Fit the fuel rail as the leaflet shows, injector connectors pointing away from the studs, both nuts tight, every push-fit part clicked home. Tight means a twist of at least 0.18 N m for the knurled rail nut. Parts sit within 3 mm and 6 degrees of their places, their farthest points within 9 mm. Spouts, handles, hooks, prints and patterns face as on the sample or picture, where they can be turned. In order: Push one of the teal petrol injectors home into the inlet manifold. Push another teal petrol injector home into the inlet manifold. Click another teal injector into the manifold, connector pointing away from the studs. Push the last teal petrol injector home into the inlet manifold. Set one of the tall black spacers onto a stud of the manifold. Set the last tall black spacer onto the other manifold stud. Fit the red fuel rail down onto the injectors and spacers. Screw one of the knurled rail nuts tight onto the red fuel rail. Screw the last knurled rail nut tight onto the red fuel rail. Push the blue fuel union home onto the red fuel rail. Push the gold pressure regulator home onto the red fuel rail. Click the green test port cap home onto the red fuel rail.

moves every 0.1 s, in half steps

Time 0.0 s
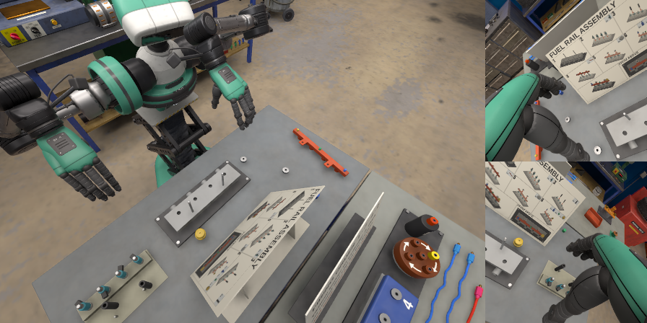C556 R421612318500600499576499434096t515488623i521606624m504606625r487607622l472604602e344621353 L497609368500600500424500565096t515512623i521394624m504394625r487393622l472396602e514585458

hold
hold
Li501500500r500511501l500502501
Li502500500m501500500r500542494l502524507
Li502500500m502500500r502563467l506554496
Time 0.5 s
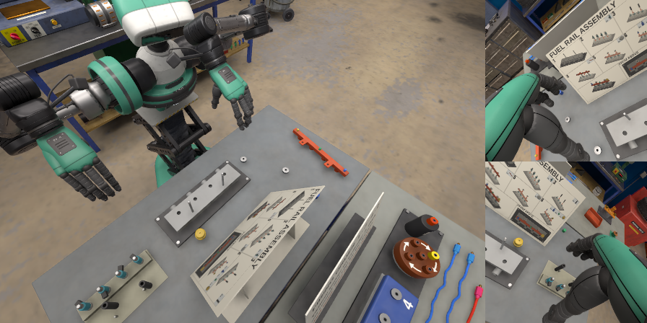C556 R421612318500600499576499434096t515488623i521606624m504606625r487607622l472604602e344621353 L497609368500600500424500565096t515512623i522395624m504394625r487412622l472404606e514585458

Lr503549448l507560468
Lr502521458l504536455
Ll501510466
Ll500500487
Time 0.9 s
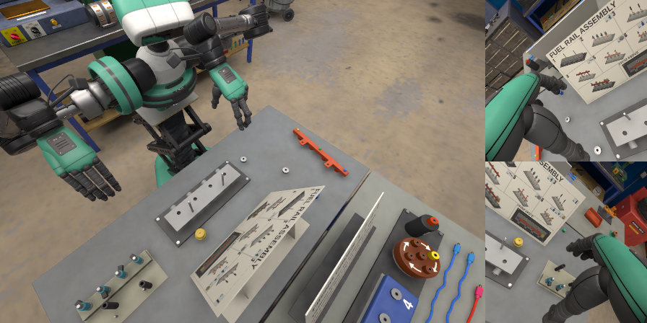C556 R421612318500600499576499434096t515488623i521606624m504606625r487607622l472604602e344621353 L497609368500600500424500565096t515512623i523394624m506394625r490461570l478462564e514585458

Lr500500498
Lr500500498l501500498
Ri501500500r500489501l500498501 Lr500500498
Ri502500500m501500500r500458494l502476507 Lr500500498
Rm502500500r502437467l506446496 Ll500499499
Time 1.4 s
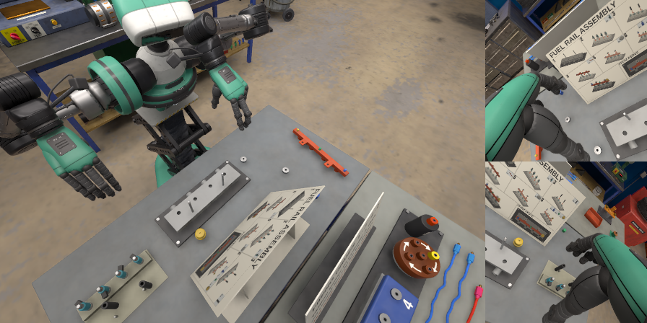C556 R421612318500600499576499434096t515488623i522605624m504606625r487588622l472596606e344621353 L497609368500600500424500565096t515512623i523394624m506394625r490461568l479462561e514585458

Rm502500500r503451448l507440468 Lr500499499
Ri501500500l505464455 Lr500499499l500499499
Rl501490466
Rl500501485
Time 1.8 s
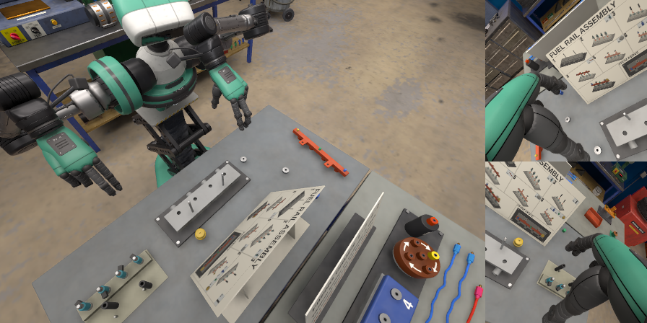C556 R421612318500600499576499434096t515488623i524605624m506606625r490539571l479538566e344621353 L497609368500600500424500565096t515512623i523394624m506394625r490460567l479461560e514585458

Rr500500498l501500496
Rr500501496l500501497
Rr500501496l500500499
Rl500501499
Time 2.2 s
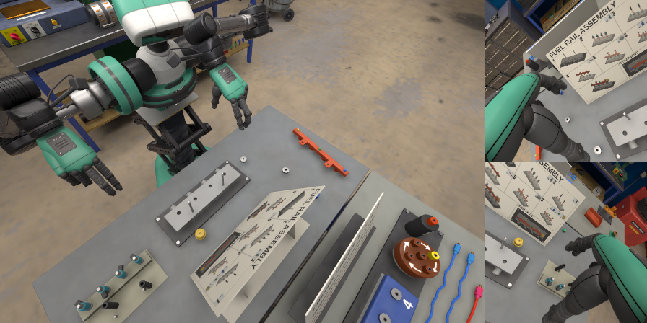C556 R421612318500600499576499434096t515488623i524605624m506606625r490540567l479539560e344621353 L497609368500600500424500565096t515512623i523394624m506394625r490460566l479461560e514585458

R502500499
hold
R502500496
R502500496502498499500
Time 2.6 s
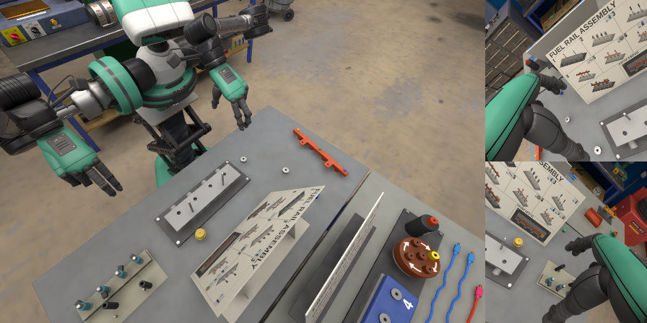C556 R421612317500600499576499434096t515488623i524605624m506606625r490540566l479539560e344621353 L497609368500600500424500565096t515512623i523394624m506394625r490460566l479461560e514585458

R503502495
R503502495
R503500495500498500500
R503500495e503500497
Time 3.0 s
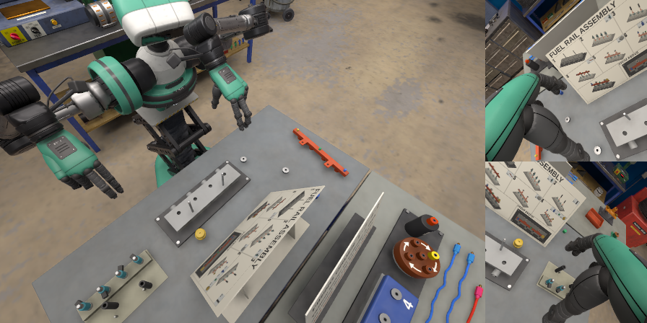C556 R422612316501600500576499435096t515488623i524605624m506606625r490540566l479539560e344621353 L497609368500600500424500565096t515512623i523394624m506394625r490460566l479461560e514585458

R503500495500498500500e503500497
R505502493502498499500e503500497
R505500493e502498499
R503502492500498500500e502498499
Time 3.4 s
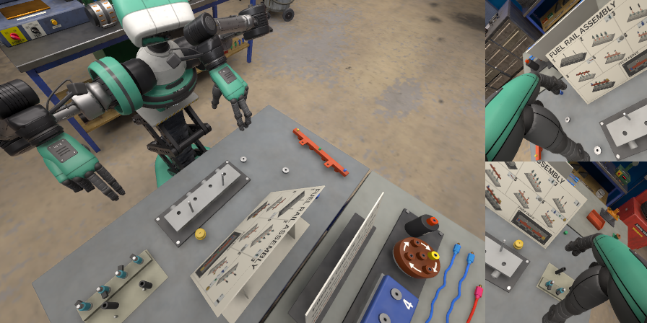C556 R423613315501600501577499437096t515488623i524605624m506606625r490540566l479539560e345621352 L497609368500600500424500565096t515512623i523394624m506394625r490460566l479461560e514585458

R503500492e503496497
R503500492500498500500e503496497
R503500492e503496497
R502500490500498500500e503496500
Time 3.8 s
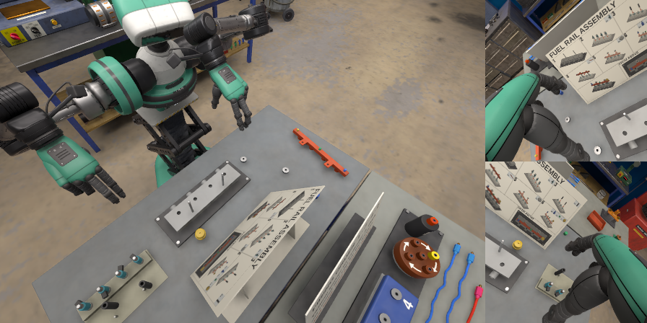C556 R424613313501600501578500438096t515488623i524605624m506606625r490540566l479539560e345620352 L497609368500600500424500565096t515512623i523394624m506394625r490460566l479461560e514585458

R502500490e503498497
R502498490e503498497
R501500489e503498497
R499498490498500501500e502496499
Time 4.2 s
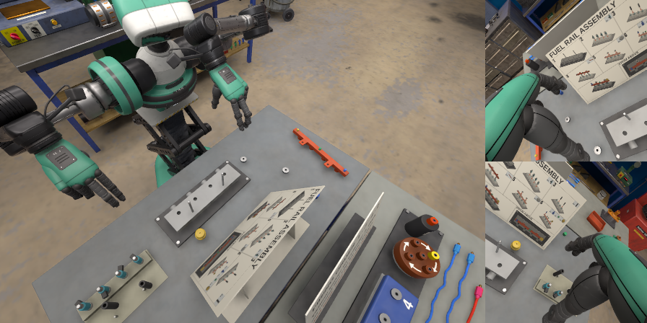C556 R424613311501600501578500438096t515488623i524605624m506606625r490540566l479539560e346619352 L497609368500600500424500565096t515512623i523394624m506394625r490460566l479461560e514585458

R496500490e502498499
R496500490e502498499
R498502489e502500499
R498500489e502498499
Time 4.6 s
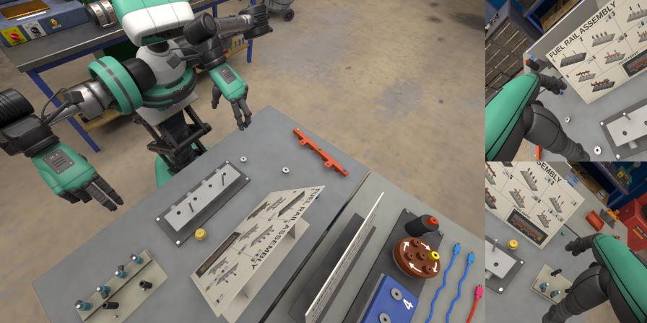C556 R424613309501600500578500438096t515488623i524605624m506606625r490540566l479539560e346619351 L497609368500600500424500565096t515512623i523394624m506394625r490460566l479461560e514585458

R496500490e503504497
R495500491e503502497
R495500491e502502499
R495498491498500501500
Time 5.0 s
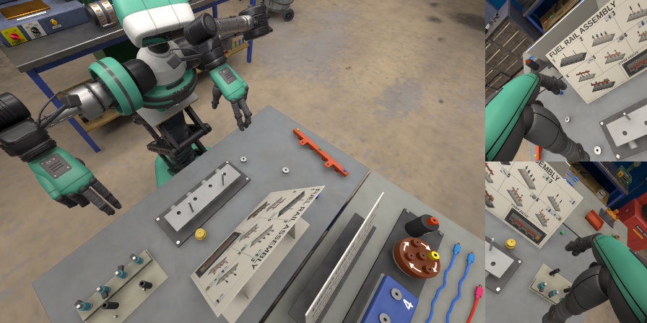C556 R423613306501600500578500438096t515488623i524605624m506606625r490540566l479539560e347619351 L497609368500600500424500565096t515512623i523394624m506394625r490460566l479461560e514585458

R496500493
R496502493500502500500
R496502493
R495500494
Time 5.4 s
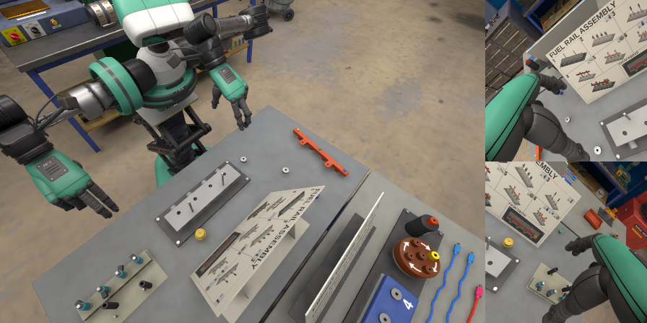C556 R422613305500600500578500437096t515488623i524605624m506606625r490540566l479539560e347619351 L497609368500600500424500565096t515512623i523394624m506394625r490460566l479461560e514585458

R496500495
R497500497
hold
R499500498
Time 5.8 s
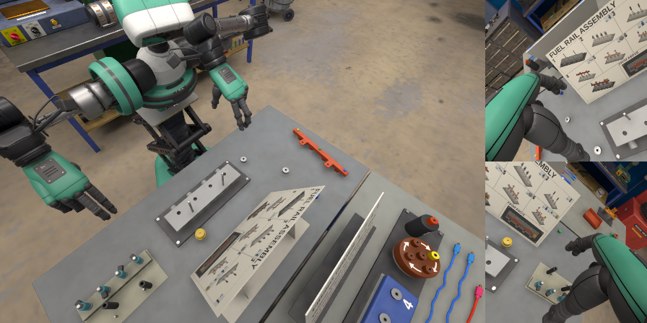C556 R421614304500600500578500437096t515488623i524605624m506606625r490540566l479539560e347619351 L497609368500600500424500565096t515512623i523394624m506394625r490460566l479461560e514585458

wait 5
R498498501
hold
hold
hold
hold
R499500498
R497500497500502500500
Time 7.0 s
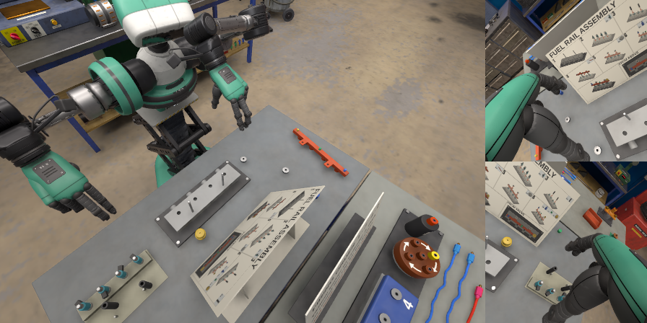C556 R421614304500600500578500437096t515488623i524605624m506606625r490540566l479539560e347619351 L497609368500600500424500565096t515512623i523394624m506394625r490460566l479461560e514585458

R496502495
R495504494502504499500
R493506492502504499500
R491508489502504499500
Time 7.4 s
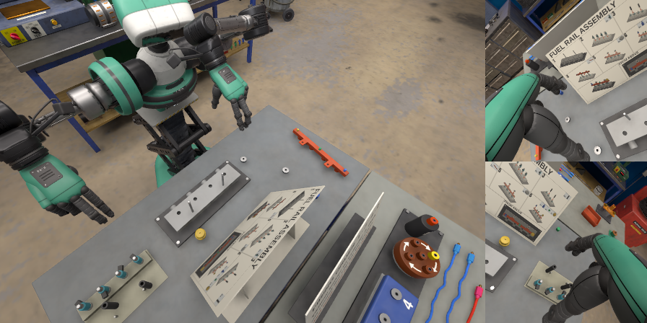C556 R420615302501600501576500435096t515488623i524605624m506606625r490540566l479539560e346620351 L497609368500600500424500565096t515512623i523394624m506394625r490460566l479461560e514585458

R490508488502504499500
R488510486503506497500
R490512485503506497500
R491516484503506497500
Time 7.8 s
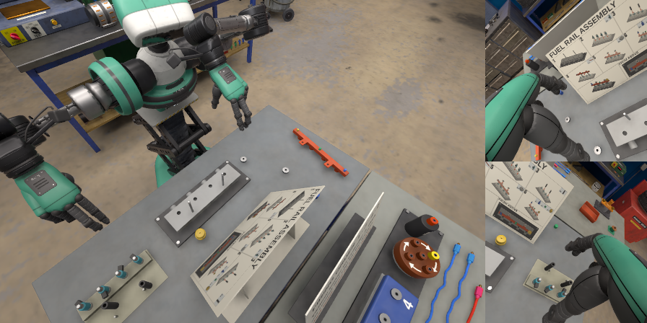C556 R418617299503600503574500432096t515488623i524605624m506606625r490540566l479539560e345621352 L497609368500600500424500565096t515512623i523394624m506394625r490460566l479461560e514585458

R491518484503506497500e496510501
R491520481505506496500e496512501
R494522481505506496500e496512501
R497524481505506496500e496508501
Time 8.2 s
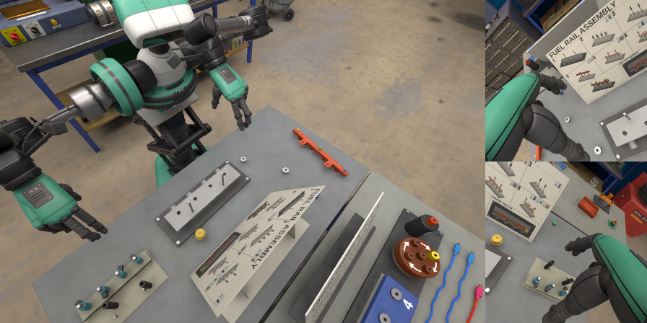C556 R417621295505600506571500429096t515488623i524605624m506606625r490540566l479539560e345623352 L497609368500600500424500565096t515512623i523394624m506394625r490460566l479461560e514586458

R501526483506506495500
R506526482506504495500
R510528484505502496500e519538486 Le502500499
R517528486505502496500e527546482
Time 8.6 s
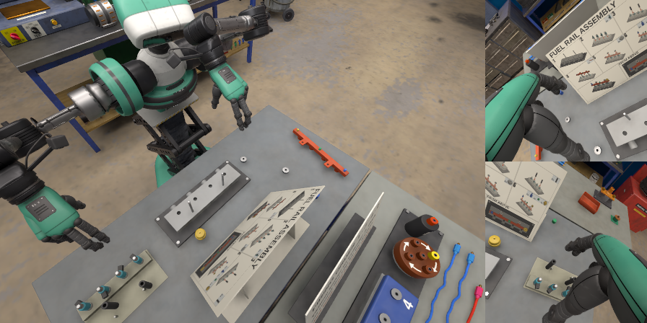C556 R417626292508599509569501427096t515488623i524605624m506606625r490540566l479539560e345624352 L497609368500600500424500565096t515512623i523394624m506394625r490460566l479461560e514586458

R527528485505500493500e531544478
R545538485506498495500e539542474
R561550485507494496500e548542469
R572538485e548526469
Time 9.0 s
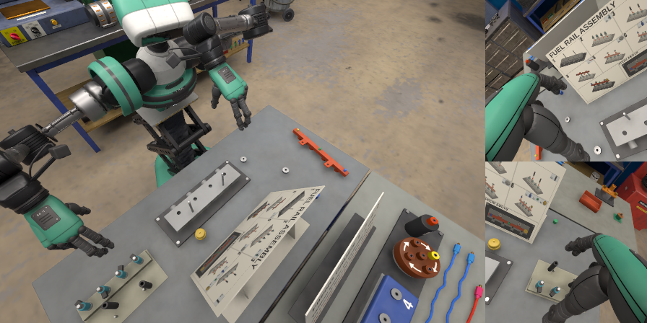C556 R420631290511599513568502427096t515488623i524605624m506606625r490540566l479539560e347630351 L496609368500600500424500565096t515512623i523394624m506394625r490460566l479461560e514585458

R573534490502492499500e545518472
R564522492500492500500e540510476
R551510495e530500482
R546506498498496501500e527496485
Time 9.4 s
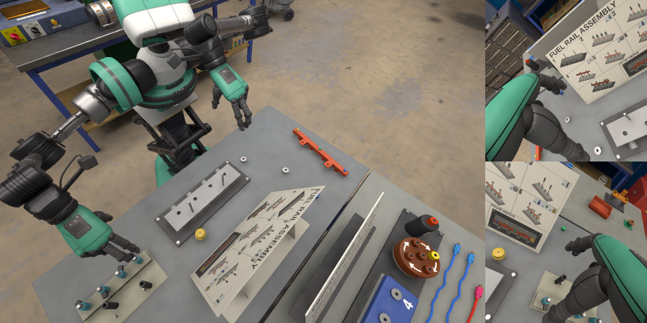C556 R433636288510599514571502430096t515488623i524605624m506606625r490540566l479539560e356632346 L497609368500600500424500565096t515512623i523394624m506394625r490460566l479461560e514585458

R543504497496496501500e525494486 L498498501
R543500497494494502500e524490488
R540498500494494502500e522488489
R537494500495496504500e521484490
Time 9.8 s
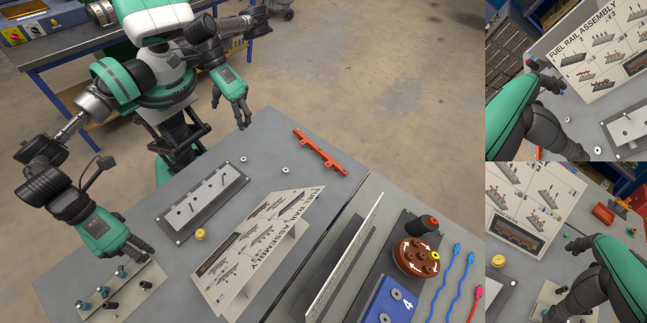C556 R441636288508599511574502433096t515488623i524605624m506606625r490540566l479539560e361630343 L497609368500600500424500565096t515512623i523394624m506394625r490460566l479461560e514585458

R534492500494496505500e521482490
R530490498493498504500e521484490
R527490498493498504500e518486493
R524490498493498504500e512480495
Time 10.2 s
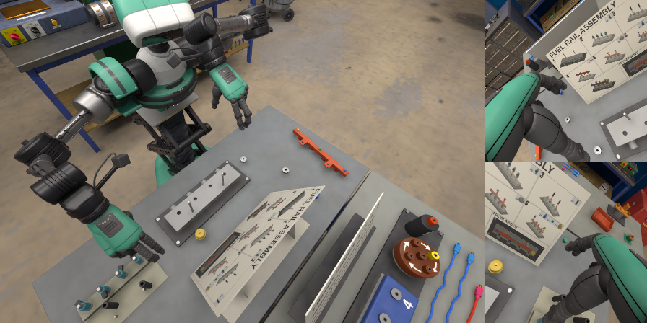C556 R447634287504600507575501434096t515488623i524605624m506606625r490540566l479539560e365627341 L497609368500600500424500565096t515512623i523394624m506394625r490460566l479461560e514585458

R520490499493498504500e512480495
R514490498493498504500e512484495
R513488497494500502500e510486496
R510490499495500504500e510488496
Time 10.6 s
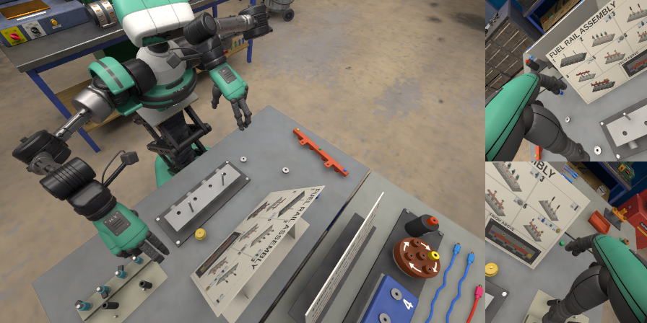C556 R450632286501600502576500435096t515488623i524605624m506606625r490540566l479539560e367623340 L497609368500600500424500565096t515512623i523394624m506394625r490460566l479461560e514585458

R507492499497500503500e504488499
R507494499497500503500
R503496497497500500500
hold
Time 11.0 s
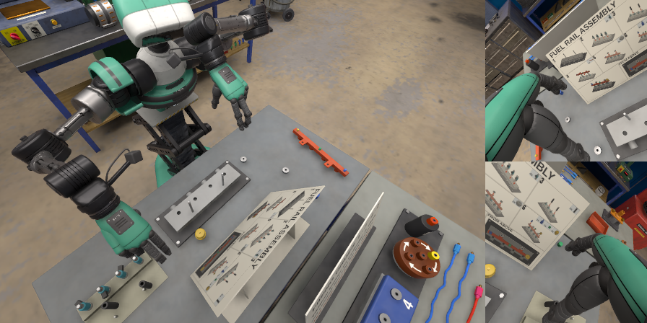C556 R451631286500600500576500435096t515488623i524605624m506606625r490540566l479539560e369622340 L497609368500600500424500565096t515512623i523394624m506394625r490460566l479461560e514585458

R498498501
hold
hold
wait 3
B504501491
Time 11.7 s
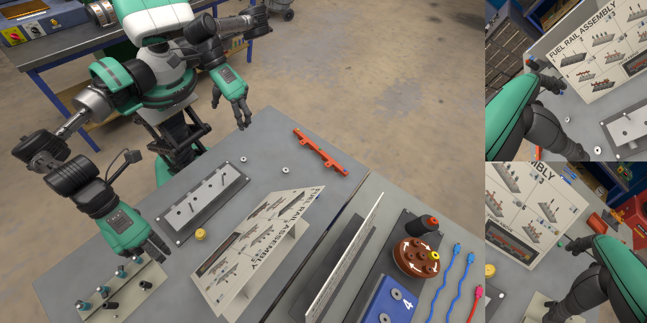C556 R451631286500600500576500435096t515488623i524605624m506606625r490540566l479539560e368622340 L497609368500600500424500565096t515512623i523394624m506394625r490460566l479461560e514585458

B512501475
B520502456
B526502443
B529503436
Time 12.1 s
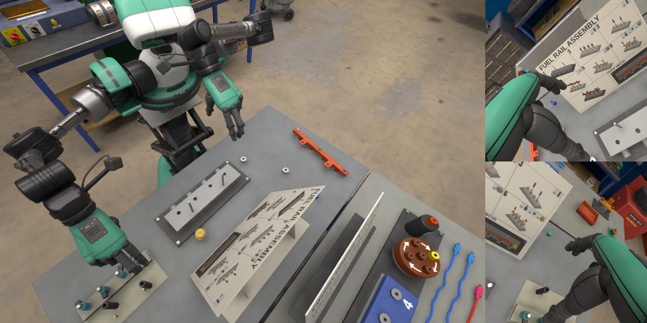C556 R438631279500600500568500427096t515488623i524605624m506606625r490540566l479539560e361622341 L492609356500600500431500573096t515512623i523394624m506394625r490460566l479461560e518585443

B529502437
B524502447
B517502463
B508501482
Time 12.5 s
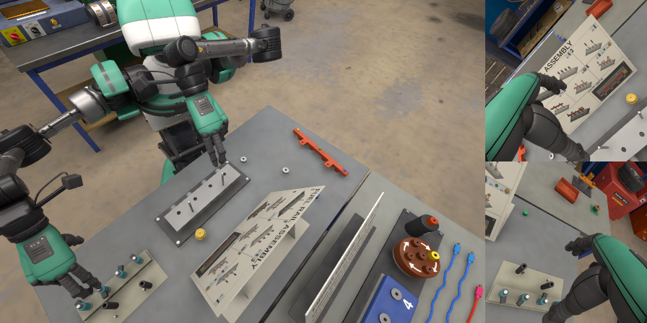C556 R418631271500600500557500418096t515488623i524605624m506606625r490540566l479539560e352622345 L483609338500600501443499582096t515512623i523394624m506394625r490460566l479461560e522585421

hold
hold
hold
L500500500
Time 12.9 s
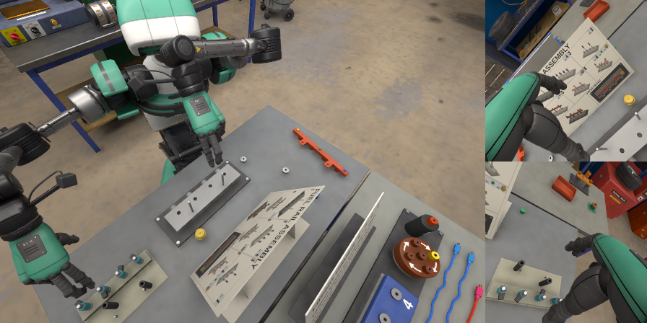C556 R416631272500600500556500417096t515488623i524605624m506606625r490540566l479539560e351622345 L482609339500600500444500583096t515512623i523394624m506394625r490460566l479461560e522585420

hold
hold
hold
hold
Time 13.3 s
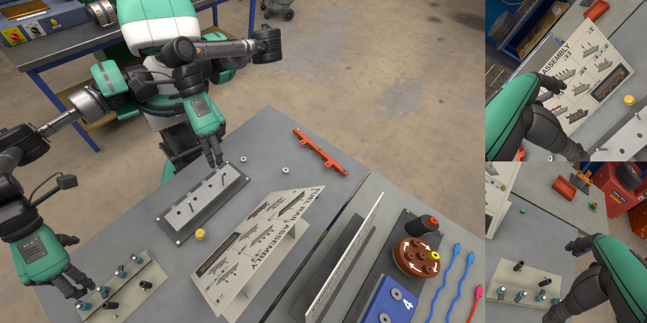C556 R417631271500600500556500417096t515488623i524605624m506606625r490540566l479539560e351622345 L482609338500600500444500583096t515512623i523394624m506394625r490460566l479461560e522585420

R498488501500496500500 L504484505500502500500
R500480500500492500500 L512476508500504500500t500497501i500506501m500503500
R500480500499482498500 L537492521500514500500t500492501i500511501m500508500
R498488501497472497500t500503501i500494501m500497500 L564522534498524501500t500488501i501514501m500512500
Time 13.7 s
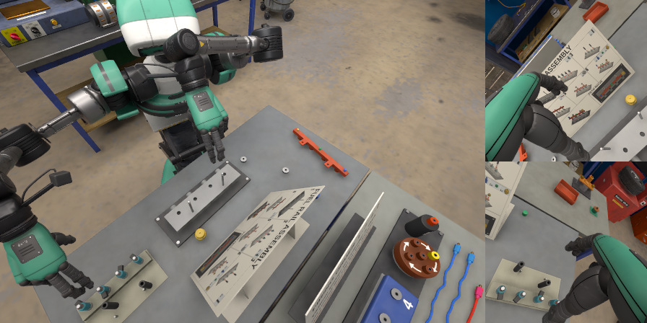C556 R416628271501600500561499421096t515488623i524605624m506606625r490540566l479539560e352621344 L485606340500600500448500585094t515509624i523401625m506398625r490460566l479461560e525585423

R498496501499466496500t500508501i500489501m500492500 L583544544498530501500t500488500i501512500m500512500
R500502503499464496500t500512501i500486500m500488500 L588554550498530501500t500489500i500511500m500512500e589552579
R498508501497462497500t500512500i500488500m500488500 L588556550500532500500t500488500i500511500m500512500
R496512501497462497500t500511500i500488500m500488500 L586554550500532500500t500486500i500511500m500512500
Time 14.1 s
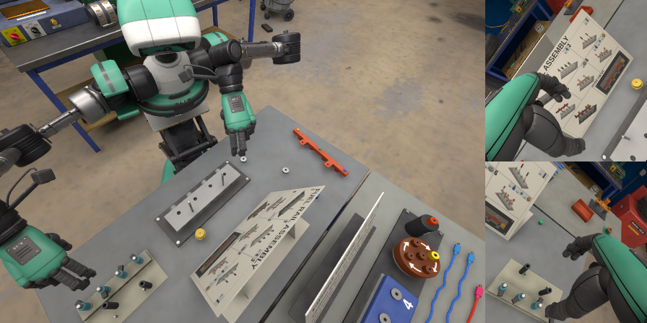C556 R416628271503600499579497439077t515500624i524590625m506594625r490540566l479539560e352622344 L502617350499600499467501594063t515493624i524417626m506414625r490460566l479461560e543596438

R496518501499462498500t500512500i500487500m500488500 L584556549500532500500t500488500i500512500m500512500
R496526501499462498500t500514500i500488500m500488500 L587556549498532501500t500490500i500505500m500511500
R496546501499464498500t500512500i500488500m500488500 L589556548498532501500t500498500i500504500m500505500
R497568503499466498500t500510500i500488500m500488500 L587556549500532500500t500498500i500502500m500504500e524550593
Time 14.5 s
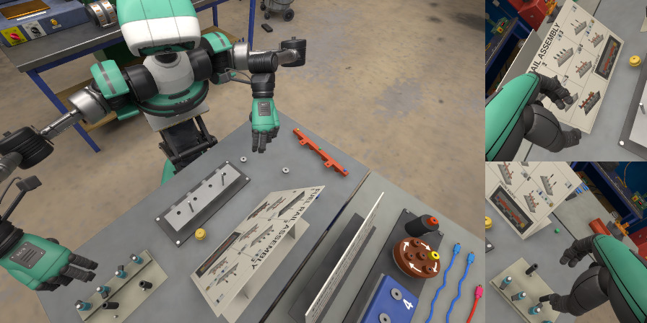C556 R416634271505600499592495462045t515516624i524574625m506579625r490540566l479539560e353624344 L520628360498600498490502599038t515481624i524427626m506427625r490460566l479461560e554610457

R496584501499470498500t500509500i500495500m500488500 L586556547500532500500t499500500i500501500m501500500e515542590
R496592501500476497500t500510500i500495500m500495500 L586556547499532498500t500490499i499506499m500505499r500500499l500500499
R498596501499484498500t500503500m500495500 L587554549499532498500t500498500i500501500m500501500l501500500
R498596501499490498500t500504500 L587556549500532500500t501494499i500503499m500503499
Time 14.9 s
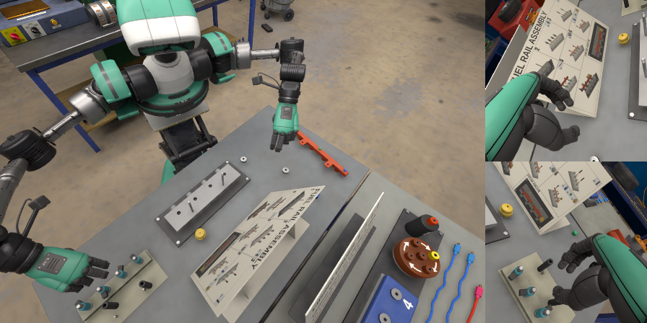C556 R415653272506600499598494479026t515526625i524566626m506568625r490540566l479539560e351629345 L537640370499600498512502599029t515475624i523432625m506430625r490460566l479461559e555618474

R498590501t500504499i500497499m500497499 L587556549500534500500t500502500i500498500m500499500
R498584501500498500500t501515496i499493498m500493497r500500498l500500498 L587556549500534500500
R500566500t500502500i500499500m500499500r499500500l500500499e494508505 L586554547499532498500
R500546500t501507498i500497499m500496499r500500498l500500499 L586556547499532498500
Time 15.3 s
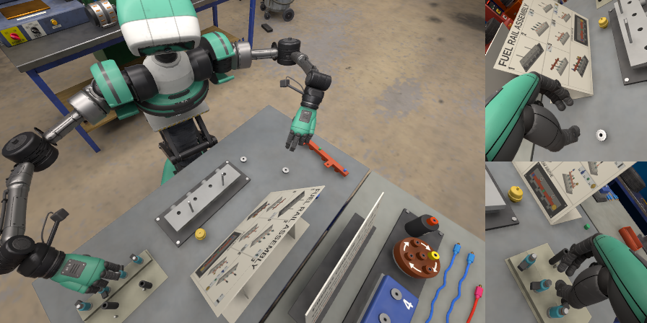C556 R415670272506600499598494481011t516535623i523561624m506562624r490540565l479539559e349633347 L555652380498600498534503594032t515477624i523430625m506430625r490460566l479461560e554623483

R500522500t499494502i500504501m500503502r500500501l500500501 L587556549499534498500
Ri500504501 L587556549500534500500
Rm500503501 L587556549500532500500e502506490
L586558547499532498500
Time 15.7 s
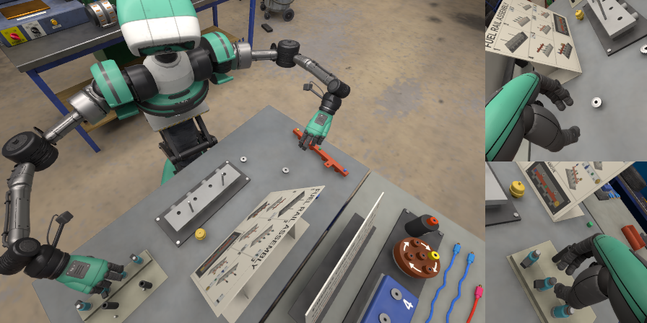C556 R415673272506600499598494481020t515530624i523565625m506565626r490540566l478539559e349633347 L573663391497600498555504583032t515477624i523430625m506430625r490460566l479461560e554626484

L587556546499532498500
L585556546500534497500
L580556544500532497500
L572554541500528497500
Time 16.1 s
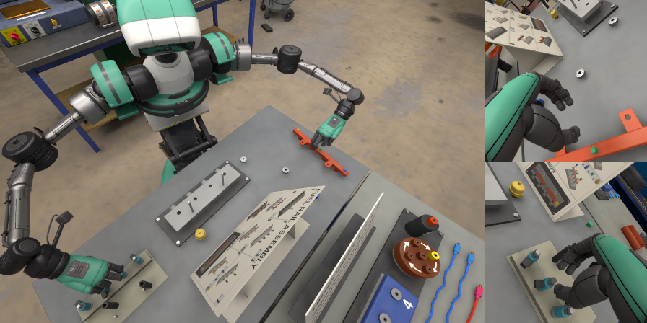C556 R415673272506600499598494481021t515529625i523565625m506565625r490540566l478539560e349633347 L590675400497600497573504569032t515477624i523430625m506430625r490460566l479461560e555629475

L549546526499518498500
L525538513502510499500
L508522503
hold
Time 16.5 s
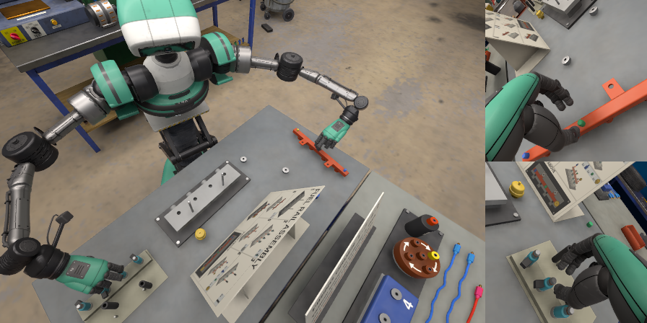C556 R415673272506600499598494481021t515529625i523565625m506565625r490540566l478539560e349633347 L597683404496600498578504562032t515477624i523430625m506430625r490460566l479461560e556631468

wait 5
R500500500
hold
hold
R500508503
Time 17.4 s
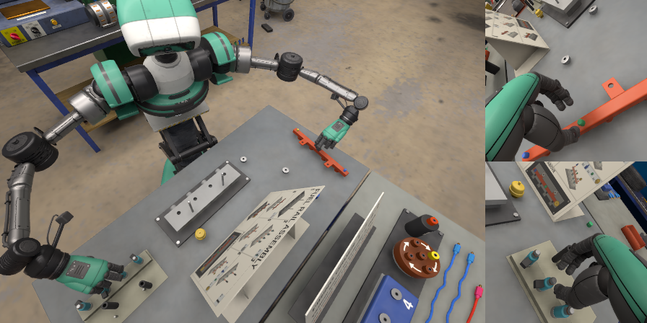C556 R415673272506600499598494481021t515529625i523565625m506565625r490540566l478539560e349633347 L597683404497600498578503562032t515477624i523430625m506430625r490460566l479461560e556631468

R500518503
R498526504
R498526504t500504500i500497500m500497500
R498524501t500506500i500495500m500495500
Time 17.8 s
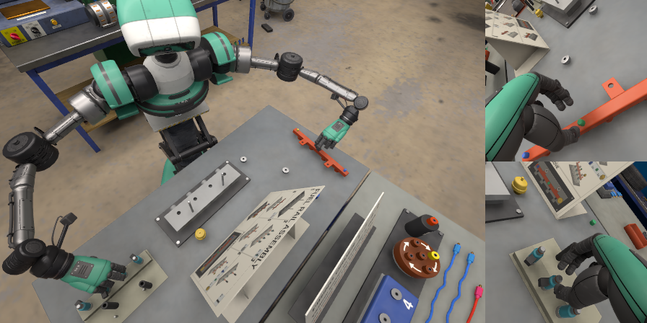C556 R415678272506600499598494481019t515530625i523564625m506564625r490540566l478539560e348634347 L597683404497600498578503562032t515477624i523430625m506430625r490460566l479461560e556631468

R500518500i500495500m500495500
R500512500t500505500i500495500m500495500
Rt500505500i500495500m500495500
Rt500505500i500494500m500495500
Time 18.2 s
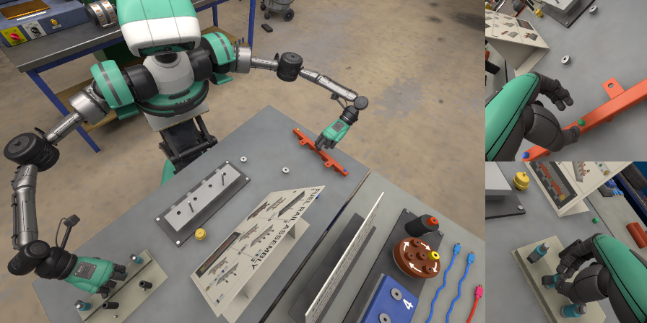C556 R415680272506600499598494481007t515536625i524558626m506558626r490540566l478539560e348635347 L597683404497600498578503562032t515477624i523430625m506430625r490460566l479461560e556631468

Rt500500499i500494500m500500499
Rt501505498i500498499m500498499
Rt501510497i499498498m500496498r500500497l501500497
Rt501507498i499500499m500497499
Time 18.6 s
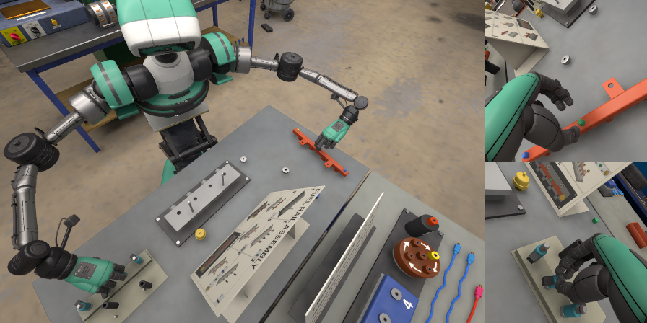C556 R415680272506600499598494481005t515537624i524556626m506557625r490540565l479539559e348635347 L597683404497600498578503562032t515477624i523430625m506430625r490460566l479461560e556631468

Ri499498499r500500497
R500496500r500500497l500500498
R500486500
R500472500
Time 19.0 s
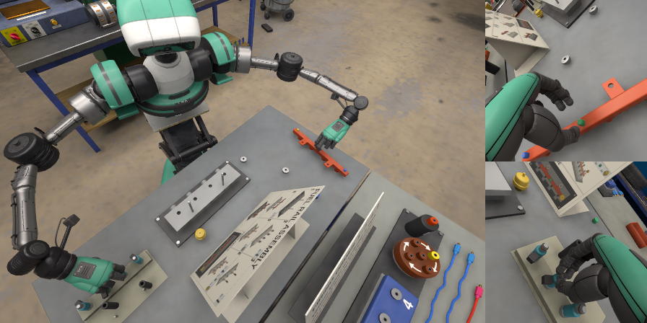C556 R415679272506600499598494481005t515537624i524557626m506557625r490540561l479539556e349634347 L597683404497600498578503562032t515477624i523430625m506430625r490460566l479461560e556631468

R501458502r500501499l500501499
R501448504
R508426512500498497500
R517412525502496499500r500501499l500500499
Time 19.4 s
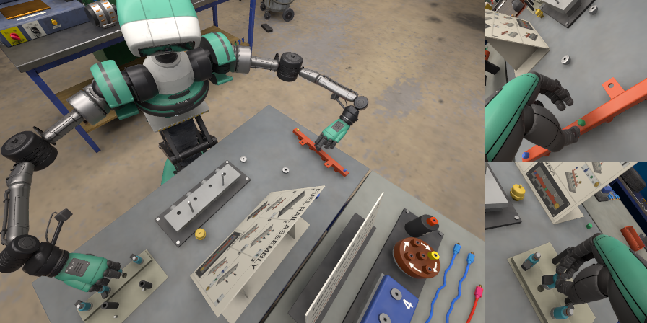C556 R416669273507600499598493482005t515537624i524557626m506557625r490541560l478540555e348632347 L597683404497600498578503562032t515477624i523430625m506430625r490460566l479461560e556631468

R533416548500492500500
R549434569500490500500
R559462584500488500500
R564484590502486499500e485488510
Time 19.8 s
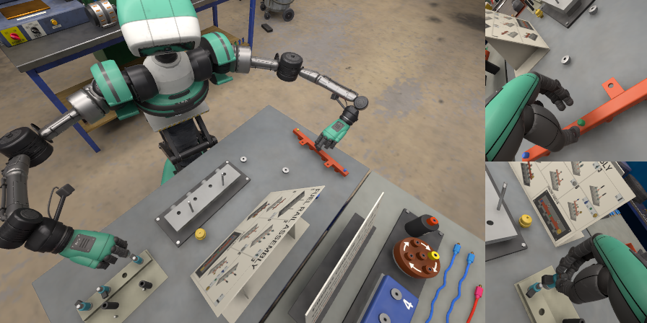C556 R425655286507600498599493488005t515537624i524557626m506557625r490541560l478540554e346629349 L597683404497600498578503562032t515477624i523430625m506430625r490460566l479461560e556631468

R565502594503486500500t500506498r500501499
R565506594502486499500t500507498i499496498m500496498l501501499
R567508596502486499500r499501498
R567508596502486499500i499496499
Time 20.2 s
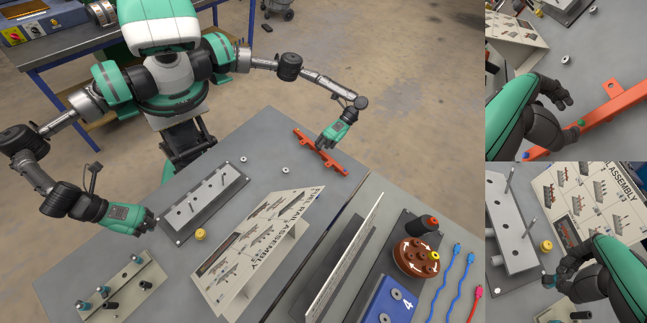C556 R438656305507600500600493498004t515537624i524556625m506557625r490542558l479541553e344629350 L597683404497600498578503562032t515477624i523430625m506430625r490460566l479461560e556631468

R567508596502486499500l500500499
R565508594502486499500
R565508594502486499500
R565508594502486499500
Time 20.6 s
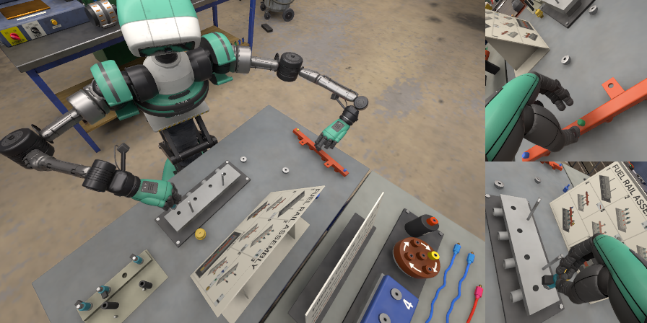C556 R452658325507600501599493508004t515537624i523556626m506557625r490542558l478541552e348631347 L597683404497600498578503562032t515477624i523430625m506430625r490460566l479461560e556631468

R567508593500486500500e537510476
R567506593500486500500
R567506593500486500500
R570508593502486499500
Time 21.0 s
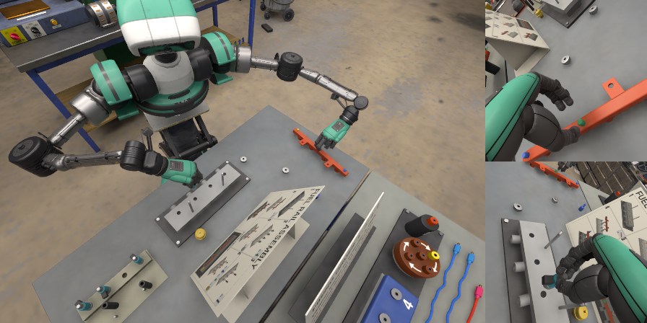C556 R465660344507600501598493517004t515537624i523556626m506557625r490542558l478541552e358633342 L597683404497600498578503562032t515477624i523430625m506430625r490460566l479461560e556631468

R573508588502486499500
R579508582502486499500e589514471
R584510567500488500500e597510475
R583510550499490498500
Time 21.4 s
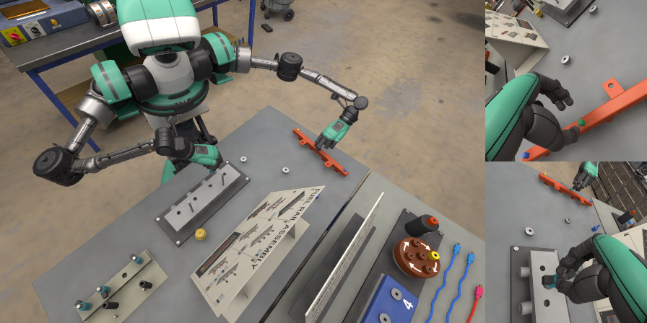C556 R481662361506600503596493527004t515537624i523556626m506557625r490542558l478541552e376637336 L597683404497600498578503562032t515477624i523430625m506430625r490460566l479461560e556631468

R560518530499494498500
R532526515502496499500
R510520505
hold
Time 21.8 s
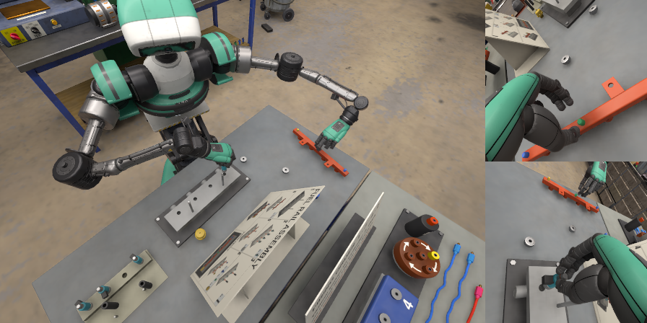C556 R490666365506600504595493530004t515537624i523556626m506557625r490542558l478541552e385639335 L597683404497600498578503562032t515477624i523430625m506430625r490460566l479461560e556631468

R499500498499500498500
hold
R500500500
R500506500500498500500
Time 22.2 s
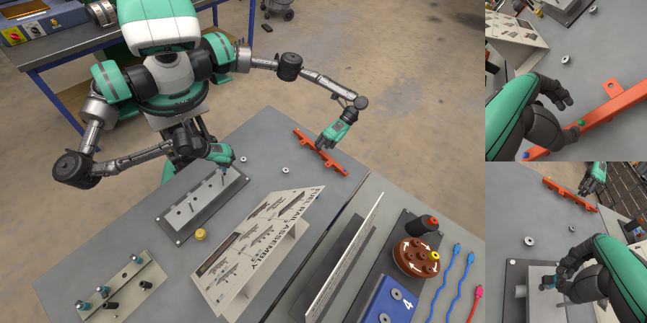C556 R490666365507600503595493530004t515537624i523556626m506557625r490542558l478541552e385639335 L597683404497600498578503562032t515477624i523430625m506430625r490460566l479461560e556631468

R500514500499494498500
R500518500497492500500
R499518498497494500500
R500514500498496501500
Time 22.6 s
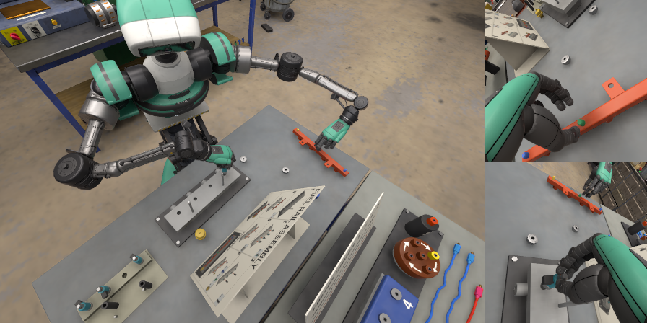C556 R490669365507600502594493534004t515537624i523556626m506557625r490542558l478541552e385641335 L597683404497600498578503562032t515477624i523430625m506430625r490460566l479461560e556631468

R500512500500498500500
R500514500
R499518498
R500512500
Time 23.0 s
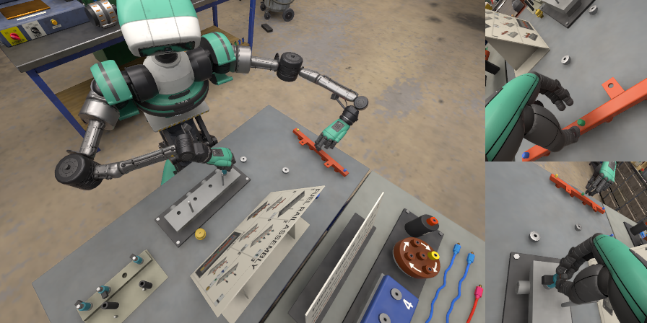C556 R490672365507600502593493535004t515537624i523556626m506557625r490542558l478541552e385642336 L597683404497600498578503562032t515477624i523430625m506430625r490460566l479461560e556631468

hold
R498500501
Rt499505499i500498499m500498500
Rr500500501l500500501
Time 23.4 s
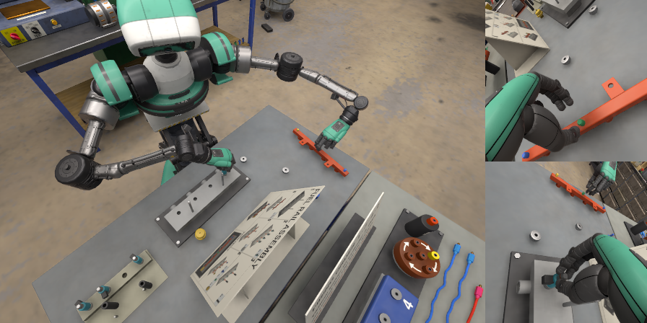C556 R490673365507600502593493535005t515537624i524556625m506557625r490542558l478541552e384643336 L597683404497600498578503562032t515477624i523430625m506430625r490460566l479461560e556631468

R498502501497500497500t500506498m500497499
R497504503496500495500i499497499
R497510503t500506498
R498516501497500500500t500507498i499496499r500500499
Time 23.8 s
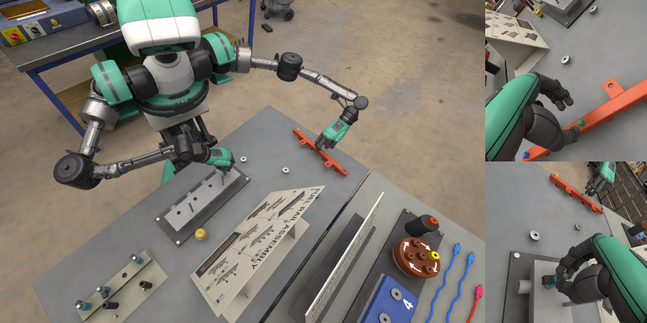C556 R490673365509600500593491535004t515537624i524556625m506557625r490542558l478541553e383643336 L597683404497600498578503562032t515477624i523430625m506430625r490460566l479461560e556631468

R500522500t500508498m500496498l501500499
R500526500r500500498
R500526500501500502500t501508498r500501498l500501498
hold
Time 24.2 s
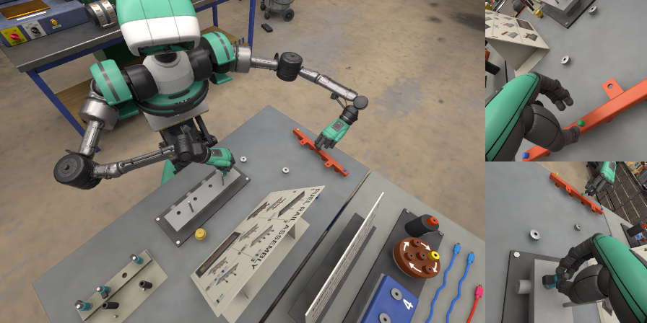C556 R490674365510599499593491535004t514537624i524555625m507557624r490543557l478541552e383643336 L597683404497600498578503562032t515477624i523430625m506430625r490460566l479461560e556631468

hold
R497514500
R497508500
R500500500
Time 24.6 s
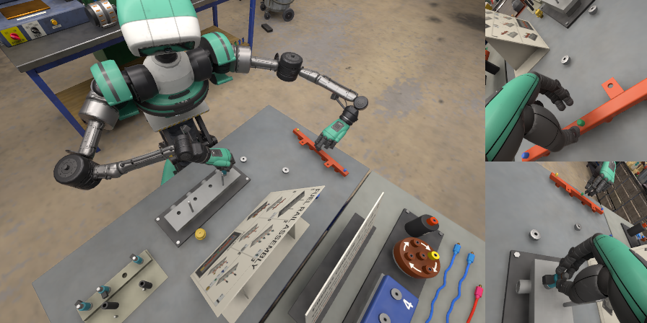C556 R490674365510600499593491535004t514538624i524556625m507557624r490543556l478542551e383643336 L597683404497600498578503562032t515477624i523430625m506430625r490460566l479461560e556631468

R500494500
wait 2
R498496501i499496498m499495498
hold
Rt501506498i499497499m500496499
Rt500502500i500499500m500499500
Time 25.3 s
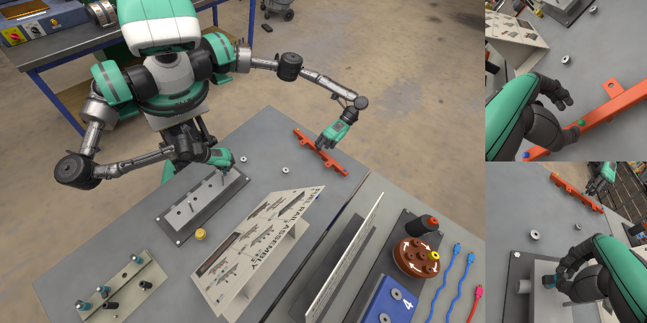C556 R490674365509600500593492535004t515537624i524557625m506557625r490543556l478542551e383643336 L597683404497600498578503562032t515477624i523430625m506430625r490460566l479461560e556631468

R500494500t500499500i500501500m501501500
Rt500499500i500501500m500501500
Rt500498500i500502500m500502500
Rt500498500i500502500m500502500
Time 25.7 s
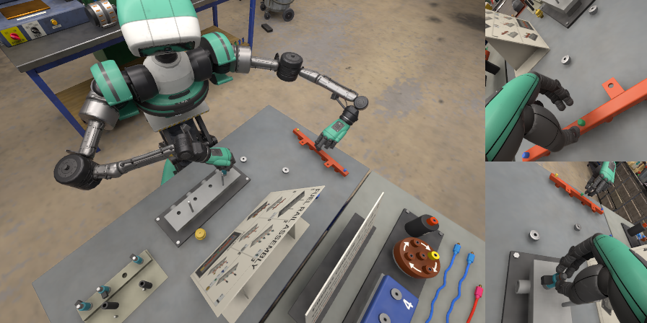C556 R490673365509600500593492535009t514535625i524559626m506560626r490543556l478542551e383643336 L597683404497600498578503562032t515477624i523430625m506430625r490460566l479461560e556631468

Rt500494500i500506500m500505500r500499501l500499501
Rt500494500i500506500m500505500r500500503l500500503
Rr500498506l500499504
Rt501498500r500499503l501498506
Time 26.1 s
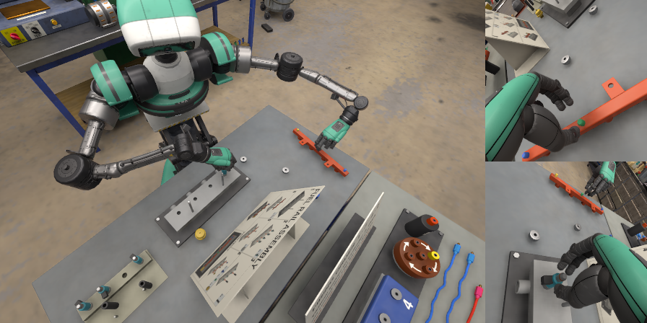C556 R490673365509600500593492535020t514529625i524565626m506565626r490541561l478541555e383643336 L597683404497600498578503562032t515477624i523430625m506430625r490460566l479461560e556631468

R498498501r500497504
R498484501r500498503l501500502
R494470500r500499503l500500502e499482496
R469464498500504500500r500500502e472476498
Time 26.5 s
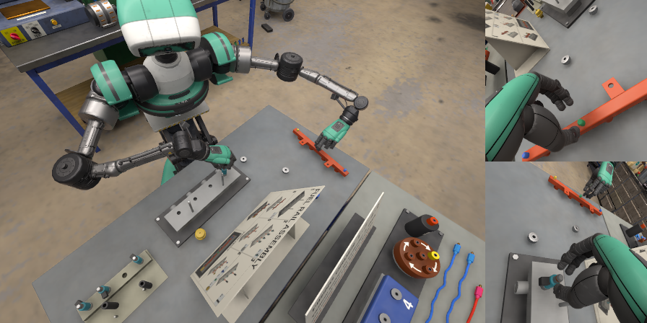C556 R489669365509600500593492535021t515529625i524565626m506565626r490539564l478540559e383641336 L597683404497600498578503562032t515477624i523430625m506430625r490460566l479461560e556631468

R438468493500510500500
R415480478500516500500r500501501l501499501
R405494463503520500500r500501501
R408502445503522500500
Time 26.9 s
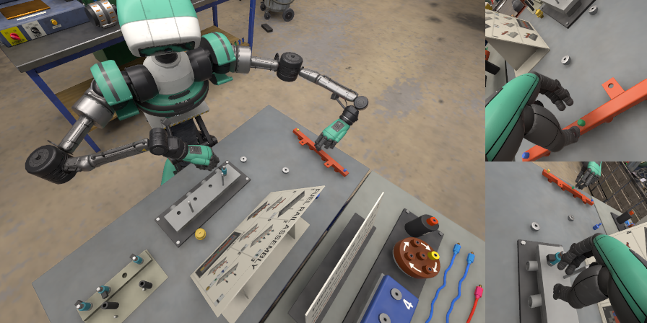C556 R472666359510600499597491524021t515529625i524565626m506565626r490540566l479539560e366637339 L597683404497600498578503562032t515477624i523430625m506430625r490460566l479461560e556631468

R417504429501524502500
R431504417501524502500
R440504409503524503500
R443504404503524503500
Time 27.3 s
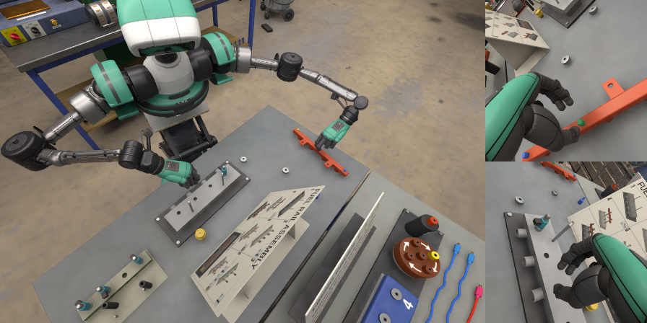C556 R458667342509600499599492507021t515529625i524565626m506565626r490540566l479539560e348633347 L597683404497600498578503562032t515477624i523430625m506430625r490460566l479461560e556631468

R443504404501524502500
R445504405500524500500
R446504404500524500500
R446504404501524502500
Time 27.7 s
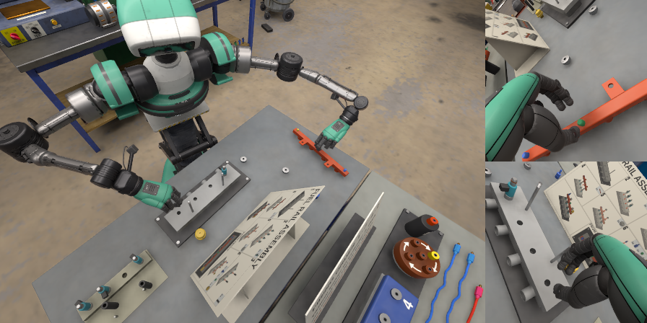C556 R447667322508600499599492490021t515529625i524565626m506565626r490540566l479539560e341629353 L597683404497600498578503562032t515477624i523430625m506430625r490460566l479461560e556631468

R446502404500524503500
R446502404500524503500
R447504405501526502500
R447504405500526500500
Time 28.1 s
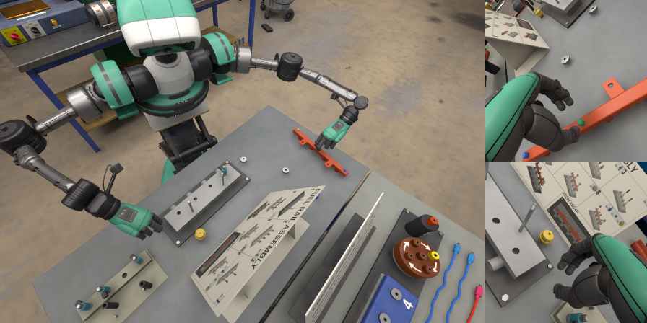C556 R436668302507600499596493472021t515529625i524565626m506565626r490540566l479539560e339628354 L597683404497600498578503562032t515477624i523430625m506430625r490460566l479461560e556631468

R447504405498524501500
R449504410498522501500e508500493
R455508420500520503500e509500492
R469516445498514501500e506502495
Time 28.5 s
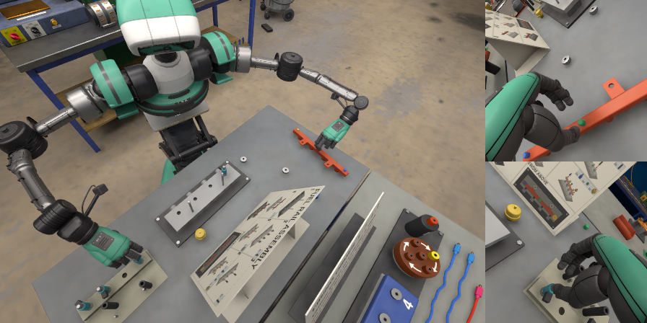C556 R426669285506600498591494458021t515529625i524565626m506565626r490540566l479539560e341629353 L597683404497600498578503562032t515477624i523430625m506430625r490460566l479461560e556631468

R485526473498508501500e503506497
R495520491e500504500
Re498500501
hold
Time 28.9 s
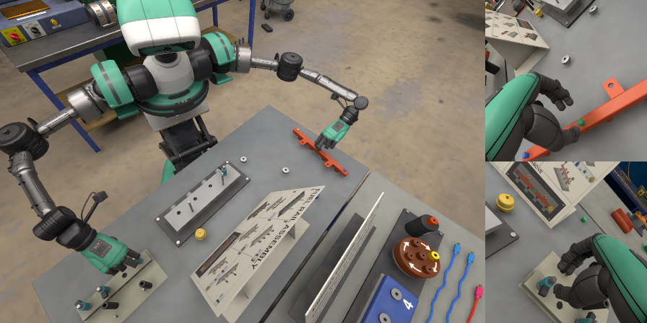C556 R425673282506600497590494456021t515529625i524565626m506565626r490540566l479539560e341629353 L597683404497600498578503562032t515477624i523430625m506430625r490460566l479461560e556631468

hold
R501510502
R503520503
R503526503
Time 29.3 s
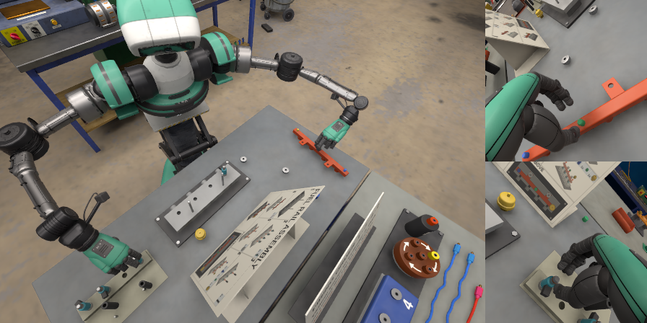C556 R425675283506600497590494456021t515529625i524565626m506565626r490540566l479539560e341630353 L597683404497600498578503562032t515477624i523430625m506430625r490460566l479461560e556631468

R503526503t500504500i500496500m500496500
R501524502499500498500t500506500i500494500m500494500
R500520500t500506500i500494500m500494500
R499510498t500506500i500494500m500494500
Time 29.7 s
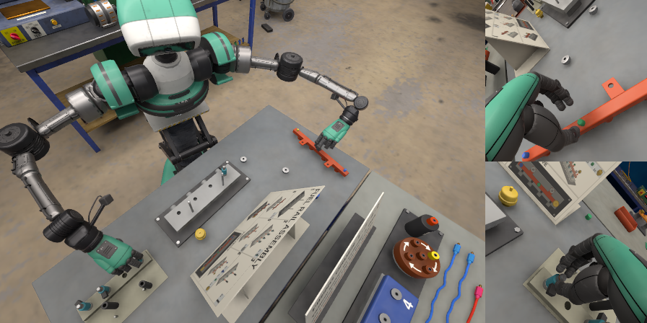C556 R425680283506600496590493456009t515535625i524559626m506559626r490540566l479539560e341630353 L597683404497600498578503562032t515477624i523430625m506430625r490460566l479461560e556631468

Rt500506500i500494500m500494500
Rt500501499i500493499m500499499
Rt500504498i499498499m500497498
Rt500509497i499498499m500496498r500500499l500501498
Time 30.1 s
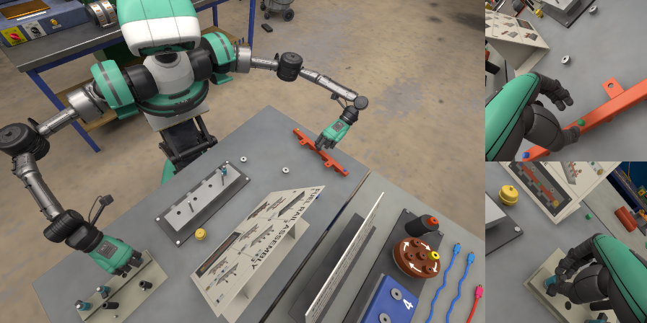C556 R425680283506600496590493456005t515536625i524555626m507557625r490540566l479539560e341631353 L597683404497600498578503562032t515477624i523430625m506430625r490460566l479461560e556631468

Rt500509498i499499499r500500497l501500497
Rt500507498
Ri499497499r500500497l500500497
R501498502r500500497
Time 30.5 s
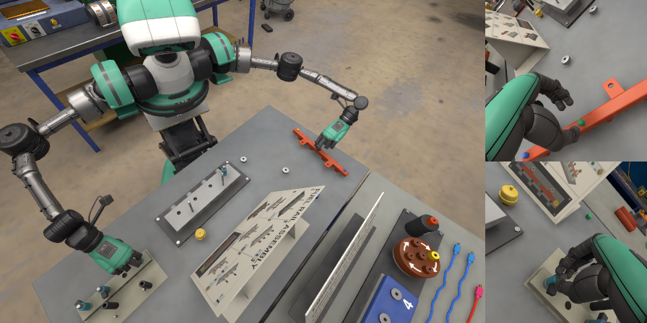C556 R425680283506600496590493456005t515537625i524556626m507557626r490540562l479539556e341631353 L597683404497600498578503562032t515477624i523430625m506430625r490460566l479461560e556631468

R500488500
R500474500r500501498l500501499
R500460503
R506456510
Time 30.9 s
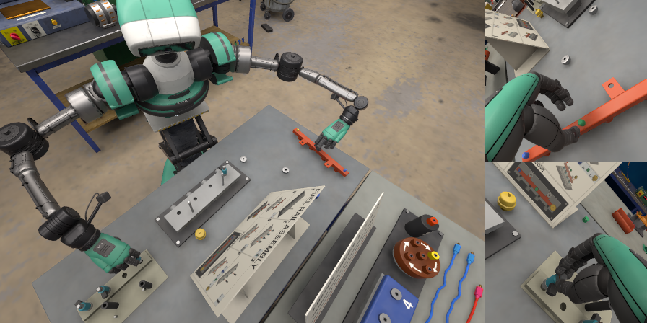C556 R425674283506600496590493456005t515536625i524555626m507557626r490541560l478540555e341630353 L597683404497600498578503562032t515477624i523430625m506430625r490460566l479461560e556631468

R523460536500504500500
R539466564500506500500
R552474585500508500500
R557480594500510500500t501508498m499495498l501500499
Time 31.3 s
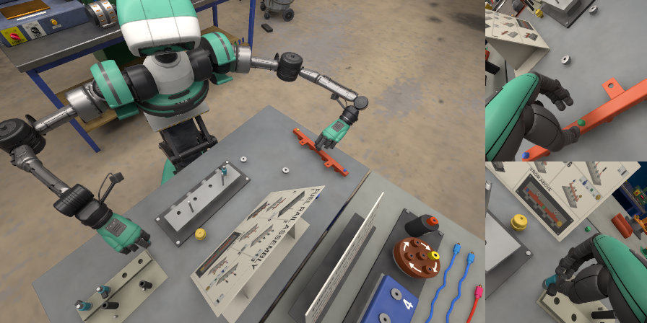C556 R434668297506600496588493452005t515536625i524555626m507557626r490541560l478540555e339628355 L597683404497600498578503562032t515477624i523430625m506430625r490460566l479461560e556631468

R558484595501510502500r500501499
R558484595503510500500t501509498i499496499l500501499
R558484595502510499500r500501498l500501499
R558484595502510499500
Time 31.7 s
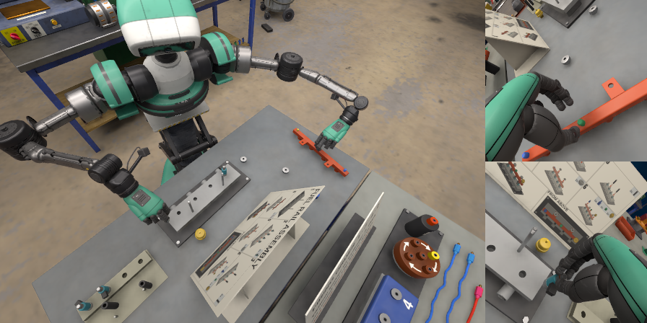C556 R445665316506600496584493446004t515537625i524555626m506557626r490542558l478541553e340628354 L597683404497600498578503562032t515477624i523430625m506430625r490460566l479461560e556631468

R558484595500510500500l500500499e535508470
R560484594500510500500
R561484592500510500500
R566484591503508500500
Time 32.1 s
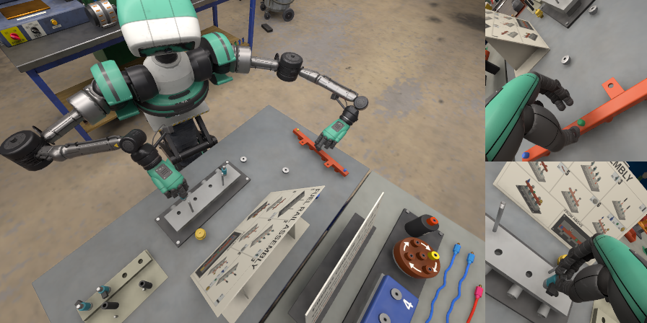C556 R458662335506600495580492440004t515537625i524555626m506557626r490542558l478541553e349631346 L597683404497600498578503562032t515477624i523430625m506430625r490460566l479461560e556631468

R573484585503508500500
R580488574500510500500
R578504557500508500500e616516463
R569524541500506500500e597516477
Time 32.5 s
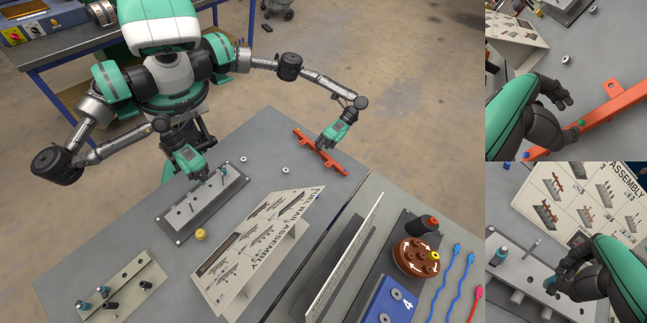C556 R473661349505600496576493435004t515537625i524555626m506557626r490542558l478541553e372636337 L597683404497600498578503562032t515477624i523430625m506430625r490460566l479461560e556631468

R544536523t500507497e556518491
R519538510t500506498i499497499m500496499e520518499
R501522502r500500501l501500501
R497508500
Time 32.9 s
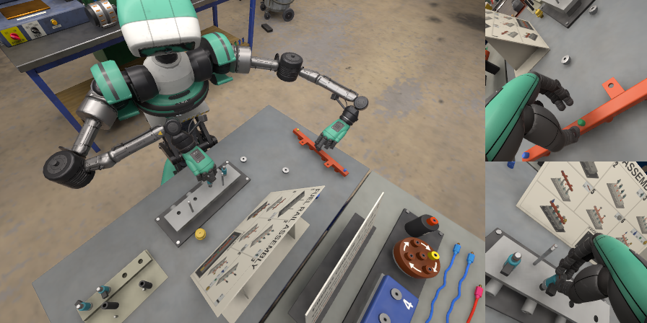C556 R477667351506600495575493435004t515536625i524555626m506557626r490542558l479541553e379639335 L597683404497600498578503562032t515477624i523430625m506430625r490460566l479461560e556631468

hold
hold
R500502500
R500506500497496500500
R500508500494494500500
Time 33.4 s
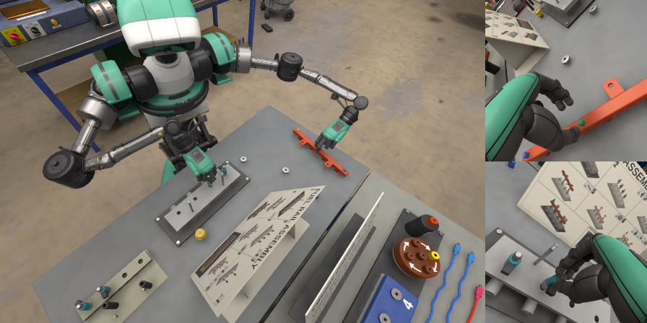C556 R477668351506600495576492436005t515536625i524555626m506557626r490542559l479541553e379639336 L597683404497600498578503562032t515477624i523430625m506430625r490460566l479461560e556631468

R500508500
R500510503497498500500
R498512501
R500516500
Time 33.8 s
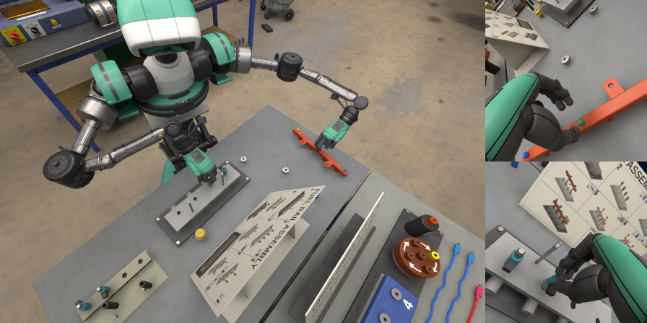C556 R477670351506600492577491437005t515536625i524555626m506557626r490542559l479541553e378640336 L597683404497600498578503562032t515477624i523430625m506430625r490460566l479461560e556631468

R500516500
R500510500
hold
hold
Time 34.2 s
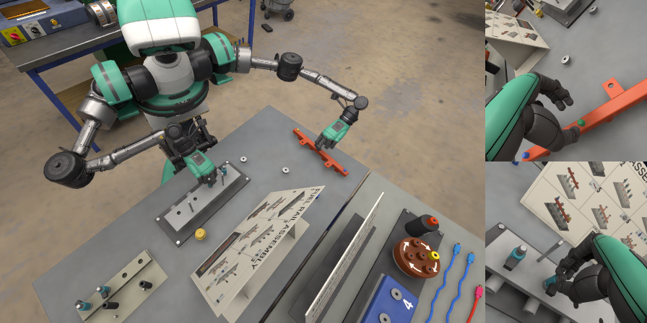C556 R478673351506600492577491437004t515536625i524555626m506557626r490542559l479541553e378641336 L597683404497600498578503562032t515477624i523430625m506430625r490460566l479461560e556631468

R498502501499498498500
R498504501496498498500t500508498m500496498
R498510501
R498518501
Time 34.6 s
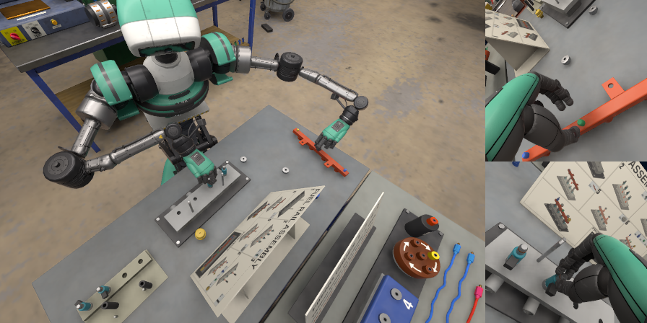C556 R477673351507599490578488438004t515537625i524555626m506556626r490542559l479541553e377641336 L597683404497600498578503562032t515477624i523430625m506430625r490460566l479461560e556631468

R498524501t500509497i499496498m500495497r499500499l500500499
R500528500t500509497r499501498
R500528500l500500498
Ri499496499
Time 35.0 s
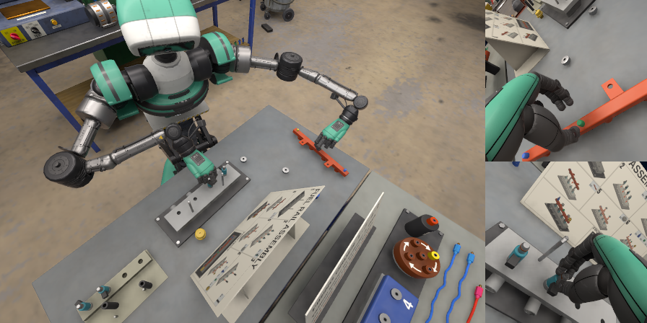C556 R477674351508599490578487438003t515537624i523555625m506556624r490543557l478541552e377642337 L597683405497600498578503562032t515477624i523430625m506430625r490460566l479461560e556631468

Rt501510497r500501499
hold
R499522498
R499516498
R500508500
R502500499
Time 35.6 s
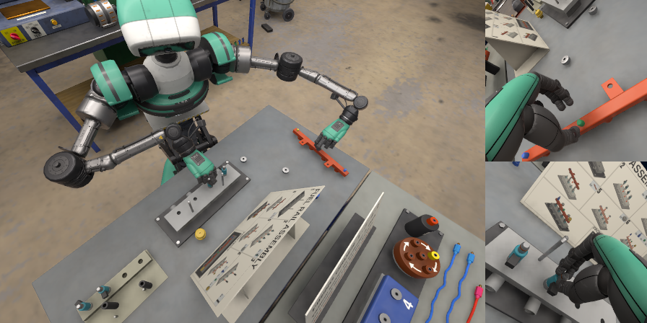C556 R477674351507599490578488438003t515537624i523555626m506557625r490543556l478541551e377642337 L597683404497600498578503562032t515477624i523430625m506430625r490460566l479461560e556631468

R502494499
R500494500
hold
R500496500t500509497
Rt501510497
Rt500508498i499497499m500496499
R500498500t500503500i500499500m500499500
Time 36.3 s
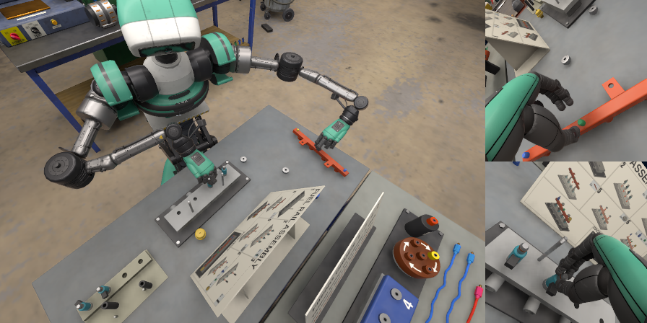C556 R477673351507599491578489438005t515536625i524556626m507557626r490543556l478541551e377642336 L597683404497600498578503562032t515477624i523430625m506430625r490460566l479461560e556631468

R500500500t500499500i500501500m500501500
Ri500501500m500501500
Rt500499499i500502499m500502499
Rt500498500i500503500m500503500
Rt500494500i500508500m500506500r500499501l500499501
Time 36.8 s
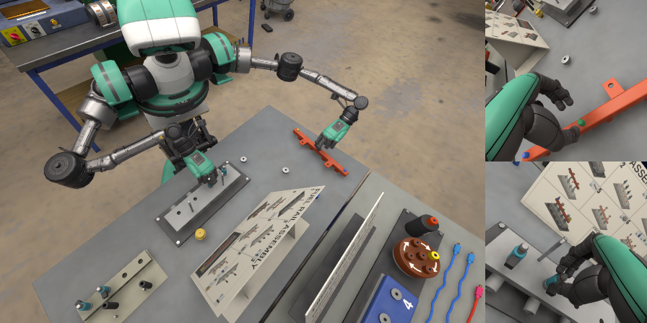C556 R477673351507599491578489438010t515534625i524559626m507560625r490543556l478541551e377642337 L597683404497600498578503562032t515477624i523430625m506430625r490460566l479461560e556631468

Rt500493500i500508500m500506500r500499502l500499504
Rt500496500i500505500r500497504l500499503
Rr500497504l501499506
R500496500r500499506l501499504
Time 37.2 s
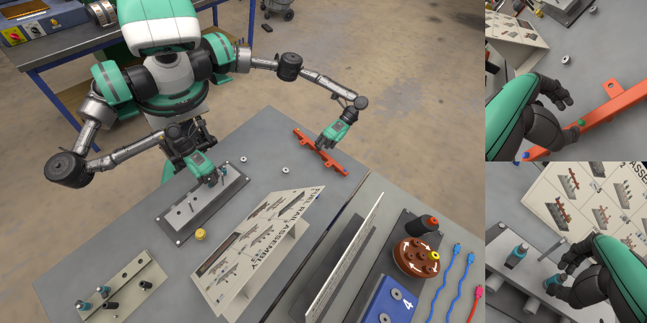C556 R477673351507599491578489438022t515528625i524565626m507565625r490540560l478540556e377642337 L597683404497600498578503562032t515477624i523430625m506430625r490460566l479461560e556631468

R500482500l501500504
R496464498500502500500r500501503
R479446491500508500500r500500502l500500501
R457438481502518499500e472464501
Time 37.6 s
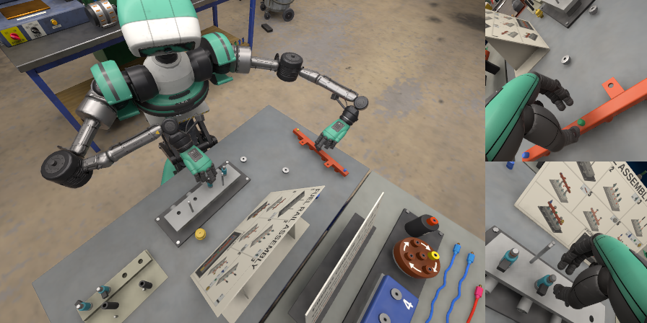C556 R475665350507599491576489435022t515529625i524565626m507565625r490540566l479539559e377639336 L597683404497600498578503562032t515477624i523430625m506430625r490460566l479461560e556631468

R436456466502528499500
R424486452502536499500
R425506441503540500500
R433506431503542500500
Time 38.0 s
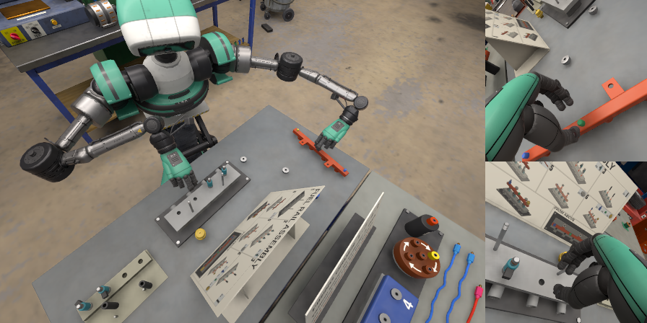C556 R460662340506599491557489418022t515529625i524565626m507565625r490540566l478539560e364635339 L597683404497600498578503562032t515477624i523430625m506430625r490460566l479461560e556631468

R439506426503542500500
R442508423500540500500
R446506422500540500500
R446506422500540500500
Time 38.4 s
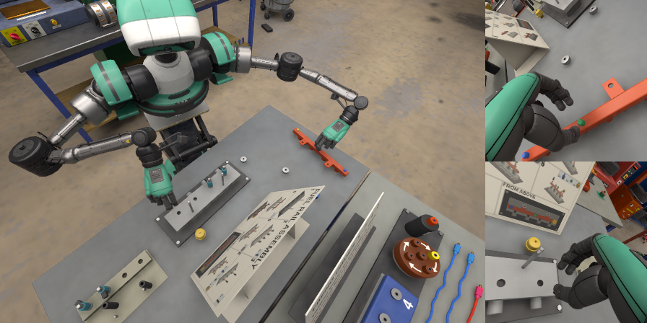C556 R450663326504599491534490407022t515529625i524565626m507565625r490540566l478539560e355633343 L597683404497600498578503562032t515477624i523430625m506430625r490460566l479461560e556631468

R448506421502540499500e478488511
R446508419500542500500
R446506419501542502500
R446506422501540502500
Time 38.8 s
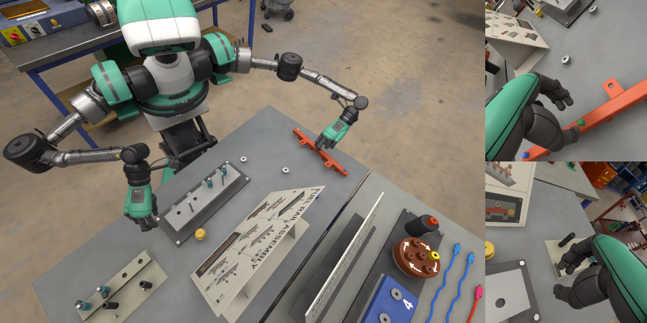C556 R437665307501600492502492400022t515529625i524565626m507565625r490540566l478539560e352632345 L597683404497600498578503562032t515477624i523430625m506430625r490460566l479461560e556631468

R446506422500540500500
R446506422500540500500
R446506422500540500500
R448506421500540500500
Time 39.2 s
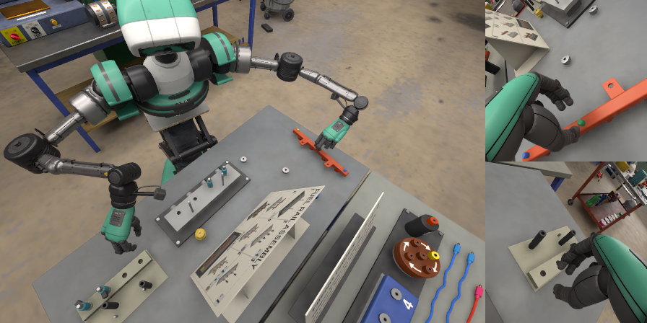C556 R426666291499600492474492404022t515529625i524565626m507565625r490540566l478539560e352632345 L597683404497600498578503562032t515477624i523430625m506430625r490460566l479461560e556631468

R448506421500540500500e518500490
R448506421501542502500e521498487
R446506419501542502500
R448508421500540503500
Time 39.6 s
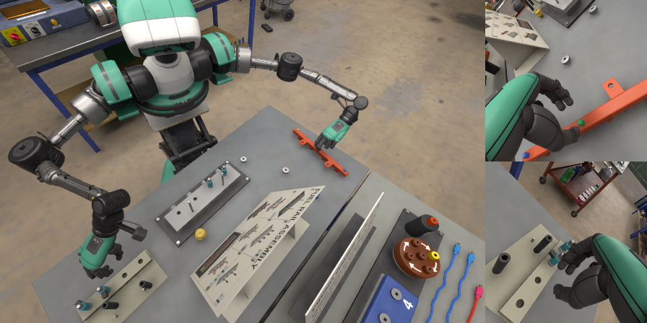C556 R415668275497600495447494415022t515529625i524565626m507565625r490540566l478539560e356633342 L597683404497600498578503562032t515477624i523430625m506430625r490460566l479461560e556631468

R450506424498538501500
R454508431498534501500
R467518452498524501500
R482526473498514501500
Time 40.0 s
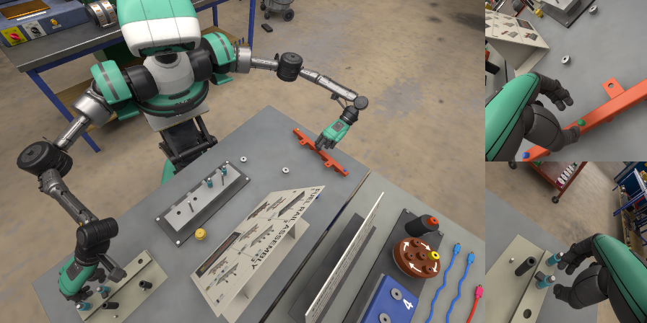C556 R407671263495600496431494428022t515529625i524565626m507565625r490540566l478539560e363634339 L597683404497600498578503562032t515477624i523430625m506430625r490460566l479461560e556631468

R494520490
hold
hold
hold
R498510501499500498500
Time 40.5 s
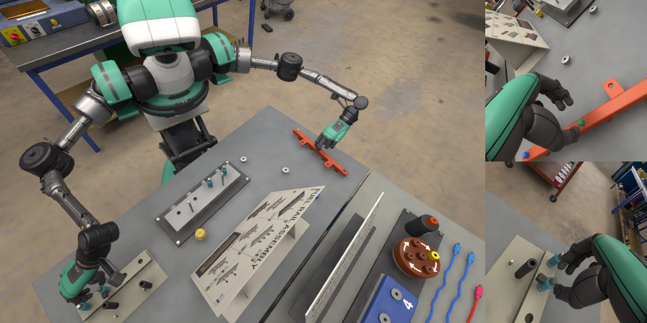C556 R407673262495600495430493429022t515529625i524565626m507565625r490540566l478539560e363635339 L597683404497600498578503562032t515477624i523430625m506430625r490460566l479461560e556631468

R498520501
R498526501
R498526501t500504500i500496500m500497500
R498524501t500506500i500494500m500495500
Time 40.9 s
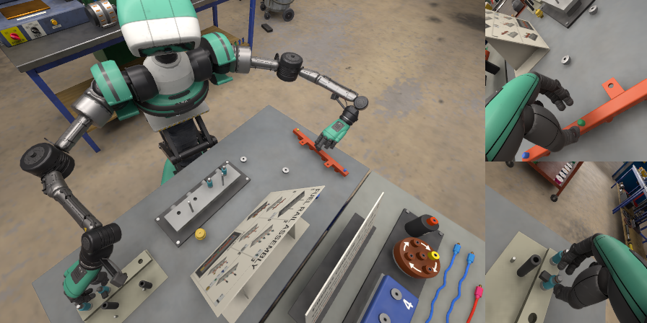C556 R407678262496600495430493429020t515529625i524564626m507565625r490540566l478539560e363636340 L597683404497600498578503562032t515477624i523430625m506430625r490460566l479461560e556631468

R500520500t500506500i500494500
Rt500505500i500493500m500495500
R501504502t500505500i500494500m500495500
Rt500505499i500493499m500495500
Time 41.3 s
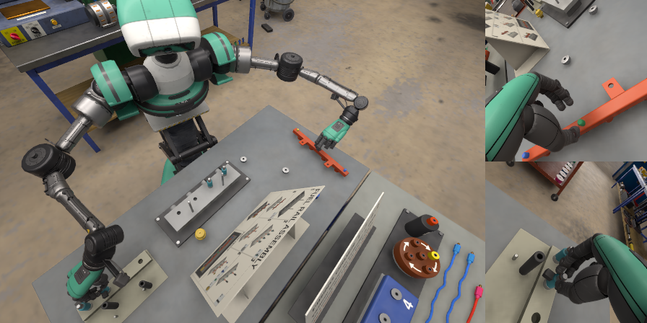C556 R407680262496600495430493429007t515536625i524557626m507558625r490540566l478539560e363637340 L597683404497600498578503562032t515477624i523430625m506430625r490460566l479461560e556631468

Rt500502499i499497499m500499500
Rt500507497i499497498m499498498r500500499l501500499
Rt501509497i499497498r500500497l501500497
Ri499496499m500497499
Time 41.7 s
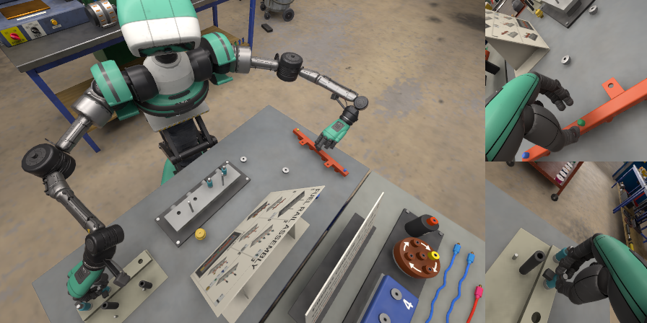C556 R407680262496600495430493429005t515537624i524555625m506558625r490540565l479539558e363637340 L597683404497600498578503562032t515477624i523430625m506430625r490460566l479461560e556631468

Rm500497499r500500497l501500497
R500496500r500500497
R500486500i499495498l500500498
R500474500r500500497l500500498
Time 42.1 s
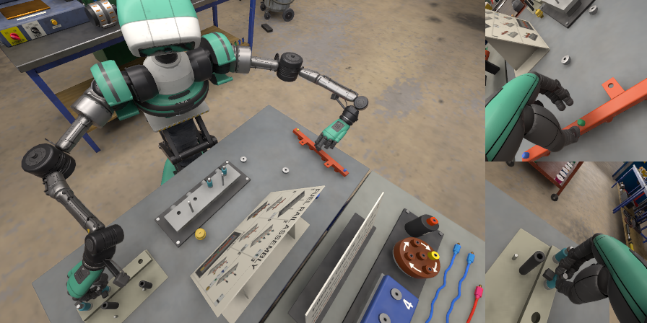C556 R407679262496600495430493429004t515537624i524555626m506558625r490540561l479539555e363637340 L597683404497600498578503562032t515477624i523430625m506430625r490460566l479461560e556631468

R501462504499496498500
R504456507499492498500r500501498l500501498e489480502
R510462518500480500500
R518476527501470502500
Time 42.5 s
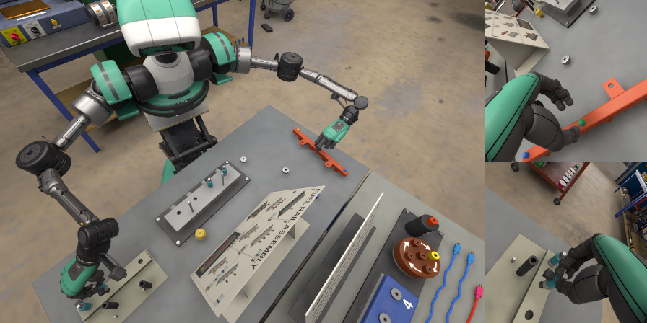C556 R408672263497600494434493425004t515537624i524555626m506558625r490541558l479540553e360634340 L597683404497600498578503562032t515477624i523430625m506430625r490460566l479461560e556631468

R520488533500464500500i499496499r499501499l500501499
R519494534500462500500
R519496534500460500500
R520496536500460500500
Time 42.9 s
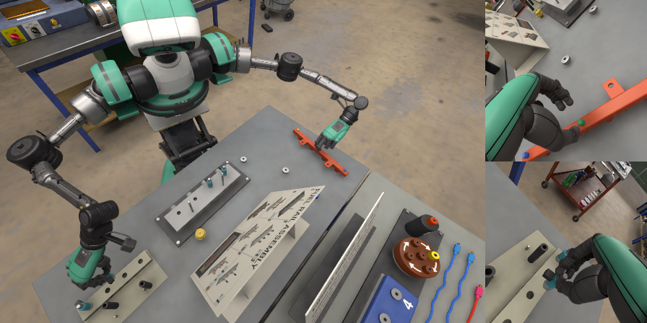C556 R412670270497600493457492410004t515537624i524555626m506558625r490541558l478541552e353633344 L597683404497600498578503562032t515477624i523430625m506430625r490460566l479461560e556631468

R522496534500460500500
R522496534500460500500
R522498534500460500500
R520498536500460500500
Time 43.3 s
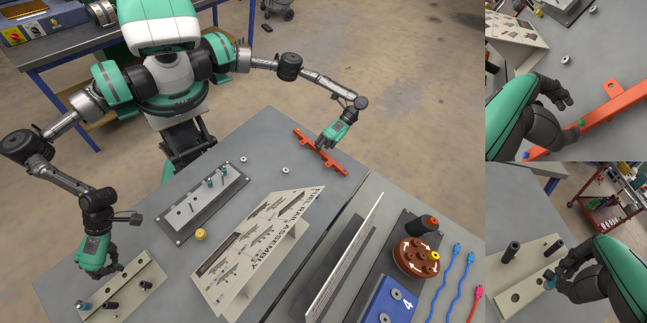C556 R416670277499600492484492402004t515537624i524555626m506558625r490541558l478541552e346631348 L597683404497600498578503562032t515477624i523430625m506430625r490460566l479461560e556631468

R519496534500460500500
R519494534500460500500
R520496533500460500500
R522496534500460500500
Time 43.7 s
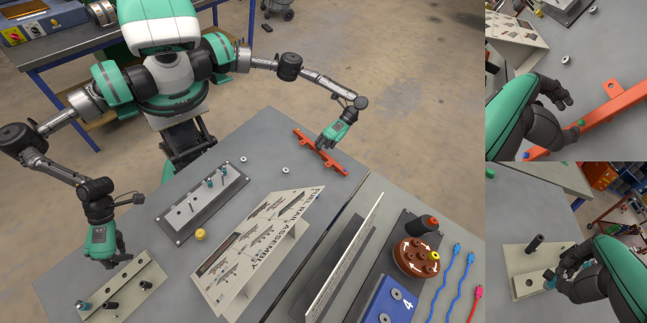C556 R420669284500600491513491401004t515537624i524555626m506558625r490541558l478541552e341629353 L597683404497600498578503562032t515477624i523430625m506430625r490460566l479461560e556631468

R520496533502460499500
R519496534502460499500
R519496534500460500500
R520496533500460500500
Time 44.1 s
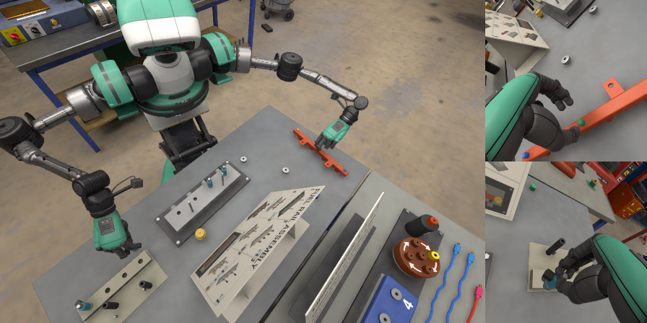C556 R425668291502600492540491409004t515537624i524555626m506558625r490541558l478541552e337627356 L597683404497600498578503562032t515477624i523430625m506430625r490460566l479461560e556631468

R522496534500460500500
R520496533500462500500
R520496533500462500500
R520496533500460500500
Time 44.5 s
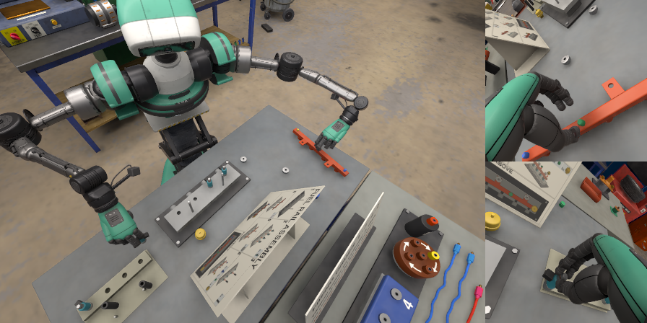C556 R429668298504600492564491423004t515537624i524555626m506558625r490541558l478541552e335625358 L597683404497600498578503562032t515477624i523430625m506430625r490460566l479461560e556631468

R520496533500460500500
R520496533502460499500
R520496533502460499500
R520496533501460502500
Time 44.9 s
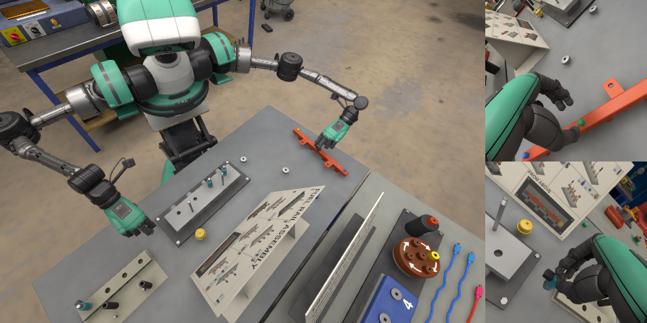C556 R433667305506600494583492445004t515537624i524555626m506558625r490541558l478541552e335625359 L597683404497600498578503562032t515477624i523430625m506430625r490460566l479461560e556631468

R522496534501460502500
R522496534500460500500
R520496533500460500500
R520496533500460500500
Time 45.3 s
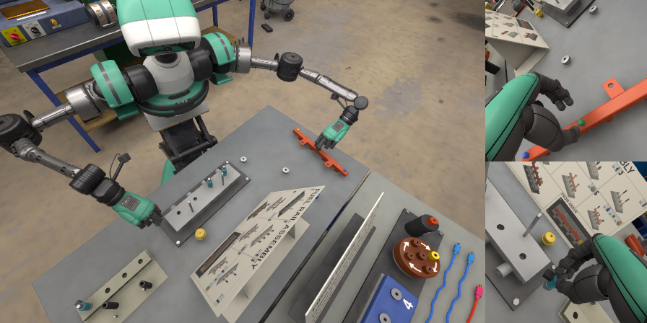C556 R437666311506600495594492467004t515537624i524555626m506558625r490541558l478541552e336626357 L597683404497600498578503562032t515477624i523430625m506430625r490460566l479461560e556631468

R522496531502460499500
R522496531502460499500
R522496531500460500500e518504482
R522496531500460500500t500507498i498495498r500501500
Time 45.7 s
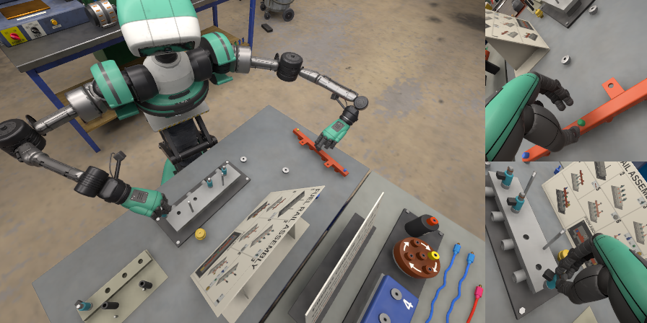C556 R442666318507600497600492498004t515537624i524555626m506558625r490541558l478541552e340628354 L597683404497600498578503562032t515477624i523430625m506430625r490460566l479461560e556631468

R522496531500460500500
R523498533501460502500
R526496530501460502500
R528496529500460500500t501506499i500496499
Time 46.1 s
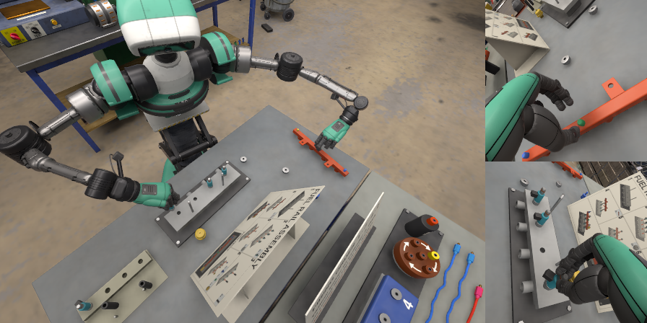C556 R447665325507600499596493527004t514537624i523555626m506558625r490542558l478541552e346630349 L597683404497600498578503562032t515477624i523430625m506430625r490460566l479461560e556631468

R526496527500462500500t501505499m500498499r500500501l501500501
R526496527500462500500
R531496526502460499500l500499501
R532496525501460502500r500500501l500499501
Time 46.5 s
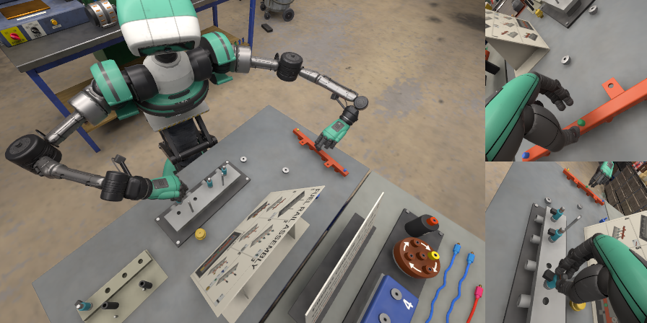C556 R452665330507600501587493549004t514536625i524554626m506558625r490542558l479541553e354633344 L597683404497600498578503562032t515477624i523430625m506430625r490460566l479461560e556631468

R535496522501460502500
R538496520500460500500e563506472
R540500519500462500500
R537504515500466500500
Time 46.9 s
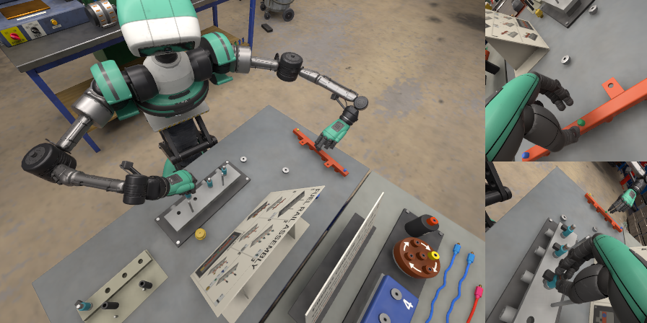C556 R460664335506600504567493574004t514536625i524554626m506558625r490542559l478540554e367635338 L597683404497600498578503562032t515477624i523430625m506430625r490460566l479461560e556631468

R526514512500476500500
R514520507500486500500
R505516503500494500500
hold
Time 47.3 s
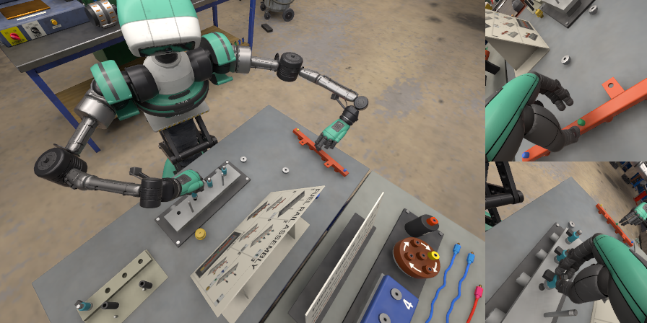C556 R464667337505600505557493582004t514536625i524554626m506558625r490542559l478540554e373637336 L597683404497600498578503562032t515477624i523430625m506430625r490460566l479461560e556631468

hold
hold
R498502501500504500500t502506498
R498504501500508503500
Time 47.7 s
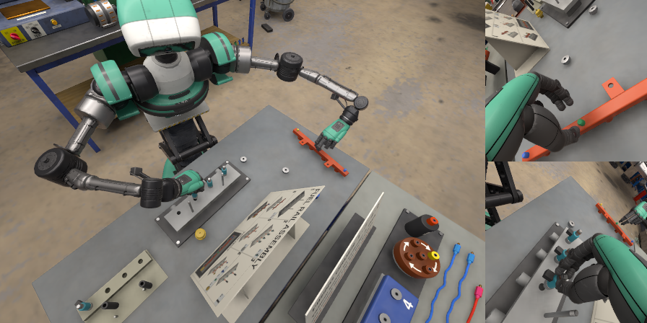C556 R464668337505600504559493581004t515536625i524554626m506558625r490542559l478540554e373637336 L597683404497600498578503562032t515477624i523430625m506430625r490460566l479461560e556631468

R497506500500510506500
R498506501500508506500
R500506500500506503500
R500506500
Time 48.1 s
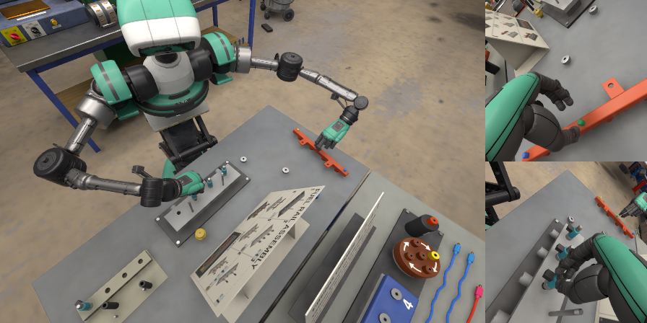C556 R464669336502600504563495577004t515536624i524554626m506558625r490542559l478540554e373637337 L597683404497600498578503562032t515477624i523430625m506430625r490460566l479461560e556631468

R500508500
R498510501
R500514500
R500516500
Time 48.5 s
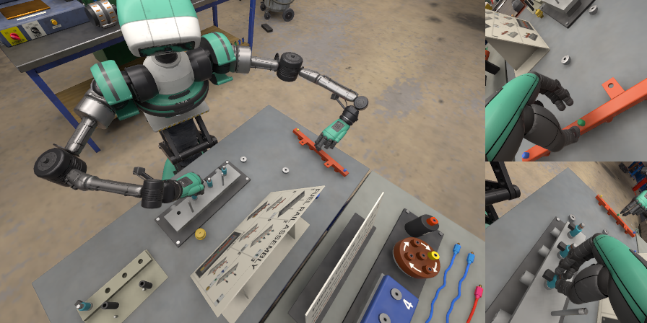C556 R464672336502600504563495577004t515536624i524554626m506558625r490542559l478540554e372638337 L597683404497600498578503562032t515477624i523430625m506430625r490460566l479461560e556631468

R500512500
hold
hold
R498500501502498499500
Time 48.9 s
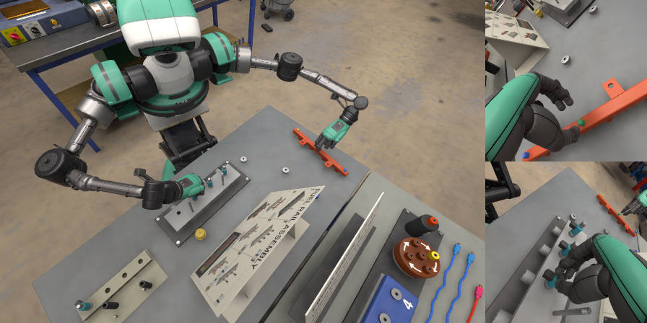C556 R464673336502600504563495578004t515536624i524554626m506558625r490542559l478540554e372639337 L597683404497600498578503562032t515477624i523430625m506430625r490460566l479461560e556631468

R498500501500496497500
R499500498500494497500
R499500498500496497500r500500499
hold
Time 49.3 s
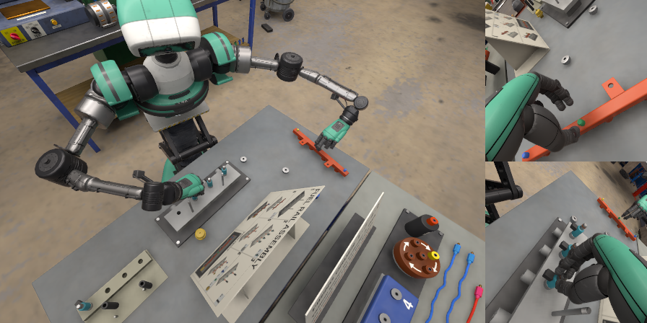C556 R464673336504600505561494579004t515537624i524554626m506558625r490542559l478540554e372639337 L597683404497600498578503562032t515477624i523430625m506430625r490460566l479461560e556631468

R500502500
R498508501
R498516501
R500522500t501507498i498496498m500497499l500501499
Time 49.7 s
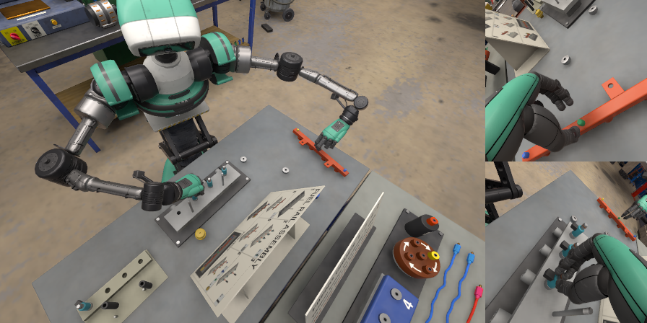C556 R464674336505600504561493579003t515537624i524554626m506557624r490542559l478540554e372639337 L597683404497600498578503562032t515477624i523430625m506430625r490460566l479461560e556631468

R500526500i498495498r500500499
R499524498501498502500t502508498r500501498l500501499
Rt501509498l501501499
R499522498
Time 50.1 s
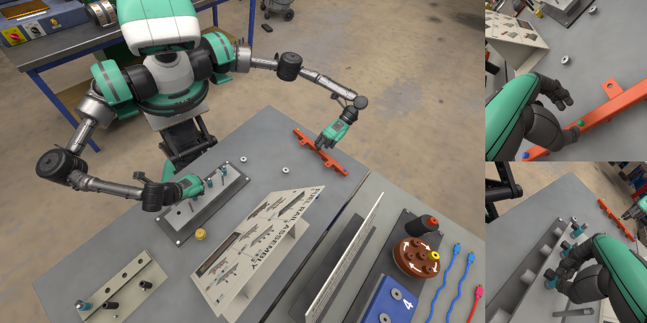C556 R464674337506600505560493580003t515537624i523554625m506557624r490543557l479542552e372640337 L597683405497600498578503562032t515477624i523430625m506430625r490460566l479461560e556631468

Rr500500499l500500499
R499520498
R499514498
R499508498
R500500500
R500494500
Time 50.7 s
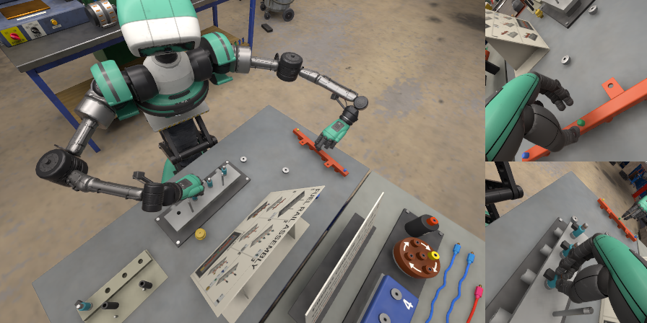C556 R464674336505600505560493580004t515537625i523555626m506558625r490543556l478541551e372640337 L597683404497600498578503562032t515477624i523430625m506430625r490460566l479461560e556631468

hold
Rt501507497i499496498
Rt501506498
Rr500500501l501500501
Rt500506498i499496499
Rt500502500i500499500m500499500r500500499l501500500
R500498500t500499500i500501500m500501500r500500499l499500499
R500500500t500499500i500501500m500502500
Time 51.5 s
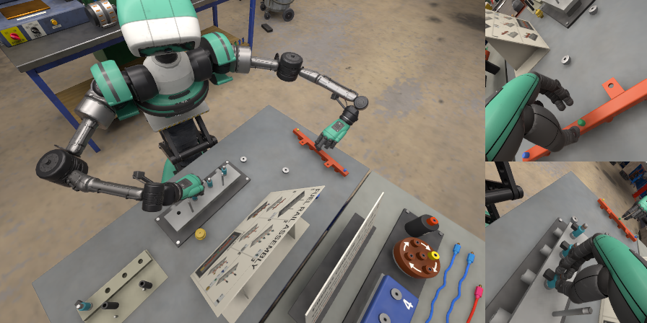C556 R464674336504600505560493580005t515536625i524555626m506558625r490542557l478541552e372640337 L597683404497600498578503562032t515477624i523430625m506430625r490460566l479461560e556631468

Rt500498500i500502500m500502500
Rt500498500i500503500m500503500
Rt500495500i500508500m500505500r500500502l501500501
Rt500494500i500508500m500505500r500497503l501498503
Rm500503500r500498506l502497504
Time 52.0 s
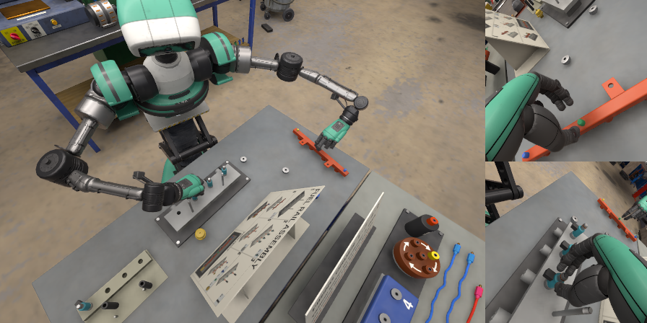C556 R464674336504600505560493580018t515531625i524563626m506564625r490541558l478541552e372640337 L597683404497600498578503562032t515477624i523430625m506430625r490460566l479461560e556631468

Ri500502500r500499504l501499505
R498496501r500500503e497492500
R498482501r500500502l500500502e499486498
R496464498500502500500r500500502l500500502
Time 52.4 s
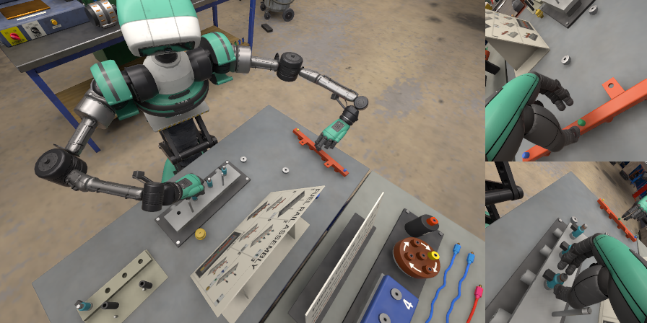C556 R464672336504600505560493580021t515529625i524565626m506565625r490540563l479539557e372638337 L597683404497600498578503562032t515477624i523430625m506430625r490460566l479461560e556631468

R479446491500508500500r500500502
R459438480500516500500r500500502l500500502
R435456464500528500500r500500502
R419486449500536500500
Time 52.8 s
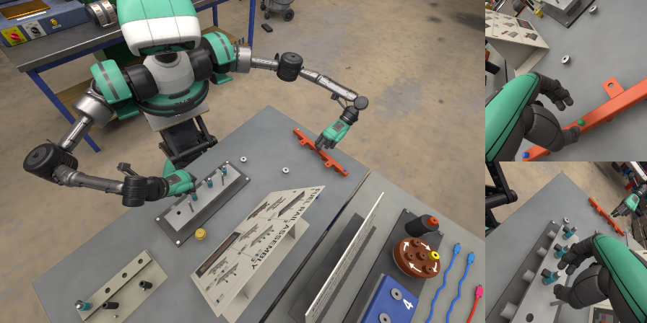C556 R457662332505600504568493573021t515529625i524565626m506565625r490540565l478539559e365634339 L597683404497600498578503562032t515477624i523430625m506430625r490460566l479461560e556631468

R418504436501540502500
R429508427501540502500
R438508422500540500500
R441508419500540500500
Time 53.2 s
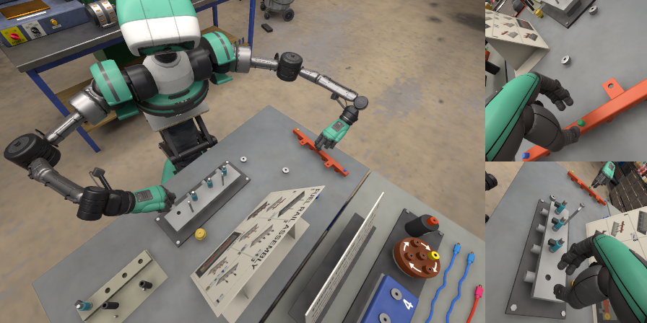C556 R441663318506600504586493550021t515529625i524565626m506565625r490540566l478539560e351632345 L597683404497600498578503562032t515477624i523430625m506430625r490460566l479461560e556631468

R441506419498540501500
R442508418498540501500
R444508416498540501500e479488515
R444508416500540500500e485488510
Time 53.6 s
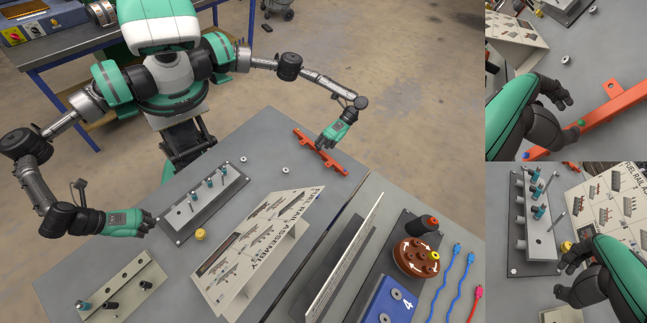C556 R430665301507600502597493524021t515529625i524565626m506565625r490540566l478539560e346630349 L597683404497600498578503562032t515477624i523430625m506430625r490460566l479461560e556631468

R442506418500540500500
R442508418498540501500
R444506416498540501500
R445506418498540501500
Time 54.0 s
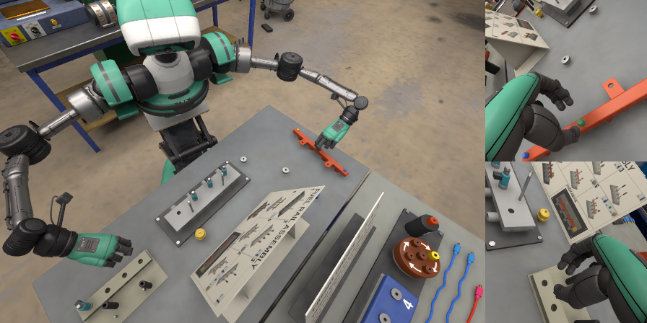C556 R418666284507600500600493495021t515529625i524565626m506565625r490540566l478539560e344629350 L597683404497600498578503562032t515477624i523430625m506430625r490460566l479461560e556631468

R445506418498540501500
R445506418498540501500
R445508418498540501500
R445508418498540501500
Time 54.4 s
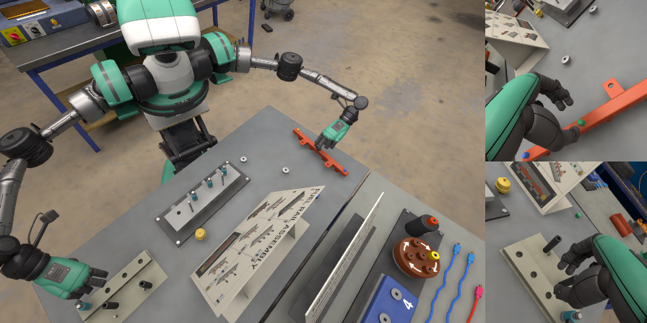C556 R406668267506600498594494468021t515529625i524565626m506565625r490540566l478539560e347630348 L597683404497600498578503562032t515477624i523430625m506430625r490460566l479461560e556631468

R448508421498538501500
R451508428498534501500e527498482
R467518449498524501500
R482524473498514501500
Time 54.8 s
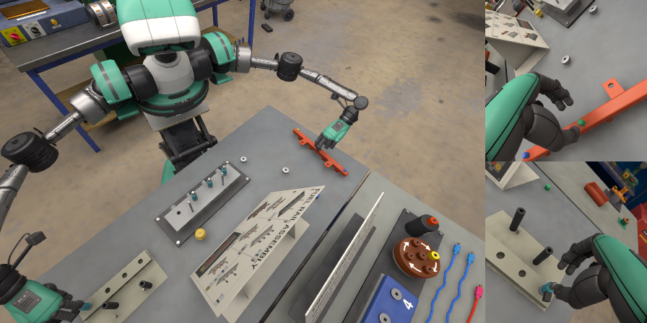C556 R397669253506600497585494448021t515529625i524565626m506565625r490540566l478539560e352630345 L597683404497600498578503562032t515477624i523430625m506430625r490460566l479461560e556631468

R495520491
hold
R500500500
hold
R500502500
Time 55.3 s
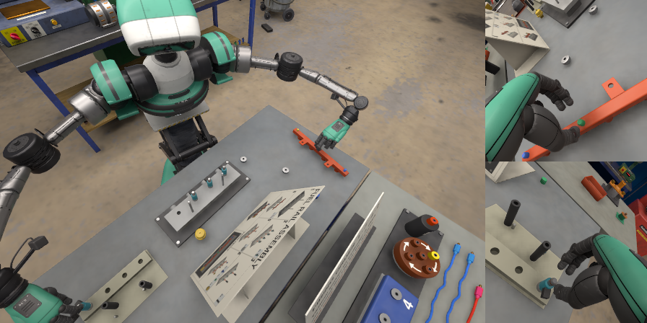C556 R396673251505600497583494444021t515529625i524565626m506565625r490540566l478539560e353631344 L597683404497600498578503562032t515477624i523430625m506430625r490460566l479461560e556631468

R501510502499500498500
R500520503497500500500
R498526501
R498526501t500504500i500496500m500497500
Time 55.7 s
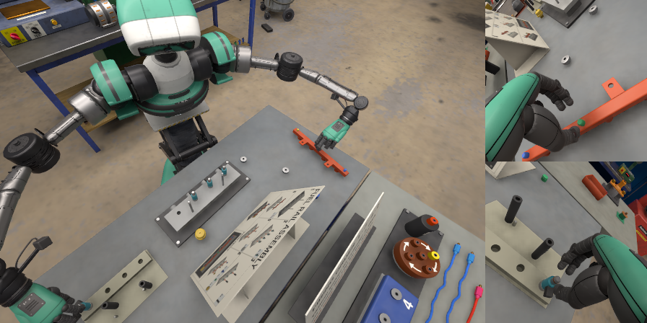C556 R396676251505600496583493444021t515529625i524565626m506565625r490540566l478539560e352632345 L597683404497600498578503562032t515477624i523430625m506430625r490460566l479461560e556631468

R501524502t500506500i500494500m500495500
R500520500t500506500i500494500m500495500
R500512500t500506500i500493500m500495500
Rt500505500i500493500m500495500
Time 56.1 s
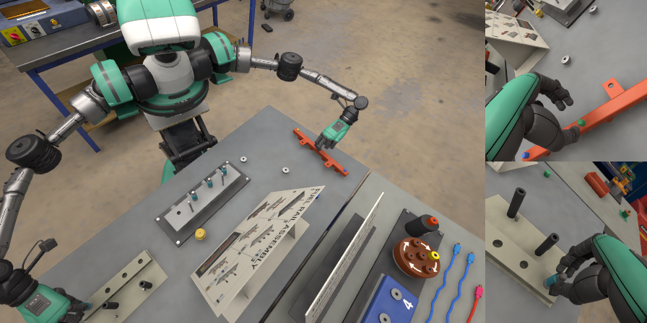C556 R396680251505600496583493445008t515535625i524558626m506559625r490540566l478539560e352634345 L597683404497600498578503562032t515477624i523430625m506430625r490460566l479461560e556631468

R500498500499500498500t500505500i500493500m500495500
Rt500502499i499497499m500499500
Rt501507498i499496498m500498499r500500499l501500499
Rt501510497i499496498m500497498r500500497l501500497
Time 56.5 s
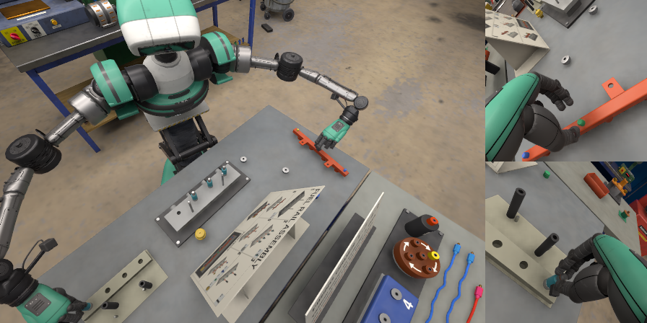C556 R396680251506600495583492445005t515536625i524555626m506557626r490540566l479539559e352634345 L597683404497600498578503562032t515477624i523430625m506430625r490460566l479461560e556631468

hold
Rt501510497i499495498m500496498r500500497l501500497
Ri498494498r500500497
R500488500r500500497l500500498
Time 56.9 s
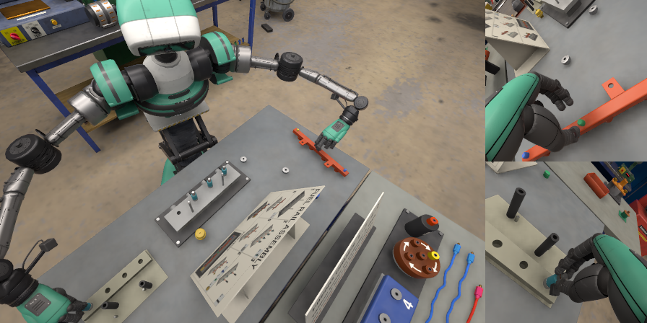C556 R396680251506600495583492445004t515537625i525555626m506557625r490540562l479539556e352634345 L597683404497600498578503562032t515477624i523430625m506430625r490460566l479461560e556631468

R501474502
R503460503r500501498l500501498
R506456510
R525462532500506500500
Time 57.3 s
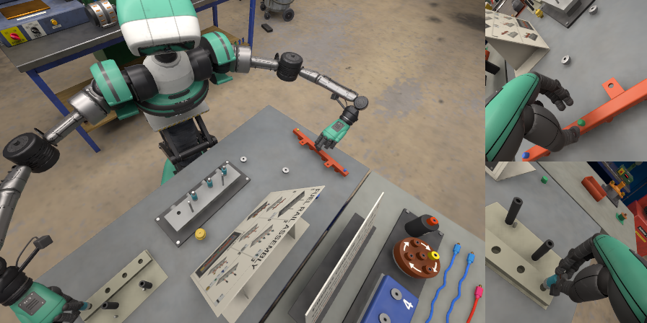C556 R397674252506600495583492445004t515537625i524555626m506557625r491541559l479540554e351632345 L597683404497600498578503562032t515477624i523430625m506430625r490460566l479461560e556631468

R545472559500510500500t502509497r499501498l500501499
R559482581501512502500
R566486589501512502500
R570490590500512500500
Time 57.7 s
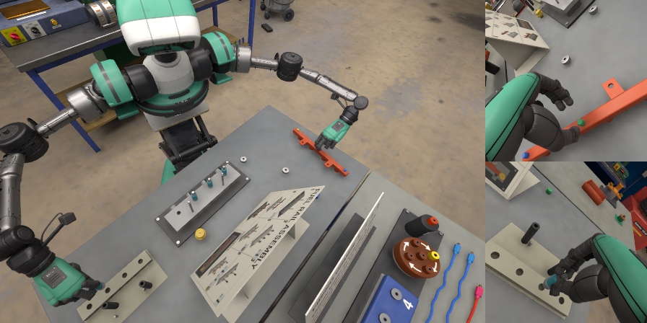C556 R407669266504600494578493438004t515537625i524555626m506557625r490541558l478541553e341628353 L597683404497600498578503562032t515477624i523430625m506430625r490460566l479461560e556631468

R570492590500512500500
R570492590502514499500
R570490590502514499500
R569490589502512499500
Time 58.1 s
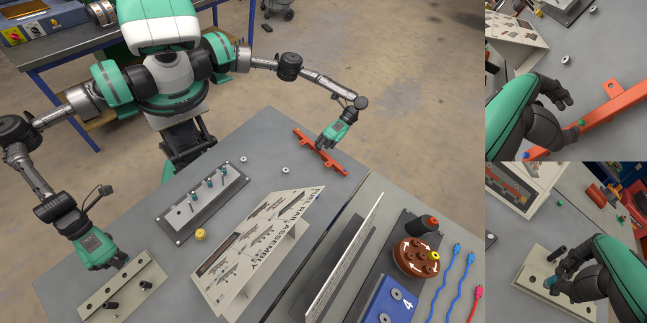C556 R421668284504600493572493431004t515537625i524555626m506557625r490541558l478541553e336626357 L597683404497600498578503562032t515477624i523430625m506430625r490460566l479461560e556631468

R570490587501512502500
R570490587501514502500
R571490589500514500500
R569490589502514499500e529508472
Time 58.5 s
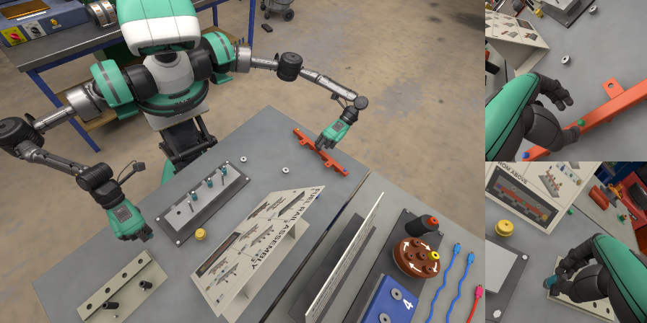C556 R436666302503600493565493425004t515537625i524555626m506557625r490541558l478541553e339627355 L597683404497600498578503562032t515477624i523430625m506430625r490460566l479461560e556631468

R567490587502512499500e541510465
R563492583500512500500e550514460
R558498577501512502500e554518459
R542508551
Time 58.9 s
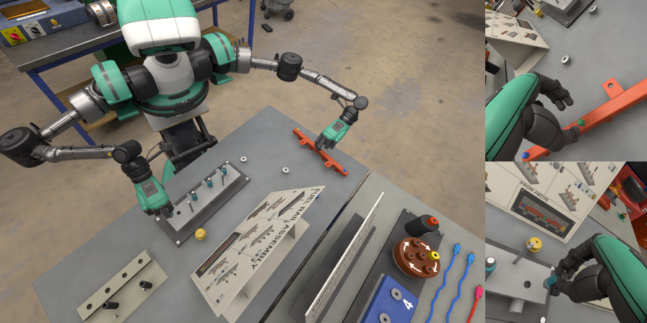C556 R449665320502600493558493419004t515537625i524555626m506557625r490541558l478541553e348630347 L597683404497600498578503562032t515477624i523430625m506430625r490460566l479461560e556631468

R521520527500504500500
R506520510
hold
R500500500
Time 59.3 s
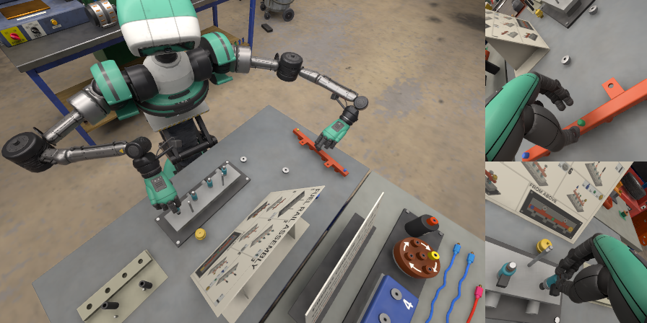C556 R452668323502600493557493418004t515537625i524555626m506557625r490541558l478541553e351632345 L597683404497600498578503562032t515477624i523430625m506430625r490460566l479461560e556631468

hold
hold
R497506500502498499500
R497514500
R497516500500498497500
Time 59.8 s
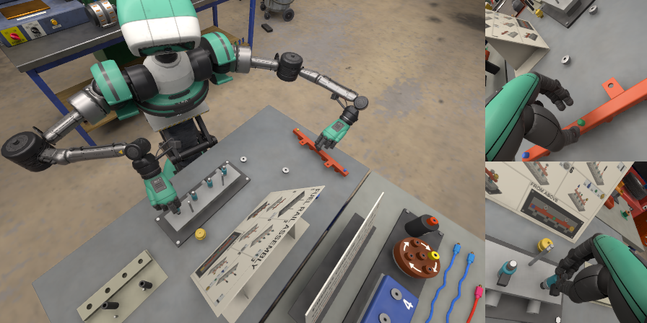C556 R451669323503600494557493418004t515537625i524555626m506557625r490541558l478541553e350632346 L597683404497600498578503562032t515477624i523430625m506430625r490460566l479461560e556631468

R498514501
R500514500
R500516500
R500512500
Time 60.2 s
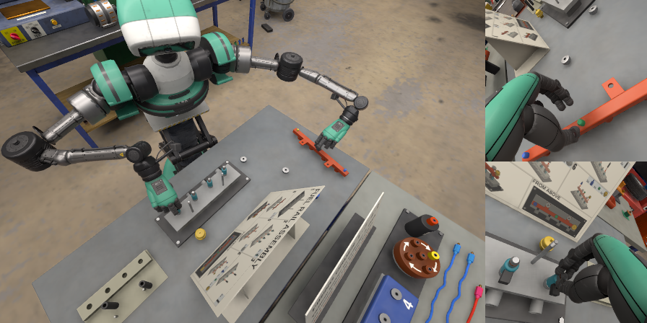C556 R451672323504600493558492419004t515537625i524555626m506557625r490541558l478541553e349632346 L597683404497600498578503562032t515477624i523430625m506430625r490460566l479461560e556631468

hold
hold
hold
R500500503t502510497m499495498r500501499l500500499
R500502503497502500500
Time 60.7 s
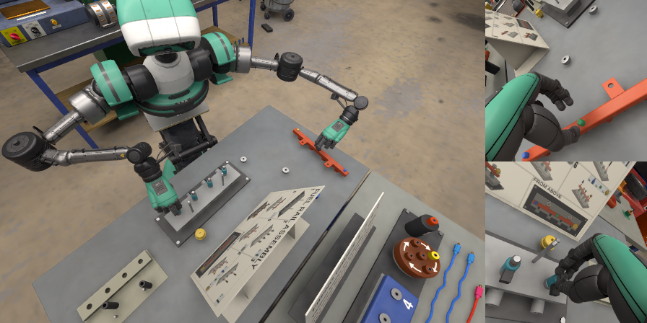C556 R451673323504600493558492419004t515537625i524555626m506557625r490542557l478541552e349633347 L597683404497600498578503562032t515477624i523430625m506430625r490460566l479461560e556631468

R500508503r500501499
R498514501r500501499l500501499
R500520500
R500526500
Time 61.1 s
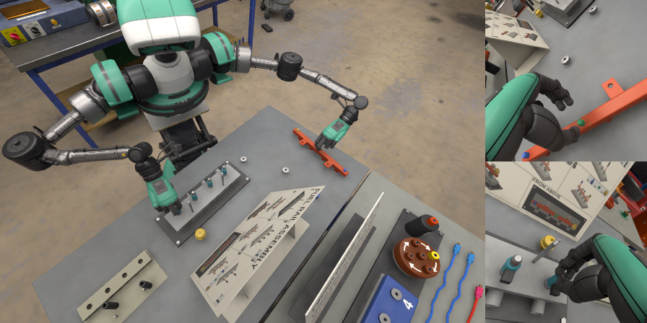C556 R451674323505599491557490418003t515537625i524555626m505556625r490543556l478542551e349633347 L597683404497600498578503562032t515477624i523430625m506430625r490460566l479461560e556631468

hold
hold
R498514501
R498508501
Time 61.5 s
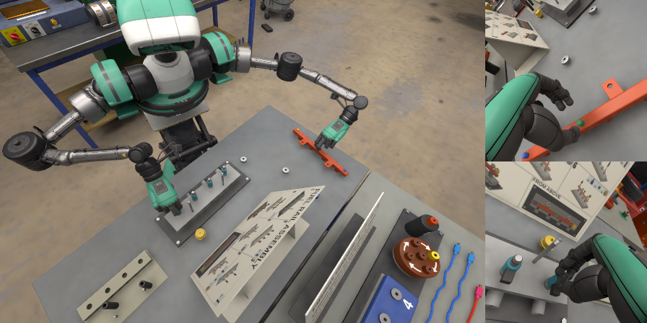C556 R451674323505599491557490418003t515538624i524554626m505556624r490543556l478542551e349633347 L597683405497600498578503562032t515477624i523430625m506430625r490460566l479461560e556631468

R498500501
R498494501
hold
R500496500
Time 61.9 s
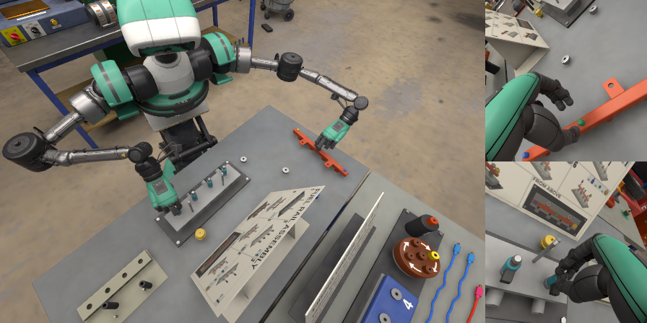C556 R451673323504600492557491418003t515538625i524555626m505557625r490543556l478542551e349633346 L597683404497600498578503562032t515477624i523430625m506430625r490460566l479461560e556631468

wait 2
Rt500507498i499495498m500496498
R500500500t500503499i500498499m500499499
Rt500499500i500501500m500501500
Rt500499500i500502500m500502500
Rt500498500i499502500m500502500
Rt500498500i499502500m500502500
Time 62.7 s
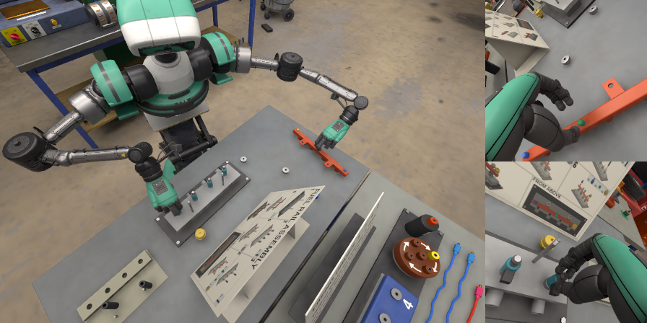C556 R451673323504600492557491418007t515535625i524557626m505559625r490543556l478542551e349633346 L597683404497600498578503562032t515477624i523430625m506430625r490460566l479461560e556631468

Rt500495500i500507500m500505500r500499501l500499501
Rt500494500i500510499m500507500r500498504l500500503
Ri500507499m501505500l500499504
Ri500502500r500499507l501498506
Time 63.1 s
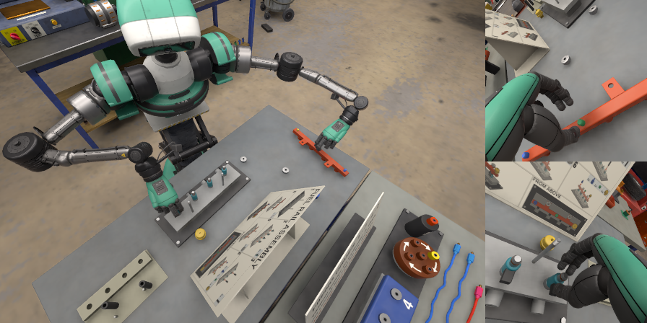C556 R451673323504600492557491418021t514530625i524566625m506565625r490541559l478541554e349633346 L597683404497600498578503562032t515477624i523430625m506430625r490460566l479461560e556631468

R498498501
R498486501i500499500r500500504l501500502
R499468498r500500502l500500501
R490448488l500500501
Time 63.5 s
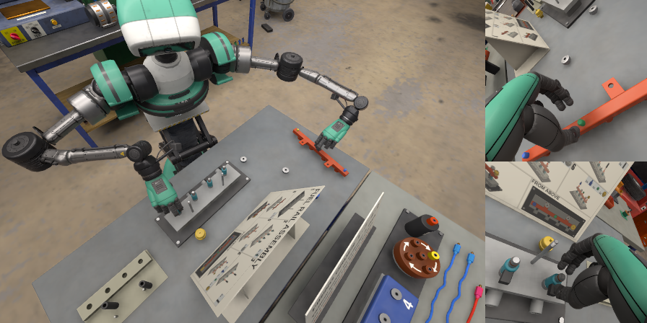C556 R451671323504600492557491418021t514529625i524565625m506565625r490540565l478540558e349632346 L597683404497600498578503562032t515477624i523430625m506430625r490460566l479461560e556631468

R476436473t501498500i500502500m500501500
R459458446t501496500i500503500m500503500
R450490421503500500500i500503500l501499501
R458514402
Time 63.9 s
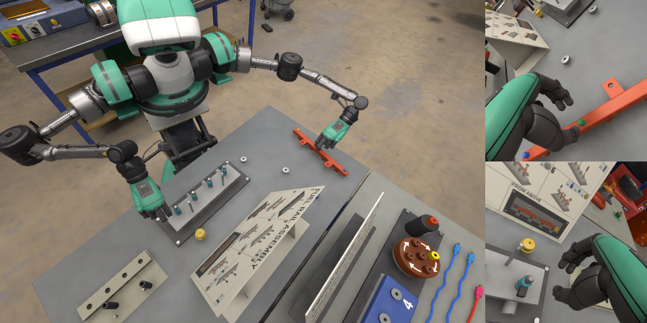C556 R444663313504600493557492418027t515526625i524568625m506568625r490540566l478539559e344629350 L597683404497600498578503562032t515477624i523430625m506430625r490460566l479461560e556631468

R469518394503498500500
R480518391
R483518391501498502500e524506482
R485518391e529504478
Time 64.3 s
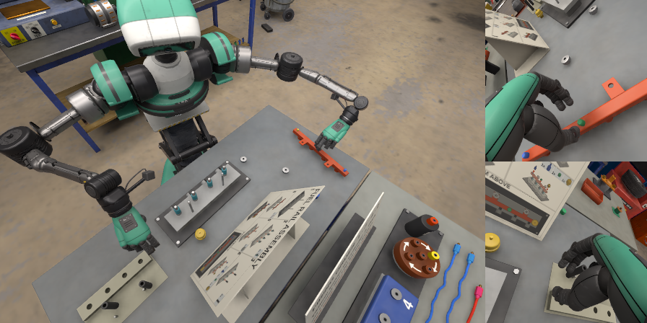C556 R440666294503600495558494419028t515525625i524568625m506568625r490540566l479539560e346630348 L597683404497600498578503562032t515477624i523430625m506430625r490460566l479461560e556631468

R485516391500500500500e534508476
R486518395500500500500
R489520404500500500500
R493526434
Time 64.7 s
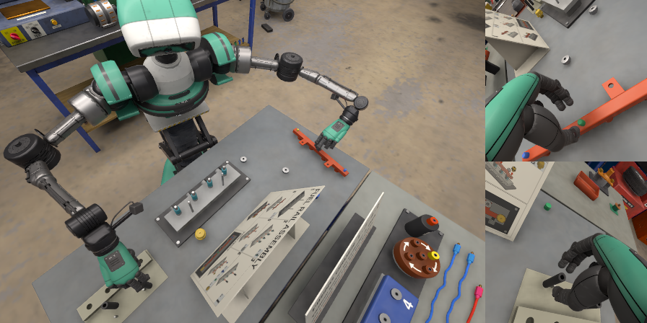C556 R436670270503600496559495419028t515525625i524568625m506568625r490540566l479539560e354632343 L597683404497600498578503562032t515477624i523430625m506430625r490460566l479461560e556631468

R497530466
R499522490
R500508497
R500500500500500500500
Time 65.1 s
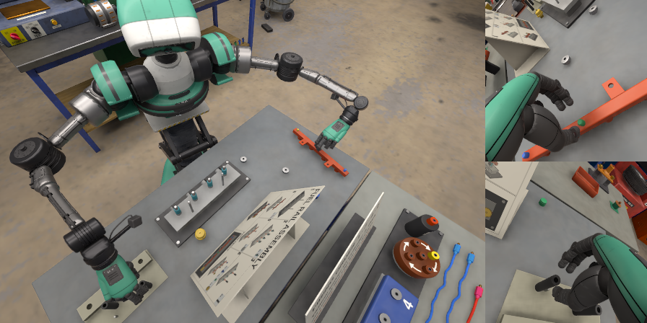C556 R436674265503600496559495419028t515525625i524568625m506568625r490540566l479539560e356634342 L597683404497600498578503562032t515477624i523430625m506430625r490460566l479461560e556631468

hold
R501498502
R501500502
R500506503
R501516504497500500500
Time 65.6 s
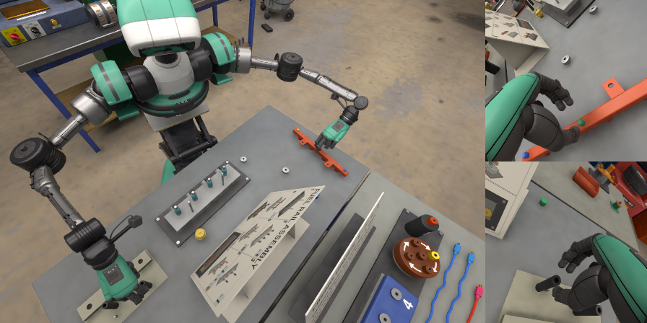C556 R436675265503600496559495419028t515525625i524568625m506568625r490540566l479539560e356634342 L597683404497600498578503562032t515477624i523430625m506430625r490460566l479461560e556631468

R500522503
R500524503t500504500i500498500m500498500
R498522501t500507500i500495500m500495500
R500520500t500507500i500495500m500495500
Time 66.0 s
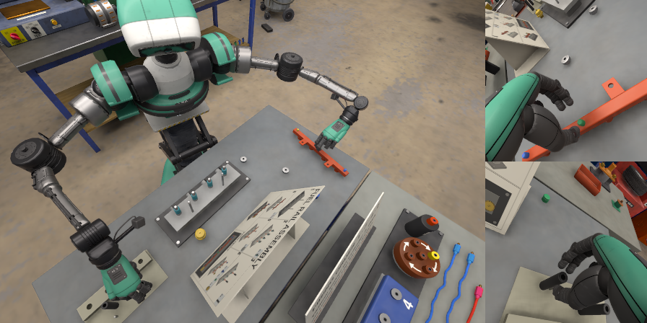C556 R436679266503600495559494419023t515528625i524566625m506566625r490540566l479539560e356635343 L597683404497600498578503562032t515477624i523430625m506430625r490460566l479461560e556631468

R500512500t500506500i500495500m500495500
Rt500505500i500495500m500495500
Rt500505500i500495500m500495500
Rt499501500i500494500m500499500
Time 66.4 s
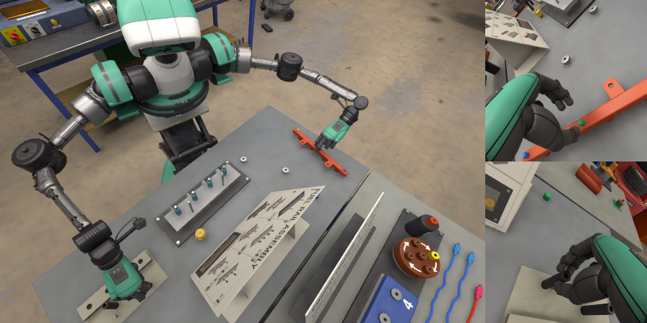C556 R436681266503600495559494419012t516534625i524560626m506561626r490540566l479539560e356635343 L597683404497600498578503562032t515477624i523430625m506430625r490460566l479461560e556631468

Rt499503499i500498500m500498499
Rt500508497i499498499m500496498l500500499
Rt502510497r500500497l500500497
hold
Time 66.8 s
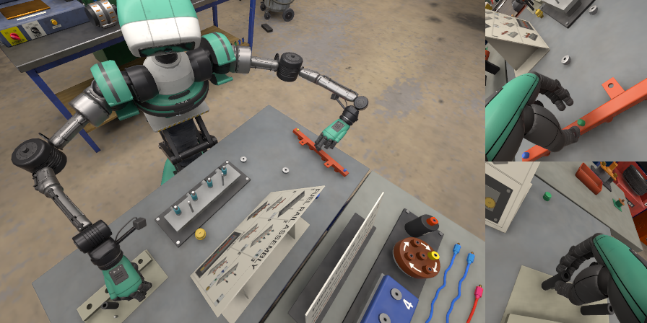C556 R436681266503600495559494419010t515535625i524559626m507561626r490540565l479539558e356635343 L597683404497600498578503562032t515477624i523430625m506430625r490460566l479461560e556631468

Rt501508498i499497499m499495498r500500497l501500497
R500488500r500500497l501501498
R501474502
R510458518500496500500i500496499r500501497l500501498
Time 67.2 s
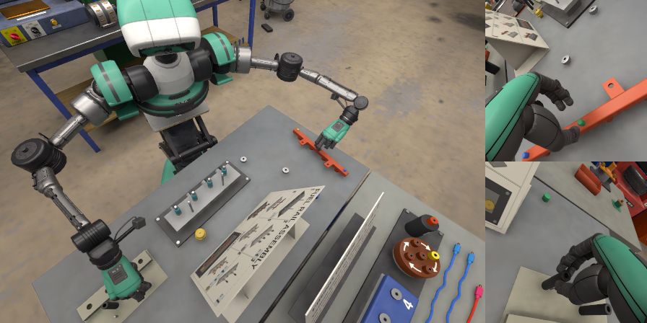C556 R436679266503600495559494419010t515535625i523560626m506561625r490540561l479540555e356635343 L597683404497600498578503562032t515477624i523430625m506430625r490460566l479461560e556631468

R521450537500490500500
R537452561500486500500
R548458577500482500500
R555464588501480502500m500496499r499501499l500501499
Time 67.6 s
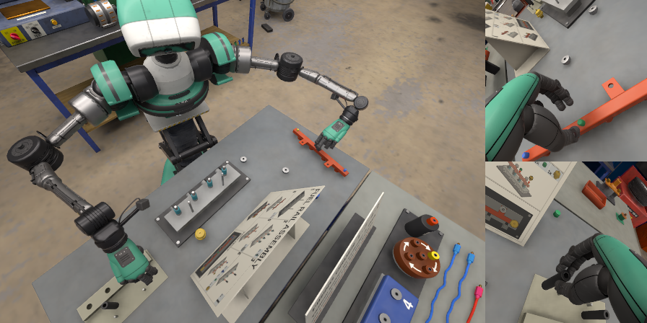C556 R443670277503600495566494425010t515535625i524559626m506560625r490541559l479540554e354633343 L597683404497600498578503562032t515477624i523430625m506430625r490460566l479461560e556631468

R555464588503478500500e503488497
R555464588503478500500
R555462588502480499500
R556464589502480499500
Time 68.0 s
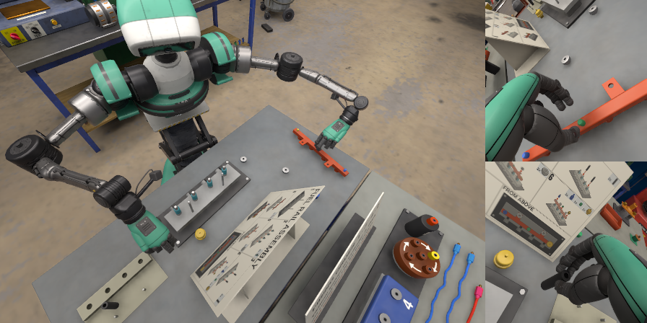C556 R454662295504600496576495435010t515535625i524559626m506560626r490542558l478541553e356631342 L597683404497600498578503562032t515477624i523430625m506430625r490460566l479461560e556631468

R556464589503480500500
R556464589503478500500
R555462588502478499500
R553464589500480500500e538488483
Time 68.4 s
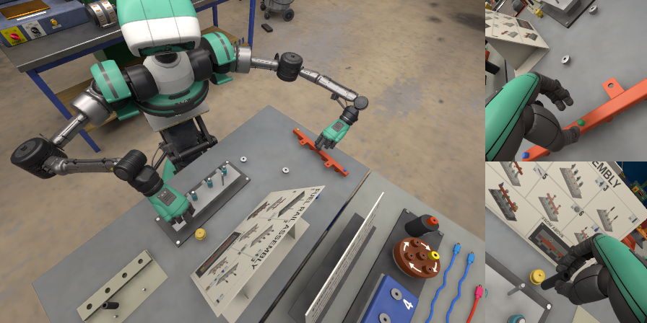C556 R465655313504600497585495447010t515535625i524559626m506560626r490542558l478541553e361631340 L597683404497600498578503562032t515477624i523430625m506430625r490460566l479461560e556631468

R553464589501480502500
R555464588503478500500
R556464589502478499500
R555464588502480499500
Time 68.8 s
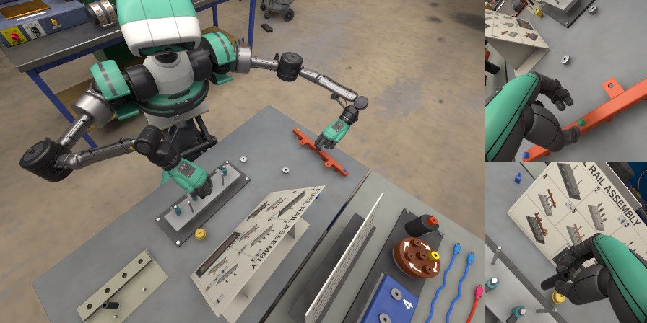C556 R476648332504600499592495460010t515535625i524559626m506560626r490542558l478541553e372629336 L597683404497600498578503562032t515477624i523430625m506430625r490460566l479461560e556631468

R555464588502480499500
R552466585502480499500e567480489
R548470577500482500500
R533490553500488500500
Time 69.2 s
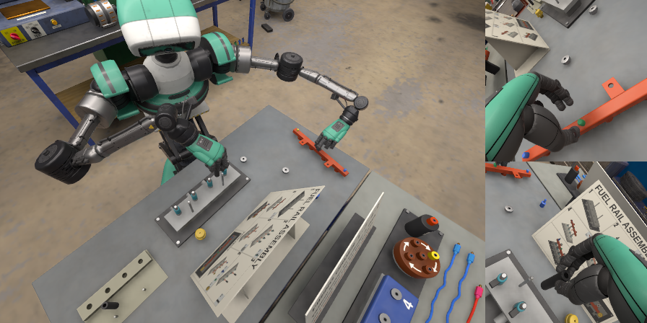C556 R487641349505600499596495473010t515535625i524559626m506560626r490542558l478541553e385626334 L597683404497600498578503562032t515477624i523430625m506430625r490460566l479461560e556631468

R518512530502492499500i499496498
R506516510
hold
hold
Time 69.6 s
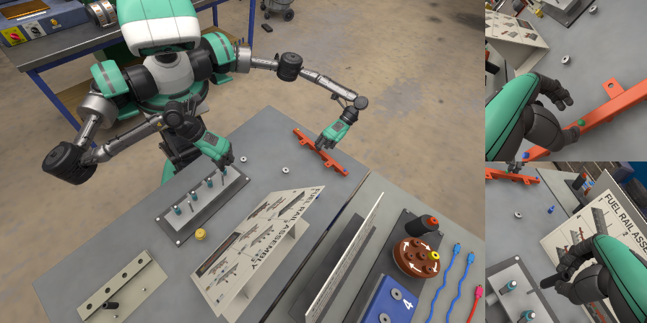C556 R489643353505600500597495477010t515535625i524559625m506560626r490542558l478541553e388627333 L597683404497600498578503562032t515477624i523430625m506430625r490460566l479461560e556631468

hold
R500506503496500501500
R500514503493500501500
R500518503490500501500
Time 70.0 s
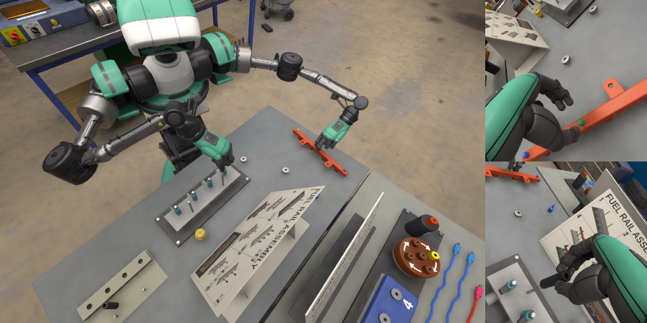C556 R490644353505600498597495477010t515535625i524559625m506560626r490542558l478541553e388627333 L597683404497600498578503562032t515477624i523430625m506430625r490460566l479461560e556631468

R498516501492500499500
R498512501494500500500
R498508501498500501500
R500506500
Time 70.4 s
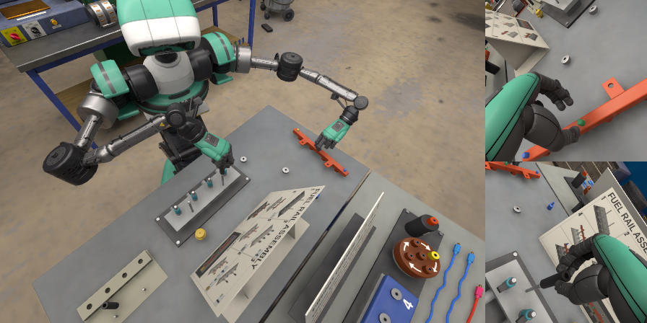C556 R489647353504600493597494477010t515535625i524559625m506560626r490542558l478541553e388628333 L597683404497600498578503562032t515477624i523430625m506430625r490460566l479461560e556631468

R500508500
R500510500
R500508500
R500504500
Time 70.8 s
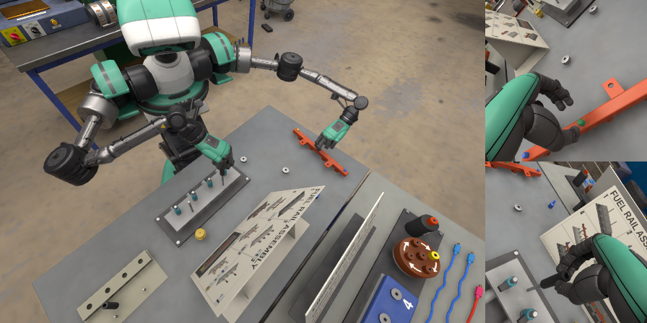C556 R490649353504600494597495477010t515535625i524559625m506560626r490542558l478541553e388628333 L597683404497600498578503562032t515477624i523430625m506430625r490460566l479461560e556631468

hold
hold
hold
R498516501
R498534501
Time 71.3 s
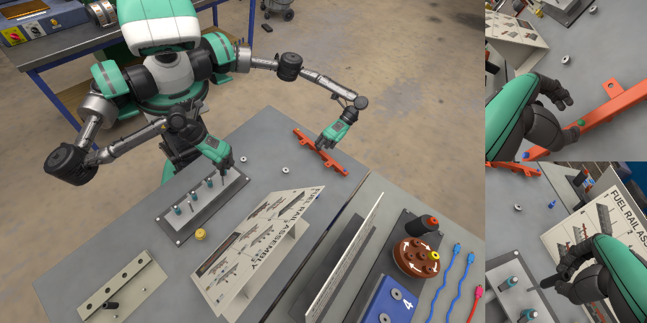C556 R490650353504600494597495477010t515535625i524559625m506560626r490542558l478541553e387629333 L597683404497600498578503562032t515477624i523430625m506430625r490460566l479461560e556631468

R499554498
R499566498
R498570501e484526503
R498560501
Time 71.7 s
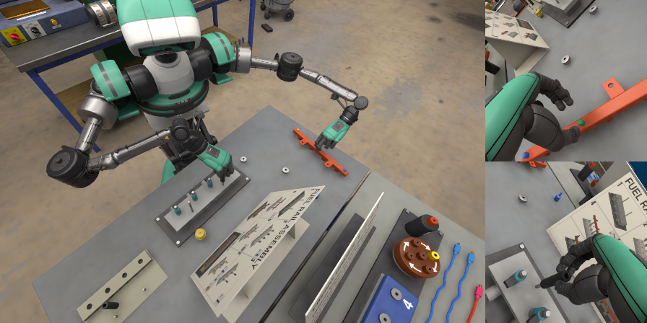C556 R489663353504600494597495477010t515535625i524559625m506560626r490542558l478541553e385634334 L597683404497600498578503562032t515477624i523430625m506430625r490460566l479461560e556631468

R500544500
R500528500
R500512500
R498504501
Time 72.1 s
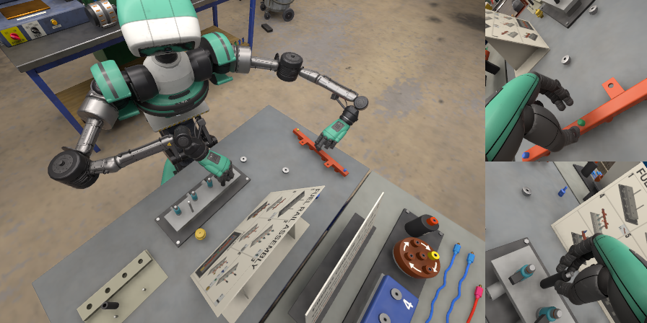C556 R490670353504600494597495477010t515535625i524559625m506560626r490542558l478541553e384637335 L597683404497600498578503562032t515477624i523430625m506430625r490460566l479461560e556631468

hold
hold
R500498500t501505498i499497499
Rt500502500i500499500m500499500
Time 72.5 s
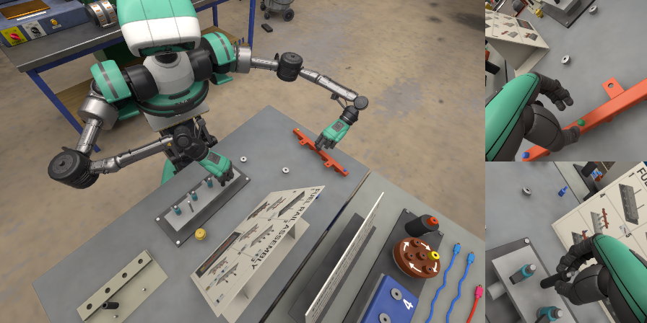C556 R490670353504600494597495477010t515534625i524559625m506560626r490542558l478541553e384637335 L597683404497600498578503562032t515477624i523430625m506430625r490460566l479461560e556631468

Rt500499500i500501500m500501500
Rt500499500i500501500m500502500
Rt500499500i500502500m500502500
Rt500498500i500503500m500503500
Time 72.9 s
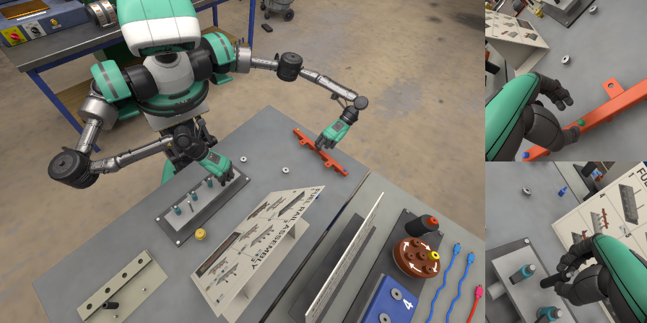C556 R490670353504600494597495477014t515533625i524561625m506563626r490542558l478541553e384637335 L597683404497600498578503562032t515477624i523430625m506430625r490460566l479461560e556631468

R500498500t500494500i500506500m500505500r500500501l500500501
Rt500492499i500507500m500506499r500499504
Rr500499505l501497503
Rt500497500r500499505l501498504
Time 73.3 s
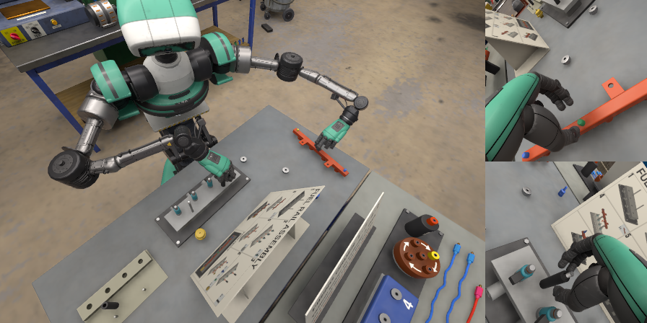C556 R490669353504600494597495477028t515525624i524568625m506569625r490541563l479539555e384637335 L597683404497600498578503562032t515477624i523430625m506430625r490460566l479461560e556631468

hold
R498488501r500500502l500500502
R498472501l500500502
R499444498r500500501
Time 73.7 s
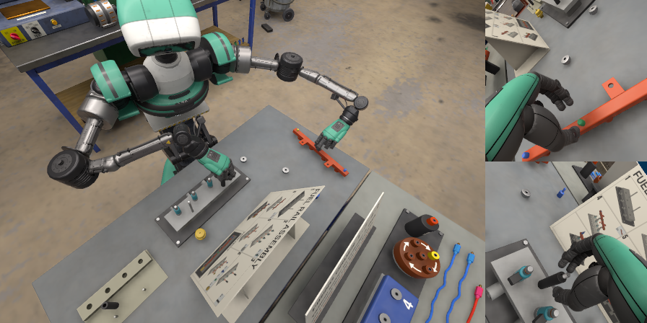C556 R489666353504600494597495477029t515525625i524568625m506569625r490540565l478539559e384636334 L597683404497600498578503562032t515477624i523430625m506430625r490460566l479461560e556631468

R496418493
R485402479500502500500
R472402461502504499500e477456498
R456422440502504499500e456466504
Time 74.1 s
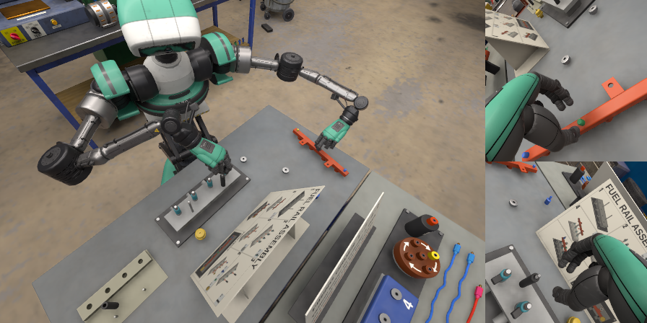C556 R486647347505600494597494475029t515525625i524569625m506569625r490540566l478539559e383629334 L597683404497600498578503562032t515477624i523430625m506430625r490460566l479461560e556631468

R442450421502504499500e437482510
R433482410500506500500
R430508407501506502500
R432522408503506500500
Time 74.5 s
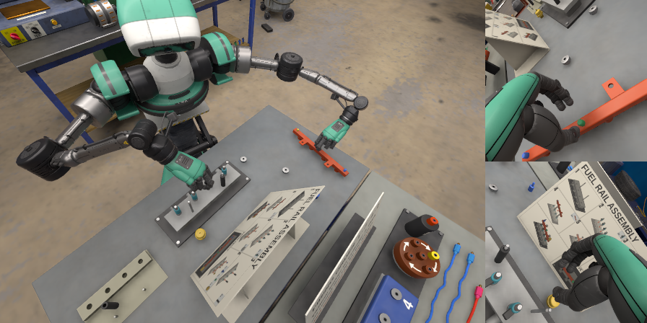C556 R472644329504600495596494472029t515525625i524569625m506569625r490540566l478539559e369627336 L597683404497600498578503562032t515477624i523430625m506430625r490460566l479461560e556631468

R432528408502506499500
R430530410500508500500
R430530410500508500500
R433532410501506502500
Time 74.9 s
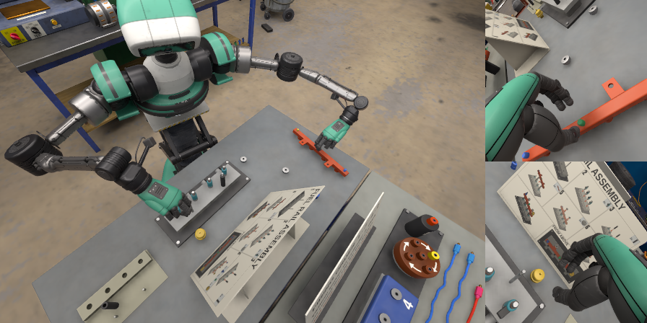C556 R458650311505600495594494467029t515525625i524569625m506569625r490540566l478539559e357629342 L597683404497600498578503562032t515477624i523430625m506430625r490460566l479461560e556631468

R433532410501506502500e466498519
R433532410500506500500e472496516
R432530408502506499500
R432530408502506499500
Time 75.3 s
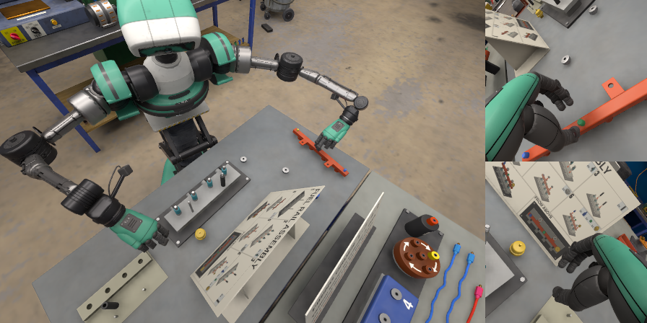C556 R444657292505600497593494463029t515525625i524569625m506569625r490540566l478539559e351629345 L597683404497600498578503562032t515477624i523430625m506430625r490460566l479461560e556631468

R432530408500508500500
R433530410500508500500
R433530410501506502500
R433530410501506502500
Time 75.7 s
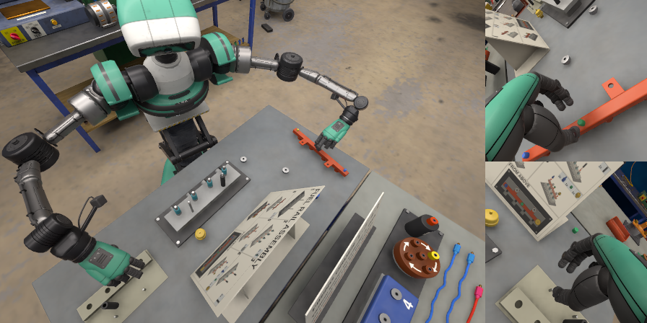C556 R430663273504600498591495459029t515525625i524569625m506569625r490540566l478539559e352631345 L597683404497600498578503562032t515477624i523430625m506430625r490460566l479461560e556631468

R433532410500506500500
R436530413500506500500e534502481
R437530417498506501500
R452528436498506501500
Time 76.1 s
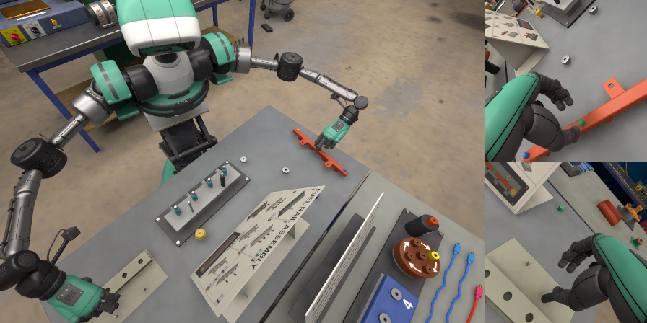C556 R417670255504600498589495455029t515525625i524569625m506569625r490540566l478539559e359632341 L597683404497600498578503562032t515477624i523430625m506430625r490460566l479461560e556631468

R471534464
R490526485
hold
hold
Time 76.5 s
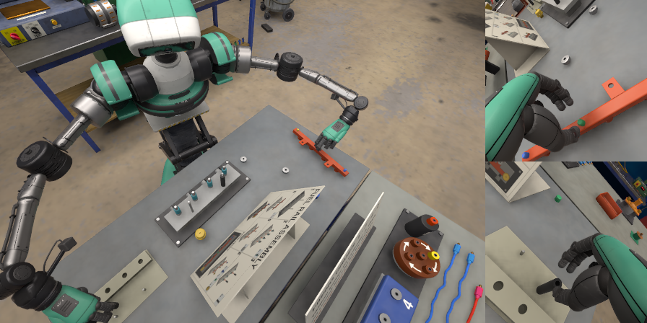C556 R415674252504600498589495454029t515525625i524569625m506569625r490540566l478539559e362634340 L597683404497600498578503562032t515477624i523430625m506430625r490460566l479461560e556631468

hold
R500502500
R496508501
R493516501497500500500
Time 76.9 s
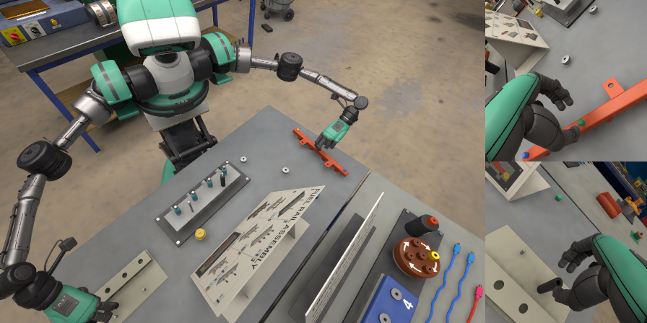C556 R415675252504600498589495454029t515525625i524569625m506569625r490540566l478539559e362634340 L597683404497600498578503562032t515477624i523430625m506430625r490460566l479461560e556631468

R492520499
R494524500499500498500t500504500i499498500m500498500
R497522500t500506500i499495500m500495500
R500520500t500506500
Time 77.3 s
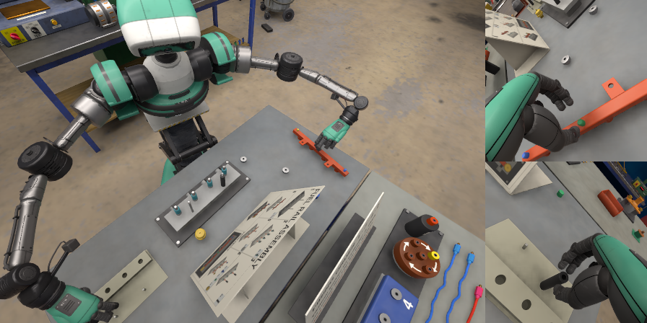C556 R414680252505600497589494454021t515529625i523565625m506566625r490540566l478539559e361636340 L597683404497600498578503562032t515477624i523430625m506430625r490460566l479461560e556631468

Rt500505500i500495500m500495500
Rt500505500i500495500m500495500
R498498501t500505500i500495500m500495500
Rt500505500i500495500m500495500
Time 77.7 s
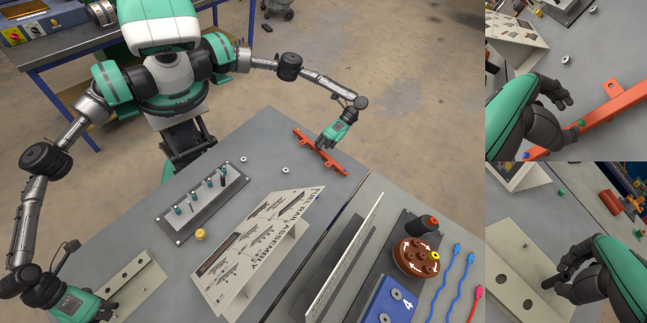C556 R414681252505600497589494454012t515533625i524560626m506561626r490540566l478539559e361636341 L597683404497600498578503562032t515477624i523430625m506430625r490460566l479461560e556631468

Rt500503499i500499500m500499500
R500500500t501508497i500498499m500498498r500500498l501500499
Rr500500497l501500497
Rt501509497i499495498m500495498
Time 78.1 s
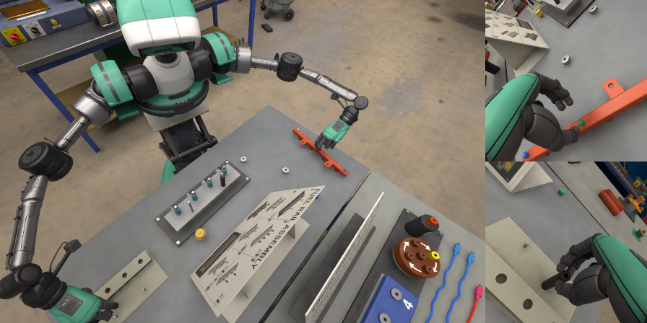C556 R414681252505600497589494454011t515535624i524560626m506561625r490540564l479539557e361636341 L597683404497600498578503562032t515477624i523430625m506430625r490460566l479461560e556631468

R500496500t500508498r500500497l500500497
R500486500t500505499i499496499m500496499r500500497
R503472503t500506499r500501498l500501498
R512458516
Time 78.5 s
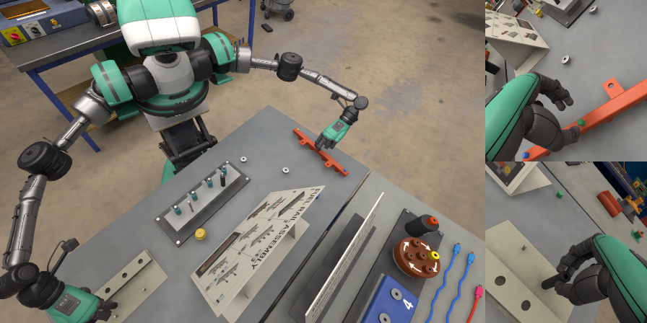C556 R414677252505600497589494454011t515534625i524559625m506560625r490541561l479540554e361636340 L597683404497600498578503562032t515477624i523430625m506430625r490460566l479461560e556631468

R523450533500498500500i500497499r500501499
R538450557500496500500
R550454573500494500500
R556460584501494502500
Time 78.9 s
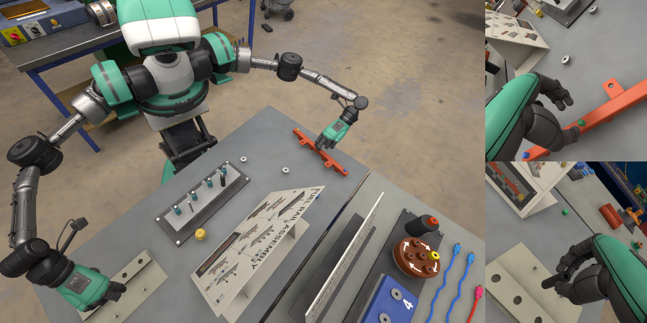C556 R422668264504600496590494457011t515534625i524559625m506560625r490541560l479540554e354633344 L597683404497600498578503562032t515477624i523430625m506430625r490460566l479461560e556631468

R558460585503494500500t501508498e472484516
R558460582502492499500t501509497i499497499e478484514
R558458582502492499500r500501499e485484507
R558458582503494500500i499496499m500496498r500501498l500501499
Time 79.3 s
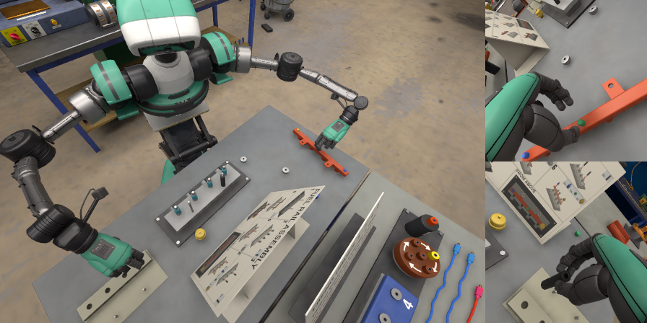C556 R434660282504600497592495461011t515534625i524560625m506561625r490542560l478540554e349630346 L597683404497600498578503562032t515477624i523430625m506430625r490460566l479461560e556631468

R558460582503494500500
R558458582502494499500
R558458582502494499500
R556460584503494500500
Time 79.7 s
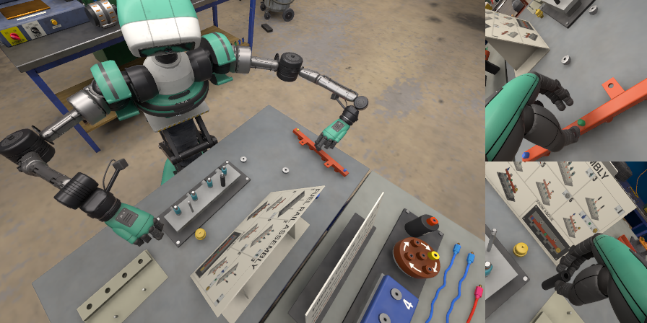C556 R446651299505600498593495465011t515534624i524559625m506560625r490542558l478541553e350629346 L597683404497600498578503562032t515477624i523430625m506430625r490460566l479461560e556631468

R558460582503494500500
R558460582500492500500
R556458581500494500500
R554462578502494499500e538488480
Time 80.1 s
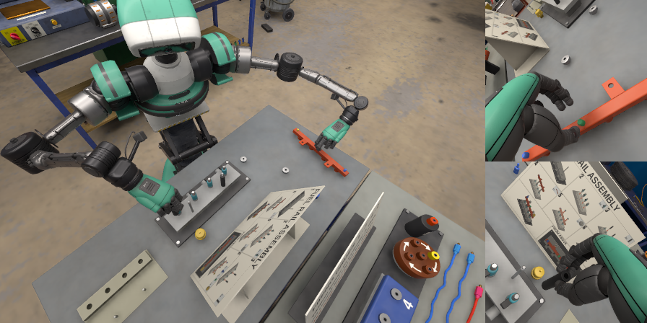C556 R457643316504600498595495469011t515534624i524559625m506560625r490542558l478541553e355628342 L597683404497600498578503562032t515477624i523430625m506430625r490460566l479461560e556631468

R550470570503494500500t501507498m500496499e537488481
R535492549i499497499
R518510527t500506499r500500501l501499501
R506514510
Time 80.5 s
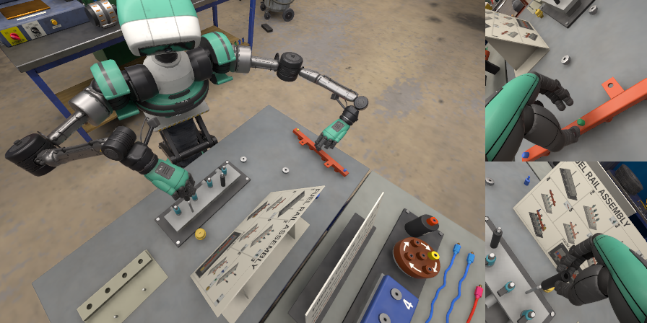C556 R464642325504600499596496471011t515534625i524560625m506560625r490542559l479541554e360627340 L597683404497600498578503562032t515477624i523430625m506430625r490460566l479461560e556631468

Rm500497499r500499501
hold
hold
R499508498
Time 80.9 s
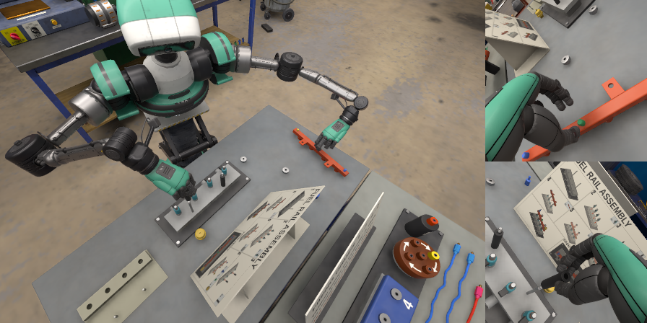C556 R464643325504600499596496471011t515534625i524559625m506560626r490541560l479540554e360627340 L597683404497600498578503562032t515477624i523430625m506430625r490460566l479461560e556631468

R499518498498500501500
R498522501
R498520501
R500516500
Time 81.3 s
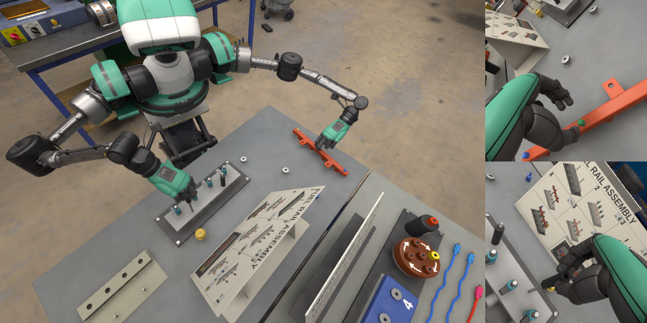C556 R464647324504600499596496471011t515534625i524559625m506560626r490541560l479540554e360628340 L597683404497600498578503562032t515477624i523430625m506430625r490460566l479461560e556631468

R500512500
R500508500
R500508500
hold
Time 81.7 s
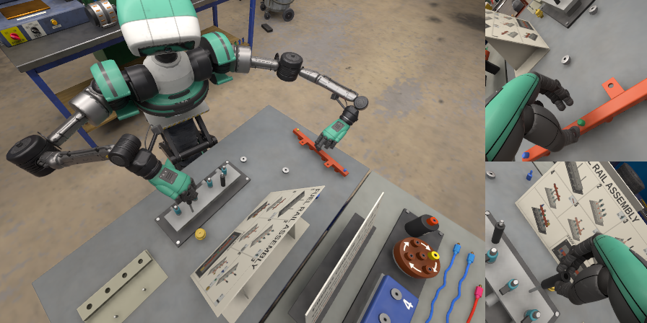C556 R464649324504600498596496471011t515534625i524559625m506560626r490541560l479540554e359629340 L597683404497600498578503562032t515477624i523430625m506430625r490460566l479461560e556631468

hold
hold
R498516501498500501500
R498534501
R500556500
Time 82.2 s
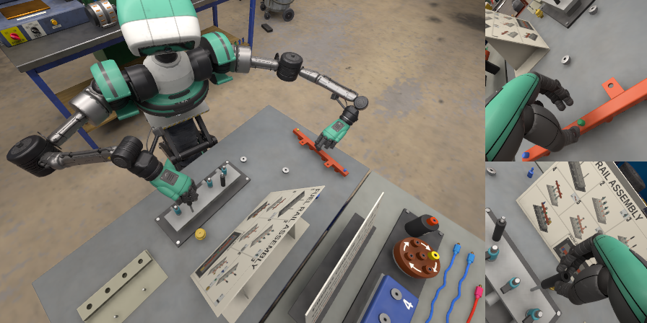C556 R464652324503600498596496471011t515534625i524559625m506560626r490541560l479540554e359630341 L597683404497600498578503562032t515477624i523430625m506430625r490460566l479461560e556631468

R500566500498500501500
R498570501
R498562501
R500546500
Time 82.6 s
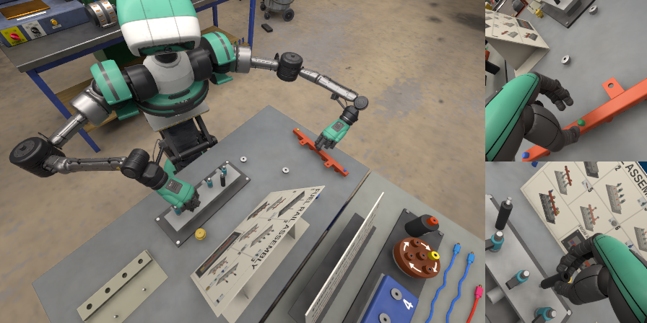C556 R464666324502600497596497471011t515534625i524559625m506560626r490541560l479540554e357633342 L597683404497600498578503562032t515477624i523430625m506430625r490460566l479461560e556631468

R500528500
R500512500
hold
hold
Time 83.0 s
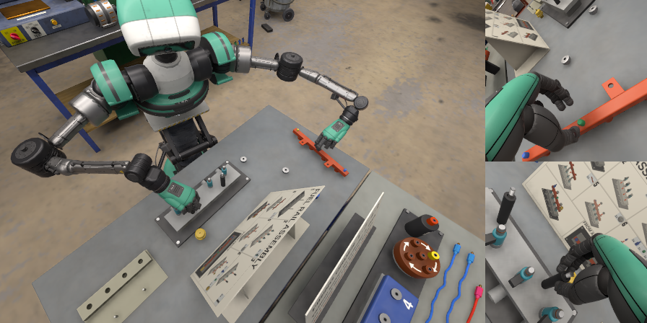C556 R464670324503600497596497471012t515533625i524560626m506561626r490541560l479540554e356635343 L597683404497600498578503562032t515477624i523430625m506430625r490460566l479461560e556631468

hold
Rt500504499i500499500m500498499
R500498500t500499500i500499500m500499500
Ri500501500m500501500
Rt500498500i500502500m500502500
Rt500498500i500503500m500503500
Rt500497500i500503500m500503500
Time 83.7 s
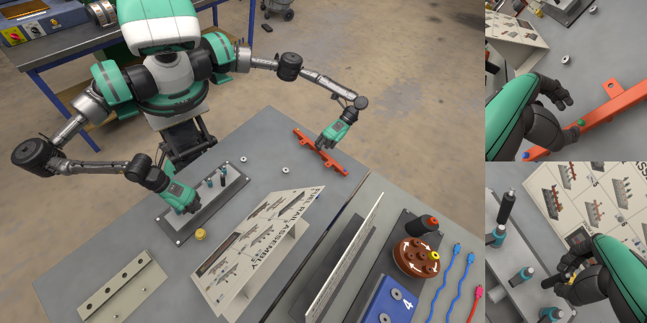C556 R464670324503600497596497471016t515531625i524562626m506563626r490541560l479540554e356634343 L597683404497600498578503562032t515477624i523430625m506430625r490460566l479461560e556631468

Rt500493500i500508500m500507500r500500502l500500502
Ri500506500m500505500r500500503
Rt500496499r500500503
Rt500499499l500500502
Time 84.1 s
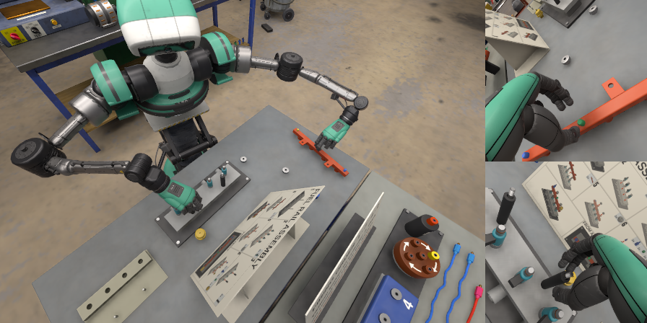C556 R464670324503600497596497471029t515525625i524569626m506568626r490541563l479540556e356634343 L597683404497600498578503562032t515477624i523430625m506430625r490460566l479461560e556631468

R500496500r500500502 L498502501
R500484500r500500502l500500502 L500510503
R498466501 L502522506
R496440498r500499501l500500501e502478496 L504530507
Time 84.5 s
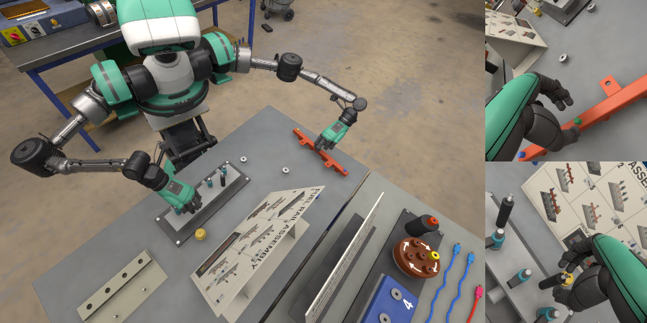C556 R464665324503600497596497471029t515525624i524569626m506568626r490541565l478540558e357634342 L597686405497600498578503562032t515477624i523430625m506430625r490460566l479461560e556632468

R488418495500502500500r500499501 L502532506502498499500
R470408486500508500500 L503530503
R449412481500514500500t500498500i500502500m500503500r500500501l501499501 L500528503t500498500i500502500m500502500
R427428471500520500500i500503500 L500524500t500496500i500504500m500504500
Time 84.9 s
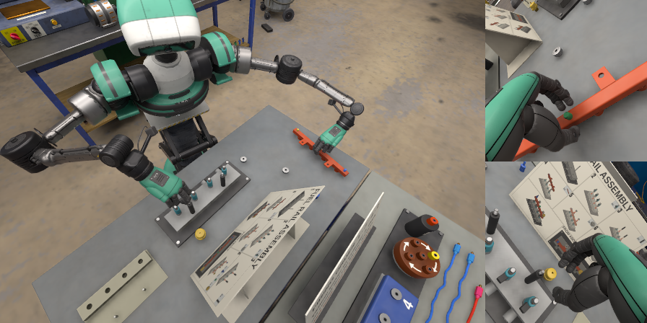C556 R456647321503600497593496465031t515524624i524570626m506570626r490540566l479539559e354628343 L598692406497600499578503562030t515476624i523431625m506431625r490460566l479461560e555634467

R412448465500522500500t500498500 L500520500t500496500i500504500
R402468460500524500500 L500512500t500496500i500504500m500504500
R399480460500526500500 Lt500497500i500504500m500504500
R397488460502528499500 Lt500497500i500504500m500504500
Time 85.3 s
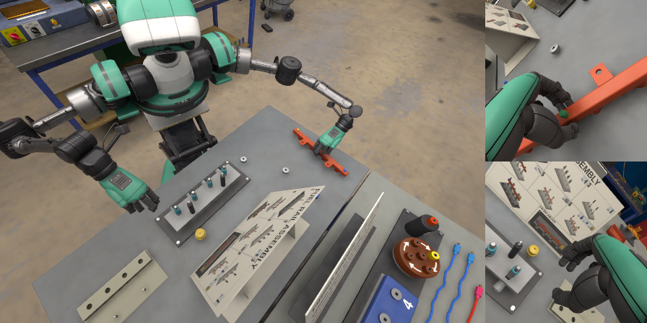C556 R436641313503600496586496449034t515522624i524572626m506571626r490540566l479539559e341624352 L598695406498600499578503562021t515472624i523436625m506436625r490460566l479461560e555635467

R397490460502528499500 Lt500497500i500505500m500504500
R398490458501526502500 Lt500501500i500501500m501500500
R399490460501526502500 Lt501488497i499506498m500505498r500500499l500500499
R398490458500526500500e464490553 L501500502t503474491i498512496m499511495r500500497l500500497
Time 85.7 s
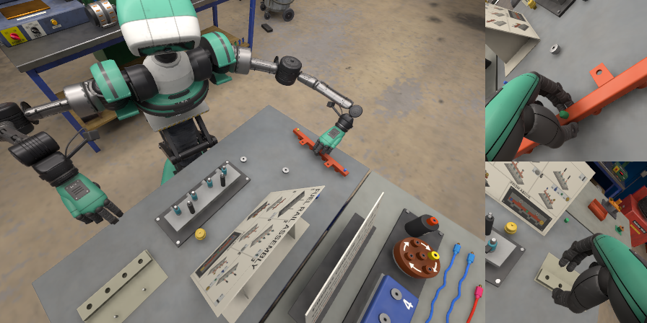C556 R415639305503600497574496433034t515522624i524572626m506571626r490540566l479539559e330620365 L598695406498600499578502563018t515470624i523437625m506437625r490460565l479461559e555635467

R398490458500526500500 Lt504465484i498517493m499516492
R404490462500526500500 Lt504467485r500500497l501500497
R413492467501524502500 Lt504467485i497518493m499517492r500500497
R432494474501518502500 Ll501500498
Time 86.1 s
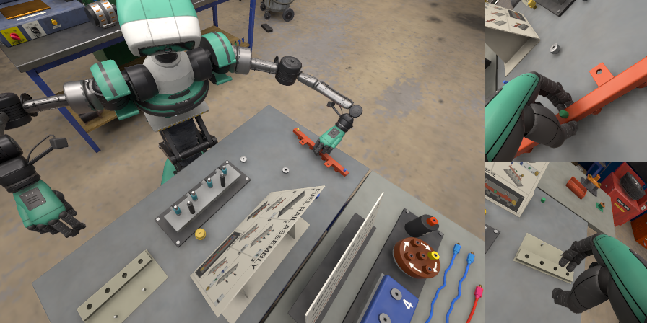C556 R398638298503600497563496422034t515522624i524572626m506571626r490540566l479539559e325619374 L598695406498600499578502563016t516469624i524438625m507438625r490460562l479461556e555635467

R454498484500512500500 Lr500500497l500500498
R477500491
Lr500499497l500500498
hold
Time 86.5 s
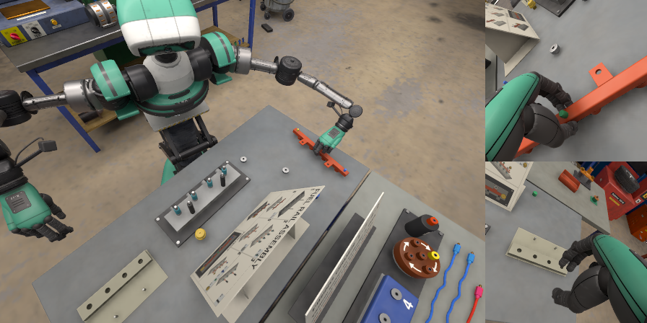C556 R392637295503600497559496419034t515522624i524572626m506571626r490540566l479539559e324618376 L598695406498600499578502562016t515468624i523438625m506438625r490460558l479461553e555635467

hold
Lr500499499l500499499
L500496500
L500484500
L496468498500498500500r499499499l500499499
L474450488499490498500e502474546
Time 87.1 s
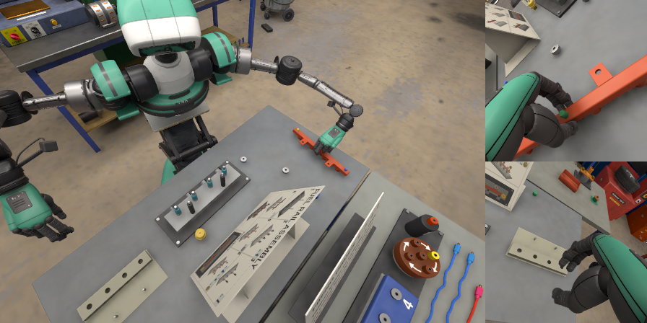C556 R393638295502600497559496419034t515522624i524572626m506571626r490540566l479539559e324618376 L598693406497600499578502563016t515469624i523438625m506438625r490459557l478459552e555635468

L448442476499480498500
L420440466500470500500r500498499
L405446458498464501500
L396454453497462500500
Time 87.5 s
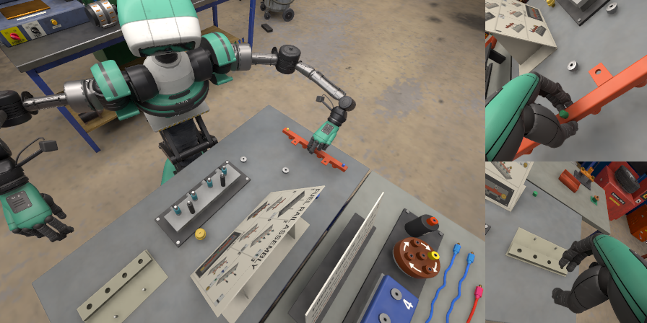C556 R392637295502600497559496419034t515522624i524572626m506571626r490540566l479539559e324618376 L586684400499600499567501574016t515469624i523438625m506438625r490457556l478459551e554630482

L394460451497460500500
L394458451498460501500
L396458453498460501500
L396458453497460500500
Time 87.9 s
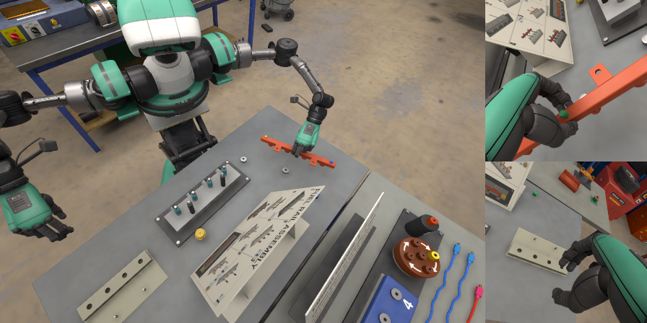C556 R392637295502600497559496419034t515522624i524572626m506571626r490540566l479539559e324618376 L563676389500600498541502591016t515469624i523438625m506438625r490457556l478459551e552627490

L397458451497460500500
L397458451498460501500e506490479
L396460453498458501500e510490465
L396460453498458501500e512490447
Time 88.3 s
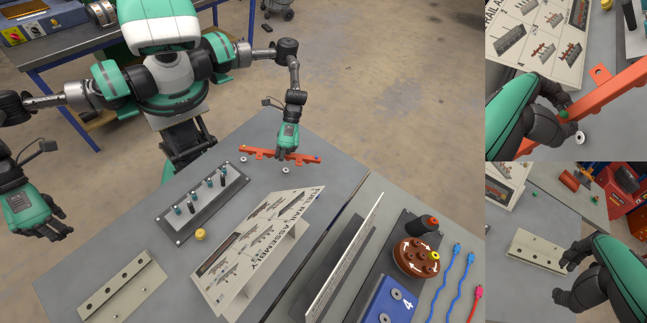C556 R392637295502600497559496419034t515522624i524572626m506571626r490540566l479539559e324618376 L542668378501600497514503599016t515469624i523438625m506438625r490457556l478459551e553626487

L396462453498460501500e515494432
L397458451498460501500e514490412
L397460451500458500500e509484392
L397460451500458500500
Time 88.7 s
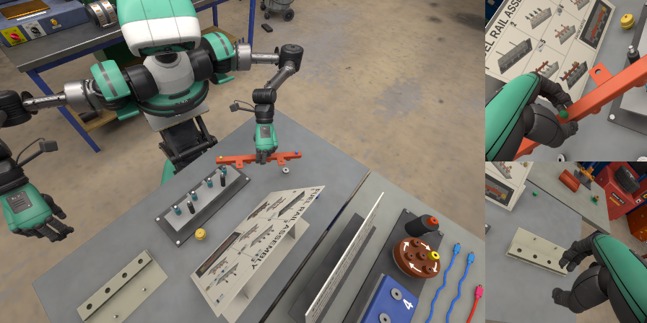C556 R392638295502600497559496419034t515522624i524572626m506571626r490540566l479539559e324618376 L524662370501600497490503599016t515469624i523438625m506438625r490457556l478459551e556624469

L397458451498460501500
L396460453498460501500
L396460453498460501500
L396460453500460500500e432458357
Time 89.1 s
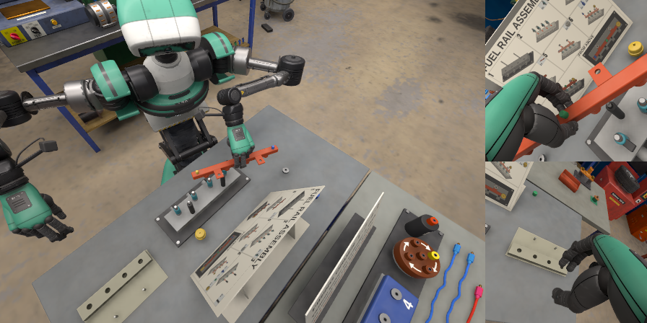C556 R392637295502600497559496419034t515522624i524572626m506571626r490540566l479539559e324618376 L500654358502600497459503591016t516469624i523438625m506438625r490457556l478459551e551619441

L396460453500460500500e419460366
L396464453500460500500e407458380
L398480456498462501500t502467485e398446400
L415510463497468500500e407442429
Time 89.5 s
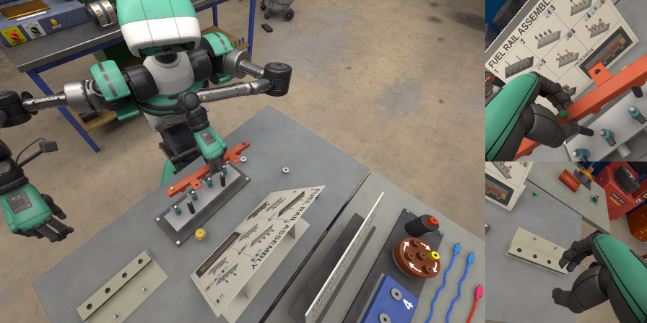C556 R392638295502600497559496419034t515522624i524572626m506571626r490540566l479539559e324618376 L480649348503600498435503576016t515469624i523438625m506438625r490457556l478459551e532610416

L437540473499474498500e427472449
L466552485500486500500e456502467
L486542493e484516485
L500522500498500501500e500510497
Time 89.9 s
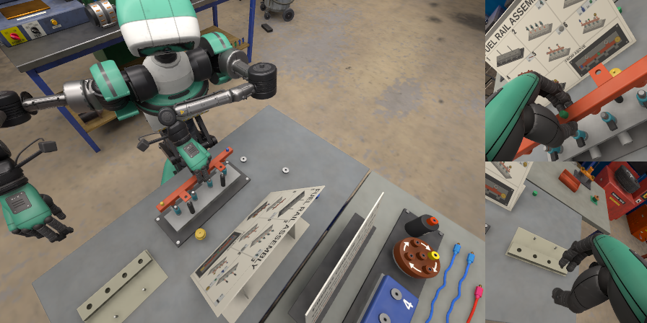C556 R392638295502600497559496419034t515522624i524572626m506571626r490540566l479539559e324618376 L471658343504600499426504567016t515469624i523438625m506438625r490457556l478459551e522608408

L500504503e500500500
hold
L497494503500500500500
hold
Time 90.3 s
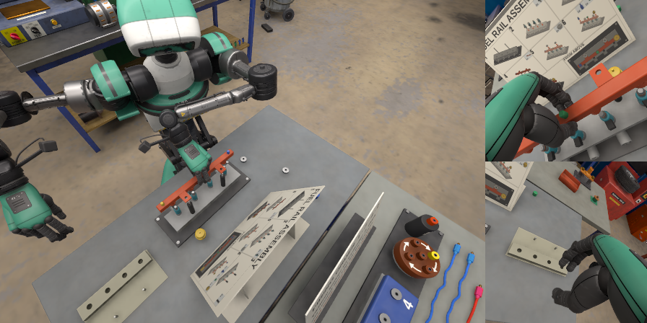C556 R392638295502600497559496419034t515522624i524572626m506571626r490540566l479539559e324618376 L471659344504600498426504567016t514469624i523438625m506438625r490457556l478459551e522608408

L501502502
L503510503
L503516503501498502500
L500518503
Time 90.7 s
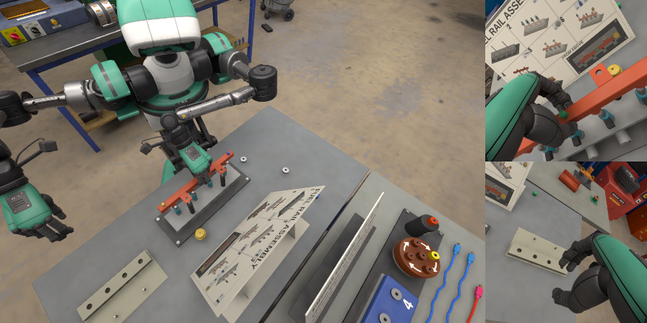C556 R392638295502600497559496419034t515522624i524572626m506571626r490540566l479539559e324618376 L471662344503600498426503567016t514469624i523438625m506438625r490457556l478459551e522610408

L500516503
L500514503498500501500
L501510502
L501508502
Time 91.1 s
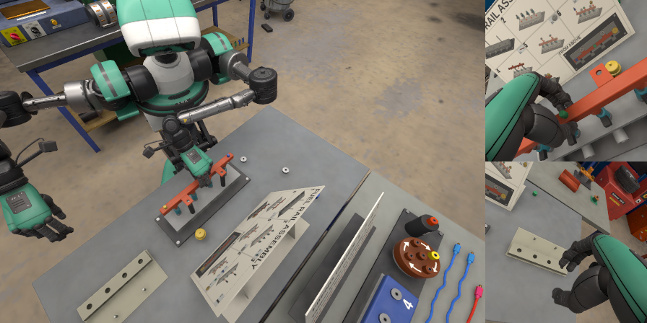C556 R392638295502600497559496419034t515522624i524572626m506571626r490540566l479539559e324618376 L471666344502600498426503567016t514469624i523438625m506438625r490457556l478459551e523612408

L498506501
L498504501
L498500501
hold
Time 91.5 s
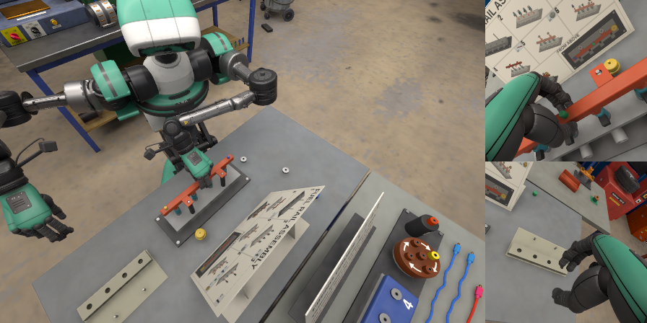C556 R392638295502600497559496419034t515522624i524572626m506571626r490540566l479539559e324618376 L471668344502600498426503567016t514469624i523438625m506438625r490457556l478459551e523613408

hold
hold
hold
hold
L500492503
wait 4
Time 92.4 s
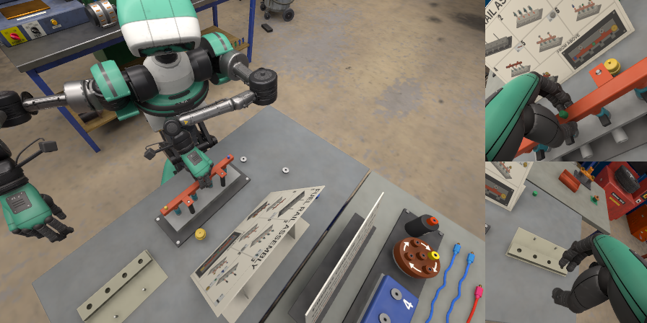C556 R392638295502600497559496419034t515522624i524572626m506571626r490540566l479539559e324618376 L471668344502600498426503567016t514469624i523438625m506438625r490457556l478459551e523613408

L500496503500500497500
L500500503
L498504501
L498506501
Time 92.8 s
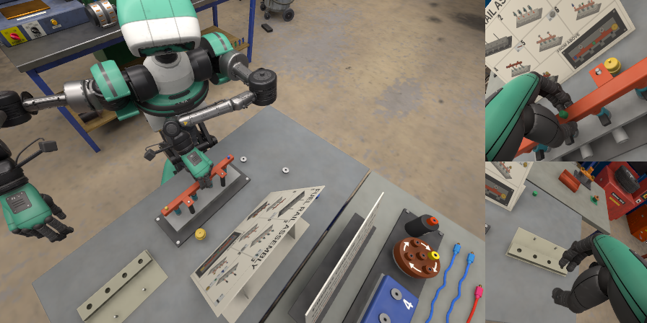C556 R392638295502600497559496419034t515522624i524572626m506571626r490540566l479539559e324618376 L471669344503600498426504567016t514469624i523438625m506438625r490457556l478459551e523613407

L498506501
hold
L498498501
Lt504467485
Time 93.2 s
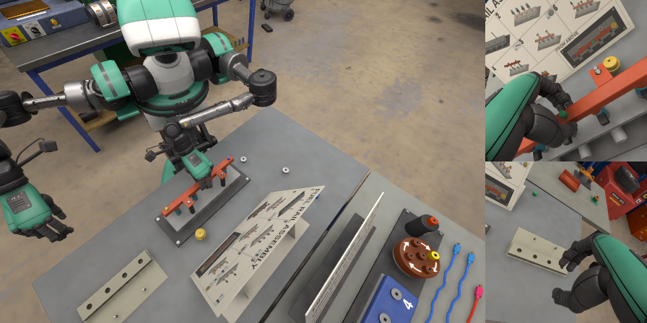C556 R392638295502600497559496419034t515522624i524572626m506571626r490540566l479539559e324618376 L471671344503600498426504567016t514469624i523438625m506438625r490457556l478459551e523614407

hold
L500500503t503474490i499513495m499513494
L500502503t501491498i500505499m500505499
L498502501t500501500i500499500m500499500
L498504501t500501500i499499500
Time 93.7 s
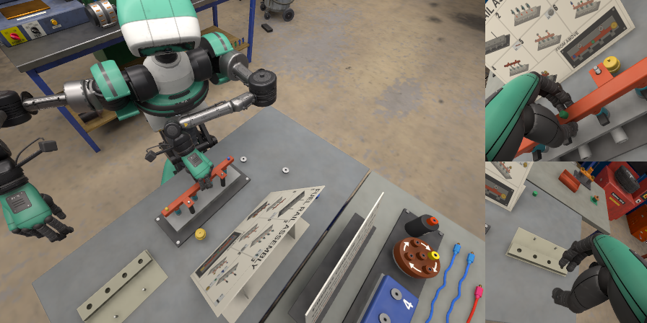C556 R392637295502600497559496419034t515522624i524572626m506571626r490540566l479539559e324618376 L471671344503600498426504567018t515470624i523437626m506437625r490457556l478459551e523614407

L498504501500500500500t500501500i499498500m500498500
Lt500502500i500498500m500498500
Lt500506500i500495500m500495500r500501501l500501501
Lt500507500i501494500m500493500r500501502l501502503
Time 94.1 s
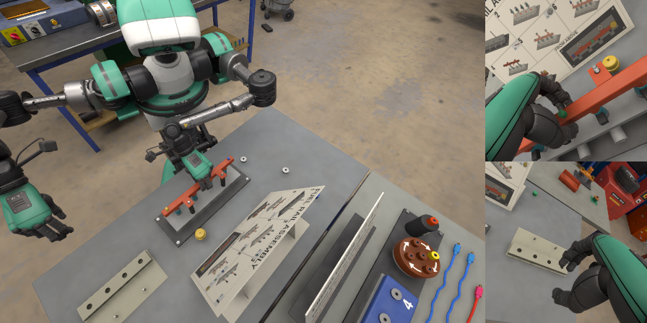C556 R392638295502600497559496419034t515522624i524572626m506571626r490540566l479539559e324618376 L471672344503600498426504567025t514473624i522433626m506433625r490457556l478459551e523614407

Lt500505500i501496500m500496500r500502506l501502505
Lr500501504
Lt501500500r500503504
Lr500502504l500500502
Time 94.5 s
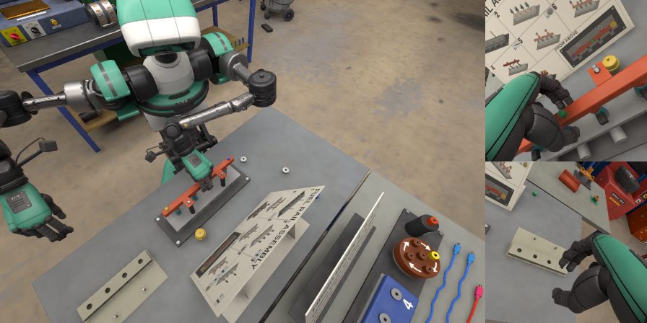C556 R392638295502600497559496419034t515522624i524572626m506571626r490540566l479539559e324618376 L471672344503600498426504567034t514478624i523429626m506429625r490459561l479461556e523614407

hold
Ll500500502
Lr500499501
R501490502 L501490502r500499501l501500502
R505476503 L501476502r500499501e501482504
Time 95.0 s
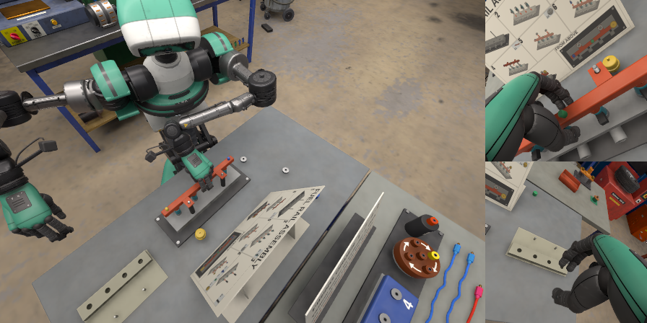C556 R392637295502600497559496419034t515522624i524572626m506571626r490540566l479539559e324618376 L471671344503600498426504567033t515477624i523429626m506429625r490460565l479461559e523614407

R523474517500496500500t500498500i500502500m500502500 L504450502l500500501
R548484540500492500500 L507426505
R571500558500490500500 L519410513e518456524
R583510568500488500500 L536406527500502500500e528434542
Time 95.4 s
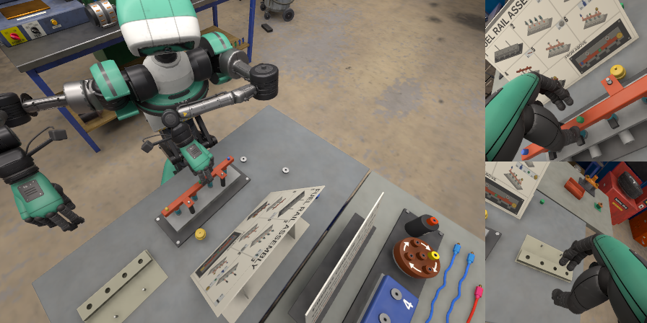C556 R401634302503600497562496422037t515521624i524573626m506573626r490540566l479539559e325618374 L473658345503600498426504567033t515477624i523429626m506429625r490460566l478461560e524607410

R588518572501486502500 L557418541500504500500e548442562
R588518572500486500500 L574440552500506500500e565466576
R587518570500486500500 L588464559500506500500e576494585
R587518570502488499500 L593480562502508499500e574506592
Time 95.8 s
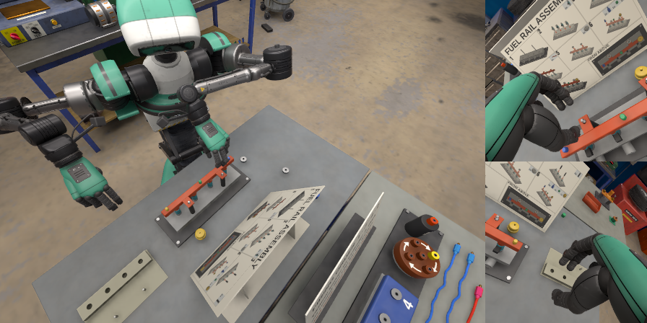C556 R419638317502600497569496428038t515521624i524574626m506573626r490540566l479539559e328619369 L487645355503600497428504569033t515477624i523429626m506429625r490460566l478461560e536599425

R589518569502488499500 L595488564502508499500e569510602
R588518572500486500500 L592492563500506500500
R587518573500486500500 L590494565500506500500
R585520572500486500500 L593494565502506499500
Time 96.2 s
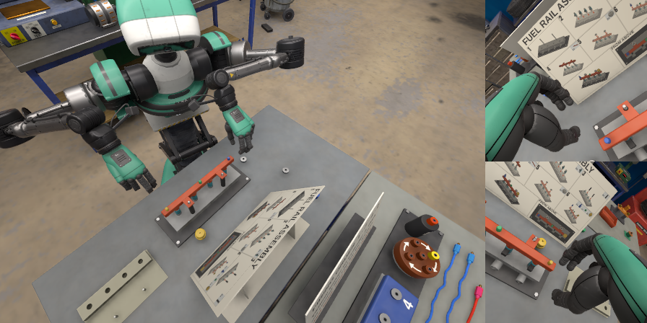C556 R436642331503600497576496435038t515521624i524574626m506573626r490540566l479539559e336622357 L506643368503600497432504573033t515477624i523429626m506429625r490460566l478461560e550603447

R589518569502486499500 L595492564503506500500
R589518569500486500500 L593494562501506502500
R587518570500488500500e597514435 L592494563500506500500
R587518570500488500500 L593492565502508499500
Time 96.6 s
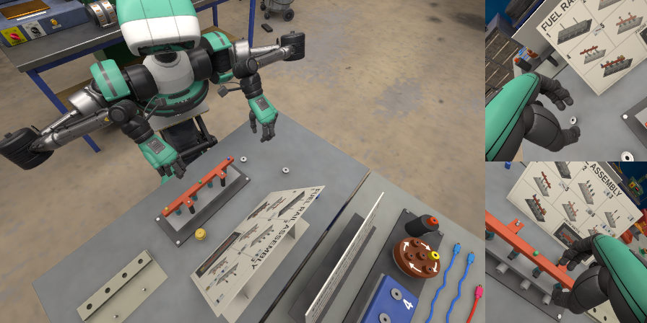C556 R455646346503600498581496442038t515521624i524574626m506573626r490540566l479539559e354626343 L525642381502600497435504576033t515477624i523429626m506429625r490460566l478461560e555611472

R587518570500486500500 L593492565502508499500
R587518570500486500500 L595492564500506500500
R587520570500486500500 L593492565500506500500
R587520573500488500500 L593492565500506500500
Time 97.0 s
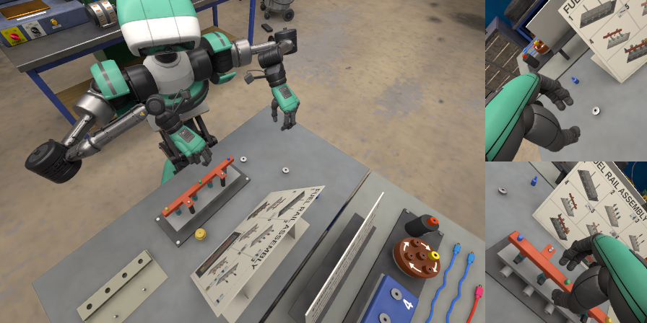C556 R470649358503600498586497449038t515521624i524574626m506573626r490540566l479539559e378629335 L541640393502600497439504579033t515477624i523429626m506429625r490460566l478461560e551618494

R585518572500488497500e614502491 L592492563500508500500
R587518570500486497500e609498501 L592492563500508500500
R584524567500486500500 L592492563500506500500
R580534565500488500500 L593492565502506499500e474520543
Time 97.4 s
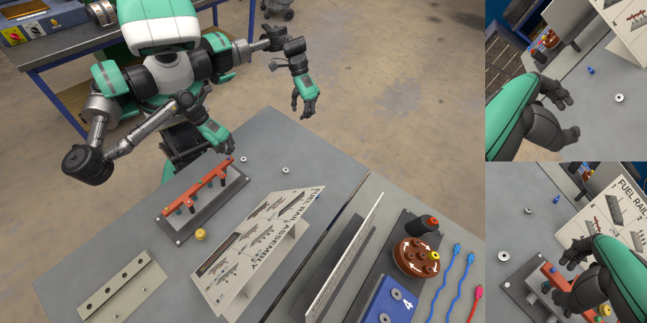C556 R490654375503600498591497458038t515521624i524574626m506573626r490540566l479539559e401629334 L563639408502600497443504582033t515477624i523429626m506429625r490460566l478461560e544623509

R574546561499488498500 L590494562502506499500e479520531
R567558553500490497500 L585494559500506500500e486516523
R556570544502492499500 L570494548500506500500e490508516
R543582537502494499500 L550496536e494504511
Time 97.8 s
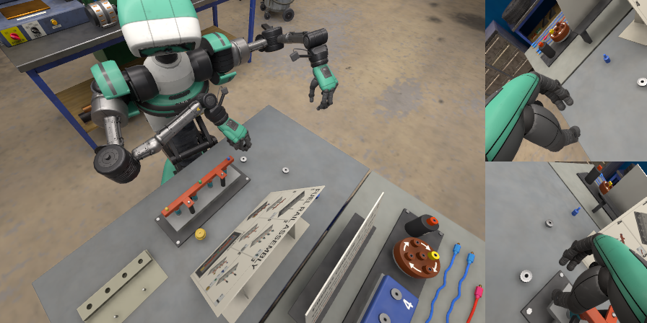C556 R504665386503600499594497465038t515521624i524574626m506573626r490540566l479539559e417634339 L580638420501600497447503585033t515477624i523429626m506429625r490460566l478461560e540626514

R528588526500494497500 L528498521500502497500e497502505
R517590514 Le498502501
R510580505
R503560503 L499500498500500500500
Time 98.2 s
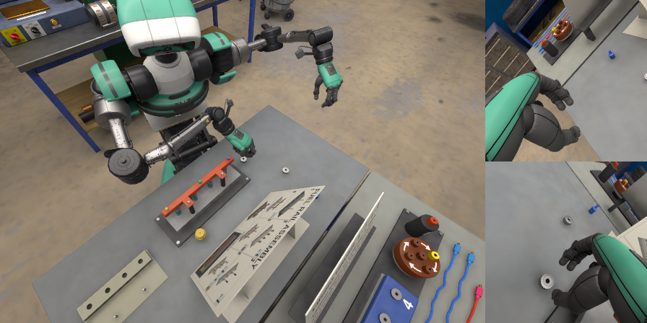C556 R509683390503600499594496467038t515521624i524574626m506573626r490540566l479539559e420642342 L584638423502600497448504585033t515477624i523429626m506429625r490460566l478461560e539626514

R501536502
R498516501500500500500
hold
hold
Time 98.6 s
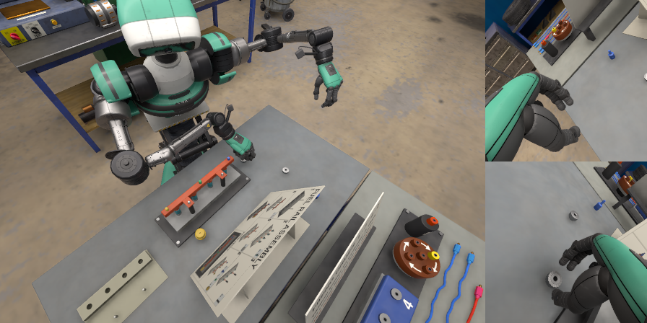C556 R509688390504600499594496467038t515521624i524574626m506573626r490540566l479539559e419644342 L584638423502600497448504585033t515477624i523429626m506429625r490460566l478461560e539626514

hold
hold
R502510499
R503520500
R503526500 L500498500
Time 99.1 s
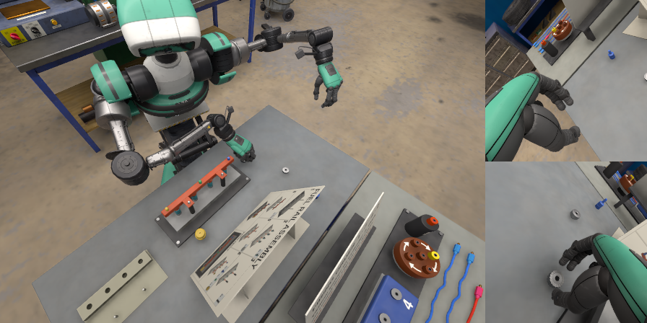C556 R510690390504600499594496467038t515521624i524574626m506573626r490540566l479539559e419645342 L584638423502600497448504585033t515477624i523429626m506429625r490460566l478461560e539626514

R503526500t500503500i500496499m500496499e500504503
R500524500t500505500i500494499m500494499
R500518500t500505500i500495500m500494500
R498512501t500504500i500496500m500495500
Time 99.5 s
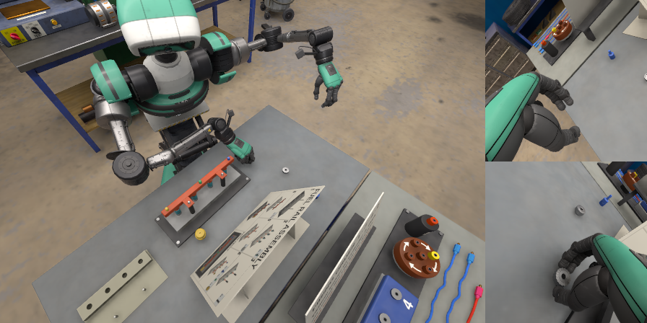C556 R510695390504600499594496467027t515525624i524568625m506567625r490540566l479539559e419647343 L584638423502600497448504585033t515477624i523429626m506429625r490460566l478461560e539626514

R500504500t500504500i500496500m500495500
Rt500504500i500496500m500495500
Rt500499500i500496500m499500500
Rt500504499i499500500m500499499
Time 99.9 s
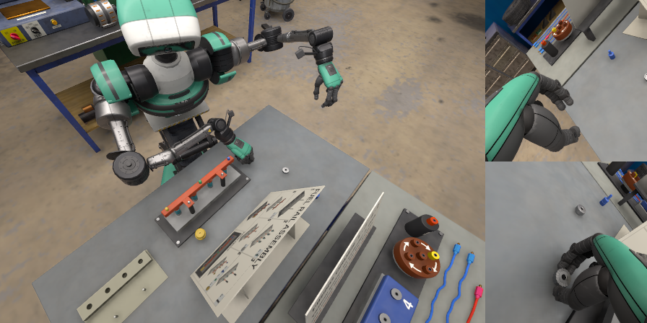C556 R510695390504600499594496467024t515526625i524565625m506565626r490540566l479539559e419647343 L584637423502600497448504585033t515477624i523429626m506429625r490460566l478461560e539626514

Rt501509498i499499499m500497498r500500498l500500498
Rr500500497
Ri500497499m500496499l501500497
R500496500i500496499m500495499r500500497
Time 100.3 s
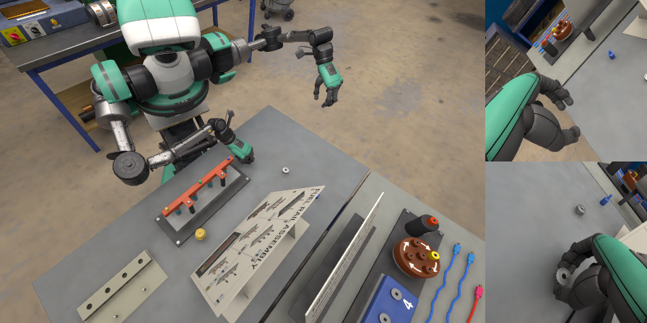C556 R510695390504600499594496467022t515528624i524566625m506565625r490540563l479539557e419647343 L584638423502600497448504585033t515477624i523429626m506429625r490460566l478461560e539626514

R500484500t501508498r500500497l501501497
R500468500i499496499r500500497
R499444498r500500497l500500498
R498420494500498500500t500509498r500500497l500500498
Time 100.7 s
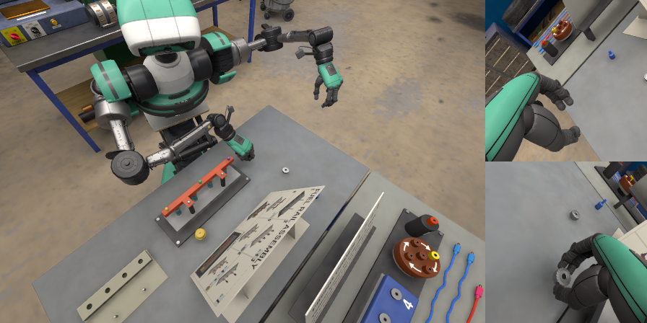C556 R510687390504600499594496467022t515528624i524566625m506564626r491540560l479540554e419645342 L584638423502600497448504585033t515477624i523429626m506429625r490460566l478461560e539626514

R491402487500496500500t500510498i499495499m500494498l500500498e494450484
R485394476500492500500r499501498l500501498
R474396461498488501500t501511497
R464404449500482500500
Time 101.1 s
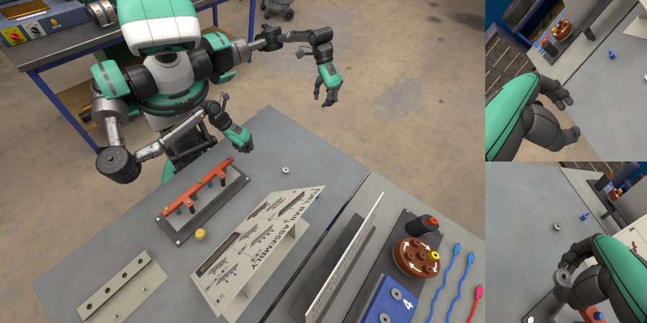C556 R506666384504600498596496474021t515528624i523565625m507564625r490541557l479541552e416635339 L584638423502600497448504585033t515477624i523429626m506429625r490460566l478461560e539626514

R452422433501478502500r500501499l500501499
R445438421501476502500
R440458412501474502500
R436474410501470502500r500502499e394496491
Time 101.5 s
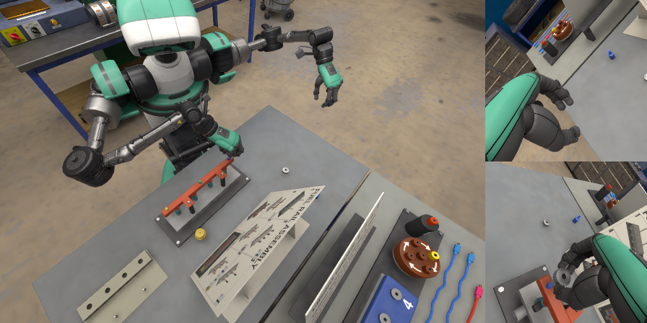C556 R495655368503600500600497491021t515528624i523565625m507564626r490542556l478542551e398631334 L584638423502600497448504585033t515477624i523429626m506429625r490460566l478461560e539626514

R433488407501470502500e397500499
R435494406500470500500
R435500406500470500500
R435502406498468501500
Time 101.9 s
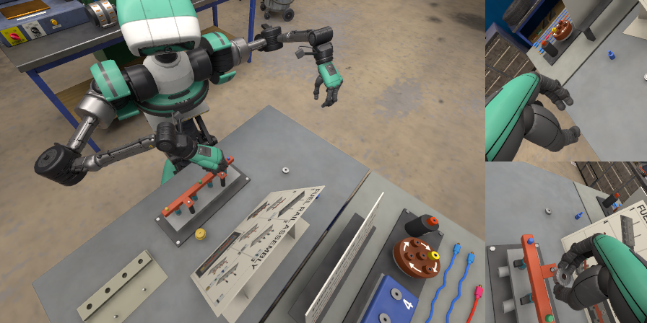C556 R483654351503600500599497510021t515528624i523565625m507564626r490543556l478542551e378632335 L584637423502600497448504585033t515477624i523429626m506429625r490460566l478461560e539626514

R433502404500468503500
R435502406501470502500
R439502410501472502500
R444506419500474500500
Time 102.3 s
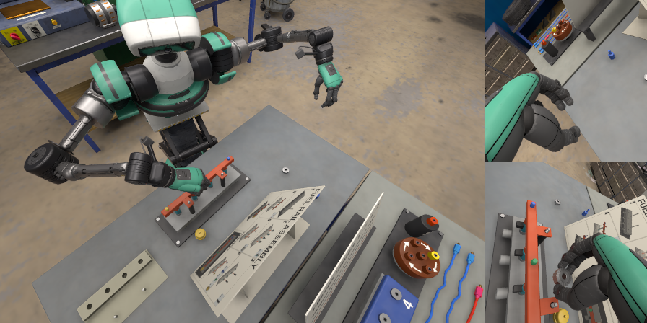C556 R468655330502600501594497533021t515528624i523565625m507564626r490543556l478542551e369634337 L584637423502600497448504585033t515477624i523429626m506429625r490460566l478461560e539626514

R460516445498480501500e485500505
R478524471498488501500
R492518491
R499508498
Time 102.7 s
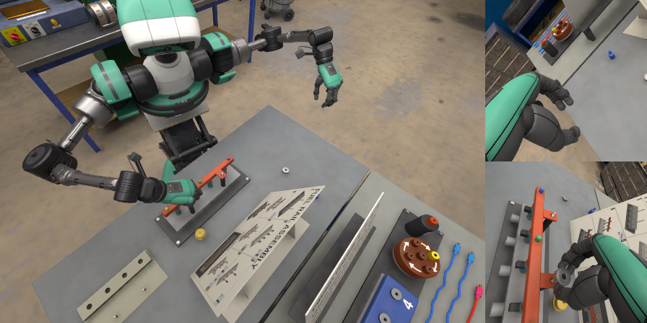C556 R464658324502600501592498540021t515528624i523565625m507564626r490543556l478542551e367634338 L584638423502600497448504585033t515477624i523429626m506429625r490460566l478461560e539626514

hold
hold
R501506502499500498500
R501512502497500497500
R501516502
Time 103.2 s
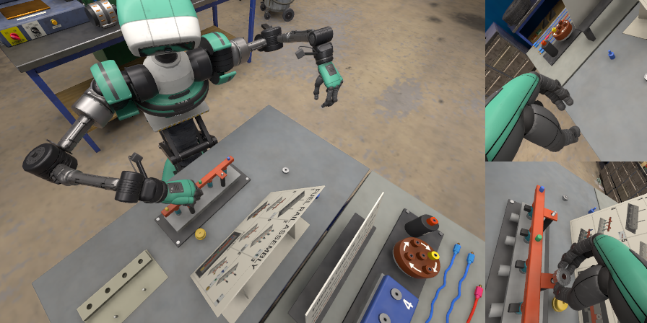C556 R464660324503600500592497540021t515528624i523565625m507564626r490543556l478542551e366635338 L584638423502600497448504585033t515477624i523429626m506429625r490460566l478461560e539626514

R500514500
R500512500
R500510500
R498506501
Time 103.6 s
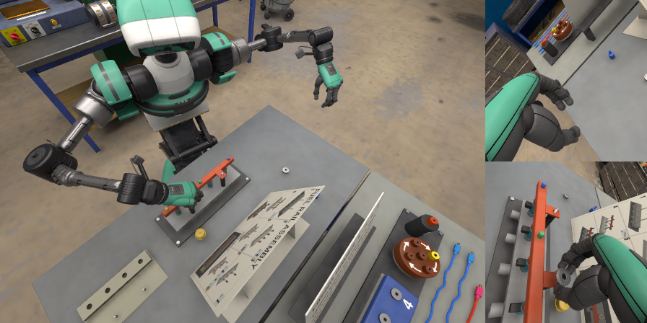C556 R464662324503600500592497540021t515528624i523565625m507564626r490543556l478542551e366636338 L584637423502600497448504585033t515477624i523429626m506429625r490460566l478461560e539626514

R498502501
hold
hold
R504500502t500505499i500498500m500497499
R508500503t500499500i500499500m500499500
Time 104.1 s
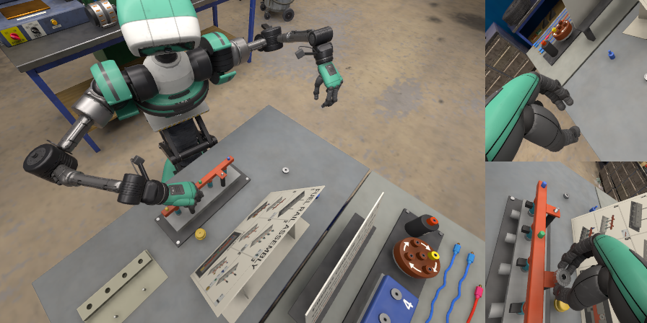C556 R464663324503600500592497540022t515527624i524565625m507564625r490543556l478542551e366636338 L584637423502600497448504585033t515477624i523429626m506429625r490460566l478461560e539626514

R511500506502500499500i500501500m500501500
R512500508t500500499i500503500m500503500
R514498507t500501499i500504500m500504500
R513498510503500500500t501502499i500504500m500504500
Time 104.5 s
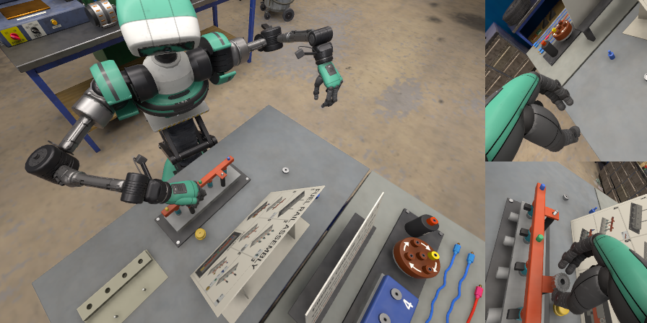C556 R466663325503600501592497540034t514518625i524568625m507567625r490543556l478542551e367636338 L584637423502600497448504585033t515477624i523429626m506429625r490460566l478461560e539626514

R514500525t501499500i500508500m500510500r500498504l500499503
R518500540t501498500i500509500m500510500r500499503
R533500538r500498507l500498506
R545500519t502506499l500499504
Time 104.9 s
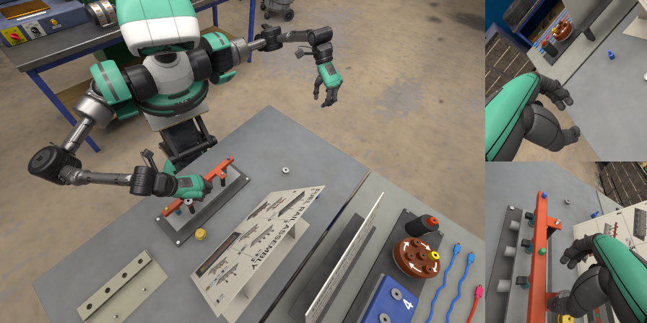C556 R470663331503600502592497540054t518508625i524577625m507577625r490541562l478540556e369637338 L583637423502600497448504585033t515477624i523429626m506429625r490460566l478461560e539626514

R545500488t500510499r500500504l500500503
R530500461499500498500t496510499r500500502l501500502
R501500452t491507500r500500502
R473502457t489500500e484492503
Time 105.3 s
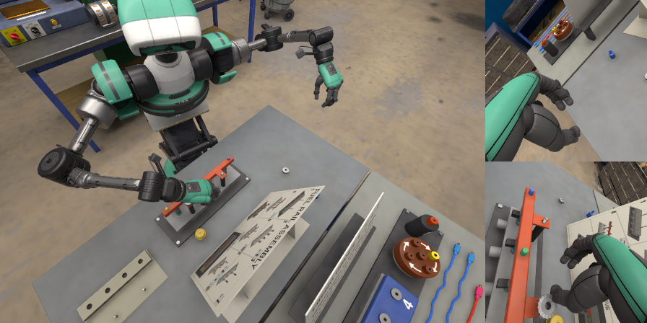C556 R475662327503600502592496540037t520525623i524577625m507577625r490541565l479539558e376637336 L584638423502600497448504585033t515477624i523429626m506429625r490460566l478461560e539626515

R456504483t492494501l500500501
R453504509t496488502
R470502536t501486502
R495500549t508488502
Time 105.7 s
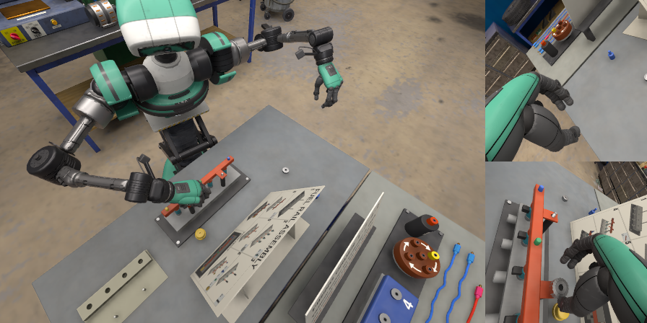C556 R468663327504600501592496540051t503511623i524577625m507577625r490541566l479539559e368636338 L584637422502600497448504585033t515477624i523429626m506429625r490460566l478461560e539626514

R524500540t512496501
R544502520t513505501
R545502491t509512501
R534502466t501516500
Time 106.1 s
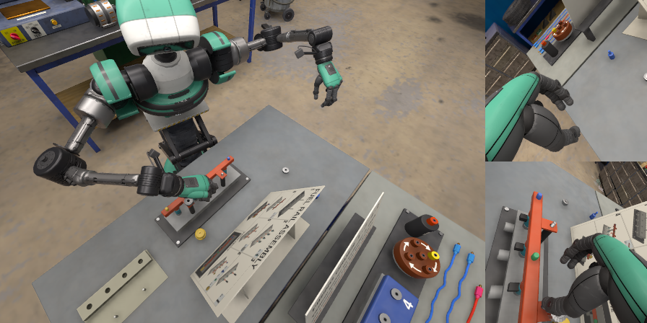C556 R474663330503600502592497539056t528506624i524577625m507577625r490541566l479539559e373637337 L583637423502600497448504585033t515477624i523429626m506429625r490460566l478461560e539626514

R503502455t496515500
R478502456t489514500
R461502473t485506500
R457504493t482494502
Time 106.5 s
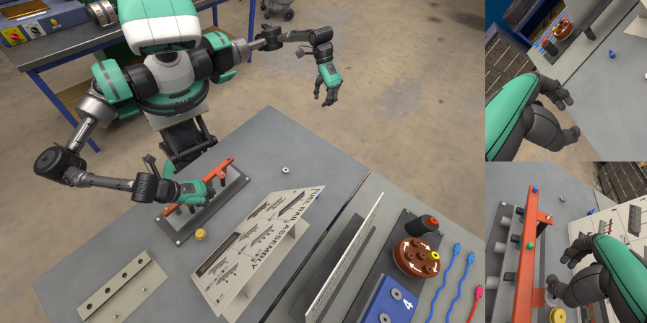C556 R471663326504600502592496539026t530537620i524577625m507577625r490541566l479539559e372637337 L584638424502600497448504585033t515477624i523429626m506429625r490460566l478461560e539626515

R466504500t481483504
R479504494t481475505
Rt478470504
Rt475468502
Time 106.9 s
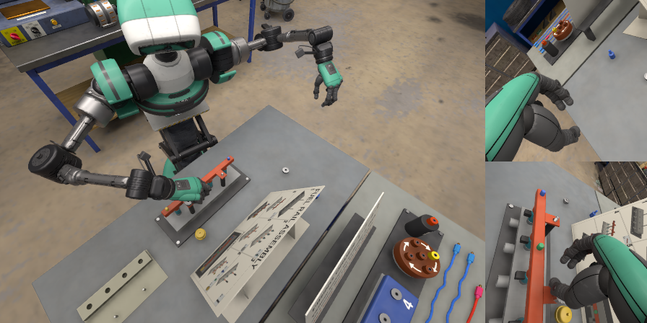C556 R468662328503600502592496540035t525527623i524577625m507577625r490541566l479539559e369637338 L584637424502600496448504585033t515477624i523429626m506429625r490460566l478461560e539626514

Rt473468500
Rt475483496
Rt501502500
R501496504t513512502
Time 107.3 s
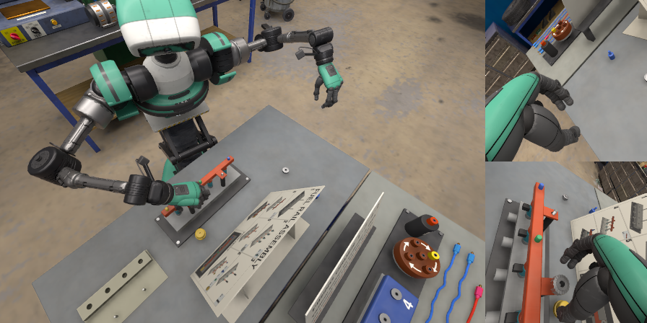C556 R467664325503600502592496539057t503505623i524577625m507577625r490541566l479539559e368637338 L584638422502600497448504585033t515477624i523429626m506429625r490460566l478461560e539626514

R503496513t515513502
R507498520e499494498
R514502528t505506500
R519500534t505509500
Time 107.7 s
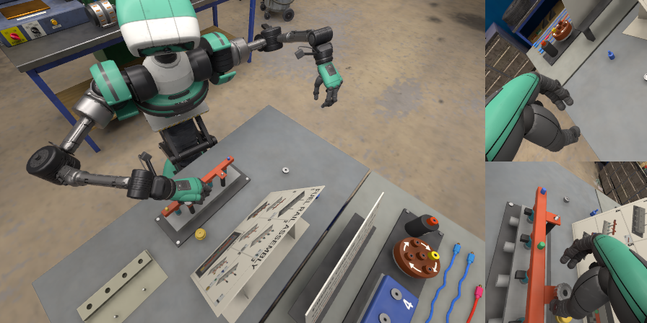C556 R468663329503600501592496539056t514506624i524577625m507577625r490541566l479539559e368636338 L583637422502600497448504585033t515477624i523429626m506429625r490460566l478461560e539626514

R520500536t504512500
R518498530t501515500
R510488515t500511500
R502478506t499501500
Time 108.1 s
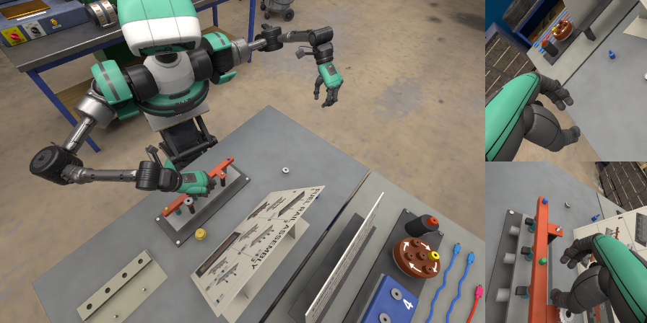C556 R472663334503600501592496540042t517520624i524577625m507577625r490541566l479539559e370637337 L584638423502600497448504585033t515477624i523429626m506429625r490460566l478461560e539626514

R498470501t498496500
R497472500
R493482492
R487492482
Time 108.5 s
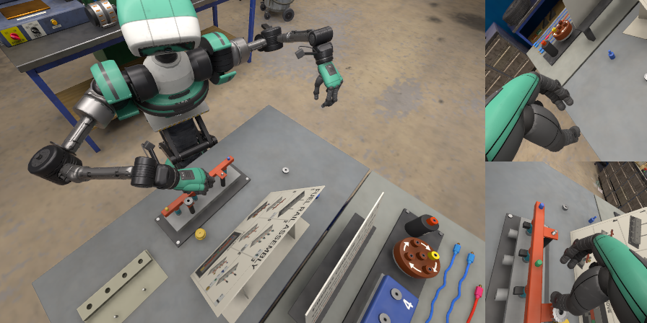C556 R471657333504600501592496540046t515517624i524577625m507577625r490541566l479539559e370635337 L584637423502600497448504585033t515477624i523429626m506429625r490460566l478461560e539626514

R477498467
R470500460
R473500463
R481502472
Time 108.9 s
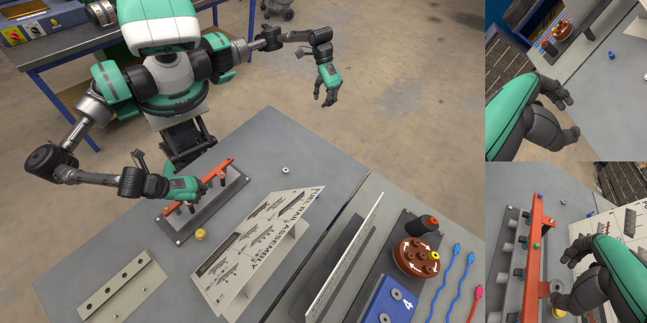C556 R465657326504600501592496540046t515517624i524577625m507577625r490541566l479539559e368635338 L584637423502600497448504585033t515477624i523429626m506429625r490460566l478461560e539626514

R490512485
R496522495
R498528501
R500528500e494502502
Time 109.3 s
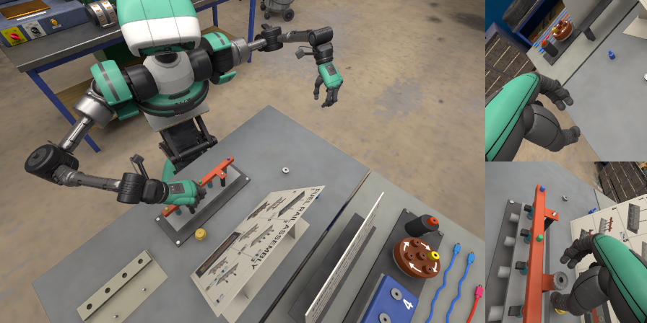C556 R465662325503600501592496540046t515517624i524577625m507577625r490541566l479539559e366636338 L584638423502600497448504585033t515477624i523429626m506429625r490460566l478461560e539626514

R500518500
hold
hold
hold
R505498503
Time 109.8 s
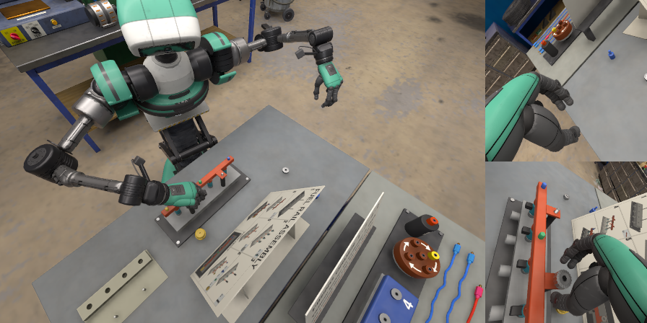C556 R465663324503600501592496540046t515517624i524577625m507577625r490541566l479539559e366636338 L584637423502600497448504585033t515477624i523429626m506429625r490460566l478461560e539626514

R510496505
R514496507
R512496508
R512496524
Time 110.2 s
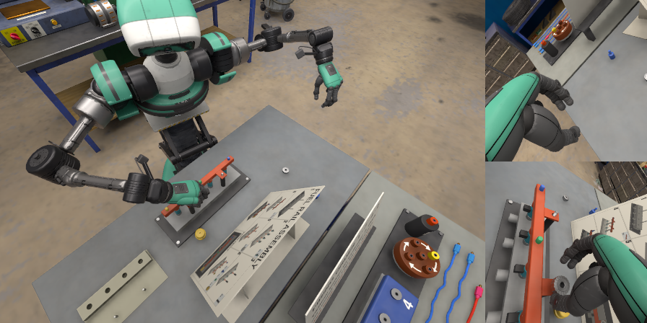C556 R467663326503600501592496540049t514513624i524577625m507577625r490541566l479539559e368636338 L584637423502600497448504585033t515477624i523429626m506429625r490460566l478461560e539626514

R516498539
R530498535t502505500
R544498517t502510500
R543498489t499512500
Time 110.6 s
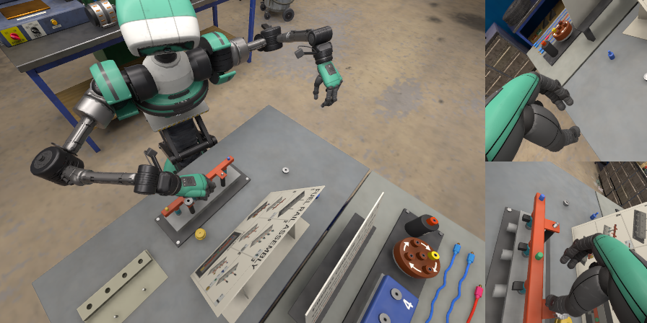C556 R473663331503600502592496540050t521512625i524577625m507577625r490541566l479539559e371637337 L583637423502600497448504585033t515477624i523429626m506429625r490460566l478461560e539626514

R530500464t495511499
R501502452t491507499
R473502460t492500500
R454502484t494495500
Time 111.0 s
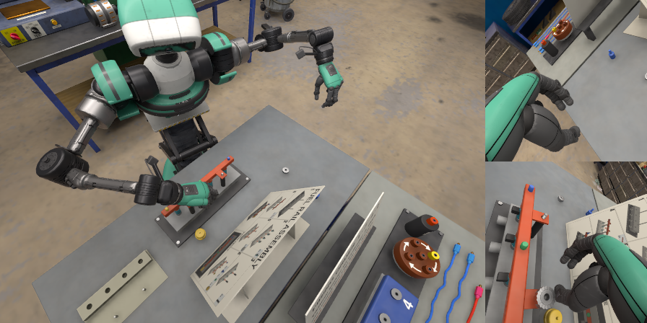C556 R473662324504600501592496539034t512528623i524577625m507577625r490541566l479539559e374637336 L584638423502600497448504585033t515477624i523429626m506429625r490460566l478461560e539626514

R452502512t497490501
R470502536t502487502e464492510
R495500549t508488502
R522500541t513496502
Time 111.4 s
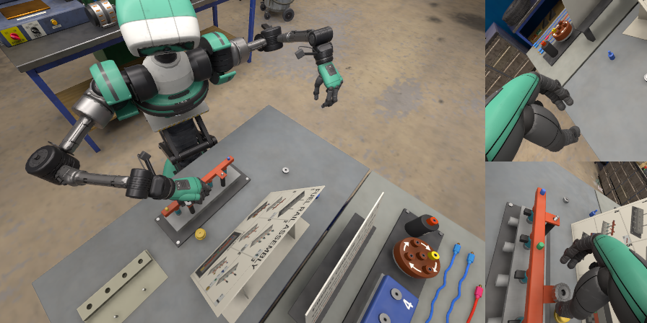C556 R468662329504600501592496540057t506505623i524577625m507577625r490541566l479539559e368636338 L583637422502600497448504585033t515477624i523429626m506429625r490460566l478461560e539626514

R544502523t515506502
R546502492t511513501
R532504467t503518500
R502502453t497515499
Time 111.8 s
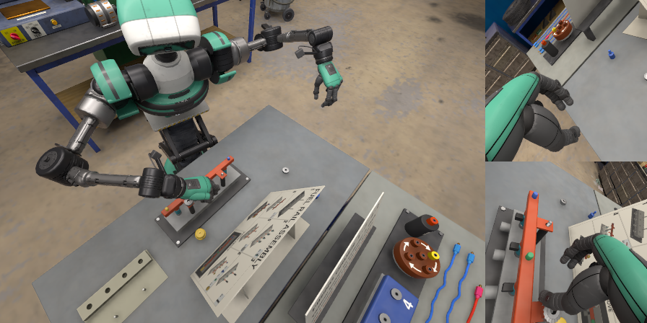C556 R475662328503600502592497539046t532516624i524577625m507577625r490541566l479539559e375637336 L584638423502600497448504585033t515477624i523429626m506429625r490460566l478461560e539626514

R476502457t488512500
R458502478t486501501
R453504504t486491502
R467504526t487481503
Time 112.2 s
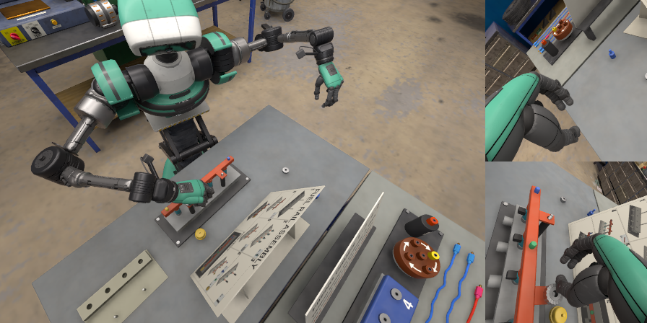C556 R470662327504600501592496540021t518542619i524577625m507577625r490541566l479539559e371637337 L584638423502600497448504585033t515477624i523429626m506429625r490460566l478461560e539626515

R489502536t490472505
R514504528t493467505
R531504508t497466503
R531506481t499469501e533498490
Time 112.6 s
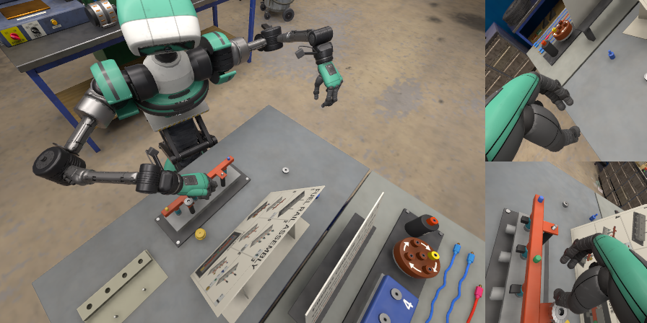C556 R474662332504600501592496540043t514519624i524577625m507577625r490541566l479539559e372637337 L584637423502600497448504585033t515477624i523429626m506429625r490460566l478461560e539626514

R520506459t499475499e528496492
R494508450t496479499e506496498
R468508454
R448508476t493478499
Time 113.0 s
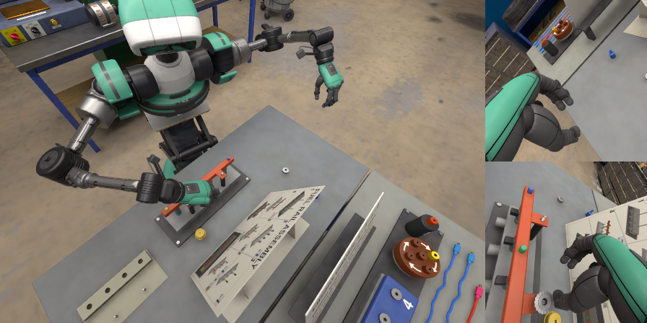C556 R475662325504600501592496540042t513520624i524577625m507577625r490541566l479539559e375636336 L585638423502600497448504585033t515477624i523429626m506429625r490460566l478461560e539626514

R443508504t497475499
R468500533t502494500
R501498544t504513501
R530500535t504518501
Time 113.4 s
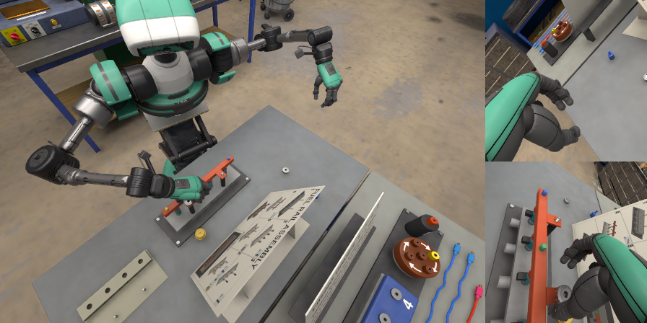C556 R468663330504600501592496540057t513505624i524577625m507577625r490541566l479539559e368636338 L583637423502600497448504585033t515477624i523429626m506429625r490460566l478461560e539626514

R543502513
R542500485t500512500
R530498464t495515500
R505498454t491516499
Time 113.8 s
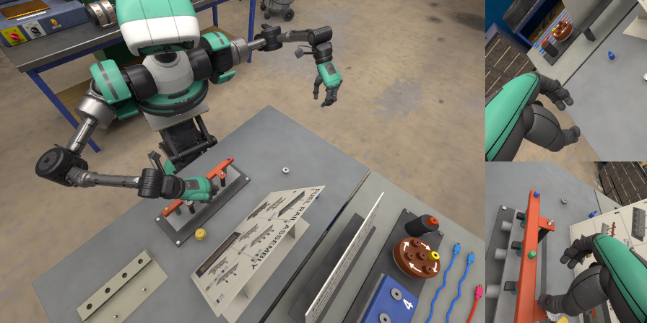C556 R474663328503600502592497539055t533508624i524577625m507577625r490541566l479539559e374637336 L583637423502600497448504585033t515477624i523429626m506429625r490460566l478461560e539626514

R482498455t486517500
R467500473t481514500
R462500490t477509500
R475500498t476505499
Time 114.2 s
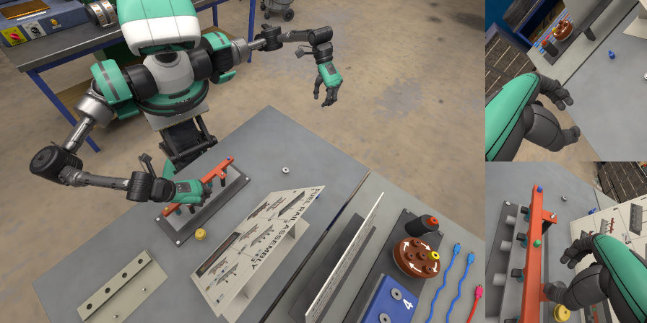C556 R468663327503600502592496539039t528523624i524577625m507577625r490541566l479539559e369637338 L584637423502600497448504585033t515477624i523429626m506429625r490460566l478461560e539626515

Rt478501499
Rt476500498
Rt476503497
Rt483506497
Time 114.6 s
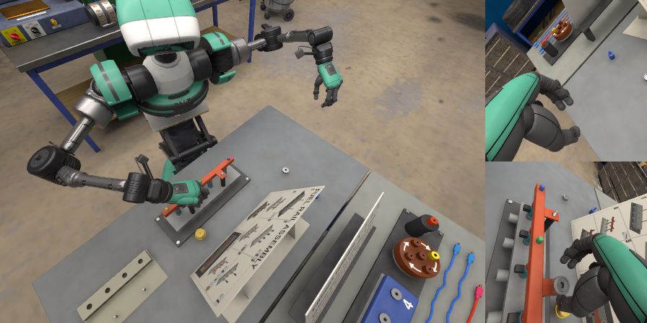C556 R467663326503600501592496539045t502518622i524577625m507577625r490541566l479539559e368637338 L584637423502600497448504585033t515477624i523429626m506429625r490460566l478461560e539626514

R504500499t493506498
R501498504t498504499
R504498523t502501500
R511498541t506501501e497494500
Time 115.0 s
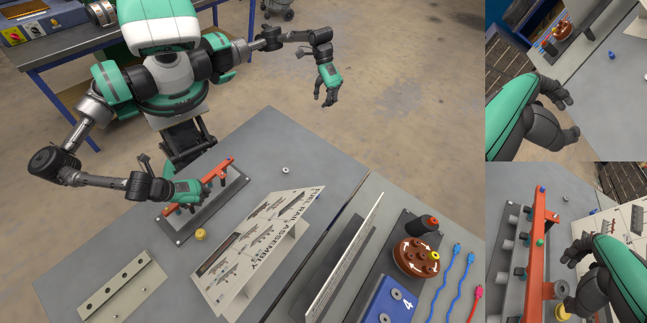C556 R468663328504600501592496539046t493517620i524577625m507577625r490541566l479539559e368637338 L584637423502600497448504585033t515477624i523429626m506429625r490460566l478461560e539626514

R528498539t511502502
R542498524t518507504
R544498502t523514504
R531500484t526519504
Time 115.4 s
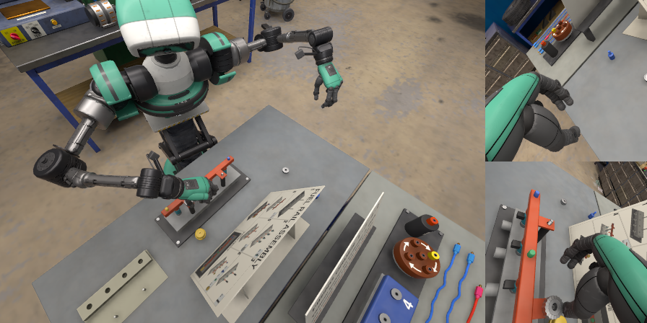C556 R475663329504600501591496540046t500516623i524577625m507577625r490541566l479539559e373637336 L584637422502600497448504585033t515477624i523429626m506429625r490460566l478461560e539626514

R501502470t526516502
R471502467t520507500
R456500485t506496500
R453502509t501486502
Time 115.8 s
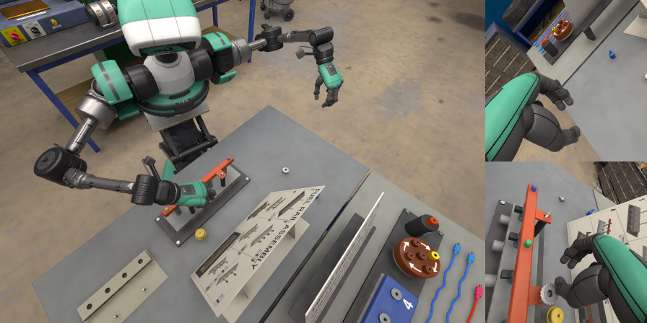C556 R472663325504600501592496540024t519538620i524577625m507577625r490541566l479539559e373637337 L584638423502600497448504585033t515477624i523429626m506429625r490460566l478461560e539626515

R462504514t500476504
Rt502468506
R483506496t501462506
Rt498458505
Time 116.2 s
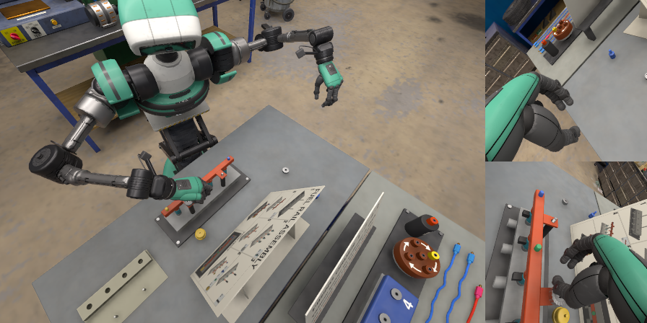C556 R468661328504600501591496540030t526532621i524577625m507577625r490541566l479539559e369637338 L584638424502600496448504585033t515477624i523429626m506429625r490460566l478461560e539626515

Rt493456503
Rt492467499
Rt495503500
R504496505t497518501
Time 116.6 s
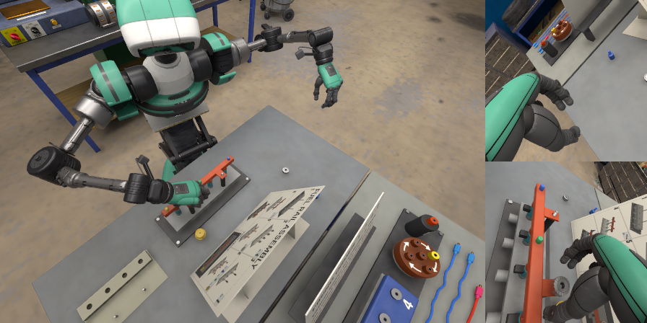C556 R467663326503600502592496539062t516500624i524577625m507577625r490541566l479539559e368637338 L584638422502600497448504585033t515477624i523429626m506429625r490460566l478461560e539626514

R510496512t498520501
R517498517
R525500523t500508500
R533500529t501512500
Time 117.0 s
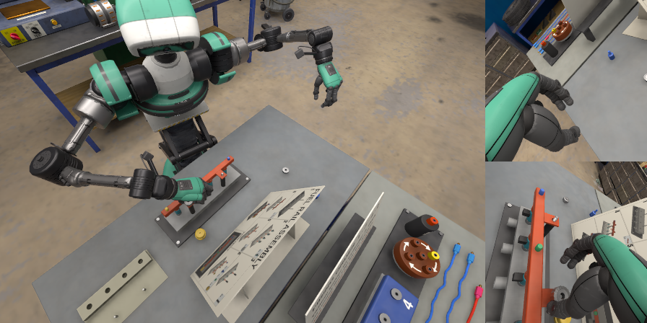C556 R470663329503600501592497539061t516502624i524577625m507577625r490541566l479539559e370637337 L583637422502600497448504585033t515477624i523429626m506429625r490460566l478461560e539626514

R536500530t500518499e520496493
R532496525t496522499
R520486511t494517498
R505476503t498502500
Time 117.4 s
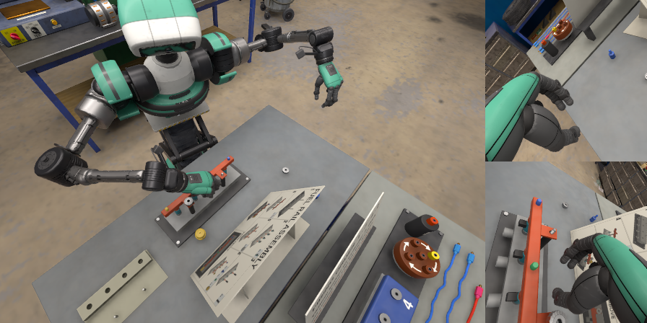C556 R476661333503600501592497540039t514524623i524577625m507577625r490541566l479539559e374637336 L584638423502600497448504585033t515477624i523429626m506429625r490460566l478461560e539626514

R497470500t500495501
R494472500t501493501
R488484492
R479494481
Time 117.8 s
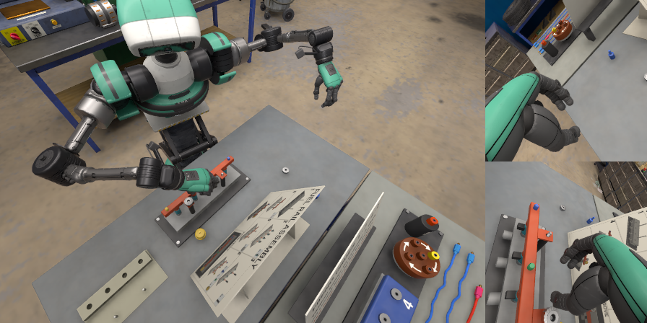C556 R474657333504600501592496540045t515517624i524577625m507577625r490541566l479539559e374635336 L584637423502600497448504585033t515477624i523429626m506429625r490460566l478461560e539626514

R464500470
R454500465
R458500470
R472502479
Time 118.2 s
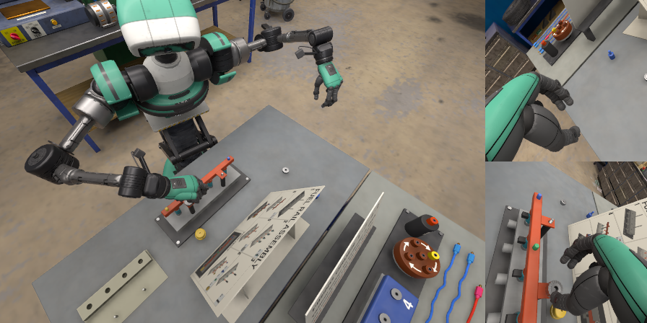C556 R466657326504600501592496540045t515517624i524577625m507577625r490541566l479539559e368635338 L584637423502600497448504585033t515477624i523429626m506429625r490460566l478461560e539626514

R485512489
R495524497
R500528500
R500526500
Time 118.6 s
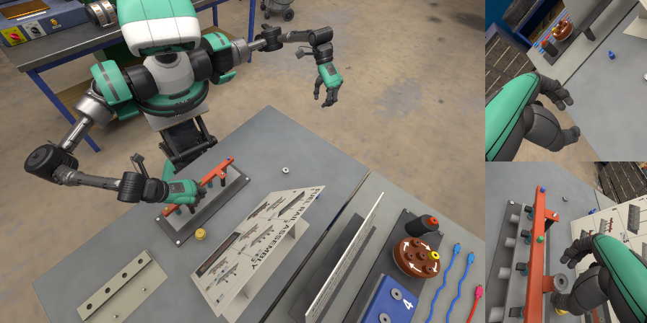C556 R465662325504600501592496540045t515517624i524577625m507577625r490541566l479539559e366636338 L584638423502600497448504585033t515477624i523429626m506429625r490460566l478461560e539626514

R500516500
hold
hold
R496500498t500504500i500497500m500496500
R493502495t500505500i500495500m500495500
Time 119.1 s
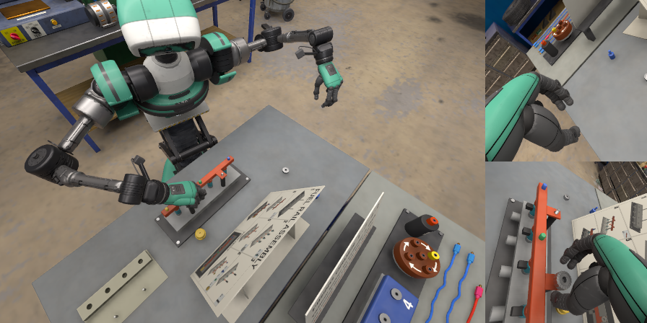C556 R464663325503600501592496540042t515519624i524576625m507575625r490541566l479539559e366637339 L584638423502600497448504585033t515477624i523429626m506429625r490460566l478461560e539626514

R493502495t500505500m500495500
R497500497t500504500i500496500m500495500
Rt500504500i500496500m500495500
Rt500504500i500496500m500495500
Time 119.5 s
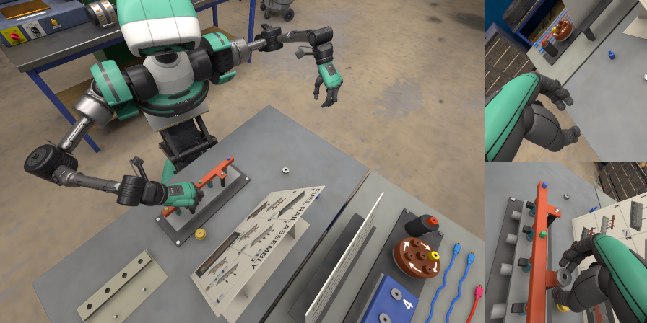C556 R464663324504600501592496540030t515524624i524570625m507569625r490541566l479539559e365637339 L584637423502600497448504585033t515477624i523429626m506429625r490460566l478461560e539626514

Rt500504500i500496500m500495500
Rt500504500i500496500m500495500
Rt500504500i500496500m500499500
Rt500499500i500496500m500500499
Ri500495500
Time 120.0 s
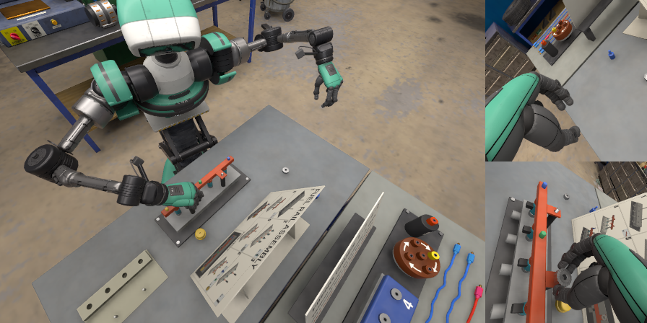C556 R464663324504600501592496540025t515526625i524565626m507567626r490541566l479539559e365637339 L584638423502600497448504585033t515477624i523429626m506429625r490460566l478461560e539626514

Rt500512497i499495499m499492498r500500499
Rt501521494i499492497m499488496r500500497l501500497
R497500500500506500500t502523493i498490496m499488496
R500500500500512500500t502523492i498489496m500488495r500500497
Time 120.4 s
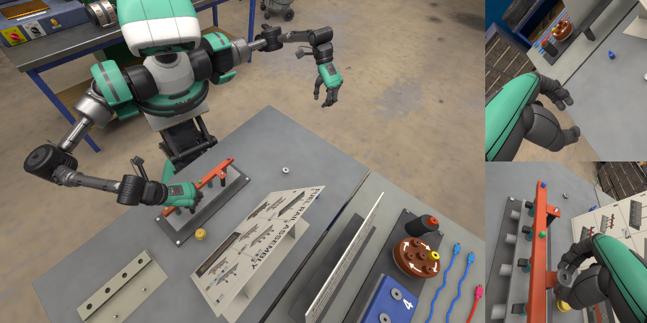C556 R464663324504600501593496537020t515529624i524564625m506565625r490541563l479539557e365637339 L584638423502600497448504585033t515477624i523429626m506429625r490460566l478461560e539626514

R500500500500510500500r500500497l500500498
R500500500500508500500l500500498
R500500500500524500500r500500497l500501498
R498500501500544500500e469484511
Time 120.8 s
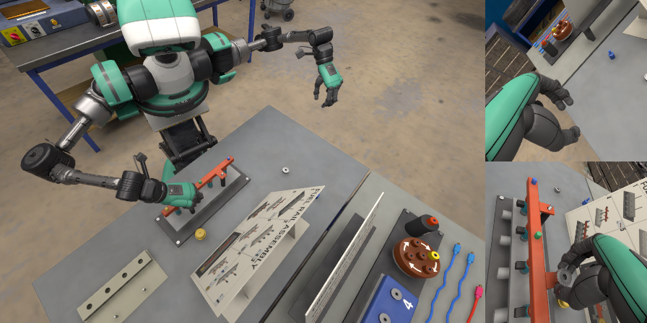C556 R464664324504600501597496524020t515529624i523564625m506565625r490540559l479540554e363636340 L584638423502600497448504585033t515477624i523429626m506429625r490460566l478461560e539626514

R498500501500554500500r500501497l500501498
R498500501500556500500
R500500500500558500500t503525491i499488496m499486494l500501498
R500500500500558500500r499501499
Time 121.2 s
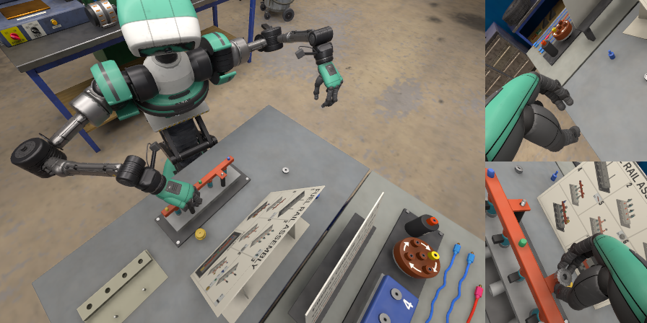C556 R464664324504600500599496490020t515529624i524564625m506565625r491541557l478541552e357634342 L584638423502600497448504585033t515477624i523429626m506429625r490460566l478461560e539626514

R498500501500556500500i498488496r499501499
R498500501500556500500
R500500500498558501500
R500500500498558501500t503528489i498486495m500485493r500501499l500500499
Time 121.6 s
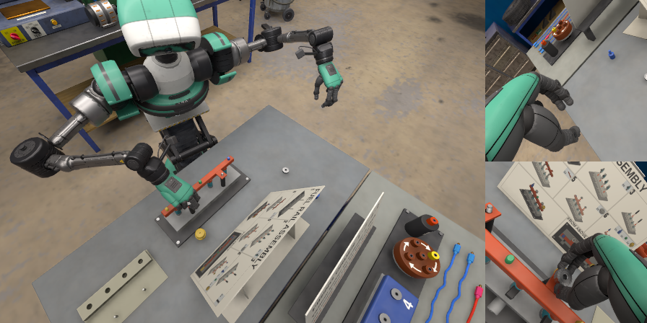C556 R464664324503600497585496447020t515529624i524564625m506565625r490542556l478542551e357633342 L584638423502600497448504585033t515477624i523429626m506429625r490460566l478461560e539626514

R500500500500558500500
R500500500501556502500
R500500500501556502500e541498483
R500500500500556500500
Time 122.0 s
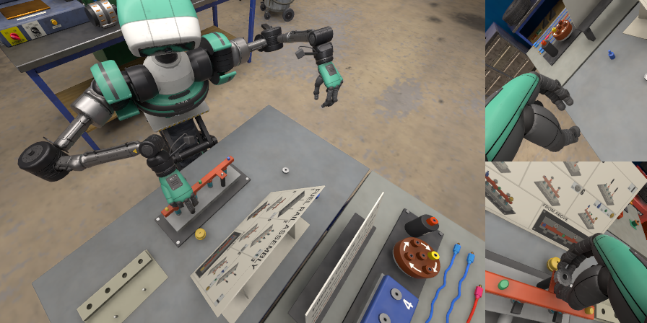C556 R464663324502600497558496418019t515529624i524564625m507564625r490543556l478542551e364634339 L584637423502600497448504585033t515477624i523429626m506429625r490460566l478461560e539626514

R498500501498558501500
R498500501498558501500
R500500500500556503500
R500500500500556500500t504530488m499484493e558500487
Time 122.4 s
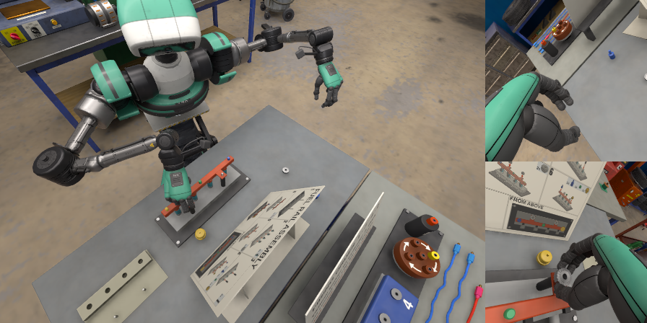C556 R464664324501600496526496403019t515530624i525564625m507565625r490543556l478542551e374635336 L584638423502600497448504585033t515477624i523429626m506429625r490460566l478461560e539626514

R500500500500556500500e559486489
R500500500500556500500e555472490
R500500500500556503500e552452490
R500500500501556502500e550426494
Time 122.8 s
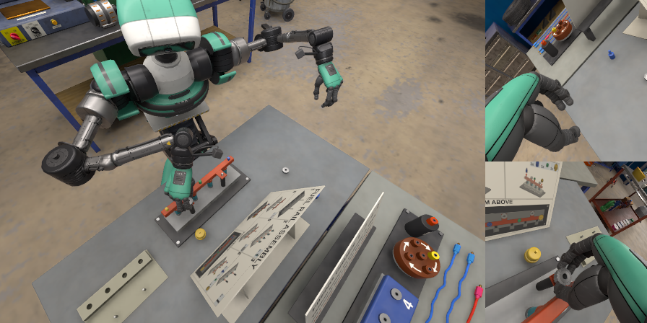C556 R464664325499600496481496402019t515530624i525564625m507565625r490543556l478542551e385630334 L584638423502600497448504585033t515477624i523429626m506429625r490460566l478461560e539626514

R500500500500558500500e550412499
R500500500500558500500e546416505
R499498498498558501500e548428509
R499498498498556501500e547442512
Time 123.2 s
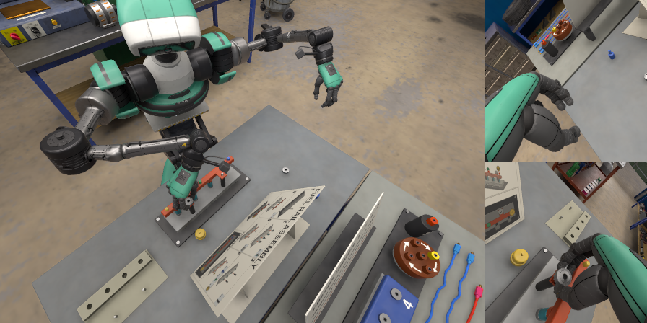C556 R464664325498600497444496417019t515529624i524564625m507564625r490543556l478542551e395613334 L584638423502600497448504585033t515477624i523429626m506429625r490460566l478461560e539626514

R499498498500556500500e547450515
R499498498500556500500t505532487i497485495m499483492e543456516
R499498498500558500500e537464515
R499498498500558500500e536474514
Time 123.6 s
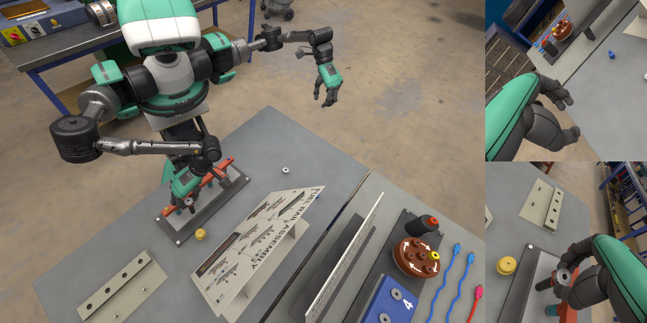C556 R464664324497600498416496446019t515529624i524563625m507564625r490543556l478542551e404604337 L584638423502600497448504585033t515477624i523429626m506429625r490460566l478461560e539626514

R499498498500556500500e533478514
R499498498500552500500e532478515 Le502502499
R499498498500534500500
hold
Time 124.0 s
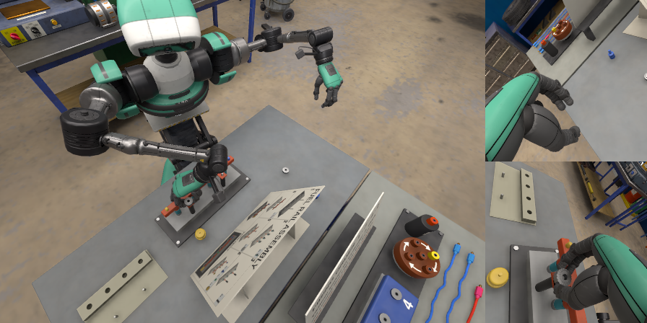C556 R464664324496600499404496474019t515529624i524563625m507564625r490543556l478542551e410600340 L584638423502600497448504585033t515477624i523429626m506429625r490460566l478461560e539627514

hold
hold
R498498501500494500500t504525491i498490497m498487495e497492503
R500498500500488500500t501509498i499497499m499496499e498482507
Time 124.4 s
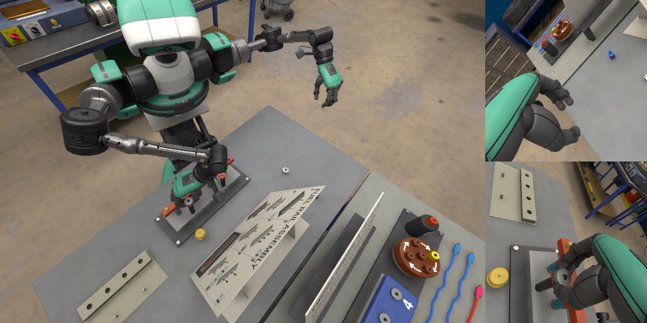C556 R464664324496600499404496473020t515529624i524563625m507564625r490543556l478542551e410600340 L584638423502600497448504585033t515477624i523429626m506429625r490460566l478461560e539627514

R499496498500484500500t500499500i500501500m501500500
R498496501500484500500t500499500i500501500m501501500e494484505
Rt500499500i500501500m501502500
Rt500499500i500502500m500503500
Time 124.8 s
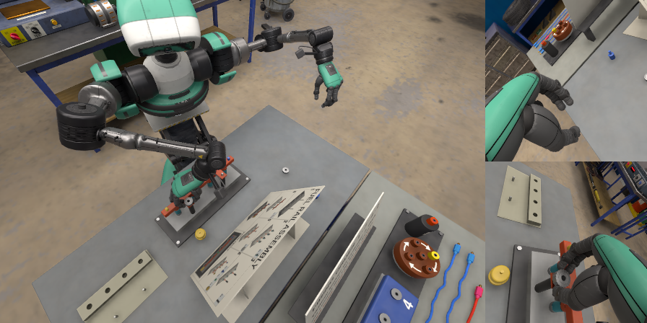C556 R464663324496600498407496465025t515525625i524565625m507567626r490543556l478542551e409596342 L584637423502600497448504585033t515477624i523429626m506429625r490460566l478461560e539626514

R500500500t499495499i500506500m500506499r500499501l500499501
Rt499493499i500507500m499506499r500499502
R500500500t500495500m499504500r500498506l500499504e500494503
R500502500500492500500t500499500r500499504e499482508
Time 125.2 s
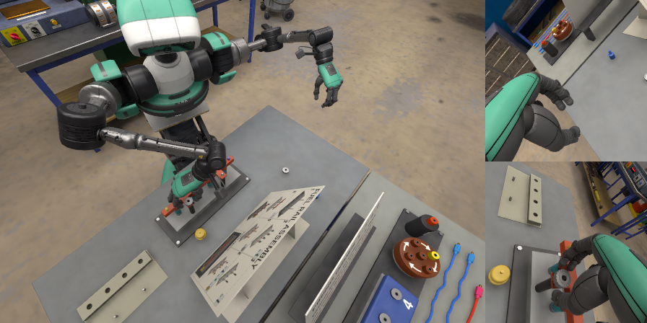C556 R464663324496600499407496464038t515519624i524572625m507573625r490541560l478540553e409596342 L584637423502600497448504585033t515477624i523429626m506429625r490460566l478461560e539626514

R498500501500458500500l501499506e484472509
R498500501502420499500t500501500i499501500r500498503e457468505
R498500501502398499500r500498503l501499504
R497500503502392499500r500499503
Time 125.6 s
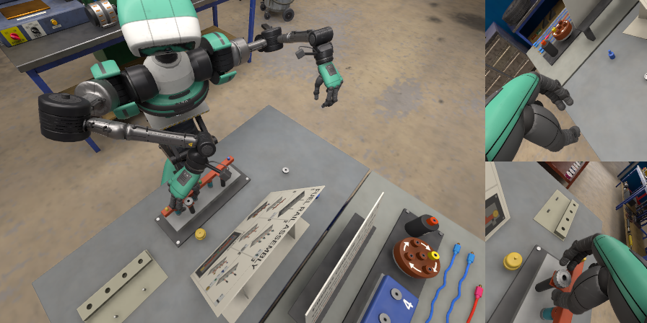C556 R464664324498600497440496420038t515520624i523573625m506573625r490539564l479539559e402590343 L584638423502600497448504585033t515477624i523429626m506429625r490460566l478461560e539627514

R497500503500392500500
R498498501500392500500r500501501
R498500501502394499500r500501501
R497500500502394499500r500501501e382528504
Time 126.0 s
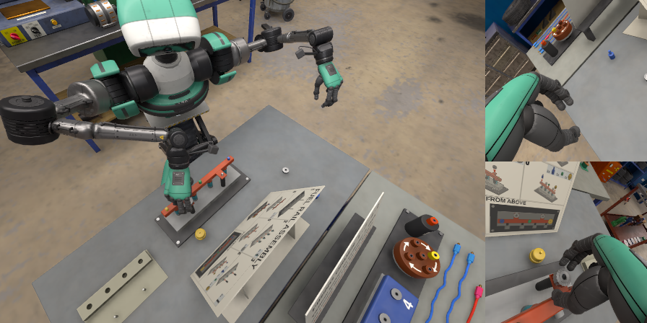C556 R464664325500600497512497401038t515520624i523573625m506573625r490540565l479539560e382592341 L584638423502600497448504585033t515477624i523429626m506429625r490460566l478461560e539627514

R497500500502394499500
R497500500502394499500t500502500i500498500m500497500r500500501e392564509
R496502498502398499500t500505500i500496500m500495500
R496502495502404499500m500495500
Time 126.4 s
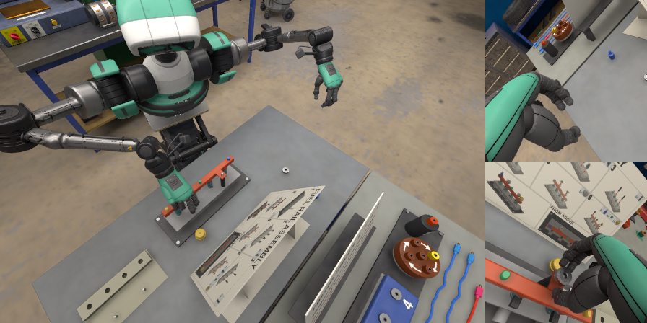C556 R464664325502600497576497435031t515523624i523570625m506569625r490540566l479539560e361603343 L584637423502600497448504585033t515477624i523429626m506429625r490460566l478461560e539626514

R499500496503408497500t500504500i500496500m500495500
R500498497503412497500t500504500i500496500m500499500
R500498497500414497500i500496500m500501500e496538493
R500500497502412499500t500504500i500501500m500501500e514550483 Le503502500
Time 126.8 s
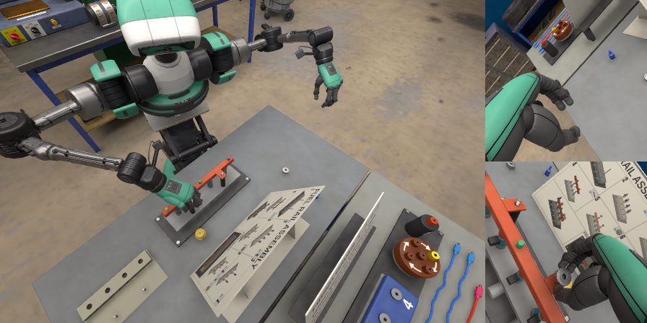C556 R464663324503600499600497491025t515527624i523567625m506568625r490540566l479539560e356610344 L584638423502600497448504585033t515477624i523429626m506429625r490460566l478461560e539626514

R499500498502412499500t500501500
R500500500502438499500t500510497i500494498m500494498r500500499l500500499
R502498499500472497500t502522493i499487497m499488496r500500497l501500497
R500500500t503531487i498483495m499484493
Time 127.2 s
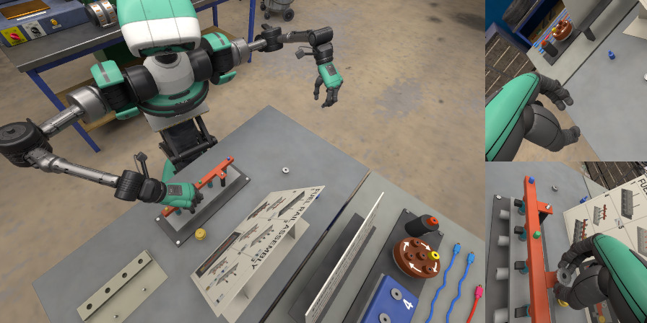C556 R464664324504600501596496526020t516530624i524565625m506565625r490540564l479539558e360615341 L584638423502600497448504585033t515477624i523429626m506429625r490460566l478461560e539627514

Rm499486494r500500497l501501497
Rt502531487i498484495m500486494r500500497l501500497
Rr500500497l500500498
Rr500500497l500500498
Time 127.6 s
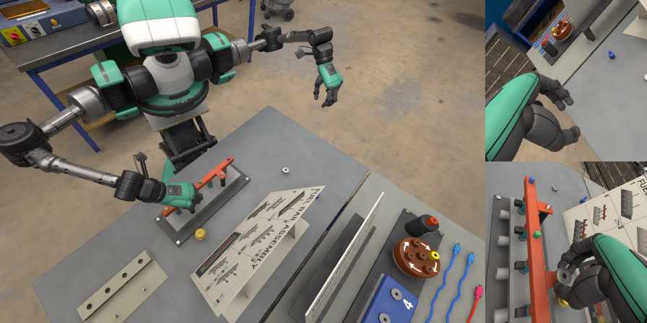C556 R464664324504600501596496526019t516531624i524565625m506565625r490540560l479539555e360615341 L584637423502600497448504585033t515477624i523429626m506429625r490460566l478461560e539627514

R500498500500506500500r500501497l500500498
R500500500500514500500
R500500500498530501500r500501498l500501498
R500500500498546501500
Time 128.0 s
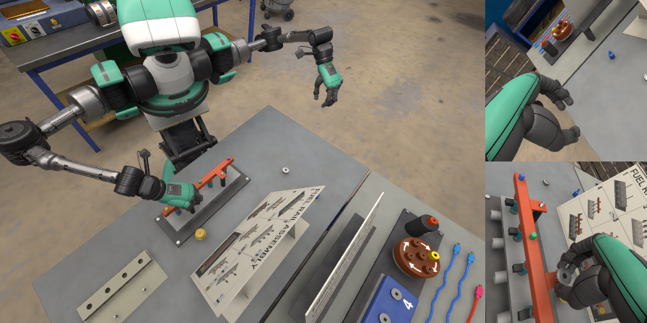C556 R464664324504600500599496512019t515531624i525565625m506565625r491541557l479540552e358615341 L584637423502600497448504585033t515477624i523429626m506429625r490460566l478461560e539627514

R501500502500556500500
R500500500500558500500t504531487r499501499l500501499
R500500500500558500500
R500500500500560500500
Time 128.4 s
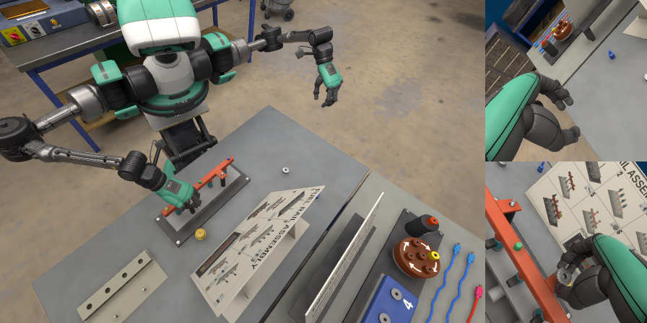C556 R464664325504600499596496472019t514531624i525564625m506565625r490542556l478541551e355614343 L584637423502600497448504585033t515477624i523429626m506429625r490460566l478461560e539627514

R500500500501560502500t505531487r500502499l500501500
R500500500500558503500
R500500500498558501500e522482492
R500500500499560498500
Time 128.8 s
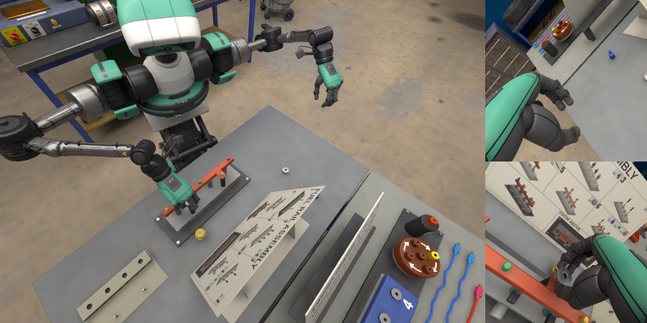C556 R464664325503600497576496436019t515531624i525564625m506565625r490543556l478542551e357612342 L584637423502600497448504585033t515477624i523429626m506429625r490460566l478461560e539626514

R499500498500560500500
R500500497500558500500
R502500499498558501500e548474485
R499500498498558501500t506531486
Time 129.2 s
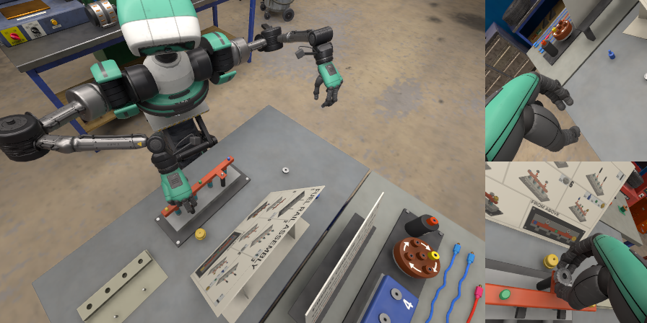C556 R464664325502600496544495411019t515530624i525564625m506565625r490543556l478542551e365608340 L584638423502600497448504585033t515477624i523429626m506429625r490460566l478461560e539626514

R499500498501560502500
R500500497501560502500
R500500497500558500500e563484490
R499500498500558500500
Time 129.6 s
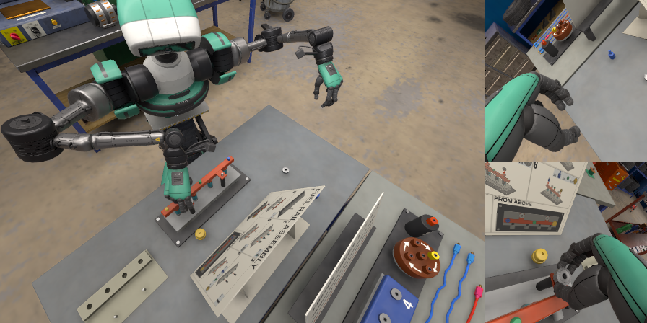C556 R464664325501600496505496400019t516530624i525564625m506565625r490543556l478542551e377604337 L584637423502600497448504585033t515477624i523429626m506429625r490460566l478461560e539626514

R499498498500560500500
R500500497500560503500i496484494e566492496
R500500497500558503500
R499498498501558502500e556486504
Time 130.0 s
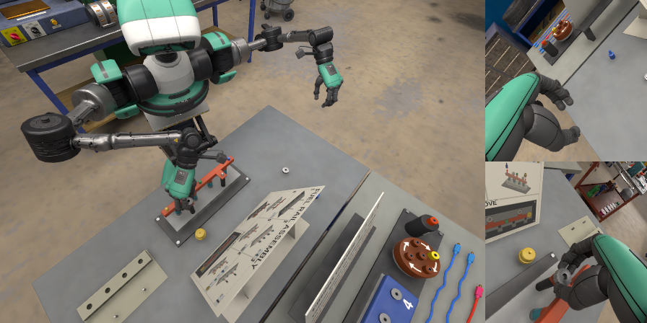C556 R464664325499600496465496407019t516530624i523564625m506565625r490543556l478542551e390603337 L584638423502600497448504585033t515477624i523429626m506429625r490460566l478461560e539626514

R499498498502558499500e554474511
R499498498500560500500e553460518
R499498498500560500500e552462521
R499498498501560502500e551466522
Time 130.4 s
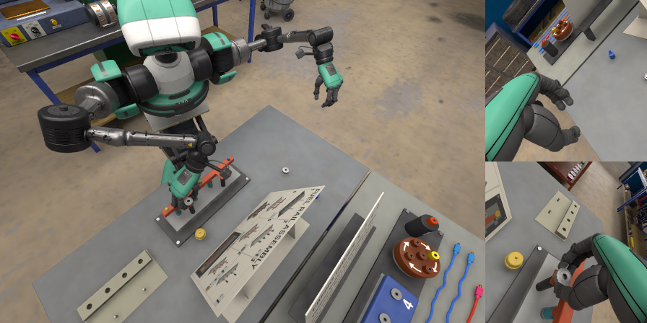C556 R465664325498600497430496429019t515530624i523564625m506565625r490543556l478542551e401596340 L584638423502600497448504585033t515477624i523429626m506429625r490460566l478461560e539626514

R497498497501558502500e547474520
R497498497500558500500e541478520
R497498497500560500500e540490516
R497498497502558499500
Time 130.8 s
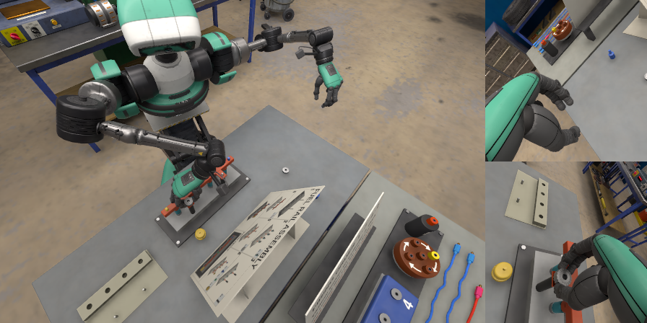C556 R465664324496600498407495462020t515530624i523564625m506565625r490543556l478542551e410592343 L584638423502600497448504585033t515477624i523429626m506429625r490460566l478461560e539626514

R497498500502538499500
R497498500502516499500
hold
hold
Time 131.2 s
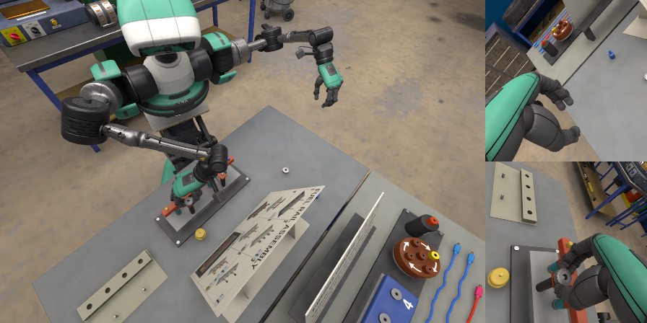C556 R465664324496600498404496473019t515530624i523564625m506565625r490543556l478542551e412594344 L584638423502600497448504585033t515477624i523429626m506429625r490460566l478461560e539626514

R498498501500500500500
hold
hold
Rt507532486m499487495
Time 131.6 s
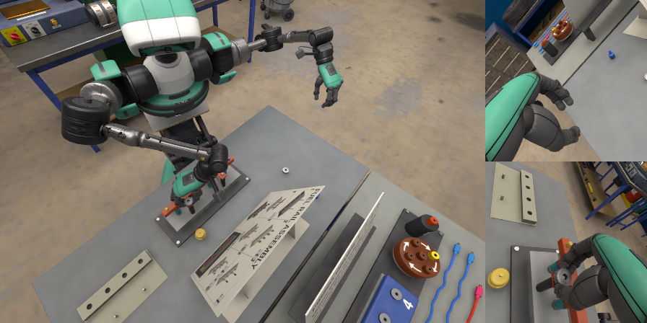C556 R465664324496600498404496473019t515530624i523564625m506565625r490543556l478542551e412593344 L584638423502600497448504585033t515477624i523429626m506429625r490460566l478461560e539626514

Rt507530488i498486495m500488495
R497498500502496499500t503514496i499494498m500495498
R497496500503492500500t499500500i500501500m501500500
R497496500503488500500t499499500m500501500
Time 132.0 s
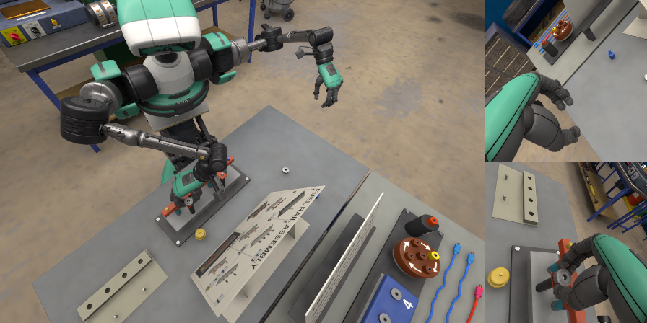C556 R464664324496600498405495470023t515527624i523565625m506565625r490543556l478542551e411593344 L584638423502600497448504585033t515477624i523429626m506429625r490460566l478461560e539626514

R497496500503486500500t499499500i500502500m500502500
R500498500502490499500t500500499i500502500m500502500
Rt500498499i500504500m500504500
Rt500494499i500506500m500506500r500498504l501498503
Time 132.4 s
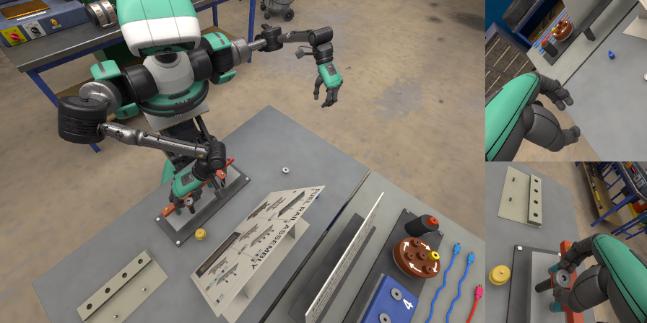C556 R464663324496600498407496465029t515525624i523569625m506569625r490543556l478542551e411593344 L584638423502600497448504585033t515477624i523429626m506429625r490460566l478461560e539626514

Rt500494500l500499503
Rr500498506l500498505
R498500501500498500500t500499501l500499503
R498500501500468500500m500501500r500500504
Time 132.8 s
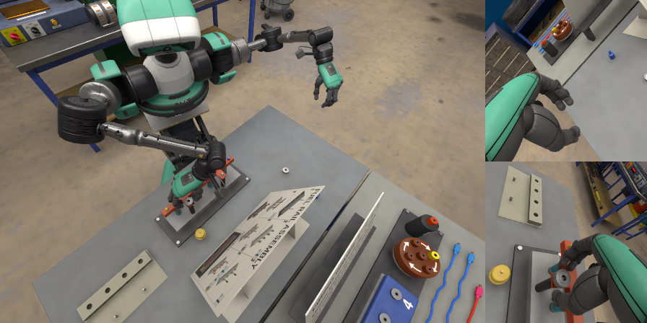C556 R464663324496600498407496463038t514520624i523572625m506573625r490540562l478540556e410593344 L584638423502600497448504585033t515477624i523429626m506429625r490460566l478461560e539626514

R497500500502426499500i500501500r500500502l501500502
R498500501502396499500r500500502e436474500
R497500503500388500500r500500502
R497500503500388500500l500500502
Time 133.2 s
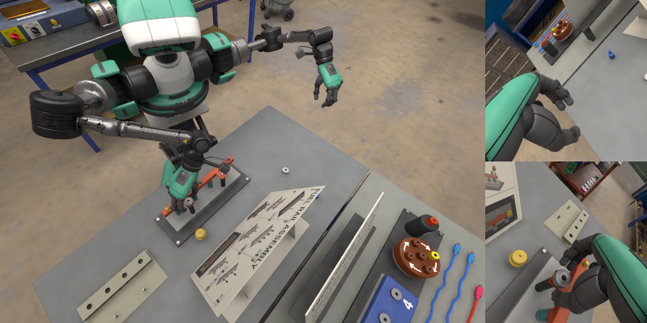C556 R464664324498600496455496411038t514520624i523573625m506573625r490541565l479540558e399589343 L584638423502600497448504585033t515477624i523429626m506429625r490460566l478461560e539627514

R498500501502388499500e394502496
R497500500502388499500
R497500503502388499500e375546497
R497500503502388499500
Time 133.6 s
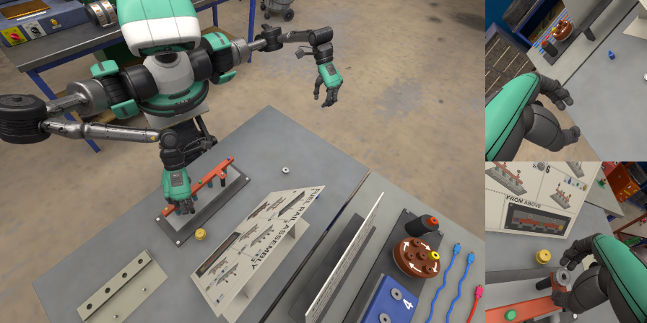C556 R464664325501600497532497405038t514520625i523573625m506573625r490541566l478539559e376593342 L584637423502600497448504585033t515477624i523429626m506429625r490460566l478461560e539626514

R497500500502388499500
R497500497500394497500
R499500496500404497500e441540514
R499500496502410499500
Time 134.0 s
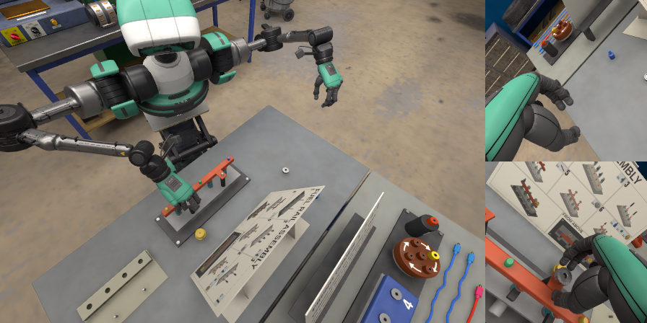C556 R464664325503600497587496451038t515520625i523573625m506573625r490541566l478539559e358604344 L584637423502600497448504585033t515477624i523429626m506429625r490460566l478461560e539626514

R500498494502414499500e483534499
R500500494503416497500e497552487
R499500496503414497500e514560480 Le501500502
R499502498502406499500e533554474
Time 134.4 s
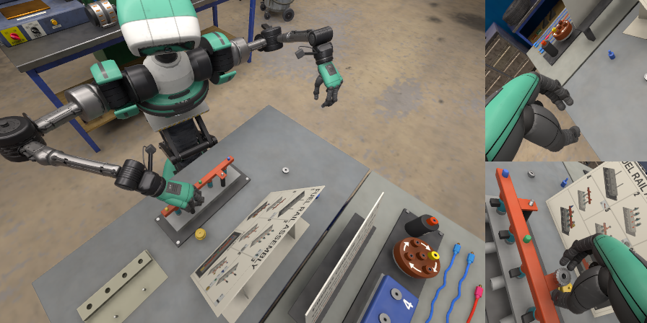C556 R464663324504600500600496509038t515520625i523573625m506573625r490541566l478539559e357612343 L584638423502600497448504585033t515477624i523429626m506429625r490460566l478461560e539626514

R500500500502414499500
R503498500502448499500
hold
hold
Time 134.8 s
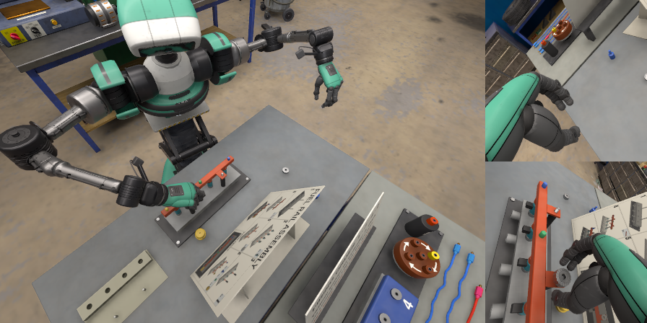C556 R464663324504600502592496540038t515520625i523573625m506573625r490541566l478539559e363617339 L584638423502600497448504585033t515477624i523429626m506429625r490460566l478461560e539626514

hold
hold
hold
R499502498
hold
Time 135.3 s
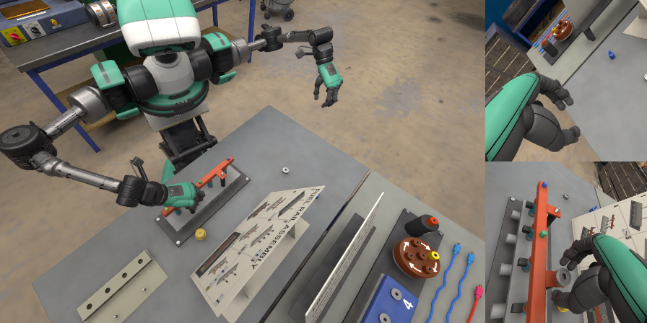C556 R464664324504600502592496540038t515520625i523573625m506573625r490541566l478539559e363617339 L584638423502600497448504585033t515477624i523429626m506429625r490460566l478461560e539626514

hold
hold
R504498502t500496500i500504500m500504500
R510498505
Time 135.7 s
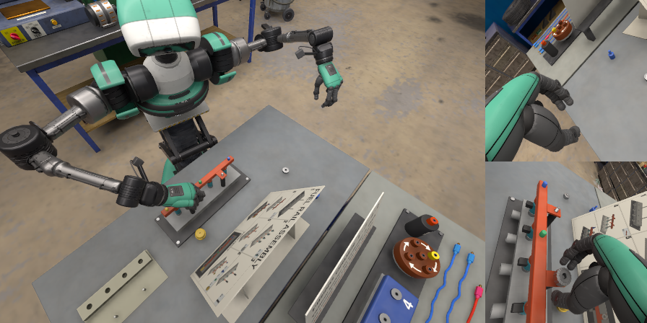C556 R464664324504600502592496540043t514518625i523576625m506576625r490541566l478539559e363617339 L584637423502600497448504585033t515477624i523429626m506429625r490460566l478461560e539626514

R512498505
R512498505
R510498505
R511498509
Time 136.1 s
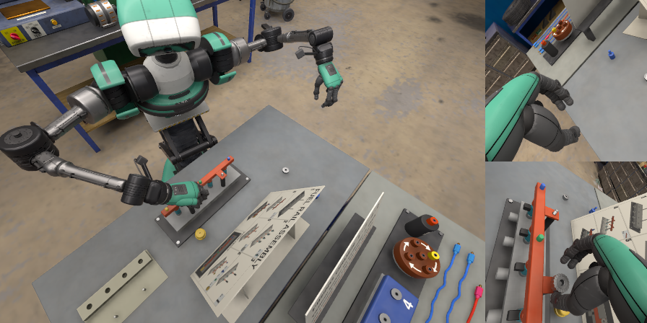C556 R466663325503600502592496539046t514516625i523577625m506577625r490541566l478539559e365617338 L584638423502600497448504585033t515477624i523429626m506429625r490460566l478461560e539626514

R511498525
R514498538t501501500
R530498535t503505499
R544498517t505509500
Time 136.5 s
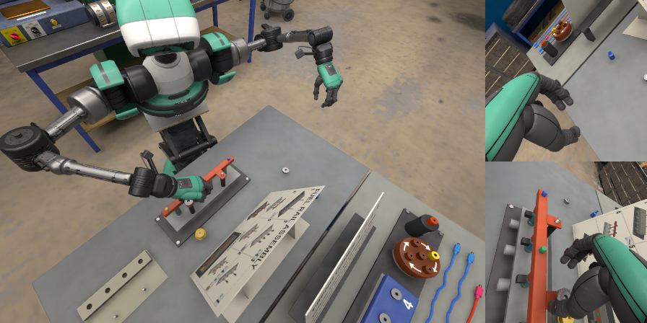C556 R470663330503600502592497539059t516503624i523577625m506577625r490541566l478539559e366616338 L583637423502600497448504585033t515477624i523429626m506429625r490460566l478461560e539626514

R545498491t503515499
R534498468t498521499e536496490
R510498460t494525499e513496497
R489498459t488528499
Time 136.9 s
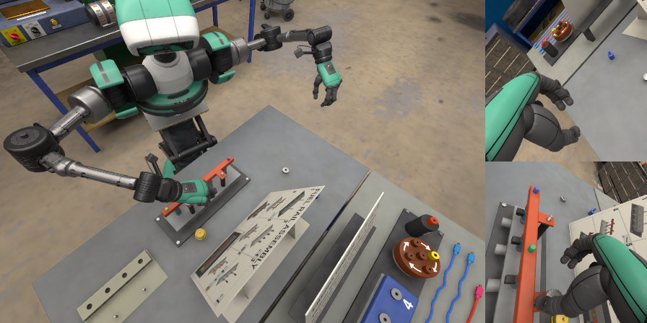C556 R472663327503600502592497538057t535505623i523577625m506577625r490541566l478539559e371616337 L583637423502600497448504585033t515477624i523429626m506429625r490460566l478461560e539626514

R473498478t483528499
R469498495t480524498
R480498501t478518498
Rt480513498
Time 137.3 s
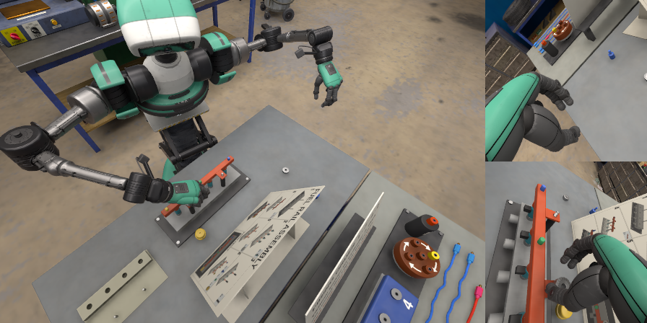C556 R467664327503600502592496539038t527525623i523577625m506577625r490541566l478539559e365617338 L584637423502600497448504585033t515477624i523429626m506429625r490460566l478461560e539626514

Rt480508498
R506496492t478506497
R505496490t482504499i500498500m500498500
R493496482t489499500i500496500m500495500
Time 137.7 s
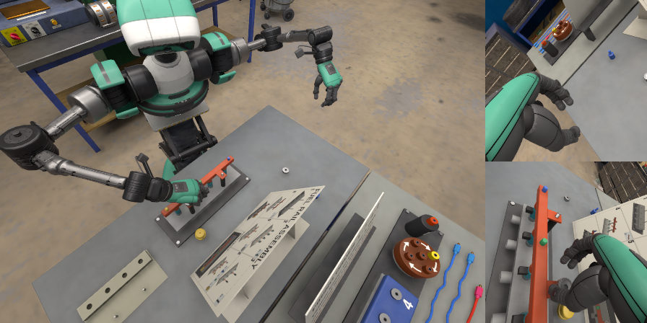C556 R466664327503600502592496539037t523525624i523576625m506576625r490541566l478539559e365617338 L583637423502600497448504585033t515477624i523429626m506429625r490460566l478461560e539626514

R482498476t492497500
R485498479t492496500i500496500m500495500
Ri500496500m500495500
Ri500496500m500495500
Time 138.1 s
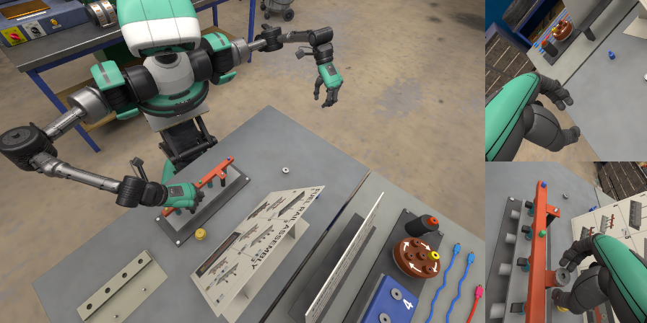C556 R464663324504600502592496539034t515521624i523571625m506569625r490541566l478539559e363617339 L584638423502600497448504585033t515477624i523429626m506429625r490460566l478461560e539626514

Rt500499500i500496500m500495500
R498500501i500497500m500495500
Ri500497500m500495500
Ri500497501m500501500
Ri500496501m500501500
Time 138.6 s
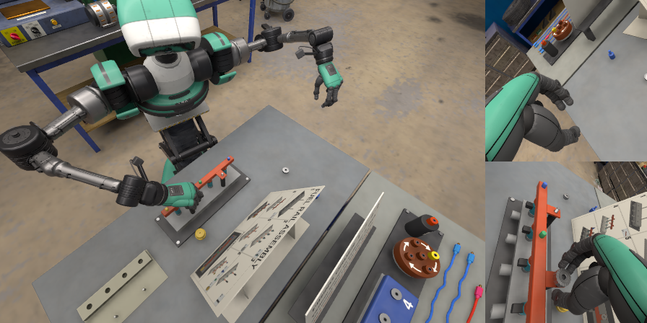C556 R464663324504600502592496540031t515520624i523567625m506566626r490541566l478539559e363617339 L584638423502600497448504585033t515477624i523429626m506429625r490460566l478461560e539626514

Ri501500500m500498500
Rt501509499i500497498m500494498r500500499l501500499
Rt502520496i499491497m499489496r500500497l501500498
Rt503530491i498485495m499484493l501500497
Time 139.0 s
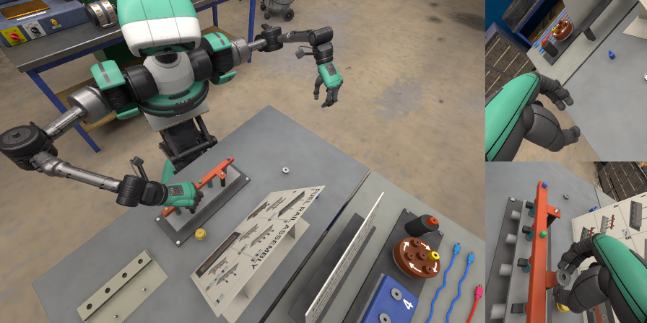C556 R464663324504600502592496540022t516528623i524565625m506565625r490541565l479540558e363617339 L584638423502600497448504585033t515477624i523429626m506429625r490460566l478461560e539626514

Rt502526490i498486495m499484493r500500497
R499498498500506500500t503528490i497484495m500482493r500500497l500500498
R499498498500512500500r500500497l500500498
R497498500500510500500r500500497l500500498
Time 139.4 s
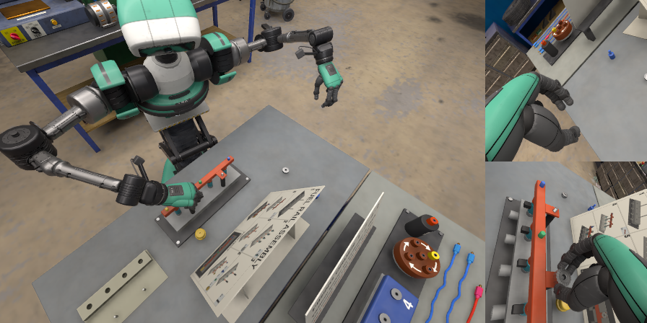C556 R464663324504600502593496536020t515529623i524564625m507564626r490540561l479540555e362617339 L584638423502600497448504585033t515477624i523429626m506429625r490460566l478461560e539626514

R497500500500508500500t503528489m499481491r500500497l500501498
R497500500500524500500
R497500500500544500500t504528489m498481491r500501498l500501498e471488515
R497500500500556500500
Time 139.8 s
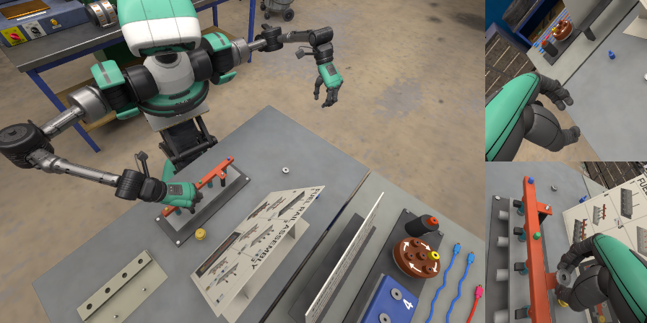C556 R464663324504600501597496525020t513529623i524563625m508564626r490540558l478541553e359616341 L584638423502600497448504585033t515477624i523429626m506429625r490460566l478461560e539626514

R496500498500558500500
R497500497500558500500t508528489r499501499l500501499
R497500497498558501500
R499500498500486500500
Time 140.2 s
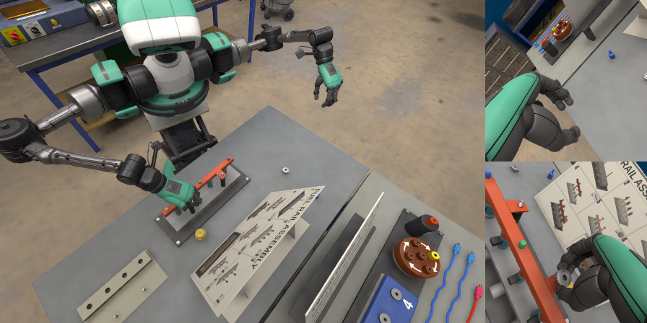C556 R464663325504600499598496482019t511529623i524563625m507565626r490542557l478542551e355615343 L584638423502600497448504585033t515477624i523429626m506429625r490460566l478461560e539626514

Rt510528489m498480491r500501499
hold
hold
hold
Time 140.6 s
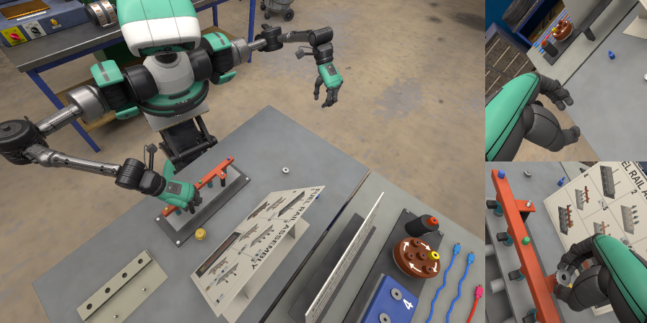C556 R464663324504600500600496498019t515529624i524563625m506563626r490543556l478542551e356615342 L584638423502600497448504585033t515477624i523429626m506429625r490460566l478461560e539626514

R498500501500518500500
R498500501500532500500
R497500500500540500500
R497500500500538500500
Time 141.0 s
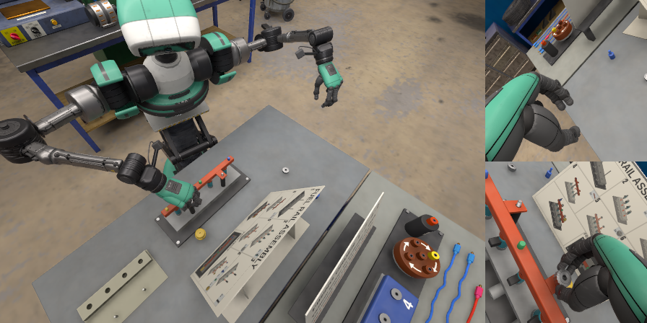C556 R464663325504600500598496481019t512529623i524563625m506564626r490543556l478542551e355615343 L584638423502600497448504585033t515477624i523429626m506429625r490460566l478461560e539626514

R499500498500526500500
Rt511529488
hold
hold
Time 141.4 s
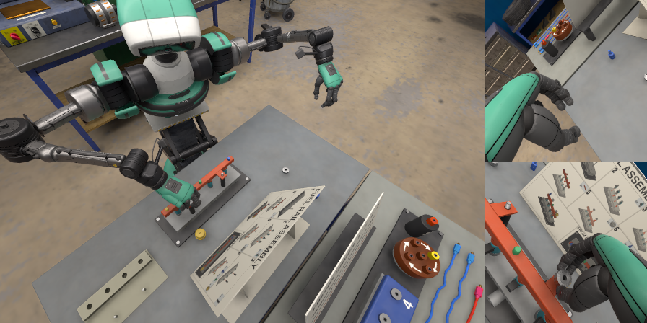C556 R464663325504600499596496471019t511529623i524562625m506564626r490543556l478542551e355615343 L584638423502600497448504585033t515477624i523429626m506429625r490460566l478461560e539626514

R496500498500512500500t513529488
R496500498500518500500
R496500498500516500500
R497500497
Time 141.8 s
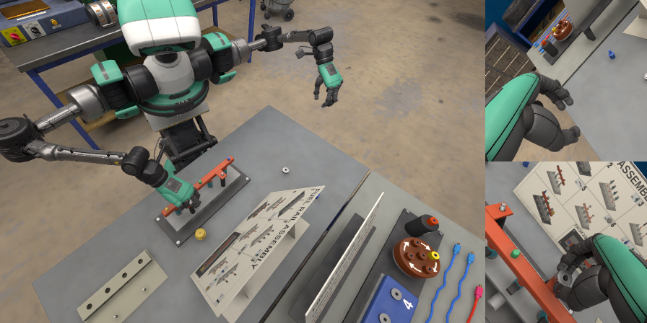C556 R464663325504600499593495464019t517529623i524561625m506565626r490543556l478542551e355614343 L584638423502600497448504585033t515477624i523429626m506429625r490460566l478461560e539626514

hold
hold
R499500498500500500500
Rt506528489m499479490
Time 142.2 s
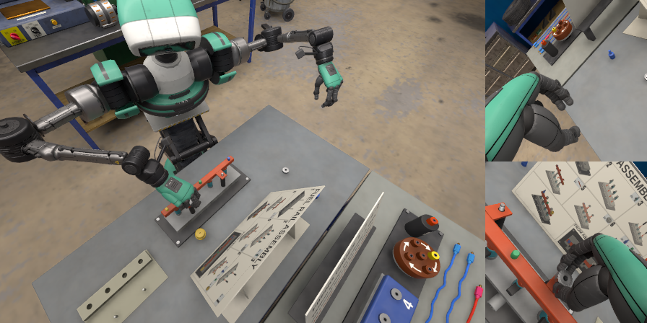C556 R464663325505600499593495464018t517529623i524561625m506564626r490543556l478542551e355614343 L584638423502600497448504585033t515477624i523429626m506429625r490460566l478461560e539626514

hold
hold
R496500498500496500500t503517494i499492497m499487494
R495498497501492502500t501503499i500499499m500498499
R496498495501490502500t500499500i500501500m500501500
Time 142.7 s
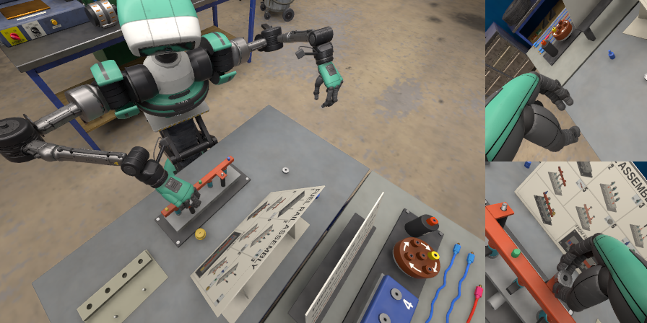C556 R464663325504600499594496467020t518529623i524562625m506566626r490543556l478542551e355615343 L584638423502600497448504585033t515477624i523429626m506429625r490460566l478461560e539626514

R496498495500490500500t500498500i499501500m500501500
R497498497500492500500t500498500i499501500m500501500
Rt500498500i499501500m500502500
Rt499493500i499507499m500507499r500499502l500499502
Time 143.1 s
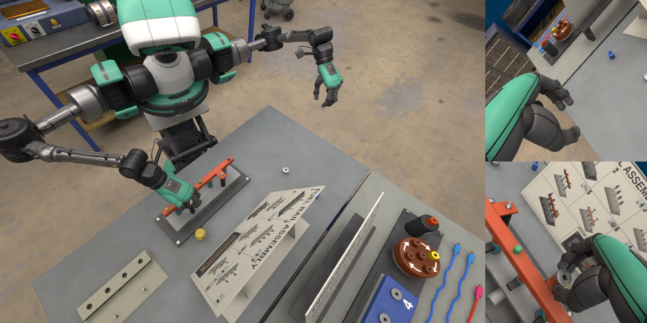C556 R464663325504600499596496472025t518526623i524566625m507568626r490543556l478542551e355615343 L584637423502600497448504585033t515477624i523429626m506429625r490460566l478461560e539626514

Rt498494501i499509500m500507499r500499504
Ri500508500m500504499r500497505l501498505
R500496500i500503501r500499506l500499504 L500498500
R500484500m500499500l500500503 L496486495
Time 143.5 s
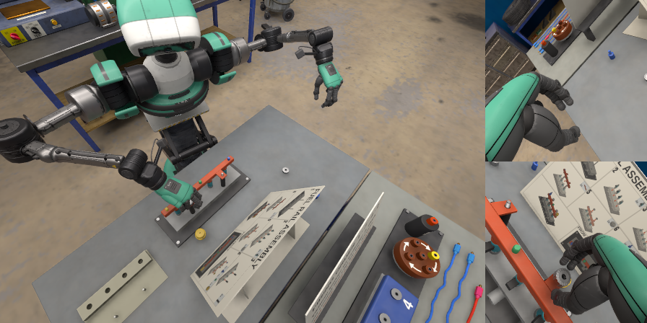C556 R464663324504600499596496472039t516520624i523575625m507574625r490540562l478540556e355615343 L584637423502600497448504585033t515477624i523429626m506429625r490460566l478461560e539626514

R496468498t499502500i500498500m500497500r500500504l501499504 L491480487500502500500t500502500i500498500m500498500
R477452491500506500500t500505500m500498500l501499503 L477508464500504500500
R453446480500512500500t500513498i500494499m500495499r500500499l501500500 L464546446500506500500
R430448468500518500500t500503500i500497500m500498500r500500501l501500500 L455574433500508500500
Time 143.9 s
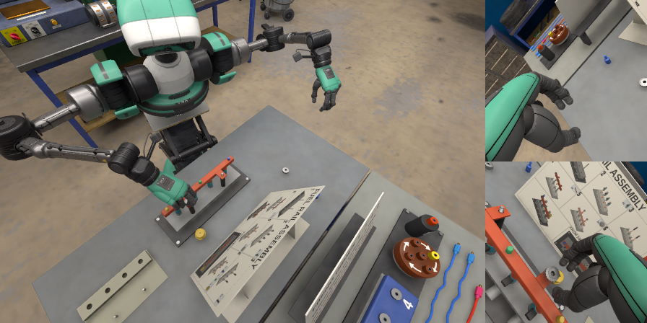C556 R459654322504600499595496468030t516526624i523571625m507571625r490540565l479539559e351614345 L580640416502600497450504587037t515479624i523427626m506427625r490460566l478461560e541625512

R414458461501522502500t499496500i501500500m500501500l500500501 L453580430500508500500
R405462458501526502500i500502500 L453582427500508500500
R405464458500526500500i500501500m500501500 L453582427500508500500
R405464458498526501500 L454582429500508500500
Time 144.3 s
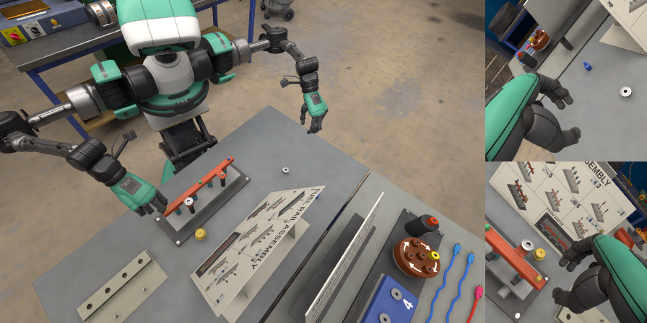C556 R441646314504600499588496452034t515523624i524571625m507572625r490540566l479539560e340618354 L570656402502600497455503589037t515479624i523427626m506427625r490460566l478461560e545624507

R408464458500524503500 L454582429497508500500
R412466460500524503500 L454582429497508500500
R420468463501522502500 L454582429497508500500
R438476471500516500500 L457580432500508500500
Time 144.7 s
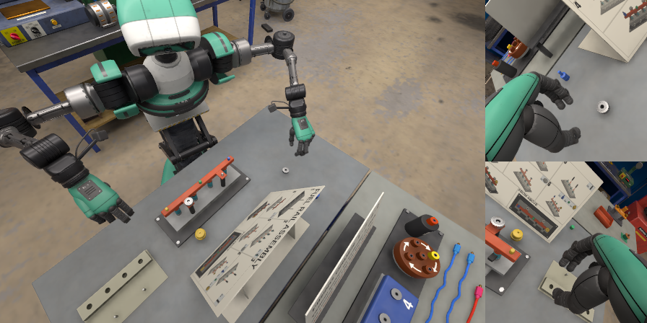C556 R423639306503600498578496438034t514522624i524571625m507571625r490540566l479539560e333622361 L561673387501600497460504592037t515479624i523427626m506427625r490460566l478461560e550624496

R460486481500510500500 L461574439500508500500e523500438
R481494490 L475562458e515500456
R495498497500502503500 L490544479
L496526495
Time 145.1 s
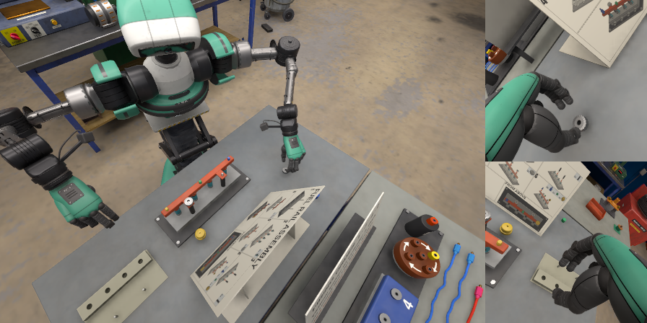C556 R417638303503600498575496434034t514522624i524571625m507571625r490540566l479539560e332623362 L555687378501600497464503593037t515479624i523427626m506427625r490460566l478461560e554625486

hold
hold
hold
L503510503
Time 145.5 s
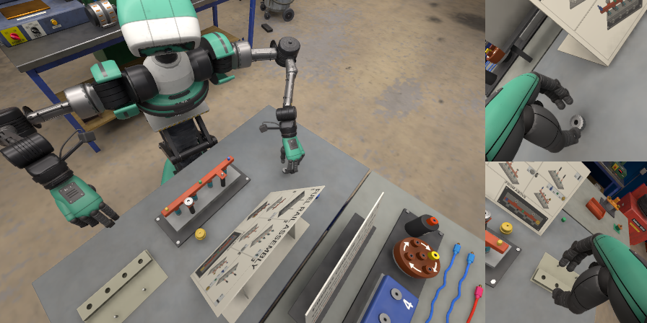C556 R417638303502600498575497434034t514522624i524571625m507571625r490540566l479539560e332622362 L555688378501600497464504593037t515479624i523427626m506427625r490460566l478461560e554625486

L505520506
L505530506
L504530505t500497500i500503500m500503500
L501528504t500495500i500506500m500505500
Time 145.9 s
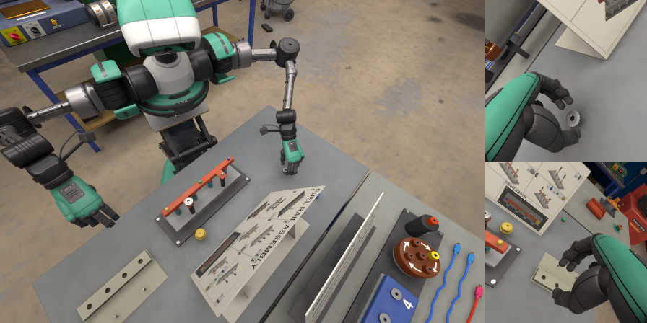C556 R417638303502600498575497434034t514522624i524571625m507571625r490540566l479539560e332622362 L556693379501600497464504593036t515479624i523428626m506428625r490460566l478461560e554626486

L500522503m500505500
L500514500t500496500i500506500m500505500
L500504500t500497500i500506500m500505500
Lt500497500i500506500m500505500
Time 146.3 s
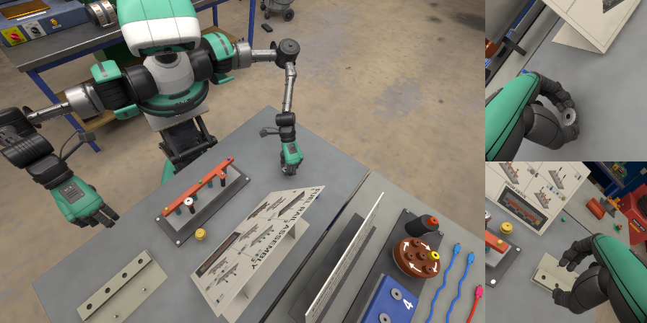C556 R417638303502600498575497434034t514522624i524571625m507571625r490540566l479539560e332622362 L556696379501600497464504593024t515474624i524435626m506434626r490460566l478461560e554627485

Lt500499500i500501500m500501500
Lt500494499i500502499m500502499r500500499l501500499
Lt501489497i499504498m500503498r500500497l501500497
Lt501488497i499505498m500505498
Lt501488497i499506498m500506498r500500497l501500497
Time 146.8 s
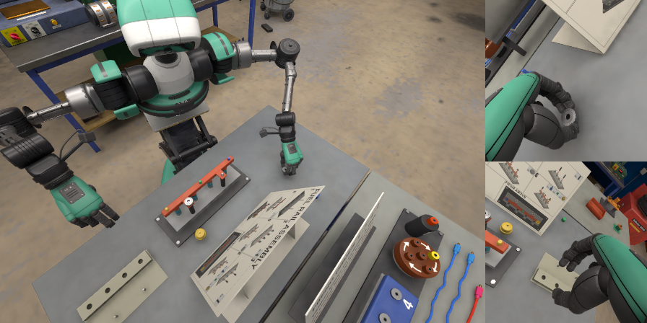C556 R417638303502600498575497434034t514522624i524571625m507571625r490540566l479539560e332622362 L556696379501600497464504593022t515473624i524436625m506435625r490460564l479461558e554627485

L500496500r500500497
L500486500r500500497l501500498
L496470498500502500500r500500497l500500498
L478454493500508500500
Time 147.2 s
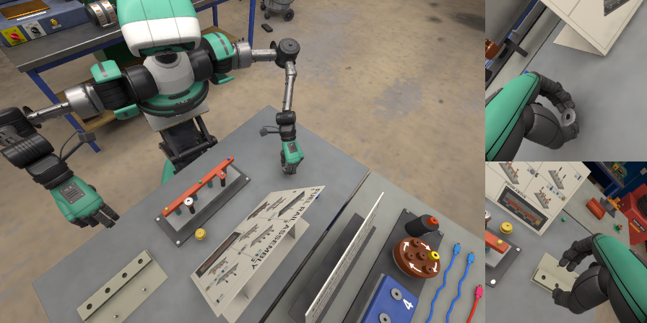C556 R417638303502600498575497434034t514522624i524571625m507571625r490540566l479539560e332622362 L556694379501600497464504593021t515472624i524437625m506435625r491460560l479461554e554626486

L454442484500514500500r500499497l500499498
L430442474500520500500
L412446465500524500500
L402450463500526500500r499499499l500499499
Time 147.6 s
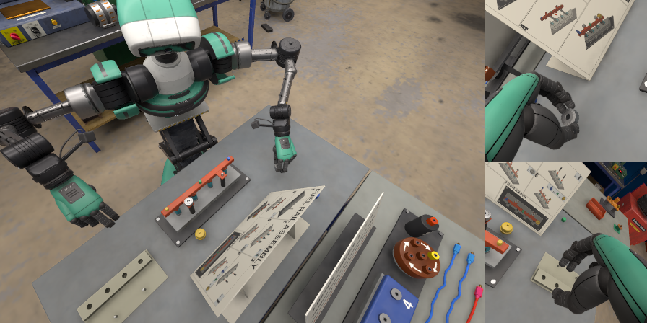C556 R417638303502600498575497434034t514522624i524571625m507571625r490540566l479539560e332622362 L543682374501600496476504597021t515472624i524437625m506435625r491459557l479460552e555624482

L402448463500528497500e508478448
L403450465500528497500
R498498501 L403450465500528500500r500499499l500499499
L402450463501528502500
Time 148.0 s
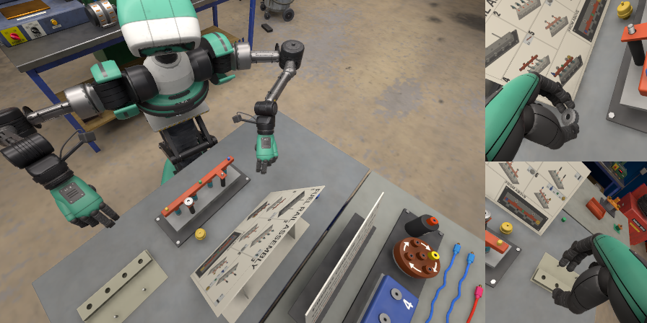C556 R417638303502600498575497434034t514522624i524571625m507571625r490540566l479539560e332622362 L523672366502600496496504600021t515472624i524437625m506435625r490458557l478459551e556620470

L402448463500528500500
L402450463500528500500e490470424
L403450465500526500500e486468425
L407452466500526500500e481470426
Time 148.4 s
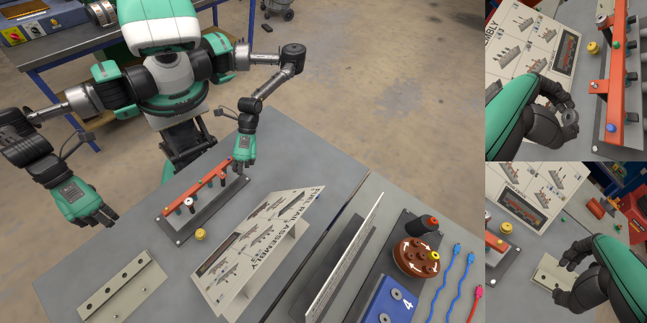C556 R417637303502600498575497434034t514522624i524571625m507571625r490540566l479539560e332622362 L503662358501600496515503599021t515472624i524437625m506435625r490458556l478458551e554615455

L416460470500524500500
L441484477500516500500
L467506486500510500500
L488512495
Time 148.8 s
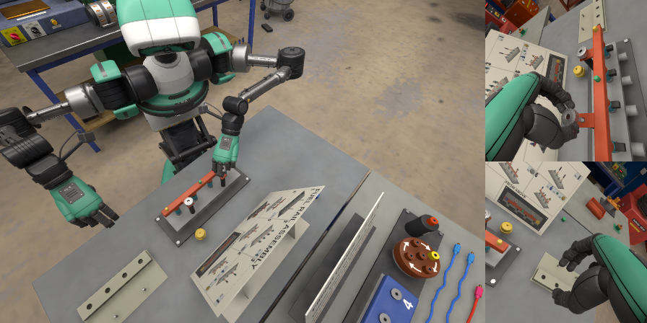C556 R417638303502600498575497434034t514522624i524571625m507571625r490540566l479539560e332622362 L490658353501600497528503596021t515472624i524437625m506435625r490458556l478458551e551612444

L497504500
hold
L498500501498500501500
hold
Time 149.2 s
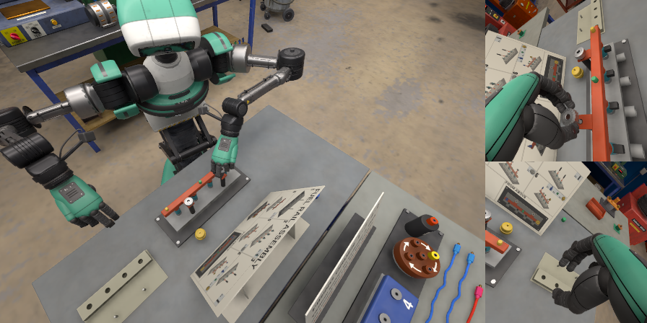C556 R417638303502600498575497434034t514522624i524571625m507571625r490540566l479539560e332622362 L490659353501600496528503596021t515472624i524437625m506435625r490458556l478458551e551613443

R500500500
L501500502
L501508502502500499500
L501516502
L500518500502500499500
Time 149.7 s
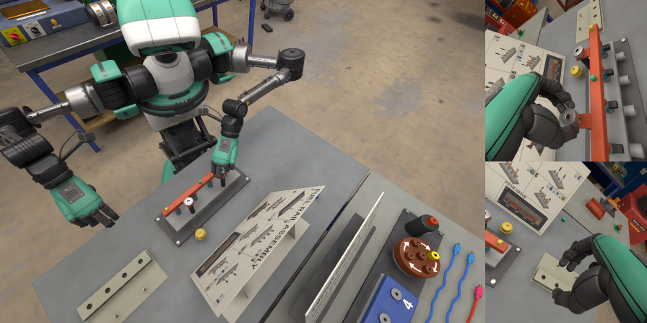C556 R417638303502600498575497434034t514522624i524571625m507571625r490540566l479539560e332622362 L490661353501600497529503596021t515472624i524437625m506435625r490458556l478458551e551614443

L500514500
L500512500
L500510500
L500506500
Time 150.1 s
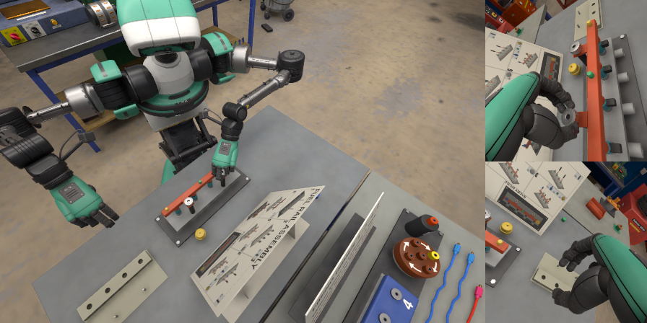C556 R417638303502600498575497434034t514522624i524571625m507571625r490540566l479539560e332622362 L490664353501600497528502596021t515472624i524437625m506435625r490458556l478458551e551615443

hold
hold
L499502496t501494499i500503500m500503499
L499502493500500503500t501500500i500500501m500501500
L498502489t500501500i500499500m500499500
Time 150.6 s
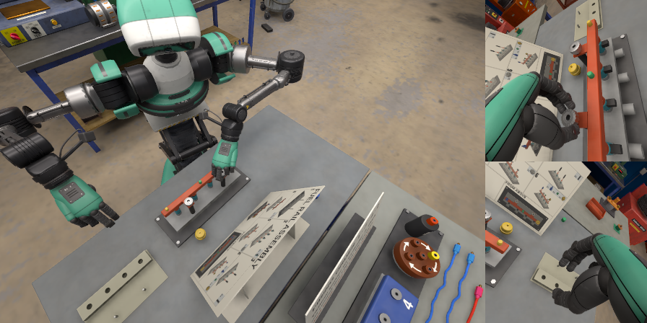C556 R417638303502600498575497434034t514522624i524571625m507571625r490540566l479539560e332622362 L490664352501600497529503596023t515475625i524437626m506436625r490458556l478458551e551615443

L498504489i500497499m500497500
L497504487498500501500t500499499i500496499m500496500
L500504484t500498499i500496500m500496500
L512502474500500503500t500503499i500490500m500491500r500500503l500501503
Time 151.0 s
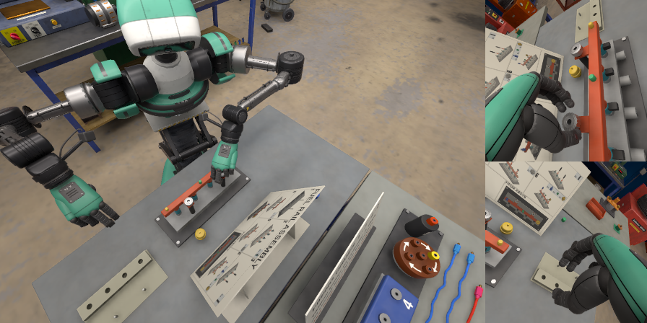C556 R417637303502600498575497434034t514522624i524571625m507571625r490540566l479539560e332622362 L489664350500600497529503596035t516483625i524433625m506432625r490458556l478458551e550616441

L520502462t499503499i500490500m500490500r500501504e495498488
L508504454i500492500m500493500r500503504l501502506
L485502455t499495500r500501505
L461502476t502492500r500500504l500500503
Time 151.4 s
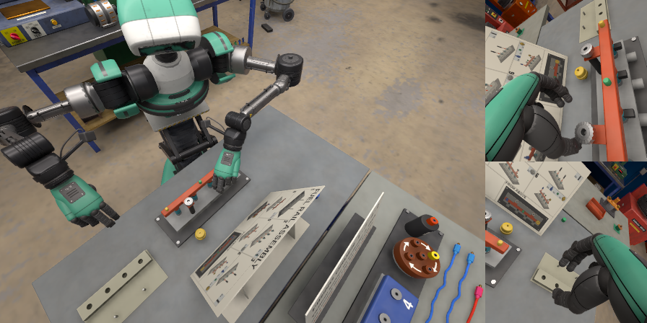C556 R418638303502600498575497434034t514522624i524571625m507571625r490540566l479539560e332622362 L491664343499600497529503596054t509492623i524423625m506423625r490460562l479461557e548615436

L450500501t506490501r500499503l500500502
L460500530t511493501r500500502
L479502550t515500502r500500502
L514504546t512508502l500500501
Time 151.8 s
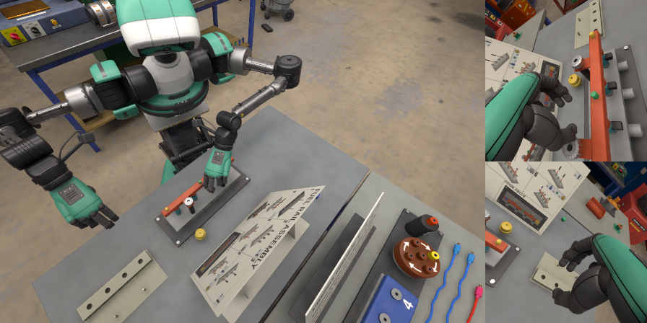C556 R417638303503600498575497434034t514522624i524571625m507571625r490540566l479539560e332622362 L484664345499600497529503596035t516473623i524423625m506423625r490460565l479461559e548615435

L540504529t505512502r500500501
L547502496t501509501
L538500470t496508501e500498500
L512500455t494503500
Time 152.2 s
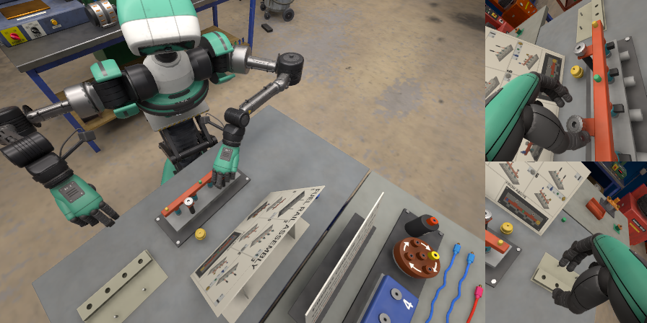C556 R417637304502600498575497434034t514522624i524571625m507571625r490540566l479539560e332622362 L491665347499600497528503596055t525493625i524423625m506423625r490460566l478461559e550616440

L485500455t493495500
L462502475t493488500
L452500499t499482500
L457500527t508480500
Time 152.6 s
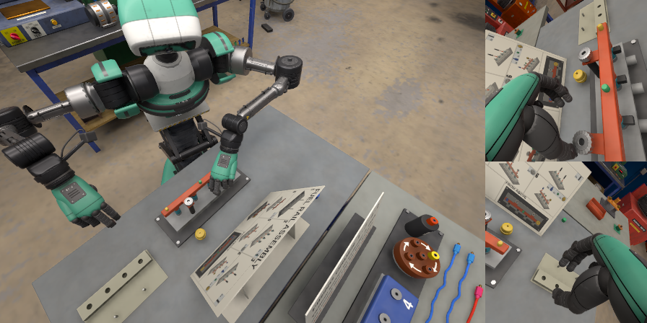C556 R418638303502600498575497434034t514522624i524571625m507571625r490540566l479539560e332622362 L489665342500600497529503596058t499496622i524423625m506423625r490460566l478461559e547615434

L473500542498498501500t517481501
L497500542t522483502
L513500531t527487503
L523498499t526486501e507500515
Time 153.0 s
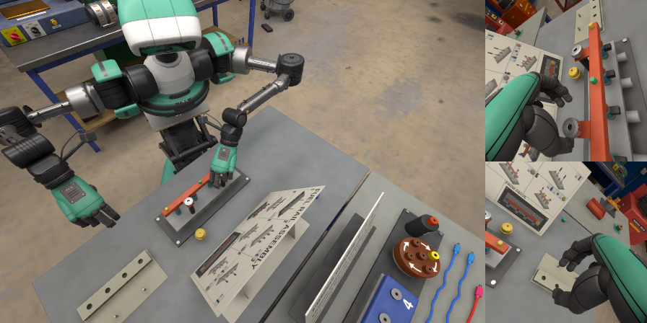C556 R418637303502600498575497434034t514522624i524571625m507571625r490540566l479539560e332622362 L489665349499600496529504596048t506486623i524423625m506423625r490460566l478461559e550616440

L522500470t523487499e498496494
L505502454t517487498
L479502452
L457502471t507477498
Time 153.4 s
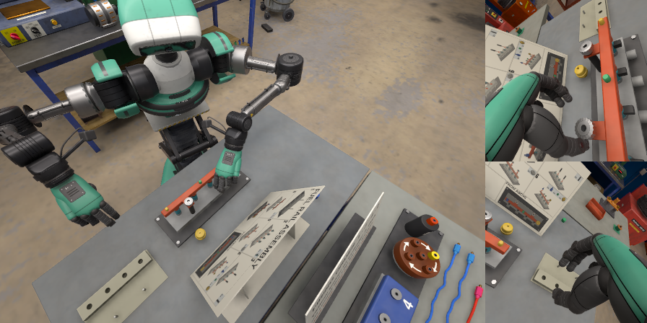C556 R418637304502600497575497434034t514522624i524571625m507571625r490540566l479539560e332622362 L492665344500600497529503596060t518498624i524423625m506423625r490460566l478461559e548615437

L442502494t509471498
L447502524t516477497
L470502547t516491498
L515496542t496507502
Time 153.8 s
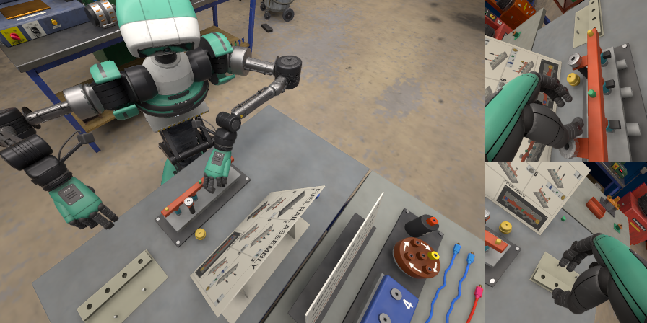C556 R416638303503600498575497434034t514522624i524571625m507571625r490540566l479539560e332622362 L484665346499600497529503596030t527468622i524423625m506422625r490460566l478461559e548615435

L539498527t489514503
L533502511t489514502e510500523
L517502501t490511501e504496510
Lt489505500e501494504
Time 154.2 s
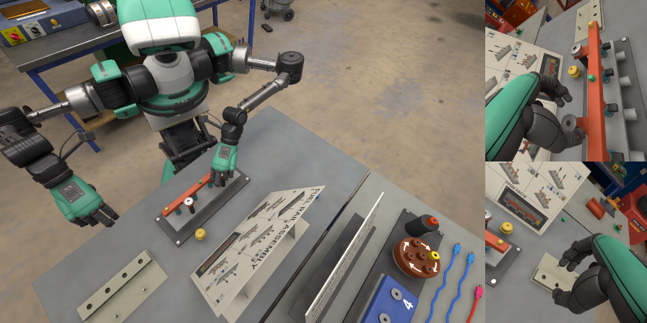C556 R417638303502600498575497434034t514522624i524571625m507571625r490540566l479539560e332622362 L489665350499600496528504596047t519484625i524423625m506422625r490460566l478461559e550615441

Lt492502500
hold
Lt497498499
Lt501497500
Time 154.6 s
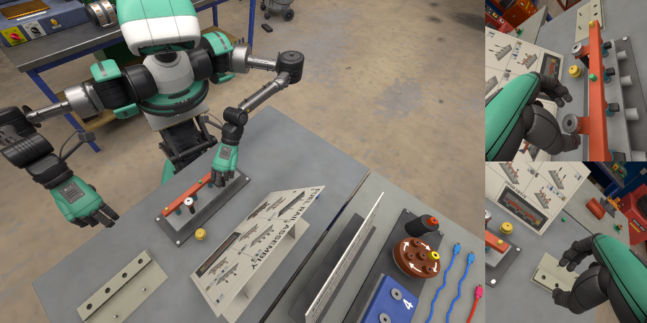C556 R417638303502600498575497434034t514522624i524571625m507571625r490540566l479539560e332622362 L490665350499600496528504596049t511486624i524423625m506422625r490460566l478461559e550615441

L505498490t503497500
L517494474t504497500
L514494461t503496500
L495496454t501493500
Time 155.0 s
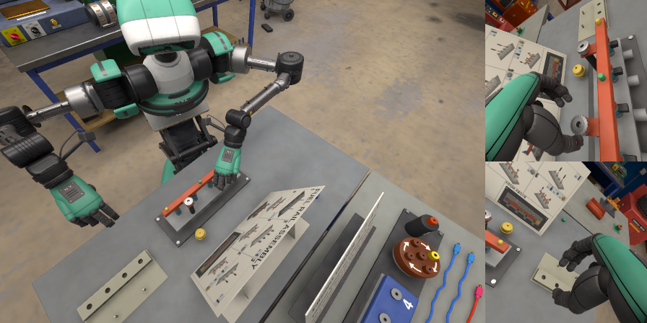C556 R417637303502600498575497434034t514522624i524571625m507571625r490540566l479539560e332622362 L492665346499600497528503596052t514490625i524423625m506422625r490460566l478461559e550615439

L470498465t502491500
L453498488t505490500
L455498518t509492500
L468500543t510498500
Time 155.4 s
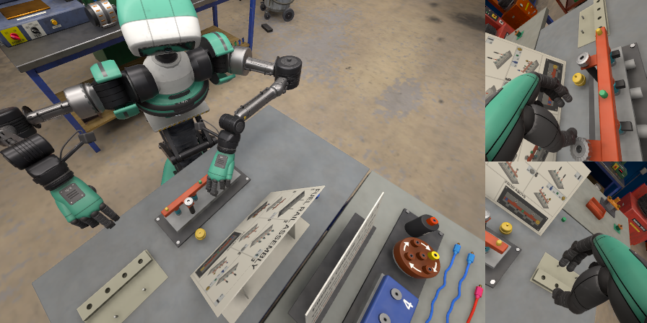C556 R417638303502600498575497434034t514522624i524571625m507571625r490540566l479539560e332622362 L486665342499600497529504596037t512475623i524423625m506422625r490460566l478461559e547615434

L499502548t508505501
L530502538t503508501e520498541
L545500512t500508501
L542500482t495508500
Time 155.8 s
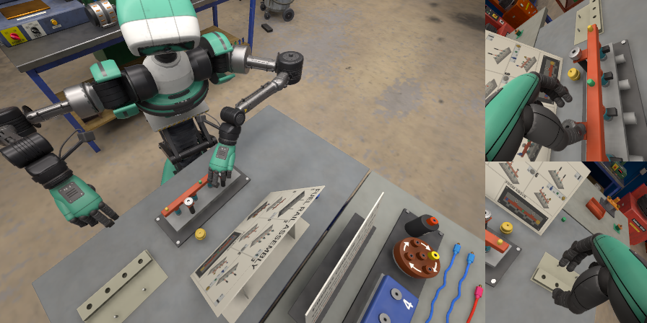C556 R417638303502600498575497434034t514522624i524571625m507571625r490540566l479539560e332622362 L488665349499600496528504596043t526481624i524423625m506422625r490460566l478461559e550615440

L527500461t493506500
L499502453t492498500
L473500463t492490500
L453500485t497485500
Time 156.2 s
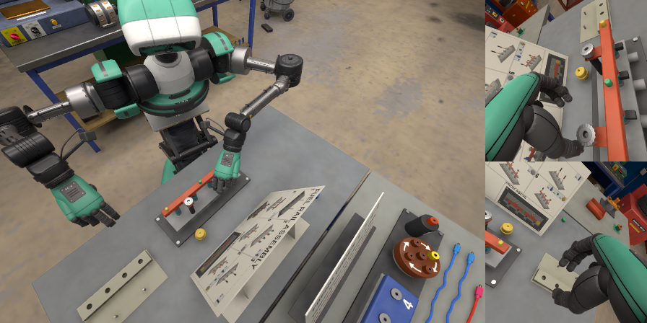C556 R418637303502600498575497434034t514522624i524571625m507571625r490540566l479539560e332622362 L491665342499600497528503596057t509495624i524423625m506422625r490460566l478461559e548615436

L454500514t504484500
L466500540t511489501e504492510
L491498548t515494502e513490531
L517498541t518507503
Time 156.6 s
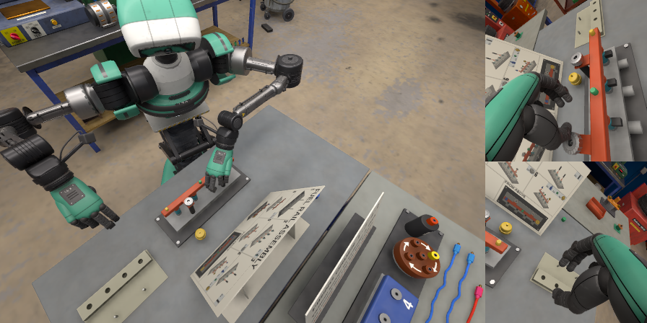C556 R417638302502600498575497434034t514522624i524571625m507571625r490540566l479539560e332622362 L486664346499600496529504596027t510465621i524423625m506422625r490460566l478461559e548614436

L530502529t512517503
Lt506525505
L515502511t499533506
Lt494538506
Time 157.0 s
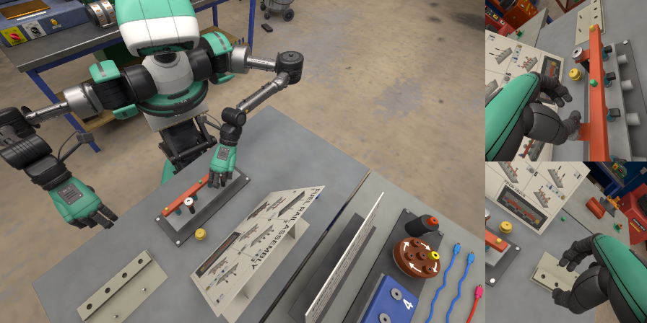C556 R417638303503600498575497434034t514522624i524571625m507571625r490540566l479539560e332622362 L488664348499600496528505596022t528460619i524423625m506422625r490460566l478461559e550615440

Lt493542504
Lt490545503
Lt486540500
Lt489506499
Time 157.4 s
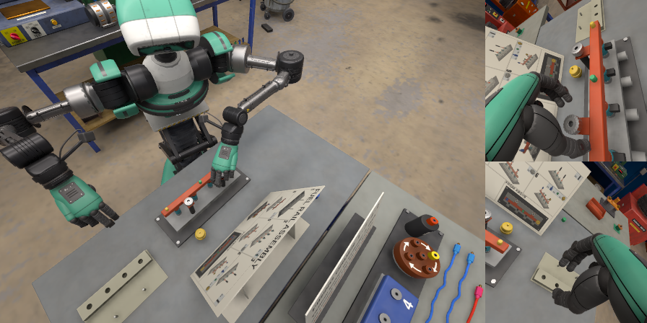C556 R418638303502600498575497434034t514522624i524571625m507571625r490540566l479539560e332622362 L490665350499600496528504596066t520504624i524423625m506422625r490460566l478461559e550615441

Lt495484501
Lt498480501
Lt500486500
hold
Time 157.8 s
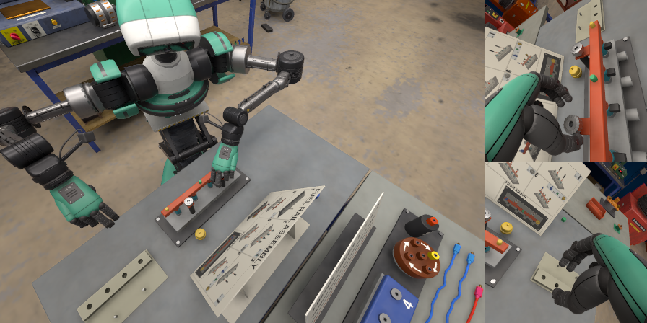C556 R417638303502600498575497434034t514522624i524571625m507571625r490540566l479539560e332622362 L489665350499600497528504596049t515487624i524423625m506422625r490460566l478461559e550615441

L499498498
L489498491t500496500
L479498481
L471500475t501494500
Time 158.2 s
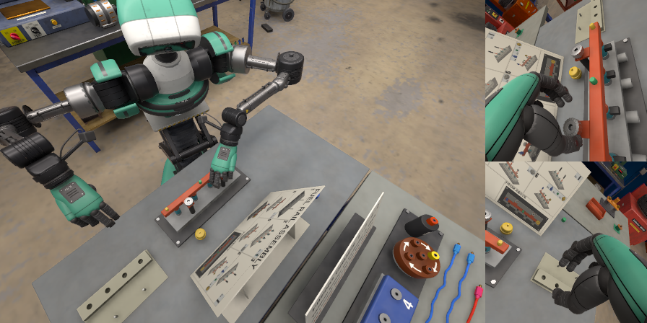C556 R418637303502600498575497434034t514522624i524571625m507571625r490540566l479539560e332622362 L488665348499600497528503596054t512492624i524423625m506422625r490460566l478461559e549615439

L468500472t503489500
L468500472t506482500
L471494475t509475500
L476484478t511469500
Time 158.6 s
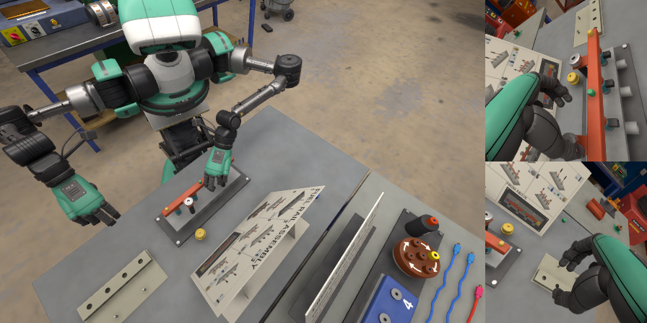C556 R418637304502600497575497434034t514522624i524571625m507571625r490540566l479539560e332622362 L484665346499600497528503596064t511502624i524423625m506422625r490460566l478461559e546614433

L491476487t504473497
L499472498t499498500
L507472508t497509501
L513484515t497511501e506486516
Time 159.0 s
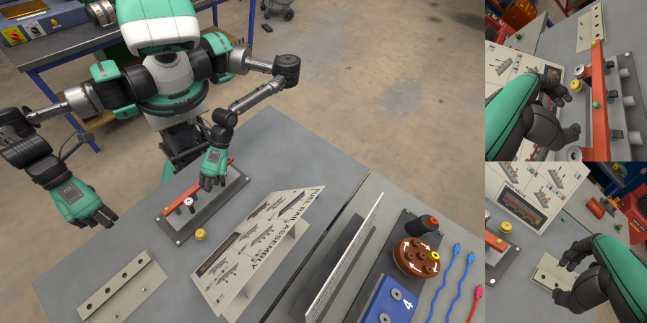C556 R417638303502600498575497434034t514522624i524571625m507571625r490540566l479539560e332622362 L482659343499600497528504596039t517477624i524423625m506422625r490460566l478461559e546613432

L520494523e515492529
L529500533t499503500
L534500539
L530498535
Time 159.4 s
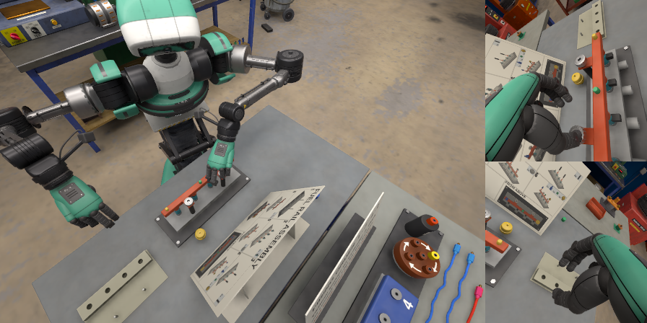C556 R417638303502600498575497434034t514522624i524571625m507571625r490540566l479539560e332622362 L488659349499600496528504596046t515484624i524423625m506422625r490460566l478461559e549612440

L521504524
L509516511
L503526503
L500528500
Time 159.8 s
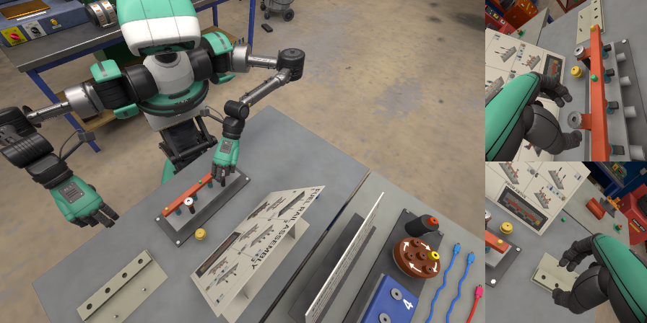C556 R417638303502600498575497434034t514522624i524571625m507571625r490540566l479539560e332622362 L490661352499600496528504596046t515484624i524423625m506422625r490460566l478461559e551614444

L500524500
hold
hold
L500500500
hold
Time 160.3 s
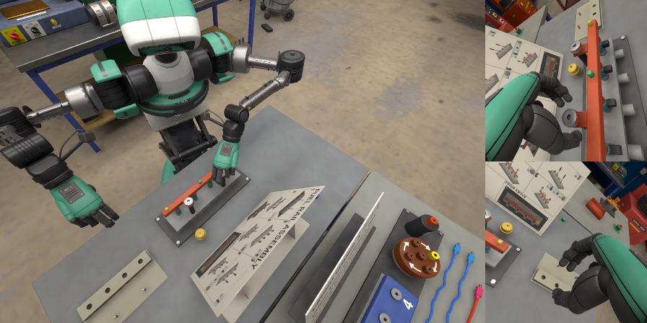C556 R417638303502600498575497434034t514522624i524571625m507571625r490540566l479539560e332622362 L490665352499600496528504596046t515484624i524423625m506422625r490460566l478461559e551616444

hold
L499500496
L496500490
L497500487
L498498486
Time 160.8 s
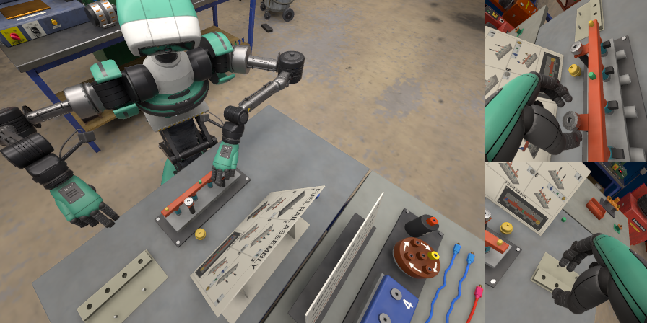C556 R417638303502600498575497434034t514522624i524571625m507571625r490540566l479539560e332622362 L490665351499600497528504596046t515484624i524423625m506422625r490460566l478461559e551616442

L509498479
L518498469e495496488
L510500460t499496500
L495500454t499493500
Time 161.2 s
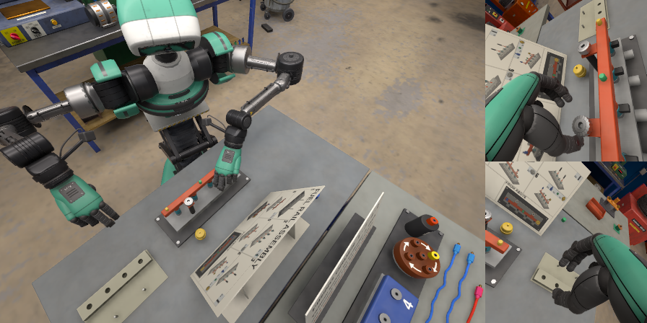C556 R417637303502600498575497434034t514522624i524571625m507571625r490540566l479539560e332622362 L492665346499600497528503596053t515491624i524423625m506422625r490460566l478461559e549615439

L482500458t500490500
L480498464t503488500
L500498487t504491500
L525498510t502498500
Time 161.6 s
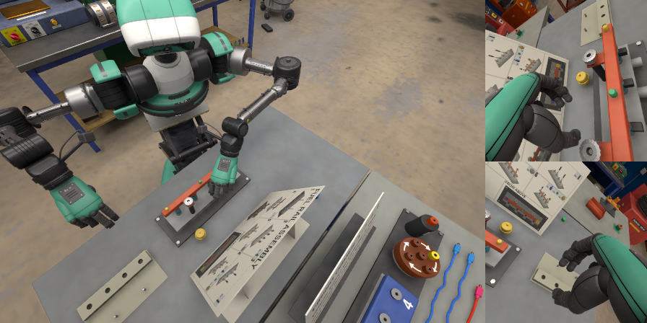C556 R417638303502600498575497434034t514522624i524571625m507571625r490540566l479539560e332622362 L490665339499600497528503596043t515480624i524423625m506422625r490460566l478461559e547616433

L535498531t501503500
L527500540t500499500i500502500m500503500
L509500545t500496500i500504500m500505500
L493500543m500505500e512492532
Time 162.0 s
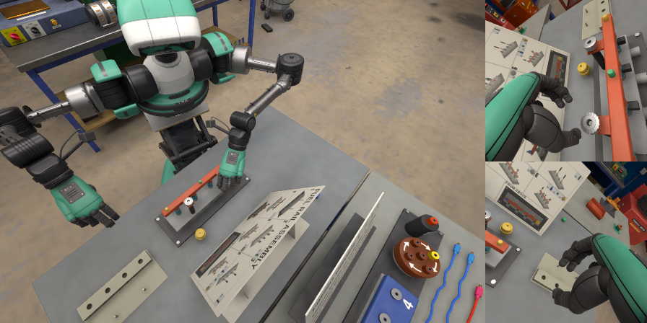C556 R417638303502600498575497434034t514522624i524571625m507571625r490540566l479539560e332622362 L495665346499600496528504596039t515479624i524425625m506425625r490460566l478461559e551617441

L478500542t500496500i500504500m500505500
L473500539500496500500t500496500i500504500m500505500
L480502525500474500500m500505500
L491500508500450500500t500496500i500504500m500505500
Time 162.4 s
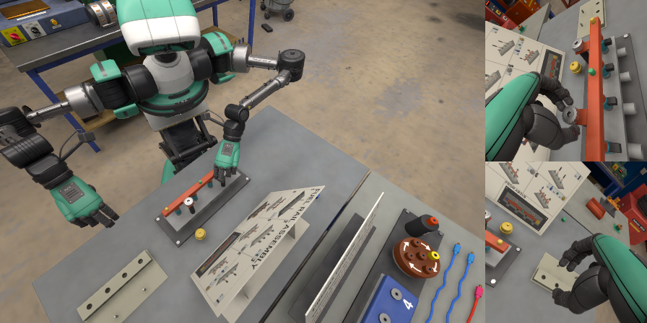C556 R417638303502600498575497434034t514522624i524571625m507571625r490540566l479539560e332622362 L491665353499600496521504598029t515475624i524430625m506432625r490460566l478461559e551615444

L497500500500436500500t500496500m500505500
L499498498500438500500t500496500i500504501m500500499e480480462
L498498501500458500500t500501500i500504500m500499499
Lt500501500i500505500
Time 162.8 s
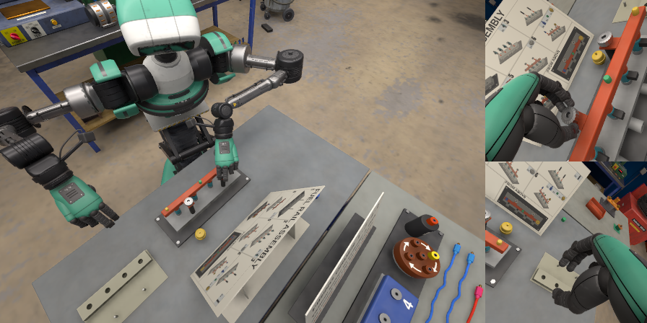C556 R417638303502600498575497434034t514522624i524571625m507571625r490540566l479539560e332622362 L491665353501600496483504598024t515472625i524433626m506432625r490460566l478461559e549612438

Lt501492498i499503499m500504499
Lt502481494i498509497m500510497r500500497l501500498
Lt503473490i498513495m499514495
Lt502478492i498512496m499511496r500500497l501500497
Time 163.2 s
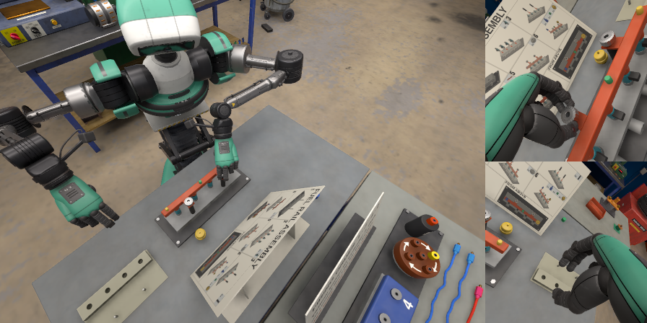C556 R417638303502600498575497434034t514522624i524571625m507571625r490540566l479539560e332622362 L490665353501600496481504598020t515469624i524435625m506435625r490460563l479460558e548612438

Lr500500497
L500498500500506500500r500500497l500500498
L500500500500516500500r500500497l500500498
L503500500500534500500
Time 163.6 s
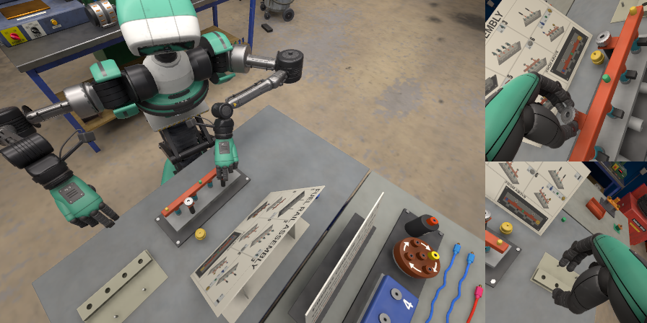C556 R417638303502600498575497434034t514522624i524571625m507571625r490540566l479539560e332622362 L490665353501600496489504599020t516470624i523434625m505435624r490460560l479460555e549612439

L503500500500548500500t501478493r500499497l500499498
L501500502500556500500t500477492i499513496l500499498
L500498500500558500500t499474490i498515496m501511496l500499498
L500498500500560500500t499471488i498516495m501513495r499499498l500499498
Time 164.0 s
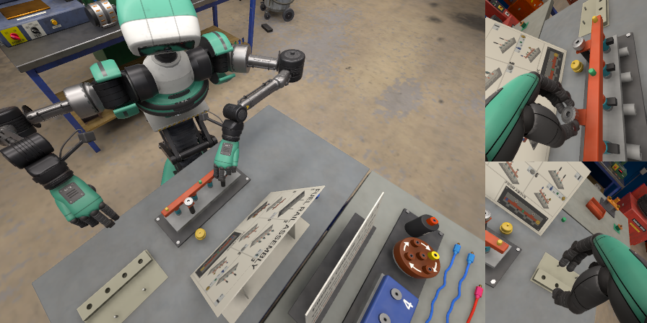C556 R417638303502600498575497434034t514522624i524571625m507571625r490540566l479539560e332622362 L491665353499600496527504596020t518469624i524434625m506435625r490459557l478459552e551615444

L500498500500560500500t499470487i498517494m500514494e505510509
L498500501500560500500r499499499l500499499
L498498501500556500500r500498499
L498498501500488500500
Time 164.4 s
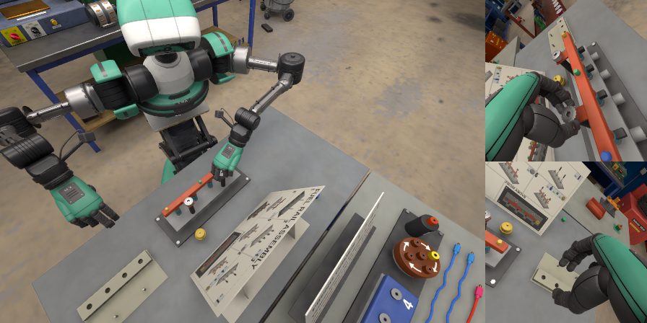C556 R417638303502600498575497434034t514522624i524571625m507571625r490540566l479539560e332622362 L491665353498600497560503580019t519469624i524434625m505436624r490457556l478458551e552618444

hold
Lt496470487
hold
hold
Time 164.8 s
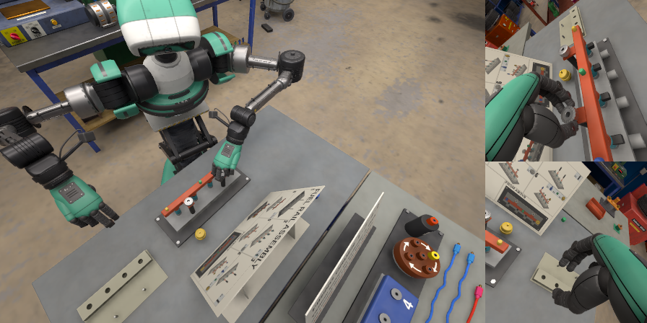C556 R417638303502600498575497434034t514522624i524571625m507571625r490540566l479539560e332622362 L491665353498600497546503589019t516469624i525435625m505435625r490457556l478458551e552616445

L500498500500514500500
L500498500500528500500
L500498500500536500500
L500498500500536500500
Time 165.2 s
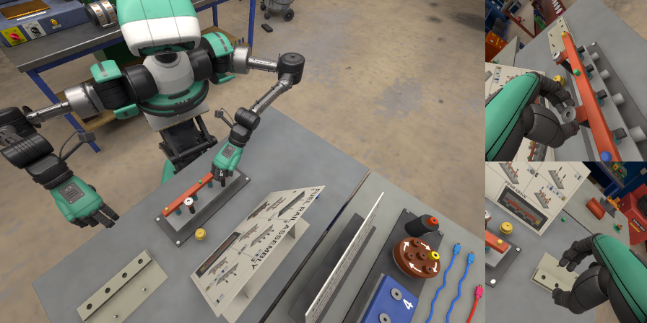C556 R417638303502600498575497434034t514522624i524571625m507571625r490540566l479539560e332622362 L491665353498600497561503579019t518469624i524434625m505436624r490457556l478458551e552618444

L498498501500536500500
L498498501498534501500
L498498501498524501500t494470487
hold
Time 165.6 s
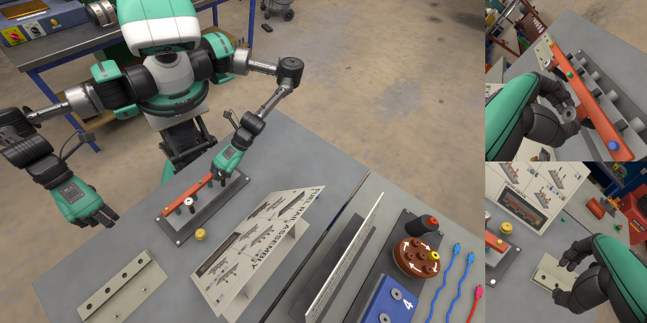C556 R417638303502600498575497434034t514522624i524571625m507571625r490540566l479539560e332622362 L491665353497600497574504567019t520469624i524434625m505437624r490457556l478458551e551621442

hold
hold
L497498503500496500500t495484495i499509498m501506498
L497498503500490500500t500499500i500500501m500501500
L497496503500488500500t500501500i500499500m500499500
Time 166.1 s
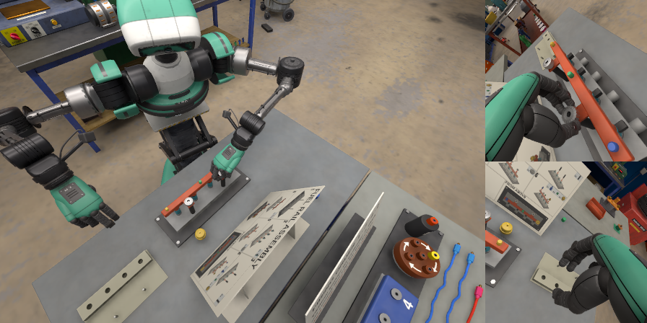C556 R417638303502600498575497434034t514522624i524571625m507571625r490540566l479539560e332622362 L491665353497600497572504569021t520470624i524433626m505436625r490457556l478458551e551621443

L498498504500488500500t500501500i500499500m500498500e500488503
Lt499501499i500498499m500498499
Lt500502500i500497500m500498500
Lt498508500i500494500m501493500r500502504l501502502
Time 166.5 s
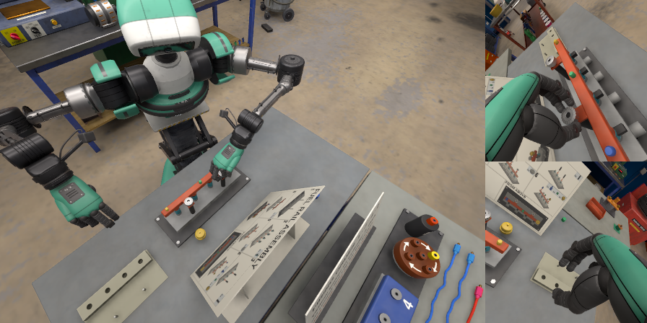C556 R417638303502600498575497434034t514522624i524571625m507571625r490540566l479539560e332622362 L491665353497600497568504573026t520473624i524431625m505433625r490457556l478458551e552620443

Lt497507500i500496500m501492500l500501503
R500500500 Lt497505500m501495500r500502507l501502506
Lt497502500r500500504l500501504
Li499500500r500500503
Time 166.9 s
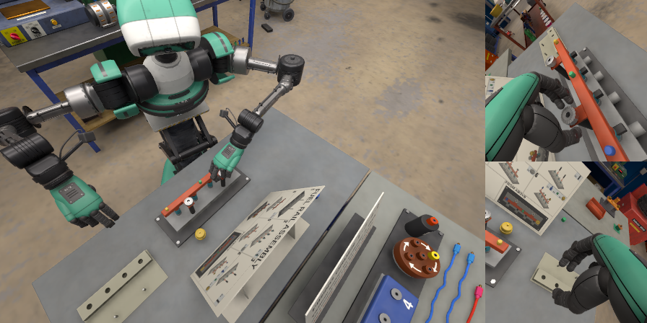C556 R417638303502600498575497434034t514522624i524571625m507571625r490540566l479539560e332622362 L491665353497600497568504573038t516479624i524427625m506426625r490459562l478460556e552620444

L502500499r500500502l500500502
Lr500500502
Lr500500502
Ll501500501
Lr500501501
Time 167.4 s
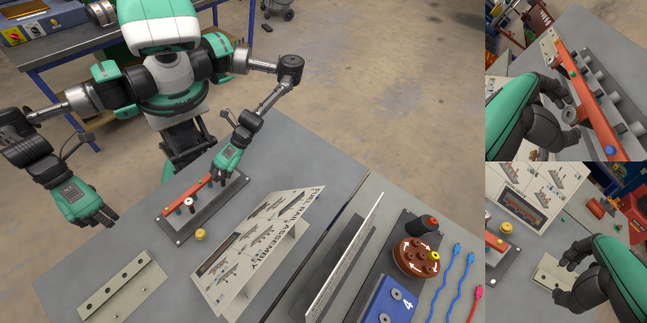C556 R417638303502600498575497434034t514522624i524571625m507571625r490540566l479539560e332622362 L491665353497600497568504573038t515480624i523427625m506426625r490459565l479461559e552620443

L498490501r500501501
L500474503
L518462500502494499500t500496500i500503500m501504500
L550458497500488500500t500492499i500504500m500503500r500500499
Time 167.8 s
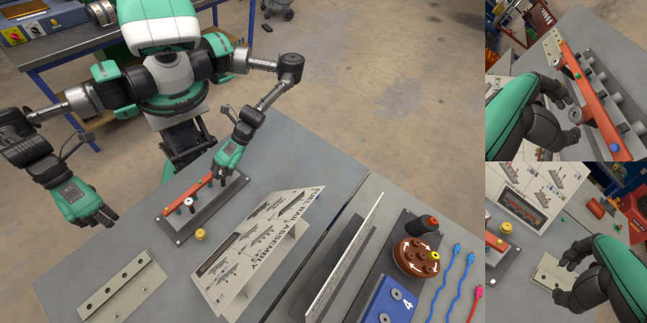C556 R417638303502600498575497434034t514522624i524571625m507571625r490540566l479539560e332622362 L493660353498600497566503575034t515478624i523428625m506428625r490460566l479461559e552618444

L580466495500480500500t500499500i500502500m500501500r499500500
L603480493500476500500t500496500i500503500m500502500r499500500e511492541
L614490494500474500500t501485497i499508498m500508498r500500498l500500498e510492542
L615494493500472500500t500498500i500502500m500501500r501500500l500500501e509500538
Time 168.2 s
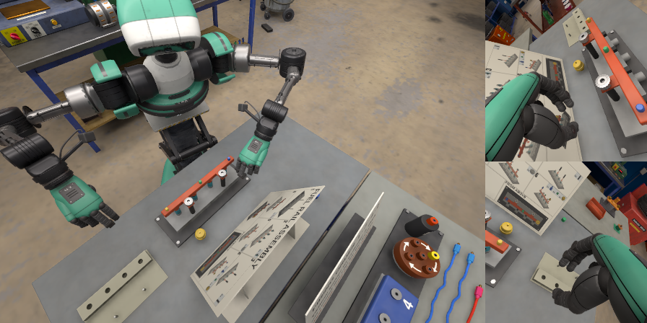C556 R417638303502600498575497434034t514522624i524571625m507571625r490540566l479539560e332622362 L515656352498600497553504585018t516467623i523435624m506434624r490460565l479460558e554617451

L615496493499472498500t499506501i501497501m500498501e506504529
L615496493499472498500i501495501e505504524
L615494493500472500500e503502516
L614494491500472500500e502500514
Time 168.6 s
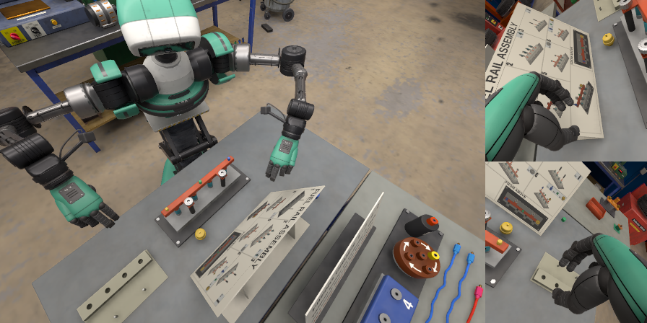C556 R417638303502600498575497434034t514522624i524571625m507571625r490540566l479539560e332622362 L538655350498600496535504594031t515476624i524430625m506430625r491460566l479461560e555618457

L615496493500472500500
L615496493499472498500
L613496493499474498500
L611504491500474500500
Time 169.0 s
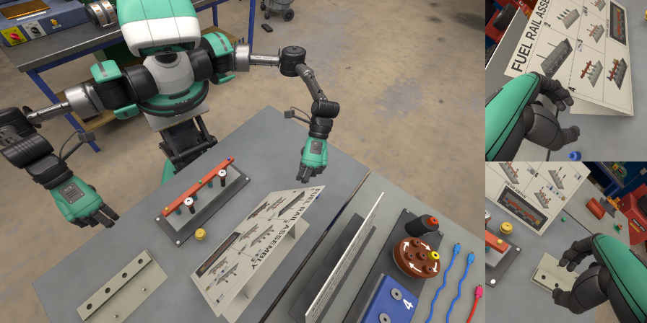C556 R417638303502600498575497434034t514522624i524571625m507571625r490540566l479539560e332622362 L562655349499600496516504599031t514476624i524430625m506430625r491460566l479461560e555618457

L607518492500474500500
L600534493499474498500e497506484
L587552494499478498500
L570570495499484498500
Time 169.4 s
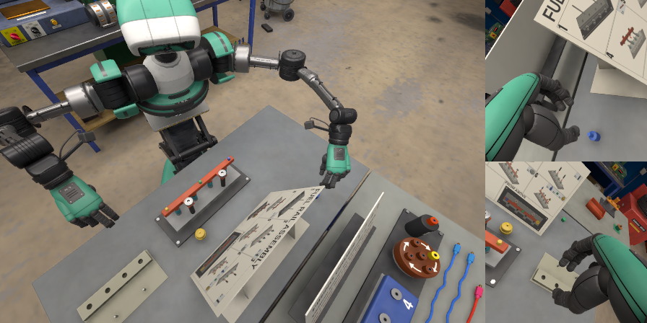C556 R417638303502600498575497434034t514522624i524571625m507571625r490540566l479539560e332622362 L582663348499600496500504600031t514476624i524430625m506430625r491460566l479461560e554620453

L549584495500488500500
L530590495499492498500
L516580497499496498500
L506562500
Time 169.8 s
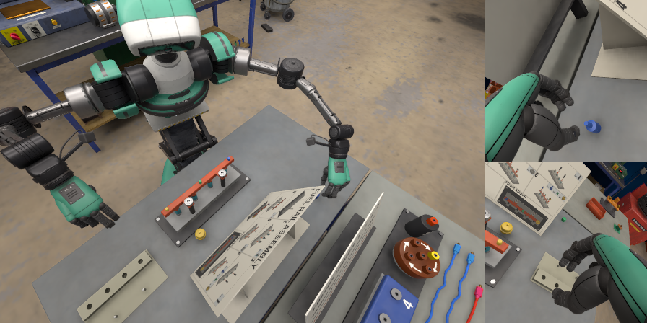C556 R417638303502600498575497434034t514522624i524571625m507571625r490540566l479539560e332622362 L588680348500600495495505600031t514476624i524430625m506430625r491460566l479461560e554627450

L501536502
L500516500
hold
hold
hold
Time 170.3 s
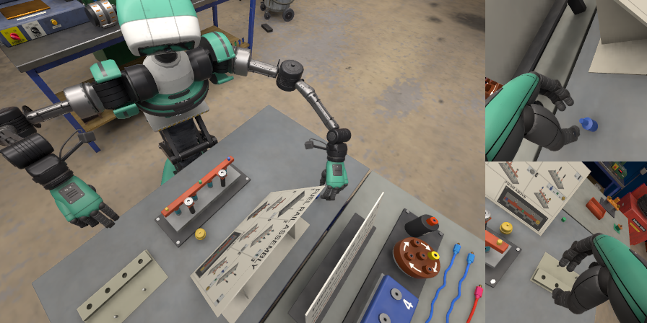C556 R417638303502600498575497434034t514522624i524571625m507571625r490540566l479539560e332622362 L588683348500600495495505600031t514476624i524430625m506430625r491460566l479461560e553629450

hold
hold
L498498501
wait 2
L500498500
hold
L498500501
L492510507e504494510
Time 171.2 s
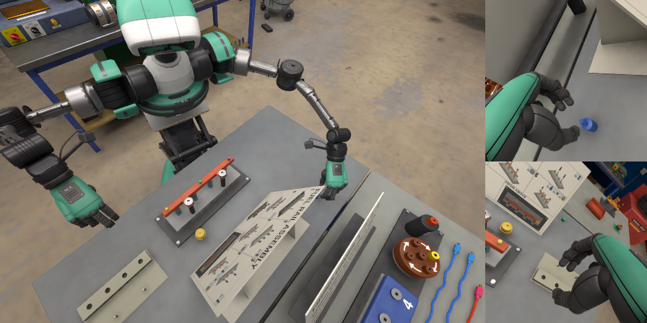C556 R417638303502600498575497434034t514522624i524571625m507571625r490540566l479539560e332622362 L587683348500600495495505600031t514476624i524430625m506430625r491460566l479461560e553629450

L488520513
L489530512
L492534507
L498538504502500499500
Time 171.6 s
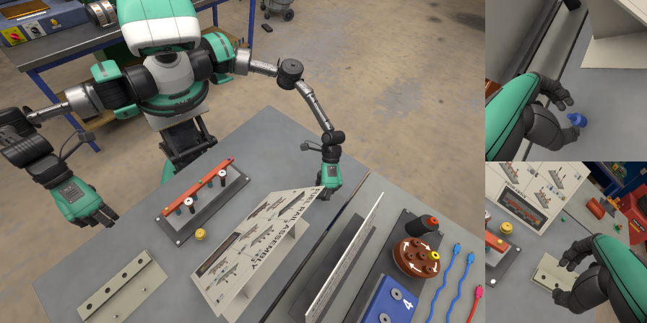C556 R417638303502600498575497434034t514522624i524571625m507571625r490540566l479539560e332622362 L585690350500600495495505600031t514476624i524430625m506430625r491460566l479461560e554630452

L498534501t501496500i500503500m500503500
L500528500t501494500i500505500m500505500
L500522500t500494500i500505500m500505500
L500512500t500495500i500505500m500505500
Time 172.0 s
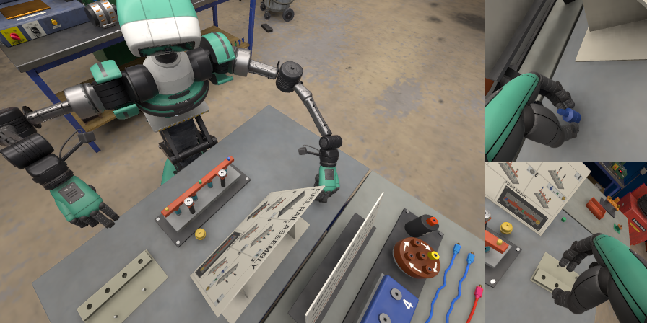C556 R417638303502600498575497434034t514522624i524571625m507571625r490540566l479539560e332622362 L585695350501600496495504600020t515470624i524435625m506435625r491460566l479461560e554632452

Lt500496500i500505500m500505500
Lt500496500i500505500m500505500
Lt500501500i500506500m500501500
Lt500496499i499501499m500502499
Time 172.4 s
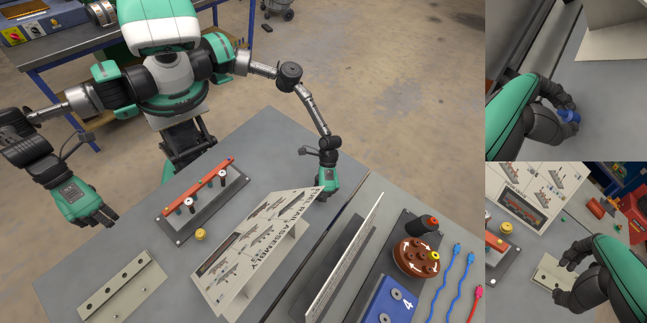C556 R417638303502600498575497434034t514522624i524571625m507571625r490540566l479539560e332622362 L585695350501600496495504600016t515470625i524440626m506438626r491460566l479461560e554633452

Lt501491497i499502498m500503498r499500498l500500498
Lt501489497i499502499r500500497
Lr500500497l501500497
L500496500t501492498i499504499m500504498r500500497
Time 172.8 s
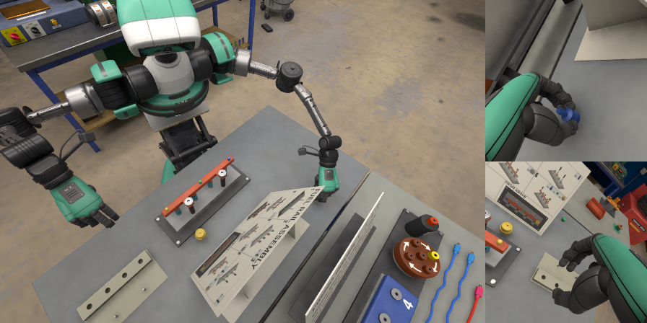C556 R417638303502600498575497434034t514522624i524571625m507571625r490540566l479539560e332622362 L585695350501600496495504600014t515468624i524438626m506438625r490460563l479460557e554633452

L500486500i499505498m500505498r500500497l501499498
L496472501r500500497l500500498
L477456507r500500497l500500498
L455448512t501491498l500500498
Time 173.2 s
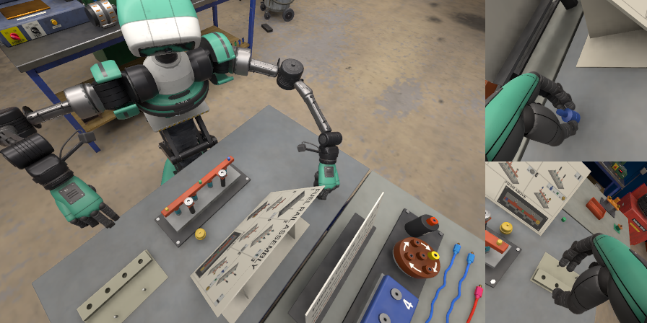C556 R417638303502600498575497434034t514522624i524571625m507571625r490540566l479539560e332622362 L582689350501600496495504600014t515468624i523439625m506438625r490460559l479460554e554631454

L429450519r500499498l500499498
L409456523t501490497r500499498l500499498e508468549
L397460525t501489497i499505499l500499498e505470546
L396460526r499499499e503476540
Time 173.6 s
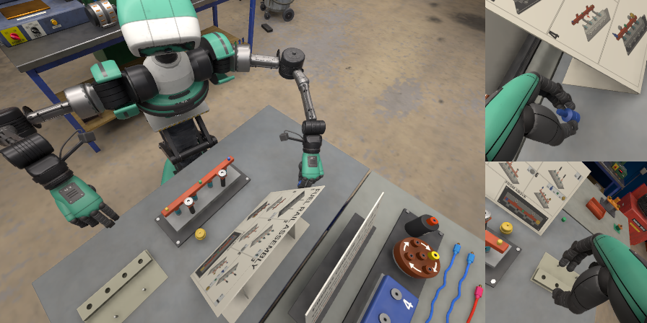C556 R417638303502600498575497434034t514522624i524571625m507571625r490540566l479539560e332622362 L564680355501600495495505600014t515468624i523439625m506438625r490459557l478459552e556625463

L397460525m499506498l500499499e501482531
L397460525501502502500r500499499e500484524
L397460525
L397462525
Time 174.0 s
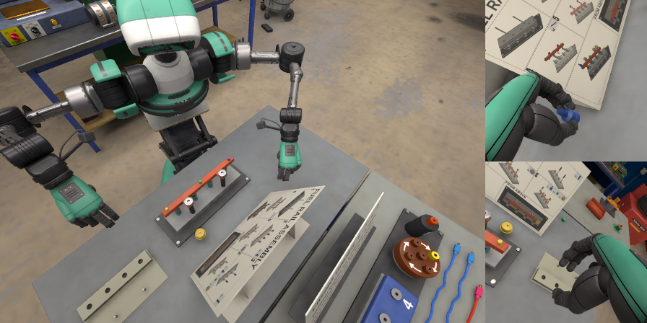C556 R417638303502600498575497434034t514522624i524571625m507571625r490540566l479539560e332622362 L543672360501600495496505600014t515468624i523439625m506439625r490458556l478458551e556621469

L397462525m500505498r499499499
L397462525
L397462525503502500500
L397460525e499478480
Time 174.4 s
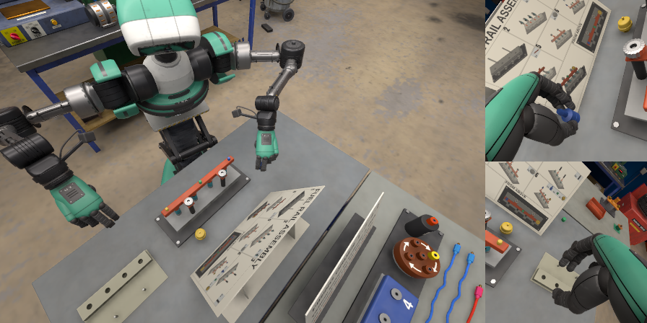C556 R417638303502600498575497434034t514522624i524571625m507571625r490540566l479539560e332622362 L522664365501600496496504600014t515468624i523439625m506439625r490458556l478458551e556619469

L397460525e496472471
L399462524e497470469
L403466523
L413470522
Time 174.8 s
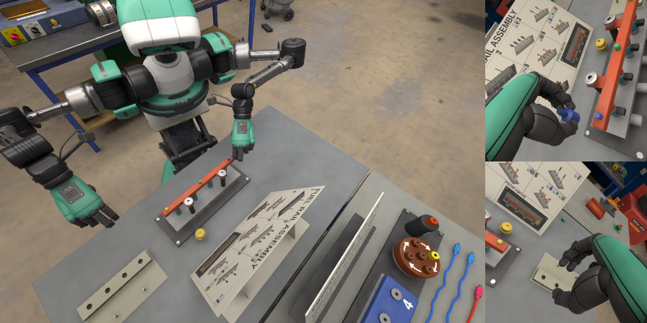C556 R417638303502600498575497434034t514522624i524571625m507571625r490540566l479539560e332622362 L501657369501600496496504600014t515468624i523439625m506439625r489458556l478458551e555613463

L438490517
L465512509t500489496r500499500
L487516503
hold
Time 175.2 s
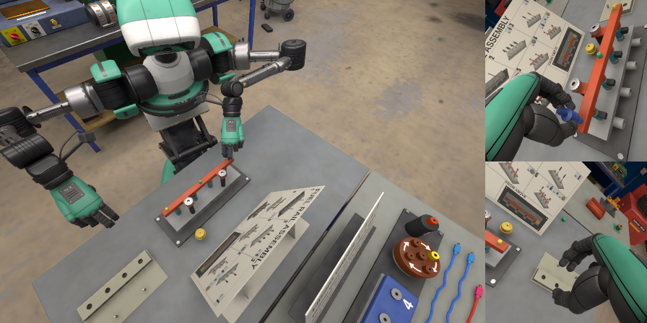C556 R417638303502600498575497434034t514522624i524571625m507571625r490540566l479539560e332622362 L495658371501600496496504600014t515468624i523439625m506439625r490457556l478458551e554612458

hold
hold
L500504500498500501500t501483495i499509497m500508497r500500501
L502510499497500503500t502475491i498513495m500512495
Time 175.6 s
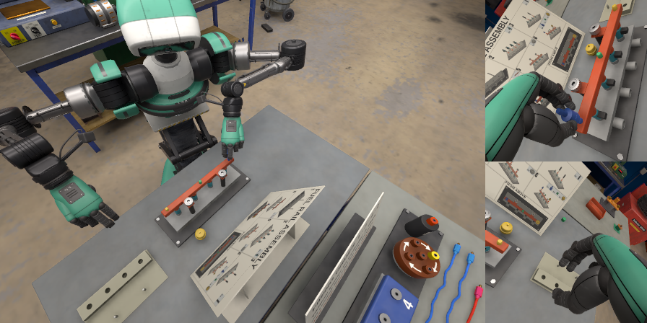C556 R417638303502600498575497434034t514522624i524571625m507571625r490540566l479539560e332622362 L495658371500600496496504600013t514467624i524439625m506439625r490457556l478458551e554612458

L503512500497500503500t502475490
L503512500497502503500t503475490i498513495m500513494r500500499
L501512502
L500514500498500501500
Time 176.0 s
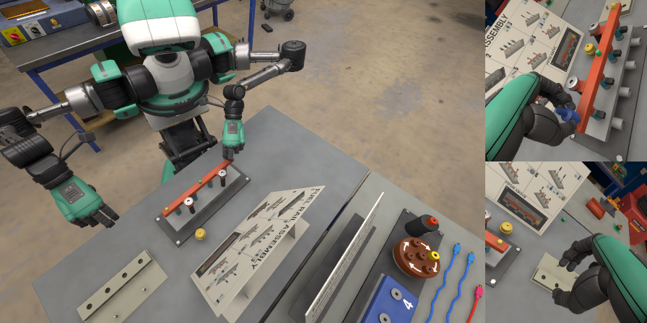C556 R417638303502600498575497434034t514522624i524571625m507571625r490540566l479539560e332622362 L495661371499600494497506600012t514467624i524440625m507439625r490457556l478458551e555614460

L500514500
L500514500
L500510500
hold
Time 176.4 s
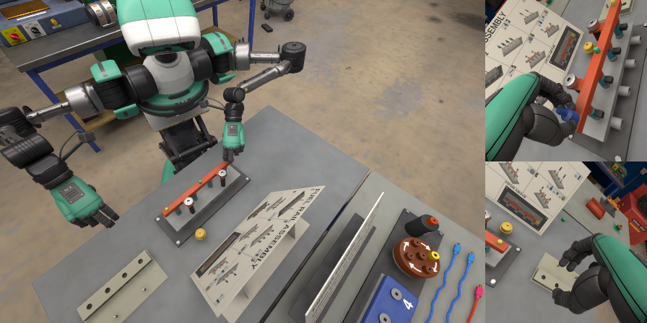C556 R417638303502600498575497434034t514522624i524571625m507571625r490540566l479539560e332622362 L495663371498600494497506600012t514467624i524440625m507439625r490457556l478458551e555616460

hold
L500502500500500497500t505472488i497514495m499515493
Lt505470487i497515494m499516493
L498506501500500497500
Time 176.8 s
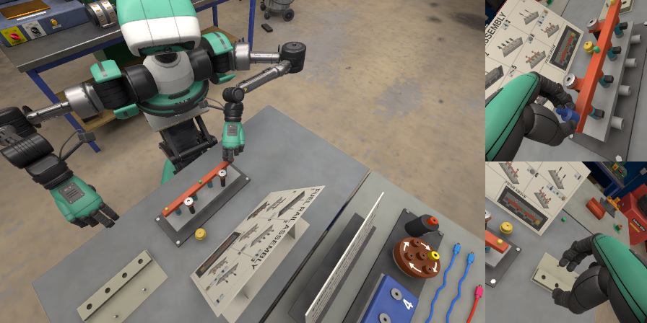C556 R417638303502600498575497434034t514522624i524571625m507571625r490540566l479539560e332622362 L495663371500600494497506600012t514466624i524440625m507439625r490457556l478458551e555616459

L498510501t505470486
L500514500
L500516500t506470486m498516492
L500518500
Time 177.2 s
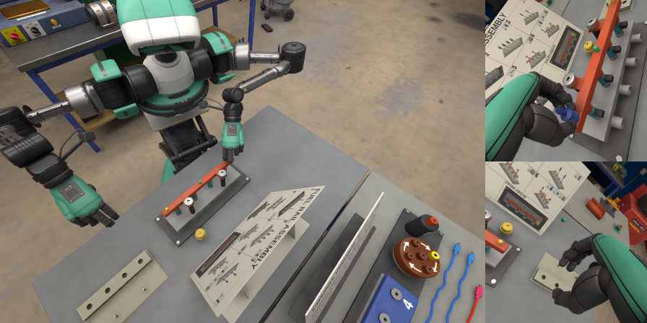C556 R417638303502600498575497434034t514522624i524571625m507571625r490540566l479539560e332622362 L495664371501600493497507600011t514466623i524440625m506439625r490457556l478458551e555616459

L500520500
Lt505470486m500515493
hold
L502520499
hold
L500518500
L500514500
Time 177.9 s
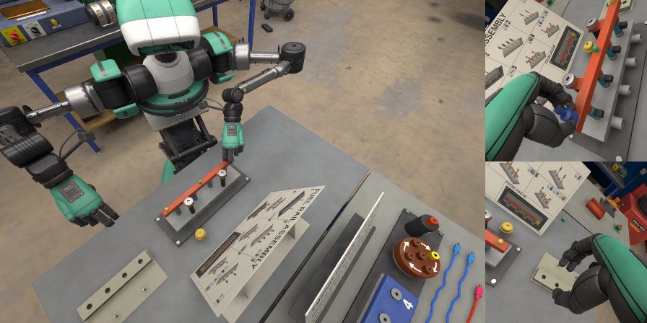C556 R417638303502600498575497434034t514522624i524571625m507571625r490540566l479539560e332622362 L495664371501600493497507600011t514466623i524441625m506439624r490457556l478458551e555616459

L500506500
L500500500
L500496500e497488500
L500496500e500488503
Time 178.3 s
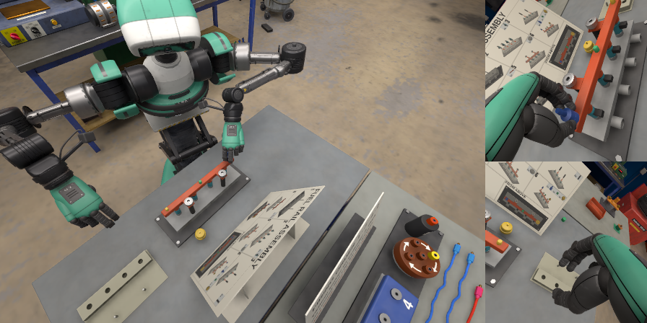C556 R417638303502600498575497434034t514522624i524571625m507571625r490540566l479539560e332622362 L495664371500600494497506600011t514466623i524440625m506439625r490457556l478458551e555615459

L500496500e500496500
hold
hold
hold
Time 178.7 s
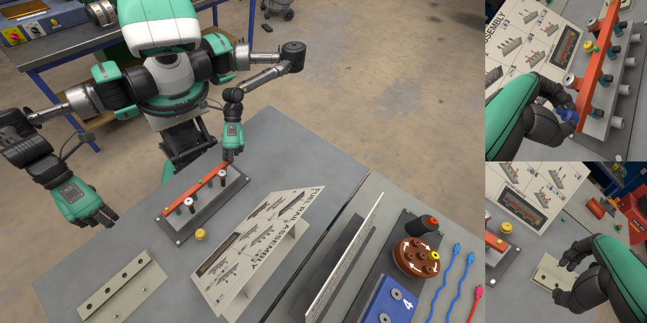C556 R417638303502600498575497434034t514522624i524571625m507571625r490540566l479539560e332623362 L495664371500600494497506600012t514466623i524440625m506439625r490457556l478458551e555615459

hold
L500498500t502484495i498508498m500508497
L500500500t500501500i500501500m500501500
Li500499500m500499500
Lt500501500i500498500m500498500
Lt500501500i500498500
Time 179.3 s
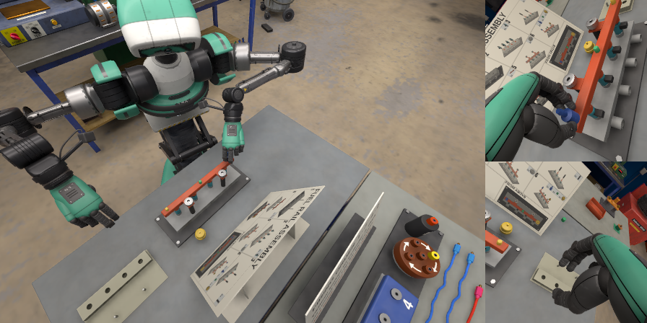C556 R417638303502600498575497434034t514522624i524571625m507571625r490540566l479539560e332623362 L495664371500600494497506600017t514469624i524438625m506436625r490457556l478458551e555615459

Lt500502500i500497500m500498500
Lt501508500i500493500m500492500r500501504l501502502
Lt501506500l500501503
L500502500i499496500m500496500r500503504l501502505
Li499498500r500501505l500501504
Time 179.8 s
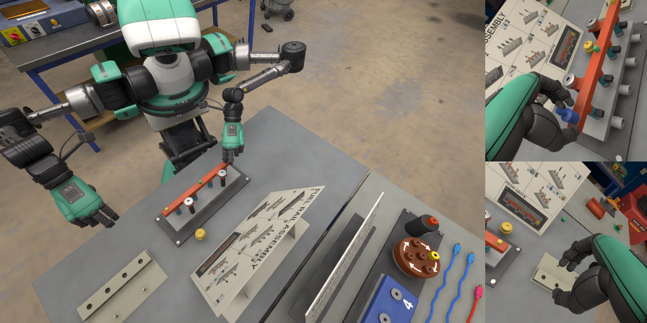C556 R417638303502600498575497434034t514522624i524571625m507571625r490540566l479539560e332623362 L495664371500600494497506600030t514476624i524431625m506429625r490459560l478460554e555615459

Lt500501501m500501500r500501505l500500502
Lr500500504l500500502
hold
Lt501500500l500500502
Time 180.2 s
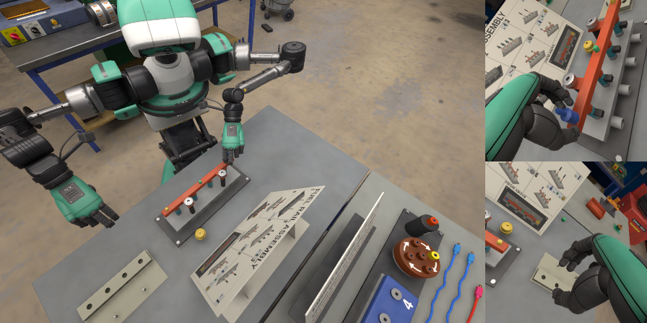C556 R417638303502600498575497434034t514522624i524571625m507571625r490540566l479539560e332623362 L495664371500600494497506600031t514477625i524430625m506430625r490460565l478460558e555615459

R503492500 L498492501r500500501l501500501
R508478501500498500500 L498478501l501500501
R528486502500496500500t501495500i500505500m500505500 L501454502
R556518504500492500500 L504428502
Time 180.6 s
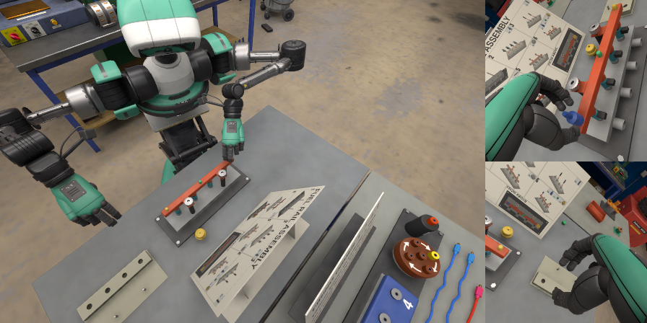C556 R421636303503600498576497436039t515520624i524574625m507574625r490540566l479539560e334621360 L495658371500600494497506600031t515476624i524430625m506430625r490460566l479460559e555614459

R580550505500488500500i500504500m500504500 L510410505
R592566505500486500500 L518400508500498500500e494462521
R593570504500486500500 L533400514503496500500e495466528
R595570506500486500500 L548406522503494500500e497476539
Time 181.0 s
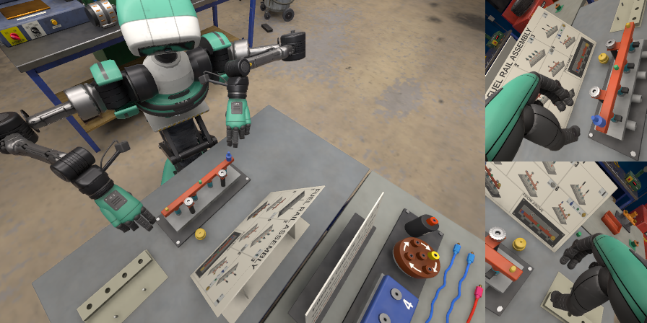C556 R440649304502600499582498443044t515518624i524576625m507576625r490540566l479539560e341618353 L500638373500600495495505600031t515476624i524430625m506430625r490460566l479460559e554607463

R595572506500486500500 L566426530500492500500t500501500i500499500m500498500e500498552
R596570504499486498500 L584446536500490500500e500508564
R596570504499486498500 L593468541503490500500t500501500i500499500e500520571
R593572504499486498500e573500459 L598486543503490500500e499526575
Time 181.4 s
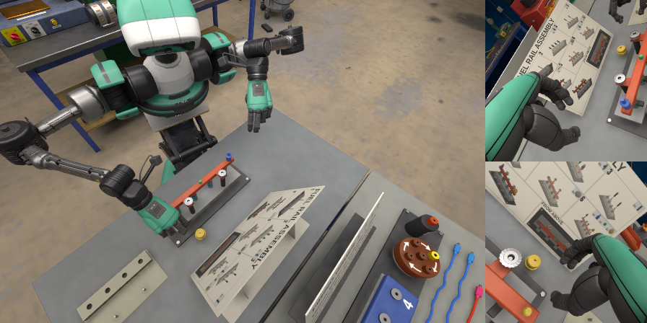C556 R457661305502600499587498451044t515517624i524576625m507576625r490540566l479539560e354618343 L515628380500600495489505599033t515477624i524429625m506428625r490460566l479460559e554608476

R585574503499488498500 L599502541500490500500
R568576502499490498500 L600514543502488499500
R547576502499492498500 L599520544502488499500
R524560500 L598520543502490499500
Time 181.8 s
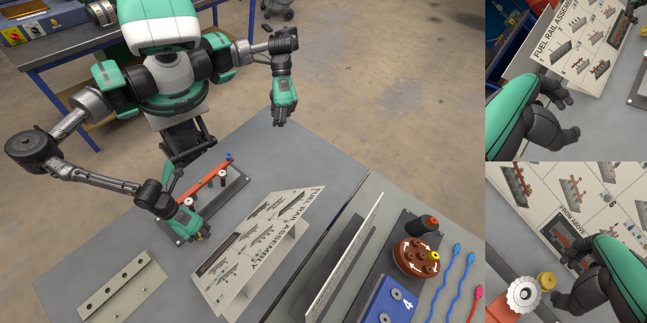C556 R472678306502600499591498458044t515517624i524576625m507576625r490540566l479539560e367620337 L538631390501600495480505598034t515478624i524429625m506428625r490460566l479460559e552615490

R507538499 L596522541502490499500
R500516500 L596522541502488499500
L593520541500488500500
L589520539500490500500
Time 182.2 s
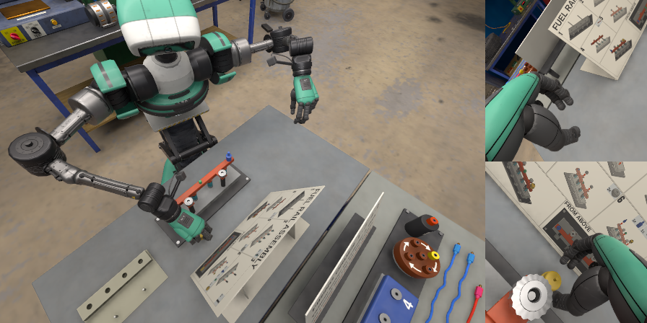C556 R472682306503600499591497458044t515517624i524576625m507576625r490540566l479539560e368622337 L555635397501600496474504596034t515478624i524429625m506428625r490460566l479460559e548620501

L574516534502492499500
L552512524502494499500
L529508512
L512504505
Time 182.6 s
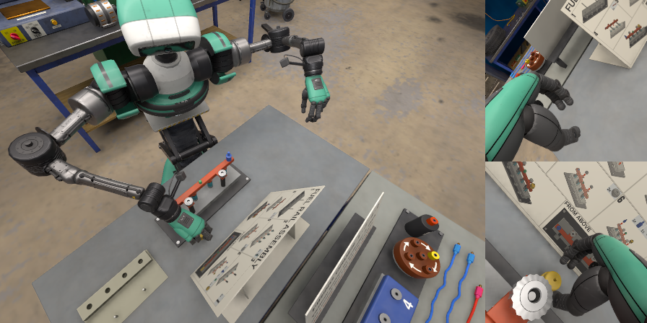C556 R472682306503600499591497458044t515517624i524576625m507576625r490540566l479539560e368622337 L567638403501600497470504595034t515478624i524429625m506428625r490460566l479460559e546622504

hold
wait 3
L499498498
R500498503
L499498498
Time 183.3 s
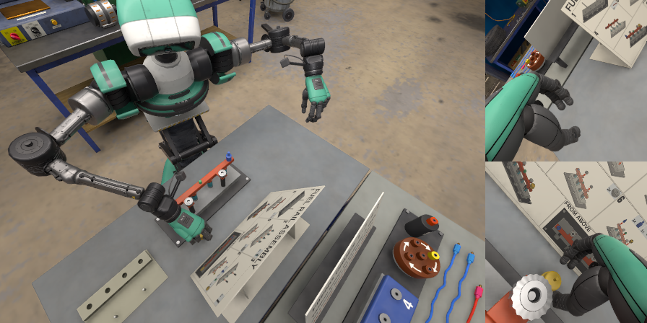C556 R472682306503600499591497458044t515517624i524576625m507576625r490540566l479539560e368622337 L567638403501600497470504595034t515478624i524429625m506428625r490460566l479460559e546622504

hold
hold
hold
R500490500
R500482500
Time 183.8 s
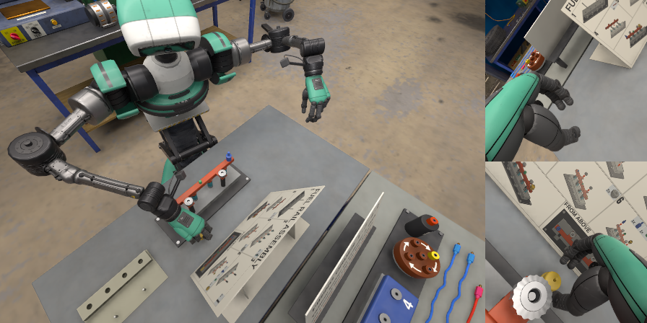C556 R472680306503600499591497458044t515517624i524576625m507576625r490540566l479539560e368622337 L567638402501600497470504595034t515478624i524429625m506428625r490460566l479460559e546622504

hold
R500496503
R501508502
R501516502
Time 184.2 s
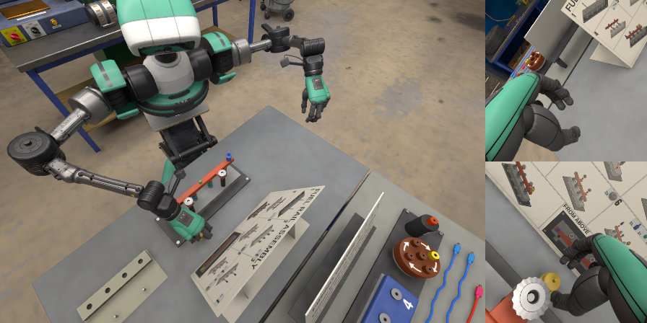C556 R472680306503600499591497458044t515517624i524576625m507576625r490540566l479539560e367621337 L567638402501600497470504595034t515478624i524429625m506428625r490460566l479460559e546622504

hold
hold
R498500501
hold
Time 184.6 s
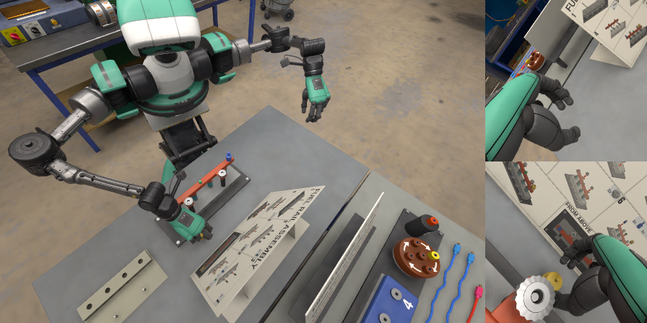C556 R472682306503600499591497458044t515517624i524576625m507576625r490540566l479539560e368622337 L567638402501600497470504595034t515478624i524429625m506428625r490460566l479460559e546622504

hold
hold
R500488500e498486501
R500476500500498500500e498484501
R500478500500490500500
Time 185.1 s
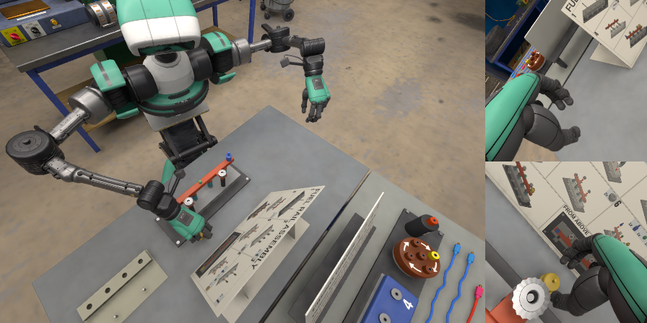C556 R472679306503600498591497459044t515517624i524576625m507576625r490540566l479539560e368620337 L567638402501600497470504595034t515478624i524429625m506428625r490460566l479460559e546621504

R499494498500484500500
R499510498500488500500
R500522500500494500500
R500518500
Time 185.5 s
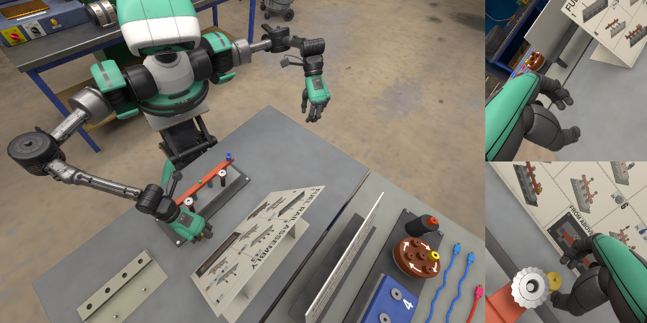C556 R472681306503600499594497466044t515517624i524576625m507576625r490540566l479539560e368621337 L567638402501600497470504595034t515478624i524429625m506428625r490460566l479460559e546622504

R500506500
hold
hold
R500490500
R500482500
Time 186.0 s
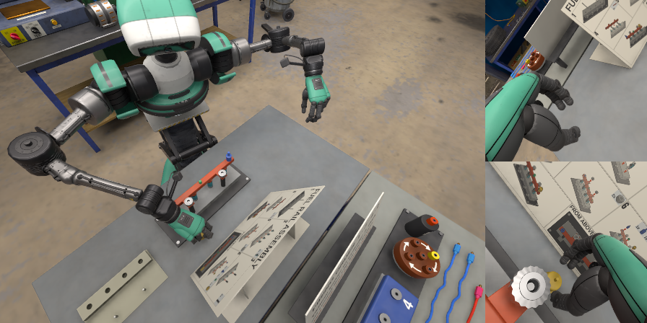C556 R472680306503600499594497466044t515517624i524576625m507576625r490540566l479539560e368621337 L567638402501600497470504595034t515478624i524429625m506428625r490460566l479460559e546622504

R501484502
R501496502
R501508502
R500516500
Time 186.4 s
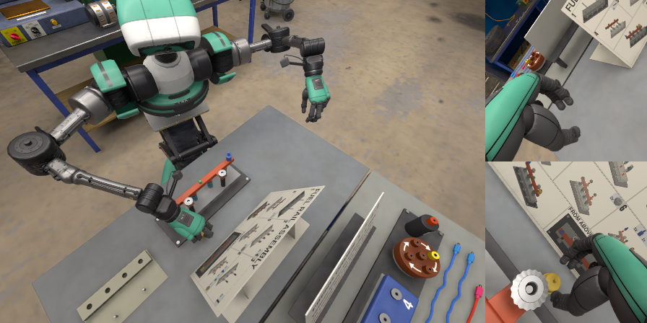C556 R473680306503600499594497466044t515517624i524576625m507576625r490540566l479539560e368621337 L567638402501600497470504595034t515478624i524429625m506428625r490460566l479460559e546622504

hold
R498506501
hold
hold
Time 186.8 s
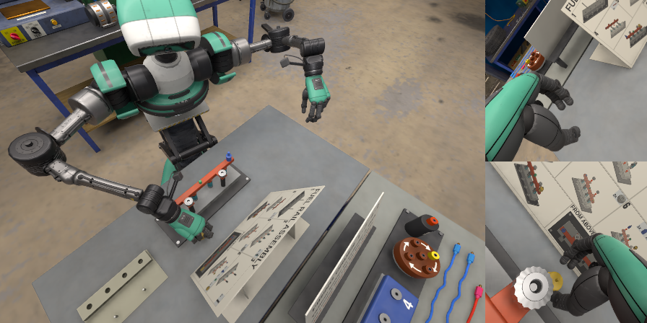C556 R472682306503600499594497466044t515517624i524576625m507576625r490540566l479539560e368622337 L567638402501600497470504595034t515478624i524429625m506428625r490460566l479460559e546622504

R500510500
R500522500499498498500
R499530498
R499528498499500498500t500503500i500497500m500498500
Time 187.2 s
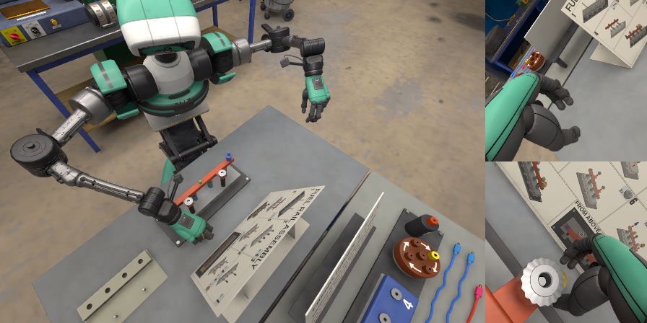C556 R472685306503600498594496467044t515517624i524576625m507576625r490540566l479539560e368623337 L567638402501600497470504595034t515478624i524429625m506428625r490460566l479460559e546622504

R498526501t500505500i500495500m500495500
R500522503
R500512500t499503500i500495500m500495500
Rt499503500i500495500m500495500
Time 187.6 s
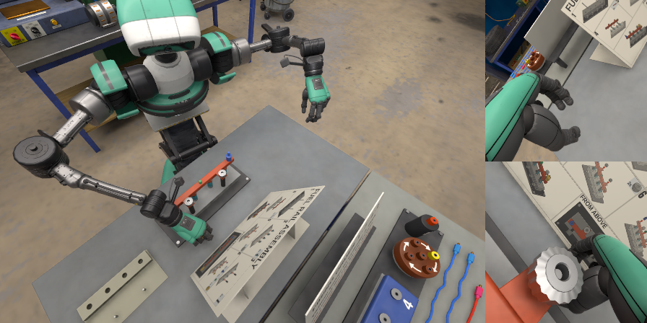C556 R472690306504600498594496467033t515522624i524570625m507571625r490540566l479539560e368625337 L567638402501600497470504595034t515478624i524429625m506428625r490460566l479460559e546622504

Ri500495500m500498500
Rt500503500i500498500m500501500
Rt501501500m500499500
Rt501505499i500497499m500496499r500500498l500500498
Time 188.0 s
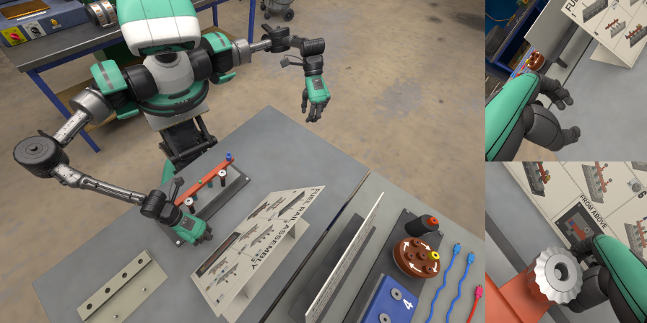C556 R472690306504600498594496467030t515524624i524568626m507570625r490540566l478539560e368625337 L567638402501600497470504595034t515478624i524429625m506428625r490460566l479460559e546622504

Rr500500497l501500497
Rt500506499r500500497
Ri499497499r500500497l501501497
R500488500t500507499i499496499m499496499r500500497
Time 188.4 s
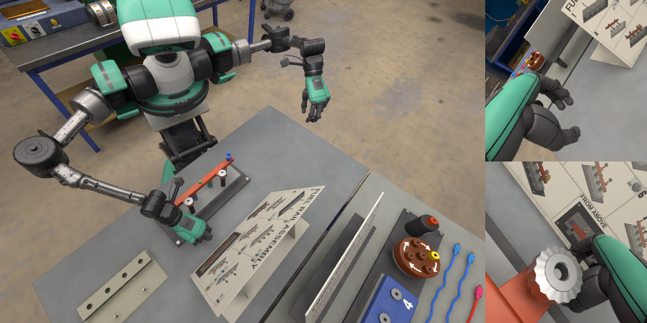C556 R472690306504600498594496467029t515524624i524567625m507569625r490540562l479540556e368625337 L567638402501600497470504595034t515478624i524429625m506428625r490460566l479460559e546622504

R500474500t501507499r500500497l500500498
R498450501m500496499r500500497l500500498e494480502
R497432503500498500500e488474505
R488414505500496500500t500509498i500496499r500501498l500501498e482472507
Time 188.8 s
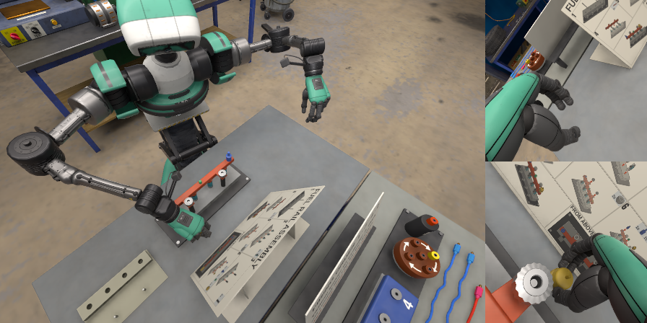C556 R472679306504600498594496467028t515524624i524567625m506568625r490540559l479540554e367621337 L567638402501600497470504595034t515478624i524429625m506428625r490460566l479460559e546621504

R479406510500494500500t500510498i499495499m500496499r500501498l500501498e475472511
R463404516500490500500t501511498m500495499
R451410523501486502500r500501498l500501498
R434426531501482502500i499494499m500494498
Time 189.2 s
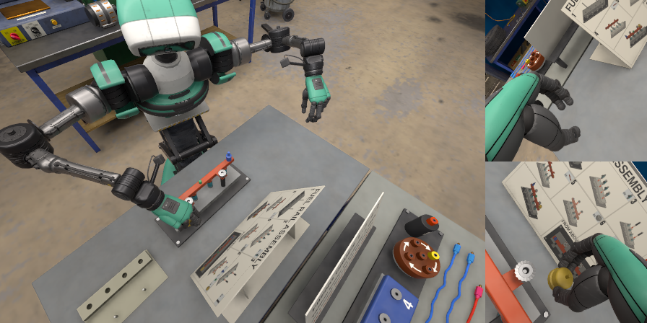C556 R464661310503600498597496475028t515525624i523567625m507568626r490541557l478541551e359617341 L567638402501600497470504595034t515478624i524429625m506428625r490460566l479460559e546622504

R427438534503480500500r499501499
R424448534503480500500
R432458532501480502500r500502500
R451484523501486502500
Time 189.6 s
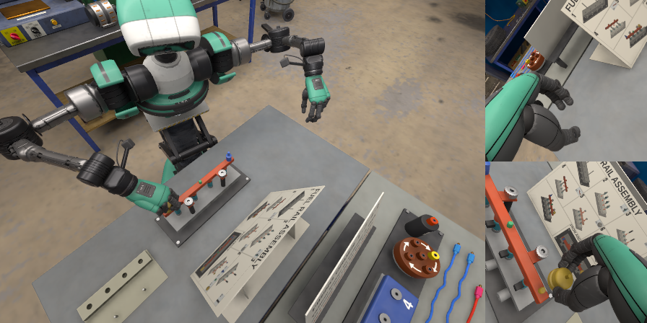C556 R449651317504600499599496488028t515525624i523567625m507568625r490543556l478542551e347618348 L567638402501600497470504595034t515478624i524429625m506428625r490460566l479460559e546622504

R474508512501492502500
R488514505
hold
R500500500501500502500
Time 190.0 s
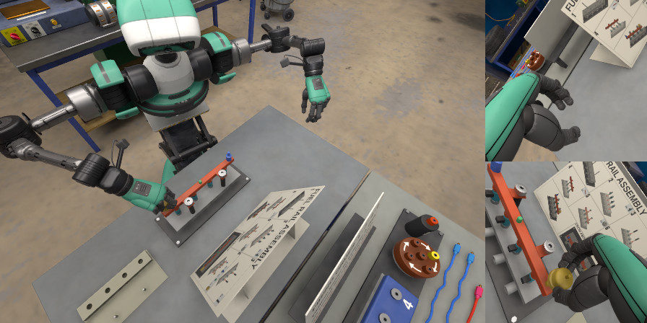C556 R447653318503600499599497490028t515525624i523567625m507568625r490543556l478542551e345619350 L567638402501600497470504595034t515478624i524429625m506428625r490460566l479460559e546622504

hold
hold
R501506502497500500500t500514496i500493498m499493498
R503514503t501523493i499489497m499489496r499500500l500500501
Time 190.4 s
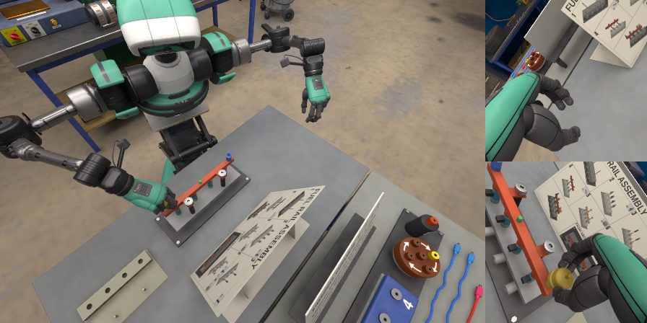C556 R447654318503600499599497490027t515525624i524567625m506568625r490543556l478542551e345619349 L567638402501600497470504595034t515478624i524429625m506428625r490460566l479460559e546622504

R501516504497500500500t502526491i498487496m499487495
R500514503t503527491i498486496m500486495
R500514500
R500514500l501500500
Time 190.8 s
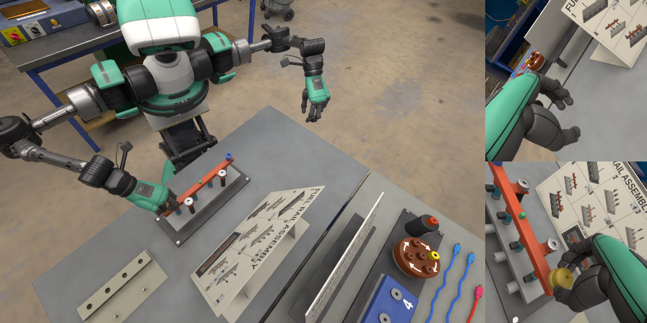C556 R447657318503600498599497490026t514526624i524566625m507568625r489543556l478542551e344620350 L567638402501600497470504595034t515478624i524429625m506428625r490460566l479460559e546622504

R500510500r500500499
hold
hold
R500500500497500497500t504531489i497485495m499484494
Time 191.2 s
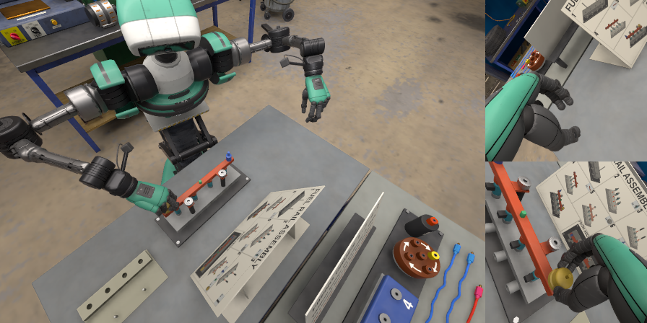C556 R447658318503600498599497490026t514526624i524566625m507567625r490543556l478542551e344620350 L567638402501600497470504595034t515478624i524429625m506428625r490460566l479460559e546622504

R497502500496500495500t505537485i497482494m499481492
R497506500t505538484i497481493
R500512500
R500516500
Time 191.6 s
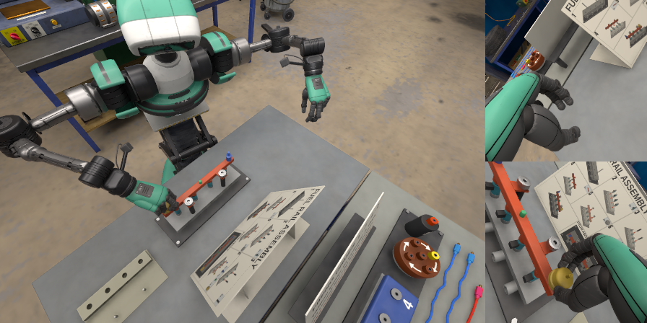C556 R447658318505600495599495490025t514526624i524566625m506567625r490543556l478542551e343620351 L567638403502600496470504595034t515478624i524429625m506428625r490460566l479460559e546622504

R500520500
R500526500
R500528500
R500530500503500500500
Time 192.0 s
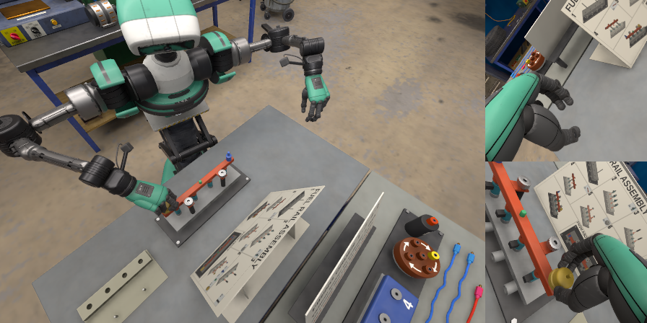C556 R447659318505600495599494490025t514526624i524566625m506567625r490543556l478542551e343621351 L567638403502600496470504595034t515478624i524429625m506428625r490460566l479460559e546622504

hold
R500528497
R500528497
Rt506539483i497480493m499480491
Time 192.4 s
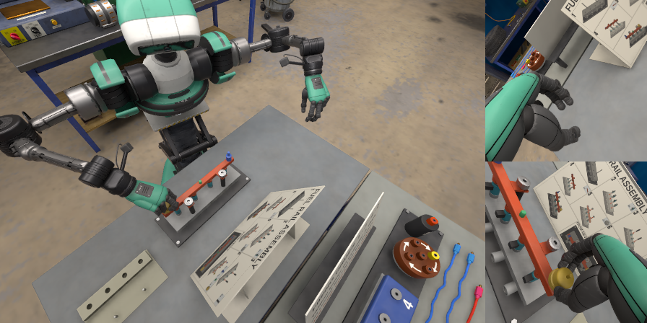C556 R447659318506600495599494490025t514526624i524565625m506567625r490543556l478542551e343621351 L567638403502600496470504595034t515478624i524429625m506428625r490460566l479460559e546622504

R499532498t506540482m499479491
R500534497t506541482i497479493
R500536497
R500536497
hold
R500536497
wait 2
R500526497
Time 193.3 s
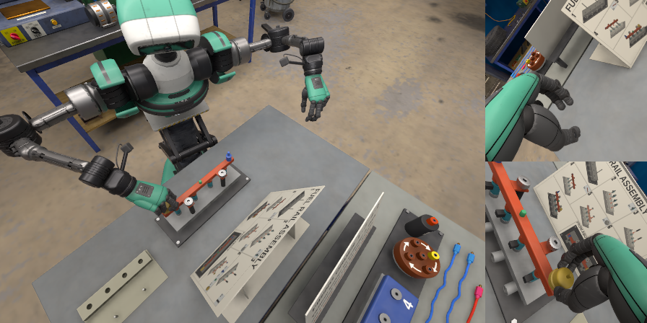C556 R447659318506600495599493490025t514526624i524565625m506567625r490543556l478542551e343621351 L567637403502600496470504595034t515478624i524429625m506428625r490460566l479460559e546622504

R500516497
R502506499
R502496499
R502496499
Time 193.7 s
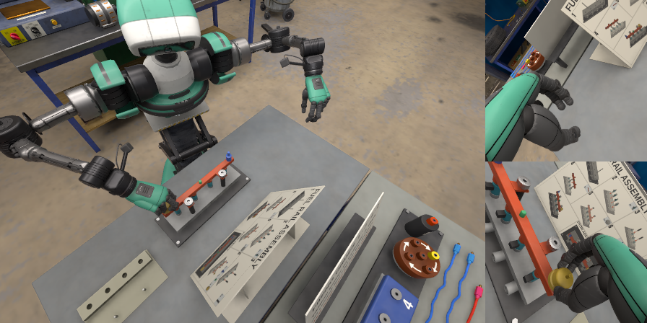C556 R447658318505600496599495490025t514526624i524565625m506567625r490543556l478542551e343621351 L567638403501600497470504595034t515478624i524429625m506428625r490460566l479460559e546622504

hold
R500496500
hold
R500498500t504532488i497484494m499484493
R500500500t501511497i499494498m500494498
Rt500499500i500501500m500501500
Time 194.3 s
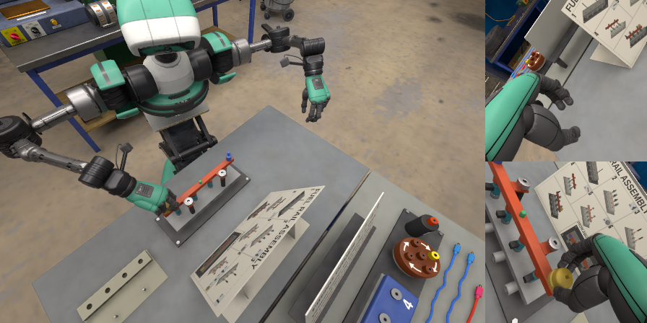C556 R447658318505600496599495490027t514525624i524566626m506568626r490543556l478542551e343621351 L567638402502600497470504595034t515478624i524429625m506428625r490460566l479460559e546622504

Rt500499500i500501500m500501500
Rt500499500i500501500m500501500
R500502500t500499500i500502500m500502500
Rt500495500i500506500m500505500r500499501l500499501
Rt501491500i499510500m500509500r500500503l500500503
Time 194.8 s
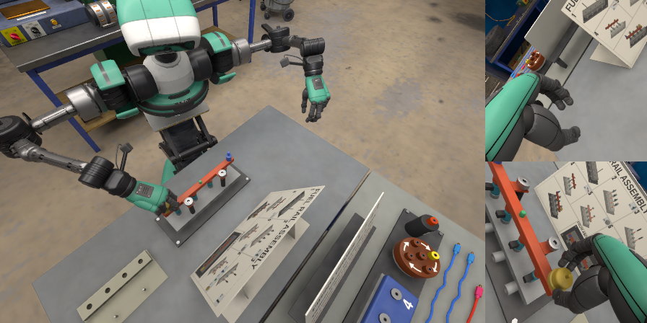C556 R447659318505600496599494490037t514520624i525572626m506573626r490542557l478541552e343621351 L567638402501600497470504595034t515478624i524429625m506428625r490460566l479460559e546622504

Rt501494500i499507500m500506499r500498505l500499504
R500500500t500498500m500502499r500499503l501497504
Rt500501500r501497504l501498504
R500492500r500498504l501499504
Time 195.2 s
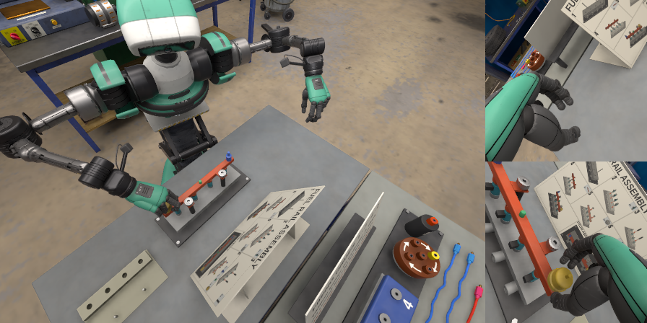C556 R447659318505600496599495490045t515516624i524577626m506577625r490540562l479539557e343621351 L567638402501600497470504595034t515478624i524429625m506428625r490460566l479460559e546622504

R500478500r500499503
R500460500r500500502
R500442500l500500501e508482493
R500436500r500501501e506480495
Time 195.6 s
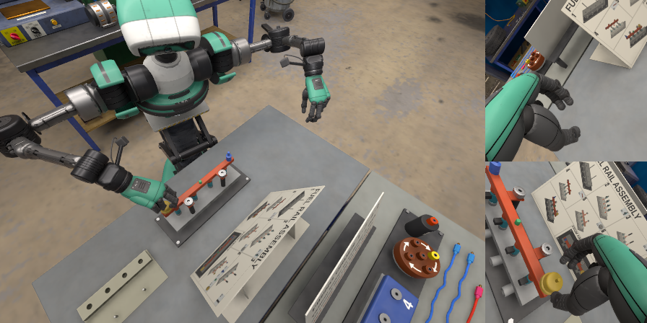C556 R447651318505600496599494490045t515517624i524577626m506577625r490540565l479539559e344619350 L567638402501600497470504595034t515478624i524429625m506428625r490460566l479460559e546622504

R500446500r500501501
R500468500
R500486500
hold
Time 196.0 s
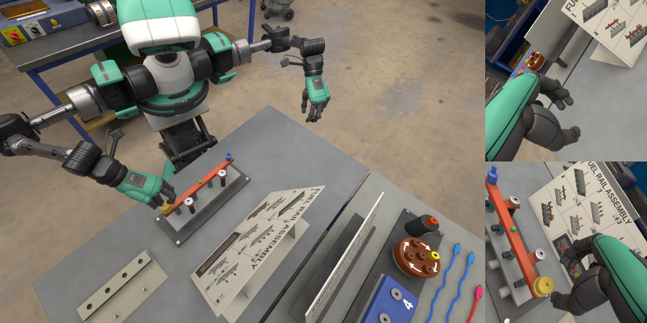C556 R447644318505600496599494490045t515517624i524577626m506577625r490540566l478539560e345617350 L567638402501600497470504595034t515478624i524429625m506428625r490460566l479460559e546622504

hold
B500498502
B500491509
B500480518
B500469528
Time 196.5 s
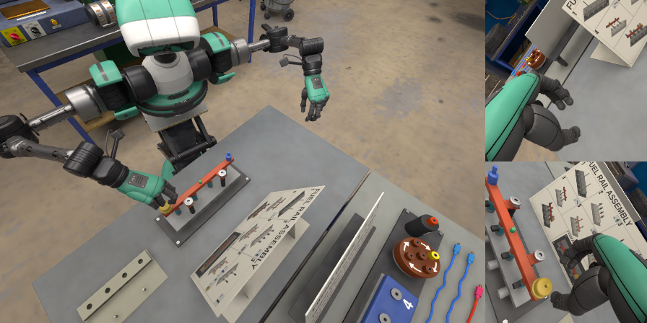C556 R448643317505600496600495493045t515517624i524577626m506577625r490540566l478539560e344617346 L566638404501600496467504594034t515478624i524429625m506428625r490460566l479460559e542622505

B501460536
B502452544
B502445550
B502441555
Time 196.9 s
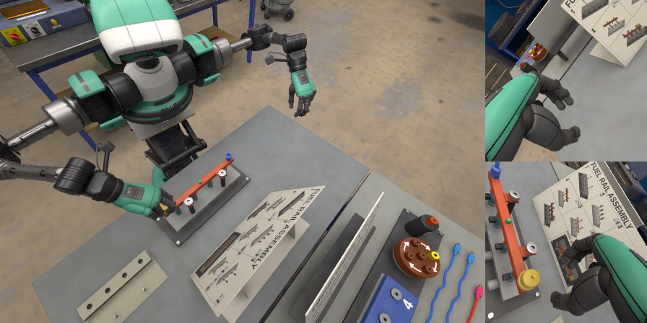C556 R448643309506600497600495504045t515517624i524577626m506577625r490540566l478539560e342617325 L555638410502600497457504590034t515478624i524429625m506428625r490460566l479460559e520622507

B502438558
B503437559
B503437559
B503440556
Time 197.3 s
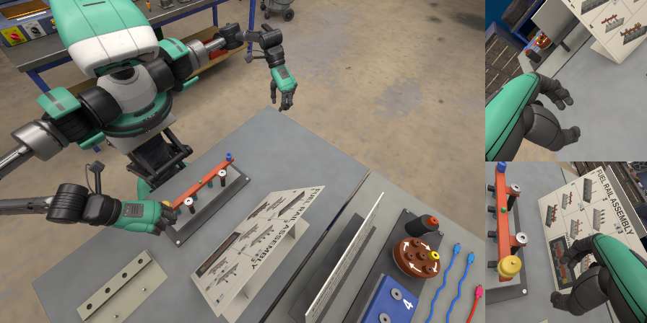C556 R451643298506600498598494521045t515517624i524577626m506577625r490540566l478539560e344617297 L539637415503600497442504581034t515478624i524429625m506428625r490460566l479460559e489622506

B502444552
B501450545
B501458539
B501468530
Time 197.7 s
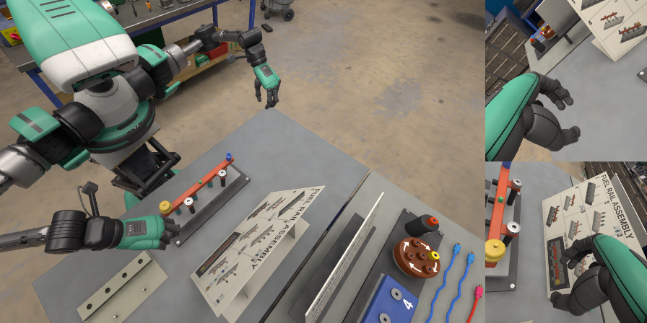C556 R454644290506600499594494534045t515517624i524577626m506577625r490540566l478539560e348617275 L526637418503600498432504573034t515478624i524429625m506428625r490460566l479460559e464622501

B500478521
B500488511
hold
hold
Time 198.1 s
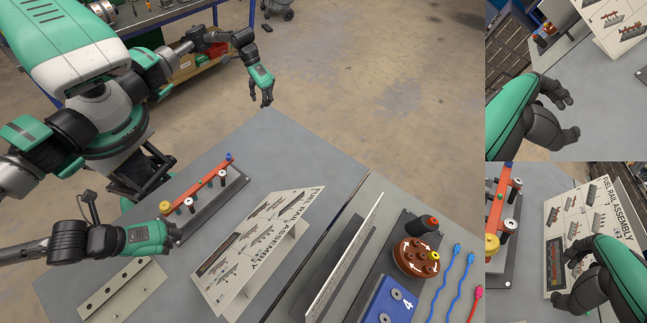C556 R456644288506600499592494538045t515517624i524577626m506577625r490540566l478539560e351617268 L522638418503600498429504570034t515478624i524429625m506428625r490460566l479460559e457622499

hold
hold
hold
R500508484500502500500t500503500i500495499m500497500
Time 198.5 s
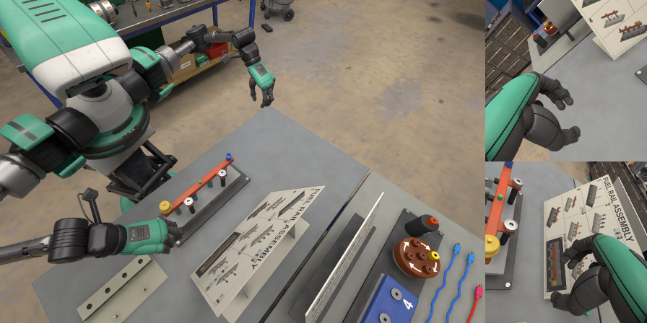C556 R456644288506600499593494538045t515517624i524577626m506577625r490540566l478539560e351617268 L523638419503600498429504570034t515478624i524429625m506428625r490460566l479460559e457622499

R501516470500506500500t500505500i500494499m500495500
R501530446500512500500i500495500
R503540426500514500500t500504500i500497500m500496500
R508548408501518502500t500504500i500499500
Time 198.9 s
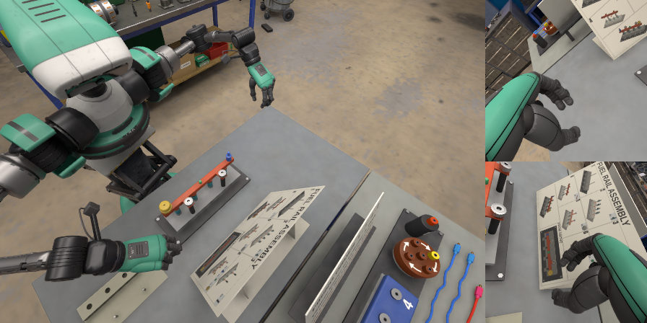C556 R456649278506600499595495531034t515522624i524571625m506571625r490540566l478539560e349619269 L523638419503600498429504570034t515478624i524429625m506428625r490460566l479460559e457622499

R513554405503520500500t501517496i499492498m500492497r500500498l500501498
R521556405502522499500t500502500i500499500m500499500r499500500l501500500
R529556409500522500500t500496501i500502501m500502501r500500501
R543554415498522501500l500500501
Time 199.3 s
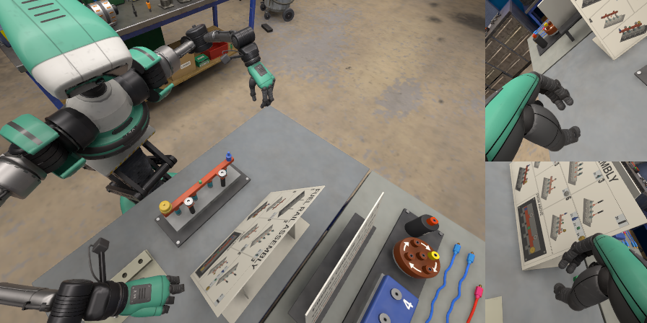C556 R460660259506600500598494517026t515527624i523568625m506569625r490540566l479539559e353621268 L522638419503600498429504570034t515478624i524429625m506428625r490460566l479460559e457622499

R555554420498520501500e563498493
R569554430500520500500
R580550439499520498500
R586550447499520498500
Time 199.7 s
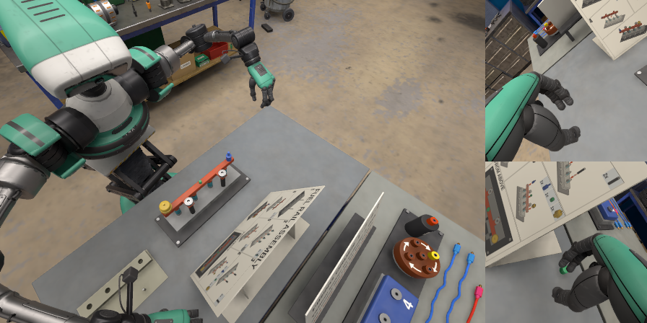C556 R474671244505600500600495503031t515524624i523570626m506570625r490540566l478539560e368621267 L522638419503600498429504570034t515478624i524429625m506428625r490460566l479460559e457621499

R590548451499520498500
R583552458500518500500
R569554467498516501500
R544548478497510500500e561518521
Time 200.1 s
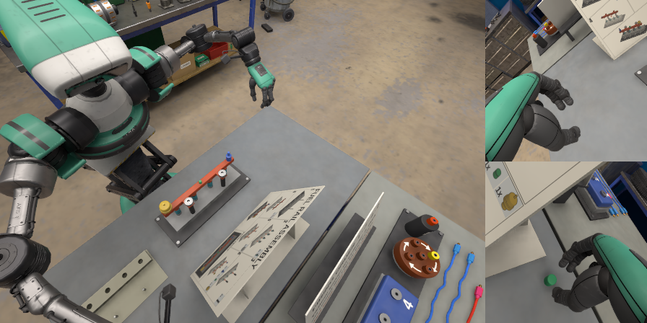C556 R490682235504600500599496490031t515524624i523570626m506570625r490540566l478539560e389626271 L523638419503600498429504570034t515478624i524429625m506428625r490460566l479460559e457621499

R521538490
R506520498
hold
hold
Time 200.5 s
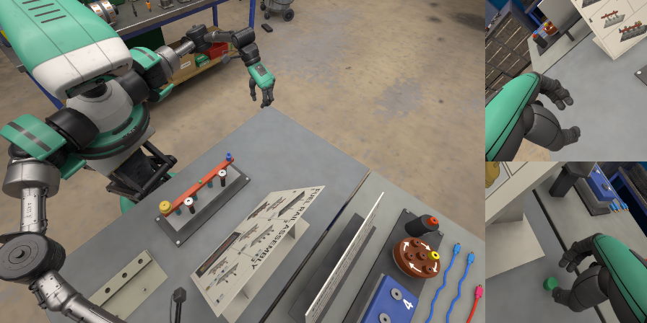C556 R492688233504600499599496488031t515524624i523570626m506570625r490540566l478539560e393628272 L522638419503600498429504570034t515478624i524429625m506428625r490460566l479460559e457622499

R500500500
hold
hold
R497508503
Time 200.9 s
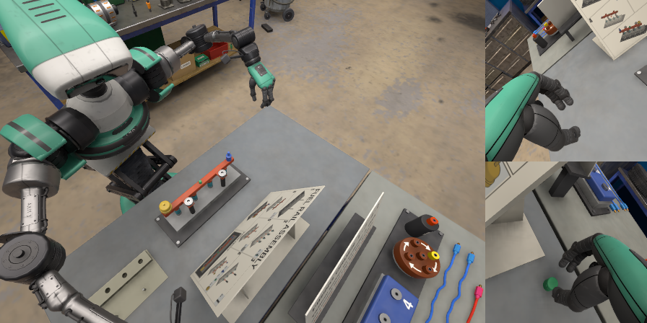C556 R492688233504600499599496488031t515524624i523570626m506570625r490540566l478539560e393628272 L523638419503600498429504570034t515478624i524429625m506428625r490460566l479460559e457622499

R493516504
R491524505
R493524504t500504500i500497500m500497500
R497524503t500506500i500494500m500495500
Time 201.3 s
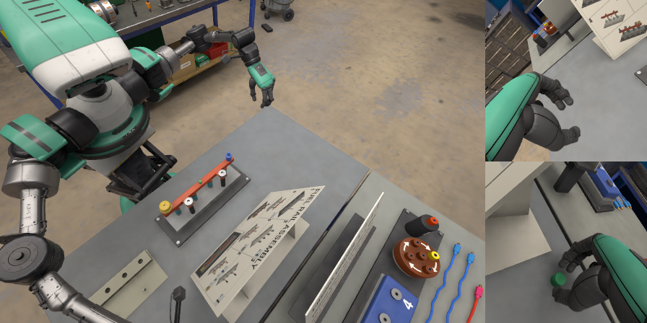C556 R491693234504600499599496488028t515526625i523568626m506568625r490540566l478539560e391630272 L522638419503600498429504570034t515478624i524429625m506428625r490460566l479460559e457622499

R497518500t500506500m500495500
R500512500t500505500i500494500m500495500
Rt500504500i500494500m500495500
Rt500505500i500494500m500495500
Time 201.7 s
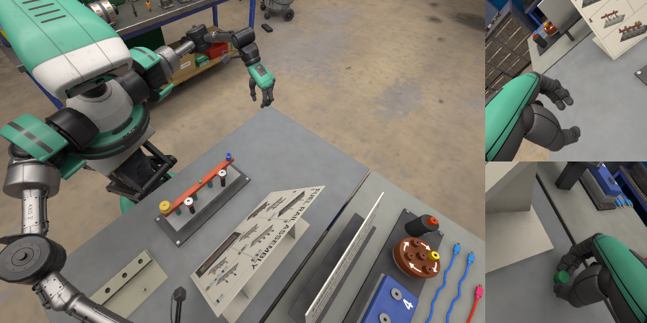C556 R491695234504600499599496488016t515531625i524562626m506562625r490540566l478539560e391631272 L523638419503600498429504570034t515478624i524429625m506428625r490460566l479460559e457622499

R498498501t500500499i500499500m500495500
Rt500504499i500497499m500499499
Rt501509497i499495498m500498498r500500498l501500499
Rt501511497r500500497l501500497
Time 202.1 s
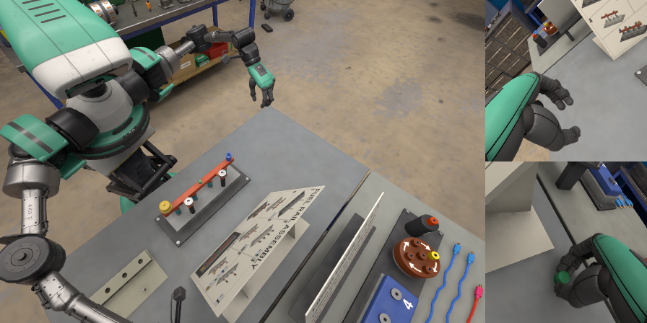C556 R491695234504600499599496488014t515532624i524560626m507561625r490540565l479539559e391631272 L523638419503600498429504570034t515478624i524429625m506428625r490460566l479460559e457622499

Rm500497499r500500497
R500496500i499495498r500500497l501500497
R500486500t501508498r500500497
R498470501m499496498r500500497l500500498
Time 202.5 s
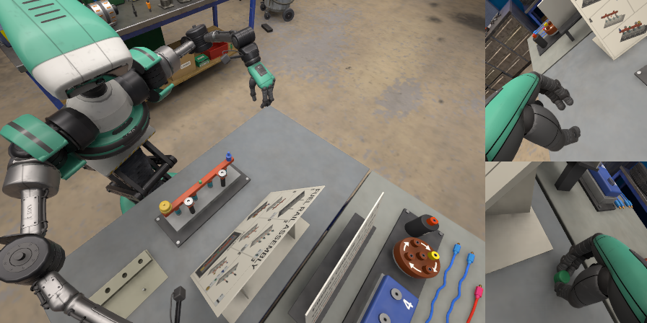C556 R491693234504600499599496488013t515532624i524561625m507561625r490540561l479539556e391631272 L523638419503600498429504570034t515478624i524429625m506428625r490460566l479460559e457622499

R485448505
R468432509r500500497l500500498e450460482
R445424519t501509498i499494499l500501498
R427426529t501511497i499494498m500496499r500501497l500501498
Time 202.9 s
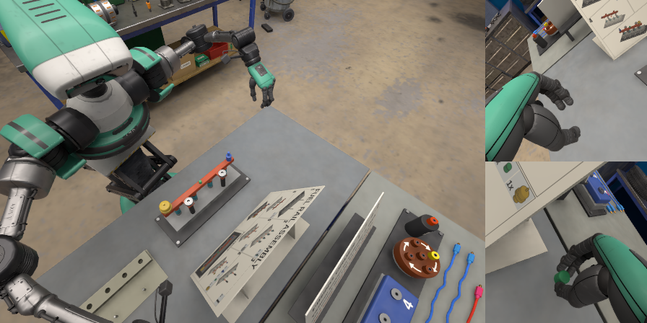C556 R483679237505600499599495488013t515532624i524560626m506561624r491540558l479540553e381624269 L523638419503600498429504570034t515478624i524429625m506428625r490460566l479460559e457622499

R421428540501502502500i499493498l500501498
R424432553
R435436569r499501499l500501499
R447442583t502511497
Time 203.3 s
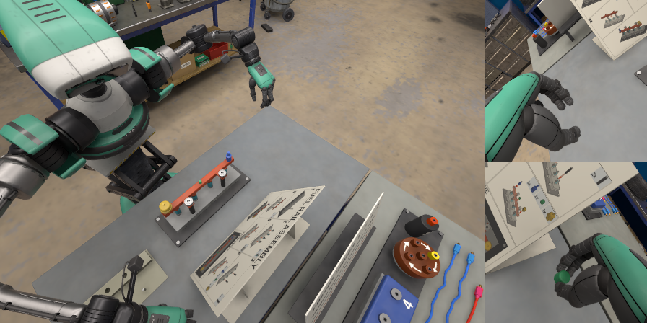C556 R468666248505600498599495487013t515532624i524560625m506561625r490541556l478541551e362620267 L522638419503600498429504570034t515478624i524429625m506428625r490460566l479460559e457622499

R463452595
R477462605r500502499e471488504
R492472610
R501478615501500502500
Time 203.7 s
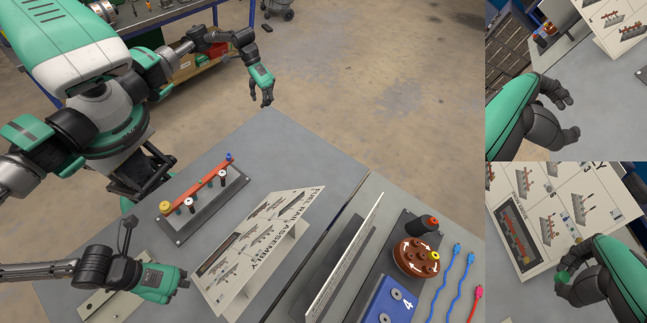C556 R464659270504600499599496487013t515532624i524560626m506561625r490543556l478541551e354618268 L522638419503600498429504570034t515478624i524429625m506428625r490460566l479460559e457622499

R507484615
R510486616
R511488614500500503500e540478497
R510488613e547472499
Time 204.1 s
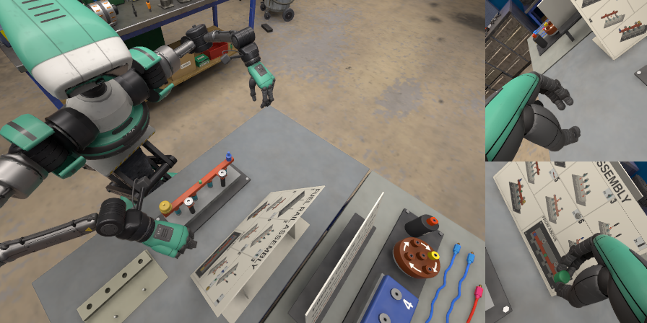C556 R466656293503600498599497487013t515532624i524560626m506561625r490543556l478541551e359615267 L522638419503600498429504570034t515478624i524429625m506428625r490460566l479460559e457622499

R510486613
R511488614
R511488614
R510488613e575466517
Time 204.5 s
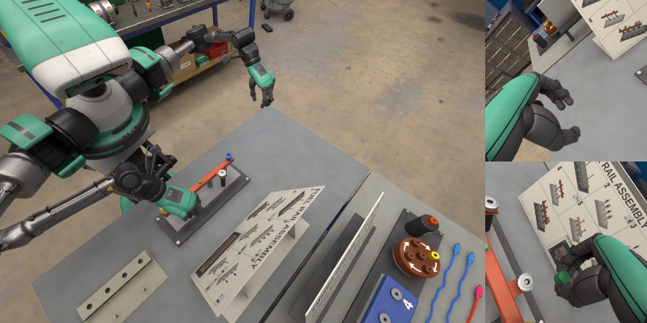C556 R468654317503600498599497487013t515532624i524560626m506561625r490543556l478541551e372610269 L522638419503600498429504570034t515478624i524429625m506428625r490460566l479460559e457622499

R510486613e582462524
R510488613e584462530
R511496607500502500500
R507508594
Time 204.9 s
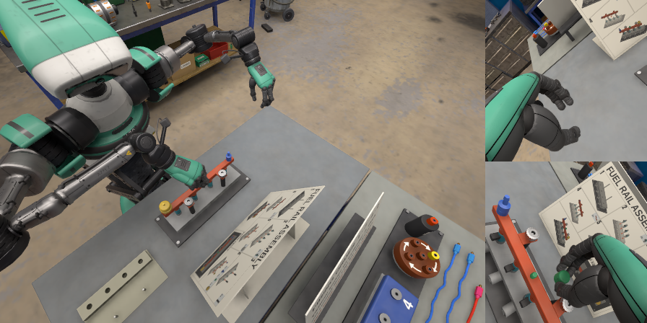C556 R470652339503600498599497486013t515532624i524560626m506561625r490543556l478541551e389602275 L522638419503600498429504570034t515478624i524429625m506428625r490460566l479460559e457622499

R505522561
R502528527
R500522506
hold
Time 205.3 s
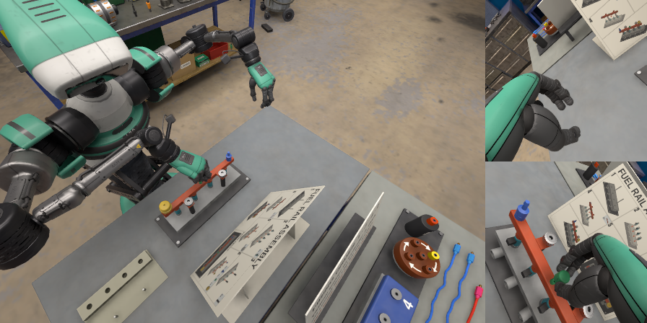C556 R471657345503600498599497486013t515532624i524560626m506561625r490543556l478541551e397602278 L523638419503600498429504570034t515478624i524429625m506428625r490460566l479460559e457622499

hold
hold
R502506499t502514496i498492497m500494498r500500501
R502512496t503522492i498487496m500490496
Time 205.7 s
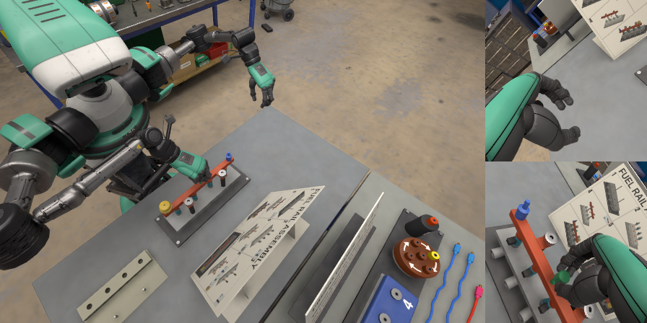C556 R471658345503600498599497486012t515533624i524560625m506560625r490543556l478541551e397603278 L523638419503600498429504570034t515478624i524429625m506428625r490460566l479460559e457622499

R502516496t503526490i498486495m500489495
R500516497502500499500i497485495m500489495
R500516497t503523492i497487495m499490496r500500499
R499514498t502518494i498489496m499492497e499500498
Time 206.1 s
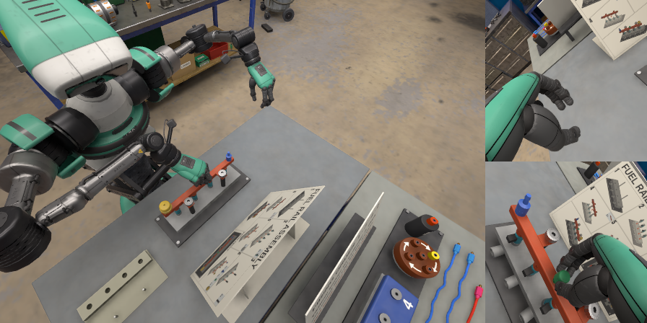C556 R471661344503600499599497486011t515533624i524559626m506560625r490543556l478541551e397605277 L523638419503600498429504570034t515478624i524429625m506428625r490460566l479460559e457622499

R500514500i498489496
R500514500
R500512500
hold
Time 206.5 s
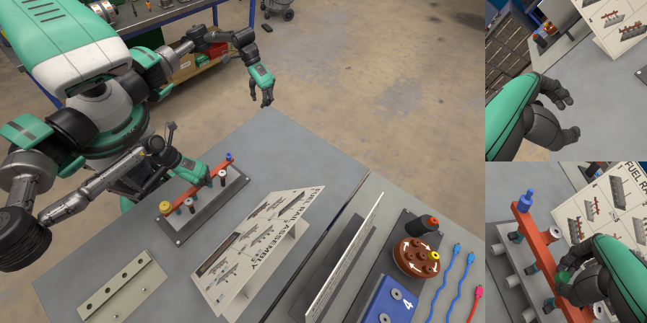C556 R471664344503600499599497486011t515533624i524559626m506560625r490543556l478541551e397605277 L522638419503600498429504570034t515478624i524429625m506428625r490460566l479460559e457622499

Rt503520493i498489496m500492496
Rt503523491i498487495m500491495
Rt504527489i497485494m500488494
Rt505531486i496483493m499487494
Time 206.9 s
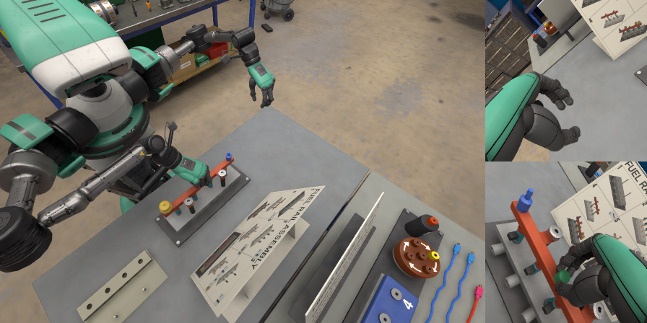C556 R471664344503600499599497486011t515533624i524559625m506560625r490543556l478541551e397605277 L522638419503600498429504570034t515478624i524429625m506428625r490460566l479460559e457622499

R500502500501500502500t505532486
R500506500t504528488i497484494m500488494
R499510498t504531486i497482493m501486494
R499512498500500500500
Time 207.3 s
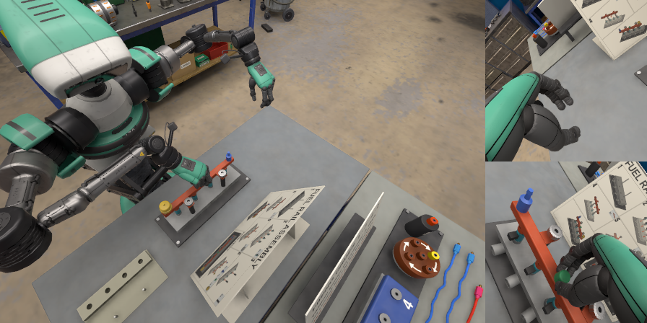C556 R471664344503600500599497486011t515534624i524559626m507560625r490543556l478541551e397605277 L522638419503600498429504570034t515478624i524429625m506428625r490460566l479460559e457622499

R498516501m499487494
R498520501m498486493
R500522500
R499522498i498484493
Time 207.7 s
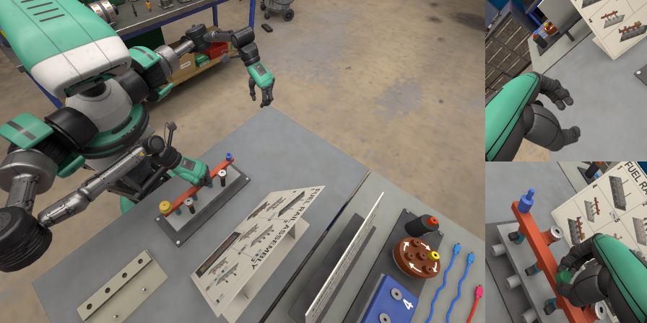C556 R471664345504600499599496486010t514534624i523559625m504559624r490543556l478541551e397606277 L522638419503600498429504570034t515478624i524429625m506428625r490460566l479460559e457621499

hold
hold
hold
R499510498t502516494i498492497m501493497
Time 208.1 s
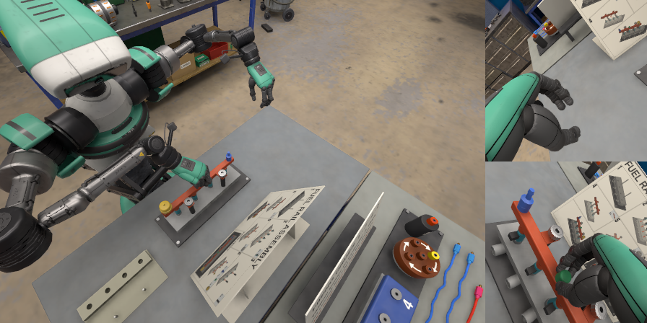C556 R471664344504600499599496486009t514534624i524558625m505559624r490543556l478541551e397606277 L522638419503600498429504570034t515478624i524429625m506428625r490460566l479460559e457622499

R499502498t500499500i499500500m500499500
R499500498i500501500m500501500
Rt500499500i500501500m499501500
Rt500499500i500502500m500502500
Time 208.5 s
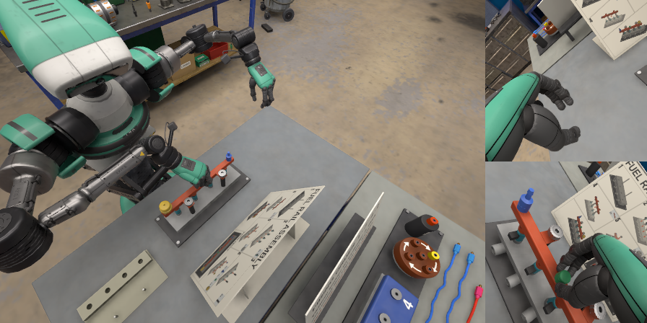C556 R471664344503600499599497486014t514531624i524561625m504561625r490543556l478541551e397606277 L523638419503600498429504570034t515478624i524429625m506428625r490460566l479460559e457622499

Rt500498500i500502500m500502500
Rt500492500i500509500m500510500r500498504l500500502
Rt501493500i500510499m501509500l500499503
Ri499506500m501505501r500498507l501498506
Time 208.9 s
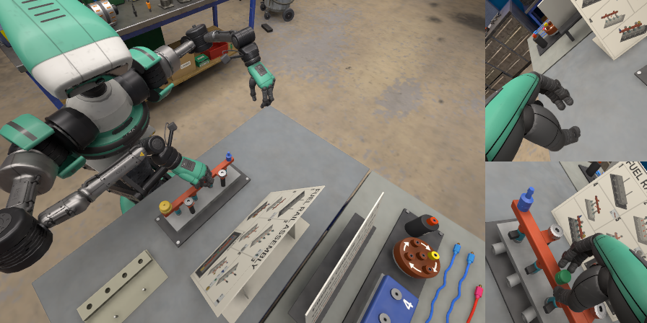C556 R471664344503600499599497486030t514525624i524570625m505570625r490541560l478541554e397606277 L523638419503600498429504570034t515478624i524429625m506428625r490460566l479460559e457622499

R500496500
R500484500m501500500r500500503l500500503
R502472499t500504500i500498500m501497500r500500503l500500503
R500474500500500497500i500495500m501495500
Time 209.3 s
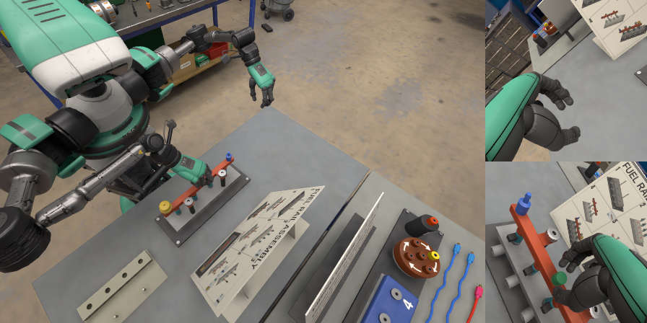C556 R471661344503600500599497486030t515525624i523570625m506569625r490541564l478540558e397605277 L523638419503600498429504570034t515478624i524429625m506428625r490460566l479460559e457622499

R498482501499500496500t500504500
R498492501499500496500t500503500i500495500m500495500
Rt500503500i500495500m500495500
Rt500503500i500495500m500495500
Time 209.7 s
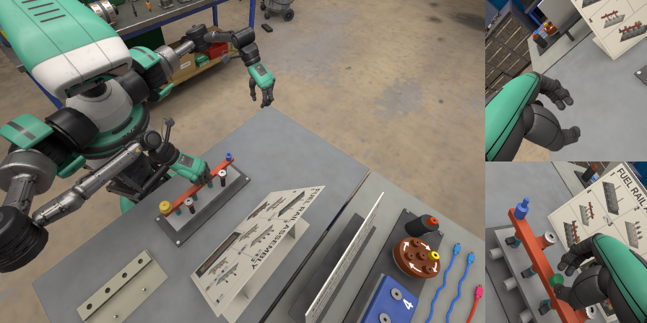C556 R471659344506600499599494486017t515530624i523563625m507562625r490540566l479539560e396604277 L522638419503600498429504570034t515478624i524429625m506428625r490460566l479460559e457622499

Rt500503500i500495500m500495500
Rt500503500i500495500m500495500
Rt500503500i500495500m500495500
Rt500504500i500495500m500494500
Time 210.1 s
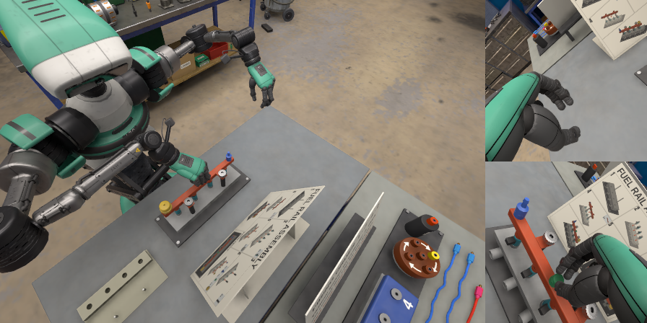C556 R471659344505600499599494486007t515534624i524556626m507555626r490540566l479539560e396604277 L522638419503600498429504570034t515478624i524429625m506428625r490460566l479460559e457622499

R500502500t500504500i500495500m500494500
R500506500t500504501i500495500
R500512500t500504501e503500500
R498516501t500505500e501500502
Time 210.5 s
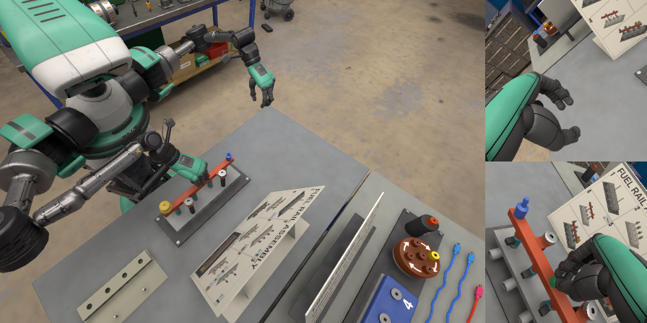C556 R471660344506600499599494486000t515538625i524551626m506550625r490540566l479539560e396604277 L522638419503600498429504570034t515478624i524429625m506428625r490460566l479460559e457622499

R497522500t500504499i500498499
R497528500t500508497i499496499m500497499r500500499l500500499
R499530498t501510496i499494498m500496499r500500497l501500497
R499530498
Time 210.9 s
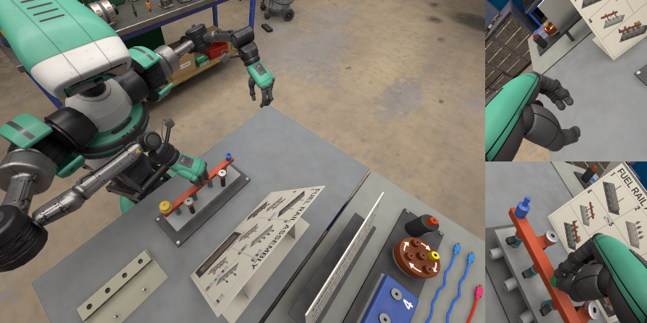C556 R471660344507600499599493486000t515539624i524550626m507548623r490540564l479539558e396604277 L522637419503600498429504570034t515478624i524429625m506428625r490460566l479460559e457622499

Rr500500497l501501497
R499528498r500500497
Rl500500498
R499526498t501510497i498496498m499498500r500500498l500500498
R499518498t501505498i499500499m500502501r499500500l501500500
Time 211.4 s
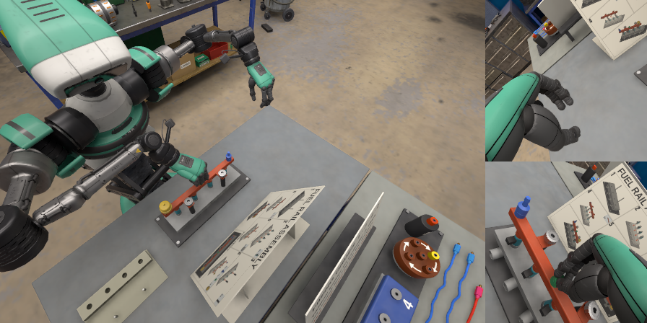C556 R471660345507600499599493486000t515539624i524551625m506547623r490540560l479540554e396604277 L522638419503600498429504570034t515478624i524429625m506428625r490460566l479460559e457622499

R499508498t500498500i500507501m501509502r500500503l500499503
R499500498t501494500i501511501m501513502r500500504l500499504
R500492497t500492501i500511501m501514503r500500504l500499504
R499490498t500492501i499507499m500512502l500500502
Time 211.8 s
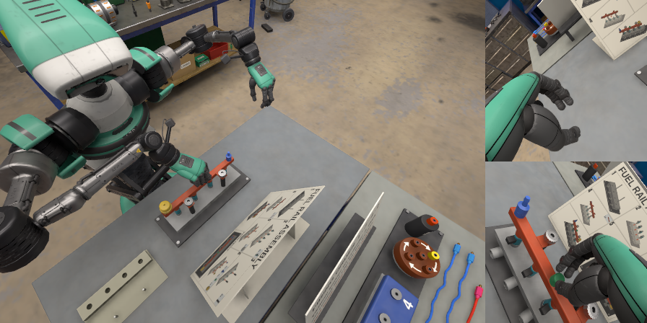C556 R471660344505600499599495486010t515534624i525561626m507559625r490540564l479539558e396604277 L523638419503600498429504570034t515478624i524429625m506428625r490460566l479460559e457622499

Rt500497500i499501499m499506501r500500502l500500501
Rm499500500
Rt500501500m500498500
R502498499
R500486500m500499500
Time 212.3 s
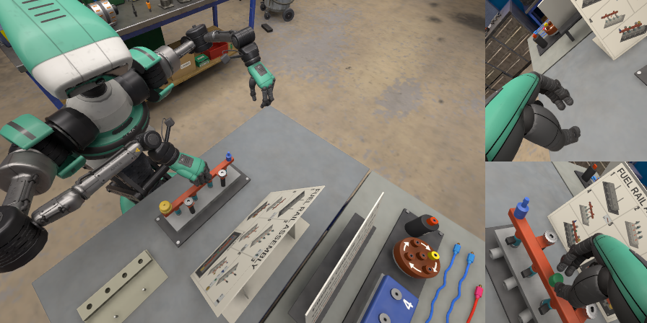C556 R471659344505600499599495486015t515532624i524562625m507562626r490540566l479539559e396604277 L523638419503600498429504570034t515478624i524429625m506428625r490460566l479460559e457622499

R494470500t500496500i500504500m500503500
R482452497t500490500i500509500m500509500e476474497
R465438493t500488500i500512500m500512500
R451426489501500502500
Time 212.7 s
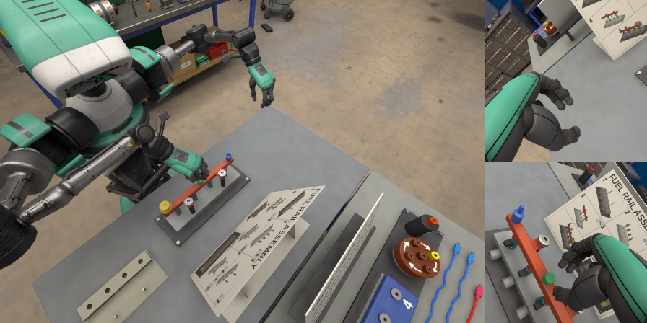C556 R467650343506600499599494486031t515524624i524570625m507570626r490540566l479539559e391600276 L523638419503600498429504570034t515478624i524429625m506428625r490460566l479460559e457621499

R441424490
R439422487
R439422487500500503500
R443428489
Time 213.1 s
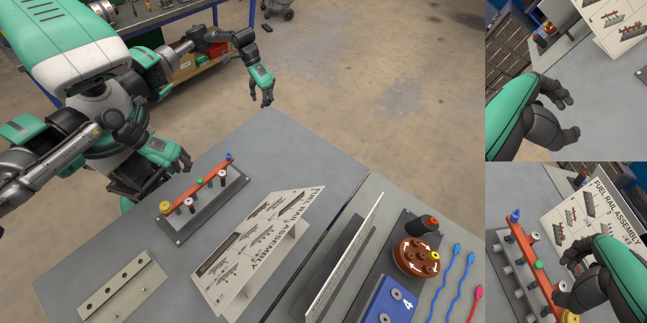C556 R455635341505600500599495486040t515520624i524574625m506575626r490540566l479539559e380597274 L523638419503600498429504570034t515478624i524429625m506428625r490460566l479460559e457621499

R450436491
R462454493e466488500
R475472495
R489488499500500503500
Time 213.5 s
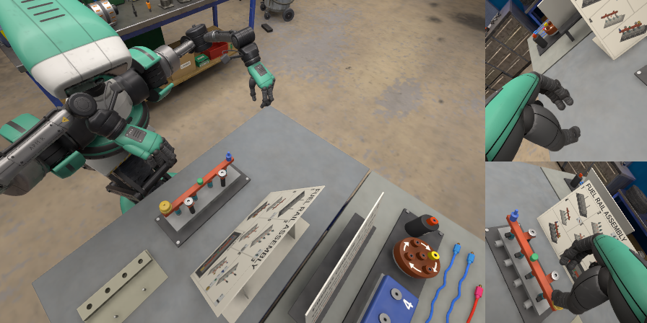C556 R447625339505600499599495486040t515520624i524574625m506575626r490540566l479539559e372594274 L522638419503600498429504570034t515478624i524429625m506428625r490460566l479460559e457621499

R497496500
hold
R500500500
hold
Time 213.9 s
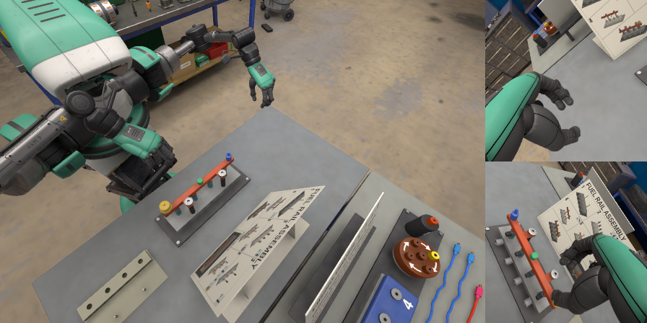C556 R446624339504600499599496486040t515520624i524574625m506575626r490540566l479539559e372594274 L523638419503600498429504570034t515478624i524429625m506428625r490460566l479460559e457621499

hold
hold
hold
hold
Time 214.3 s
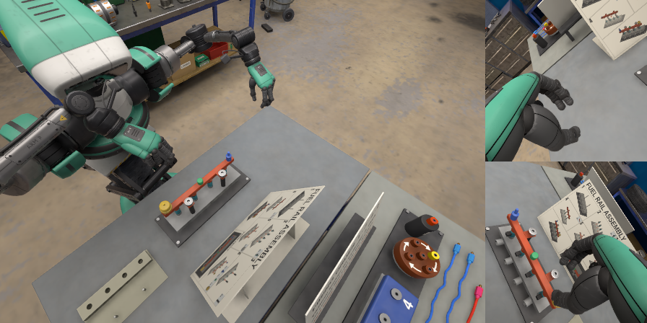C556 R446624339504600499599496486040t515520624i524574625m506575626r490540566l479539559e373594274 L522638419503600498429504570034t515478624i524429625m506428625r490460566l479460559e457621499

hold
hold
hold
hold
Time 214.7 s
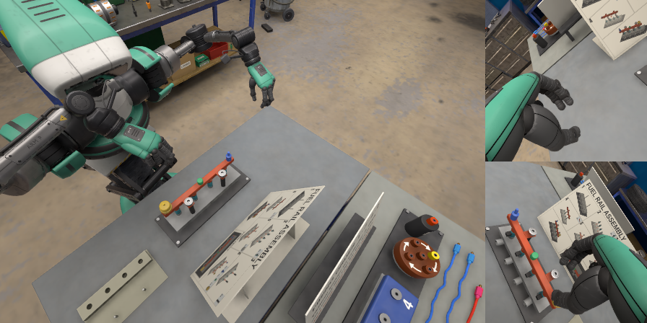C556 R446624339504600499599496486040t515520624i524574625m506575626r490540566l479539559e373594274 L523638419503600498429504570034t515478624i524429625m506428625r490460566l479460559e457621499

done
